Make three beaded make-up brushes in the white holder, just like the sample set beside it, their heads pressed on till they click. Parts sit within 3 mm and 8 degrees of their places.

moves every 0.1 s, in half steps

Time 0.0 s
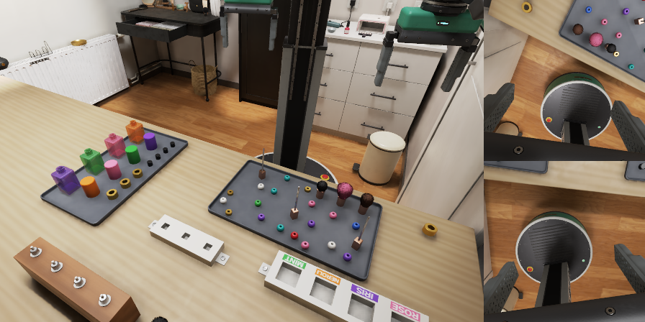C539 R504556439500600500402500519110e417507469 L582557378500600500402500519110e654535426

R501498502 L501498502
B502496497
B507487490
B514475481
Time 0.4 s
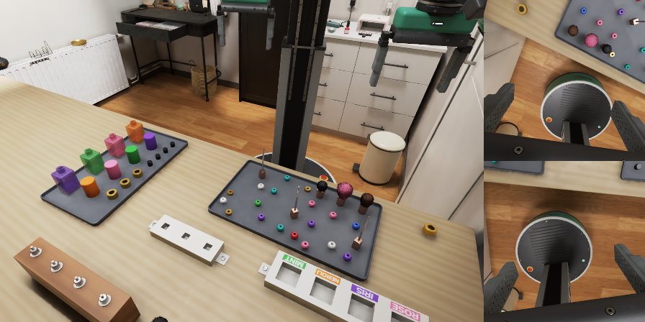C539 R501555439499600500402499521110e414507470 L577557376499600500402499521110e651535424

B520463471
B525453464
B528446459
B529444458
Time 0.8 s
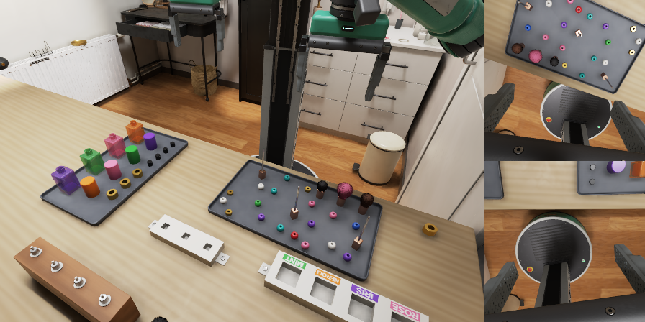C539 R467556439500600501405500531110e389506480 L537557369500600500405500531110e619535410

B528446458
B527449461
B522457467
B517468475
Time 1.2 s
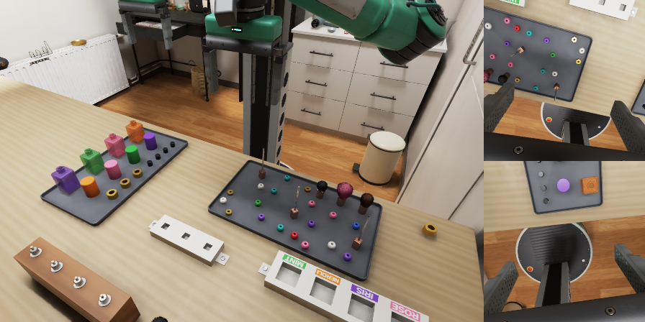C539 R436556444501600500409500541110e362507492 L498557367500600500409500541110e583535398

B511480483
hold
hold
hold
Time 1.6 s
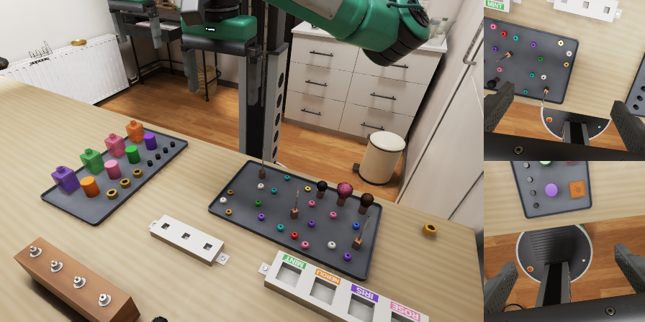C539 R433555445500600500410500543110e355507496 L493556367500600500410500543110e575535396

hold
hold
hold
hold
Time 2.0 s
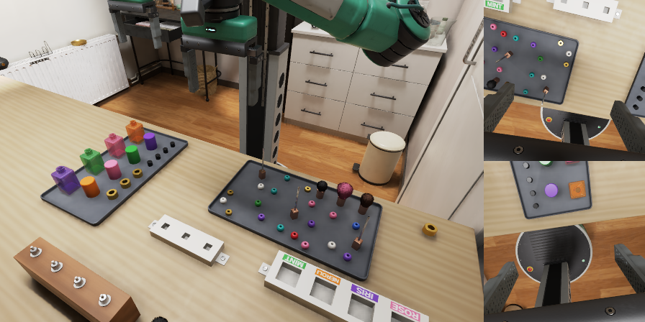C539 R432556445500600500410500543110e355507497 L492557367500600500410500543110e574535396

hold
hold
hold
hold
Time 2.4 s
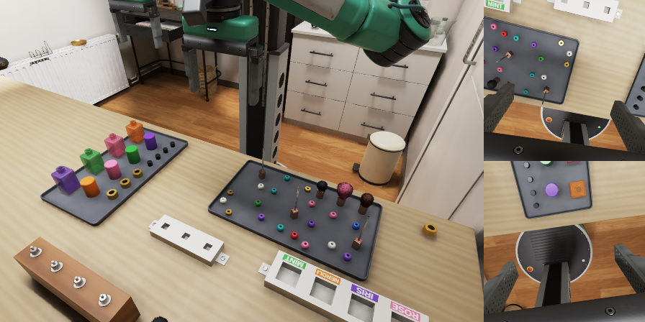C539 R432556445500600500410500543110e355507497 L493556367500600500410499543110e574535396

R499504503 L499504503
R501516502e500518500 L499516503e497518499
R501534502e500536500 L501532502e497534499
R501548502e500546500 L503546501e497546499
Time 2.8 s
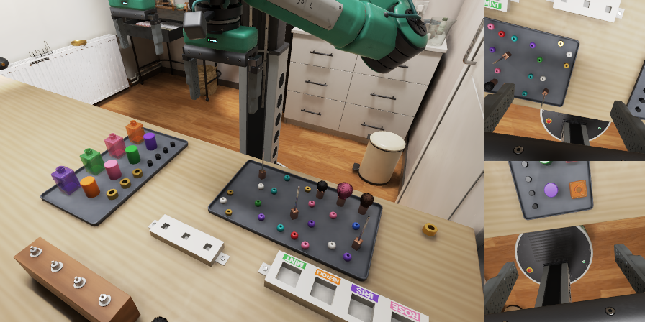C539 R432561445500600500410500543110e355510497 L493562367500600500410500543110e574539396

R501552502e501548502 L503552501e498546501
R501546502e502546499 L501548502e498544501
R501542502e502544499 L501542502e497542499
R501538502e499540498 L501538502e496540498
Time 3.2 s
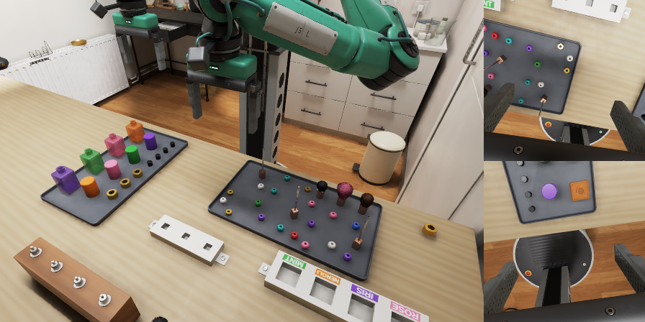C539 R432571445500600500410500543110e355520497 L493572367500600500410500543110e574548396

R501540502e499542498 L502540503e497542499
R501540502e500542500 L501540502e497542499
R501538502e500542500 L501538502e496540498
R501530502e501538497 L501530502e495538496
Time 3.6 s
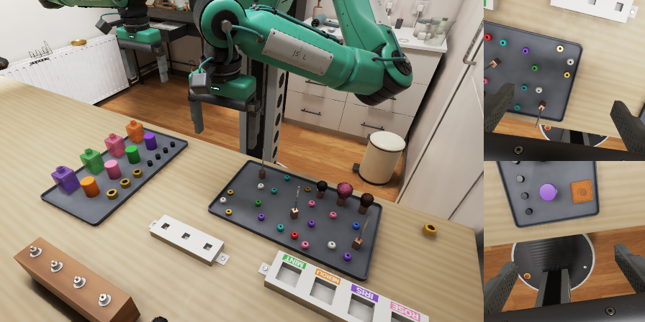C539 R432580445500600500410500543110e355529497 L493581367500600500410500543110e574557396

R501514502e500524496 Le495524496
hold
hold
R502500503
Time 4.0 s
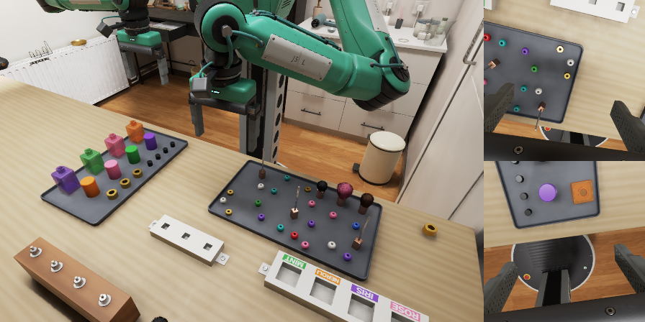C539 R432580445500600500410500543110e355531497 L493581367500600500410500543110e574560395

hold
L501500502500500500460
R503496498492498502500 L505504501500504500460
R508490493483494507500 L513506499500508500460e518488494
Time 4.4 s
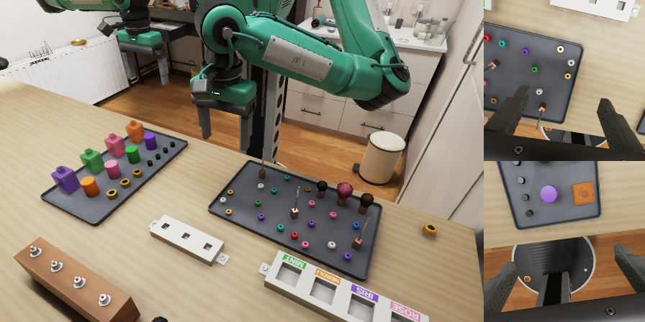C539 R432580445499600497409500542110e355532497 L493582367500600500410500544070e574560396

R515482486477488511500 L530512496500514500460e539474491
R526474480476482510500 L543518491500520500461e555464491
R536464474477476509500 L556526488500528500500e570456493
R544456472481472507500 L562528487500532500500e576448495
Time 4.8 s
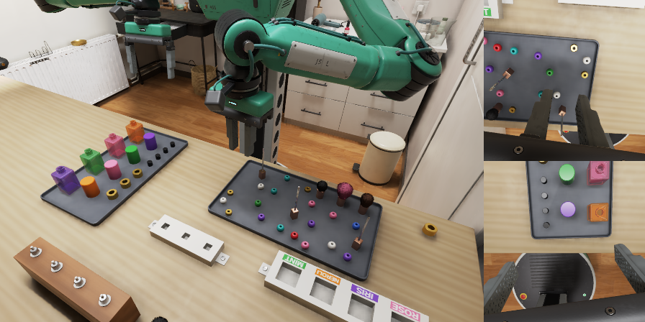C539 R438574440494598480404500528110e357530491 L502586365500600500419500559027e586553394

R547452470481468504500 L565530488500532500500e571456502
R549452469480468502500 L565530488500534500500
R545456474480470502500 L565530488500534500500
R540462477478474502500 L565530488501534502500
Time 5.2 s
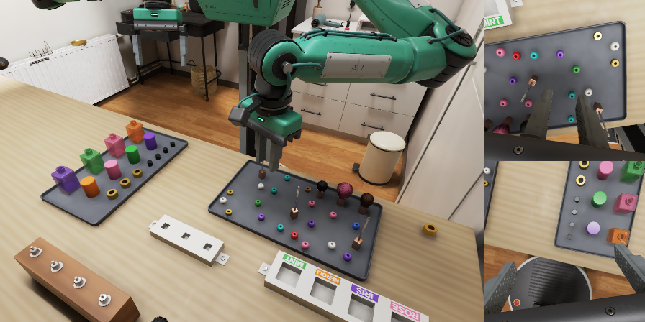C539 R448565434498594466400500506110e361527481 L516593361500600500436500576027e600547396

R532466479475478501500 L565530488500534500500
R527472482474484499500 L561528490500532500500
R518480487478488499500 L551524491500526500500
R512486493483492498500 L542520492500522500500
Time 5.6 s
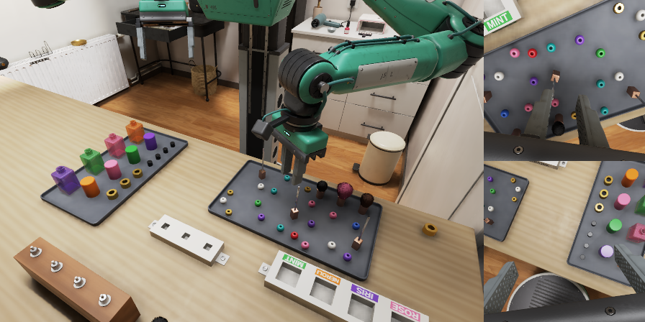C539 R453560430503587451400500495110e362525478 L528599359500600500454500589027e610544401

R505492497490496499500 L529514494500516500500
L520508498500510500500
L509502499500506500500
hold
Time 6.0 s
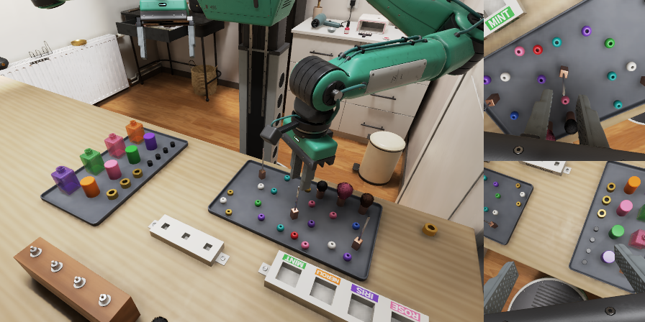C539 R453559429503586448400500494110e362526479 L532601358499600500460499592027e613542402

hold
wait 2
R499498505 L500496504
L499496505
R499498505
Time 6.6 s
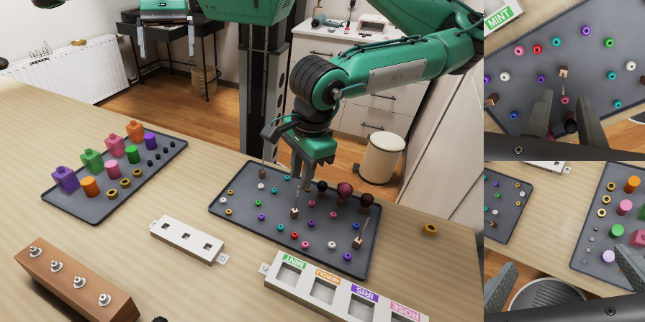C539 R453559430503586448400500494110e362526479 L532601358500600500460500592027e613542402

hold
hold
L499508503
L501522502499502498500
L501540502499504498500
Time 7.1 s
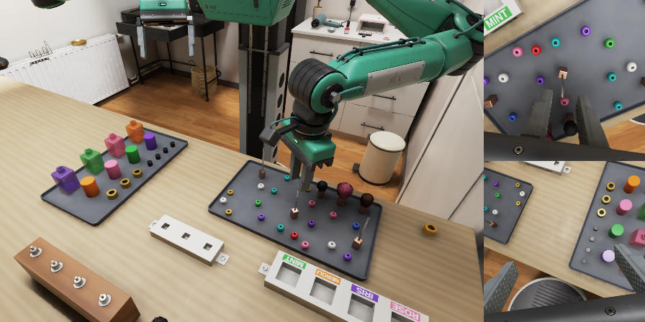C539 R453559430503586448400500494110e362526479 L532603358500600500460500592027e613543403

L500552500500504500500
L498554501
L500548500
L501542502
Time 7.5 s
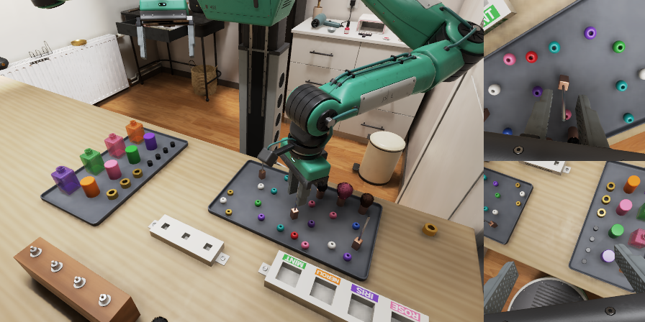C539 R453559430503586448400500494110e362526479 L532614358500600501462500593027e611547404

L499538503
L499532503
L499528503
L499522503
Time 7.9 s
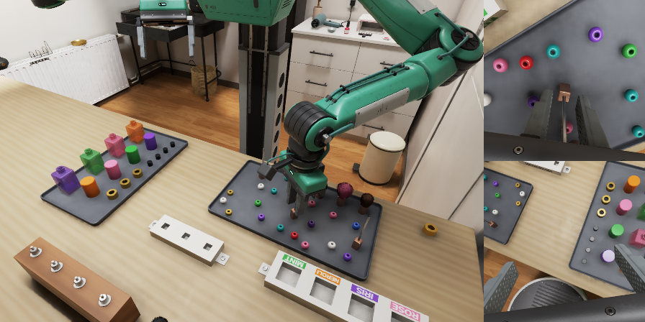C539 R453559430503586448400500494110e362526479 L532621358500600500462500593027e610550405

L499516503
L499510503
hold
L501500502
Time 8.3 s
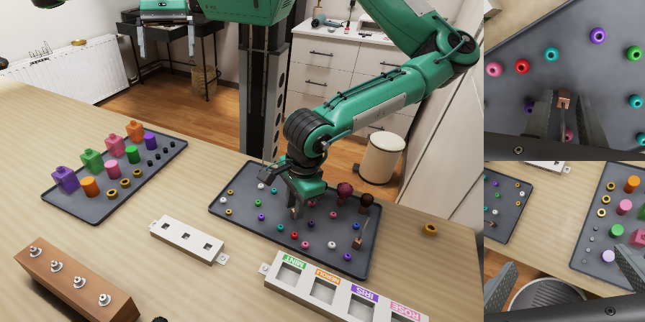C539 R453559430503586448400500494110e362526479 L532624358500600500462500593027e610551405

L501498502500502500482
hold
hold
L498498501
L498496501
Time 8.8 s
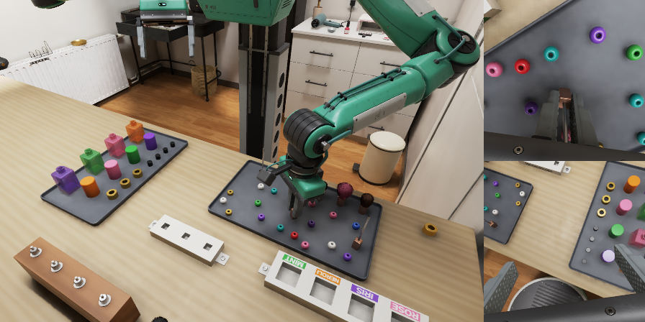C539 R453559430503586448400500494110e362526479 L532624358500600501463499593013e610551405

L496486500498498501496
L492476498498496501504
L472468488500488500500
L450468478499480498500
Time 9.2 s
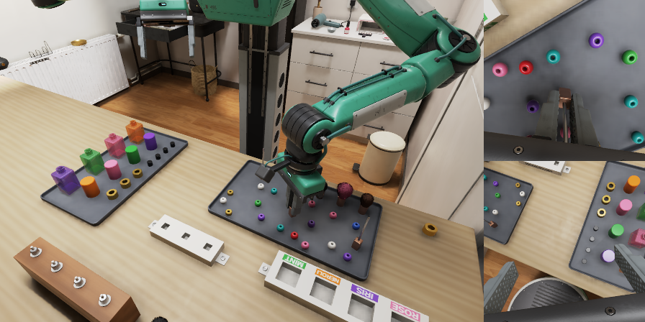C539 R453559430503586448400500494110e362526479 L529621357499600500459500591013e608551404

L431476469499472498500
L421486465499468498500e418518467
L416492464500466500500e411516467
L415492462498464501500
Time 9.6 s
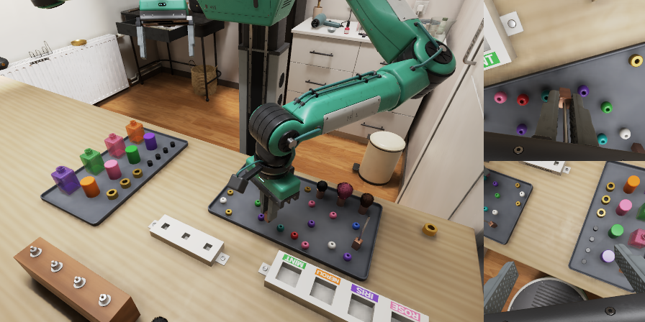C539 R453559430503586448400500494110e362526479 L514618349500600500440500580013e592554397

L416492464498464501500
L418492463498466501500
L419494464500466500500
L423492464499468498500
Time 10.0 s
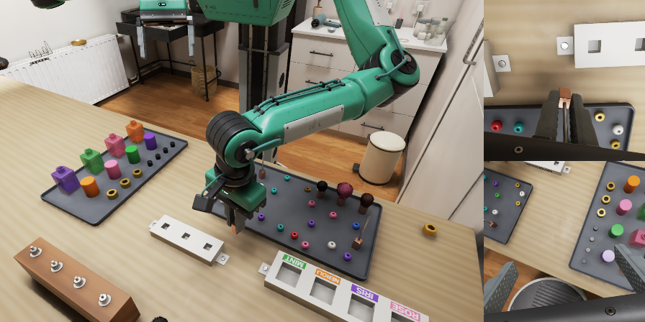C539 R453559430503586448400500494110e362526479 L496617341500600501422499562013e573557393

L433492470497472499500
L446494476498478501500
L463494485498484501500
L478496490498490501500
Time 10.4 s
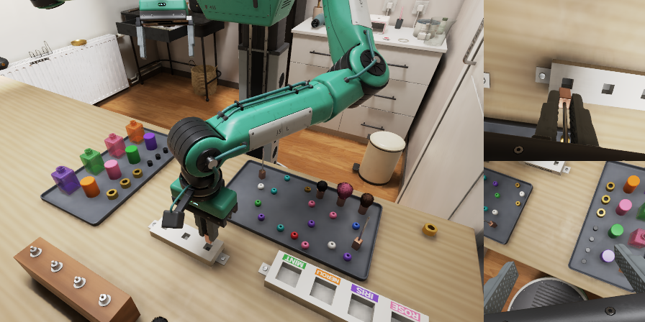C539 R453559430503586448400500494110e362526479 L484616335500600500412500548013e559556391

L491496496
hold
L499498503500500500500
L501498502
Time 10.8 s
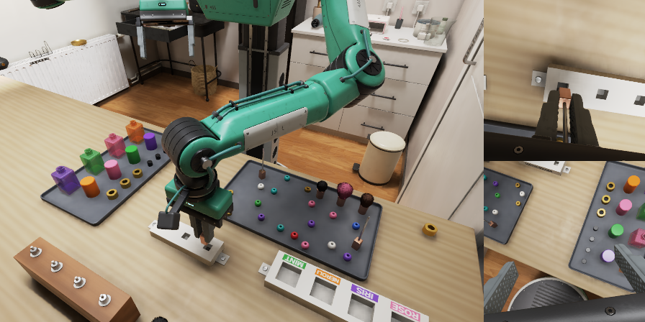C539 R453559430503586448400500494110e362526479 L483616334500600500411500546013e557555391

hold
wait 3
L504498502
hold
hold
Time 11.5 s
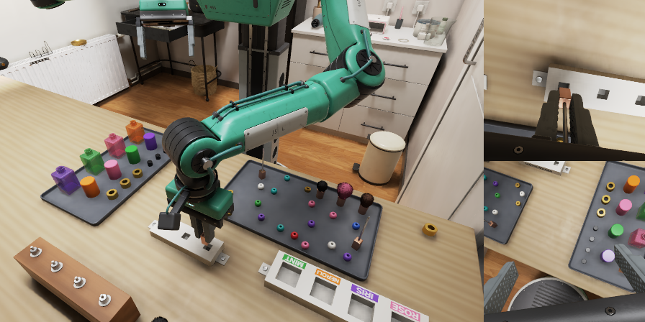C539 R453559430503586448400500494110e362526479 L483616334500600500411500546013e557556391

hold
L501500502
L501504502
L502506503
L503508505
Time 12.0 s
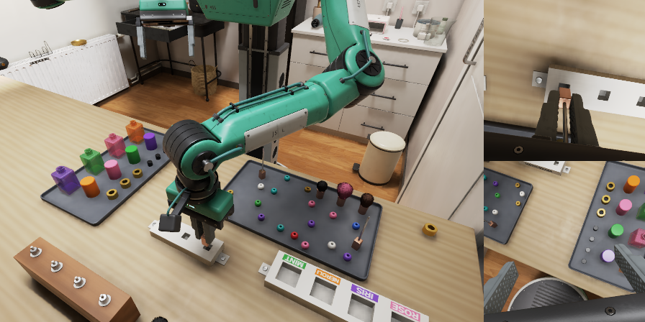C539 R453559430503586448400500494110e362526479 L484617334500600500411500546013e557556391

L503508505
L502506503
L499506503
L499508503
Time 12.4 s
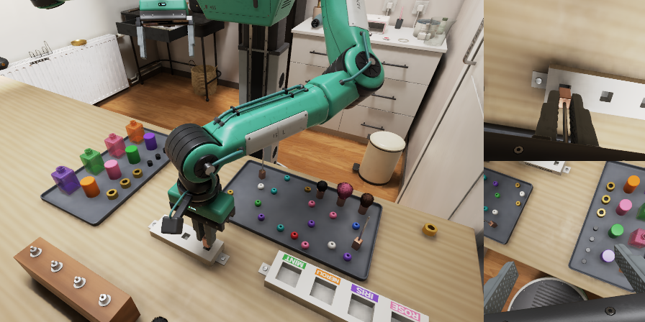C539 R453559430503586448400500494110e362526479 L484619335500600500411500546013e557557391

L502508503
L502508503
L501508502
L501508502
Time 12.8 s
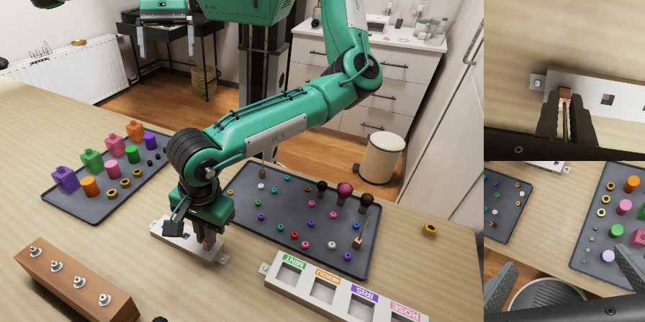C539 R453559430503586448400500494110e362526479 L484621335500600500411500546013e557557392

L501508502
L499508503
L499508503
L501508502
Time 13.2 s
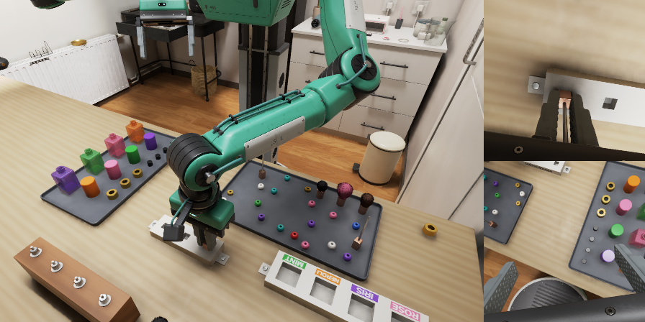C539 R453559430503586448400500494110e362526479 L484624335500600500411500546013e556558392

L501506502
hold
hold
L501498502
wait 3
L501498502500500500512
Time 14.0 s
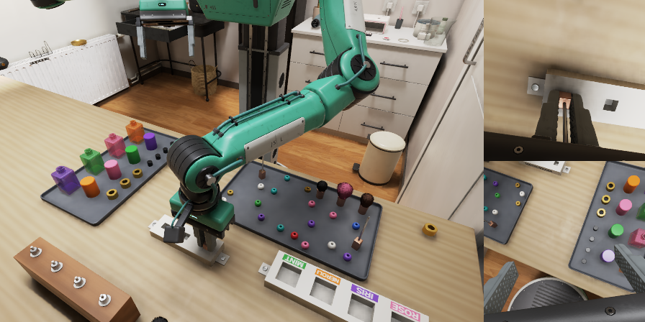C539 R453559430503586448400500494110e362526479 L484624335500600500411500546013e556558392

hold
hold
hold
L503494505
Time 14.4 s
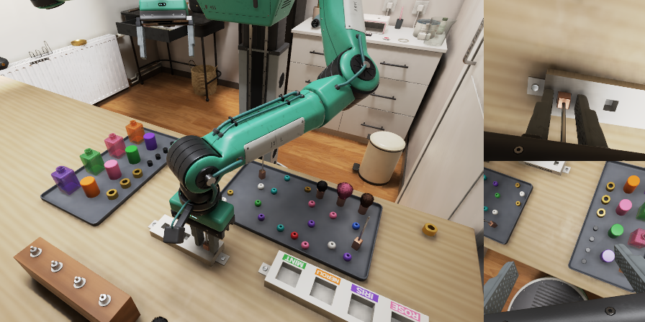C539 R453559430503586448400500494110e362526479 L484624335500600500411500546025e556558392

L506488515
L516480530
L526468552500504500500
L539460570500512500503
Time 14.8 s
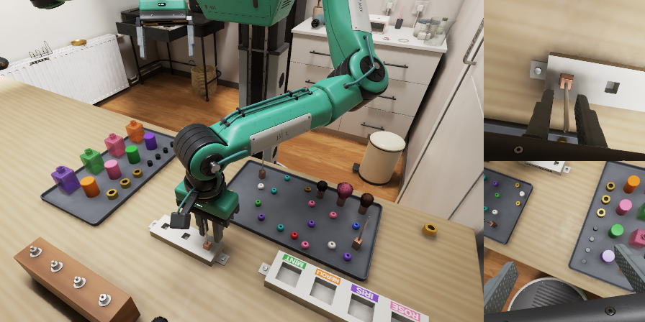C539 R453559430504586448400500494110e362526479 L487621341500600500412500547025e563559393

L545460585500520500500
L549462592500524500500
L551462595502526499500
L551462595502528499500e576488515
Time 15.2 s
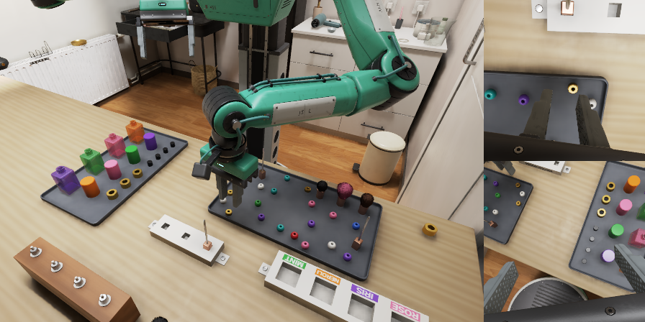C539 R453559430503586448400500494110e362526479 L496612358500600499420501560028e581560397

L551462595503528501500e574484515
L551462595502528499500
L551464595502528499500
L547468588502526499500
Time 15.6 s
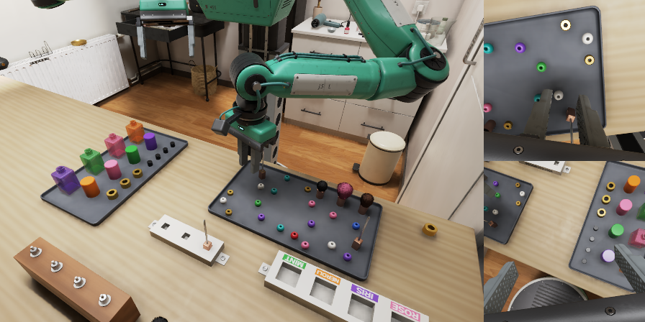C539 R453559430503586448400500494110e362526479 L507605378500600499434500575028e596557401

L541476578502522499500
L532486562502518499500
L522494545502514499500
L513498527
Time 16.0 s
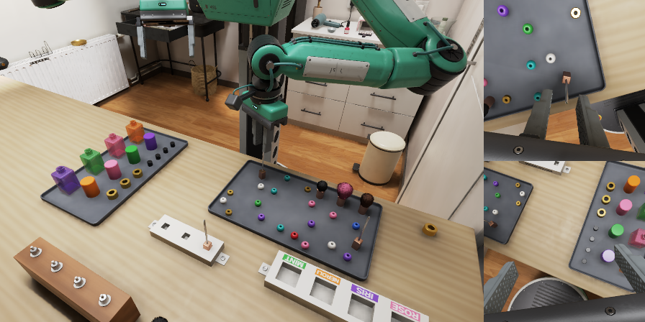C539 R453559430503586448400500494110e362526479 L514601391500600500445500583028e605554404

hold
L503500505500502500500
hold
L499498503
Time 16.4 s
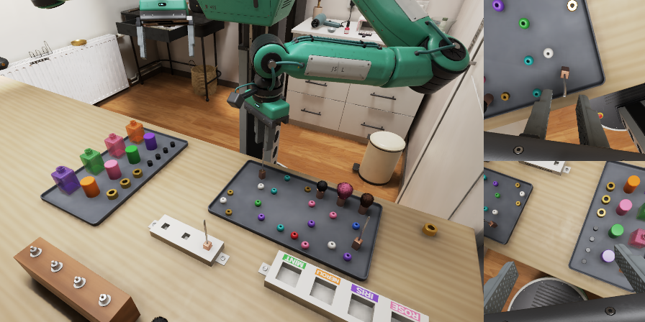C539 R453559430503586448400500494110e362526479 L514602392500600500446500584028e606554404

L499502503
L499512503500498500500
L501528502
L500542504501496502500
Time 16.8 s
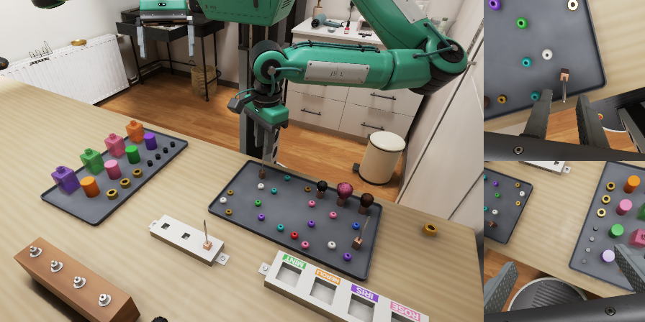C539 R453559430503586448400500494110e362526479 L514605392500600500445500584028e606555405

L500550504
L502550503500498500500
L501544502
L499540503
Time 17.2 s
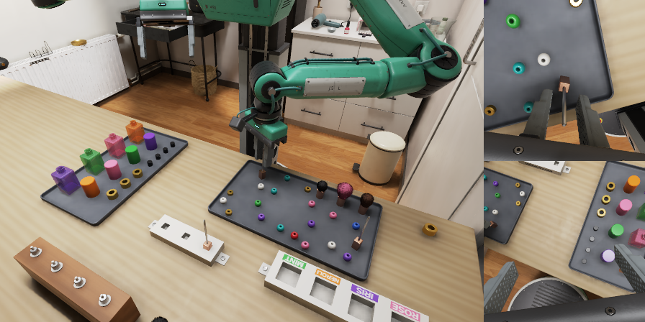C539 R453559430503586448400500494110e362526479 L515616393500600501444499583028e606558408

L498534501
L499530503
L499524503
L501520502
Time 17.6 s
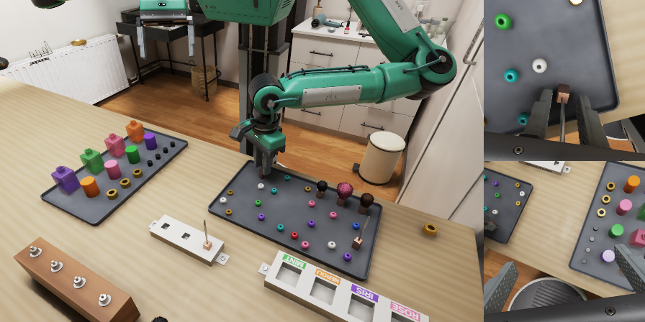C539 R453559430503586448400500494110e362526479 L515623393500600500444500583028e605561409

L500514500
L499508503
L499504503
hold
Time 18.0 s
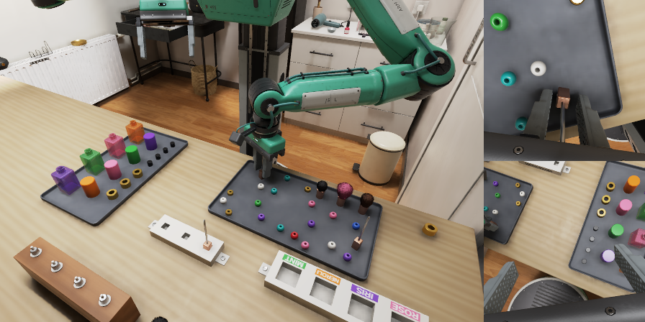C539 R453559430503586448400500494110e362526479 L514625393500600500444500583028e605562410

hold
L501498502500500500481
hold
hold
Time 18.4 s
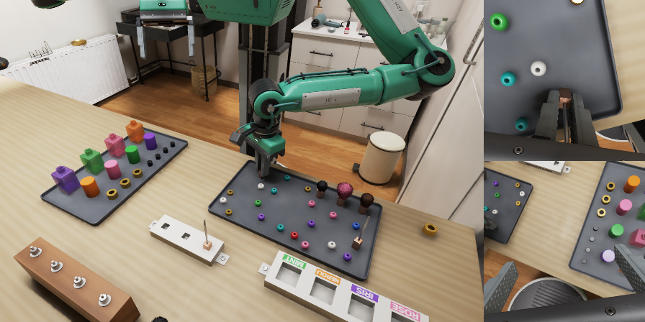C539 R453559430503586448400500494110e362526479 L515625393500600501444499583013e605562410

hold
L500498500500500500496
L499488498500500500504
L494474494500498500500
L477468476500492500500
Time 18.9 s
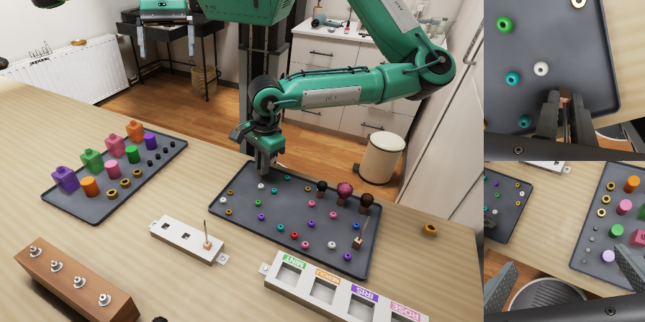C539 R453559430503586448400500494110e362526479 L514622391500600501443499582013e605561409

L457468454500486500500
L441478435499480498500e431508466
L431490422497478499500e419508464
L428496417498476501500
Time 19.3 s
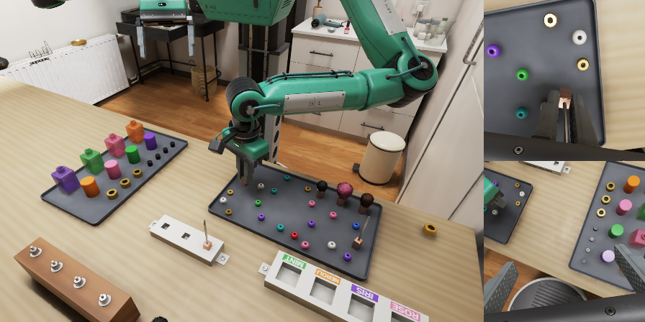C539 R453559430503586448400500494110e362526479 L501619377500600501432500573013e592562403

L428496417498476501500
L428496417498476501500
L428496417497476499500
L428496417497476499500
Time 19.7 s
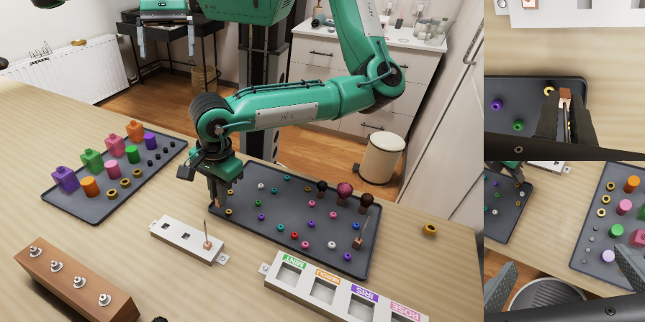C539 R453559430503586448400500494110e362526479 L486618359500600501420500560013e573563397

L429496419498478501500
L439498427498480501500
L447498438498482501500
L462498455498486501500
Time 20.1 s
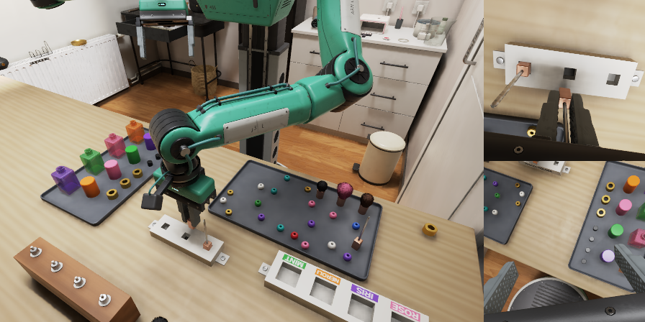C539 R453559430503586448400500494110e362526479 L474618344500600501412499548013e554560394

L477496472498492501500
L490498487
hold
hold
hold
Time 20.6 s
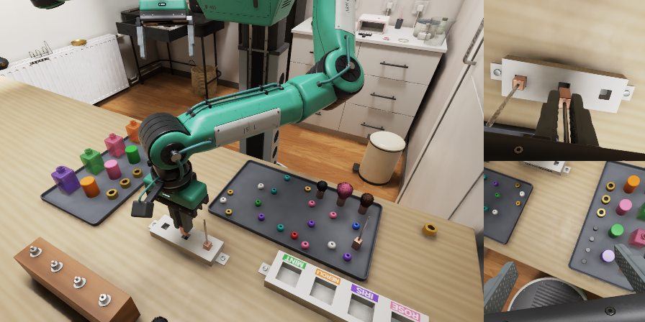C539 R453559430503585448400500494110e362526479 L471618342500600500411500546013e549559393

L500502500500498500500
L502506499
L502508499
L503508501
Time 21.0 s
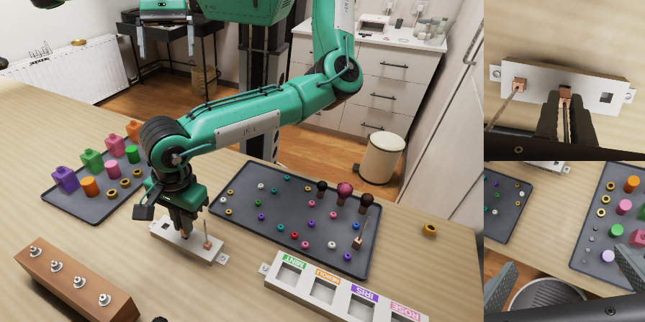C539 R453559430503586448400500494110e362526479 L471620341500600501411500546013e548559393

L501508502
L501508502
L501508502
L501510502
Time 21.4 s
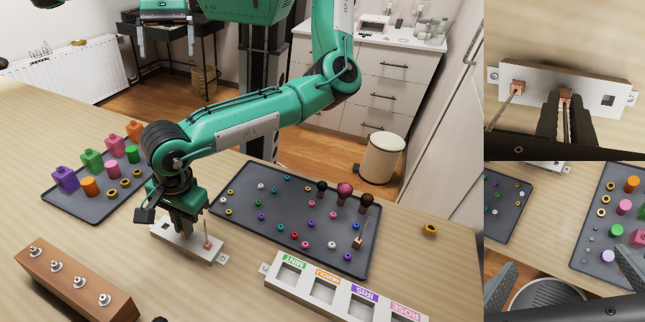C539 R453559430503585448400500494110e362526479 L471621341500600501411500546013e548559394

L501512502
L501510502
L501508502
L501508502
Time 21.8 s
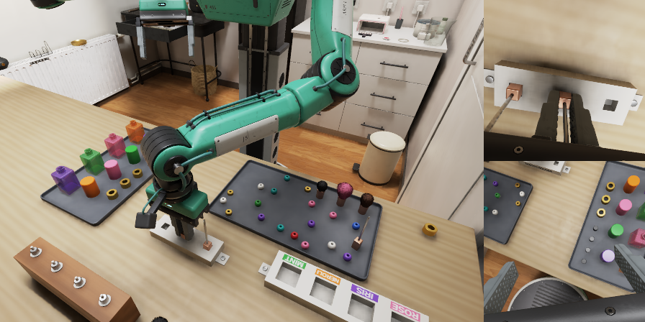C539 R453559430503586448400500494110e362526479 L471624341500600501411500546013e547560394

hold
hold
L501498502
hold
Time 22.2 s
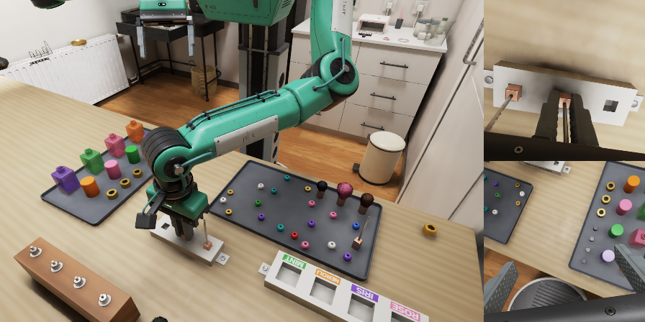C539 R453559430503585448400500494110e362526479 L471625341500600500411500546013e547560395

hold
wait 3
L503498501500500500512
hold
hold
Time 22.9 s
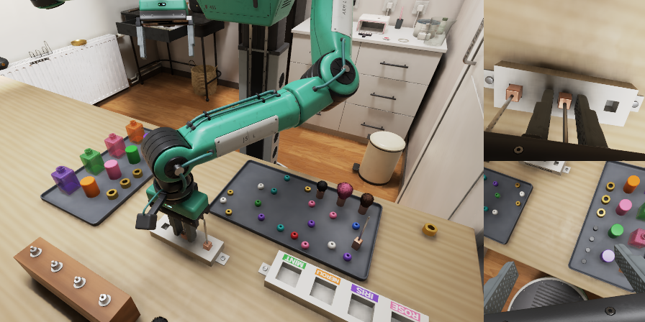C539 R453559430503586448400500494110e362526479 L472625341500600501411500546025e547560395

hold
L504494507
L506486515
L521476525500502500500
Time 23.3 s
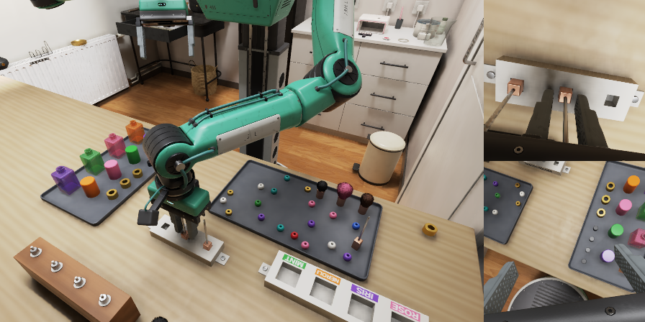C539 R453559430503586448400500494110e362526479 L472623343500600500411500546025e549561395

L542468531
L568468525500506500500
L588472508500508500500
L601474494500510500500
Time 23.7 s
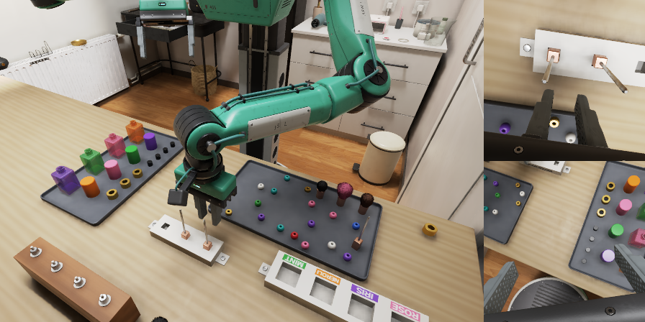C539 R453559430503585448400500494110e362526479 L487617346500600500413500550025e564562395

L603476490500510500500
L601476490500512500503
L602476491502512499500
L601474490502510499500e580472506
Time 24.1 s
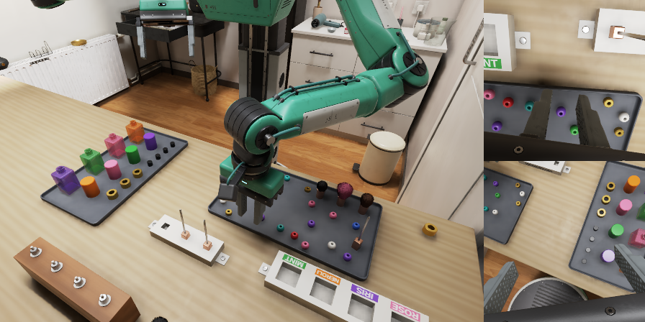C539 R453559430503586448400500494110e362526479 L508612344500600500418500557028e583558396

L601474490502510499500
L603474490500510500500
L602476491500510500500
L602474491500510500500
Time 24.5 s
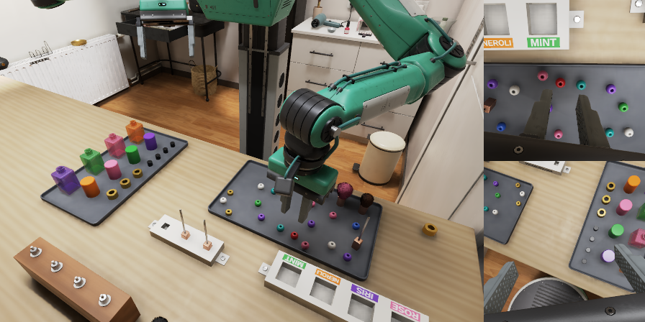C539 R453559430503586448400500494110e362526479 L527607341500600500421500562028e600552399

L599476491500512500500
L598476489500510500500
L599478491502510499500
L588482492502510499500
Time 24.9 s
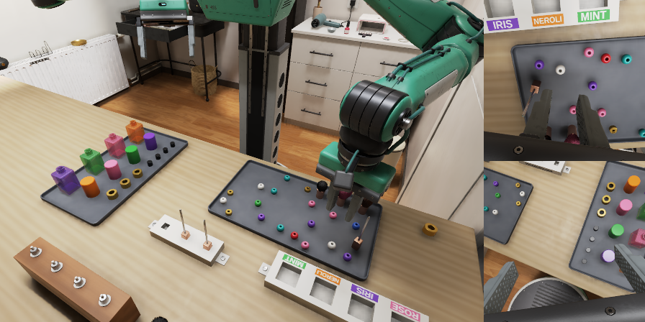C539 R453559430503586448400500494110e362526479 L551602339500600500427500569028e614545404

L575488493500508500500
L556496497500506500500
L537498499
L521498499500502500500
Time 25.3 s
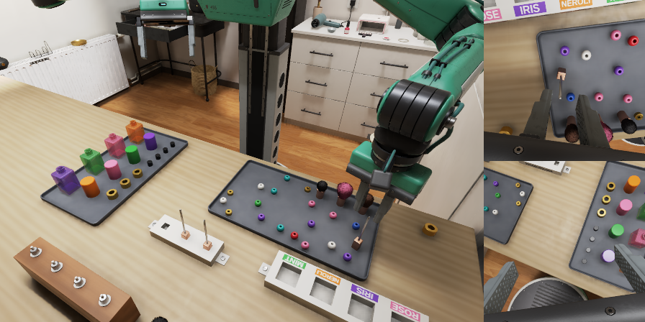C539 R453559430503586448400500494110e362526479 L561602338500600500430500571028e621540408

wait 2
L499498503
hold
L499504503
L499514503499502498500
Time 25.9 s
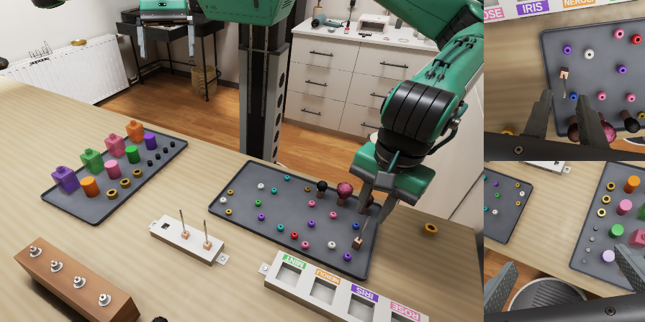C539 R453559430503586448400500494110e362526479 L562602337500600500430500572028e622540408

L499530503
L499544503500504500500
L499550503
L499548503500504500500
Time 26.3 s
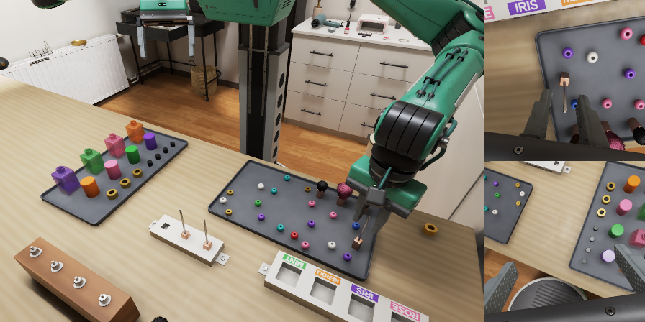C539 R453559430503586448400500494110e362526479 L562611337500600501432500573028e620543409

L499542503e490512499
L499538503
L499532503
L499528503
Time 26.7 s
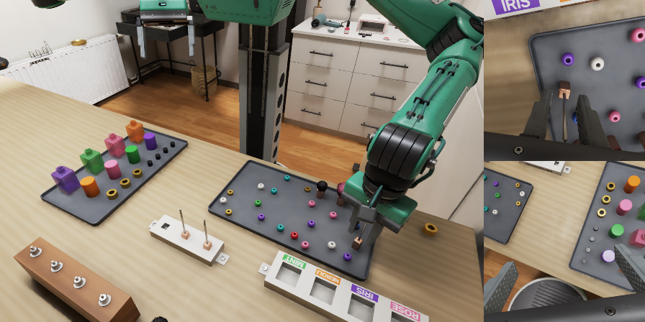C539 R453559430503586448400500494110e362526479 L562620337500600501433500574028e619546409

L499522503
L499518503
L499512503
L499508503
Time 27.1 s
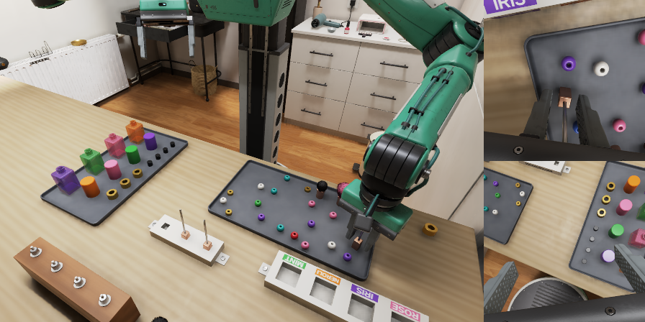C539 R453559430503586448400500494110e362526479 L562624337500600501433500574028e618547409

hold
hold
L498496501498500501481
hold
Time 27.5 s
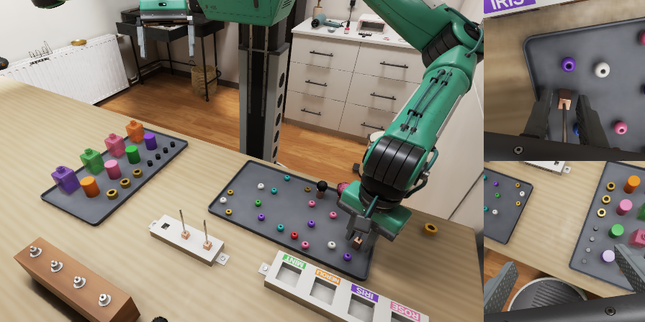C539 R453559430503586448400500494110e362526479 L562625337500600500433500574028e617548409

L499498503
hold
L499496503
L495484503500500500496
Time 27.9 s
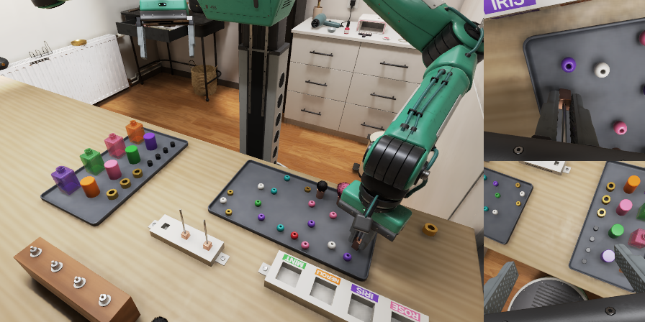C539 R453559430503586448400500494110e362526479 L562625337500600500433500574013e618548409

L489472504500498500504
L465462507500496500500
L438460509500494500500
L414464511500492500500
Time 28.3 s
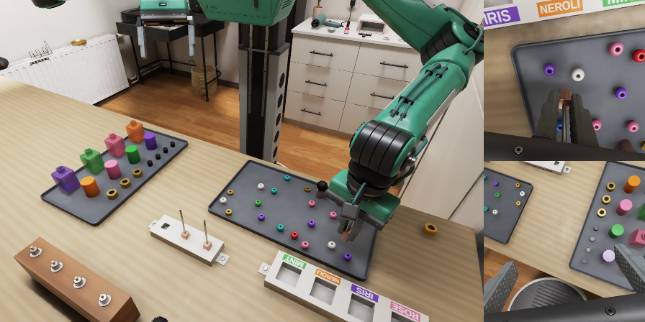C539 R453559430503586448400500494110e362526479 L553618338500600500430500572013e616548407

L402468511499490498500
L396470512499490498500
L396470512500490500500
L396470512500490500500
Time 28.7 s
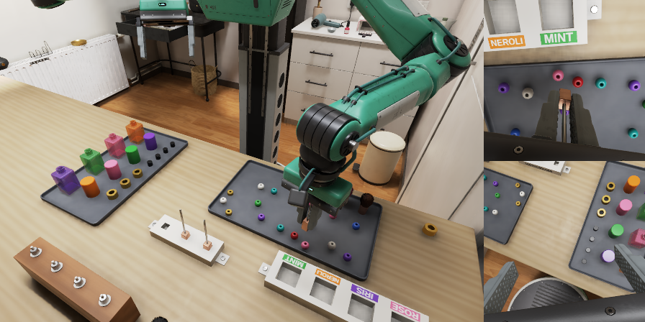C539 R453559430503586448400500494110e362526479 L532612340500600500425500566013e604552402

L399470513500490500500
L397470514500490500500e424510470
L396470512500490500500
L396470512500490500500
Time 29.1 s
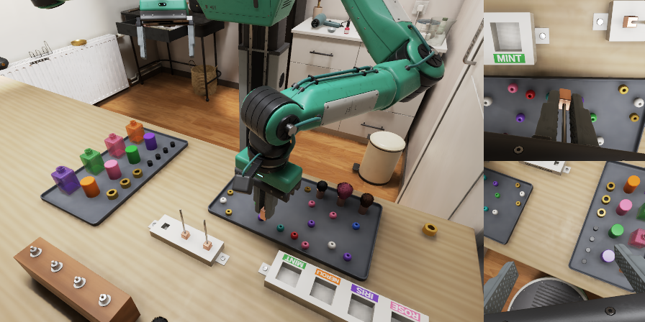C539 R453559430503586448400500494110e362526479 L510606343500600500420500561013e588555396

L397470514498490501500
L397470514498490501500
L396470512498490501500
L396472512500490500500
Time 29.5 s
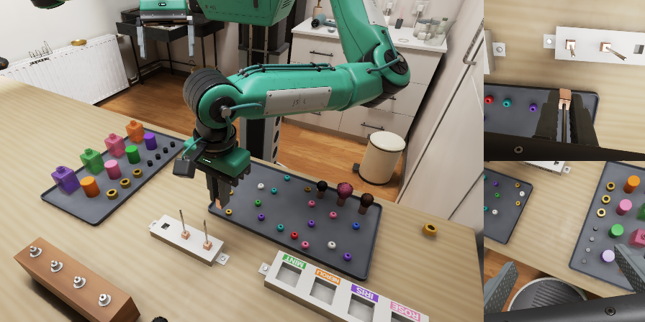C539 R453559430503586448400500494110e362526479 L488601345500600500416500554013e570556392

L400474512500490500500
L400488512498490501500
L405508512498490501500
L424542510500492500500
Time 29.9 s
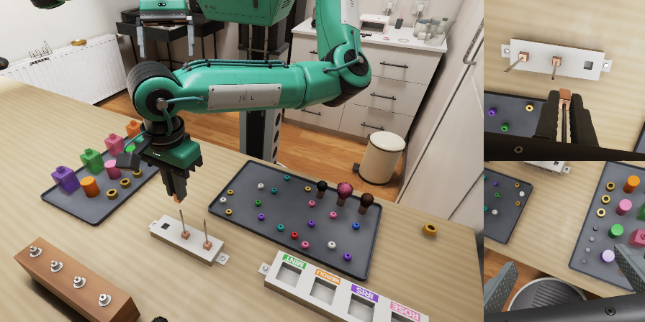C539 R453559430503586448400500494110e362526479 L467601347500600500412500548013e551555391

L447570508e441510514
L465578507498496501500
L476566503
L485546502
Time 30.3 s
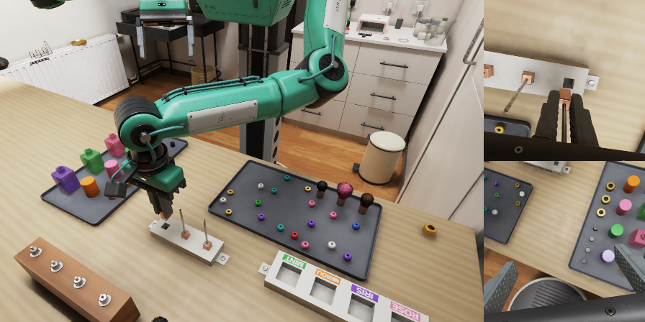C539 R453559430503586448400500494110e362526479 L460614348500600500411500546013e541558394

L490528503
L497512502
hold
L501498502
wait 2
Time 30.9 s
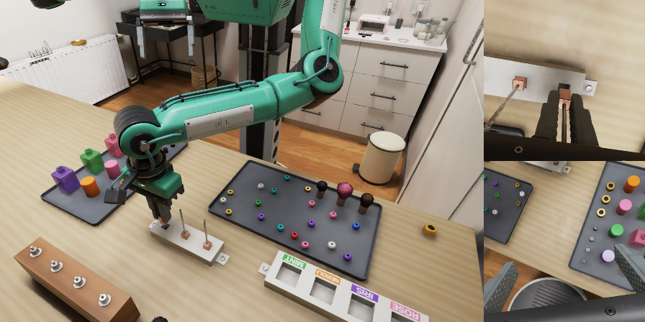C539 R453559430503586448400500494110e362526479 L459619348500600500411500546013e539559395

L501502502
L501506502
L501508502
L501508502
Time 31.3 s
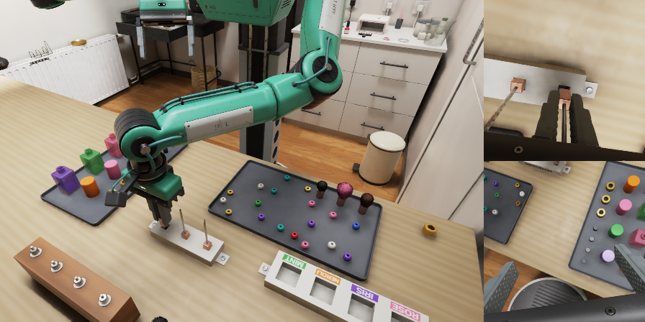C539 R453559430503586448400500494110e362526479 L459620348500600500411500546013e539559395

L504508502
L504508502
L503508501500498500500
L501508502
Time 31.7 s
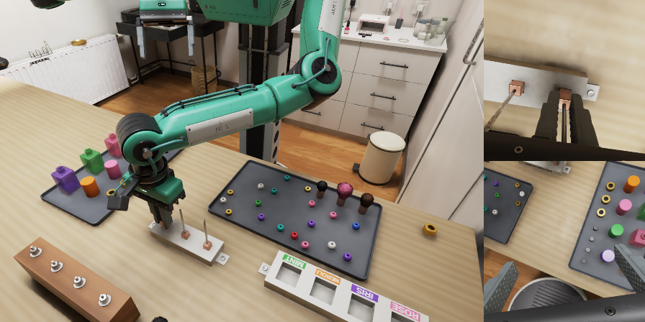C539 R453559430503586448400500494110e362526479 L459622348500600500411500546013e539560396

L501510502
L501510502
L501508502
L502506503
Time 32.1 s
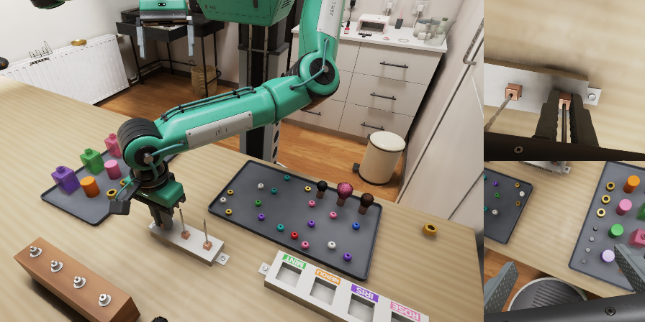C539 R453559430503586448400500494110e362526479 L459625348500600500411500546013e538561397

L502504503
hold
hold
L501498502
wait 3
L501498502500500500512
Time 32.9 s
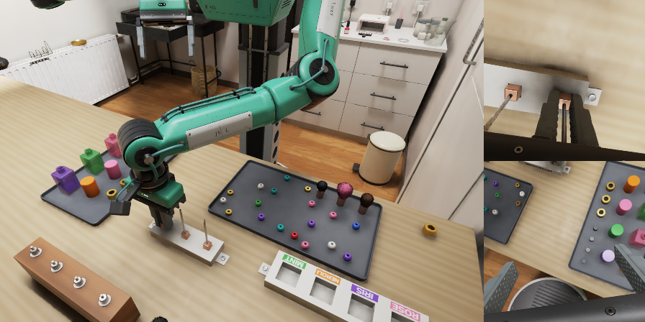C539 R453559430503586448400500494110e362526479 L459625348500600500411500546013e538561397

hold
hold
hold
L503494505
L508488514
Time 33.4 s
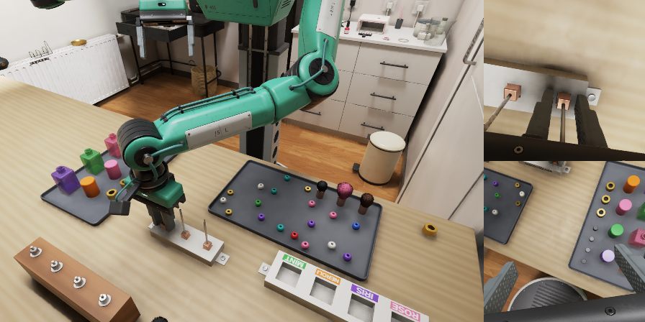C539 R453559430503586448400500494110e362526479 L459625348500600500411500546025e538561397

L522482522
L545474529
L569472527501500502497
L593482513
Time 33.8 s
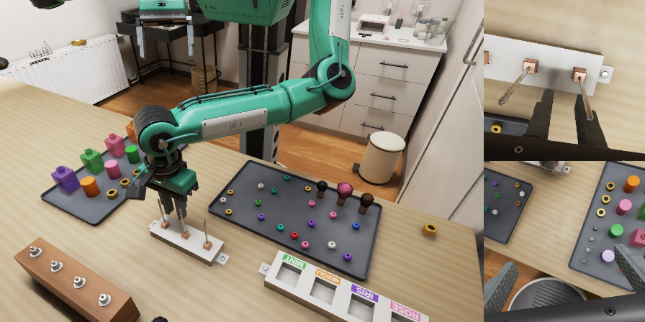C539 R453559430504585448400501494110e362526479 L467620353500600500411500546022e550564397

L606494498
L612498490
L611498491
L609496492e591488505
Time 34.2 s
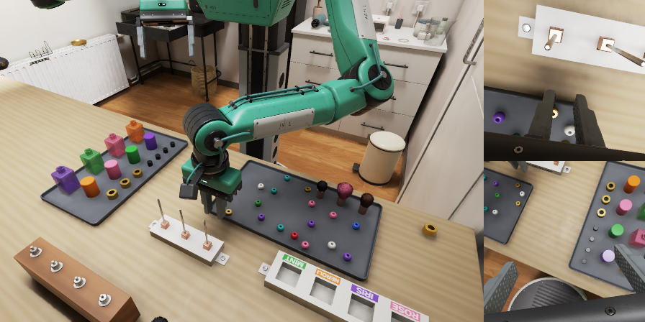C539 R453559430503586448400500494110e362526479 L487619352499600500411500546022e570565398

L611496491
L611496491
L600498492
L586498493
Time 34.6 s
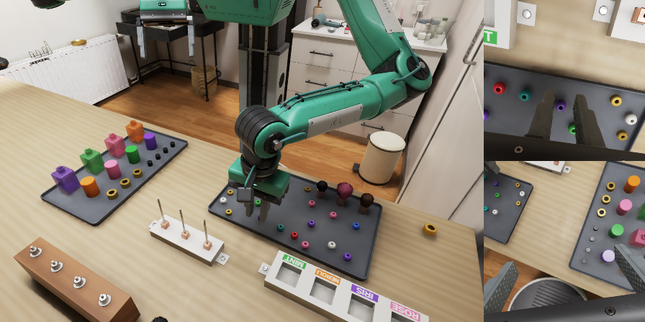C539 R453559430503586448400500494110e362526479 L512619349499600500411500546022e590561401

L567498495
L545498497
L525496499
L511498503
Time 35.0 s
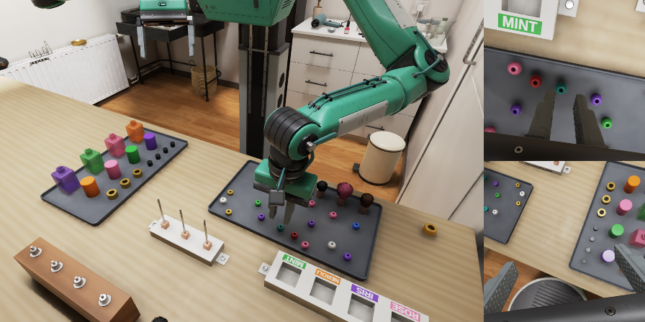C539 R453559430503586448400500494110e362526479 L522619348499600500411500546022e598559403

L504498502
hold
hold
L499506503
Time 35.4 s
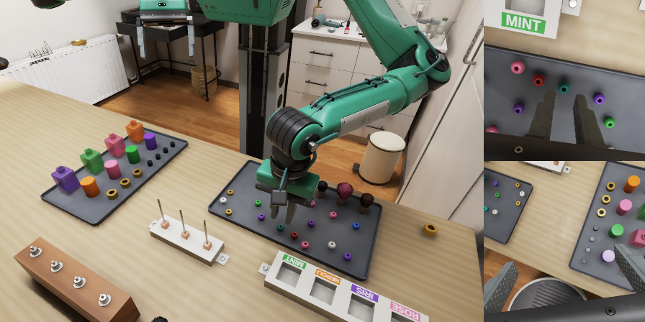C539 R453559430503586448400500494110e362526479 L523619348500600500411500546022e598559403

L500516504
L500526504
L501526502
L501524502
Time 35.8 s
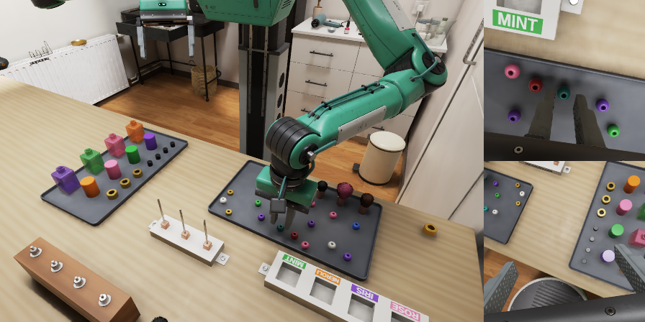C539 R453559430503586448400500494110e362526479 L523624348500600500411500546022e597561404

L501522502
L499518503
L499512503
L499508503
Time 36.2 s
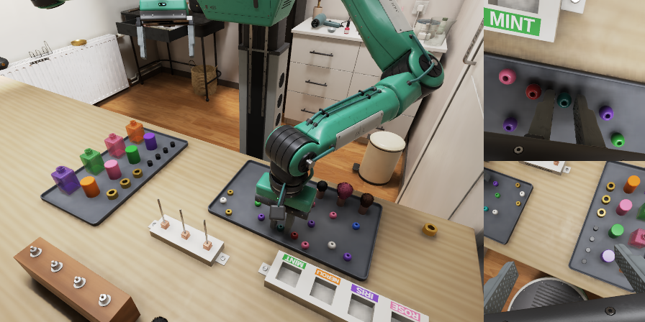C539 R453559430503586448400500494110e362526479 L523628349500600500411500546022e597562405

L499504503
hold
hold
L501498502500500500490
hold
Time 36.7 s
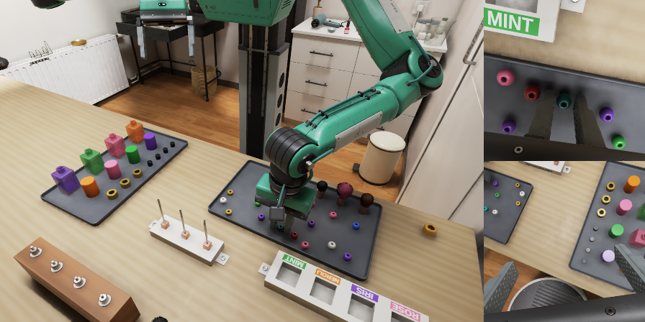C539 R453559430503586448400500494110e362526479 L523629349500600500411500546016e596562405

hold
hold
L499490503500500500496
L497480502
L486464496
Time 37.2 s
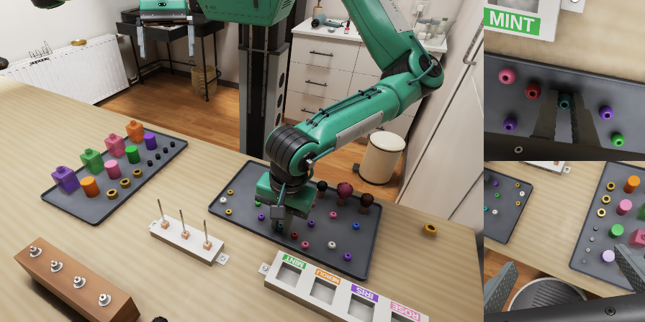C539 R453559430503586448400500494110e362526479 L523627349500600500411500546016e597562405

L469450490
L447440485
L431440478
L419440473
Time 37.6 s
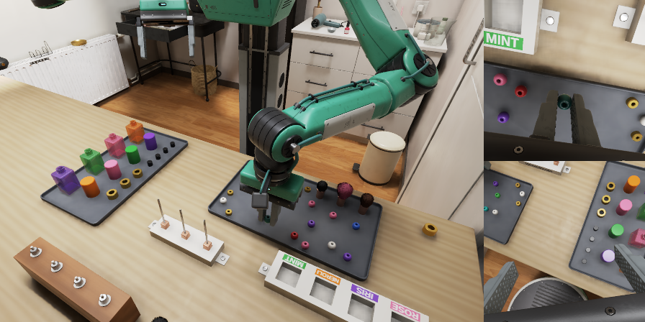C539 R453559430503586448400500494110e362526479 L513616345500600500411499546016e589560400

L417442472
L416442475e415476462
L419444476
L426452476
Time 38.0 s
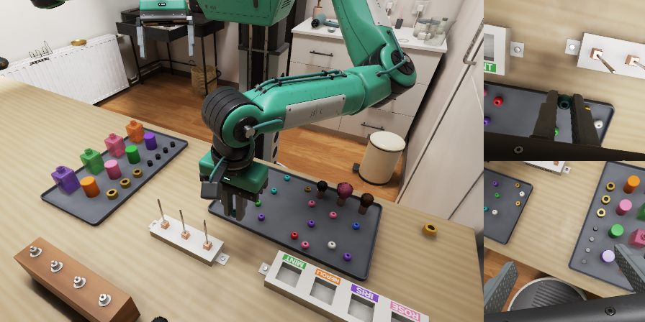C539 R453559430503586448400500494110e362526479 L496605339500600501411499546016e572556392

L435464480
L451476484
L467484491
L482492497
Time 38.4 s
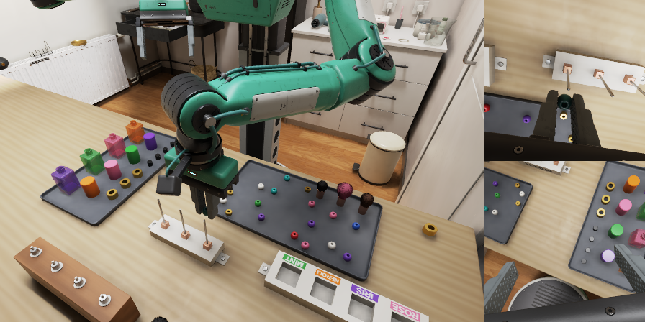C539 R453559430503586448400500494110e362526479 L485600335500600501411499546016e561553389

hold
hold
L501496502
hold
L501500502
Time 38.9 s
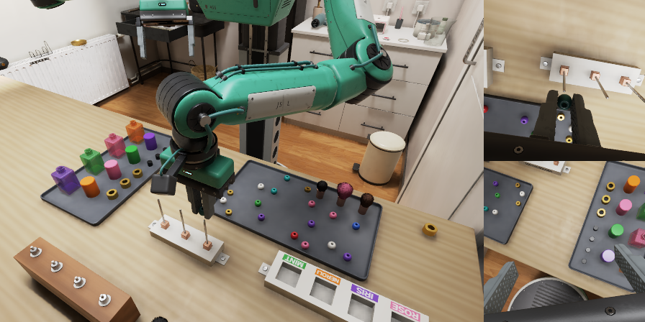C539 R453559430503586448400500494110e362526479 L484599335500600500411499546016e559552389

L501504502499500498500
L500508500
L500508500
L501508502
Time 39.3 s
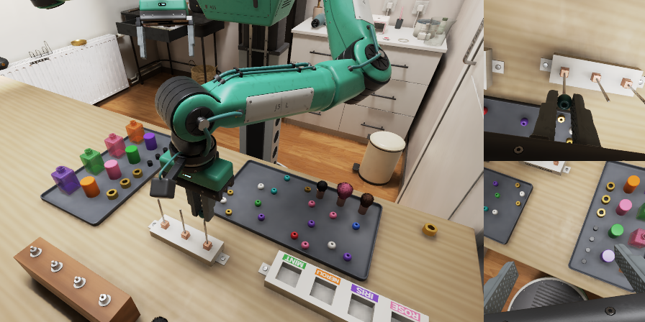C539 R453559430503586448400500494110e362526479 L484601335500600500411500546016e559553389

L501508502
L501506502
L501506502
L501508502
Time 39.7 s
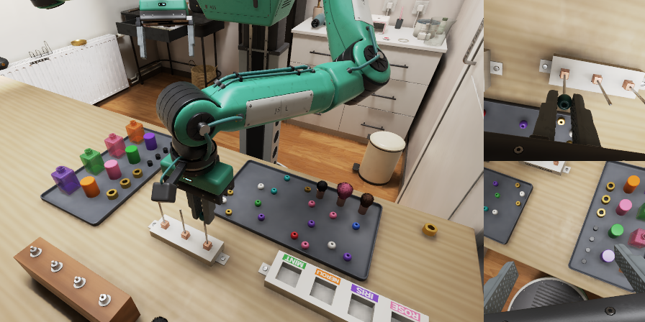C539 R453559430503586448400500494110e362526479 L484603335500600500411500546016e559553389

L501508502
L501508502
L501508502
hold
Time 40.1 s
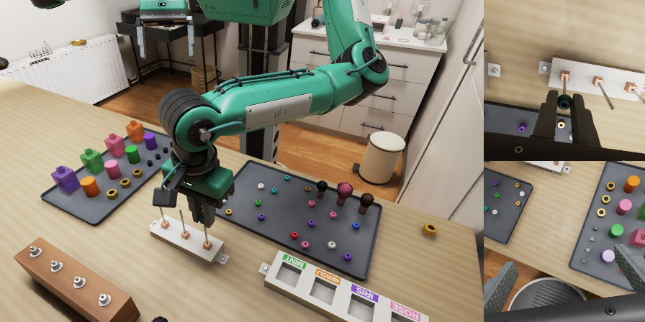C539 R453559430503586448400500494110e362526479 L484605335500600500411500546016e558554390

hold
hold
L501512502
L501526502
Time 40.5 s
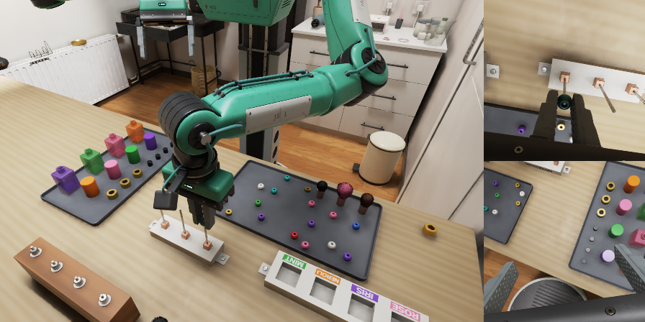C539 R453559430503586448400500494110e362526479 L484607335500600500411500546016e558554390

L500540504
L499546503
L499546503
L501540502
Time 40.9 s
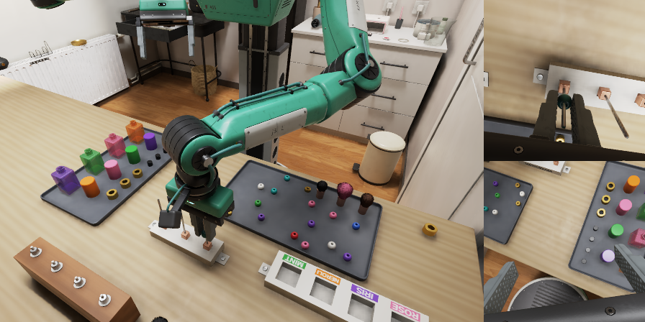C539 R453559430503586448400500494110e362526479 L484615335501600500411500546016e557557392

L501532502
L501524502
L501514502
L501508502501500502510
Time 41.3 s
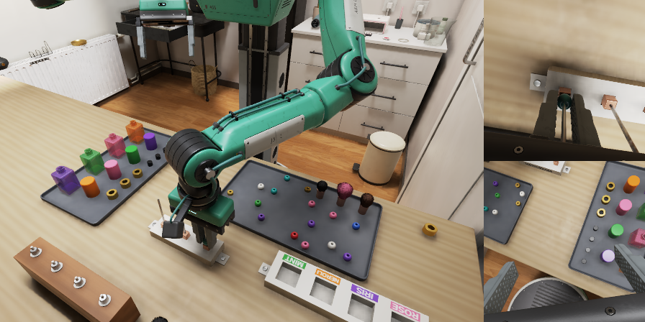C539 R453559430503586448400500494110e362526479 L484621335501600500411500546016e556559393

hold
hold
hold
L502496503
L504490511
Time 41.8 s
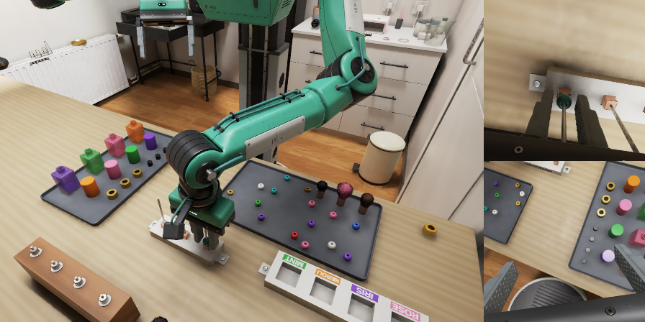C539 R453559430503586448400500494110e362526479 L484622335500600501411500546026e556559393

L514482520
L535474528
L558472531500498500496e569500503
L583482519500496500500
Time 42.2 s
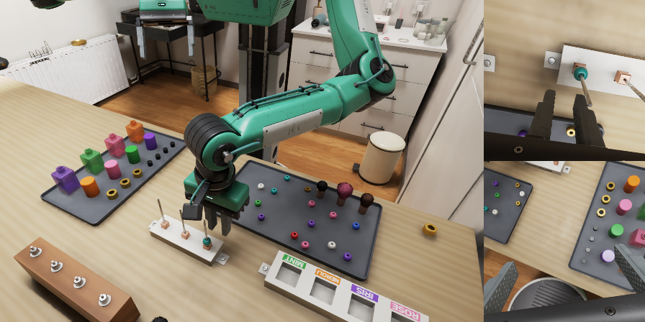C539 R453559430504586448400501494110e362526479 L492617340500600500411500545022e566560394

L600498501500496500500
L607504493500494500500
L609504492502494499500
L607504493502494499500
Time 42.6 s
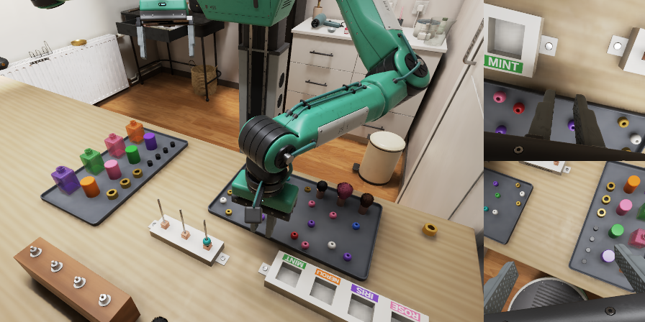C539 R453559430503586448400500494110e362526479 L512617339500600500409500542022e584559397

L603504493500494500500
L588504495
L572502497500496500500
L552500497
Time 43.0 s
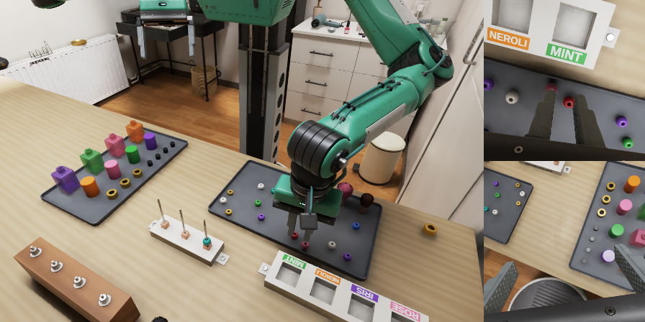C539 R453559430503586448400500494110e362526479 L532619337500600500408500538022e598557402

L532500500
L514498501
hold
hold
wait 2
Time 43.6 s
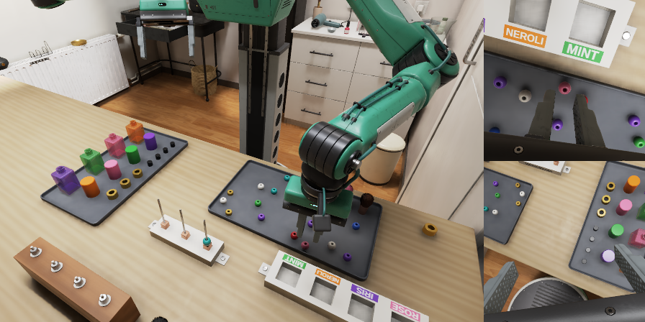C539 R453559430503586448400500494110e362526479 L535619337500600500408500538022e601556403

L498506501
L497516502
L498524504
L499526503e490504499
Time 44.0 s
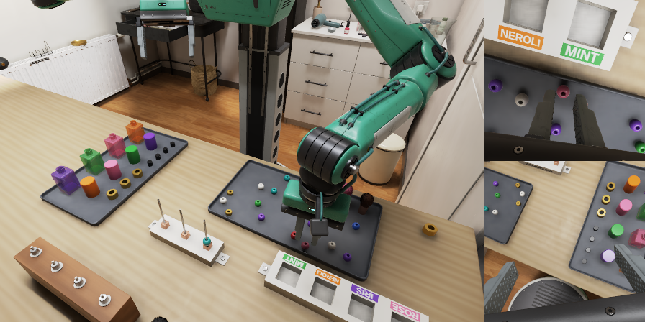C539 R453559430503586448400500494110e362526479 L535621337500600500408500538022e600557403

L501526502
L501522502
L499518503
L499512503
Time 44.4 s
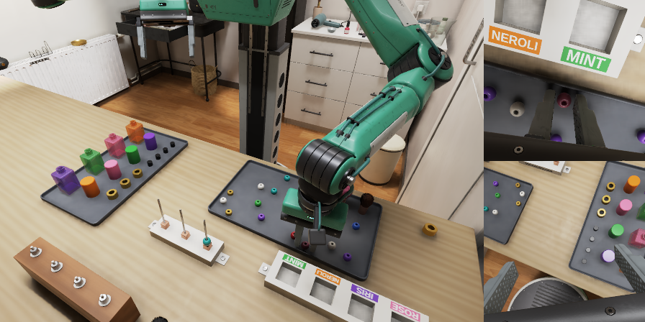C539 R453559430503586448400500494110e362526479 L535627337500600500408500538022e599558403

L499508503
L499504503
hold
hold
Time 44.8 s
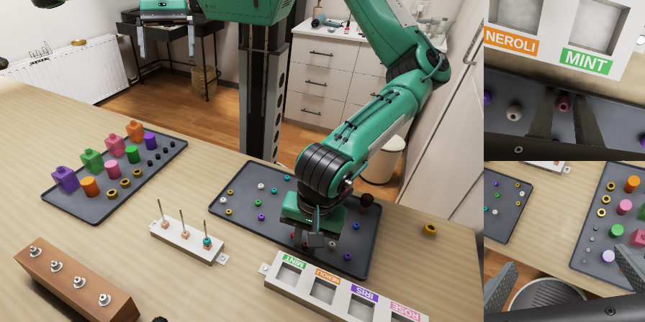C539 R453559430503586448400500494110e362526479 L535629337500600500408500538022e598559403

L501496502500500500490
hold
hold
L499498503
L499492503
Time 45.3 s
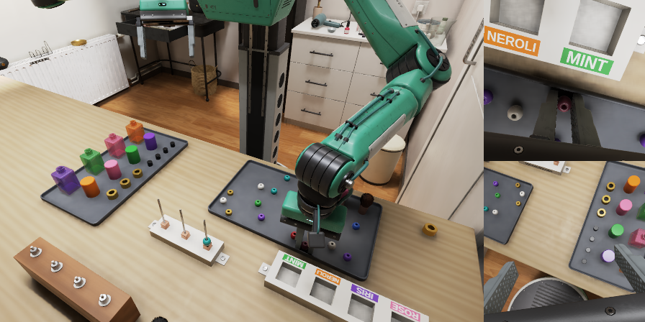C539 R453559430503586448400500494110e362526479 L535629337500600500408500538016e598559403

L499480503
L489464502
L473448502
L449442500500502500500
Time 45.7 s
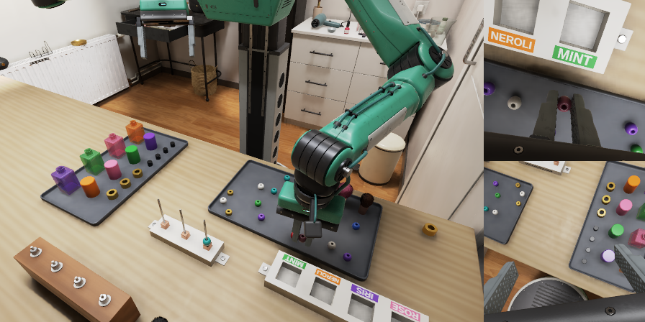C539 R453559430503586448400500494110e362526479 L531621337500600500408500538016e598557402

L426444497500504500500
L413450498499504498500
L407450499499504498500
L407450499500504500500
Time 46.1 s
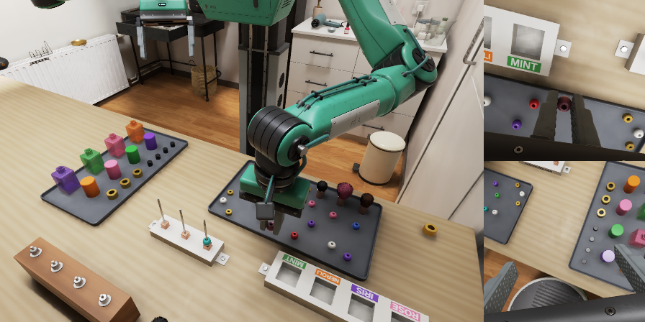C539 R453559430503586448400500494110e362526479 L516612336500600500409500541016e586557396

L408450498500504500500
L410452497500506500500
L411454499498506501500
L420464498498504501500
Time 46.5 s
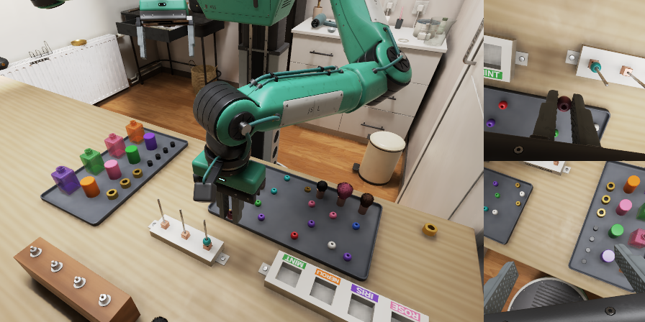C539 R453559430503586448400500494110e362526479 L494601335500600500410500544016e570554391

L432476498e436482482
L446486499500502500500
L463492501
L480496502500502500500
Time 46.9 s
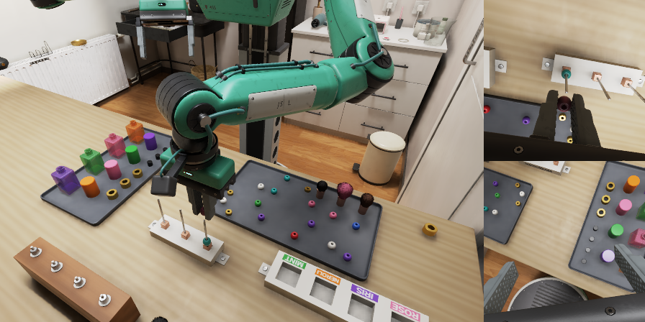C539 R453559430503586448400500494110e362526479 L484599334500600500411500546016e560552388

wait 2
L501498502
hold
L499500503
L501504502
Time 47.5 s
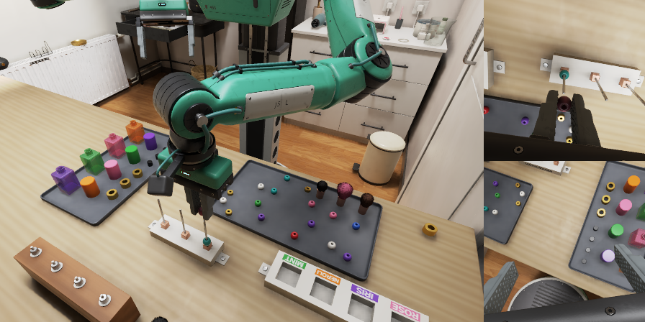C539 R453559430503586448400500494110e362526479 L483599334500600500411500546016e559552388

L501508502
L501508502
L501508502
L501508502
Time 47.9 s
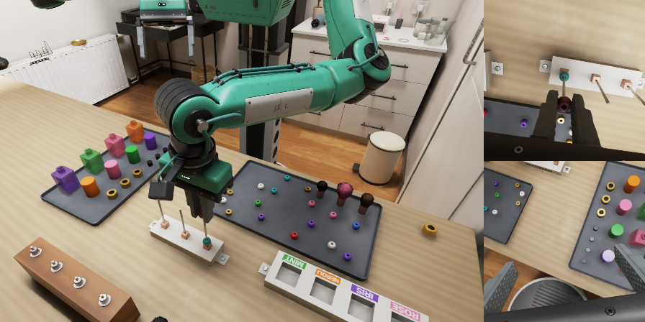C539 R453559430503586448400500494110e362526479 L483601334500600500411500546016e558552389

L501508502
L501506502
L501506502
L501506502
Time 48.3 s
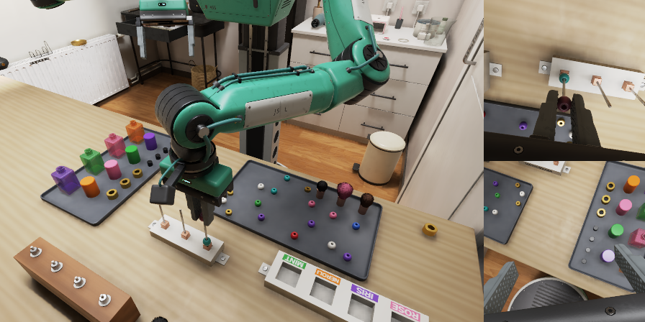C539 R453559430503586448400500494110e362526479 L483603334500600500411500546016e558553389

L501508502
L501508502
L501506502
hold
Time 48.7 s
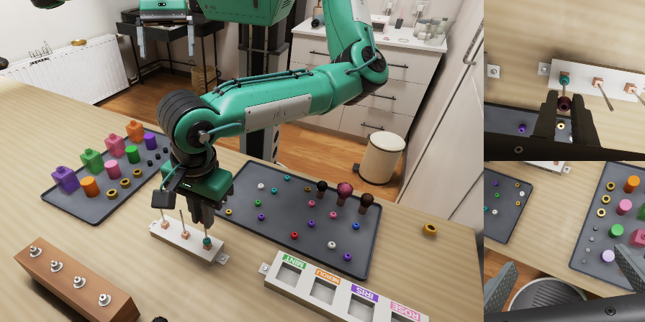C539 R453559430503586448400500494110e362526479 L484605334500600500411500546016e558554390

hold
hold
L499508503
L499518503
L502530503
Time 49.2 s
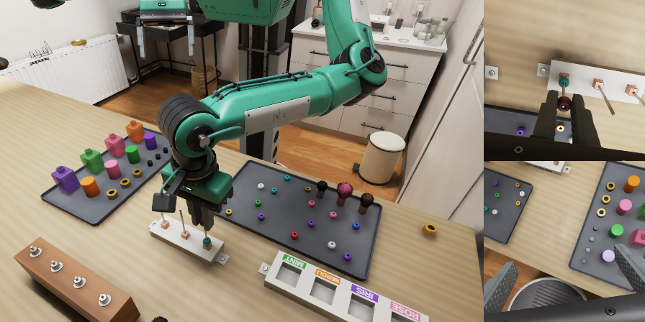C539 R453559430503586448400500494110e362526479 L483607334500600500411500546016e558554390

L502536503
L499536503
L499530503498500501500
L501524502
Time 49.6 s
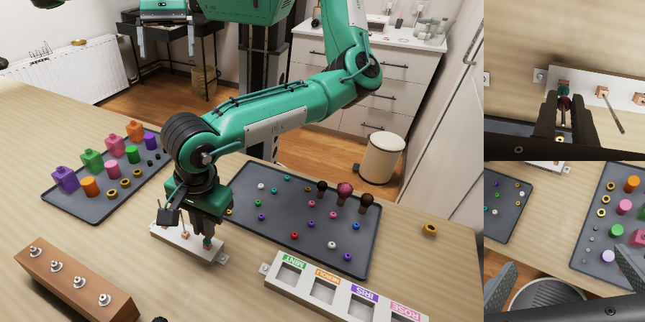C539 R453559430503586448400500494110e362526479 L483615334500600500411500546016e557557392

L501518502
L501512502
L501506502500500500510
L501502502
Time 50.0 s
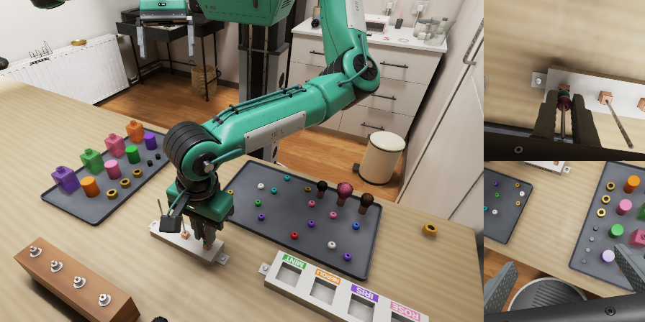C539 R453559430503586448400500494110e362526479 L484618334500600500411500546025e556558392

hold
hold
L502496503
L506490510
L509484520
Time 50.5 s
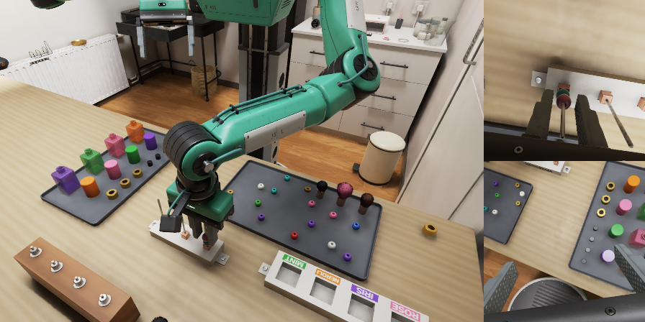C539 R453559430503586448400500494110e362526479 L484618335500600500411500546026e557558392

L519478540
L526478559
L533494576
L533510583e558522524
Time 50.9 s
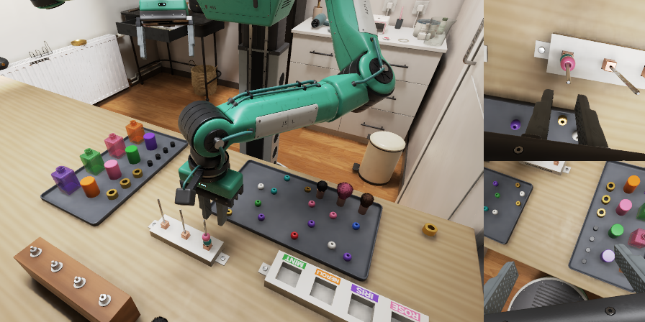C539 R453559430503586448400500494110e362526479 L488614346500600499411500546026e567561395

L526520575e548520523
L520518562e534516519
L514512543
L509506527
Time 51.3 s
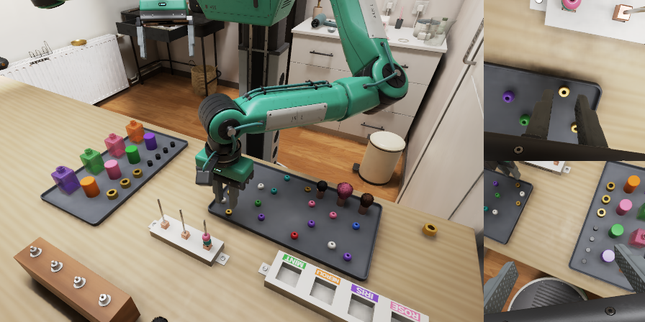C539 R453559430503586448400500494110e362526479 L493618359500600500411500546026e576565399

L505502513
hold
hold
hold
L499508503
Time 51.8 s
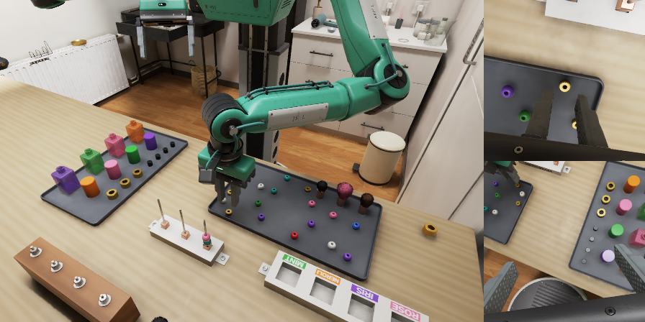C539 R453559430503586448400500494110e362526479 L494619360500600500411500546026e577565400

L499516503
L500524504
L499526503
L501526502
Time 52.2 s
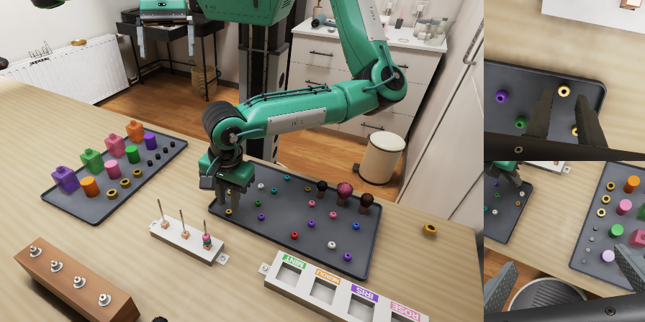C539 R453559430503586448400500494110e362526479 L493623361500600500411500546026e577567401

L501522502
L501518502
L501514502
L501508502
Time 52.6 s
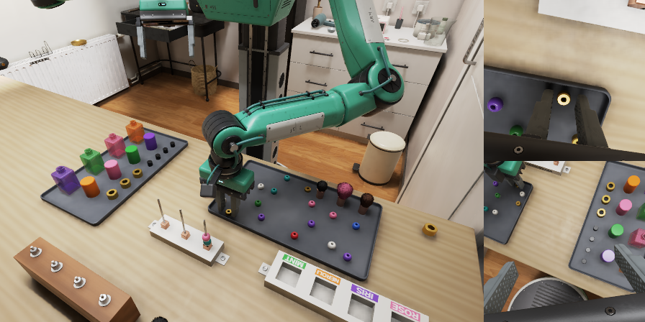C539 R453559430503586448400500494110e362526479 L493628360500600500411500546026e576568402

L499504503501500502500
hold
hold
L501498502
L501498502500500500486
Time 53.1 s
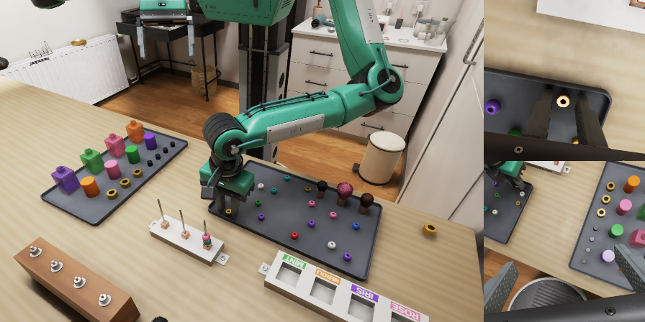C539 R453559430503586448400500494110e362526479 L493629361499600501411499546026e576568402

hold
hold
hold
L501492502
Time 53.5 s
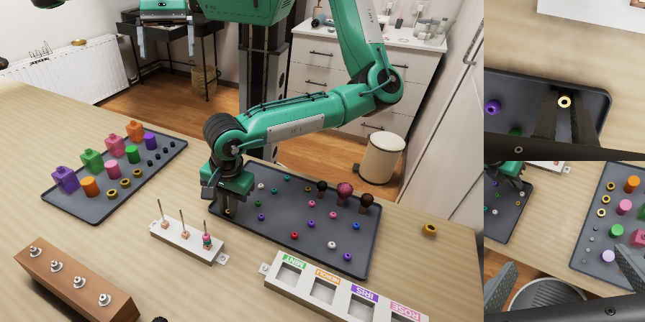C539 R453559430503586448400500494110e362526479 L493629361500600501411499546015e576568402

L500480500
L497462490
L491444477
L486432460
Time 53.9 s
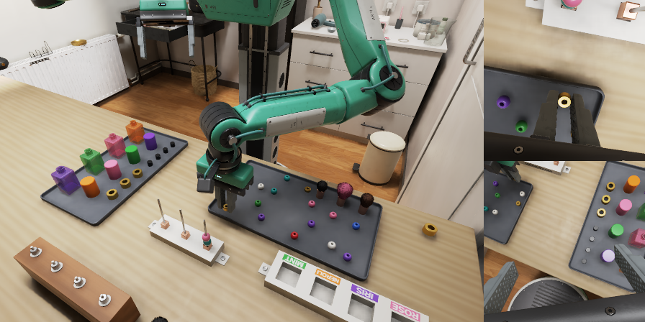C539 R453559430503586448400500494110e362526479 L493622358499600501411499546015e575566400

L478426443
L474424436
L474426436
L478434439497500499500
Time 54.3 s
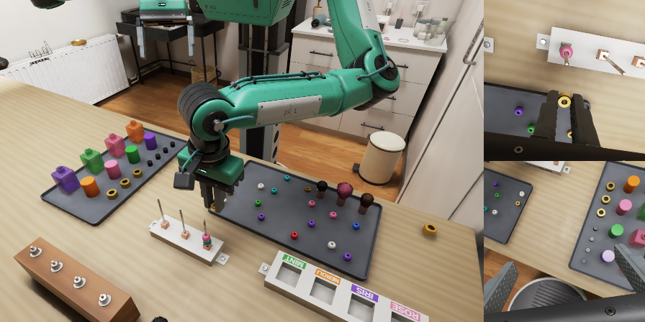C539 R453559430503586448400500494110e362526479 L487605344500600501411499546015e567559393

L480448447
L485464458
L488476472
L494488482
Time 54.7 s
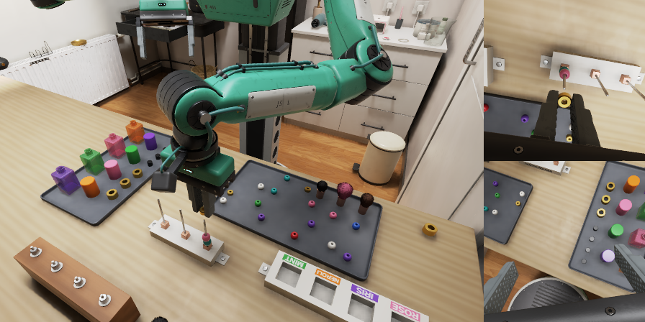C539 R453559430503586448400500494110e362526479 L484599336500600500411500546015e560553389

hold
hold
hold
hold
L501504502
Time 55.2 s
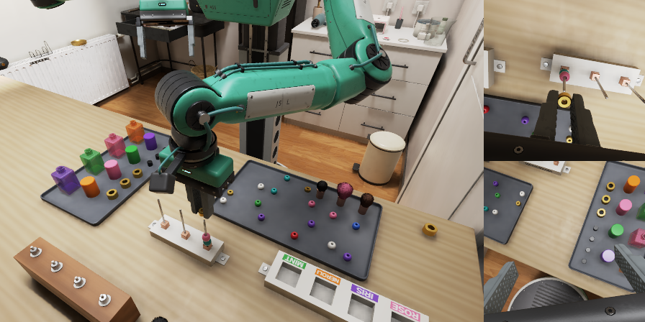C539 R453559430503586448400500494110e362526479 L484599335500600500411500546015e559552389

L501508502
L499510503
L499508503
L501508502
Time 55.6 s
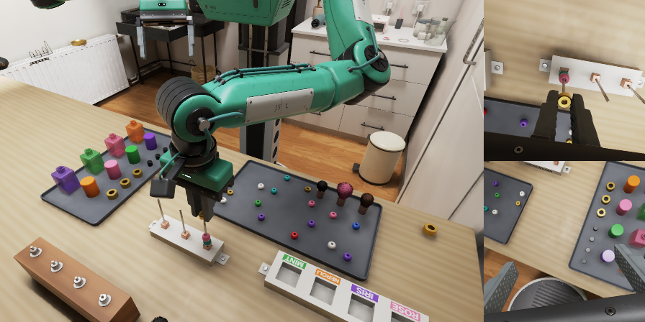C539 R453559430503586448400500494110e362526479 L484601335500600500411500546015e559553389

L501508502
L501510502
L501510502e496496498
L502508503
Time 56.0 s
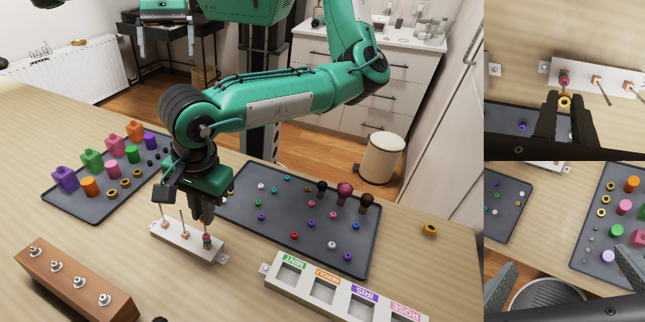C539 R453559430503586448400500494110e362526479 L484603335500600500411500546015e559553390

L501508502
L501508502
L501506502
hold
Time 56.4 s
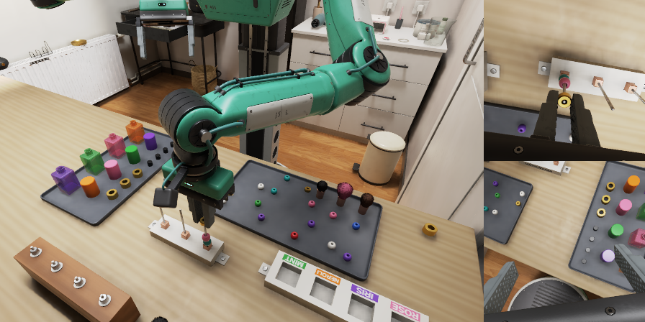C539 R453559430503586448400500494110e362526479 L484605335500600500411500546015e559554390

hold
hold
L499508503
L499520503
L501530502
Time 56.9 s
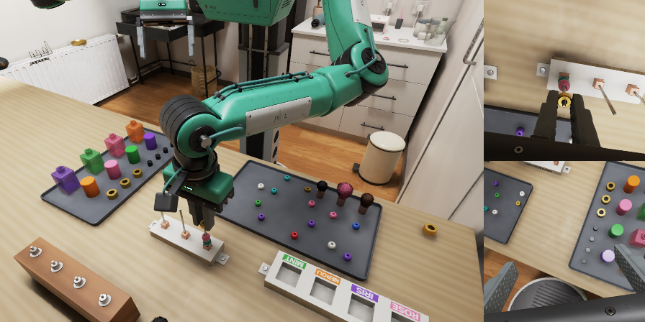C539 R453559430503586448400500494110e362526479 L484607335500600500411500546015e559555390

L501532502
L501528502
L501520502
L499512503
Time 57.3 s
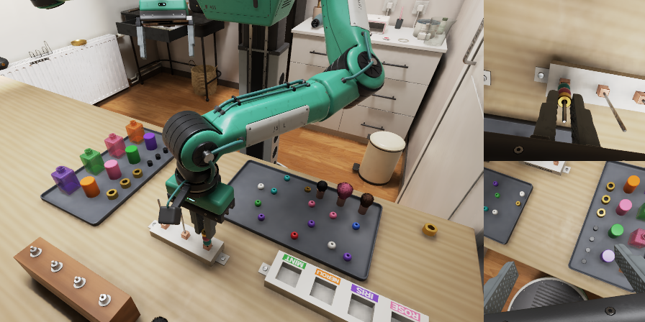C539 R453559430503586448400500494110e362526479 L484614335500600500411500546015e558557391

L499508503500500500510
hold
hold
hold
L502496503
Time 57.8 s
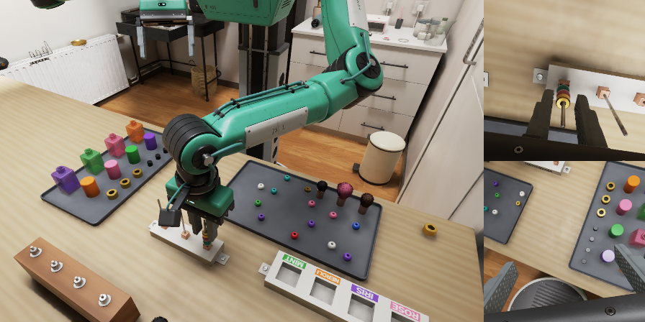C539 R453559430503586448400500494110e362526479 L484615335500600500411500546025e557557392

L506490510
L513482522
L527480547
L541484569
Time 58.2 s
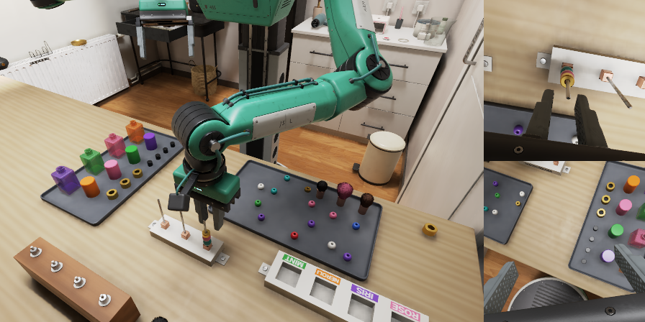C539 R453559430504586448400501494110e362526479 L487612341500600500411500546025e563558393

L551498583
L558510591
L562518594e585518534
L560518595
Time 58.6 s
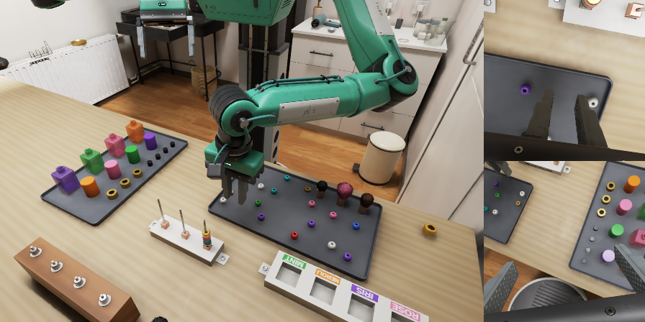C539 R453559430503586448400500494110e362526479 L498613357500600499411500546025e581563399

L559518593
L558518591
L551514579
L541512566
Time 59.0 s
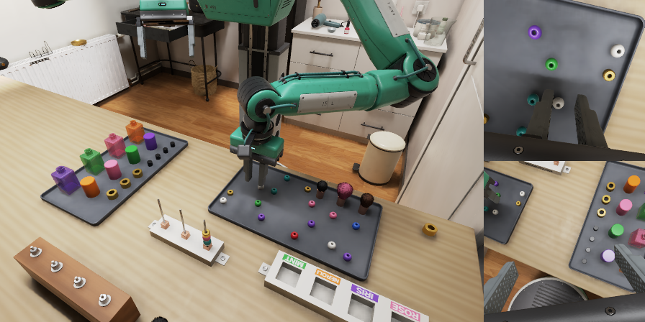C539 R453559430503586448400500494110e362526479 L510617377500600500411500546025e596565407

L530508547
L518506531
L508500514
hold
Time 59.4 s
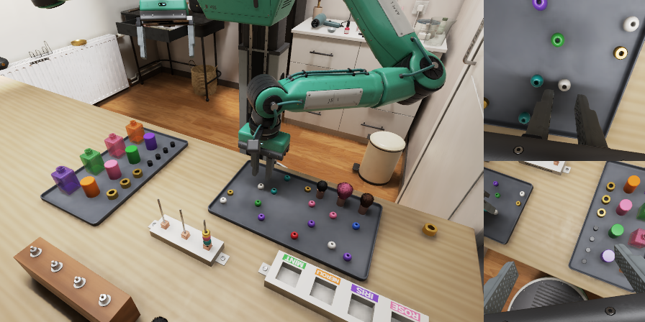C539 R453559430503586448400500494110e362526479 L514618382500600500411500546025e602565411

hold
hold
L498508501
L500518500
L500526500
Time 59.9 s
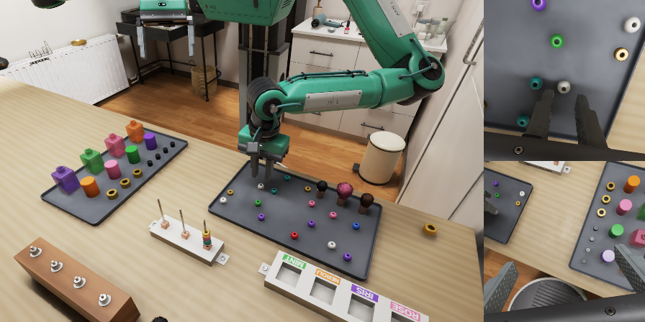C539 R453559430503586448400500494110e362526479 L514620382500600500411500546025e602565411

L500528500
L498526501
L501522502
L501518502
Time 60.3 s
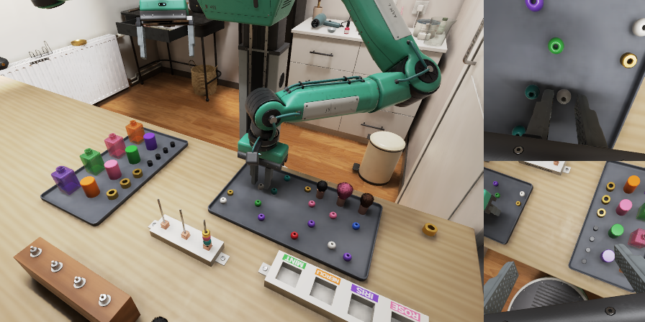C539 R453559430503586448400500494110e362526479 L513625382500600500411500546025e601567412

L499514503
L499508503
L499504503
hold
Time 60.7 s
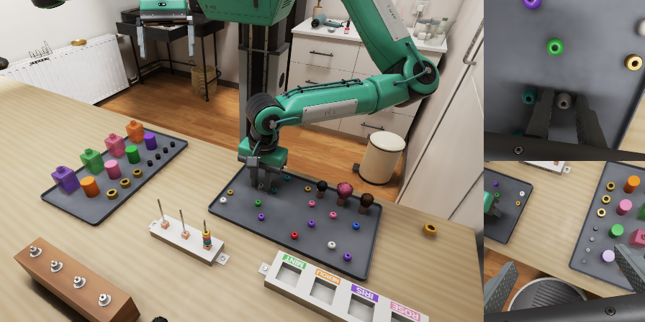C539 R453559430503586448400500494110e362526479 L513628382500600500411500546025e601568413

hold
L500498500500500500487
hold
hold
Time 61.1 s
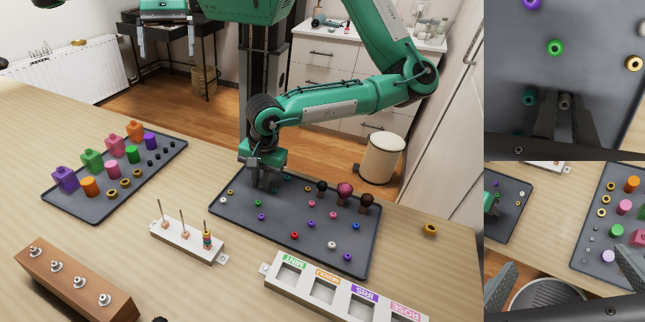C539 R453559430503586448400500494110e362526479 L513629382500600500411500546016e601568413

hold
L501496502500500500496
L500486500
L498472497
L486458480
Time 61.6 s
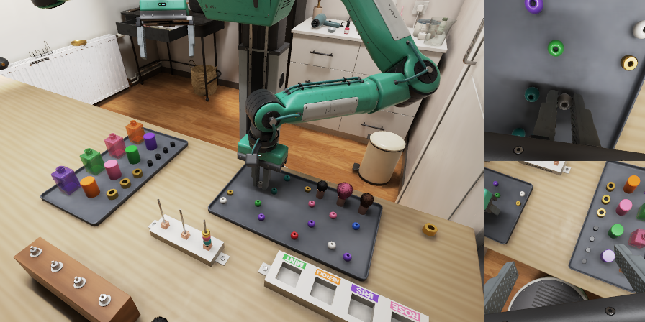C539 R453559430503586448400500494110e362526479 L513626381500600500411500546016e601567412

L472450461
L459450438
L452454426
L448454419e430482453
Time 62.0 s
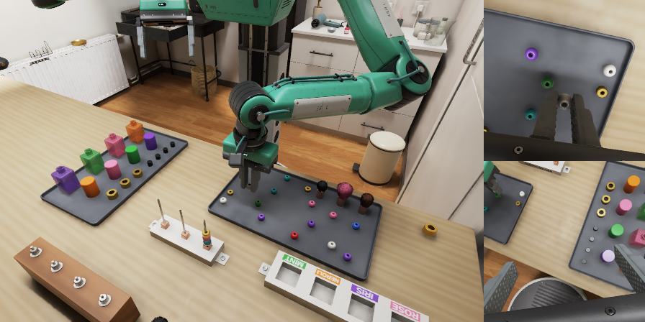C539 R453559430503586448400500494110e362526479 L504615367500600501411500546016e591565405

L449454421e429476454
L449454421e426476457
L449454421e423474460
L447456422e422470462
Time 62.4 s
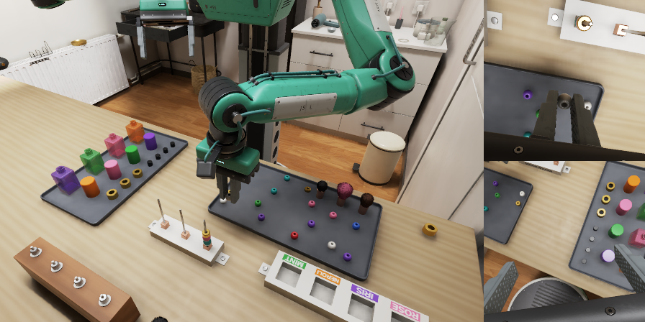C539 R453559430503586448400500494110e362526479 L494606350500600501411500546016e576560396

L452458426
L458464437
L467472448
L477480465
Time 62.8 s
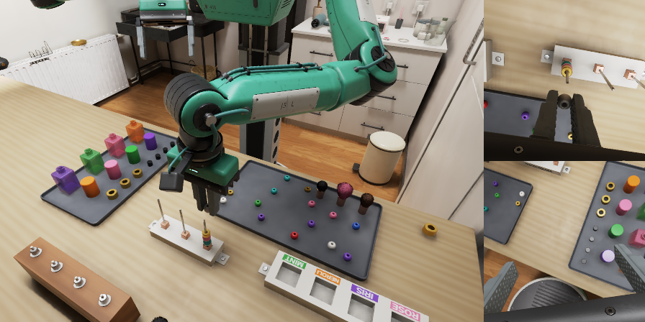C539 R453559430503586448400500494110e362526479 L485600337500600501411500546016e562554390

L485486479
L494494490
hold
L501498502
hold
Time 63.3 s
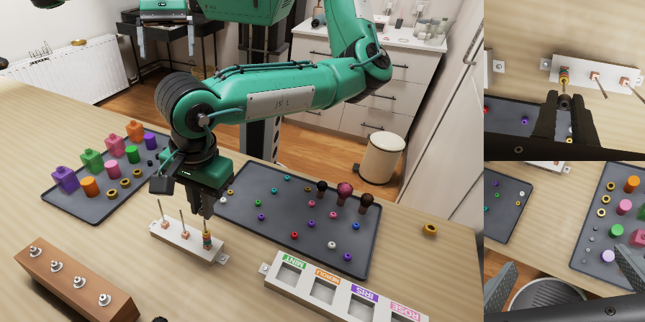C539 R453559430503586448400500494110e362526479 L484599335500600500411500546016e559552389

hold
L501502502
L501506502
L502508503
L502508503
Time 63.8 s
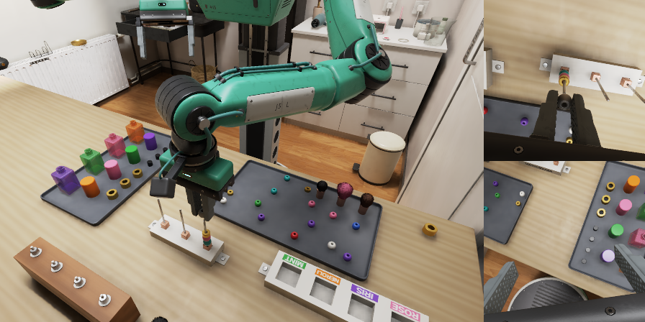C539 R453559430503586448400500494110e362526479 L484600335500600501411500546016e559552389

L501508502
L499508503
L499508503
L501508502
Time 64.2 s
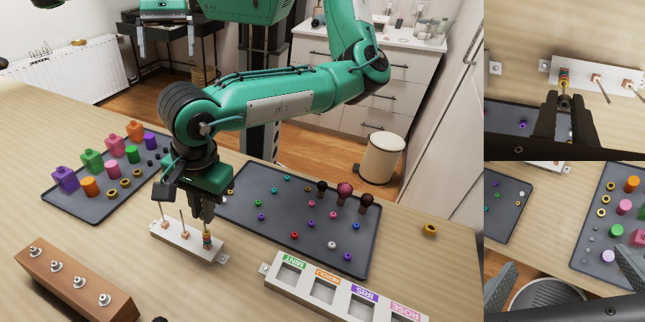C539 R453559430503586448400500494110e362526479 L484603335500600500411500546016e559553389

L501508502
L501508502
L501506502
L502506503
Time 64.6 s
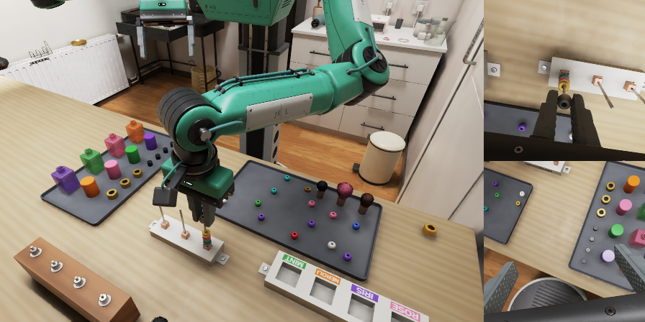C539 R453559430503586448400500494110e362526479 L484604335500600500411500546016e559554390

hold
L501500502
hold
hold
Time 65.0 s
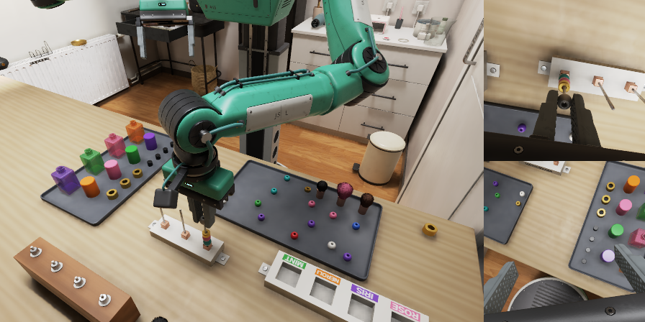C539 R453559430503586448400500494110e362526479 L484605335500600500411500546016e559554390

L501506502
L501516502
L499522503
L499524503
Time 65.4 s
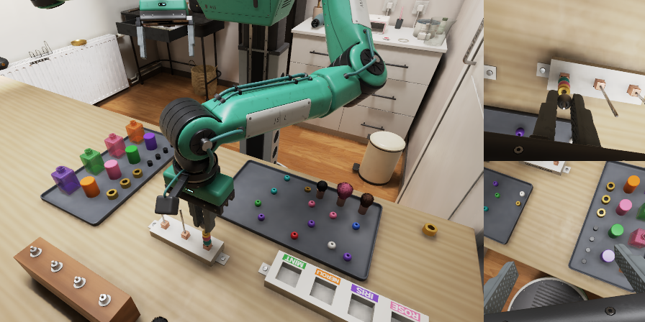C539 R453559430503586448400500494110e362526479 L484609335500600501411500546016e558555391

L501520502
L501516502
L501510502
L499506503500500500510
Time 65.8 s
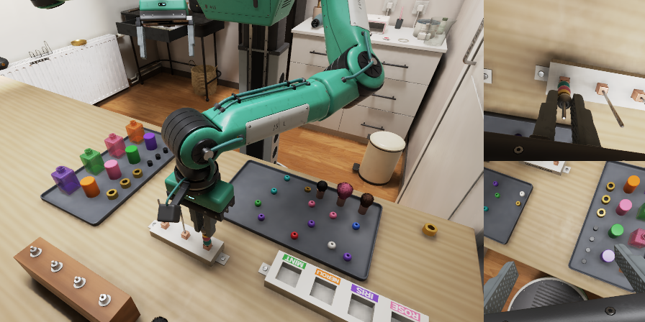C539 R453559430503586448400500494110e362526479 L484612335500600500411500546016e558556391

hold
hold
hold
L502496503
L506490510
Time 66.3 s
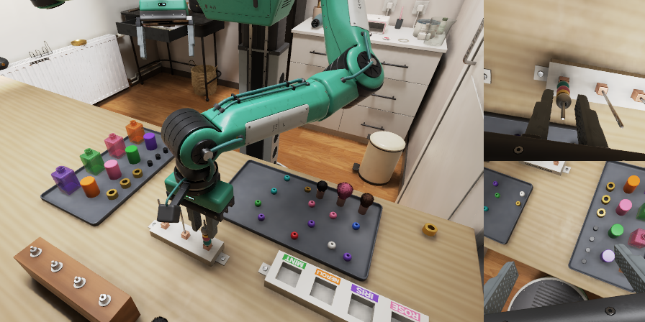C539 R453559430503586448400500494110e362526479 L484613335500600501411500546026e557557391

L511484519
L525480534
L542482547
L561498552e576512515
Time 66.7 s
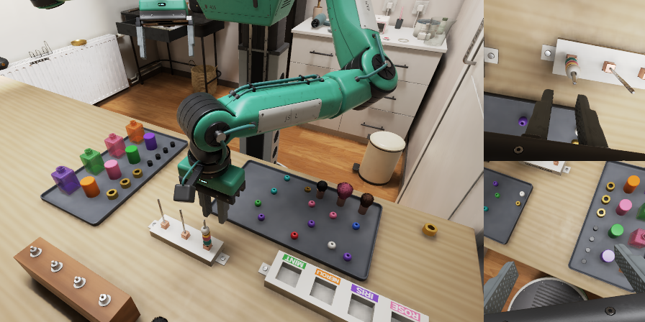C539 R453559430504586448400500494110e362526479 L490609343500600500411500546026e566558393

L574520551
L579532548
L576532546
L564528539
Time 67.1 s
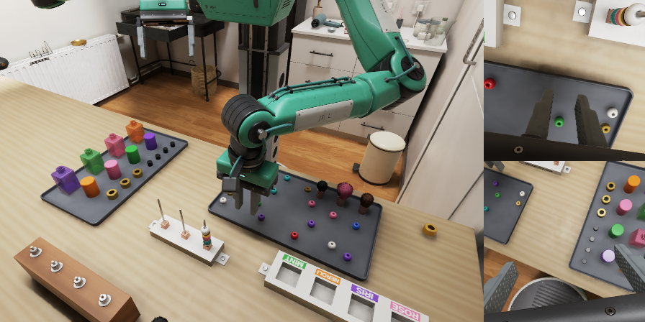C539 R453559430503586448400500494110e362526479 L506615352500600500411500546026e584561399

L552522532
L534514522
L521508516
L510504508
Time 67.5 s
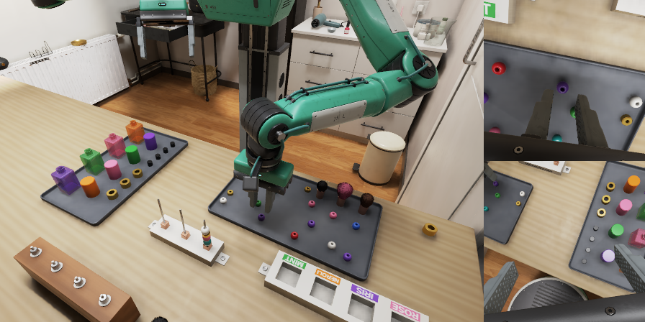C539 R453559430503586448400500494110e362526479 L512618356500600500411500546026e592562403

hold
hold
hold
L501506502
L501516502
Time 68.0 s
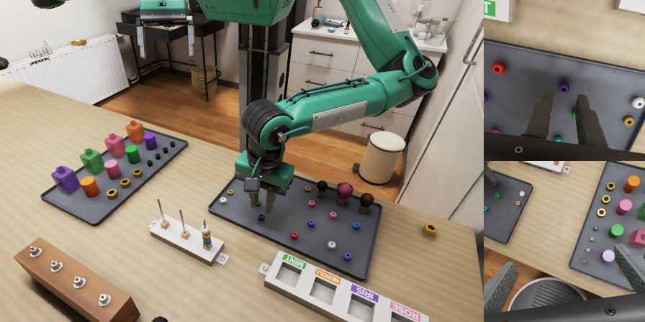C539 R453559430503586448400500494110e362526479 L513619356500600500411500546026e593562403

L502526503
L502528503
L501526502
L499520503
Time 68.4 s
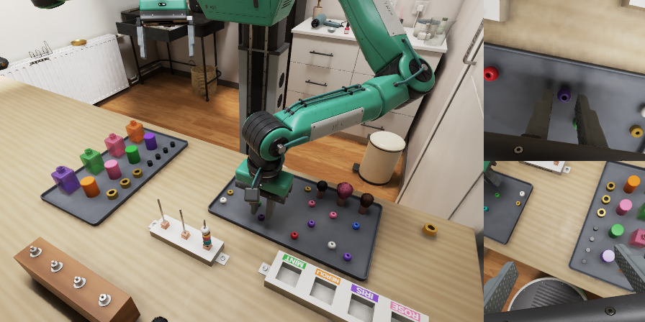C539 R453559430503586448400500494110e362526479 L513626356500600500411500546026e592564404

L499516503
L499512503
L501508502
L501504502
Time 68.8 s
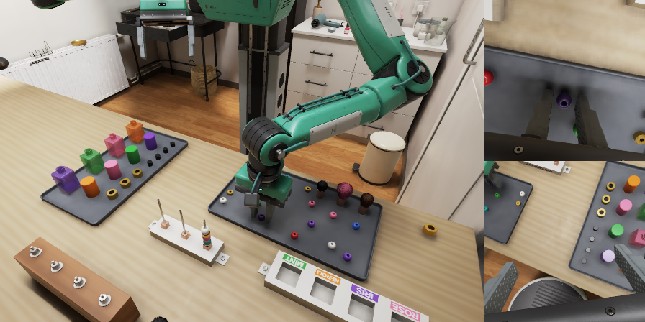C539 R453559430503586448400500494110e362526479 L513628356500600500411500546026e591565405

hold
hold
L498498501500500500486
hold
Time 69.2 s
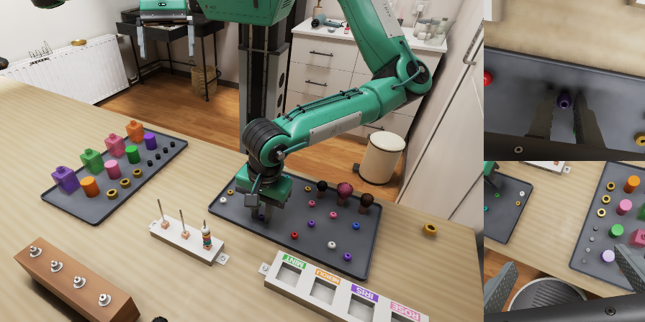C539 R453559430503586448400500494110e362526479 L513629356500600500411500546022e591565405

hold
hold
L501496502
L498484501
L494468497
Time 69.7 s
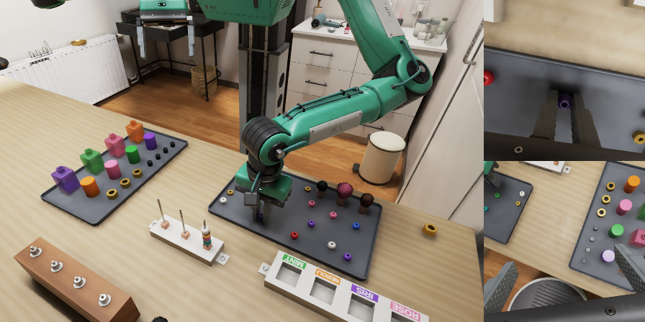C539 R453559430503586448400500494110e362526479 L512627356500600500411500546016e591565405

L475450485
L457436470
L440428457
L432428452
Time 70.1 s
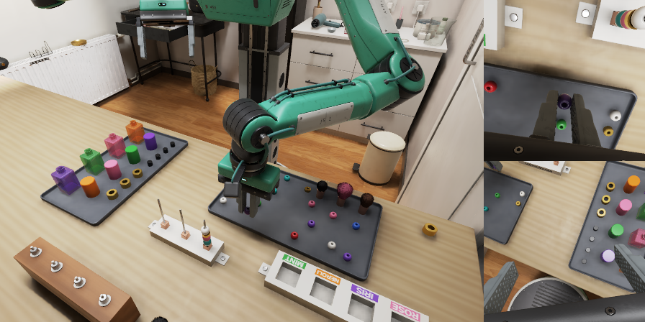C539 R453559430503586448400500494110e362526479 L503614349500600501411500546016e583562399

L427428450e418466455
L429432451
L438442453498500501500
L447458461
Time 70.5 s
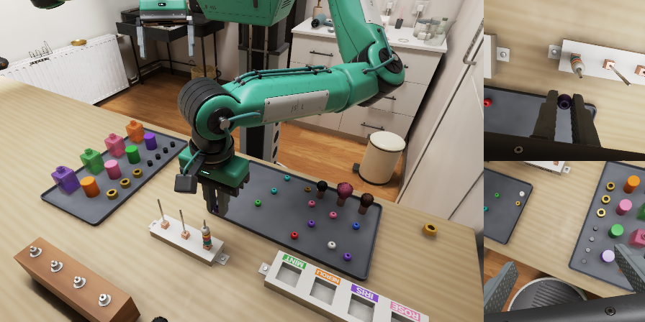C539 R453559430503586448400500494110e362526479 L490603339500600501411499546016e567555391

L460472472
L475484485
L489492493
hold
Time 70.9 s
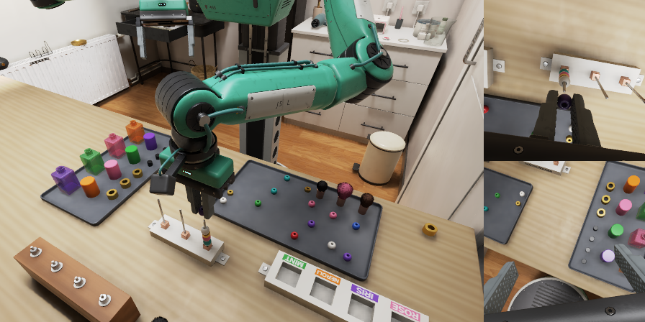C539 R453559430503586448400500494110e362526479 L484599335500600500411500546016e559552389

hold
hold
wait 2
L501502502
L501506502
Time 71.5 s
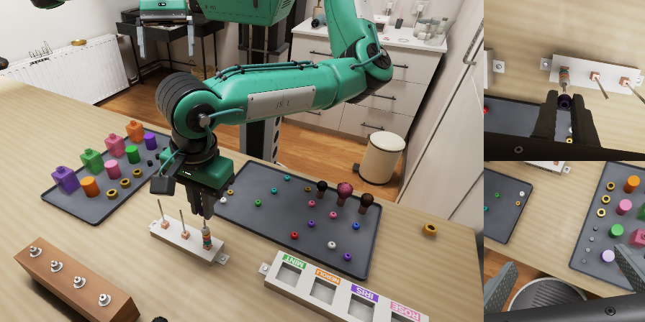C539 R453559430503586448400500494110e362526479 L484599335500600500411499546016e559552389

L499508503
L499508503
L501508502
L502508503
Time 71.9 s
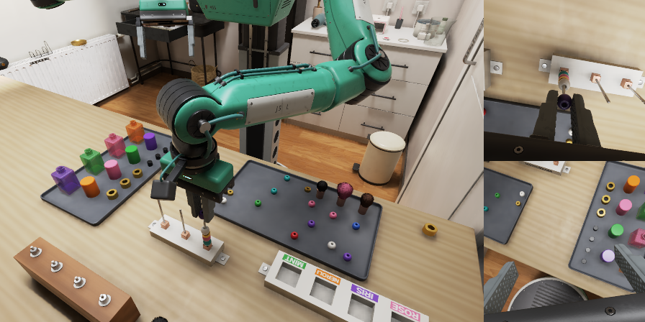C539 R453559430503586448400500494110e362526479 L484601335500600500411499546016e559553389

L502508503
L501508502
L501508502
L501508502
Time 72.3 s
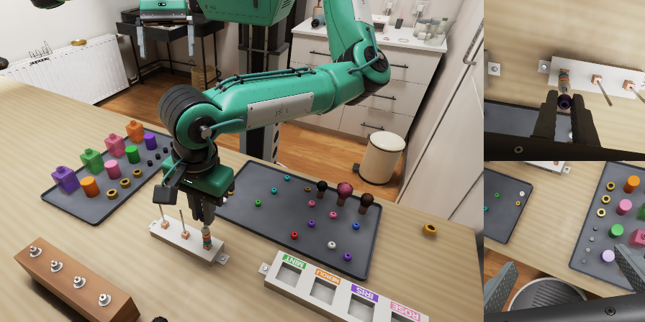C539 R453559430503586448400500494110e362526479 L484604335500600500411499546016e559554390

L501508502
L501508502
hold
hold
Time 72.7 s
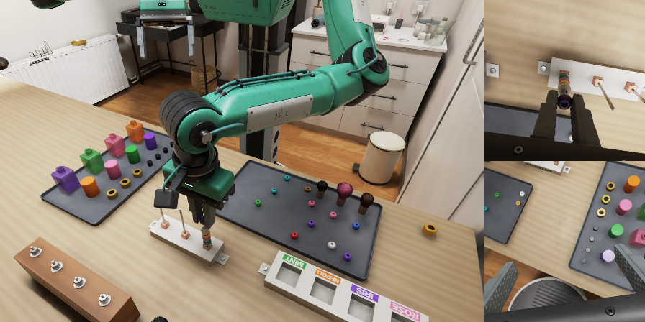C539 R453559430503586448400500494110e362526479 L484605335500600500411499546016e559554390

hold
L501504502
L501510502
L499514503
L499512503
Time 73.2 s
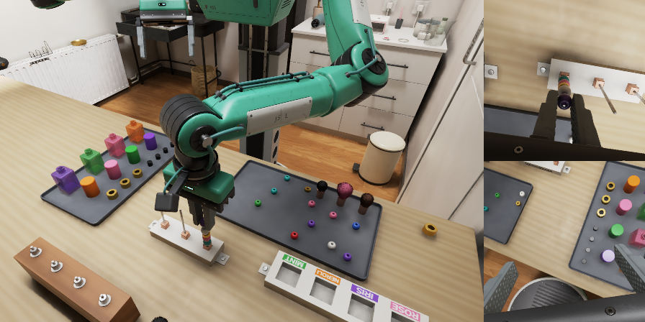C539 R453559430503586448400500494110e362526479 L484607335500600500411499546016e559555390

L501510502
L501506502500500500510
hold
hold
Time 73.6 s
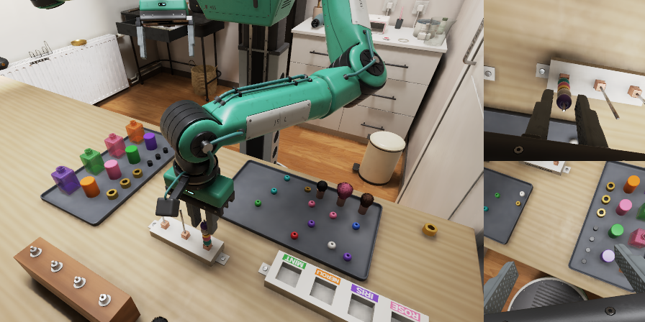C539 R453559430503586448400500494110e362526479 L484609335500600501411500546026e558555391

hold
L502496503
L506488510
L512482521
L531478533
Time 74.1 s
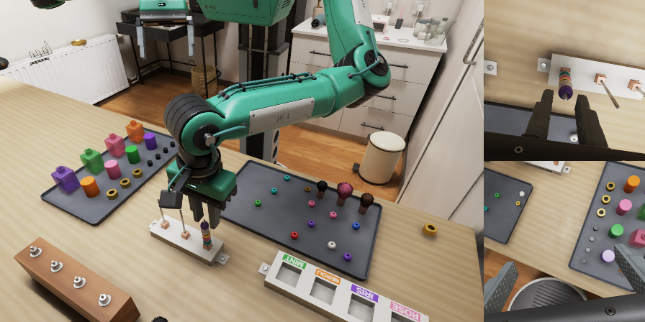C539 R453559430503586448400500494110e362526479 L485607337500600500411500546026e560556391

L552480541
L577496536
L592514527
L601526522e593502524
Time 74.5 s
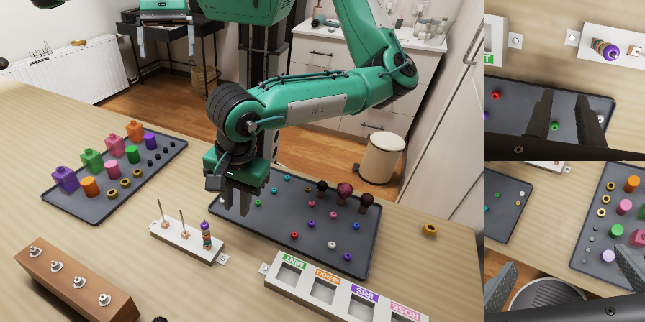C539 R453559430503586448400500494110e362526479 L502607344500600500411500546026e577558394

L601528522
L598526521
L599528523
L598526521
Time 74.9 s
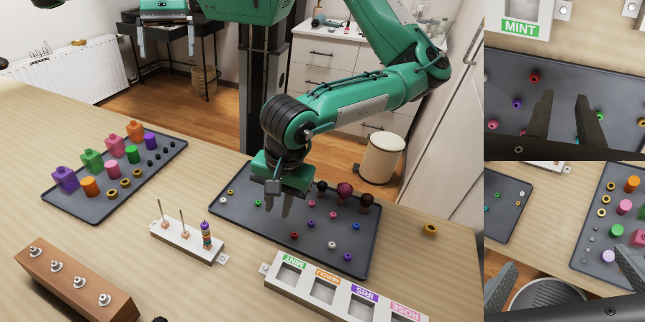C539 R453559430503586448400500494110e362526479 L523613348500600500411500546026e596557401

L593526520
L582522517
L566518517
L545510513
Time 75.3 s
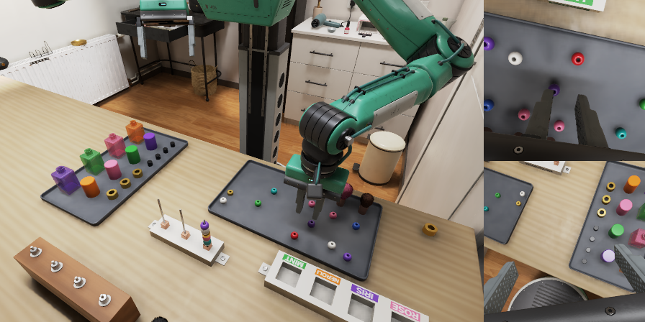C539 R453559430503586448400500494110e362526479 L539618351500600500411500546026e610554408

L528506509
L514502504
hold
hold
hold
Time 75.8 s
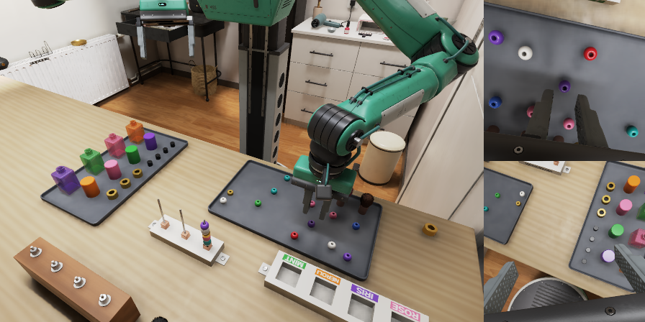C539 R453559430503586448400500494110e362526479 L541619352500600500411500546026e613553410

hold
L499506503
L498516501
L498524501
L498526501
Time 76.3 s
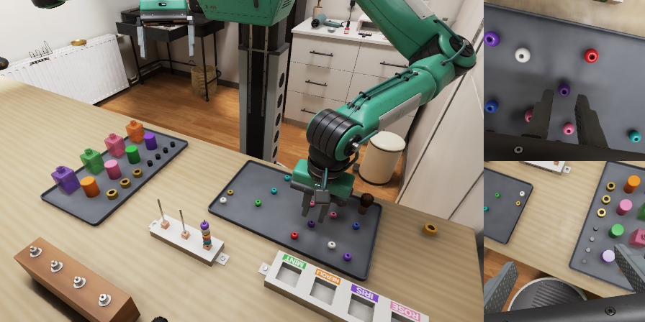C539 R453559430503586448400500494110e362526479 L541622352500600500411500546026e612555410

L499524503
L499522503
L499518503
L499514503
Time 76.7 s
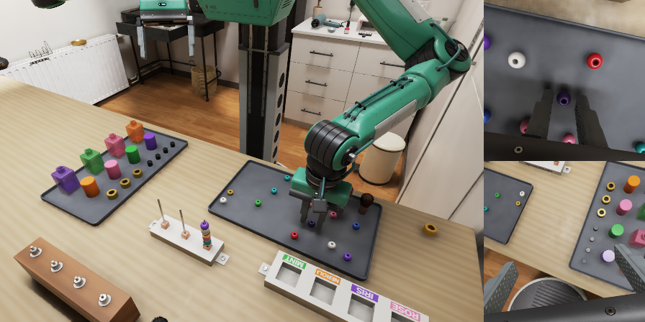C539 R453559430503586448400500494110e362526479 L541627352500600500411500546026e611557410

L499508503
hold
L501500502
L501498502500500500486
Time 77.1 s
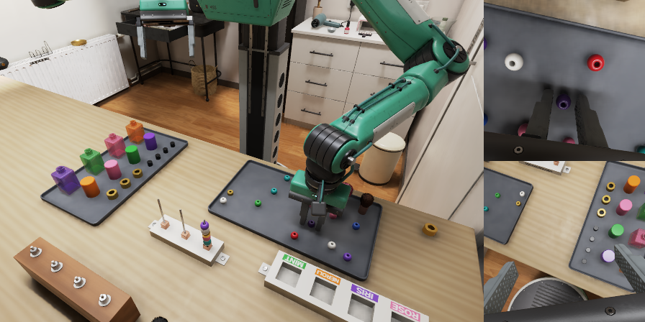C539 R453559430503586448400500494110e362526479 L541629352500600500411500546026e611557411

hold
hold
hold
L498496501
L497484502
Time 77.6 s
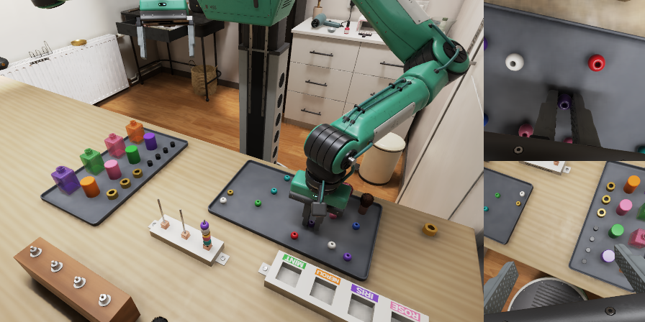C539 R453559430503586448400500494110e362526479 L541629352500600500411500546016e611557411

L489472502
L466460497
L440456493
L418456490
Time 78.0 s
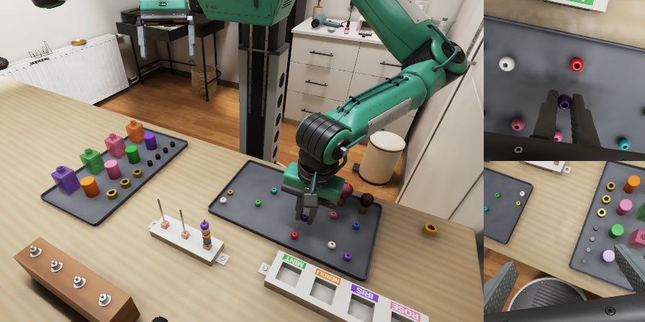C539 R453559430503586448400500494110e362526479 L536623351500600500411499546016e607557408

L405460489
L400460487e417506458
L400458487
L401458486
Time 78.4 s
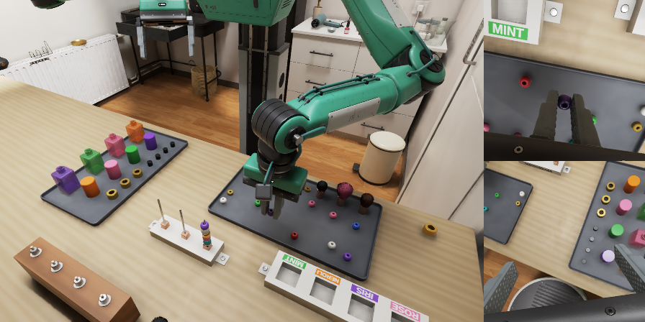C539 R453559430503586448400500494110e362526479 L514614347500600501411500546016e591559400

L398460488498500501500
L398460488
L401460489
L402460488
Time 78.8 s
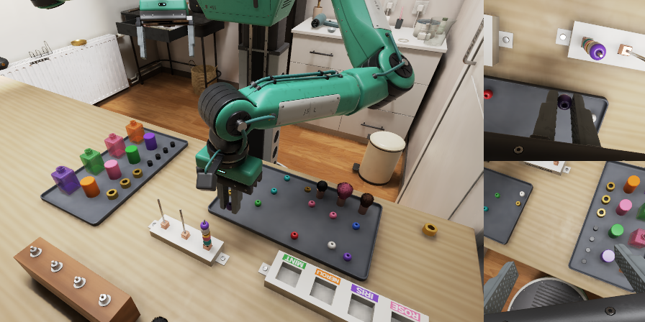C539 R453559430503586448400500494110e362526479 L493606344500600500411499546016e572558393

L405464489
L418470490
L433476493
L453484495
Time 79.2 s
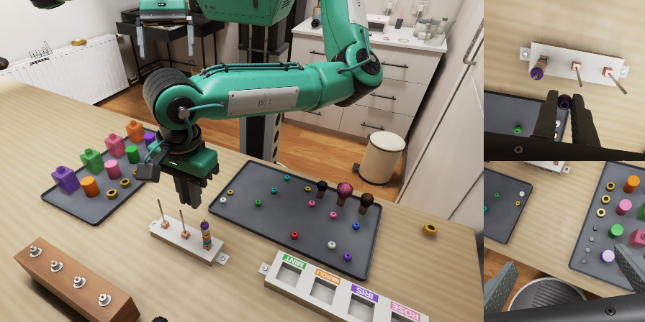C539 R453559430503586448400500494110e362526479 L477600342500600501411500546016e555554390

L470490497
L487494498
hold
hold
hold
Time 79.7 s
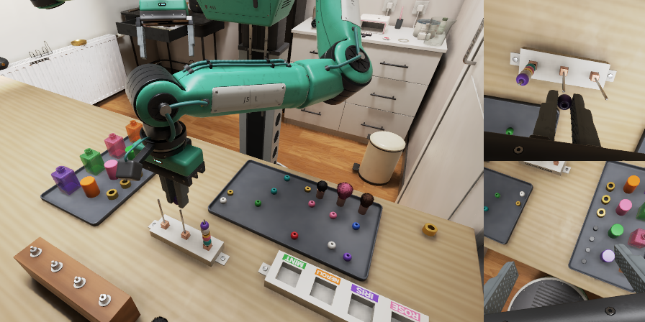C539 R453559430503586448400500494110e362526479 L471599341499600500411499546016e550553390

hold
L501500502499500498500
L501504502
L501508502
L502510503
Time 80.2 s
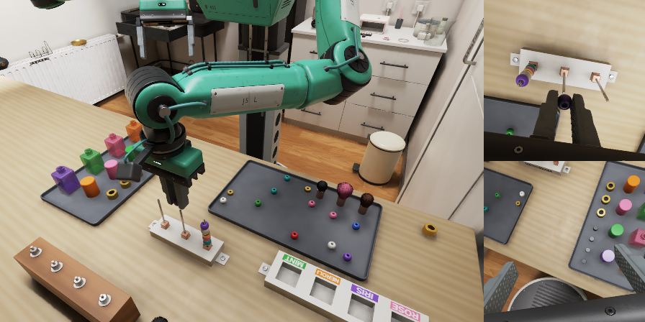C539 R453559430503586448400500494110e362526479 L471600341500600500411500546016e550553390

L502508503
L501508502
L501508502
L501508502
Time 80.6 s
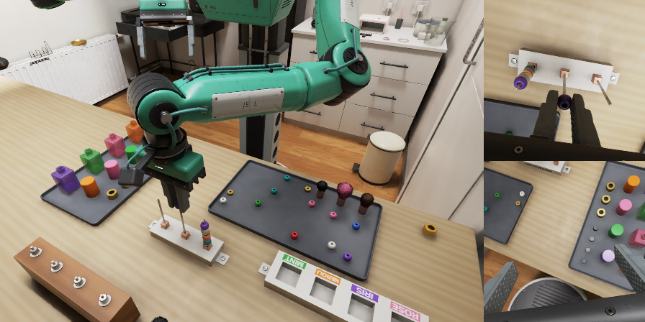C539 R453559430503586448400500494110e362526479 L471602341500600500411500546016e550554390

L501506502
L501506502
L501508502
L501508502
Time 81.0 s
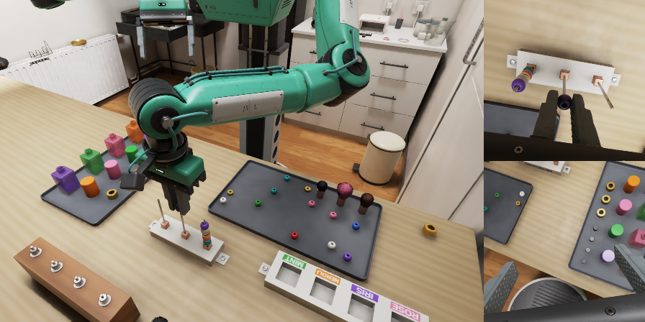C539 R453559430503586448400500494110e362526479 L471604341500600500411500546016e550555391

L501506502
hold
hold
hold
L502510503
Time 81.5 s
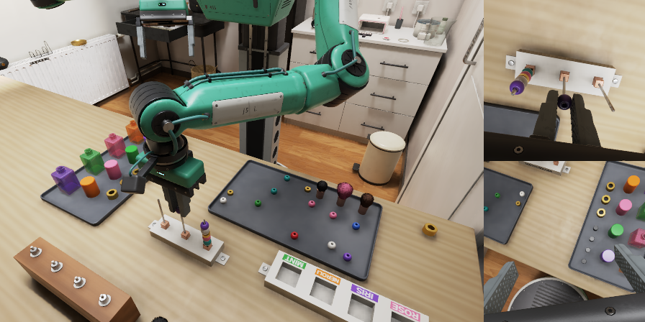C539 R453559430503586448400500494110e362526479 L471605341500600500411500546016e550555391

L502524503
L501540502
L501548502
L501548502
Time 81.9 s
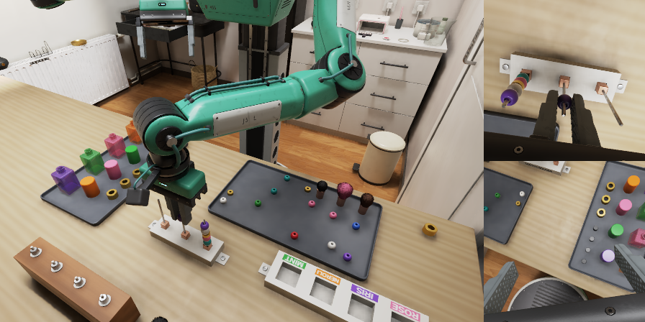C539 R453559430503586448400500494110e362526479 L471611341500600500411500546016e549558393

L501540502e491506505
L501530502
L502522503
L499516503
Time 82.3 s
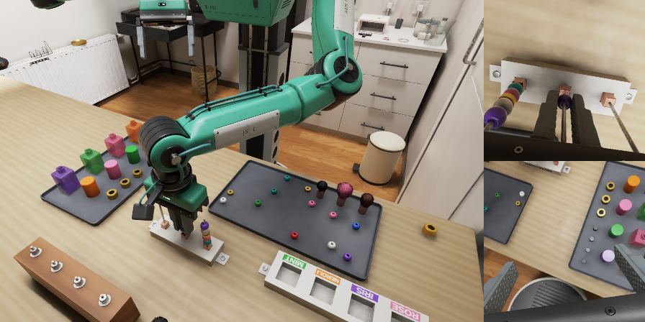C539 R453559430503586448400500494110e362526479 L471620341500600500411500546016e548559394

L501510502501500502510
hold
L501498502500500500500
hold
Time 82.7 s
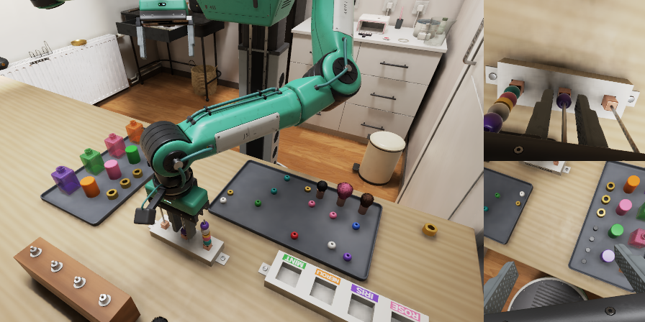C539 R453559430503586448400500494110e362526479 L471622341500600500411500546026e548560394

L502496503
L507490512
L514480524500498500500
L522474538500490500500
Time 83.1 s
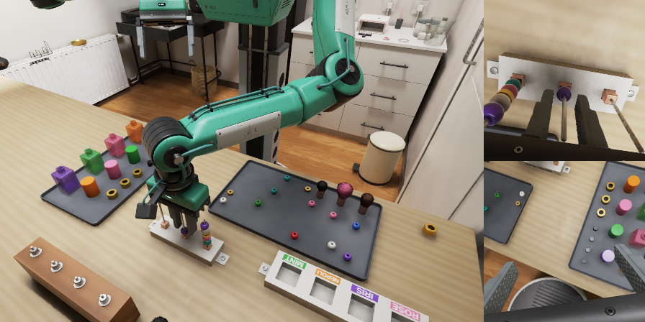C539 R453559430503586448400500494110e362526479 L472620344500600500411500546026e550561394

L526474545500480500500
L525484543500470500500
L522492533500464500500
L519498528500462500500
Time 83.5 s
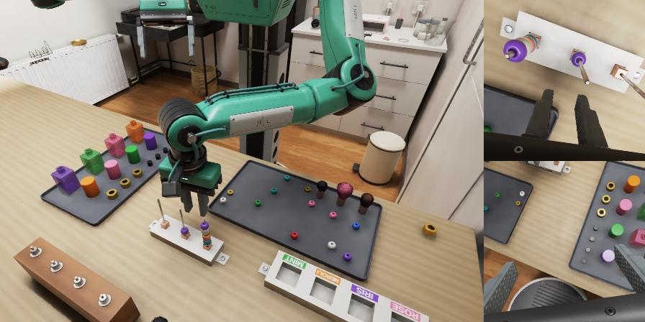C539 R453559430503585448400500494110e362526479 L477617351500600500405500531026e559564397

L518500527500460500500
L519500528500462500500
L519500528500462500500
L519500528500462500500e515514514
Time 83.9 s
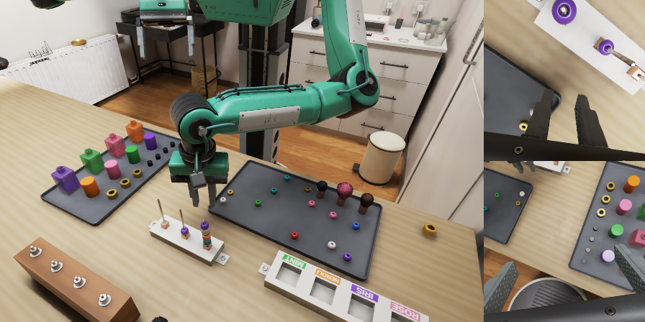C539 R453559430503586448400500494110e362526479 L481617357500600500400500500026e563569401

L517502529500462500500e515514514
L518500527500462500500
L518502527500462500500
L518500527500462500500
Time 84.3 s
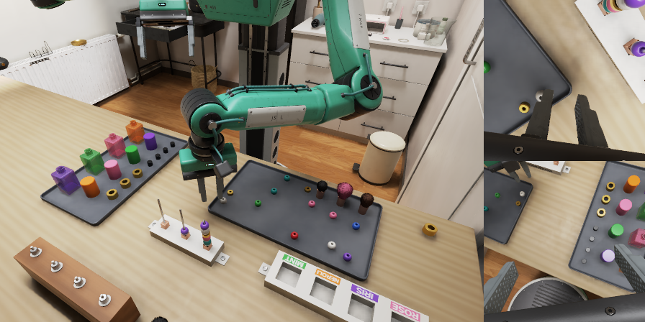C539 R453559430503586448400500494110e362526479 L484617362500600500403500475026e567572404

L517500529500462500500
L517500529500462500500
L519502528500462500500
L518500527500460500500
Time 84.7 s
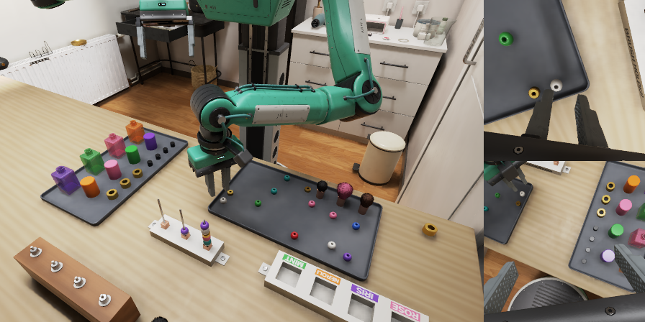C539 R453559430503586448400500494110e362526479 L488618368500600500416500447026e570577410

L519500528500460500500
L516500528500462500500
L516502528500464500500
L516500523500468500500e507512517
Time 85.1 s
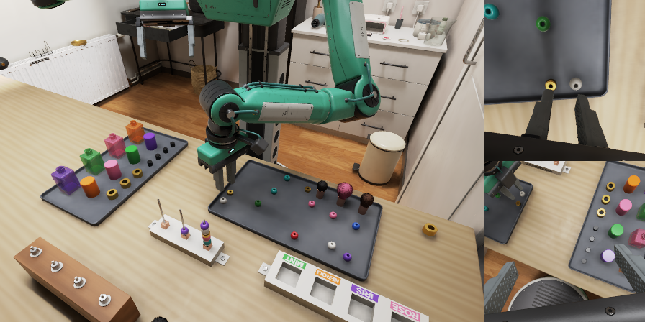C539 R453559430503586448400500494110e362526479 L492618374500600500434500425026e573581415

L514500520500474500500
L510500513500482500500
L506500510500488500500
hold
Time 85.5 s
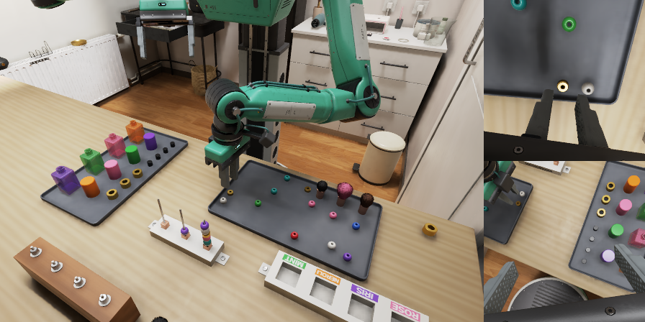C539 R453559430503586448400500494110e362526479 L494619376500600500446500416026e574583418

L500498504500498500500
hold
L501498502
hold
hold
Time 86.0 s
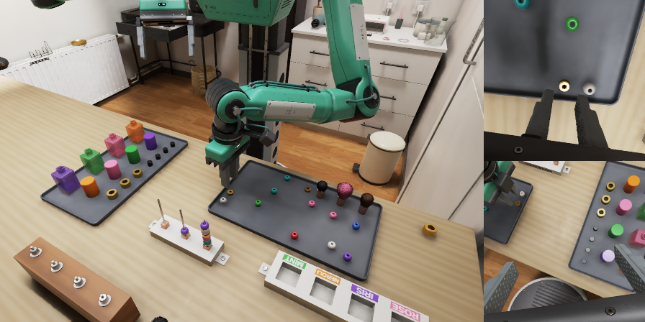C539 R453559430503586448400500494110e362526479 L494618377500600500446500416026e574583418

L501508502
L501518502
L499524503
L498526501500500500500
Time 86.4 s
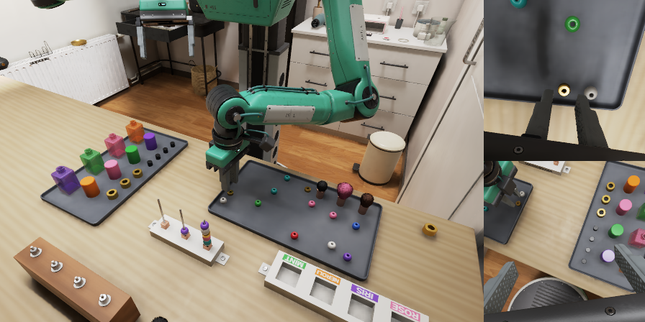C539 R453559430503586448400500494110e362526479 L494622377500600500446500416026e575584419

L499526503
L501524502
L501518502
L501512502
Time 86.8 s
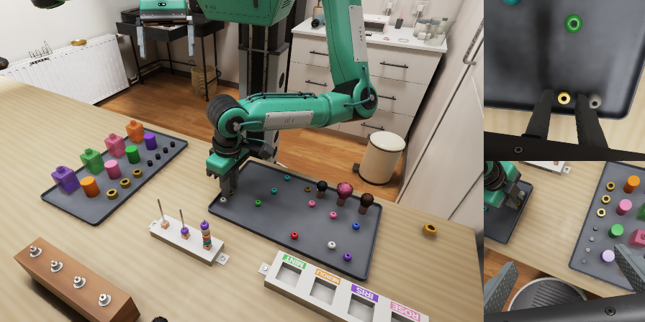C539 R453559430503586448400500494110e362526479 L494627377500600500446500416026e574585421

L501508502
L501504502
hold
hold
L501498502500500500486
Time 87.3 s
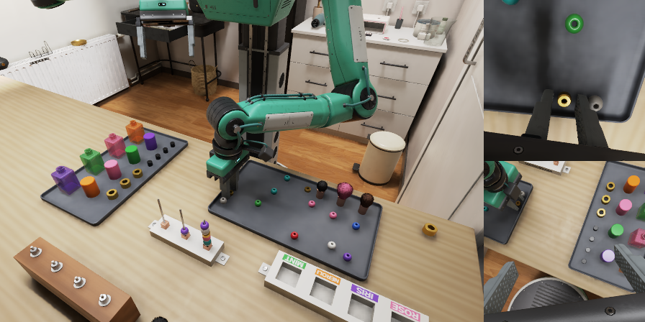C539 R453559430503586448400500494110e362526479 L494628377500600500446500416026e574585421

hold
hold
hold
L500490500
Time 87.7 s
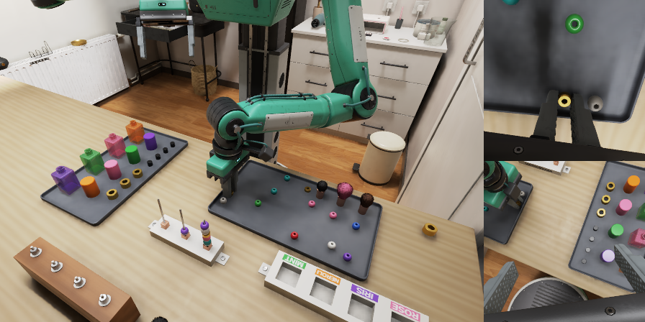C539 R453559430503586448400500494110e362526479 L494628377500600500446500416015e574585421

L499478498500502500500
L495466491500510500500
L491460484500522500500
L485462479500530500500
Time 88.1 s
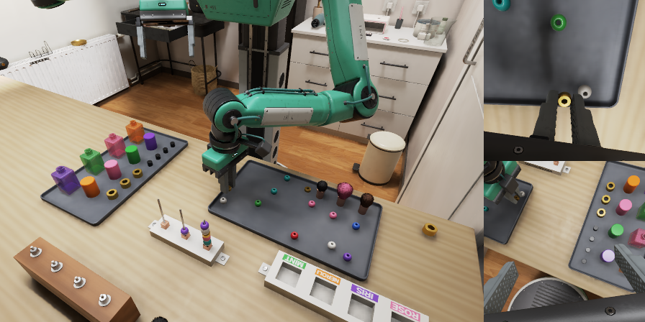C539 R453559430503586448400500494110e362526479 L492622374500600500438500422016e573583418

L482468473500534500500e483470459
L480472470500536500500
L482474469500538500500
L480476470500538500500
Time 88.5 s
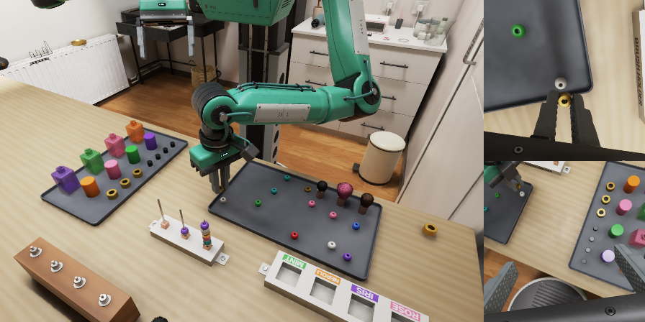C539 R453559430503586448400500494110e362526479 L489617368500600500422500438015e570577410

L481476472500538500500
L481476472500538500500
L481476472498538501500
L480476470499538503500
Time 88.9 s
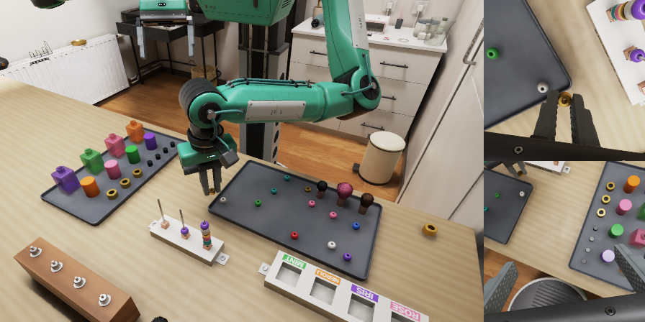C539 R453559430503586448400500494110e362526479 L484612362500600500407500462015e566572404

L482476469501536502500
L483476471500536500500
L481476472500536500500
L481474472500538500500
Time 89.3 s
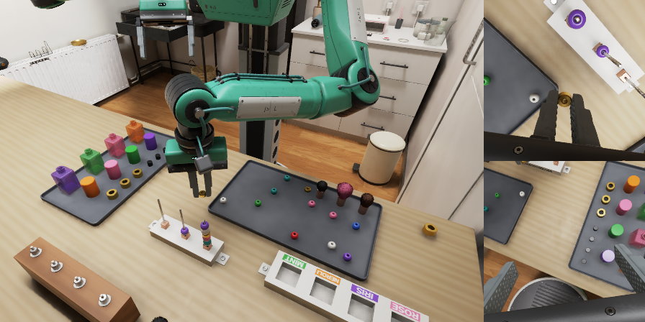C539 R453559430503586448400500494110e362526479 L480607354500600501400500491015e561566399

L481474472500538500500
L481476472498538501500
L480476470498538501500
L483476471500536500500
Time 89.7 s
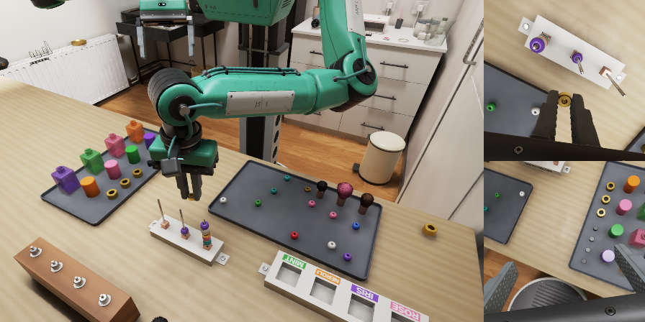C539 R453559430503586448400500494110e362526479 L476602348500600500402500519015e557560394

L483478471500536500500
L482482473500534500500
L485484479500528500500
L490486483498522501500
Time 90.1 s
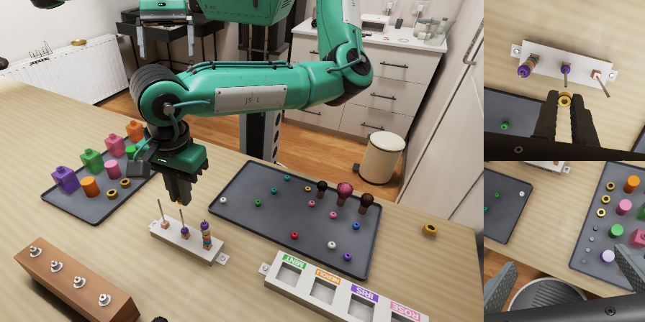C539 R453559430503586448400500494110e362526479 L472599342500600501409500541015e551555391

L494490490498516501500
L497494495
hold
L501498502500500500500
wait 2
L501502502
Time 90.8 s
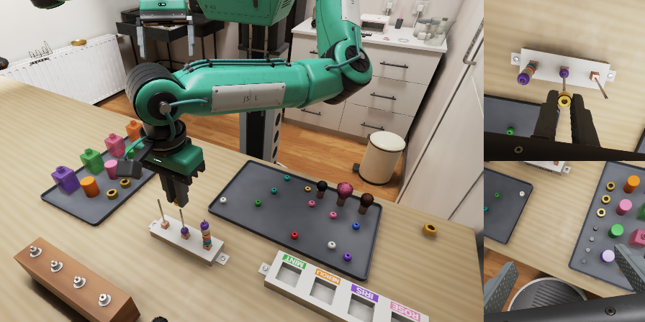C539 R453559430503586448400500494110e362526479 L471598341500600500411500546015e550553390

L501506502
L502508503
L502508503
L501508502
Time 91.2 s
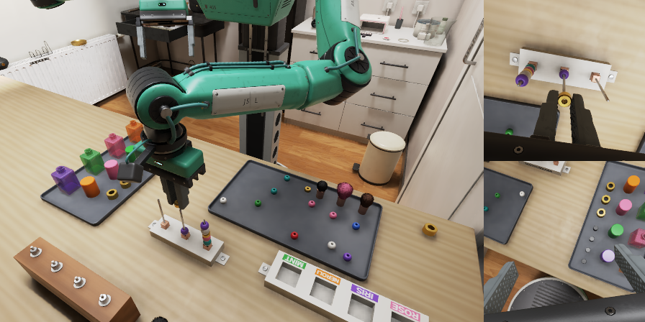C539 R453559430503586448400500494110e362526479 L471600341500600500411500546015e550554390

L501508502e495494496
L501508502500502500500e498494497
L503506501e495500499
L502508503
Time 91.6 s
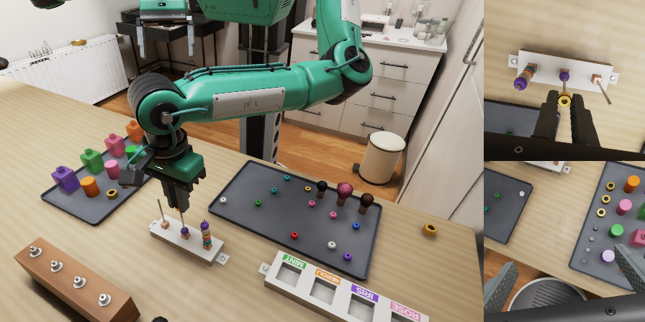C539 R453559430503586448400500494110e362526479 L471602341500600500411500546015e550554390

L501508502
L501508502
L501508502
L501506502
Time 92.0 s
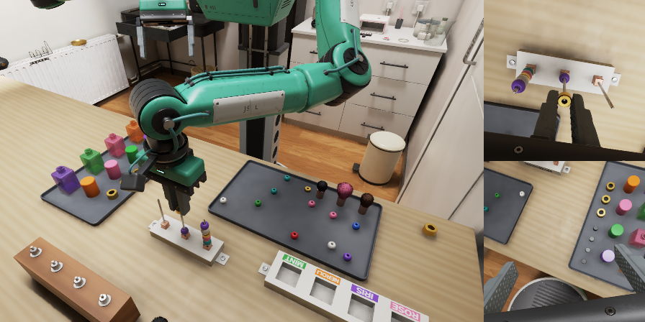C539 R453559430503586448400500494110e362526479 L471604341500600500411500546015e550555390

L501502502
hold
hold
L501508502
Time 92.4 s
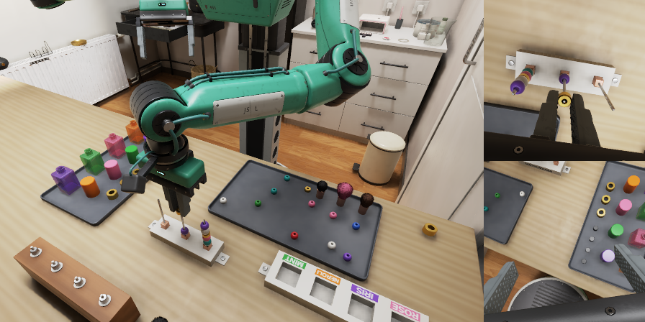C539 R453559430503586448400500494110e362526479 L471605341500600500411500546015e550555391

L501520502
L501532502
L501536502
L502536503
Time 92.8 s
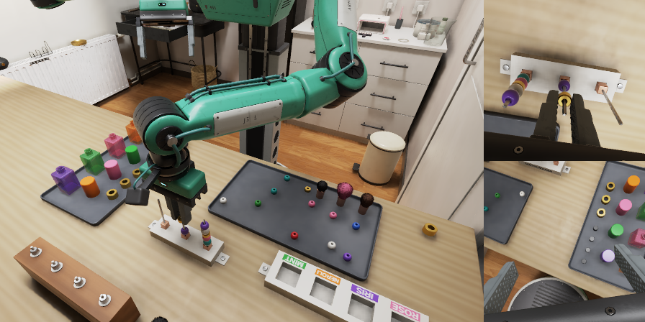C539 R453559430503586448400500494110e362526479 L471612341500600500411500546015e549557392

L501530502
L501524502
L501518502
L501512502
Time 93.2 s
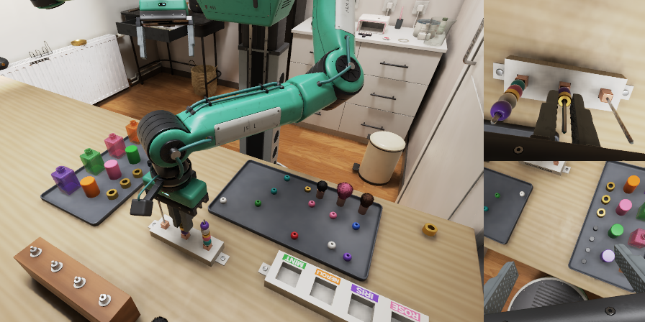C539 R453559430503586448400500494110e362526479 L471617341500600500411500546015e549559393

L501506502500500500510
hold
hold
hold
L502496503
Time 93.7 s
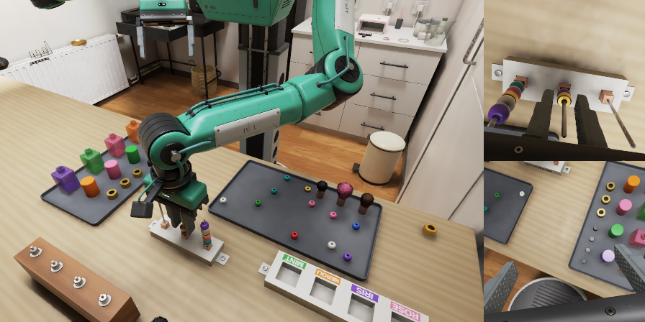C539 R453559430503586448400500494110e362526479 L471618341500600500411500546025e548559393

L506490510
L512482521500498500500
L520480534500488500500
L524484541500478500500
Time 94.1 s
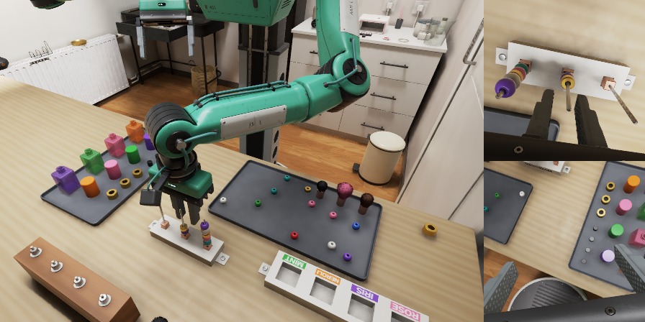C539 R453559430503586448400500494110e362526479 L474615346500600500409500541025e553560394

L523492540500470500500
L520498530500466500500
L515502526500464500500e515512510
L515502521500464500500
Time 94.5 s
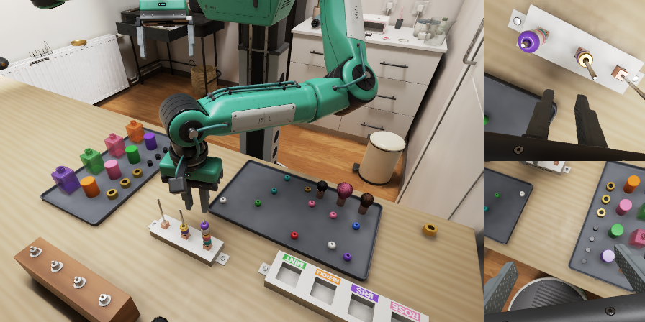C539 R453559430503586448400500494110e362526479 L477615352500600500402500521025e559564397

L515502521500464500500
L515502521500464500500
L515502521500464500500
L515504521500464500500
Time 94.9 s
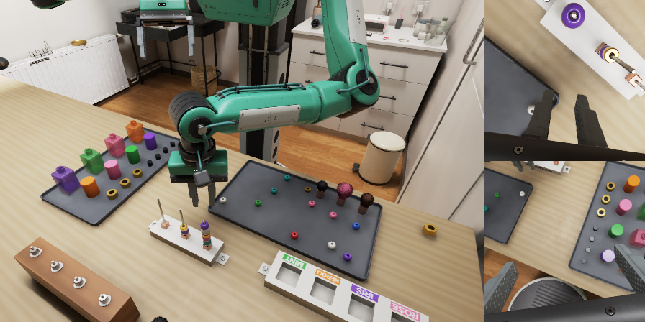C539 R453559430503586448400500494110e362526479 L481616356500600500400500491025e562568400

L515502521500464500500
L513502522500464500500
L515502521500464500500
L515504521500464500500
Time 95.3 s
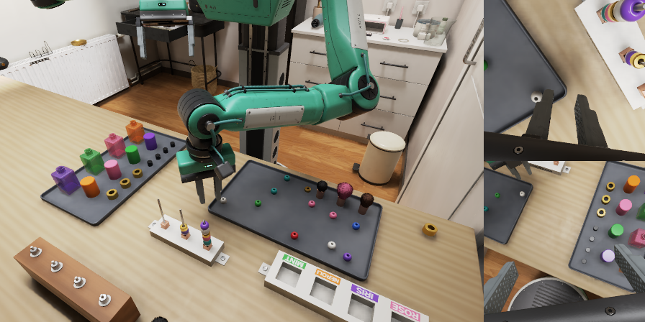C539 R453559430503586448400500494110e362526479 L483616360500600500405500469025e565572404

L515502521500464500500
L515502521499464498500
L515502521500464500500e508512514
L512502521500466500500
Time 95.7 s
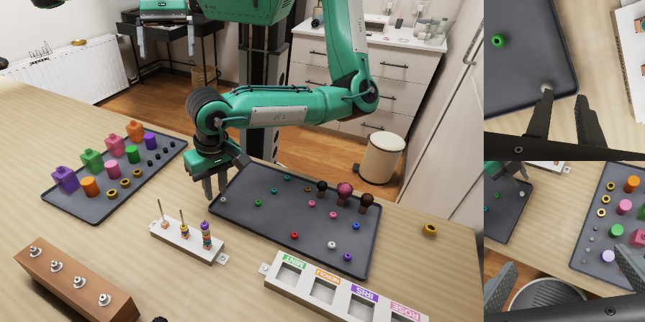C539 R453559430503586448400500494110e362526479 L487617365500600500418500442025e567575408

L514504520500466500500
L514502520500466500500
L513502518500470500500
L509502516500476500500
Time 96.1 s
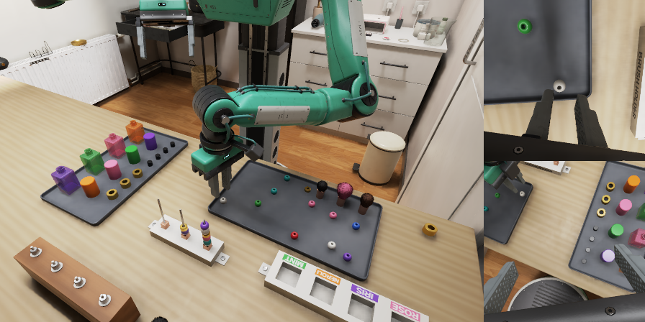C539 R453559430503586448400500494110e362526479 L489618368500600500434500425025e569579412

L507500512500482500500
L505498509500488500500
hold
hold
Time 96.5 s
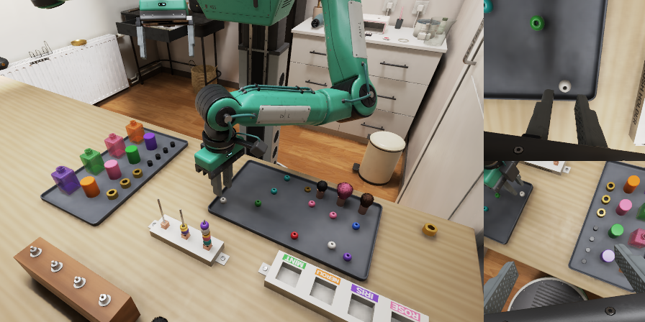C539 R453559430503586448400500494110e362526479 L490618369500600500439500421025e570580413

hold
L501508502
L501518502
L499526503
L498528501
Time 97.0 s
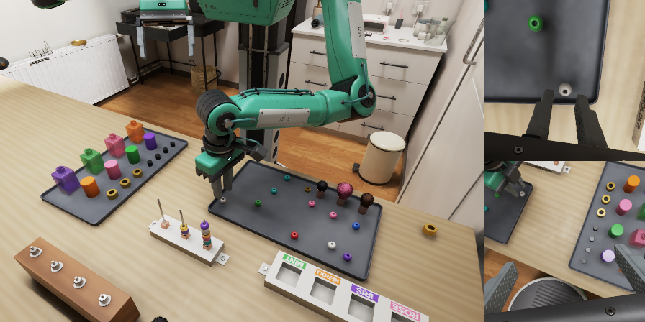C539 R453559430503586448400500494110e362526479 L490622369500600500439500421025e570581414

L500526500
L500522500
L501516502
L499512503
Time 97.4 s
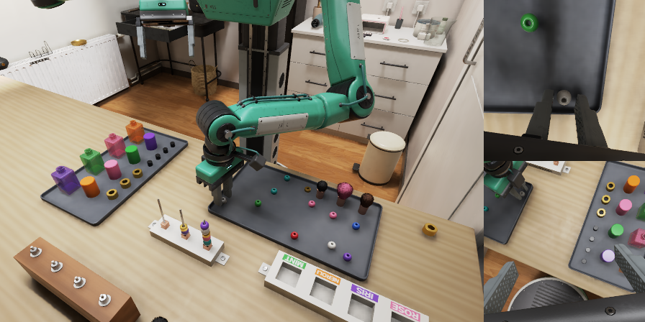C539 R453559430503586448400500494110e362526479 L490627369500600500439500421025e569582416

L501508502
L501506502
hold
hold
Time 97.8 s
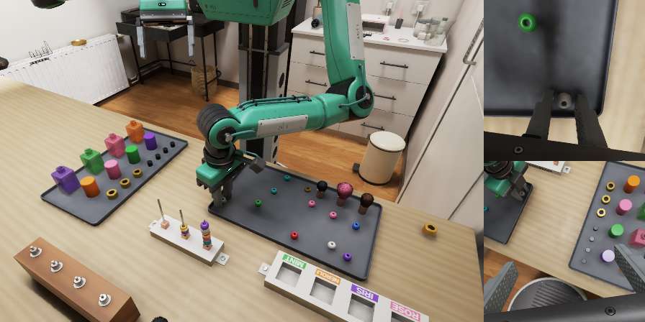C539 R453559430503586448400500494110e362526479 L490628369500600500439500421025e569582416

L501498502500500500487
hold
hold
hold
L501496502
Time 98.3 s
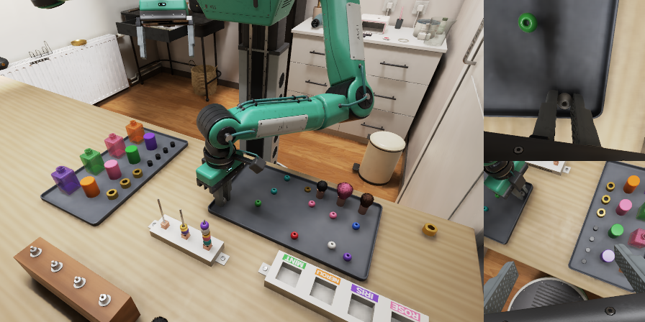C539 R453559430503586448400500494110e362526479 L490629369500600500439500421016e569582416

L500484500500502500496
L497470495500508500500
L491462489500518500500
L488460484500528500500e489474465
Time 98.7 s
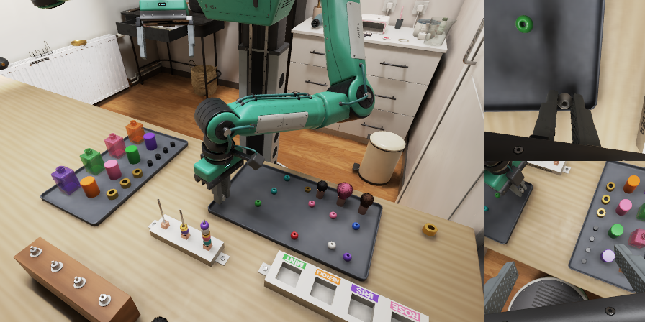C539 R453559430503586448400500494110e362526479 L489625368500600500436500423016e569580414

L485464479500534500500
L483466475500536500500
L482470473500538500500
L483470475500540500500
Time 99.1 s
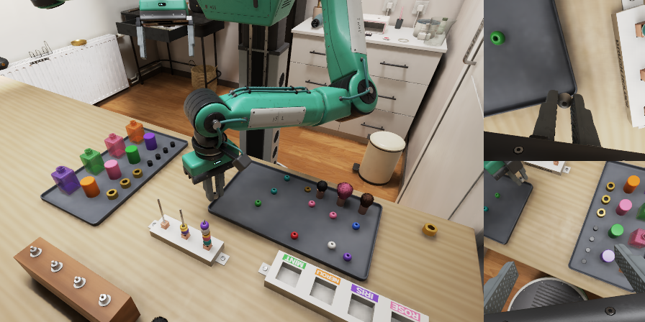C539 R453559430503586448400500494110e362526479 L485617363500600500417500444016e566575407

L484472477500538500500
L483472475500538500500
L482472473500538500500
L483472475500538500500
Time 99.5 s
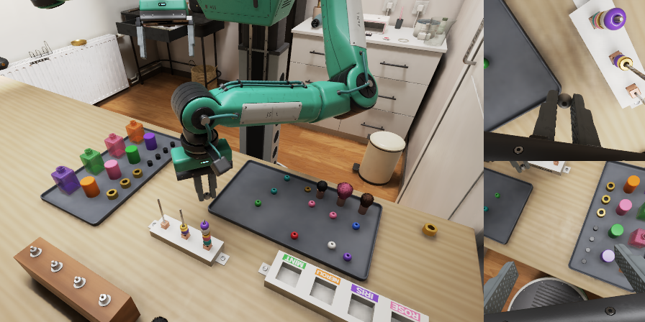C539 R453559430503586448400500494110e362526479 L482612357501600500405501469016e562569401

L485472474500538500500
L483472475501538502500
L483470475498538501500
L483470475498538501500
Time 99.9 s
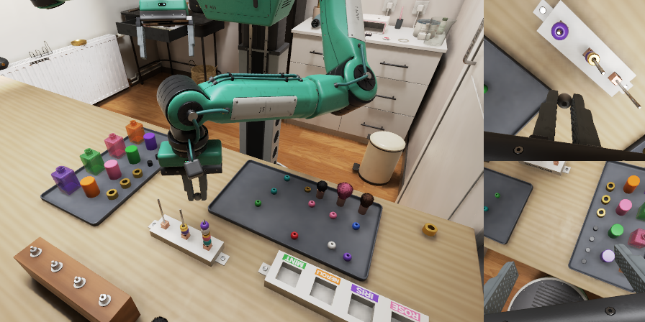C539 R453559430503586448400500494110e362526479 L478606351500600500400500497016e558563396

L483474475500538500500
L485476474500538500500
L483478475500538500500
L484482477500538500500
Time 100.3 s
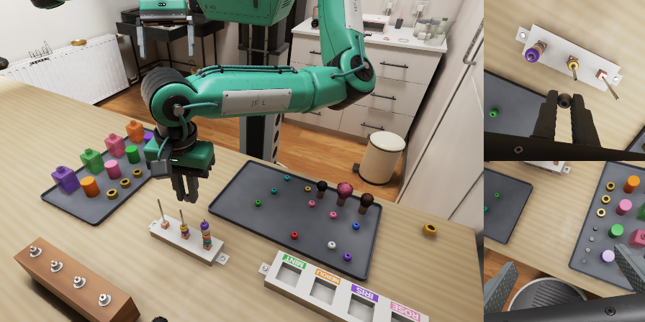C539 R453559430503586448400500494110e362526479 L474601346500600500403500525016e554558392

L486486480500532500500
L490488483500526500500
L494492490500518500500
L496494493498512501500
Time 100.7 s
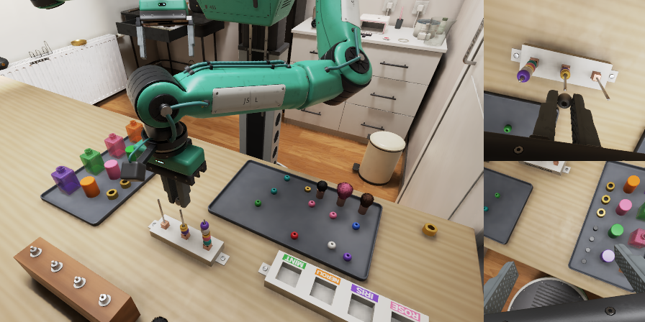C539 R453559430503586448400500494110e362526479 L472599342500600500410500543016e550554390

L499496498498506501500
hold
L501498502
hold
hold
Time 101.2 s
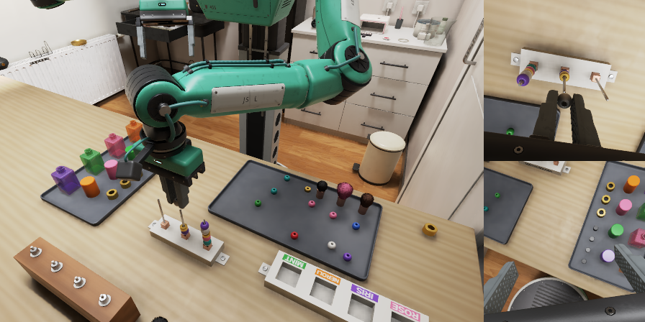C539 R453559430503586448400500494110e362526479 L471599341500600500411500546016e550553390

L501502502
L501506502
L502508503
L501508502
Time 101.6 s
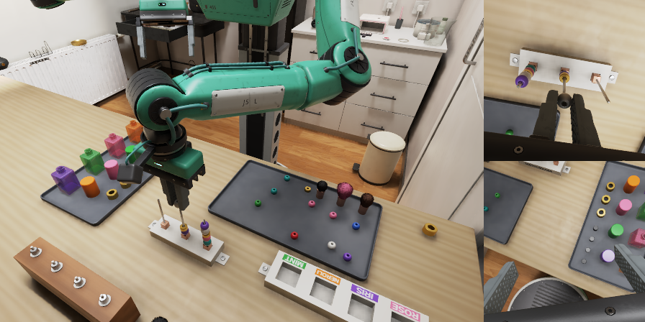C539 R453559430503586448400500494110e362526479 L471601341500600500411500546016e550554390

L501508502e496496498
L501508502
L501506502
L501508502
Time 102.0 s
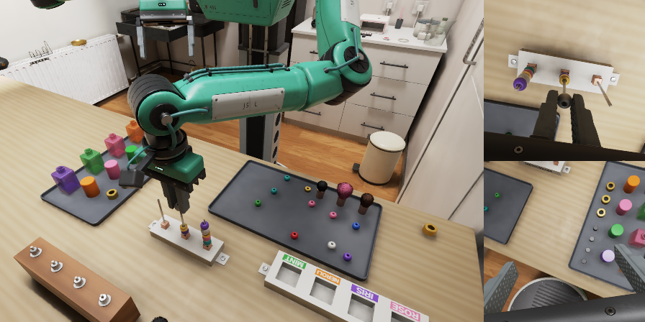C539 R453559430503586448400500494110e362526479 L471603341500600500411500546016e550554390

L501508502
L501508502
L501508502
L501508502
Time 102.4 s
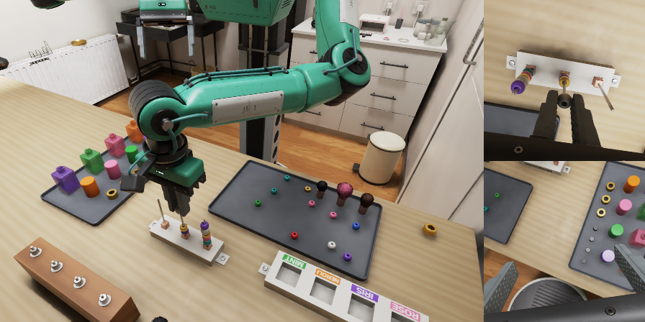C539 R453559430503586448400500494110e362526479 L471605341500600500411500546016e550554390

hold
hold
hold
L501510502
L501522502
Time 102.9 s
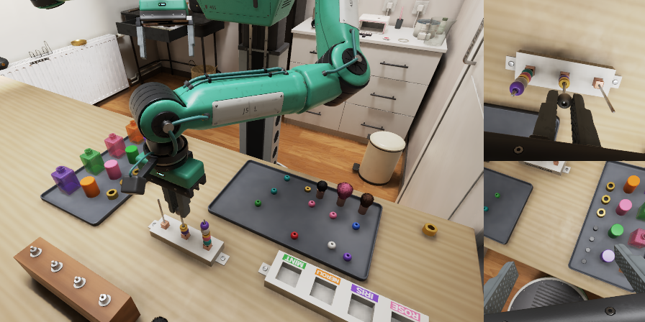C539 R453559430503586448400500494110e362526479 L471606341500600500411500546016e550555391

L500532504
L502534503
L502532503
L501526502
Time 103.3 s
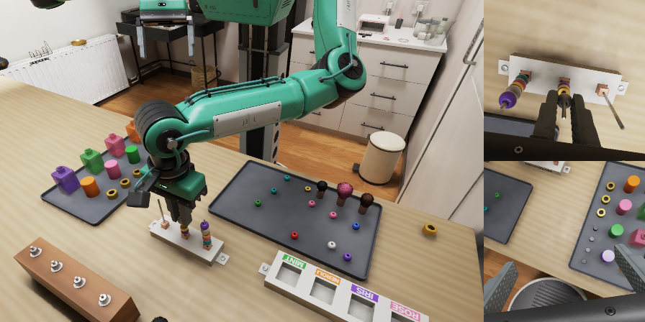C539 R453559430503586448400500494110e362526479 L471613341500600500411500546016e549557392

L501516502
L501508502501500502510
L501502502
hold
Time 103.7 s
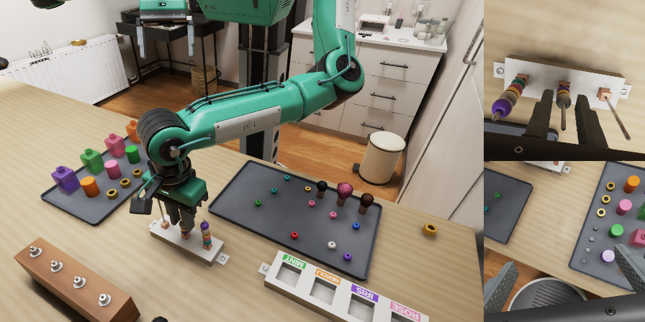C539 R453559430503586448400500494110e362526479 L471616341500600500411499546026e549558393

hold
L502496503
L506490510
L512482521
L528476537
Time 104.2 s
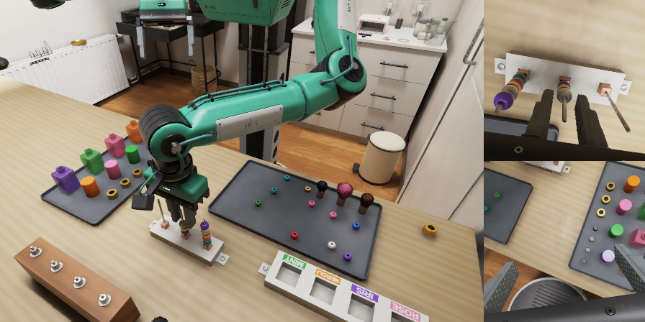C539 R453559430503586448400500494110e362526479 L472614343500600500411499546026e551559393

L547476552
L567488558
L581504559e589516517
L590512558502500499500e596512520
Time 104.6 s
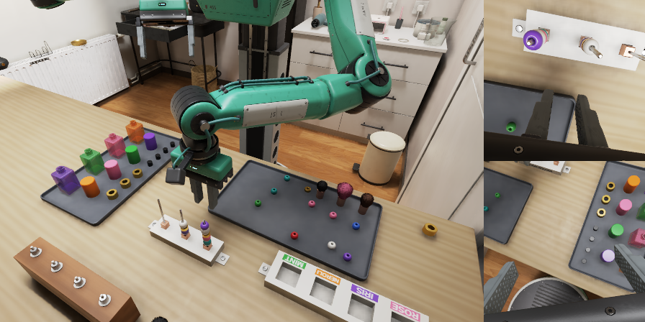C539 R453559430504585448400500494110e362526479 L484612354499600500411500546026e568563396

L592514557
L590514558
L587514558
L587514558
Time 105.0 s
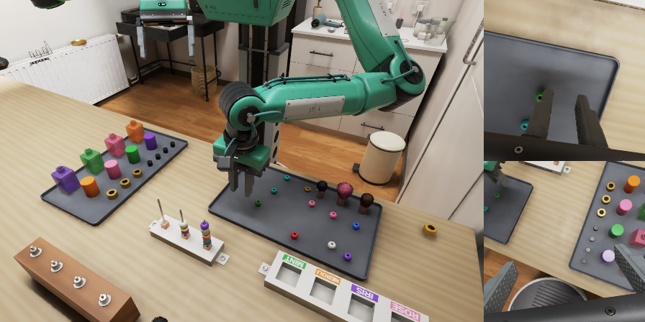C539 R453559430503586448400500494110e362526479 L503615366500600500411500546026e588564403

L584514555
L572512548
L557510538
L540506528
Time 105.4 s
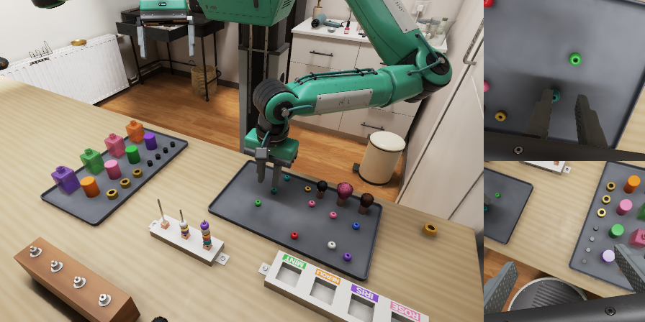C539 R453559430503586448400500494110e362526479 L517618375500600500411500546026e605562410

L525502518
L512500509
hold
hold
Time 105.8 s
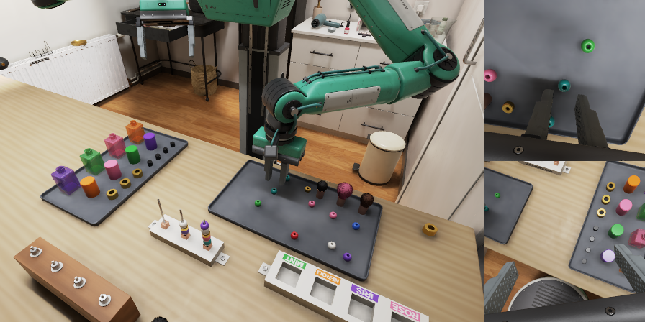C539 R453559430503586448400500494110e362526479 L522618378500600500411500546026e608561411

hold
L499506503
L498516501
L500526500
L500528500
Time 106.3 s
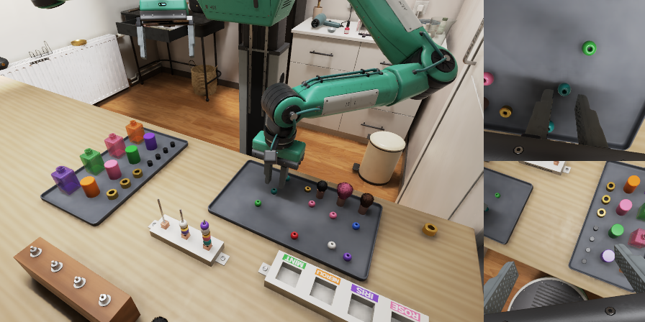C539 R453559430503586448400500494110e362526479 L522621378500600501411500546026e608562412

L499526503
L499522503
L499518503
L501512502
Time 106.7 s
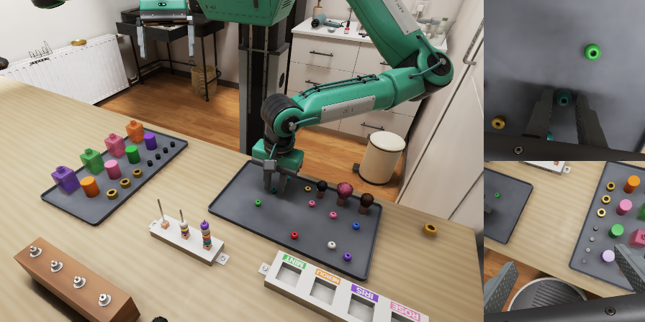C539 R453559430503586448400500494110e362526479 L522627378500600501411500546026e607564413

L501508502
L499504503
hold
hold
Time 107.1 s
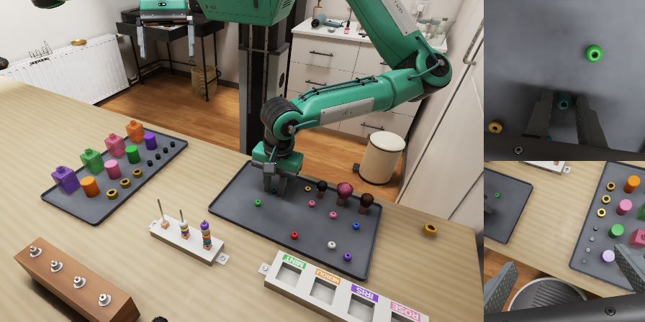C539 R453559430503586448400500494110e362526479 L522628378500600500411500546026e607564413

L501498502500500500486
hold
hold
hold
L498496501
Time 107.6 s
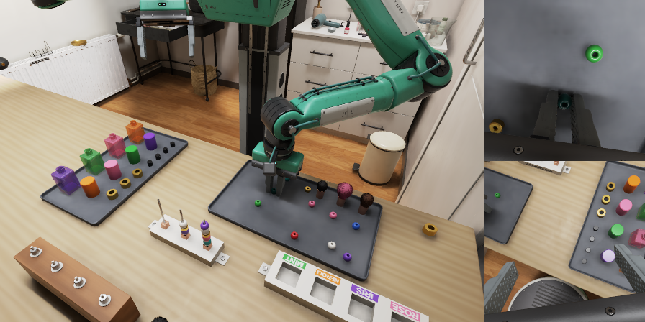C539 R453559430503586448400500494110e362526479 L522628378500600501411500546015e607564413

L497484499
L491470496
L470458481
L448454463
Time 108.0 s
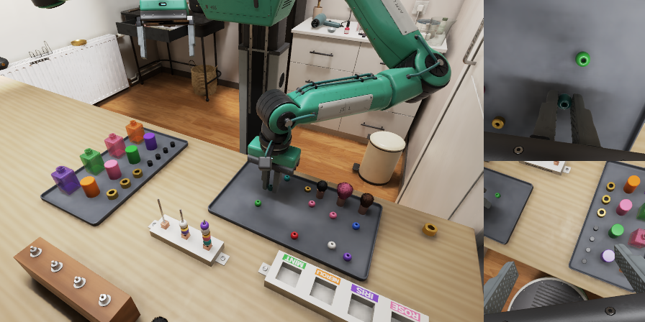C539 R453559430503586448400500494110e362526479 L519623376500600501411500546015e605564411

L429452451e424500454
L419454445
L414454441
L414456441
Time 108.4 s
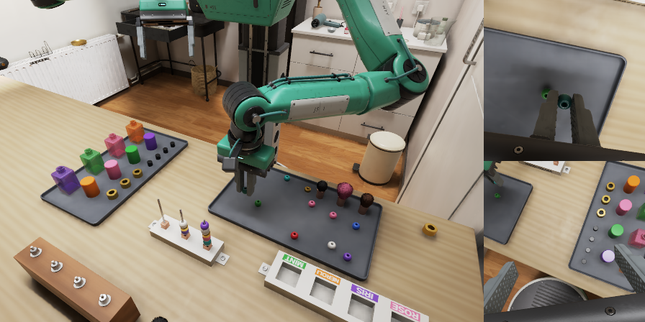C539 R453559430503586448400500494110e362526479 L503614364500600501411500546015e588563402

L414454441
L417456442497500499500
L417456442
L419458445
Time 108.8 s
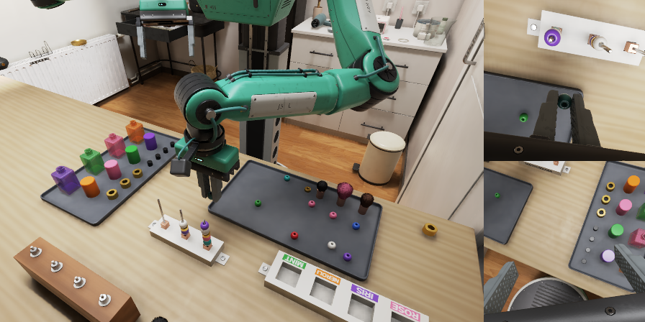C539 R453559430503586448400500494110e362526479 L483605350501600501411500546015e567560394

L428462452
L442470460
L460480472
L475486482
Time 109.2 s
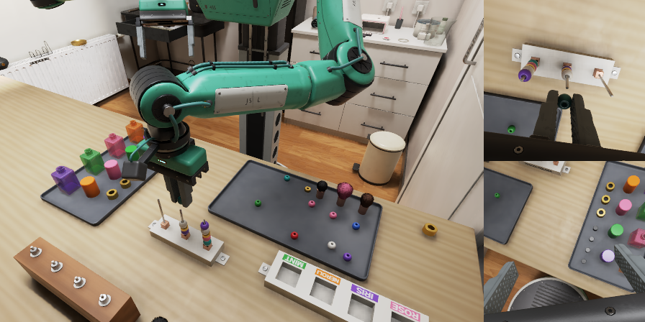C539 R453559430503586448400500494110e362526479 L472600342501600501411500546015e552554390

L489492493
L497496499
hold
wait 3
L501502502
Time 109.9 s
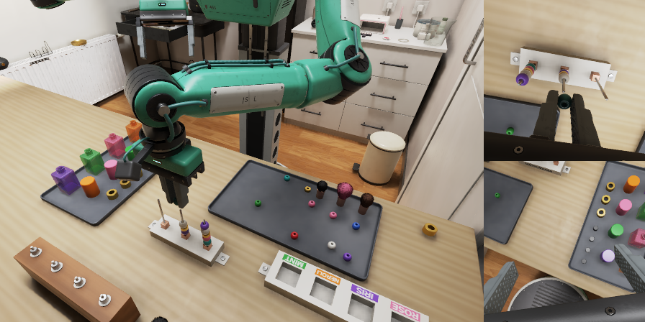C539 R453559430503586448400500494110e362526479 L471599341500600500411500546015e550553390

L501506502
L501508502
L503508501
L503508501
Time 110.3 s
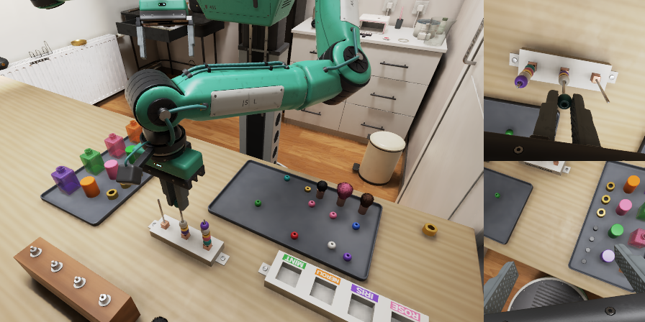C539 R453559430503586448400500494110e362526479 L471601341500600500411500546015e550554390

L501508502
L501508502
L501508502
L501508502
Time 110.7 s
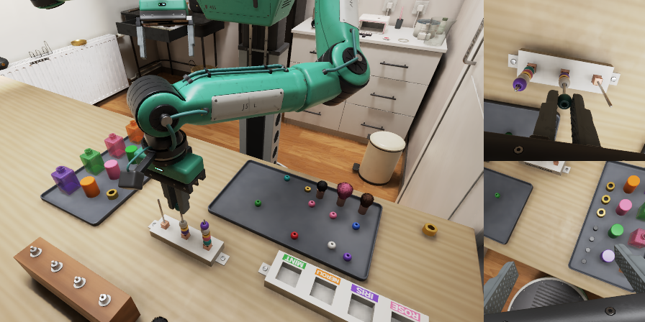C539 R453559430503586448400500494110e362526479 L471603341500600500411500546015e550554390

L501508502
L501508502
L502506503
L502502503
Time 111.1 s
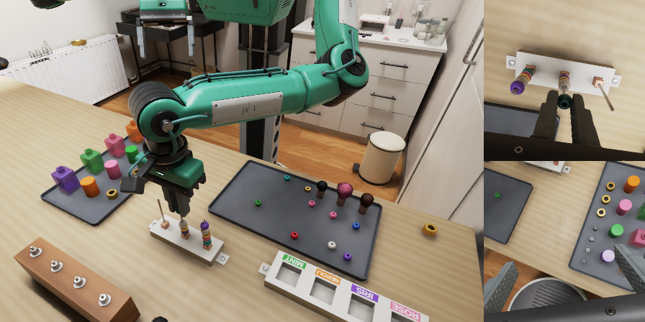C539 R453559430503586448400500494110e362526479 L471605341500600500411500546015e550555391

hold
L501498502
hold
L501500502
L501506502
L501514502
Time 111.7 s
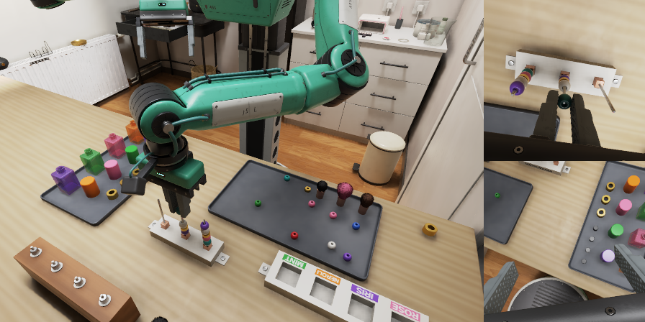C539 R453559430503586448400500494110e362526479 L471606341500600500411500546015e549555391

L501522502
L501524502e497502502
L501522502
L501516502
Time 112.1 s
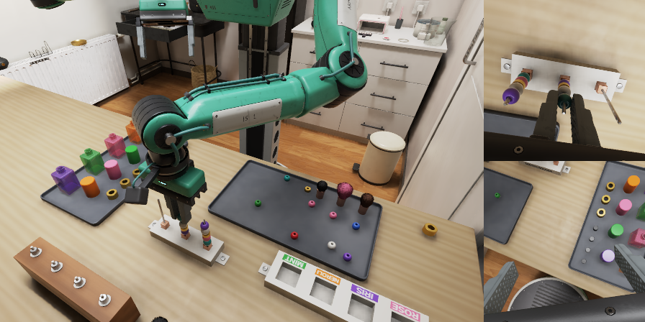C539 R453559430503586448400500494110e362526479 L471611341501600500411500546015e549556392

L501510502
L501504502501500502511
L501500502
hold
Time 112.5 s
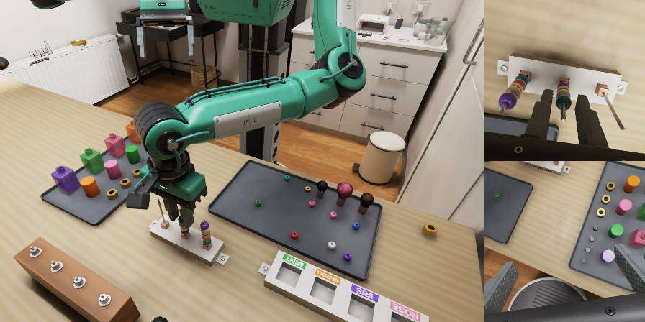C539 R453559430503586448400500494110e362526479 L471613341500600501411499546026e549557392

hold
L502496503
L507490512
L515482521
L535476535
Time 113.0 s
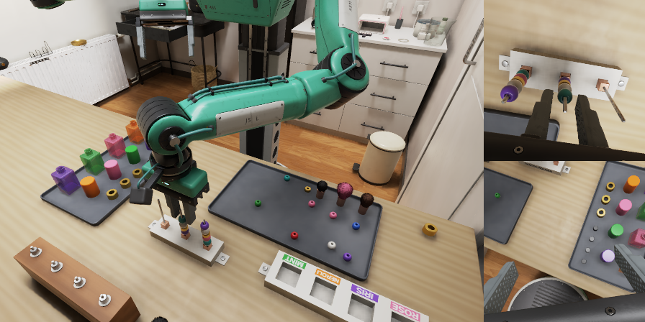C539 R453559430503586448400500494110e362526479 L473611343500600501411499546026e552558392

L556476544
L585490543
L600506536
L607516532
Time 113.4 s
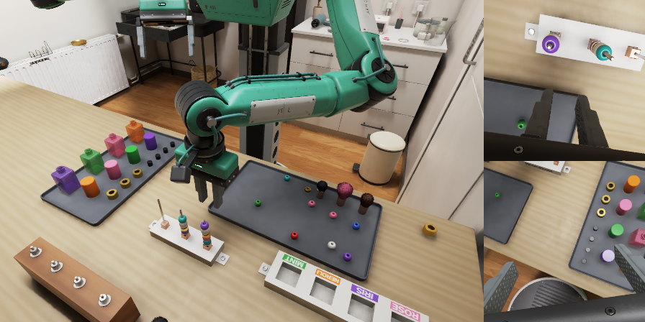C539 R453559430504585448400500494110e362526479 L488609351500600500411499546026e570561395

L606518530
L606518530e601494526
L606518530
L606516530
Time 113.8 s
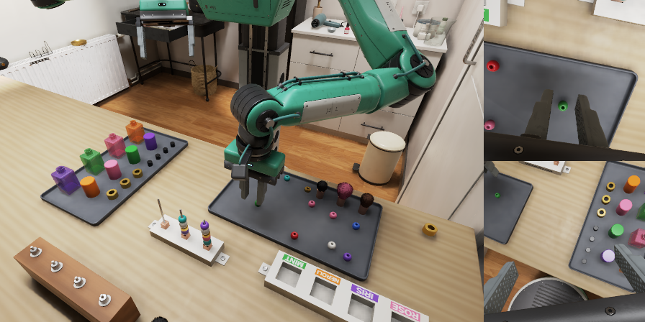C539 R453559430503586448400500494110e362526479 L507612356499600500411499546026e592560401

L606516530
L604516531
L599516530
L587514525
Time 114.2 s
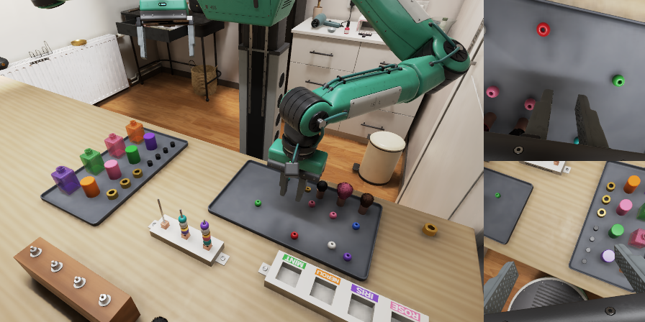C539 R453559430503586448400500494110e362526479 L532617363500600500411500546026e612555410

L570512521
L551508516
L532502511
L514500508
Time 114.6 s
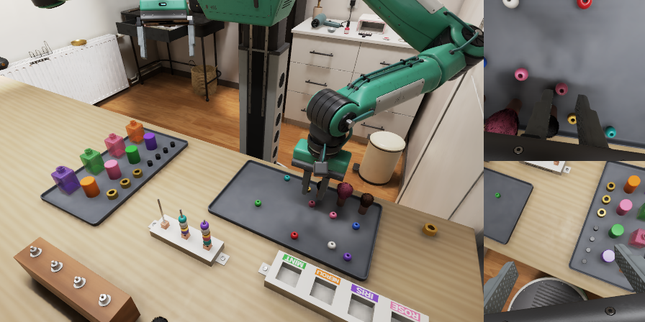C539 R453559430503586448400500494110e362526479 L544619366500600500411499546026e622550415

hold
hold
hold
L498506501
L498516501
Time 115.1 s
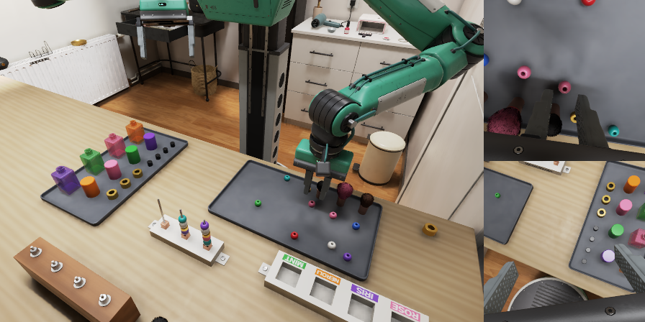C539 R453559430503586448400500494110e362526479 L544619367500600500411500546026e622550415

L499524503
L499528503
L499526503
L499522503
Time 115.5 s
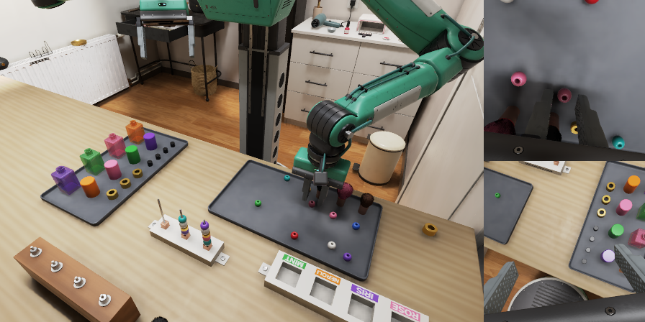C539 R453559430503586448400500494110e362526479 L544625367500600501411500546026e621553416

L499516503
L498512501
L498508501
L499504503
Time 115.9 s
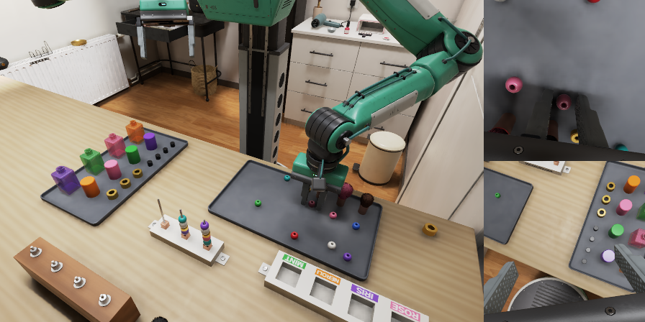C539 R453559430503586448400500494110e362526479 L544628367500600501411500546026e620554416

hold
hold
L501498502500500500486
hold
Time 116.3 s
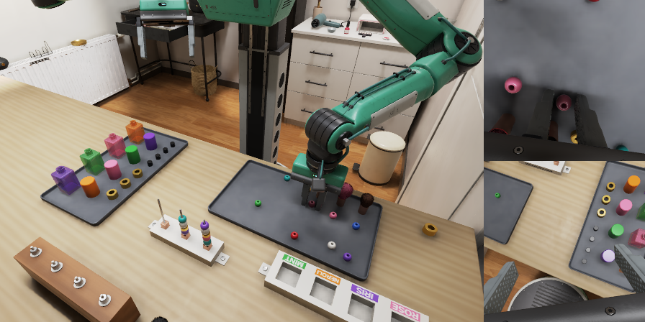C539 R453559430503586448400500494110e362526479 L544629367500600501411500546016e620554416

hold
hold
L498494501500500500496
L496482500
L487470498
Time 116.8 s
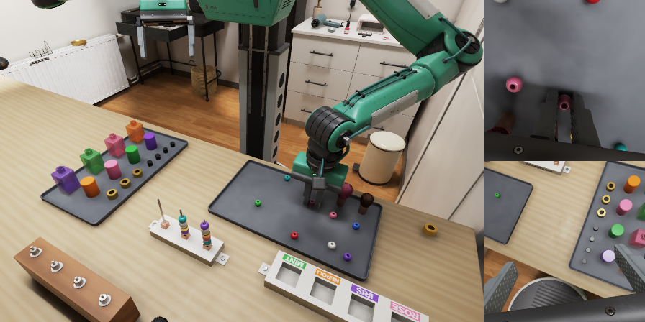C539 R453559430503586448400500494110e362526479 L544627366500600501411499546015e620554416

L462460490
L435456480
L411458471
L402462467497500499500
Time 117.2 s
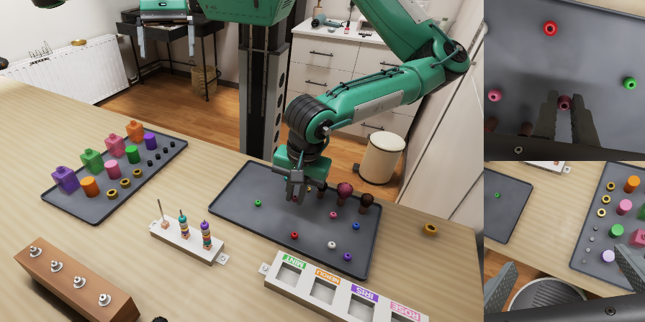C539 R453559430503586448400500494110e362526479 L529619361500600501411499546015e611557410

L396462466
L396460466
L397460468e397504451
L397462468
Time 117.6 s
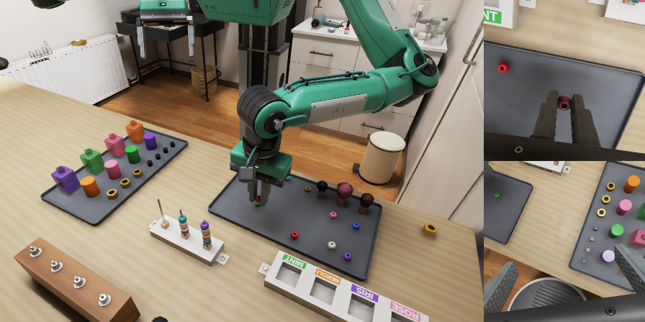C539 R453559430503586448400500494110e362526479 L508611354500600500411500546015e591560401

L396462466
L397462468
L399462467
L403464469
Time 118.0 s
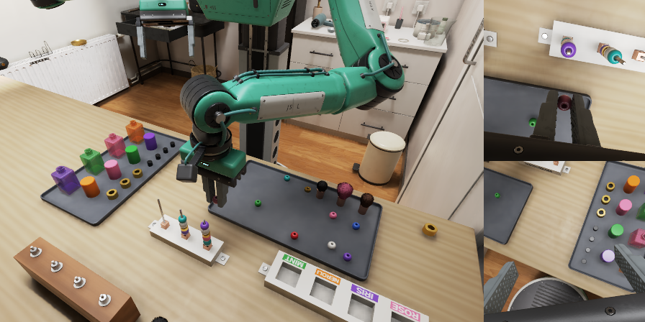C539 R453559430503586448400500494110e362526479 L486604346500600501411500546015e569558393

L414468472
L429474477
L450482485
L470488492
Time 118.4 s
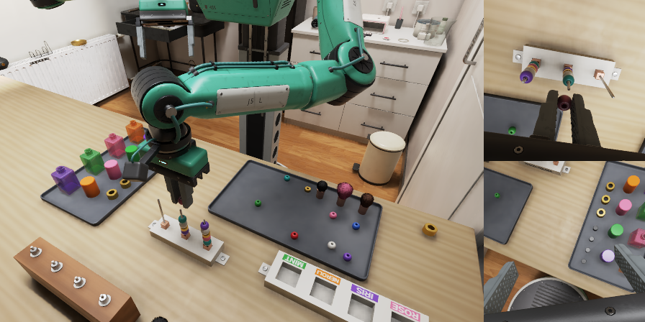C539 R453559430503586448400500494110e362526479 L472600342500600500411500546015e552554390

L486492496
hold
hold
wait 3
L501502502
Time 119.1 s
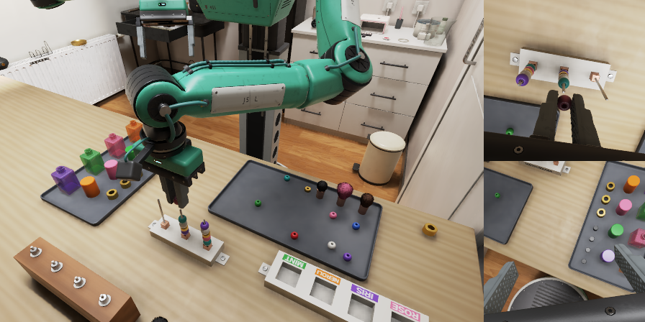C539 R453559430503586448400500494110e362526479 L471599341500600500411500546015e550553390

L501506502
L501508502
L502508503
L502508503
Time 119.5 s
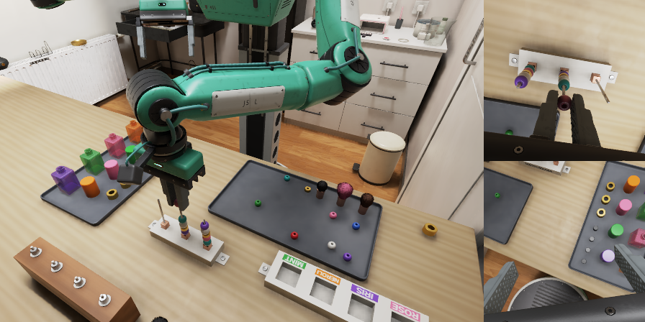C539 R453559430503586448400500494110e362526479 L471601341500600500411500546015e550554390

L503508501
L501508502
L501508502
L501506502
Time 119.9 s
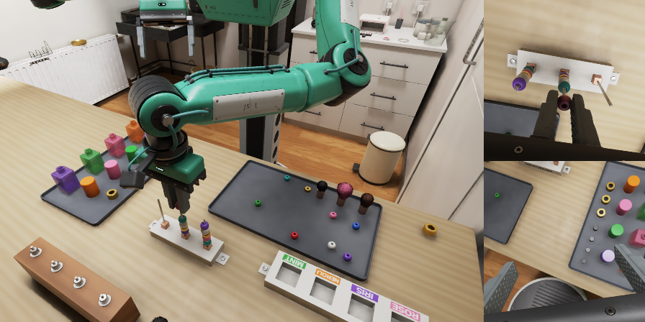C539 R453559430503586448400500494110e362526479 L471603341500600500411500546015e550555390

L501506502
L501508502
L501508502
hold
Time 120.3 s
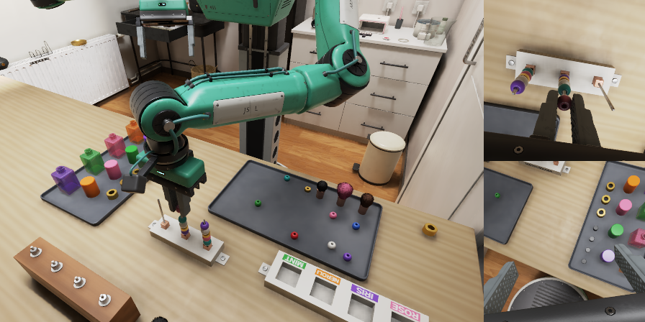C539 R453559430503586448400500494110e362526479 L471605341500600500411500546015e550555391

hold
hold
L501504502
L501512502
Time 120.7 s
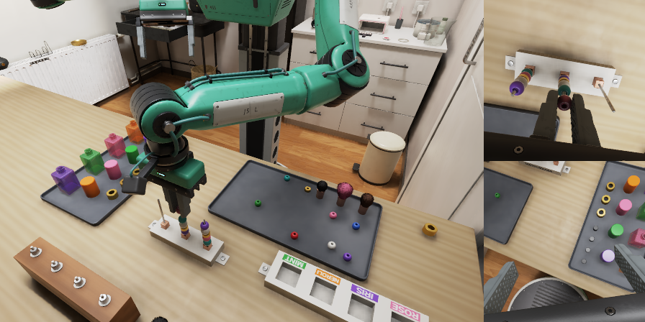C539 R453559430503586448400500494110e362526479 L471606341500600500411500546015e550555391

L502516503
L501512502
L501508502
L501504502500500500511
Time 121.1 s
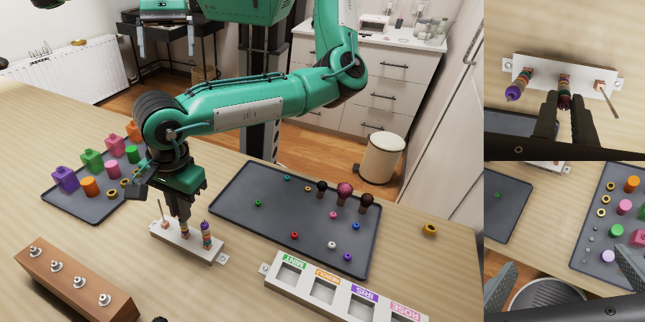C539 R453559430503586448400500494110e362526479 L471609341500600500411500546015e550556392

L502502503
hold
hold
L502496503
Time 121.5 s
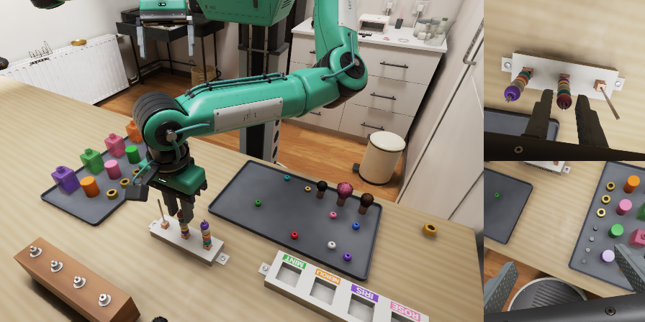C539 R453559430503586448400500494110e362526479 L471609341500600500411500546026e550557392

L506488510
L517480520
L541476527e547500498
L566480526
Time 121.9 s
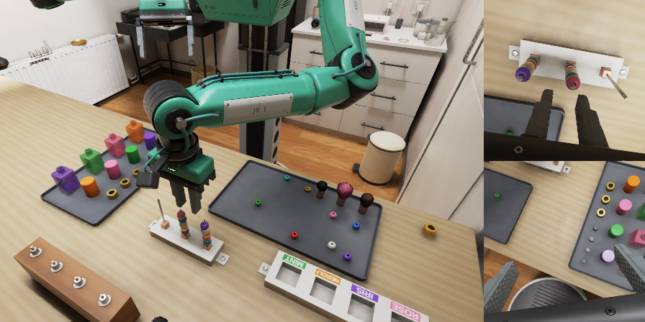C539 R453559430504585448400501494110e362526479 L477605345500600500411500546026e555557392

L592496511
L605512496
L610520486
L610522486
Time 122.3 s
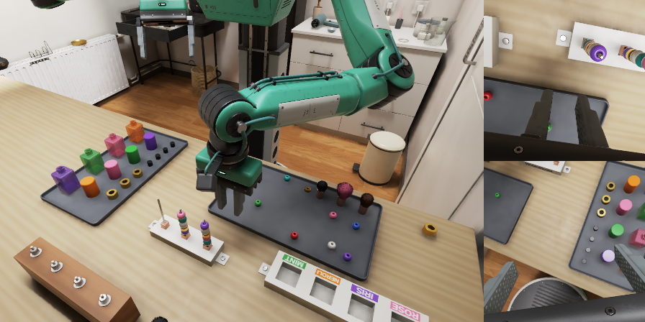C539 R453559430503586448400500494110e362526479 L499608344500600500411500546026e574558394

L610522486
L610522486
L612522485
L610522486
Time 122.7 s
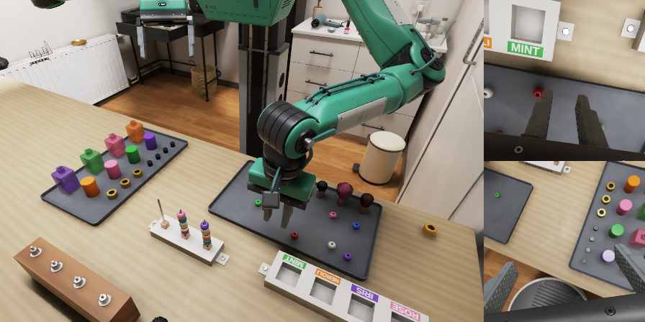C539 R453559430503586448400500494110e362526479 L522613341500600500411500546026e592557399

L609520487e568480521
L606520487e562478519
L593518489
L578514491
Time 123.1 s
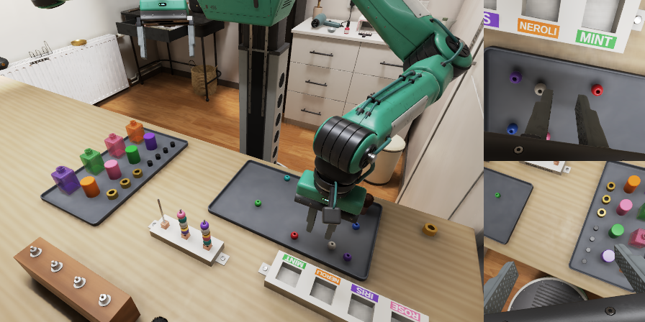C539 R453559430503586448400500494110e362526479 L543617338500600500411500546026e606553404

L554508494
L533504497
L514502501
hold
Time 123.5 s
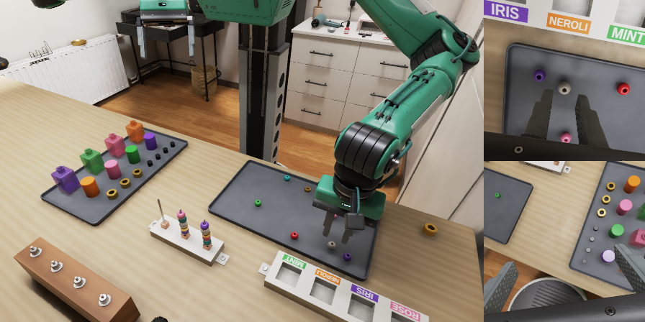C539 R453559430503586448400500494110e362526479 L549619337500600500411500546026e611551406

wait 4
L498496504
hold
hold
hold
L499506503
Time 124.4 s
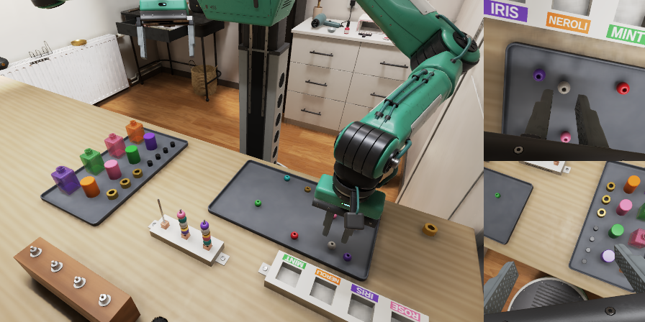C539 R453559430503586448400500494110e362526479 L549619337500600500411500546026e611551406

L499516503
L500526504502500499500
L499526503
L499524503500500500500
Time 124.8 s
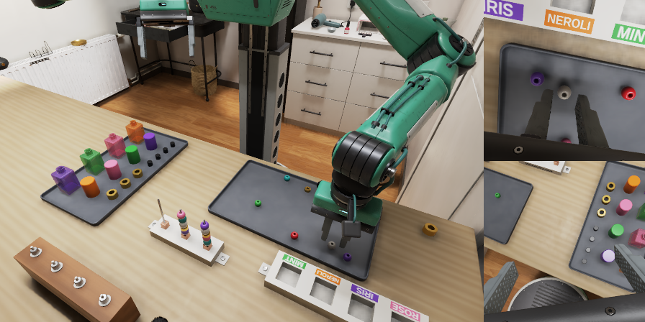C539 R453559430503586448400500494110e362526479 L549624337500600501411500546026e609553406

L499520503
L501516502
L501512502
L499508503
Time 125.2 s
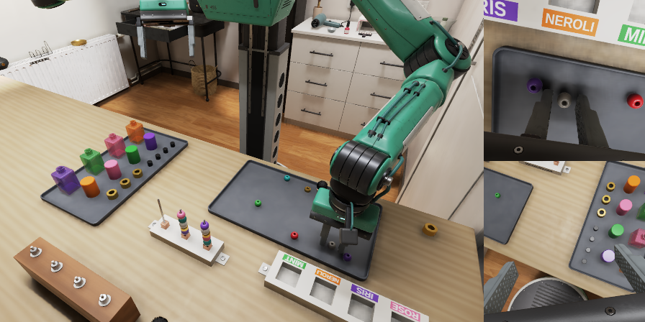C539 R453559430503586448400500494110e362526479 L549627337500600501411500546026e608555407

L499504503
hold
hold
L499498503500500500486
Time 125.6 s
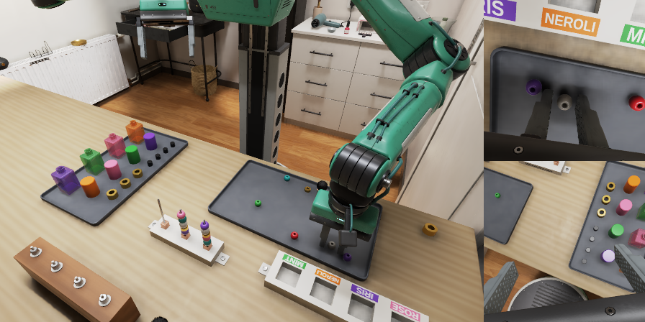C539 R453559430503586448400500494110e362526479 L549629337500600500411500546026e608555407

hold
hold
hold
L498494501
L497484502500500500496
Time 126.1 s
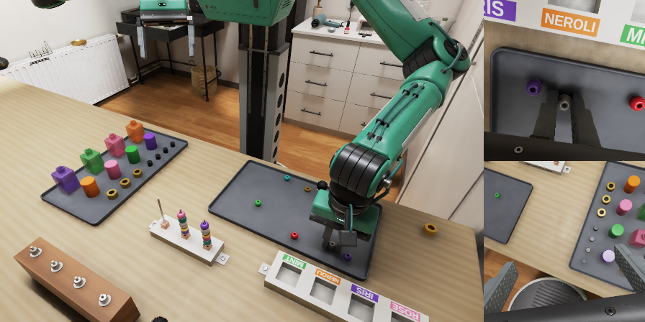C539 R453559430503586448400500494110e362526479 L549628337500600501411500546016e608555407

L490472503
L471462506
L445456509
L418458511
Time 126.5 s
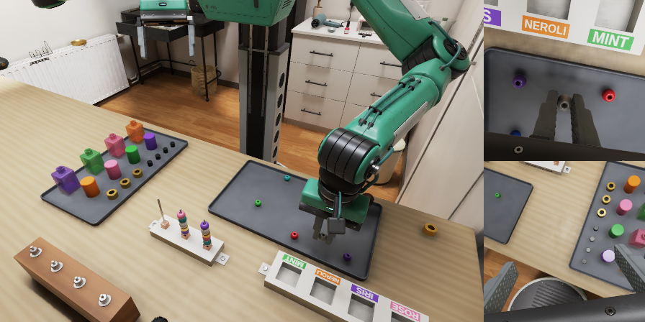C539 R453559430503586448400500494110e362526479 L543622338500600501411500546016e606555405

L406464514
L399466513
L400468515e432508471
L398468516e430504472
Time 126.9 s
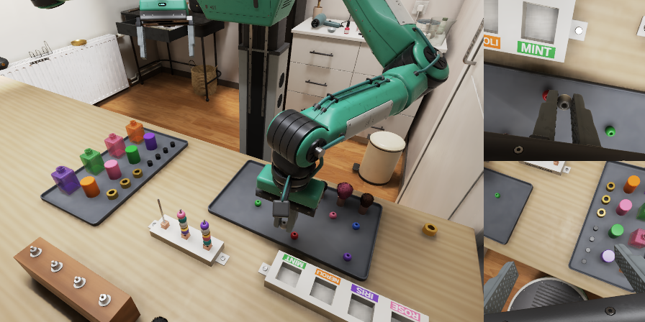C539 R453559430503586448400500494110e362526479 L520614341500600501411500546016e594557400

L400466515498500501500
L400468515
L400468512
L400468512
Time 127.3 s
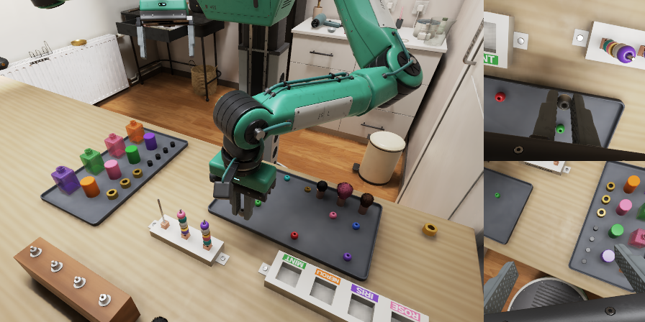C539 R453559430503586448400500494110e362526479 L499608343500600501411500546016e579558395

L401468514
L400468515
L400468515
L401472514
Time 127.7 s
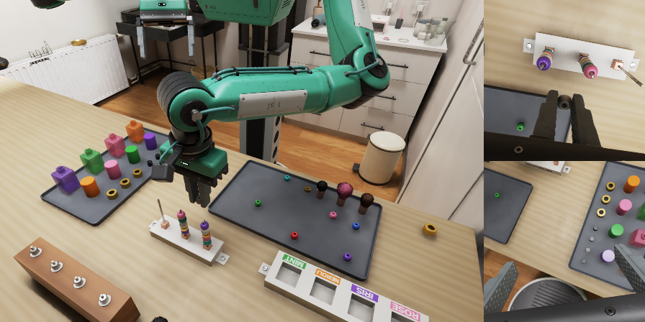C539 R453559430503586448400500494110e362526479 L481603345500600501411499546016e561557392

L403476513
L417482512
L433488509
L453492507
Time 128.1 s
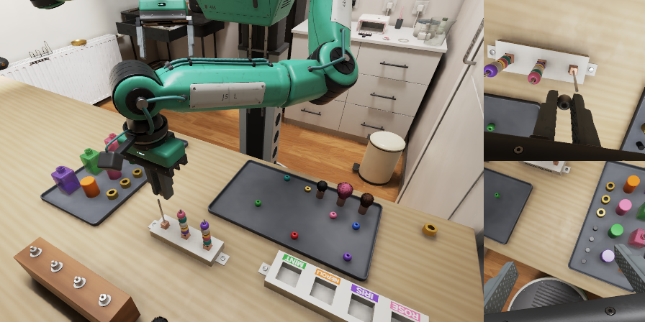C539 R453559430503586448400500494110e362526479 L461599347500600501411500546016e544554391

L471494506
L489496504
hold
L501498502
hold
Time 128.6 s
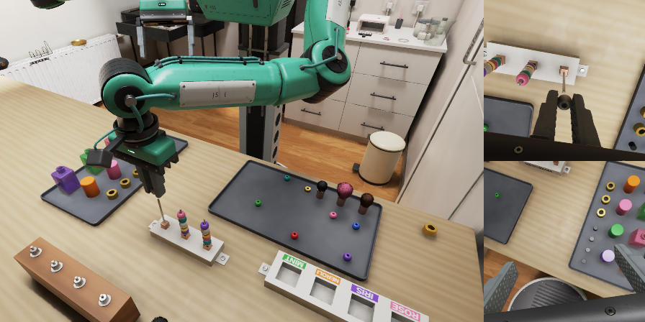C539 R453559430503585448400500494110e362526479 L459599348500600501411499546016e540554391

hold
L501502502499500498500
L501506502
L502508503
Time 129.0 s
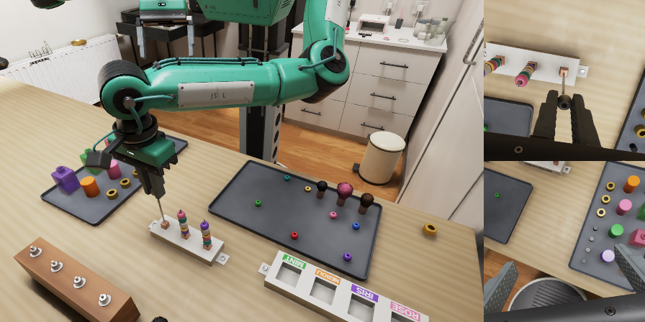C539 R453559430503586448400500494110e362526479 L458600348500600500411500546016e540554391

L504508502
L504508502
L503508501
L501508502e499496498
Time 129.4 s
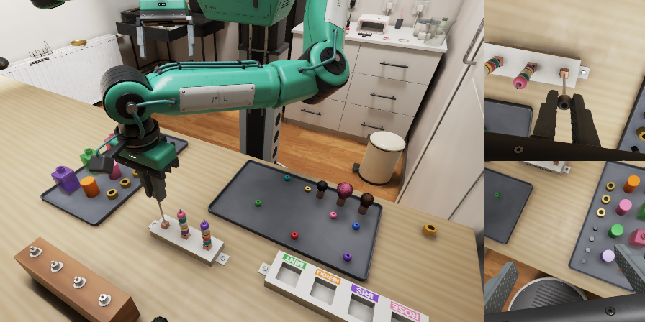C539 R453559430503586448400500494110e362526479 L459602348500600500411500546016e540554392

L501508502
L501508502
L502508503
L502508503
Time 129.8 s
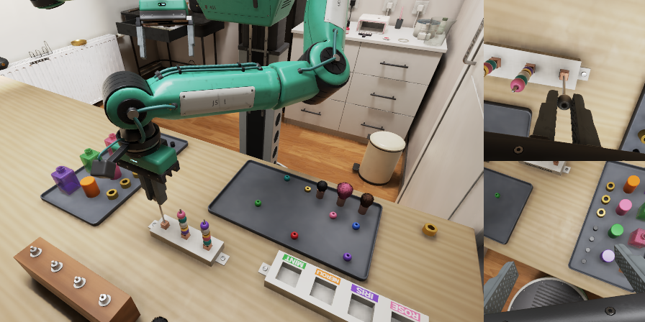C539 R453559430503586448400500494110e362526479 L459604348500600500411500546016e540554392

L501506502
L501504502
hold
hold
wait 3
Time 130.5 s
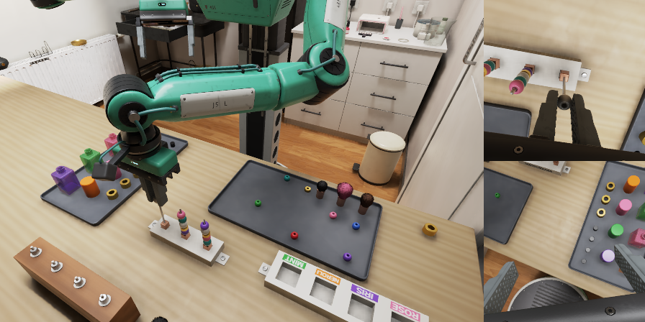C539 R453559430503586448400500494110e362526479 L459605348500600500411500546016e540555392

L504498502
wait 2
L503498501
hold
L501500502
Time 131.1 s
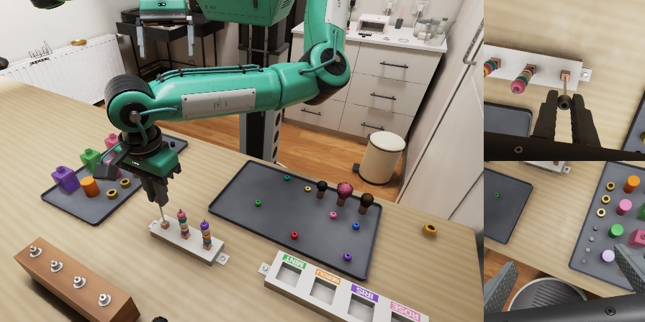C539 R453559430503586448400500494110e362526479 L459605348500600500411500546016e541555392

L501510502
L501524502
L501538502
L501548502
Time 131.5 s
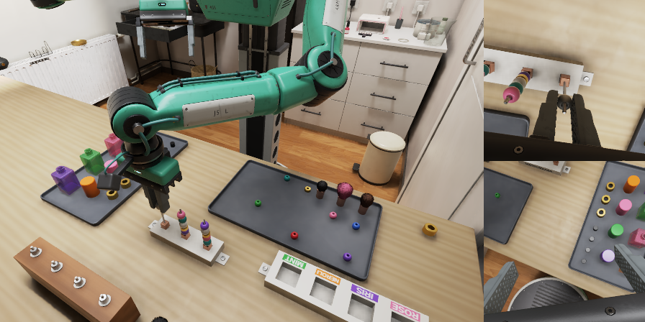C539 R453559430503586448400500494110e362526479 L459612348501600501411500546016e540557393

L501546502
L501540502
L501530502
L503524501
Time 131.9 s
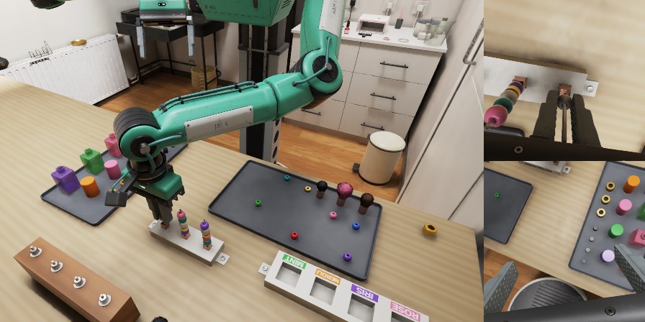C539 R453559430503586448400500494110e362526479 L459620348501600500411500546016e539559395

L500514500
L501508502499500503510
L501502502
L503500501500500500500
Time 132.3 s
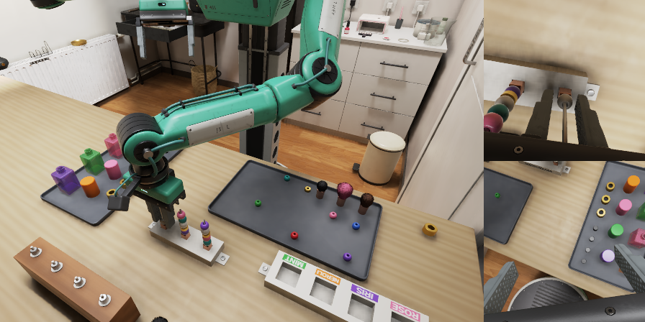C539 R453559430503586448400500494110e362526479 L459622348500600500411500546026e539560396

hold
L502496503
L506490510
L514482520
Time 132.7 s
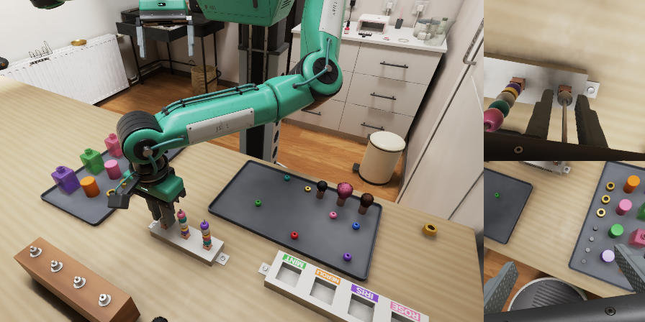C539 R453559430503586448400500494110e362526479 L460621349500600500411500546026e539560396

L530474536
L546472547
L570482552e584518504
L586494552e596516509
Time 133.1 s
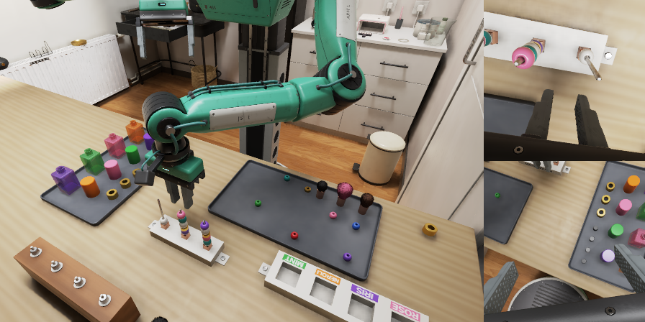C539 R453559430504585448400501494110e362526479 L470617358500600500411500546026e552564396

L595500551
L595502551
L597504550
L596504548
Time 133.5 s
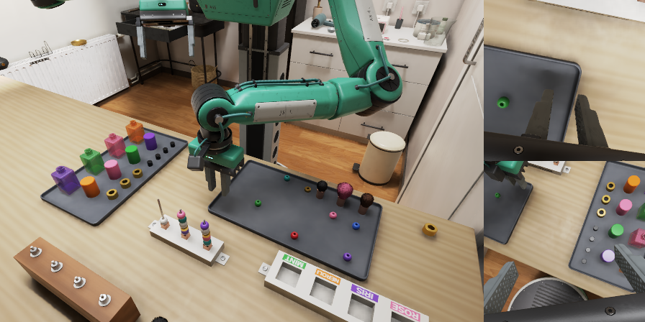C539 R453559430503586448400500494110e362526479 L488617367500600500411500546026e574567401

L593502547
L594502549
L594502549
L594502549
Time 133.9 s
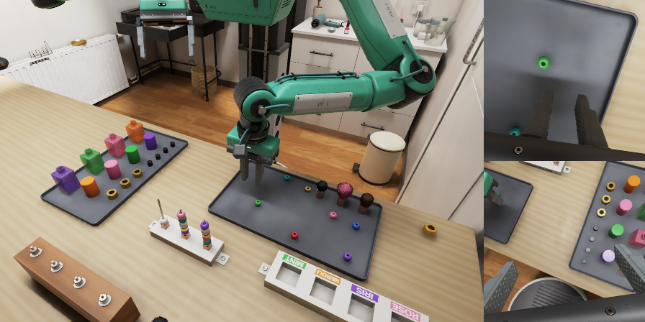C539 R453559430503586448400500494110e362526479 L510618378500600500411500546026e595566407

L591504548
L587502546
L575502541
L561500533
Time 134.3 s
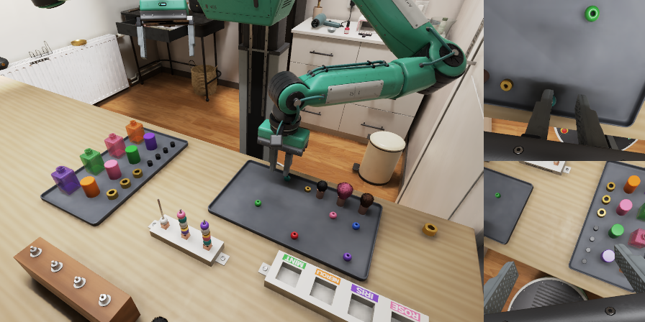C539 R453559430503586448400500494110e362526479 L525618386500600500411500546026e613559415

L542500524
L527500514e524480505
L512500509
hold
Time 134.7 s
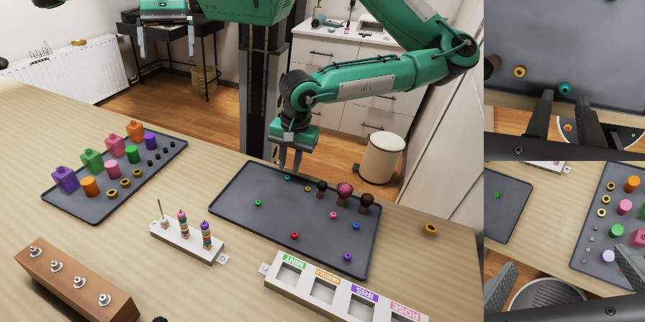C539 R453559430503586448400500494110e362526479 L532619389500600500411500546026e620555417

hold
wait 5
L499508503
L498518504
L499526505
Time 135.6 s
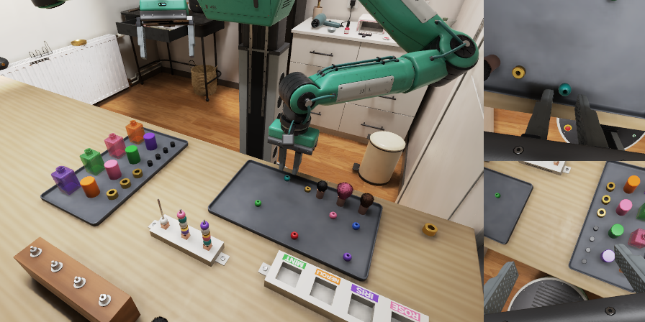C539 R453559430503586448400500494110e362526479 L532621389500600500411500546026e619556417

L500526504
L499524503
L499522503
L499518503
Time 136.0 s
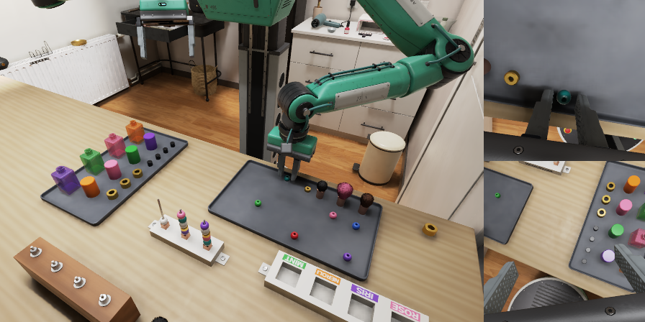C539 R453559430503586448400500494110e362526479 L531626390500600500411500546026e619558418

L501514502
L501508502
L499504503
hold
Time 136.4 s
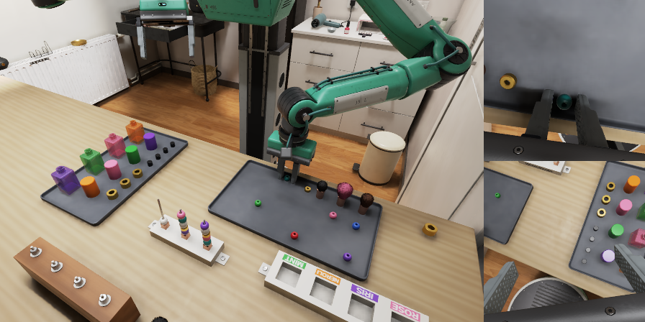C539 R453559430503586448400500494110e362526479 L532629390500600500411500546026e618559419

hold
L500498500500500500486
hold
hold
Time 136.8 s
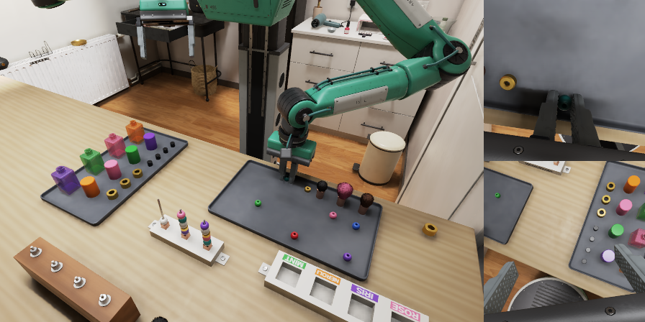C539 R453559430503586448400500494110e362526479 L532629390500600500411500546015e618559419

hold
L499496503
L497484502
L491472496
L469464483
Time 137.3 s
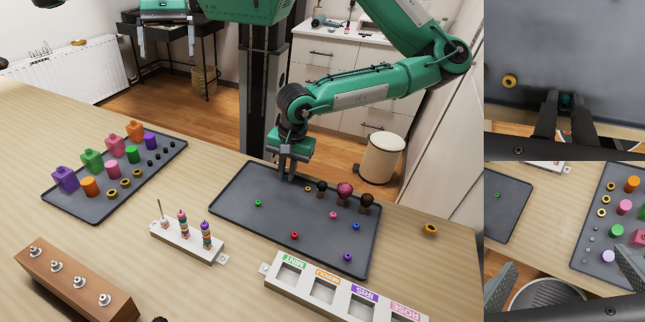C539 R453559430503586448400500494110e362526479 L530625389500600500411500546015e618558418

L445460470
L425462459
L414464453
L409466452
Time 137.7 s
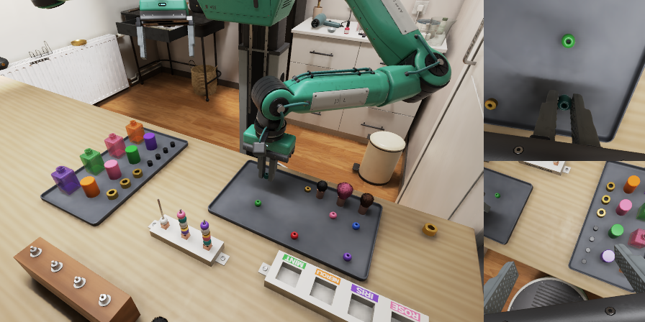C539 R453559430503586448400500494110e362526479 L514618380500600501411500546015e604563411

L408466450
L408468450
L408466450
L411466450
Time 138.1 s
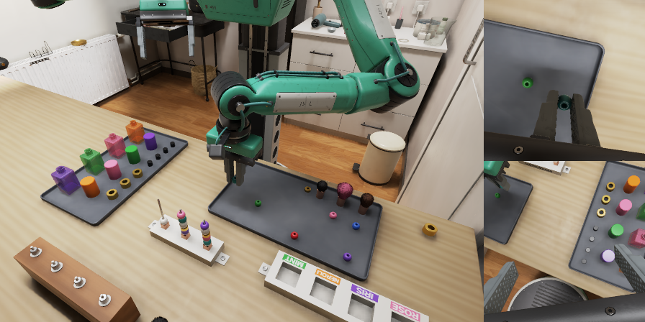C539 R453559430503586448400500494110e362526479 L495611369500600501411500546015e584565402

L411466450
L411468450
L411468450e402472467
L411468450
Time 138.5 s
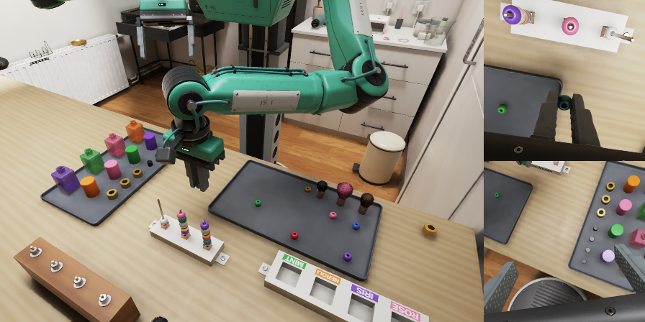C539 R453559430503586448400500494110e362526479 L476605358500600501411500546015e563562395

L414466453
L426472460
L440476466
L461484477
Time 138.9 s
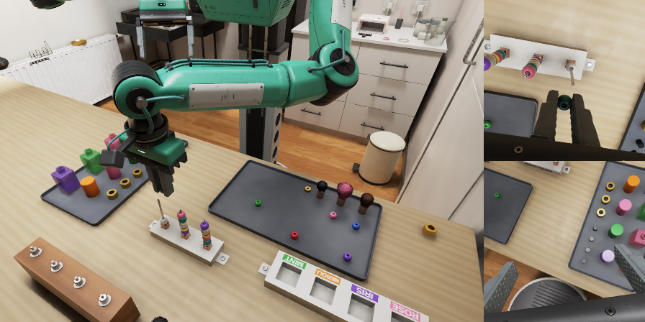C539 R453559430503586448400500494110e362526479 L462600350500600501411500546015e545555391

L476488486
L490494494
hold
L501498502
hold
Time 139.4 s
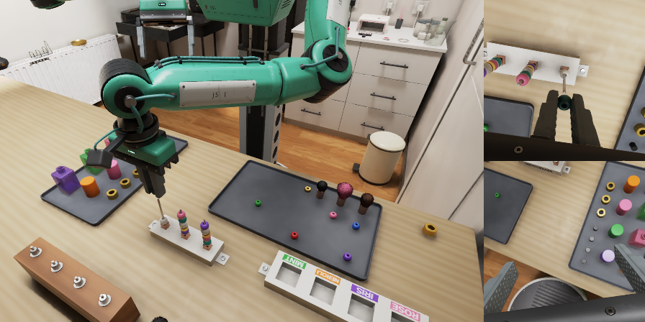C539 R453559430503585448400500494110e362526479 L459599348500600501411500546015e541553391

hold
L501502502
L501506502
L501508502
L501508502
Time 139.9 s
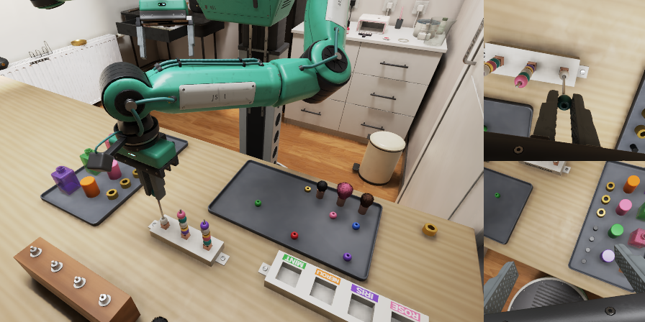C539 R453559430503586448400500494110e362526479 L459601348500600501411500546015e540553391

L502508503
L502508503
L501508502
L501508502
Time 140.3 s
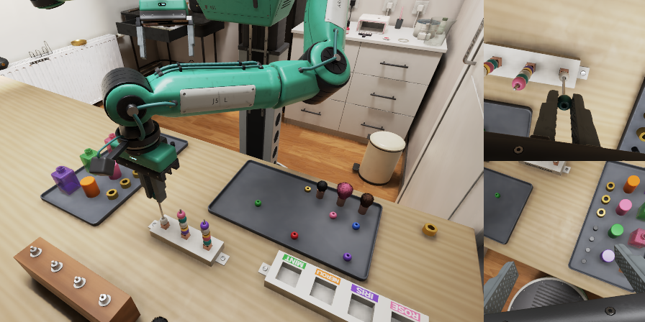C539 R453559430503586448400500494110e362526479 L459603348500600501411500546015e540554392

L501508502
L503508501
L503508501
L501506502
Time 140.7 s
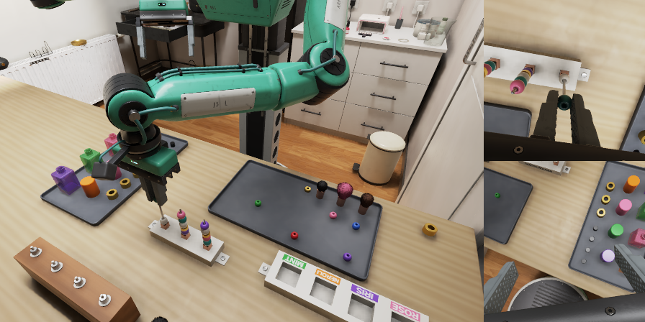C539 R453559430503586448400500494110e362526479 L459605348500600501411500546015e540555392

L502504503
hold
hold
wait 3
L503496501
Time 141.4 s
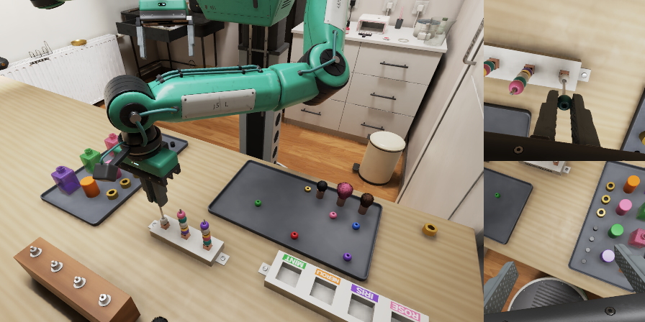C539 R453559430503586448400500494110e362526479 L459606348500600501411500546015e540555392

hold
hold
hold
L501508502
L501520502
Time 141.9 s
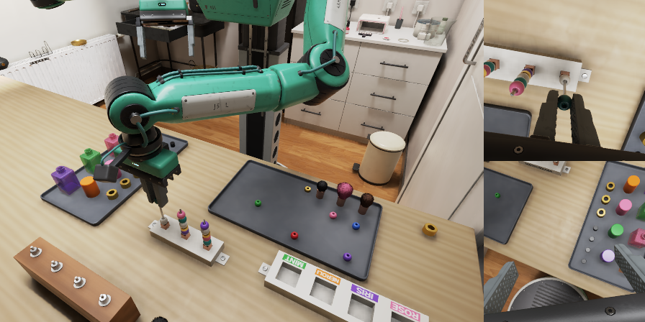C539 R453559430503585448400500494110e362526479 L459607348500600501411500546015e540555392

L501532502
L501536502498500501500
L501536502
L501530502
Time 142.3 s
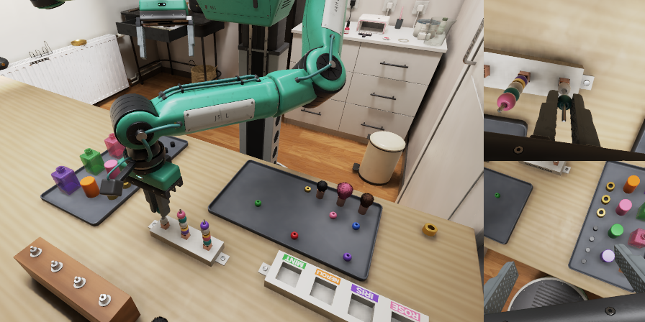C539 R453559430503586448400500494110e362526479 L459613348500600500411500546015e540558394

L502524503
L501520502
L501512502
L501506502500500500511
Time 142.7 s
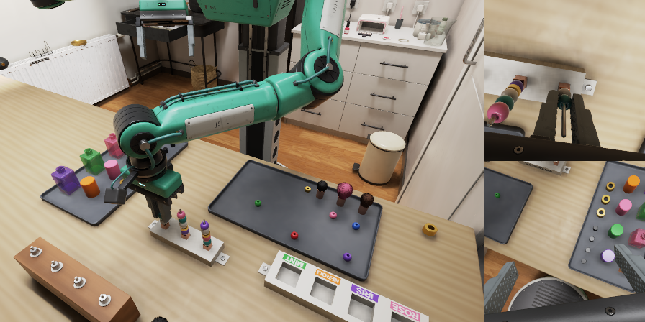C539 R453559430503586448400500494110e362526479 L459618348500600500411500546015e539559395

hold
hold
hold
L502496503
L506490510
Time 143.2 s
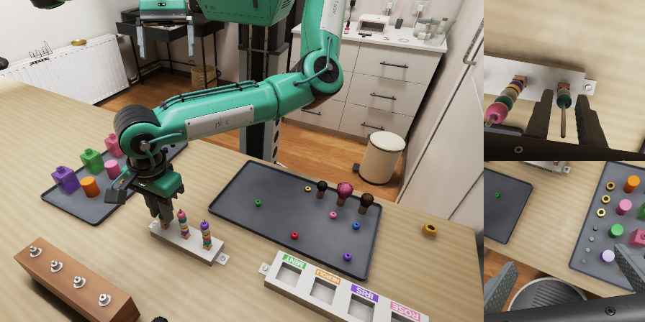C539 R453559430503586448400500494110e362526479 L459618348500600500411500546026e539559395

L514482520
L536474530e545504494
L560472534
L584484525
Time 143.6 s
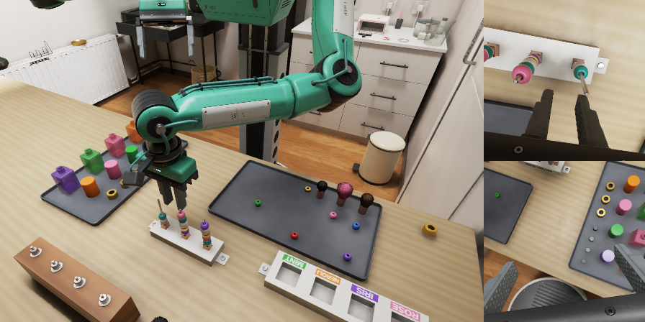C539 R453559430504585448400501494110e362526479 L467613354500600500411500546026e549561395

L600498513
L609506508
L608506506
L610506505
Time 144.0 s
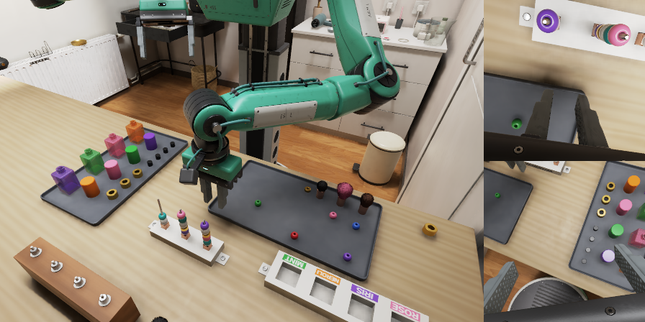C539 R453559430503586448400500494110e362526479 L490614355499600500411500546026e570563397

L608506506
L607506504
L607506504e590480519
L607506504
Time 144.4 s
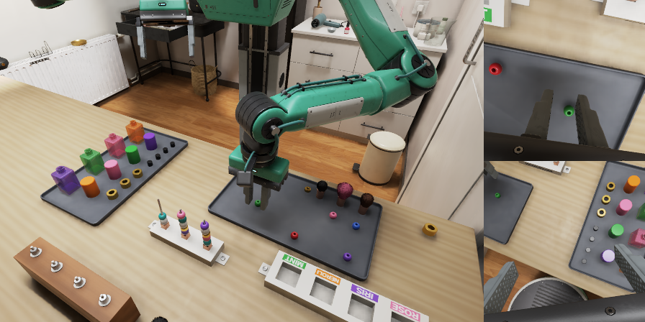C539 R453559430503586448400500494110e362526479 L512616356500600500411500546026e591561401

L606506507
L608506506
L608506506
L608506506
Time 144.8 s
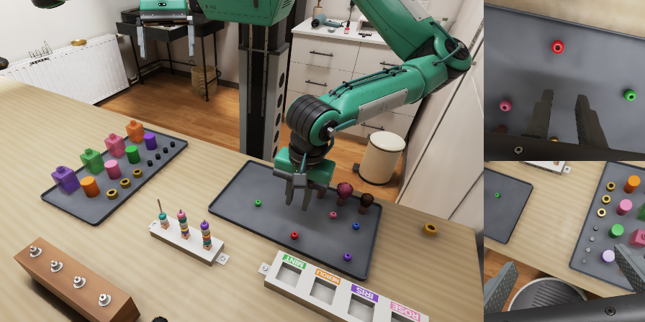C539 R453559430503586448400500494110e362526479 L535618357500600500411500546026e610555408

L601504506
L588504504
L570504505
L550502506
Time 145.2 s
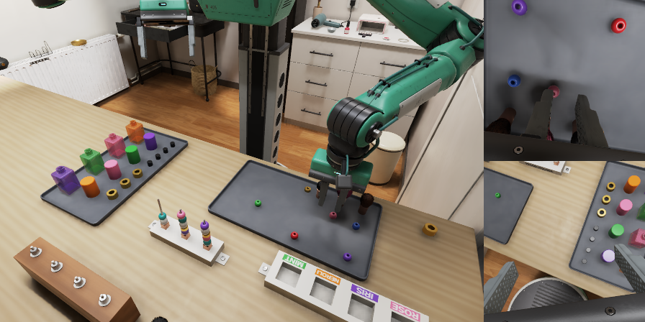C539 R453559430503586448400500494110e362526479 L552619357500600500411500546026e623548414

L531500505
L514498504
hold
hold
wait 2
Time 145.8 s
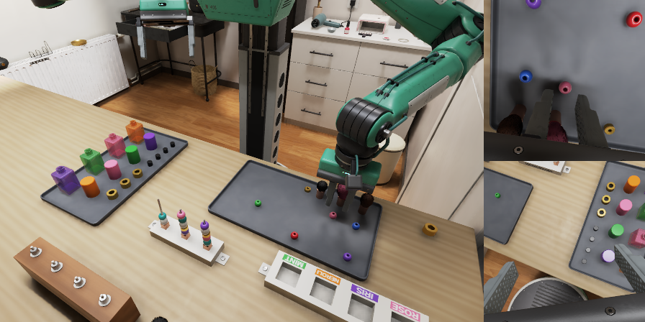C539 R453559430503586448400500494110e362526479 L555619358500600500411500546026e626545416

hold
L498498501
L497498502
hold
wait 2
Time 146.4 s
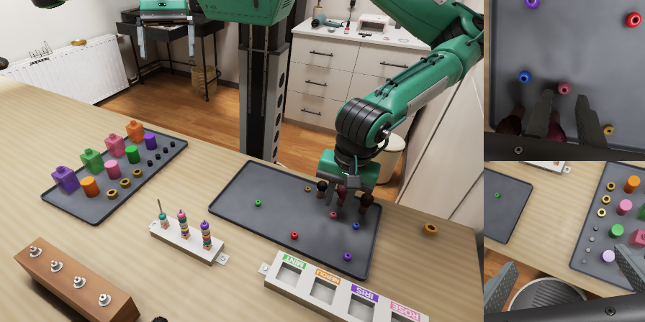C539 R453559430503586448400500494110e362526479 L555619357500600500411500546026e625546416

L499506503
L500516504
L500524504
L499526503
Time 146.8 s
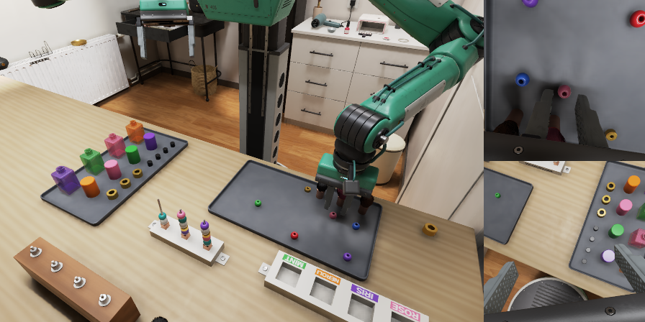C539 R453559430503586448400500494110e362526479 L555623358500600500411500546026e625547416

L499526503
L499522503
L499516503
L499512503500500500500
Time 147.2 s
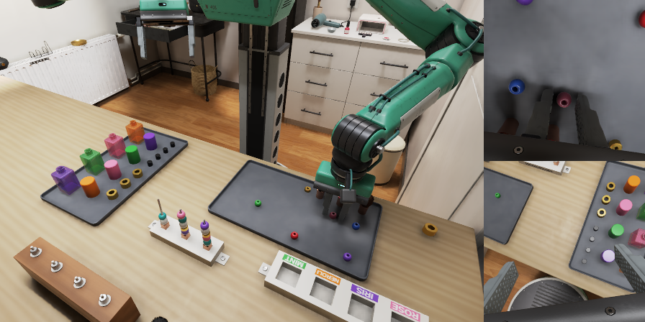C539 R453559430503586448400500494110e362526479 L555627358500600500411500546026e624549416

L499508503
L498504501
hold
hold
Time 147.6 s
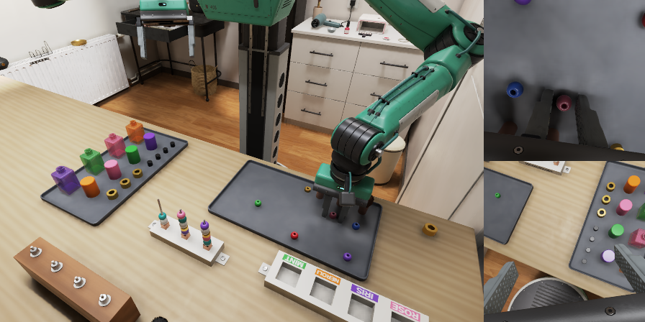C539 R453559430503586448400500494110e362526479 L555629358500600500411500546026e623550416

L499498503500500500486
hold
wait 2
L499494503500500500496
L497484502
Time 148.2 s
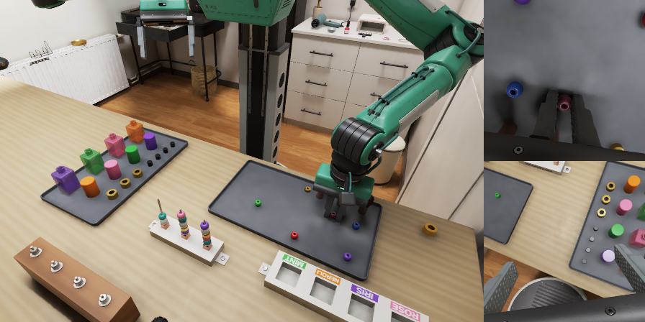C539 R453559430503586448400500494110e362526479 L555629358500600500411500546016e623550416

L488472500
L462462499
L435460496
L411464494
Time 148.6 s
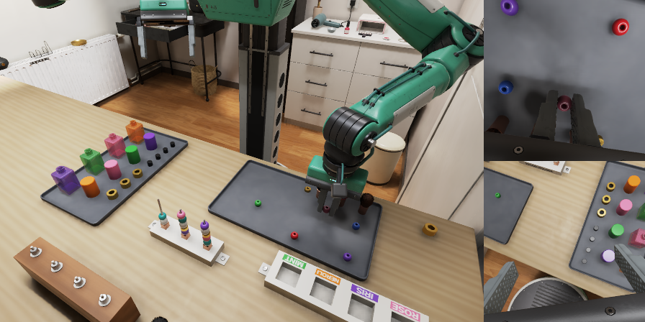C539 R453559430503586448400500494110e362526479 L548622357500600500411500546016e620551413

L400468492e427530459
L393470491e419528457
L394470490
L395470492
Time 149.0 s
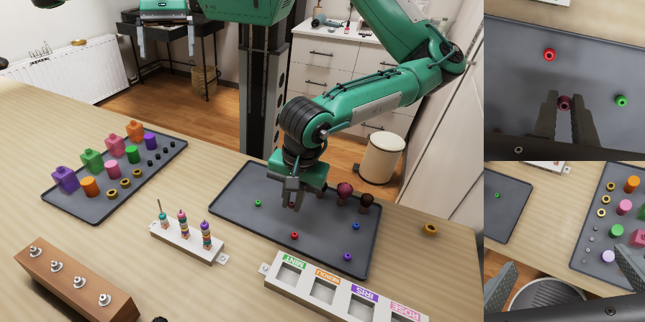C539 R453559430503586448400500494110e362526479 L526616355500600501411500546016e604557405

L394468493
L395470492
L395470492
L395470492
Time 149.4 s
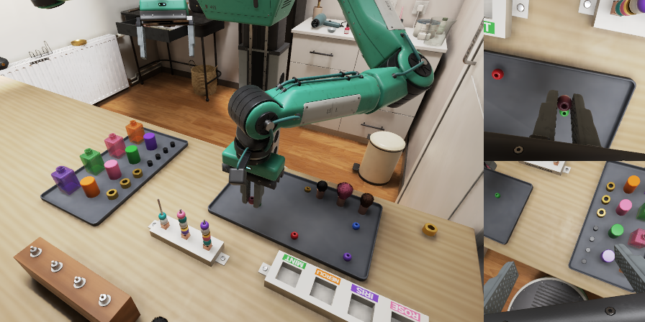C539 R453559430503586448400500494110e362526479 L507611353500600501411499546016e585560398

L395468492
L395470492497500499500
L395470492
L398470493
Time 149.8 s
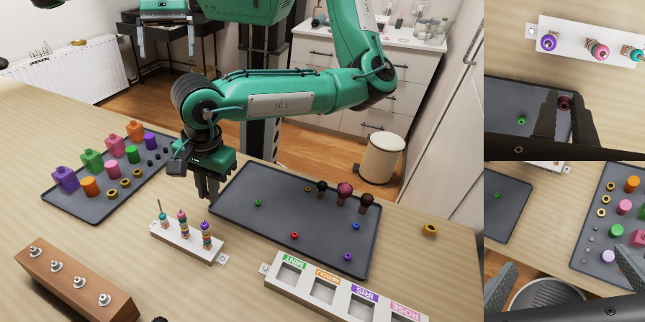C539 R453559430503586448400500494110e362526479 L482605350500600500411500546016e563559393

L400470492
L413476493e411472487
L430480495
L451486496
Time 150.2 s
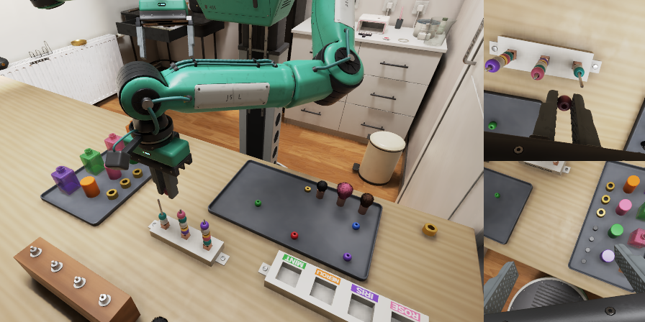C539 R453559430503586448400500494110e362526479 L463600348501600500411500546016e545554391

L469490499
L487494501
hold
hold
hold
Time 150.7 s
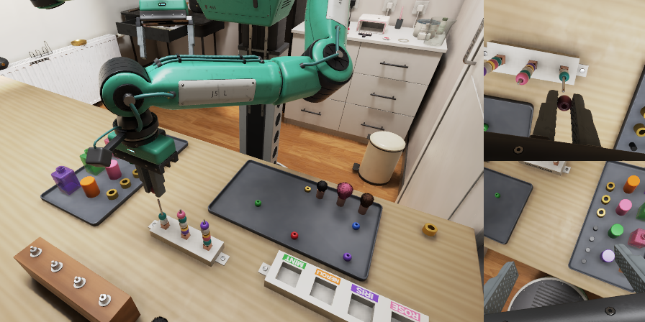C539 R453559430503585448400500494110e362526479 L459599348500600500411500546016e541553391

hold
L503500501
L504500500
hold
hold
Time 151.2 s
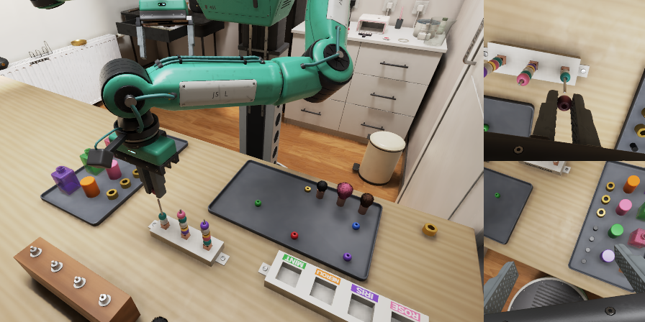C539 R453559430503586448400500494110e362526479 L459599348500600500411500546016e541553391

hold
L501500502
L501504502
L501506502
L501508502
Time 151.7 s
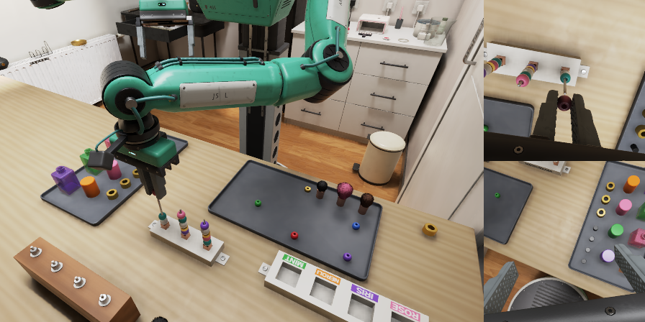C539 R453559430503586448400500494110e362526479 L459600348500600500411500546016e541553391

L501508502
L502508503
L499506503
L501506502
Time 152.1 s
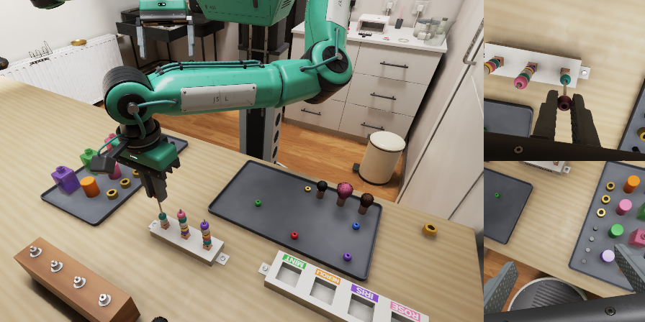C539 R453559430503586448400500494110e362526479 L459602348500600500411500546016e541554391

L501508502
L501508502
L501508502
L502508503
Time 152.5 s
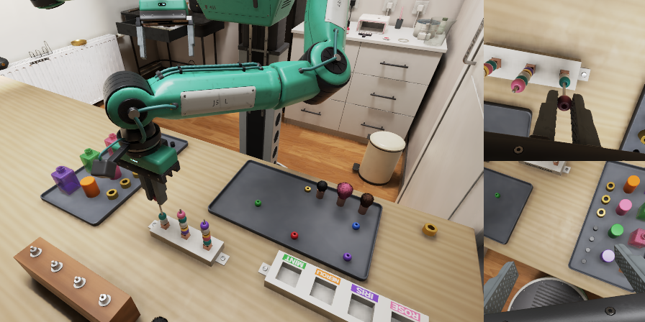C539 R453559430503586448400500494110e362526479 L459604348500600500411500546016e541554392

L502506503
hold
hold
hold
L501510502
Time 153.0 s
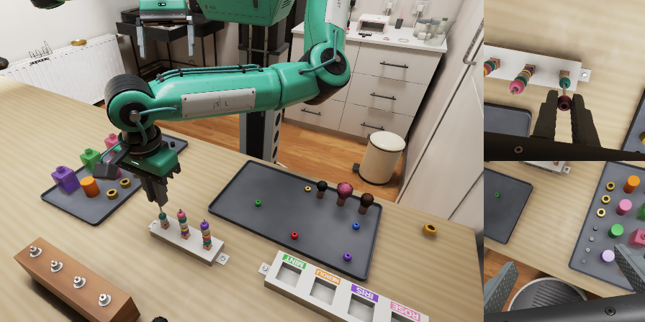C539 R453559430503586448400500494110e362526479 L459605348500600500411500546016e541555392

L501520502
L501528502
L501530502
L503528501
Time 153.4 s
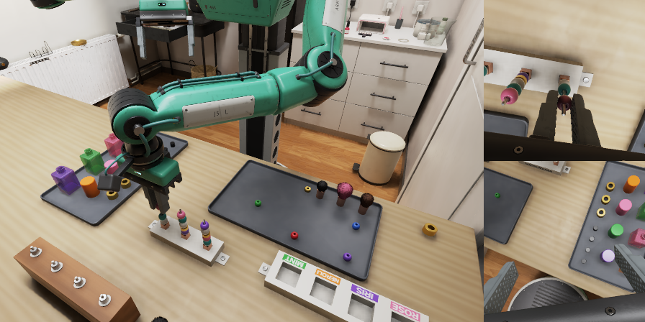C539 R453559430503586448400500494110e362526479 L459612348500600500411500546016e540557393

L502522499
L501514502
L501508502501500502510
L501502502
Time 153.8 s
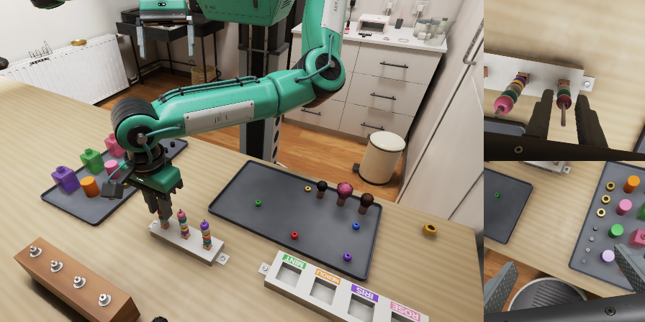C539 R453559430503586448400500494110e362526479 L459615348500600500411499546026e540558394

hold
hold
L502496503
L507488512
L516480523
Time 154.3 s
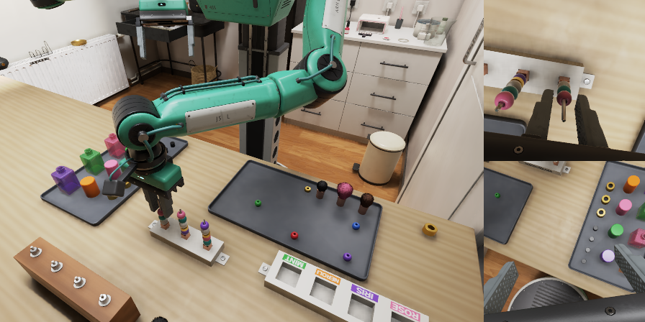C539 R453559430503586448400500494110e362526479 L459614349499600500411499546026e541558394

L537474536500496500500
L560472546500492500500
L586484544500484500500
L601496538500480500500e600520513
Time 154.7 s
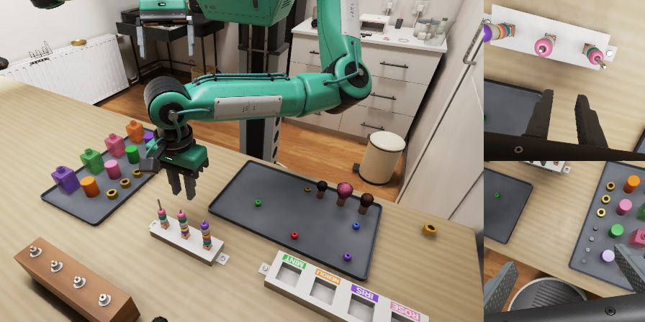C539 R453559430504585448400501494110e362526479 L473610358499600500408499539026e555562395

L609504536502478499500e605516517
L611506535502476499500e604512523
L609506536502476499500
L609504536500476500500
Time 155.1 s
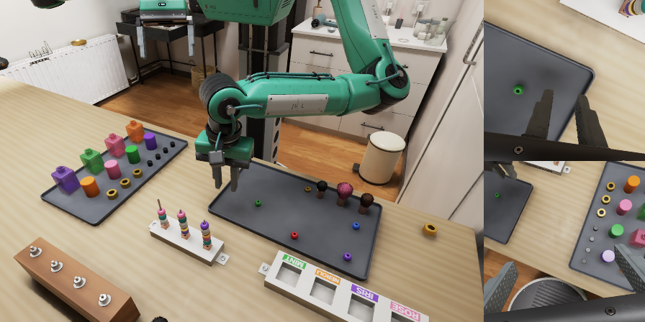C539 R453559430503586448400500494110e362526479 L493611364499600500403499525026e578565400

L609504536500476500500
L608506534502478499500
L606506535502478499500
L606504535502478499500
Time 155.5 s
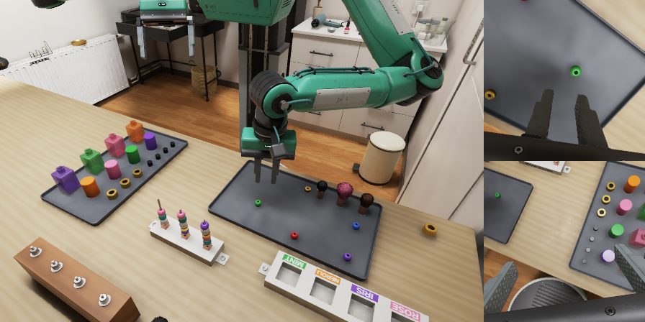C539 R453559430503586448400500494110e362526479 L518612372499600500400499507026e600564409

L606504535500476500500
L604504534500478500500
L591506532502480499500
L572506525502484499500
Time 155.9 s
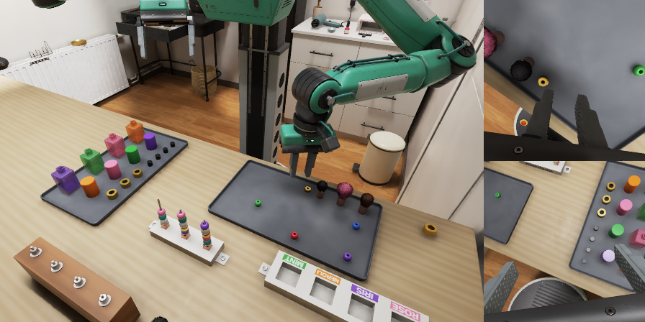C539 R453559430503586448400500494110e362526479 L538613378499600500400499491026e620557419

L550506517500490500500
L530504512499494498500
L516502507
L505498504500498500500
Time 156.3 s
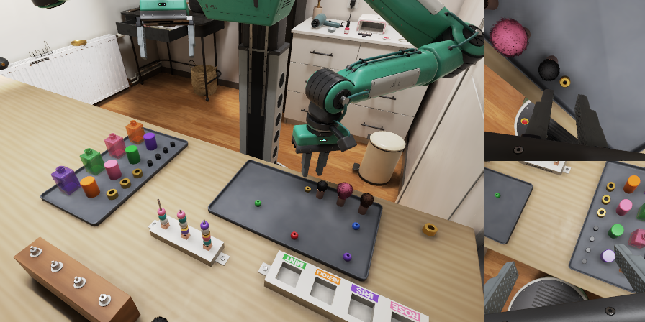C539 R453559430503586448400500494110e362526479 L544614380500600500401500487026e626552422

hold
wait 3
L497498502
hold
hold
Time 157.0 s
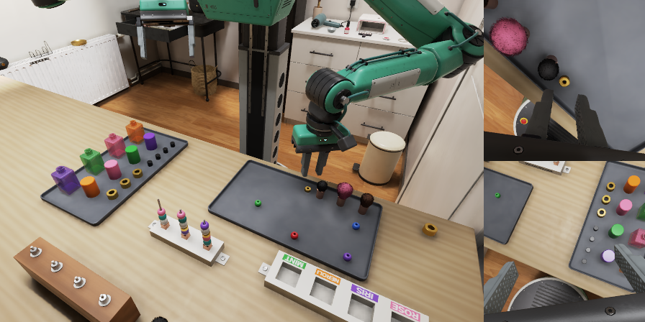C539 R453559430503586448400500494110e362526479 L544614380499600500401500487026e626552422

hold
L499508503
L498520504
L499530505
L499534505
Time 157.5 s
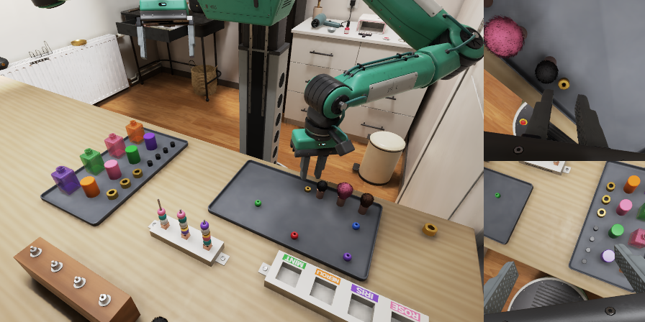C539 R453559430503586448400500494110e362526479 L544618380499600500401500487026e626554423

L499534503e493510500
L499532503
L501526502
L500522504
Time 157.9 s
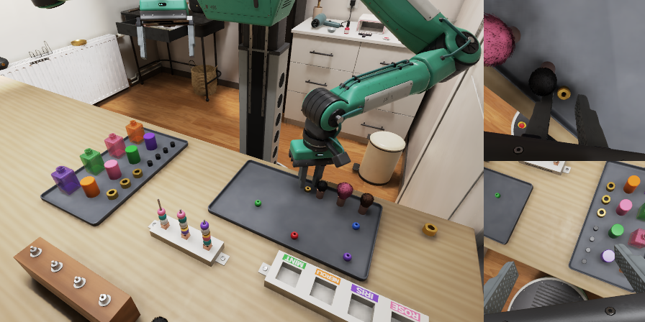C539 R453559430503586448400500494110e362526479 L544625380500600500401500487026e625556423

L499516503
L499512503
L499508503
L499504503
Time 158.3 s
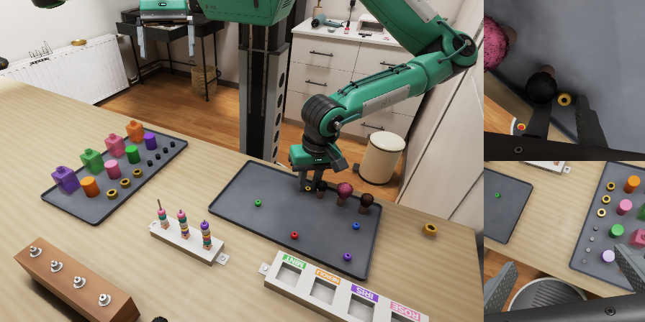C539 R453559430503586448400500494110e362526479 L544628380500600500401500487026e624557424

hold
hold
L499498503500500500486
hold
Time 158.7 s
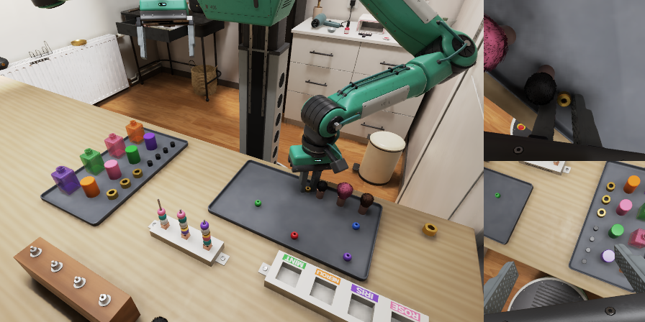C539 R453559430503586448400500494110e362526479 L544629380499600500401500487017e624557424

hold
hold
L500490500
L500478500
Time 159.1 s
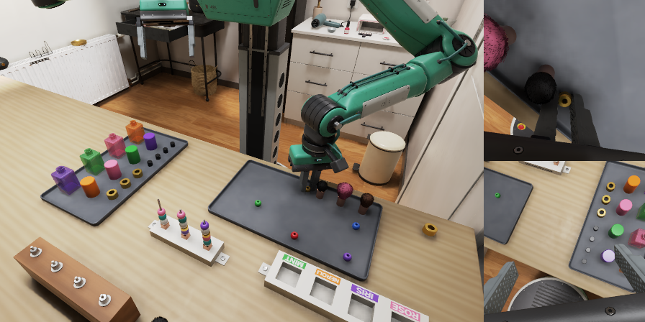C539 R453559430503586448400500494110e362526479 L544628380499600500401500487014e624557424

L498454501
L497428502
L475424494499506498500
L441438479499512498500
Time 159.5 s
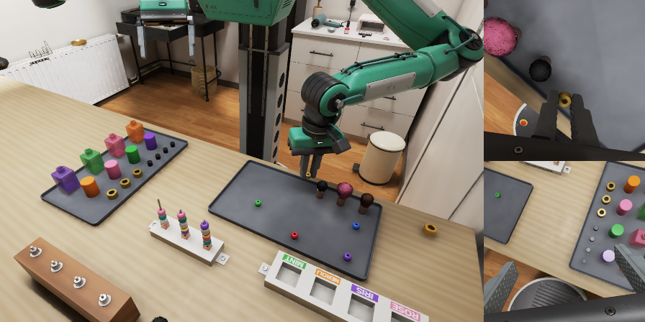C539 R453559430503585448400500494110e362526479 L540614379500600500401500489014e625554421

L412460468500518500500
L397472463500522500500
L395478464500522500500
L397478463500522500500
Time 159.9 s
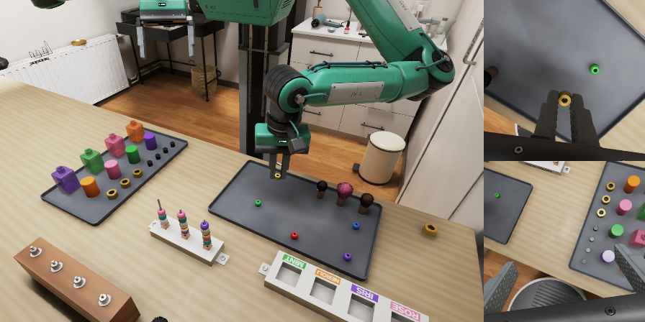C539 R453559430503586448400500494110e362526479 L520609371500600500400500504014e606562411

L398478465500522500500
L395480464500522500500
L395480464498520501500
L397478463498520501500
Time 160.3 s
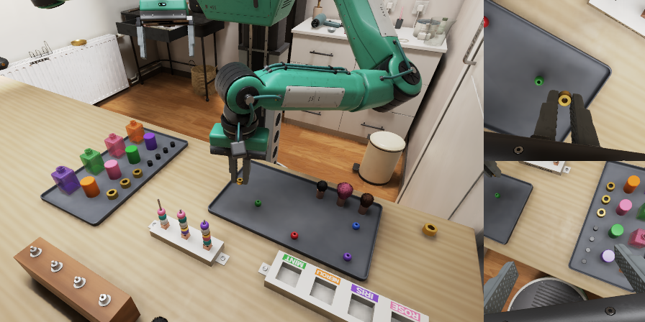C539 R453559430503586448400500494110e362526479 L498605363500600501402500520014e584564401

L400480464498522501500
L398480465498522501500
L397480463498520501500
L397478463500520500500
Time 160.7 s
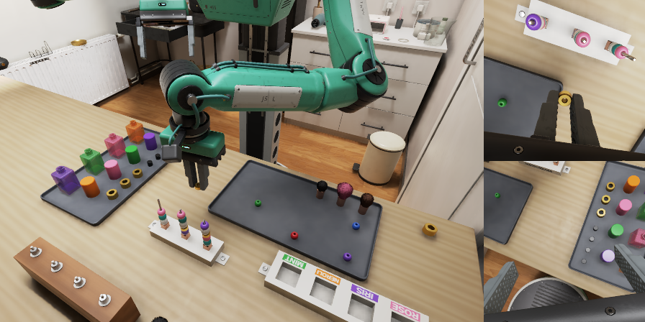C539 R453559430503586448400500494110e362526479 L476602355500600501406500534014e562561394

L408480466500520500500
L421482472498516501500e415462482
L441486479498512501500
L461490486498508501500
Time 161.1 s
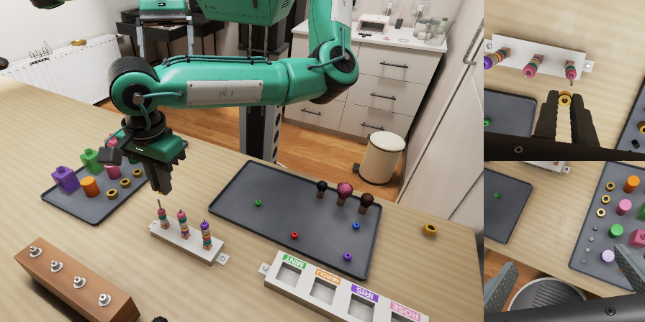C539 R453559430503586448400500494110e362526479 L462599349500600501410500544014e544554391

L480494493498506501500
L492496498
hold
hold
hold
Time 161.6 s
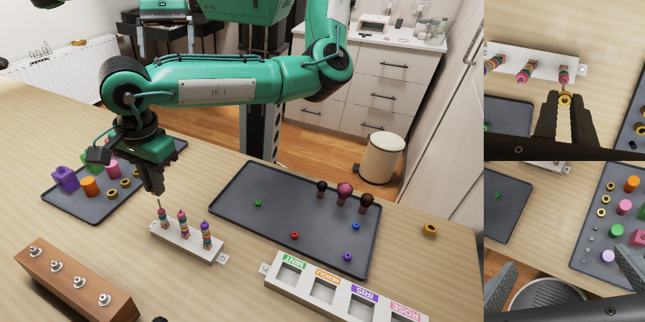C539 R453559430503586448400500494110e362526479 L459598348500600500411500546014e541552390

hold
hold
L504498502
L505498501
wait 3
L501500502
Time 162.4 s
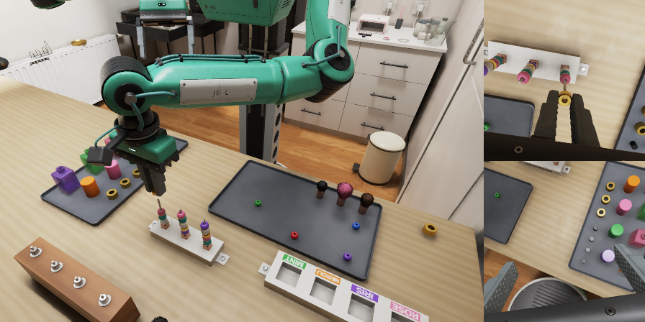C539 R453559430503586448400500494110e362526479 L459598348500600500411500546014e541552390

L501506502
L501508502
L501510502
L501508502
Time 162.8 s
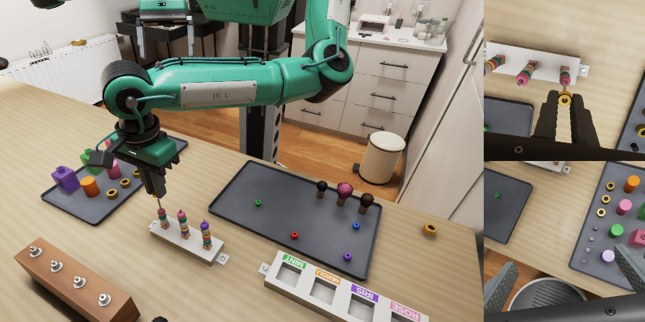C539 R453559430503586448400500494110e362526479 L459600348500600500411500546014e541553391

L501508502
L501508502
L501508502
L501508502
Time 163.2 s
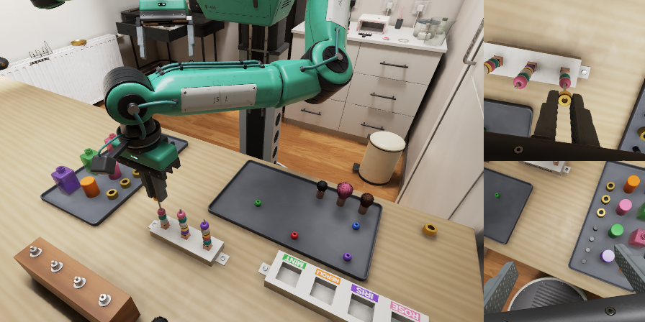C539 R453559430503586448400500494110e362526479 L459603348500600500411500546014e541554391

L501508502
L501510502
L501510502
L501506502
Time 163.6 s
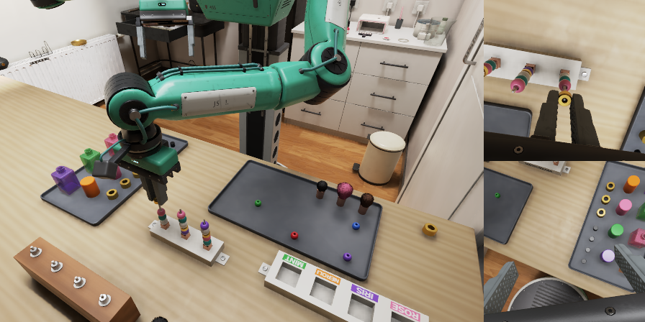C539 R453559430503586448400500494110e362526479 L459605348500600500411500546014e541555392

L501502502
hold
hold
hold
L501508502
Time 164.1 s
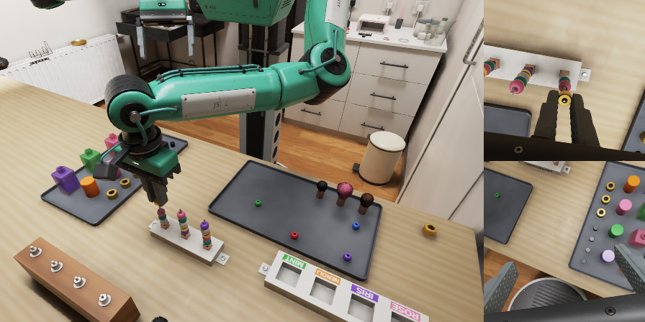C539 R453559430503586448400500494110e362526479 L459606348500600500411500546014e541555392

L501518502
L502524503
L501520502
L503514501
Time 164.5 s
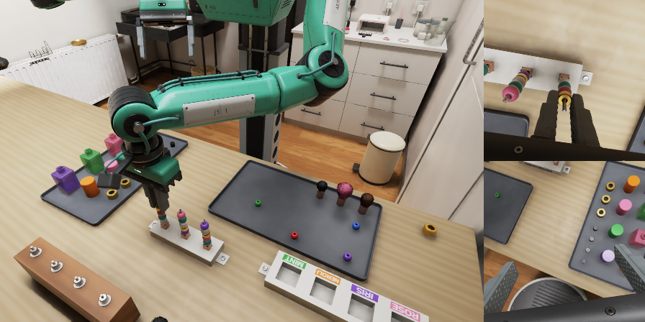C539 R453559430503586448400500494110e362526479 L459610348500600500411500546014e540556393

L503508501500498500511
hold
L501500502
hold
L502496503
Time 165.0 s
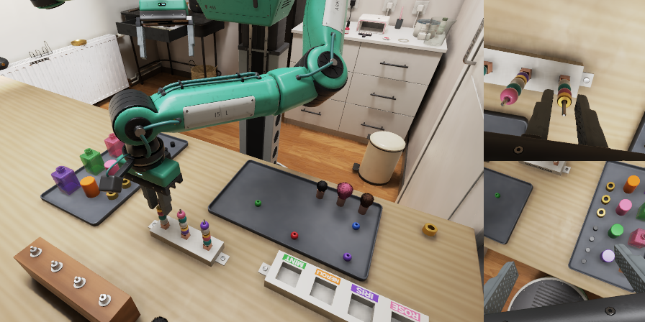C539 R453559430503586448400500494110e362526479 L459612348500600500411500545025e540557393

L506488510
L516482519
L539480523
L566484522
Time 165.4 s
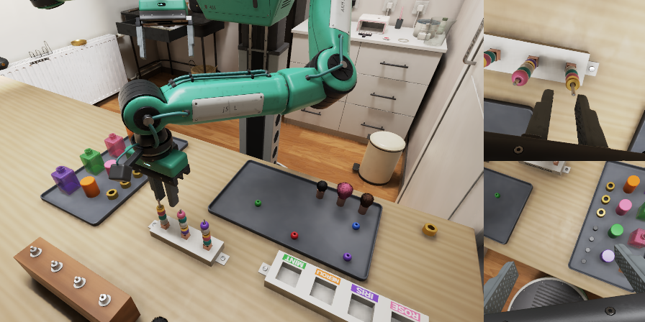C539 R453559430504585448400501494110e362526479 L464608352500600500411500545025e545558393

L590496503
L603508486
L609512476e589498501
L608514474e587494502
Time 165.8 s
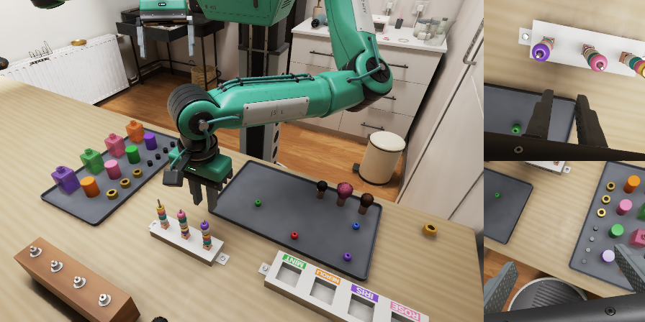C539 R453559430503586448400500494110e362526479 L485610348500600500411500545025e564560394

L607512472e582492505
L604512476
L606510475
L606512475
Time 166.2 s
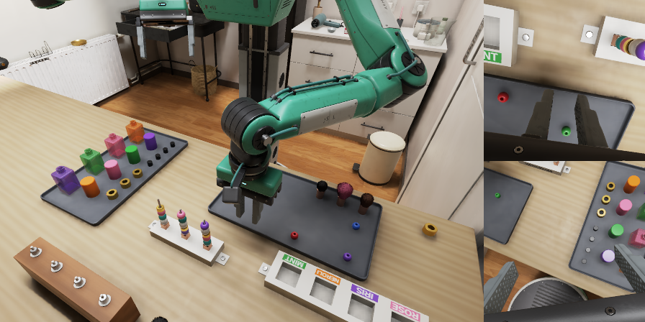C539 R453559430503586448400500494110e362526479 L505612343500600500411500546025e582558396

L605512473501500502500
L606512475
L606512475
L604512476
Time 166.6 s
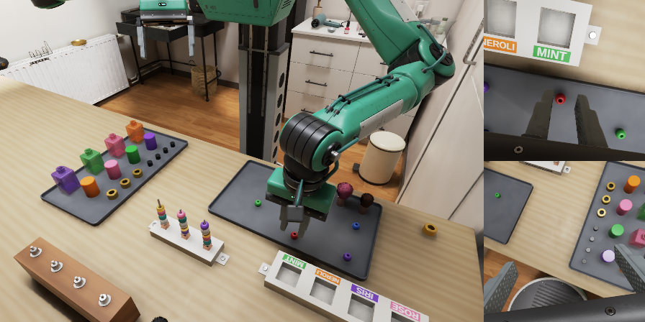C539 R453559430503586448400500494110e362526479 L530616337499600501411499546025e596555400

L604512476
L600512476e547476512
L589510478
L571506483
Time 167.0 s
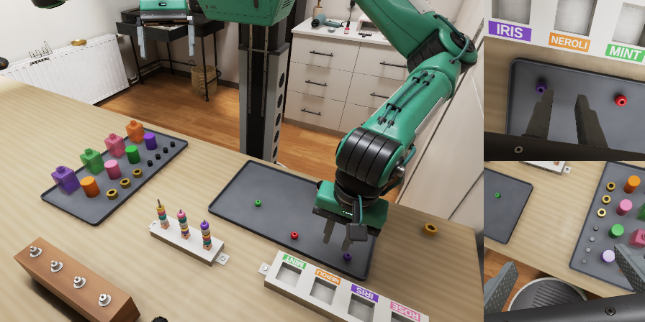C539 R453559430503586448400500494110e362526479 L550618332499600500411499546025e607551403

L549504489
L531502493
L515498498
hold
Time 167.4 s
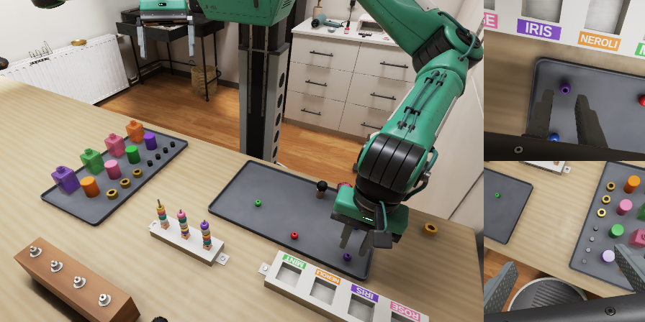C539 R453559430503586448400500494110e362526479 L556619330499600500411499546025e610549404

hold
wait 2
L498498504
L495498503
hold
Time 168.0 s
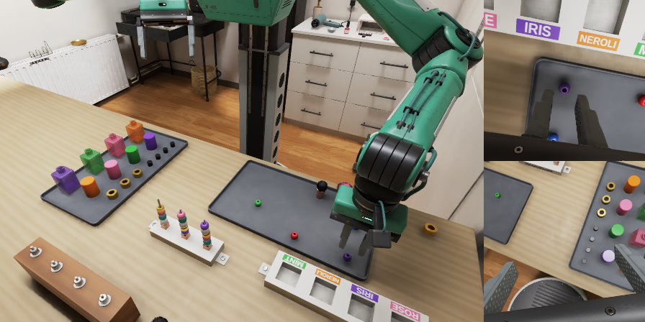C539 R453559430503586448400500494110e362526479 L555619330499600500411499546025e610550404

L498496504
hold
hold
L499506503
L499516503
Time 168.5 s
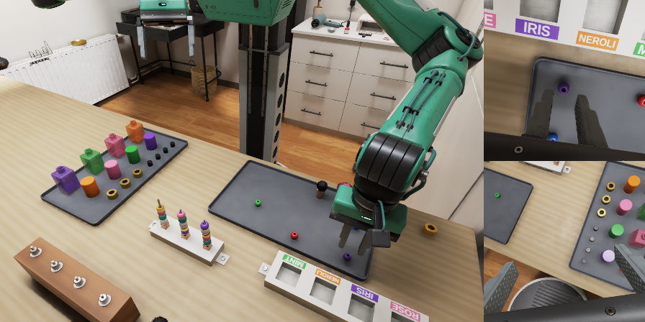C539 R453559430503586448400500494110e362526479 L555619330500600500411499546025e610550404

L500524504
L500526504
L500524504
L499520503
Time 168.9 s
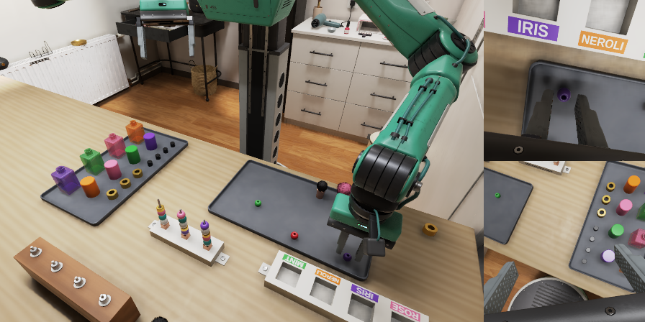C539 R453559430503586448400500494110e362526479 L556624331500600501411499546025e609552405

L499516503
L499512503
L499508503
hold
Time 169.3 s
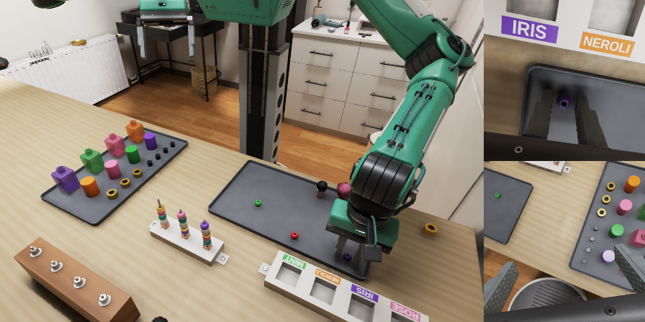C539 R453559430503586448400500494110e362526479 L556628331500600500411499546025e608553405

L499500503
L499498503500500500487
hold
hold
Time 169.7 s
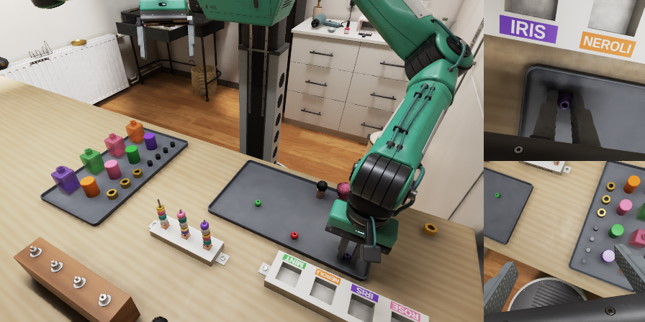C539 R453559430503586448400500494110e362526479 L556629331500600501411499546015e608553405

hold
L498494501499500498496
L497484502
L489472504
L463460508
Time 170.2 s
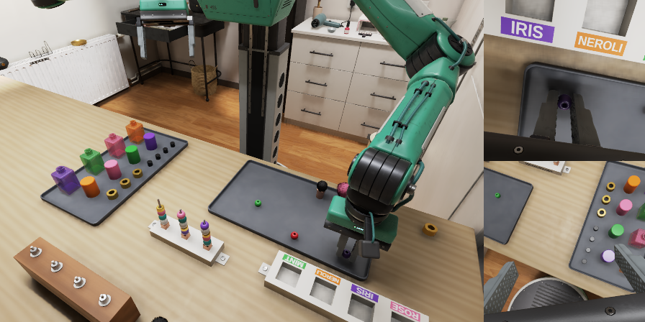C539 R453559430503586448400500494110e362526479 L555626331500600500411500546015e608553405

L434456513
L409460519
L399466522
L394466521
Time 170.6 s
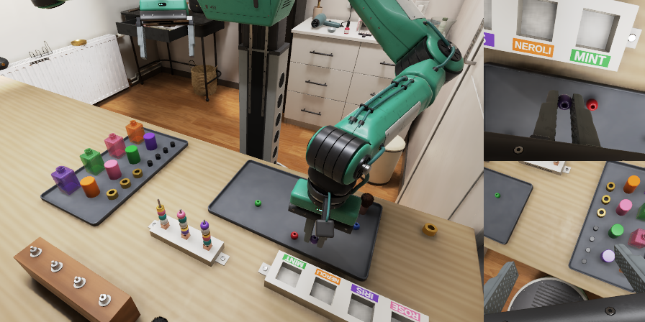C539 R453559430503586448400500494110e362526479 L535618334500600500411500546015e601554401

L395466522
L395466522e434506474
L395468522
L396468520
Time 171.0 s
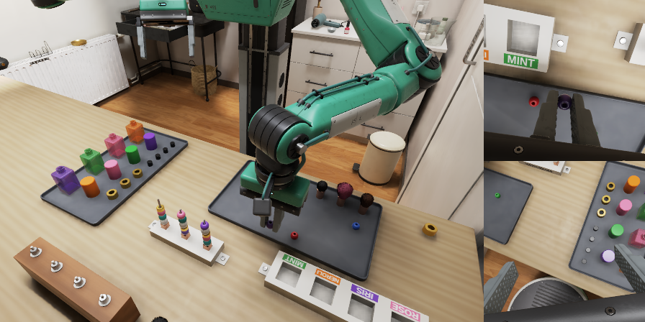C539 R453559430503586448400500494110e362526479 L513611338500600500411500546015e588556396

L394466521
L397466521
L395466522
L397468521
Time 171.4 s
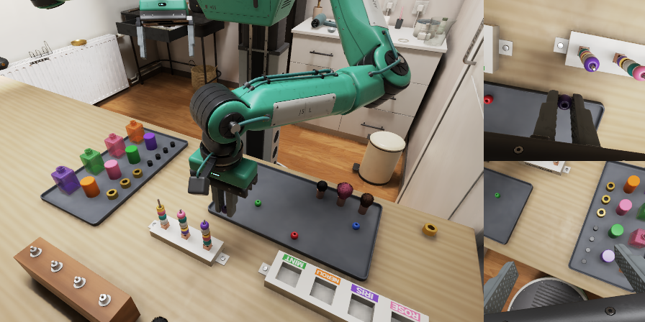C539 R453559430503586448400500494110e362526479 L491605342500600501411500546015e571557392

L394468521498500501500
L397474521
L398478520e409484491
L411484518
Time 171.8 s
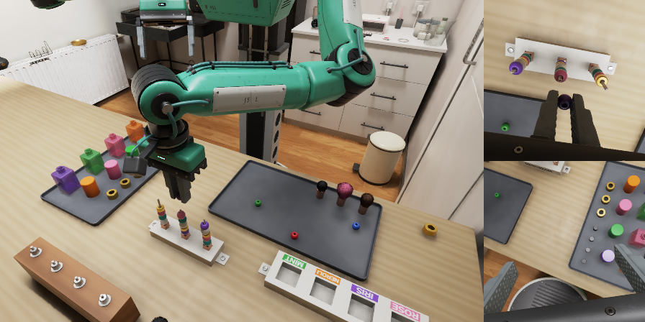C539 R453559430503586448400500494110e362526479 L469600346500600500411500546015e552555390

L426488516
L449492512
L467494508
L487496505
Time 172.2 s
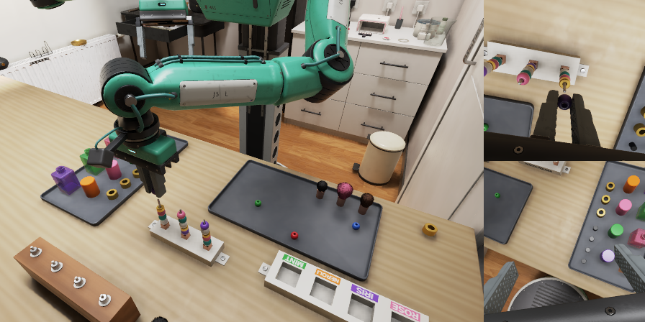C539 R453559430503585448400500494110e362526479 L459599348500600500411500546015e541553390

L498498504
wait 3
L503498501
L504498500
hold
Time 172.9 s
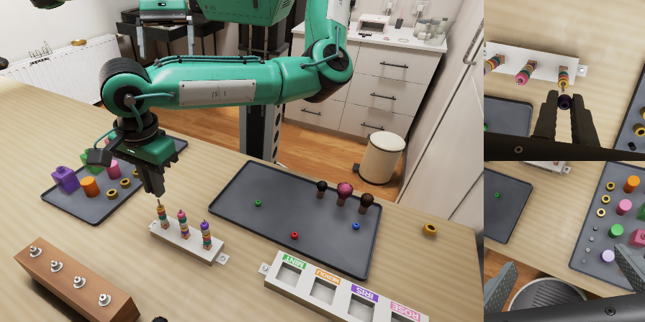C539 R453559430503586448400500494110e362526479 L459599348500600500411500546015e541553391

hold
hold
L502502503
L504504502
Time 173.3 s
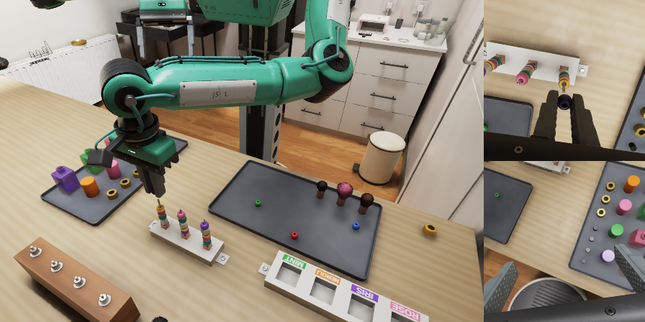C539 R453559430503586448400500494110e362526479 L459599348500600500411500546015e541553391

L504508502
L503508501
L501508502
L501506502
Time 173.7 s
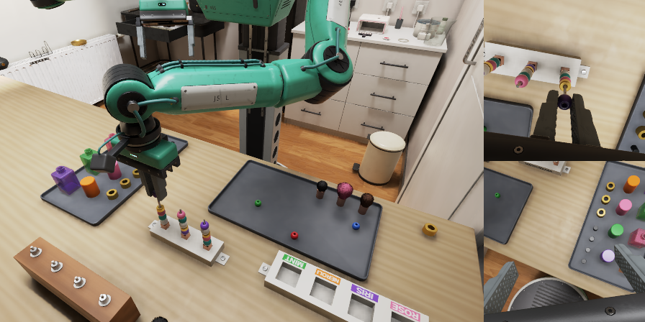C539 R453559430503586448400500494110e362526479 L459601348500600500411500546015e541554391

L501508502
L501508502
L502508503
L502508503
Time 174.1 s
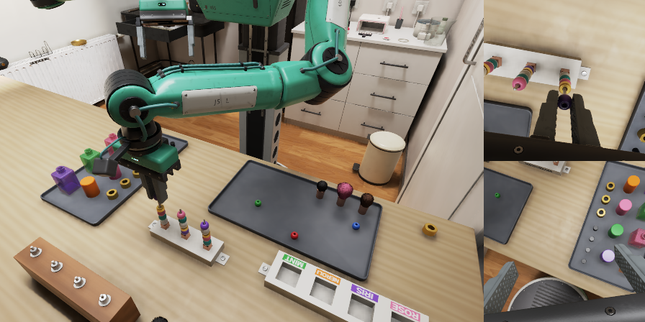C539 R453559430503586448400500494110e362526479 L459604348500600500411500546015e541554391

L501508502
L501508502
L501506502
hold
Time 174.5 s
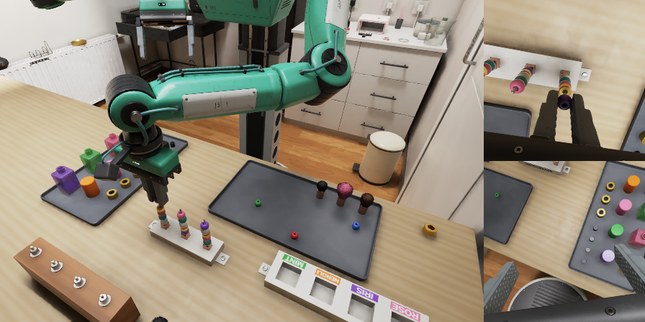C539 R453559430503586448400500494110e362526479 L459605348500600500411500546015e541555392

hold
hold
L502504503500502500500
L501510502
L501514502
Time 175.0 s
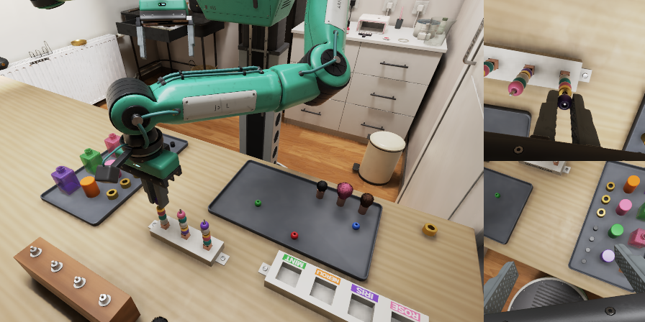C539 R453559430503586448400500494110e362526479 L459607348500600500411500546015e541555392

L501512502
L501510502
L501504502500500500511
hold
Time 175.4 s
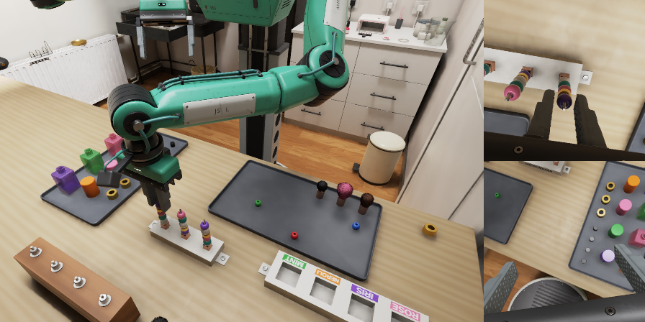C539 R453559430503586448400500494110e362526479 L459609348500600500411500546023e541556393

hold
hold
L504498502
L506490510
L514482520
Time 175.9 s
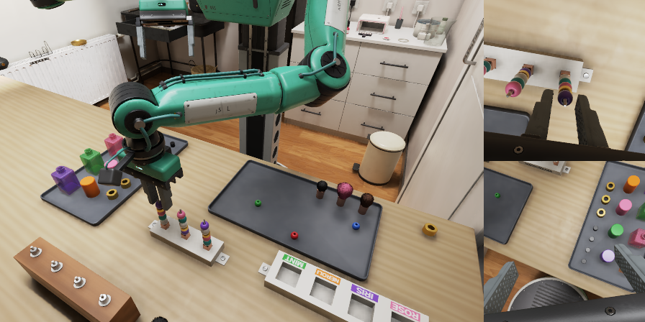C539 R453559430503586448400500494110e362526479 L460608349500600500411500546026e541556393

L531474533500502500500
L554474540500506500500
L579484539500512500500
L597496531500518500500e599506502
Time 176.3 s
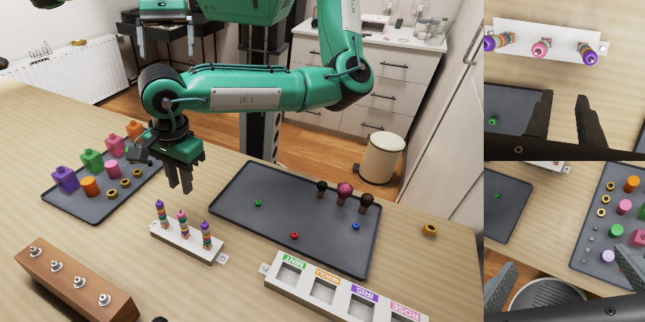C539 R453559430504585448400501494110e362526479 L472604357500600500414500552026e554559393

L605504524500520500500
L606506523502522499507
L606508526502522499500
L606506526502520499500
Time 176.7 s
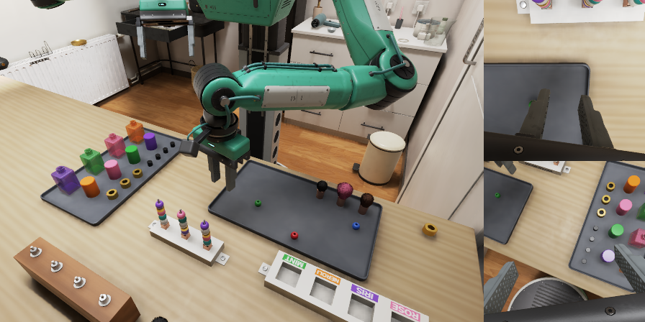C539 R453559430503586448400500494110e362526479 L494606362500600500423500564033e577559395

L605506524502520499500
L605506524500520500500
L603506525500520500500
L603504525502520499500
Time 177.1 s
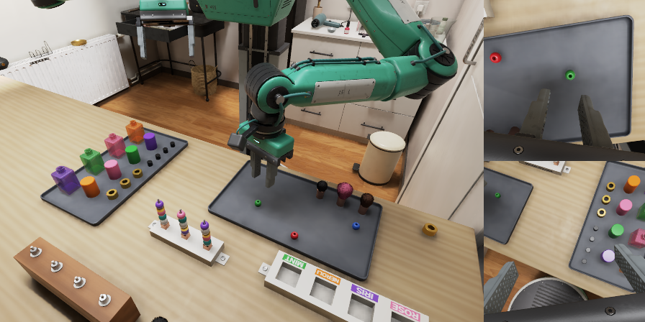C539 R453559430503586448400500494110e362526479 L516607366500600500434500575033e599556401

L603504525502520499500
L602506524500520500500
L600506525500520500500
L596506525500518500500
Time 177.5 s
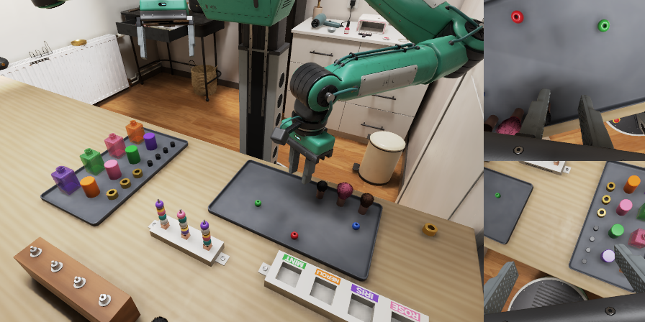C539 R453559430503586448400500494110e362526479 L537608371500600500445500584033e618547409

L585506522502516499500
L568506518502514499500
L547506512500510500500
L528504509500506500500
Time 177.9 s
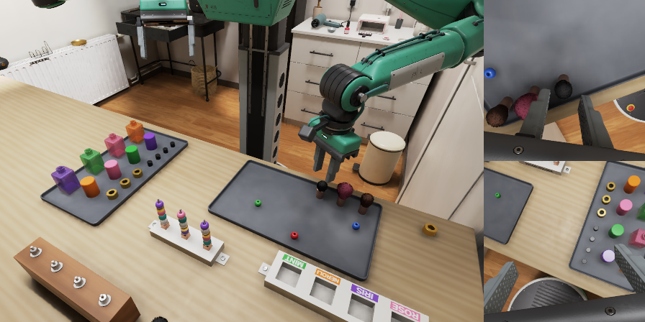C539 R453559430503586448400500494110e362526479 L550610374500600500453500588033e630537416

L513502506
hold
L499498503500500500500
hold
L499498503
L498508501
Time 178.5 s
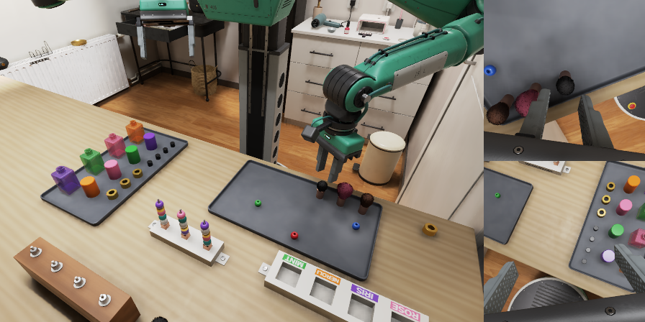C539 R453559430503586448400500494110e362526479 L551610374500600500454500589033e631536417

L497520502
L497530502
L498536504
L499534503
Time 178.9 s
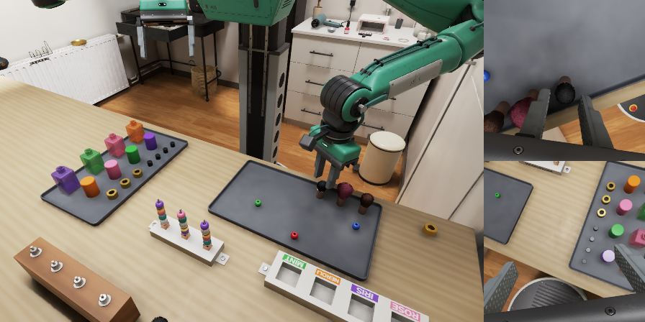C539 R453559430503586448400500494110e362526479 L551616374500600500454500589033e630539417

L499528503
L498520501
L499516503
L499510503
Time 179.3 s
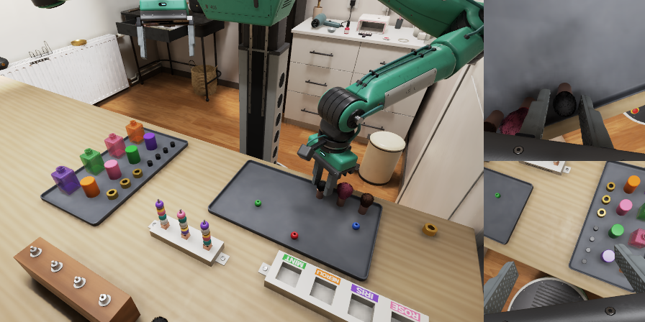C539 R453559430503586448400500494110e362526479 L551622374500600500454500589033e629542417

L499506503
hold
hold
L501498502500500500479
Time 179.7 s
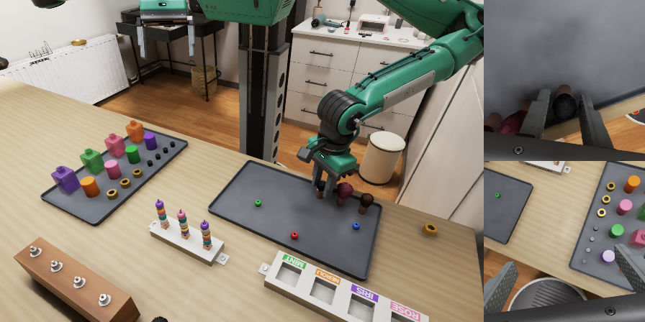C539 R453559430503586448400500494110e362526479 L550623374500600500454500589033e629542417

hold
hold
hold
L499496503
L499486503
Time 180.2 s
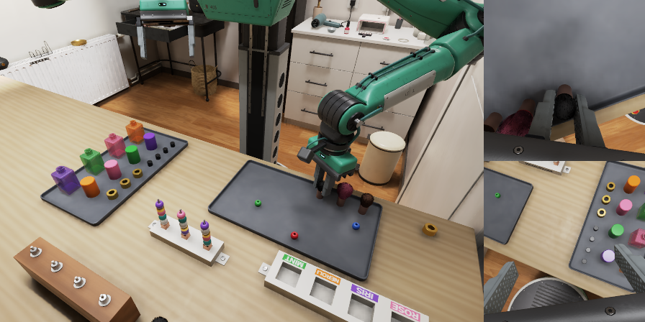C539 R453559430503586448400500494110e362526479 L551623374500600500454500589021e629542417

L498470501
L496446500e506476490
L487428501500498500500
L457432490500492500500
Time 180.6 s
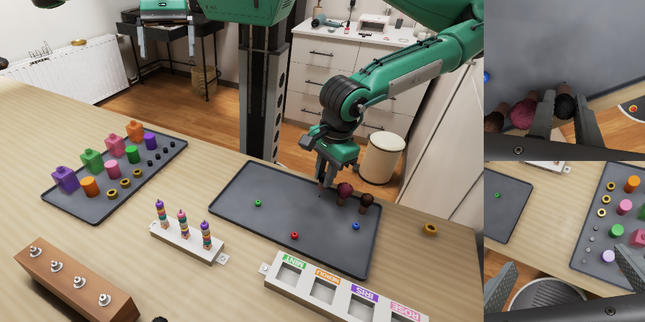C539 R453559430503586448400500494110e362526479 L550613374500600500453500588021e630538416

L426450481500486500500
L406466474499482498500
L400474473499482498500
L399476474500482500500
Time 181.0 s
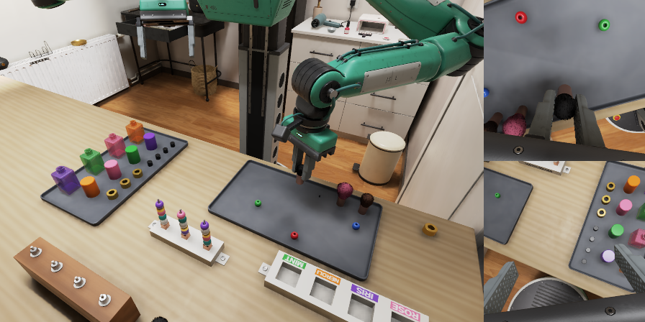C539 R453559430503586448400500494110e362526479 L535606370500600500445500583021e616547407

L400476475498480501500
L400476475498480501500
L401476474498482501500
L399474474500482500500
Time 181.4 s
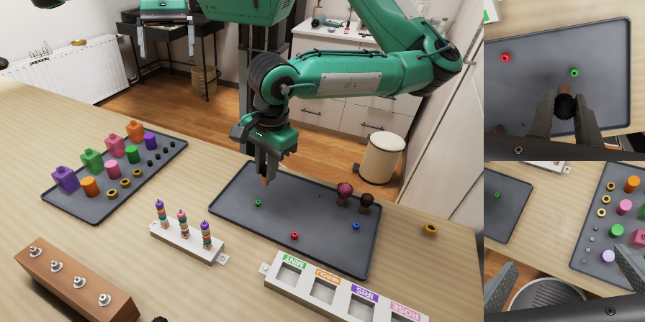C539 R453559430503586448400500494110e362526479 L511601363500600501432499574021e597554399

L399476474499482498500
L401476474497482499500
L401476474498480501500
L401476474498480501500
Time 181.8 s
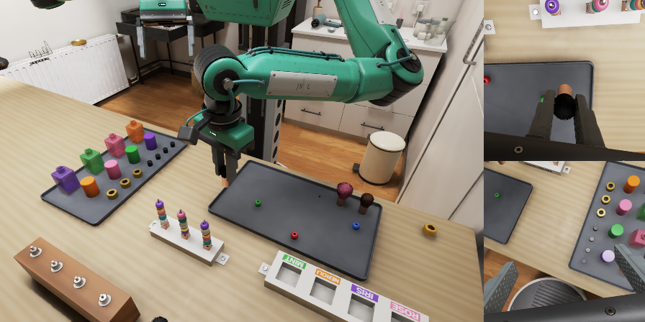C539 R453559430503586448400500494110e362526479 L490596357500600501423500564021e575556392

L401476474498482501500
L404476475498482501500
L407476476498482501500
L421480479498484501500
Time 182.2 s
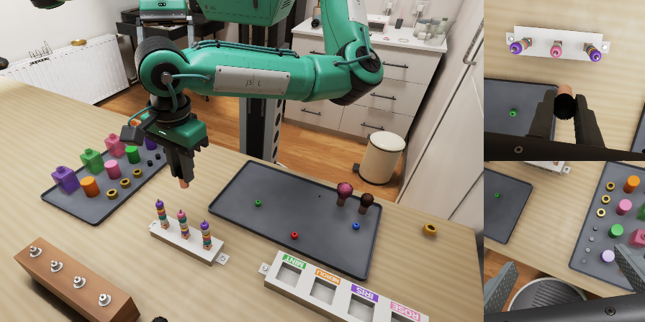C539 R453559430503586448400500494110e362526479 L470592351500600501415500553021e553553389

L437484484498488501500e429474493
L456488489498492501500
L473490493498494501500
L489494497
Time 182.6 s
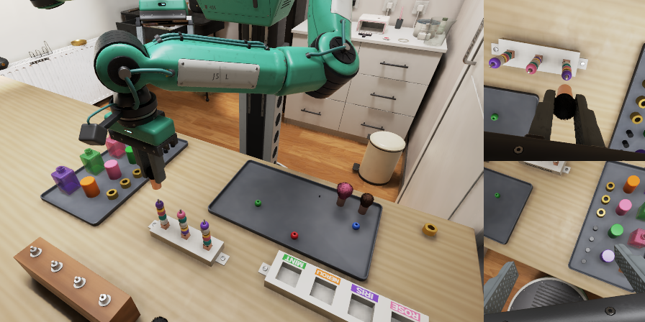C539 R453559430503585448400500494110e362526479 L459590348500600500411500546021e542549388

hold
hold
hold
L502506503
L501514502
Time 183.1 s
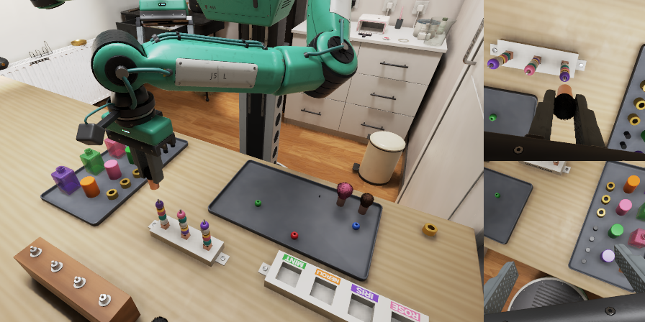C539 R453559430503586448400500494110e362526479 L459590348500600500411500546021e542549388

L501522502
L503522501
L503520501
L501516502
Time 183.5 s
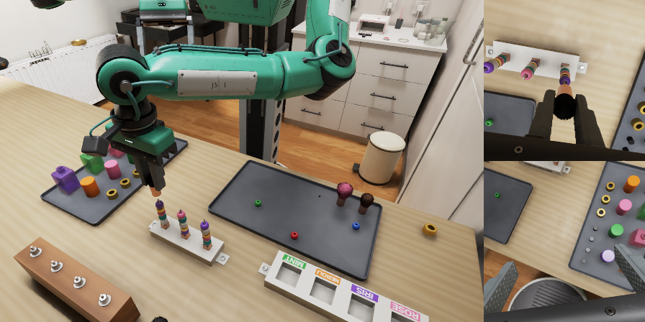C539 R453559430503586448400500494110e362526479 L459595348500600500411500546021e542551389

L501512502
L501510502
L501506502
L501504502
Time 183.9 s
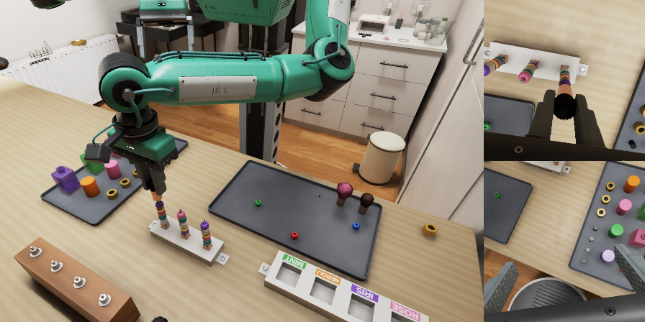C539 R453559430503586448400500494110e362526479 L459597348500600500411500546021e541552390

L501504502
L501506502
L504506502
L504508502
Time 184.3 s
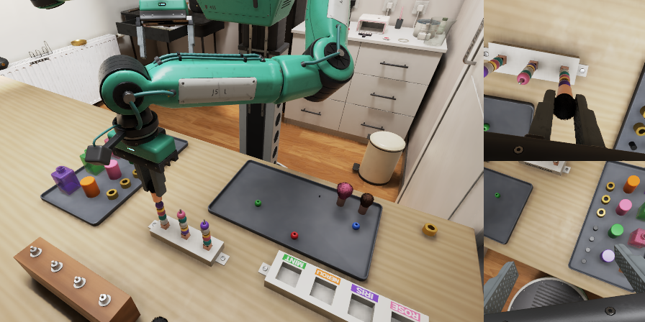C539 R453559430503585448400500494110e362526479 L459598348500600500411500546021e541552390

L503510501
L503512501
hold
L504512502502500499500
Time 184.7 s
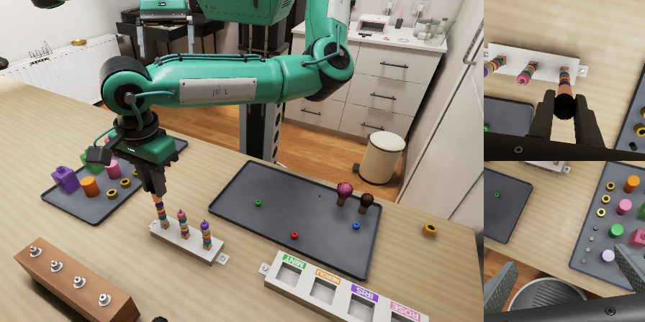C539 R453559430503585448400500494110e362526479 L459598348500600500411500546021e541552390

hold
hold
L504504502
L502498503
hold
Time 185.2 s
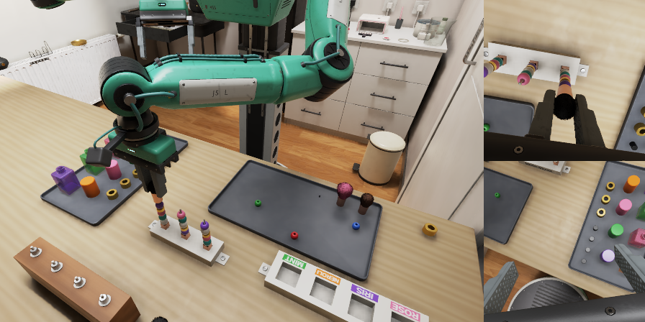C539 R453559430503586448400500494110e362526479 L459598348500600500411500546021e541552390

L501498502500500500510
L501498502500500500507
hold
L502496503
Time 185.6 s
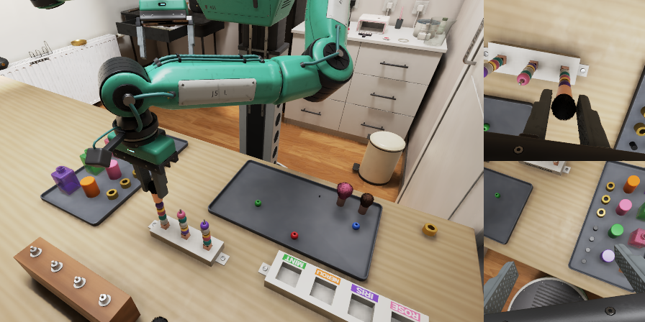C539 R453559430503585448400500494110e362526479 L459599348500600500411500546028e541552390

L502498503
L502508503
L501518502
L501532502
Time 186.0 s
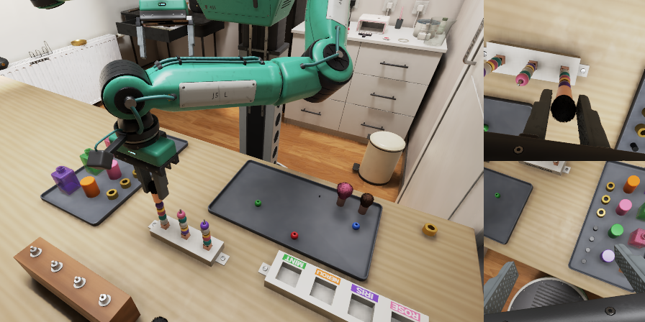C539 R453559430503585448400500494110e362526479 L459600348500600500411500546028e541553391

L499540503
L499542503
L501534502
L501528502
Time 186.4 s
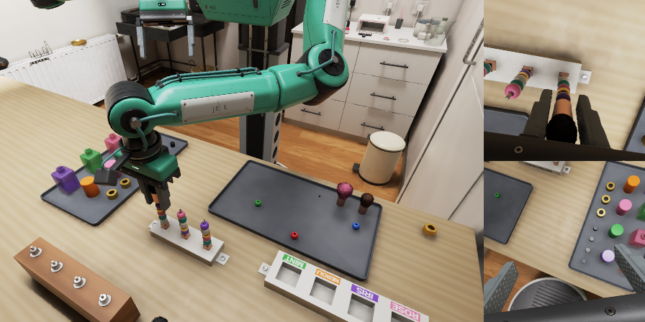C539 R453559430503586448400500494110e362526479 L459609348500600500411500546028e540556393

L504522502
L501514502
L503508501
hold
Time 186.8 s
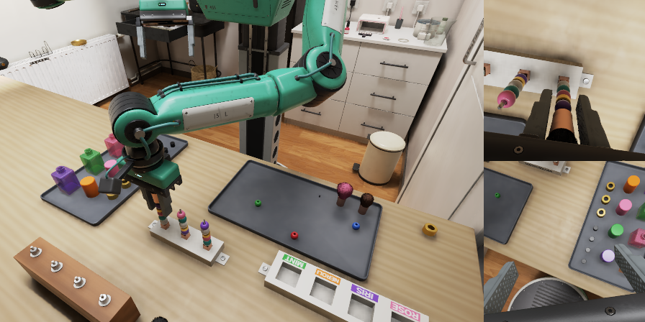C539 R453559430503586448400500494110e362526479 L459613348500600500411500546028e540557394

hold
L501498502500500500472
hold
hold
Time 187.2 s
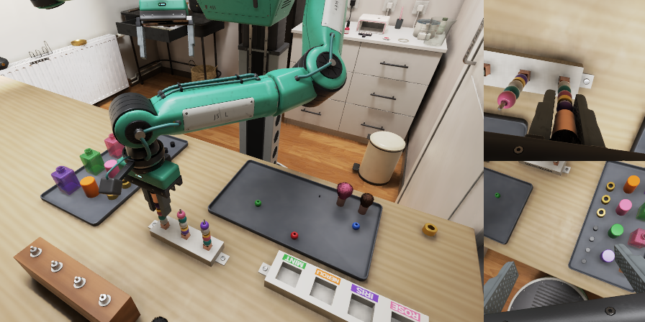C539 R453559430503585448400500494110e362526479 L459613348500600500411500546021e540557394

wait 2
L501502502
L503506501
L503510501
L504514502
L504518502
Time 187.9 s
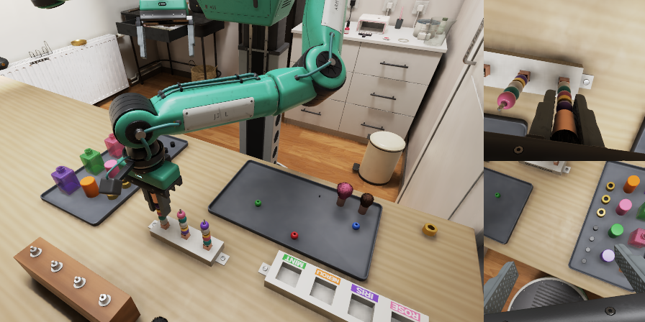C539 R453559430503585448400500494110e362526479 L459613348500600500411500546021e539557394

L505522501
L505524501
L506528503
L506530503
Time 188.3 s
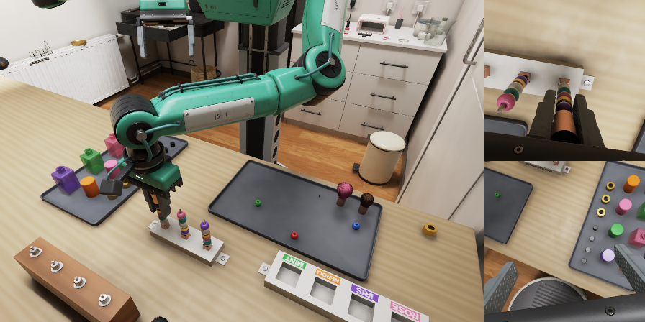C539 R453559430503585448400500494110e362526479 L459614348500600500411500546021e539557394

L506534503
hold
hold
hold
L505514504
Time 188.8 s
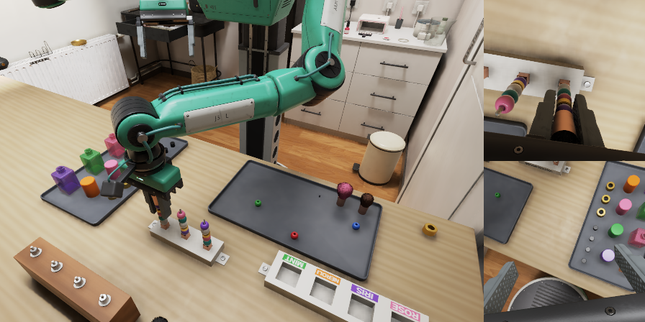C539 R453559430503585448400500494110e362526479 L459614348500600500411500546021e539558394

L502504503
L502500503
L502498503500500500510
L502496503498500501509
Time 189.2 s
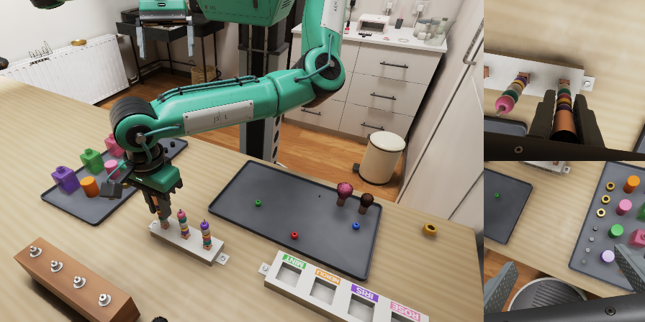C539 R453559430503586448400501494110e362526479 L459614348500600500411500546030e539558394

hold
hold
Le495492496
L501494502
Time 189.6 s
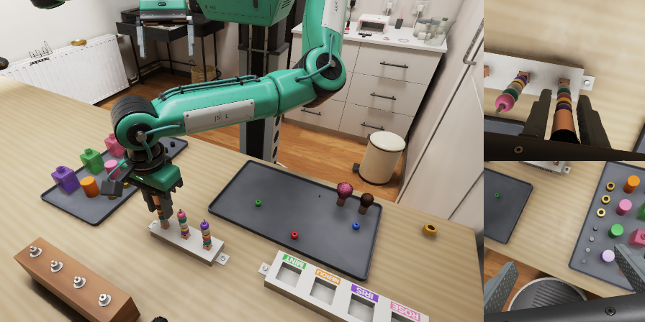C539 R453559430503585448400500494110e362526479 L459614348500600500411500546030e540557394

L502488503
L507482512
L515476521
L538474538500498500500
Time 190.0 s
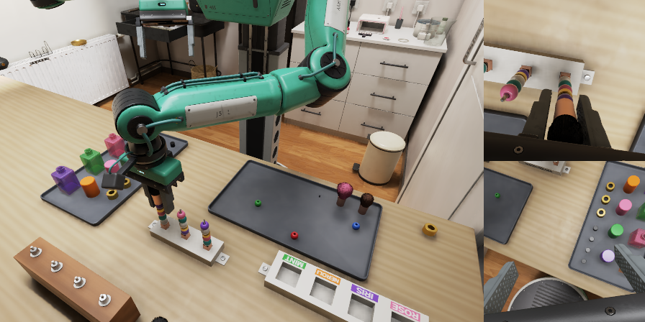C539 R453559430503586448400500494110e362526479 L460611350500600500411500546030e543557393

L562478547500494500500
L590488535503488501500
L606496519503484501500
L616500508502482499500
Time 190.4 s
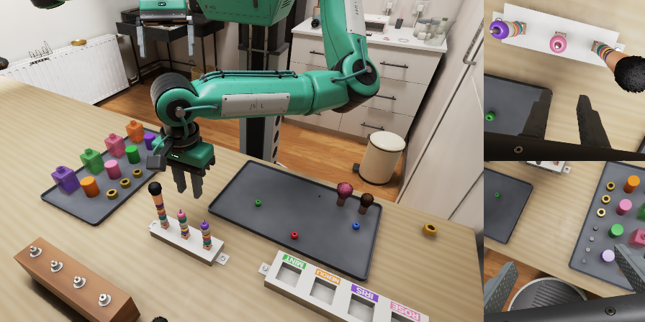C539 R453559430504585448400500494110e362526479 L477608357500600500408500540030e561562395

L616500508500482500507e606502514
L613500508500482500500
L616502508502482499500
L613502508502482499500
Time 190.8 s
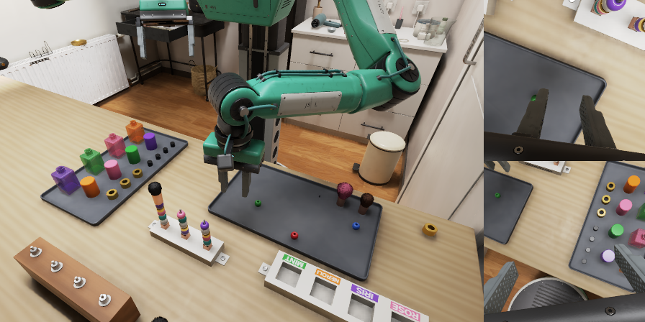C539 R453559430503586448400500494110e362526479 L501608358500600500404500527037e584562399

L613500508500482500500
L613500508500482500500
L613500508502482499500
L613500508502482499500
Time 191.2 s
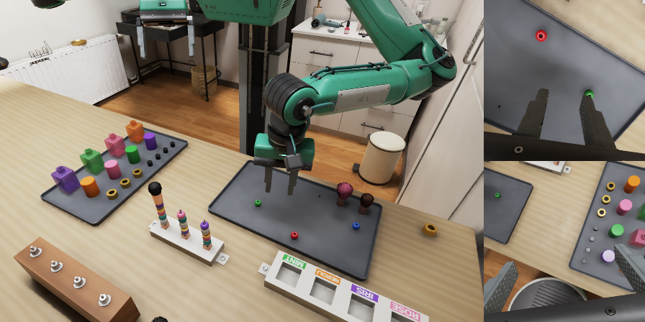C539 R453559430503586448400500494110e362526479 L522609359500600500401500516037e605558406

L613500508500482500500
L613500508500480500500
L613500508500480500500e582444537
L612500509499482498500e577436536
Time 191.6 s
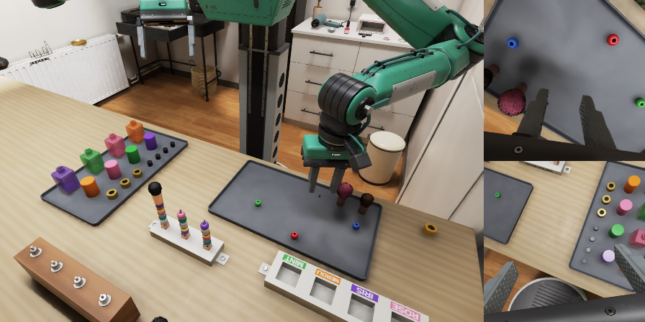C539 R453559430503586448400500494110e362526479 L548609360499600500400499501037e623548415

L609500508499484498500
L596502509502484499500
L580502506502486499500
L557504506500490500500
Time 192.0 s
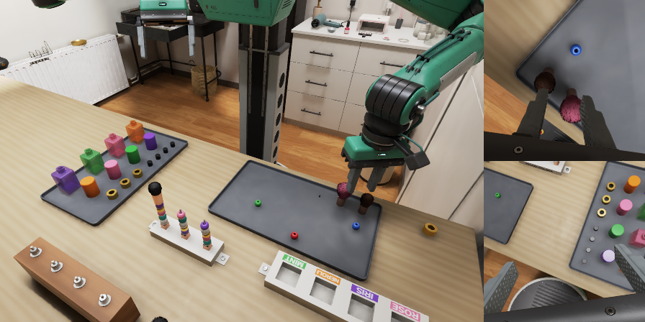C539 R453559430503586448400500494110e362526479 L569609361500600500401500489037e636535422

L535502505
L516500504500498500500
hold
hold
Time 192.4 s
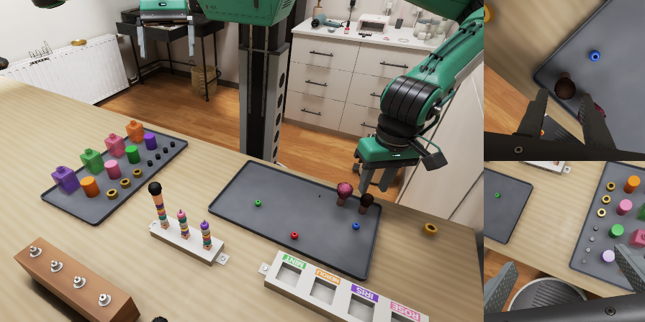C539 R453559430503586448400500494110e362526479 L574610362500600500401500487037e639531424

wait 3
L498498504
hold
L498498504
hold
hold
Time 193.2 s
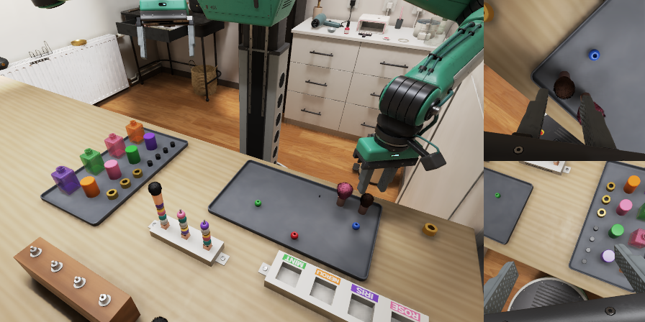C539 R453559430503586448400500494110e362526479 L573610362500600500401500487037e639531424

L498508501
L500518500
L500528500
L501530502
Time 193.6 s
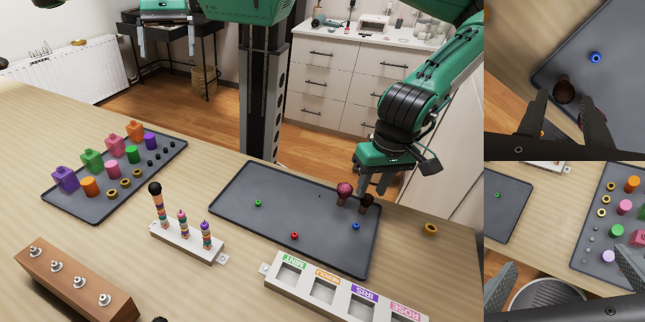C539 R453559430503586448400500494110e362526479 L573614361500600500401500487037e638533424

L499528503
L498524504
L499518503
L501514502
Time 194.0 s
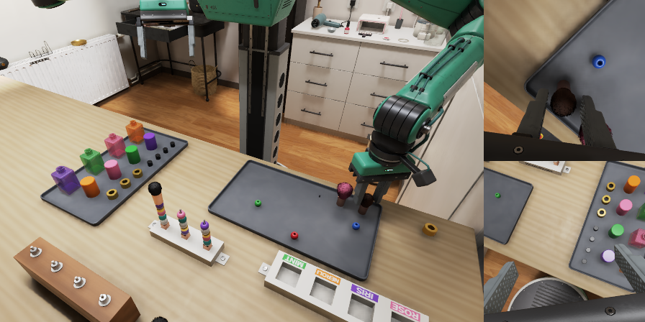C539 R453559430503586448400500494110e362526479 L573620362500600500401500487037e637537424

L499508503
L499504503
hold
hold
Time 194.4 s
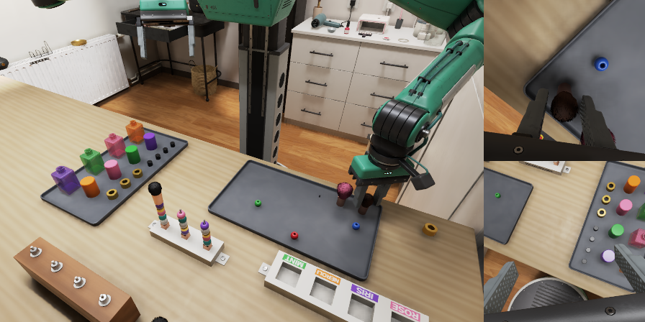C539 R453559430503586448400500494110e362526479 L574621362500600500401500487037e636537424

L498498501500500500479
hold
hold
hold
L499494503
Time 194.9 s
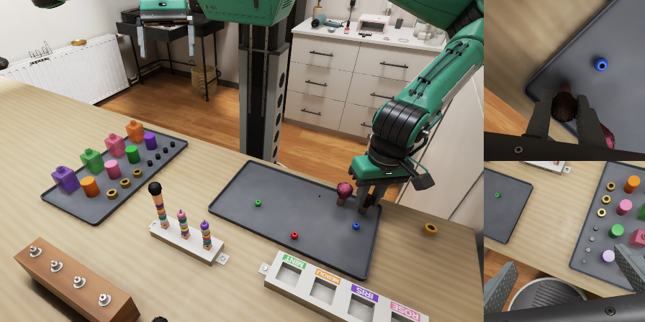C539 R453559430503586448400500494110e362526479 L574621361500600500401500487025e636538424

L499482503
L499464503
L495438503
L487416501500502500500
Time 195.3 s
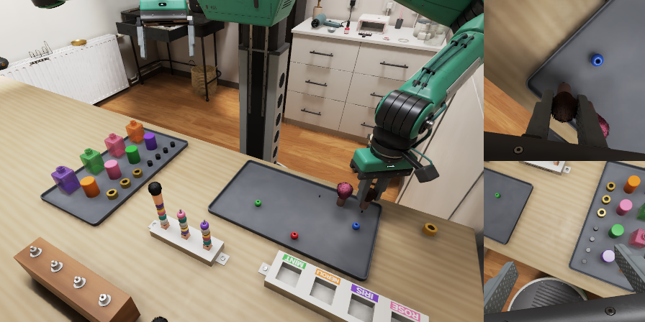C539 R453559430503586448400500494110e362526479 L573615361500600500401500487025e638534424

L459414494500508500500
L430428488500512500500
L405452484500516500500
L393472479499518498500
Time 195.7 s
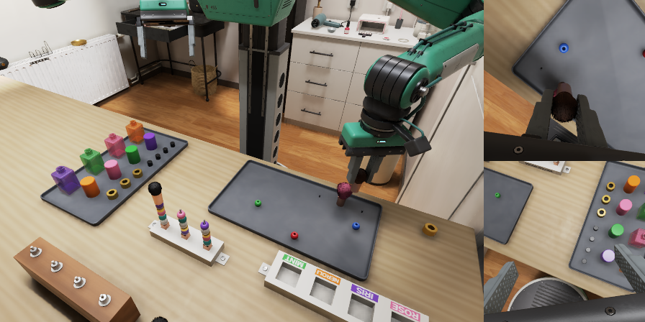C539 R453559430503586448400500494110e362526479 L560600359500600500400500495025e632538418

L387482481499520498500
L387482481500520500500
L388482483500520500500
L389482482498518501500
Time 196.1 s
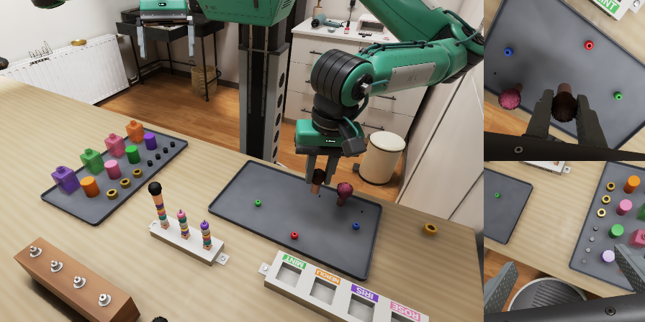C539 R453559430503586448400500494110e362526479 L537597354500600501400500509025e613550407

L389482482498518501500
L388482480498520501500
L387482481498520501500
L387482481500518500500e393498456
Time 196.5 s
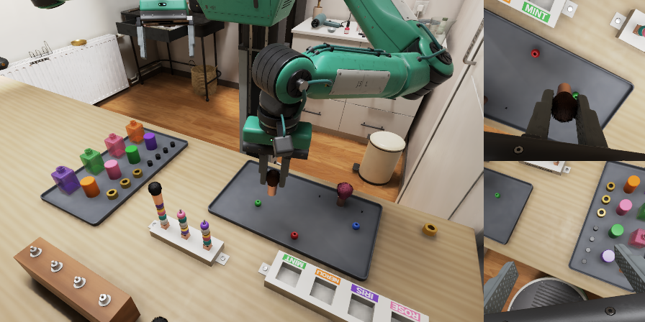C539 R453559430503586448400500494110e362526479 L513594350500600500403500523025e591555397

L389482482500518500500
L388482480498520501500
L389482482498520501500
L395482483498518501500
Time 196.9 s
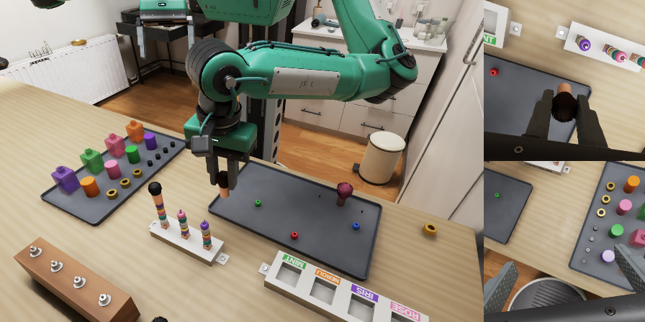C539 R453559430503586448400500494110e362526479 L490591345500600501407500536025e569553390

L405484484498516501500
L423486487498512501500
L447490492498510501500
L467492496
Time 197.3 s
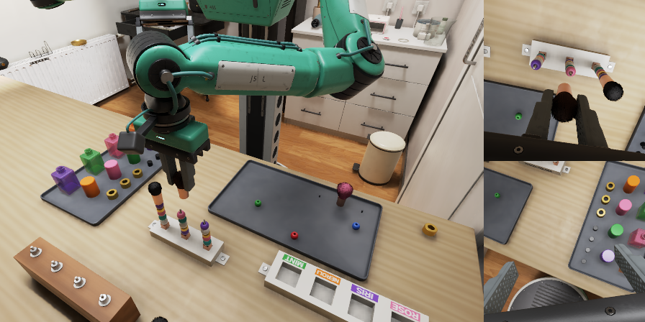C539 R453559430503586448400500494110e362526479 L473588342500600500411500545025e553549387

L485496497500502500500
L496496500
hold
hold
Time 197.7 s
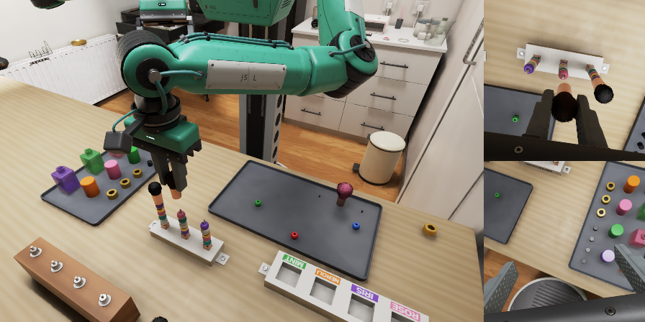C539 R453559430503586448400500494110e362526479 L471588342500600500411500546025e550548387

hold
hold
L503498501
L504498500
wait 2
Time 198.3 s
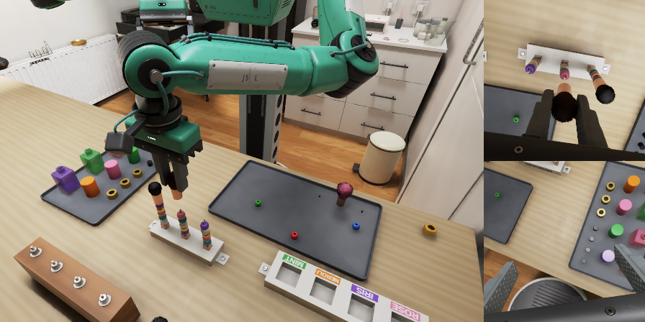C539 R453559430503586448400500494110e362526479 L471588341500600500411500546025e551548387

hold
L501506502
L501514502
L501520502
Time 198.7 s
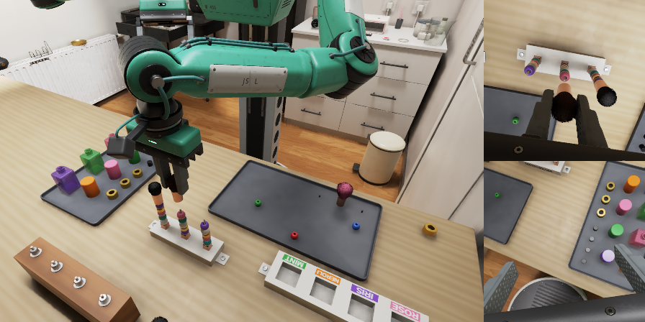C539 R453559430503586448400500494110e362526479 L471590341500600500411500546025e551549387

L501520502
L501520502
L501516502
L501512502
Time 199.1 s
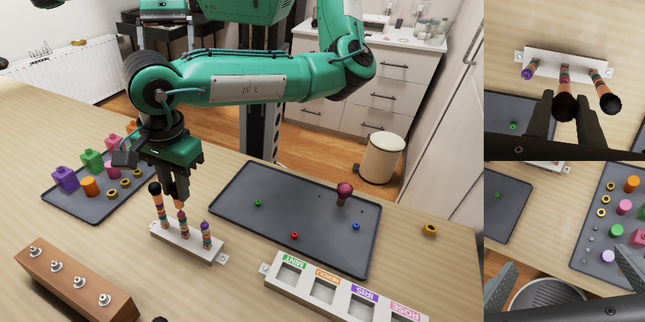C539 R453559430503586448400500494110e362526479 L471594341500600500411500546025e551550388

L501510502
L501506502
L501504502
L501506502
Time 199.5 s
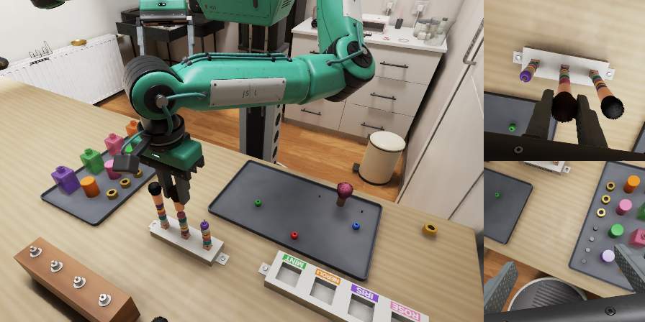C539 R453559430503586448400500494110e362526479 L471596341500600500411500546025e550551388

L501508502
L501510502
L502510503
L504510502
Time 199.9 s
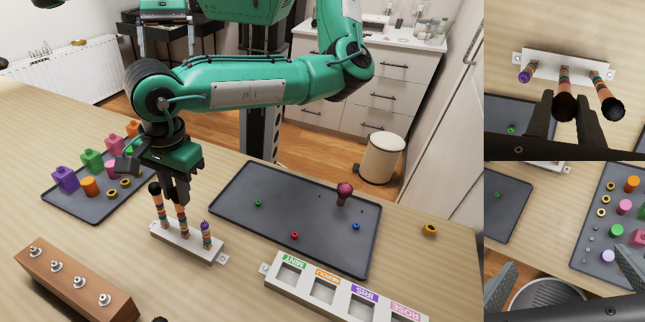C539 R453559430503585448400500494110e362526479 L471597341500600500411500546025e550551389

L503510501
hold
hold
L502504503
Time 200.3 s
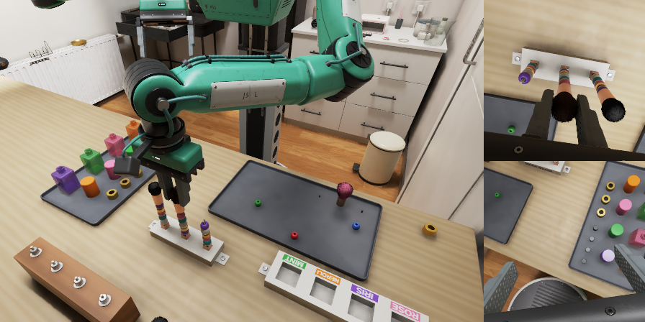C539 R453559430503585448400500494110e362526479 L471597341500600500411500546025e550551389

L502500503
L501498502
L501498502500500500510
L502498503500500500507
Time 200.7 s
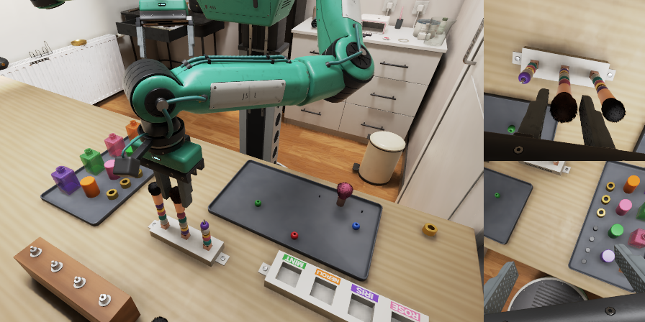C539 R453559430503586448400500494110e362526479 L471597341500600500411500546035e550551389

L502498503
L501506502
L501518502
L502532503
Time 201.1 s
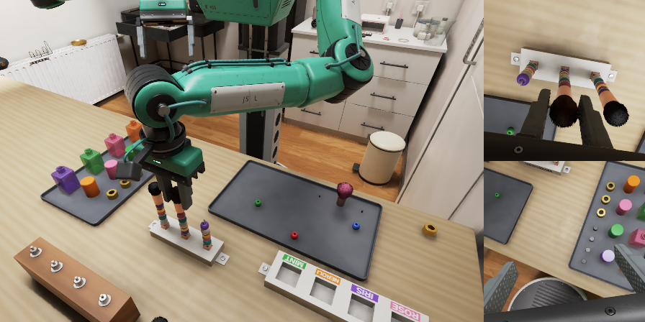C539 R453559430503585448400500494110e362526479 L471599341500600500411500546032e550552389

L502538503
L499540503e494508506
L499534503
L501526502
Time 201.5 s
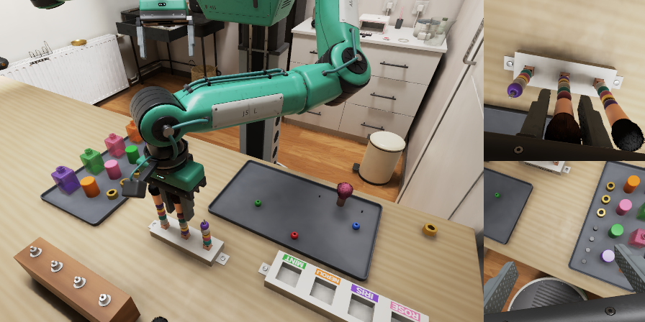C539 R453559430503586448400500494110e362526479 L471607341500600500411500546032e550554390

L501520502
L501514502
L501508502
hold
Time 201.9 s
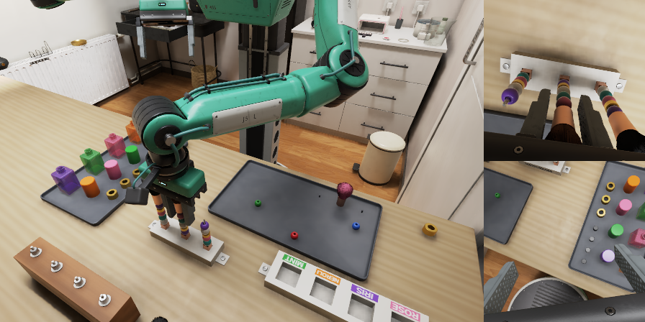C539 R453559430503585448400500494110e362526479 L471611341500600500411500546032e550556391

hold
L501498502498500501468
hold
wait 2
L501500502
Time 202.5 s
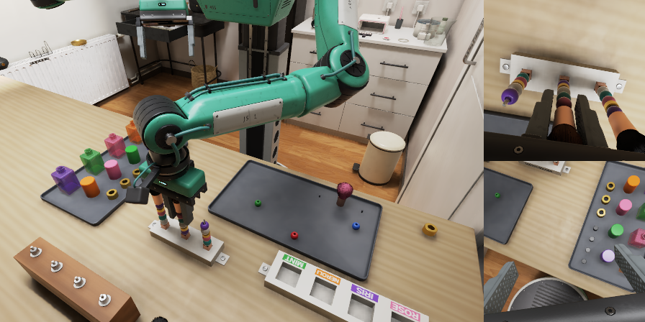C539 R453559430503586448400500494110e362526479 L471611341500600500411500546025e550556391

L503504501
L504508502
L504512502
L504518502
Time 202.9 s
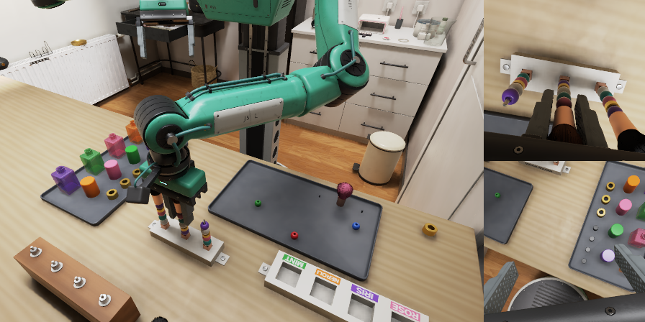C539 R453559430503585448400500494110e362526479 L471611341500600499411500546025e550556391

L504522502
L505526501
L505530501
L505532504
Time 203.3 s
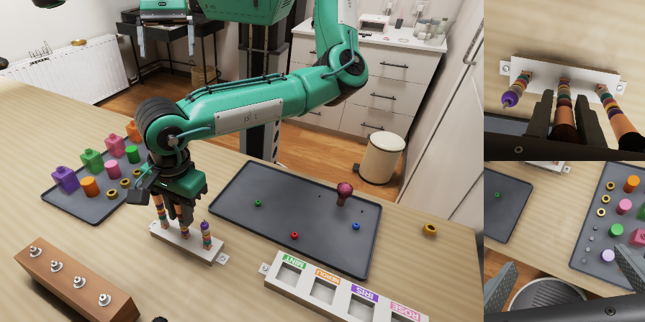C539 R453559430503585448400500494110e362526479 L471611341499600499411500546025e550556391

L505532504
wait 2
L506524503502500499500
L506522503
L505512504
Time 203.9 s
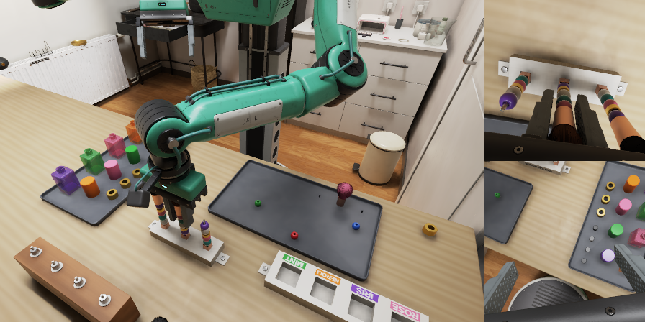C539 R453559430503585448400500494110e362526479 L471612341499600499411500546025e549556392

L503502505
L502500503
L501498502500500500510
L502496503500500500508
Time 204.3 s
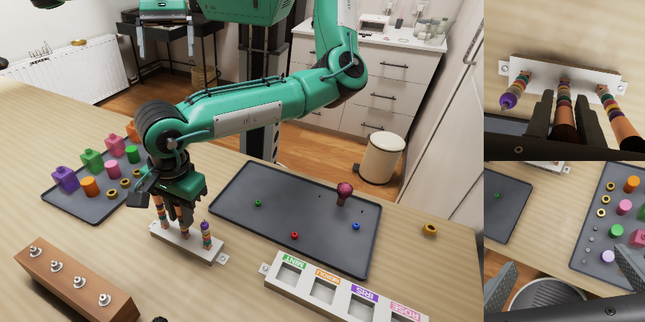C539 R453559430503586448400500494110e362526479 L471612341500600500411500546033e549556392

hold
hold
hold
L501494502
L502488503
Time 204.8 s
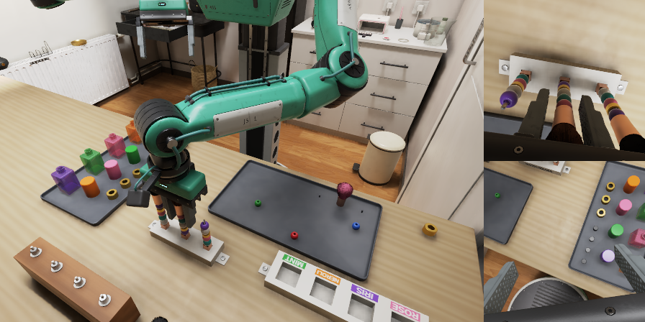C539 R453559430503586448400500494110e362526479 L471612341500600500411500546033e550556392

L506482510
L510474522
L519460535
L524442544
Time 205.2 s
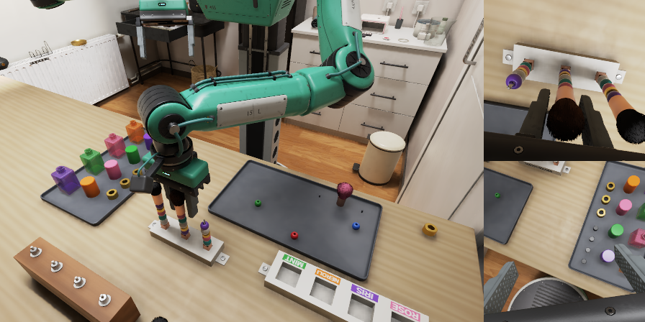C539 R453559430503586448400500494110e362526479 L473608344500600500411500546033e554557391

L522418533
L522408517e519470482
L548436514e544478488
L581478520502500499514
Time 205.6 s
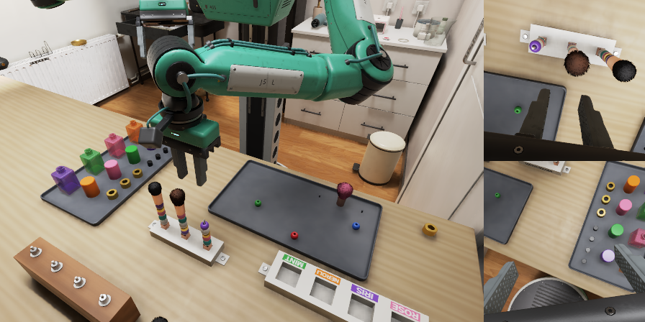C539 R453559430504585448400501494110e362526479 L479591350500600500411500546033e562553389

L602510524
L609520524
L607526525
L605526524
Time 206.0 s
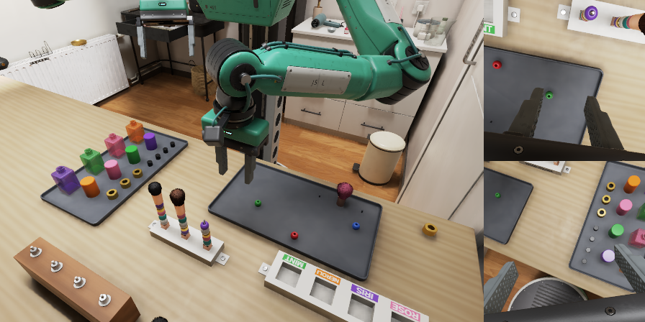C539 R453559430503586448400500494110e362526479 L498594354500600500411500546047e583555394

L605524524
L605524524
L605524524
L603524525
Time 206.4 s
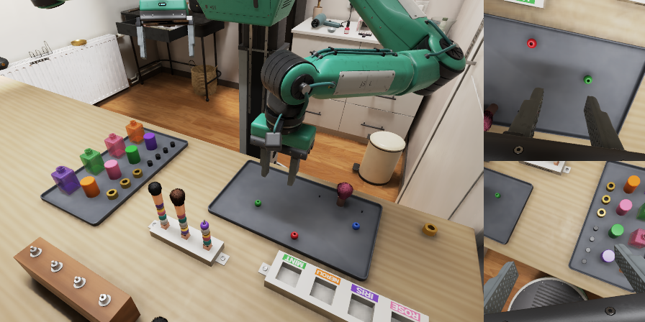C539 R453559430503586448400500494110e362526479 L523600359500600500411500546047e605553403

L603524525
L603524525
L602524524
L599522523
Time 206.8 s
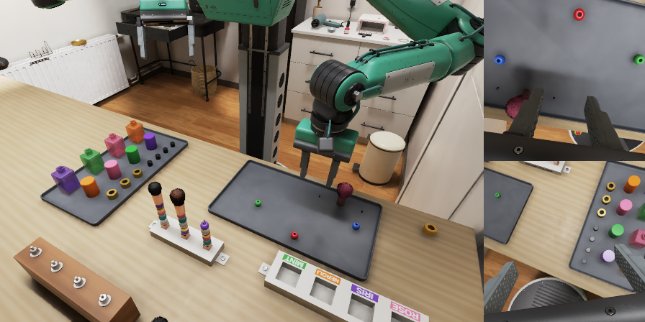C539 R453559430503586448400500494110e362526479 L545605364500600500411500546047e624545413

L587520521
L571516518
L550510515
L531506510
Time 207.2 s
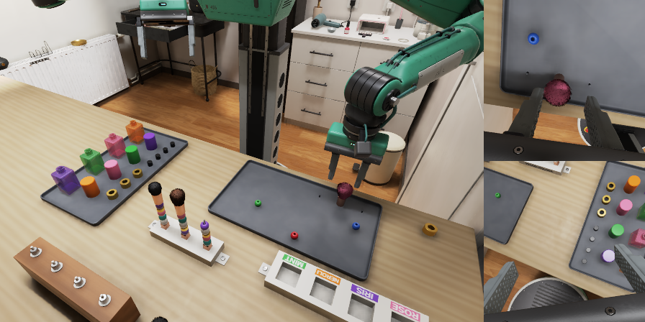C539 R453559430503586448400500494110e362526479 L560609367500600500411500546047e635535420

L515502505
hold
hold
hold
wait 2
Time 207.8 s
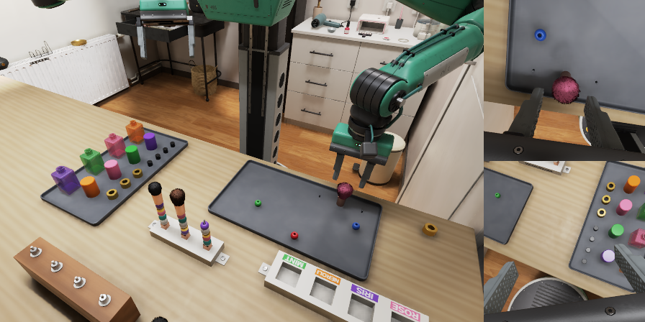C539 R453559430503586448400500494110e362526479 L562609368500600500411500546047e636534421

L495498503
hold
hold
hold
L502506503501500502500
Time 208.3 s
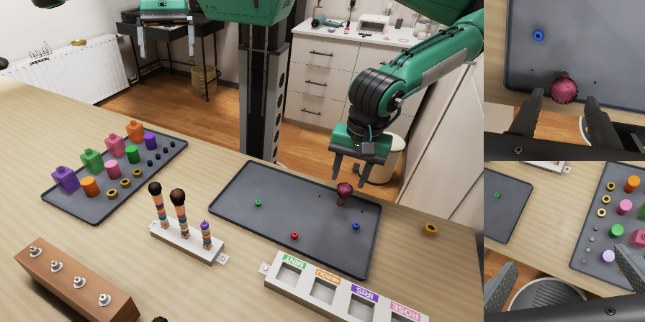C539 R453559430503586448400500494110e362526479 L562609368500600500411500546047e635534421

L502518503
L501526502
L499530503
L499528503e491512496
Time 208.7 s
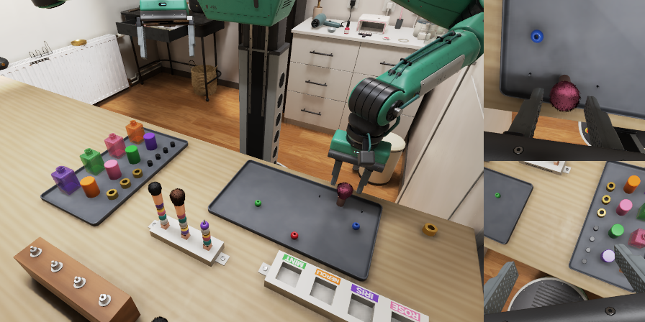C539 R453559430503586448400500494110e362526479 L562613368499600501411499546047e635536421

L498524504
L498518501
L499516503
L501508502
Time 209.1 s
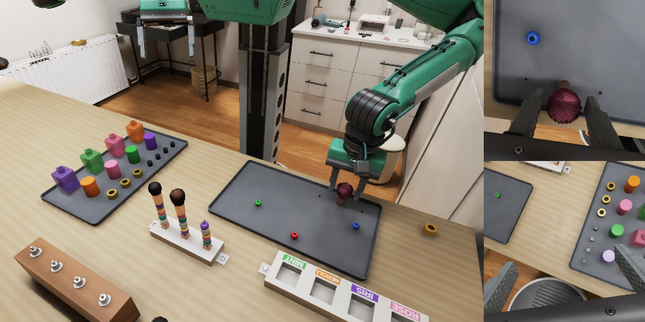C539 R453559430503586448400500494110e362526479 L562619368500600501411499546047e634538421

L499504503
hold
hold
L501498502500500500479
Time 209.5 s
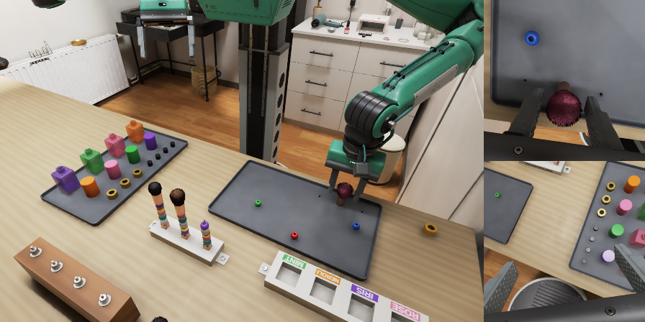C539 R453559430503586448400500494110e362526479 L562620368499600500411499546047e634538421

hold
hold
hold
L499494503
L499482503
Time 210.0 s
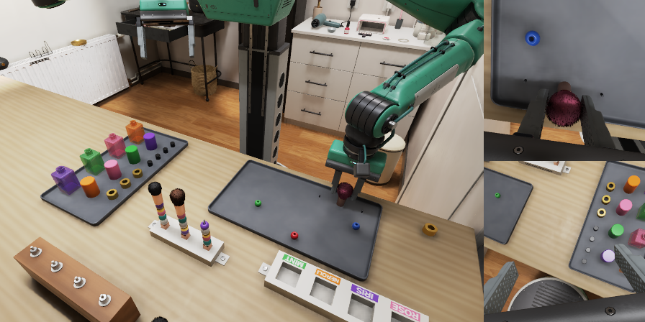C539 R453559430503586448400500494110e362526479 L562620368499600501411499546036e634538421

L493468500
L473454490
L448446482
L423450471499500498500
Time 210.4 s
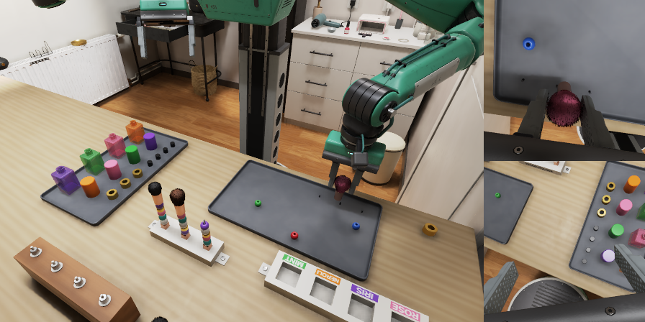C539 R453559430503586448400500494110e362526479 L557612366499600501411499546036e631539418

L406460462
L400464459
L398464460
L399464462
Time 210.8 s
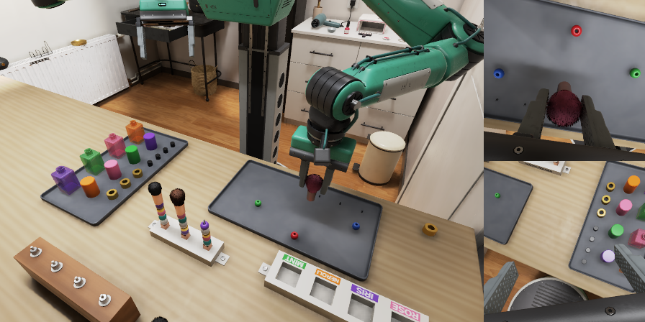C539 R453559430503586448400500494110e362526479 L537604357500600501411500546036e614549408

L401464461
L401464461
L398464460
L401464461
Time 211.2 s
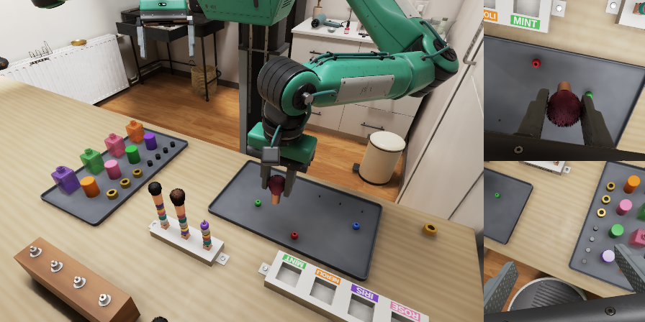C539 R453559430503586448400500494110e362526479 L516598348500600501411500546036e594553397

L401464461
L403464462
L406466462
L416468468
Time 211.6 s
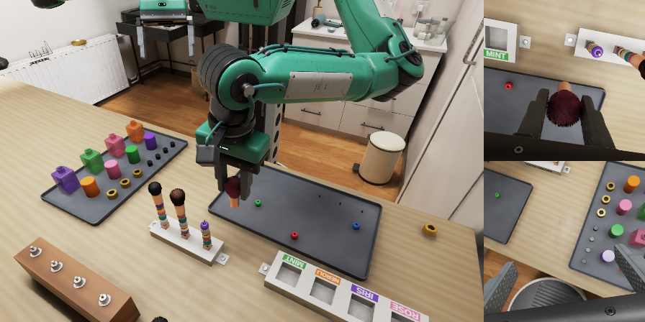C539 R453559430503586448400500494110e362526479 L495591340500600501411499546036e572551389

L431474473e424474477
L450480483
L471486489
L488492495498500501500
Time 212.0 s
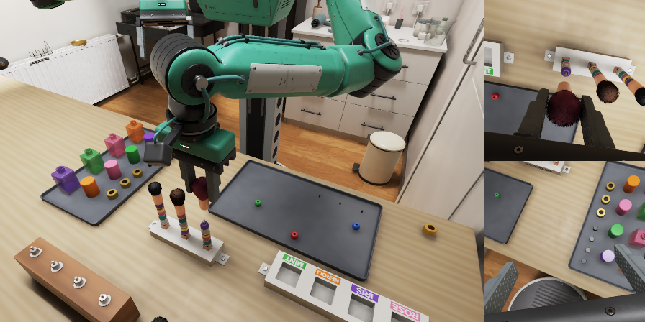C539 R453559430503586448400500494110e362526479 L484587335500600501411500546036e560547386

L497496499
hold
hold
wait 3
L504498502
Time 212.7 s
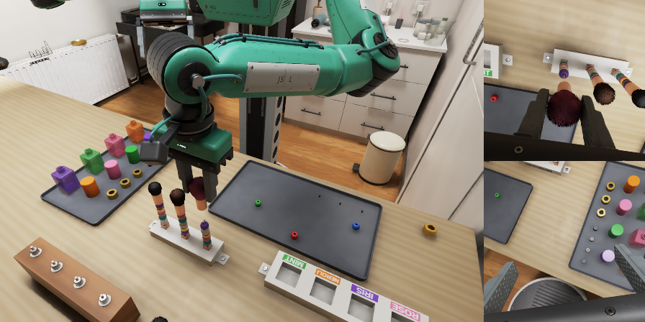C539 R453559430503586448400500494110e362526479 L484587335500600500411500546036e560547386

hold
L501498502
hold
hold
L501506502
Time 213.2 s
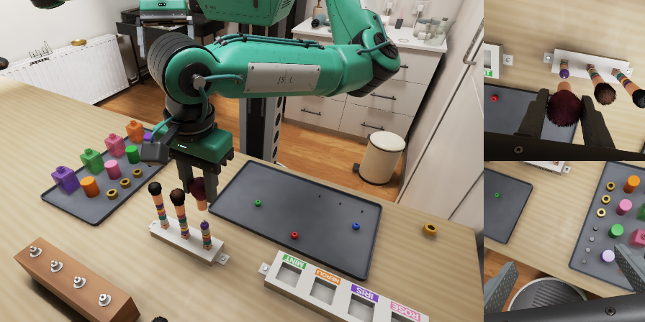C539 R453559430503586448400500494110e362526479 L484587335500600500411500546036e560547386

L501514502
L501520502
L501520502
L499518503
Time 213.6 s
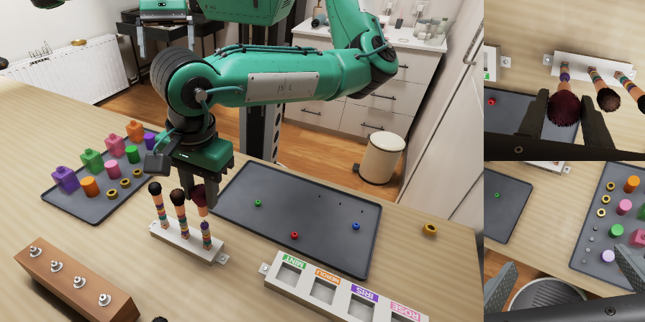C539 R453559430503586448400500494110e362526479 L484591335500600500411500546036e560548387

L499516503
L501514502
L501510502
L501506502
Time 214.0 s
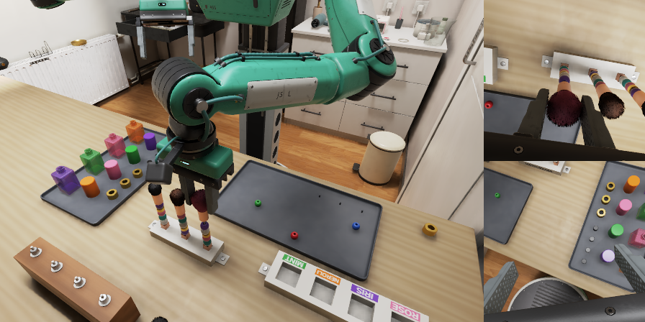C539 R453559430503586448400500494110e362526479 L484594335500600500411500546036e560550387

L501504502
L501504502
L501506502
L501508502
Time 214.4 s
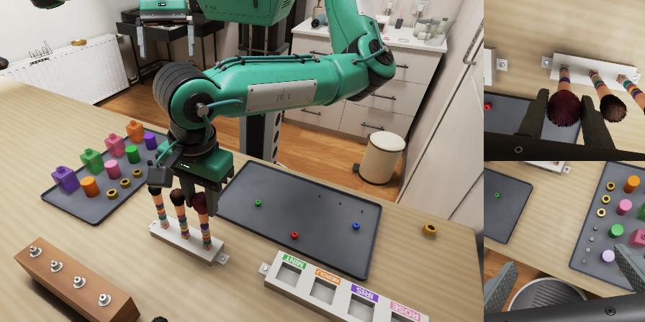C539 R453559430503586448400500494110e362526479 L484596335500600500411500546036e560550388

L501510502
hold
hold
L502502503
L500498504
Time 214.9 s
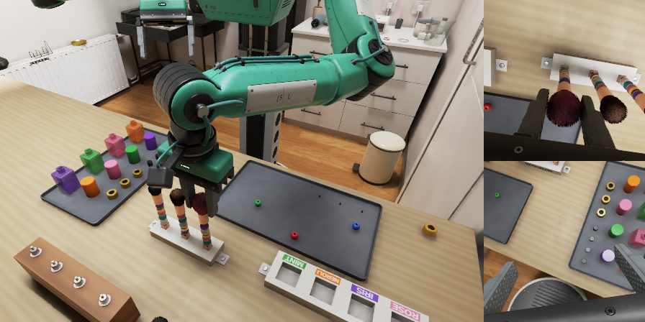C539 R453559430503585448400500494110e362526479 L484596334500600500411500546036e559550388

hold
L499496503500500500510
L501496502500500500507
L501498502
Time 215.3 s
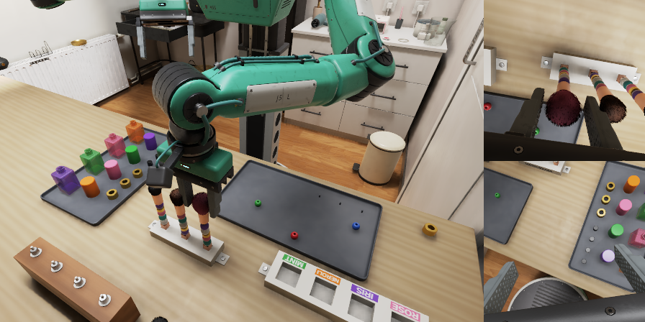C539 R453559430503586448400500494110e362526479 L484596335500600500411500546043e559550388

L502506503
L502516503
L501528502
L499536503
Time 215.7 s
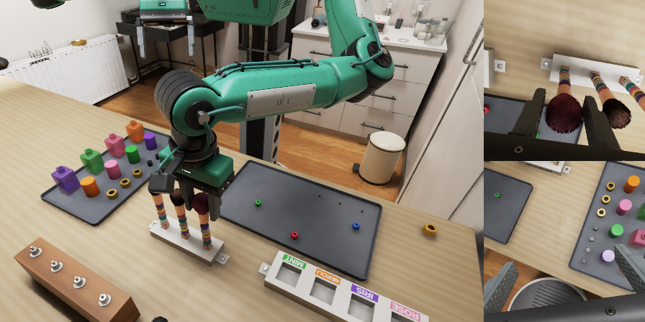C539 R453559430503586448400500494110e362526479 L484599335500600500411500546043e559552388

L499538503
L501534502
L501524502
L501518502
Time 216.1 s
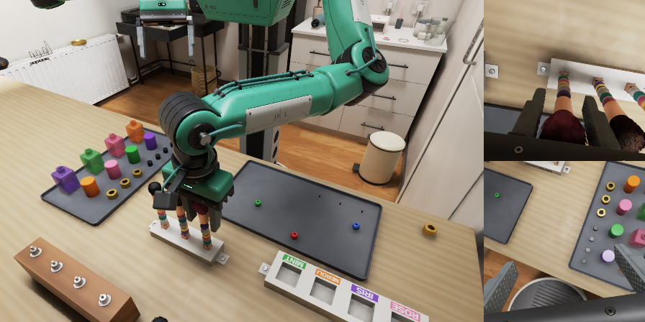C539 R453559430503586448400500494110e362526479 L484606335500600500411500546043e558554390

L502512503
L502508503
L501502502
hold
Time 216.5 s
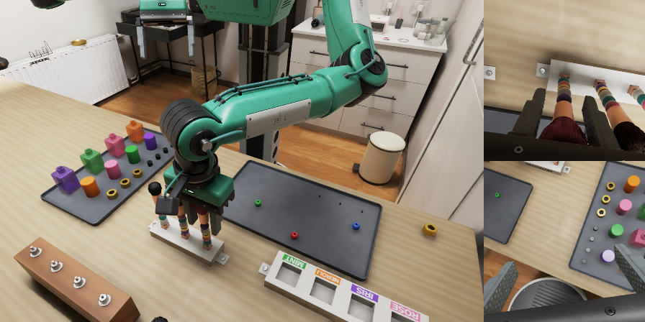C539 R453559430503586448400500494110e362526479 L484609335500600500411500546043e558555390

L501498502500500500460
L501498502500500500460
L501498502500500500461
hold
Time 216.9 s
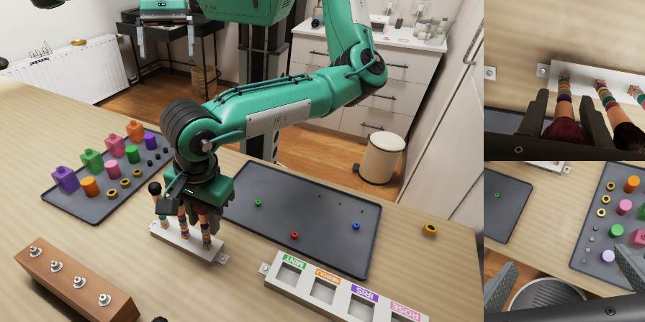C539 R453559430503586448400500494110e362526479 L484609335500600500411500546036e558555390

hold
L501502502
L501508502
L502512503
L502516503
L504522502500500500500
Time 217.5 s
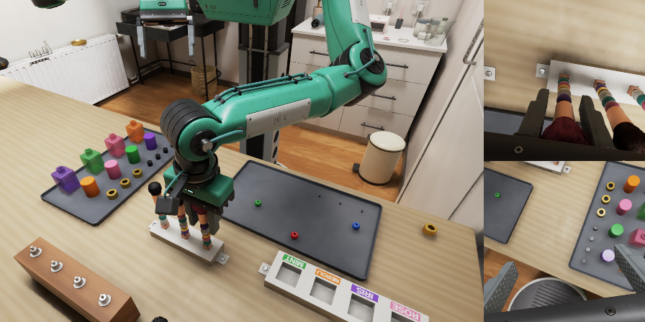C539 R453559430503585448400500494110e362526479 L484609335500600500411500546035e558555390

L504526502
L506528503
L506532503
L506536503
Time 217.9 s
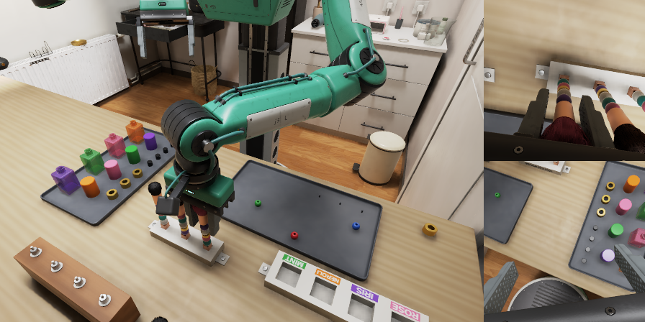C539 R453559430503585448400500494110e362526479 L484609335499600499411500546035e558555391

L505540504
hold
hold
hold
L505516504
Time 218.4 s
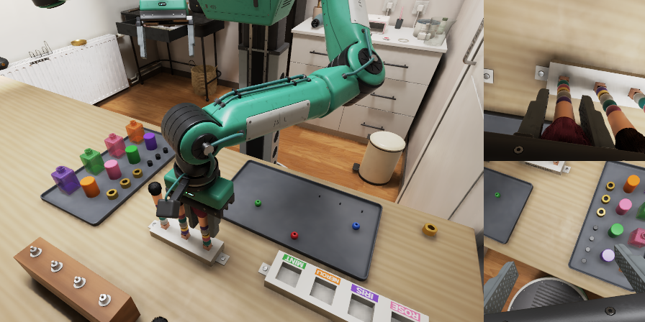C539 R453559430503585448400500494110e362526479 L484610335499600499411500546035e558556391

L502504503
L502500503
L502496503500500500510
L502496503500500500508
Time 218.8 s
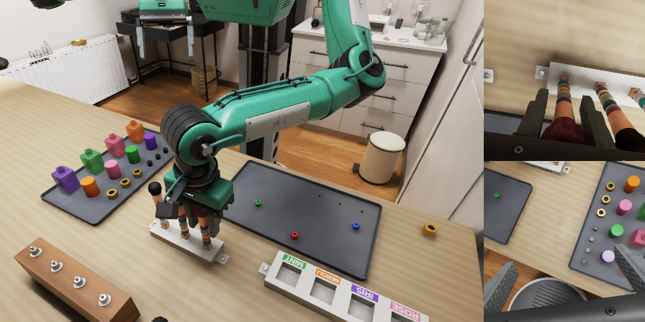C539 R453559430503586448400500494110e362526479 L484610335500600500411500546045e558556391

hold
hold
hold
L501494502
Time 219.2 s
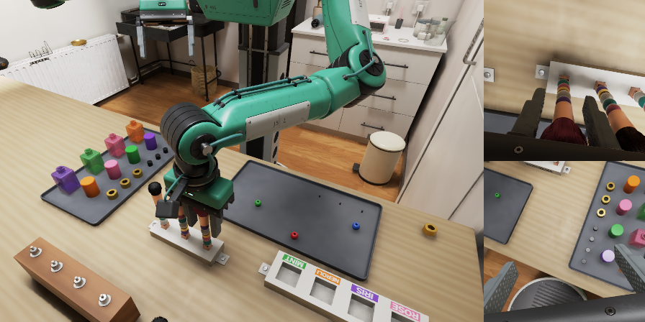C539 R453559430503586448400500494110e362526479 L484610335500600500411500546043e558556391

L502488503e501490495
L506482510
L511478519
L518468534
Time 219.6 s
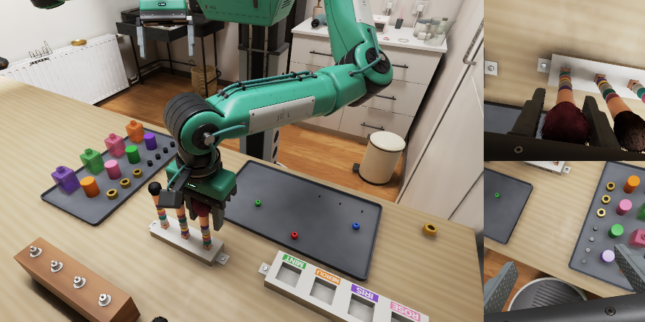C539 R453559430503586448400500494110e362526479 L485606337500600500411500546043e561555390

L522454545
L519428535
L510410522500500500540
L506406526500500500540e509468483
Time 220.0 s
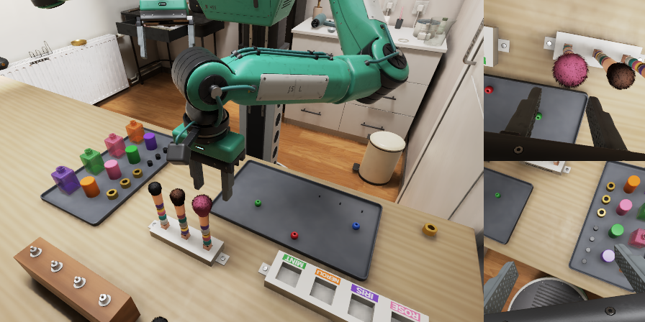C539 R453559430503586448400500494110e362526479 L488591343499600500411500546062e567553389

L506412543500500500540e525454479
L510426561500500500537e539440475
L513438574e544434476
L514452571502500499500e537436480
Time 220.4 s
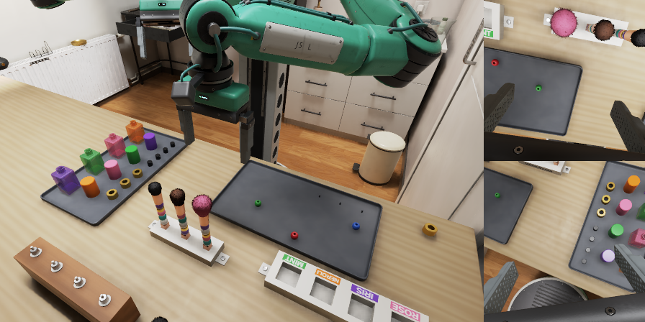C539 R453559430503586448400500494110e362526479 L490576356499600499411500546110e575542385

L510462557e522454487
L505474541e510478494
L502484527
L501492513
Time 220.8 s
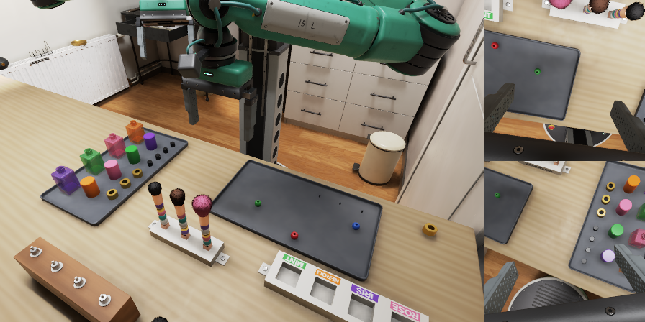C539 R453559430503586448400500494110e362526479 L491572363500600500411500546110e579535384

L501496506
hold
hold
L501498502
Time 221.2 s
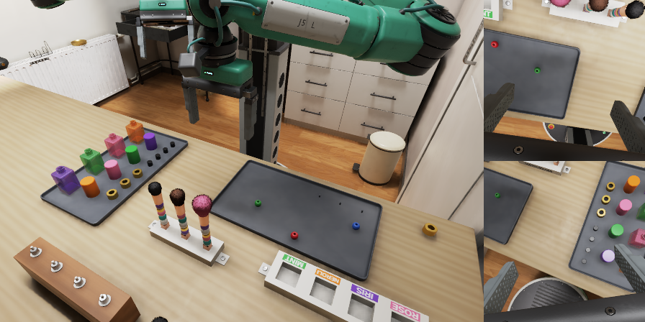C539 R453559430503586448400500494110e362526479 L491572363500600500411500546110e579535384

hold
hold
hold
hold
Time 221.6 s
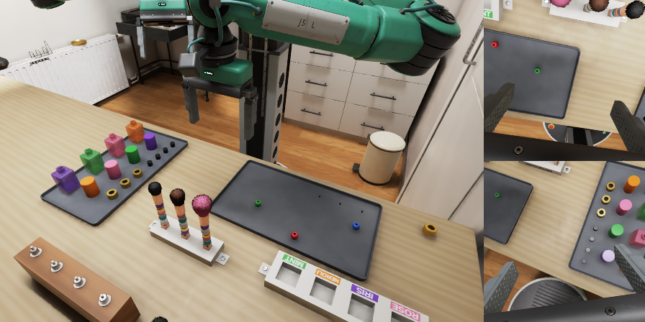C539 R453559430503586448400500494110e362526479 L491572363500600500411500546110e579535384

done
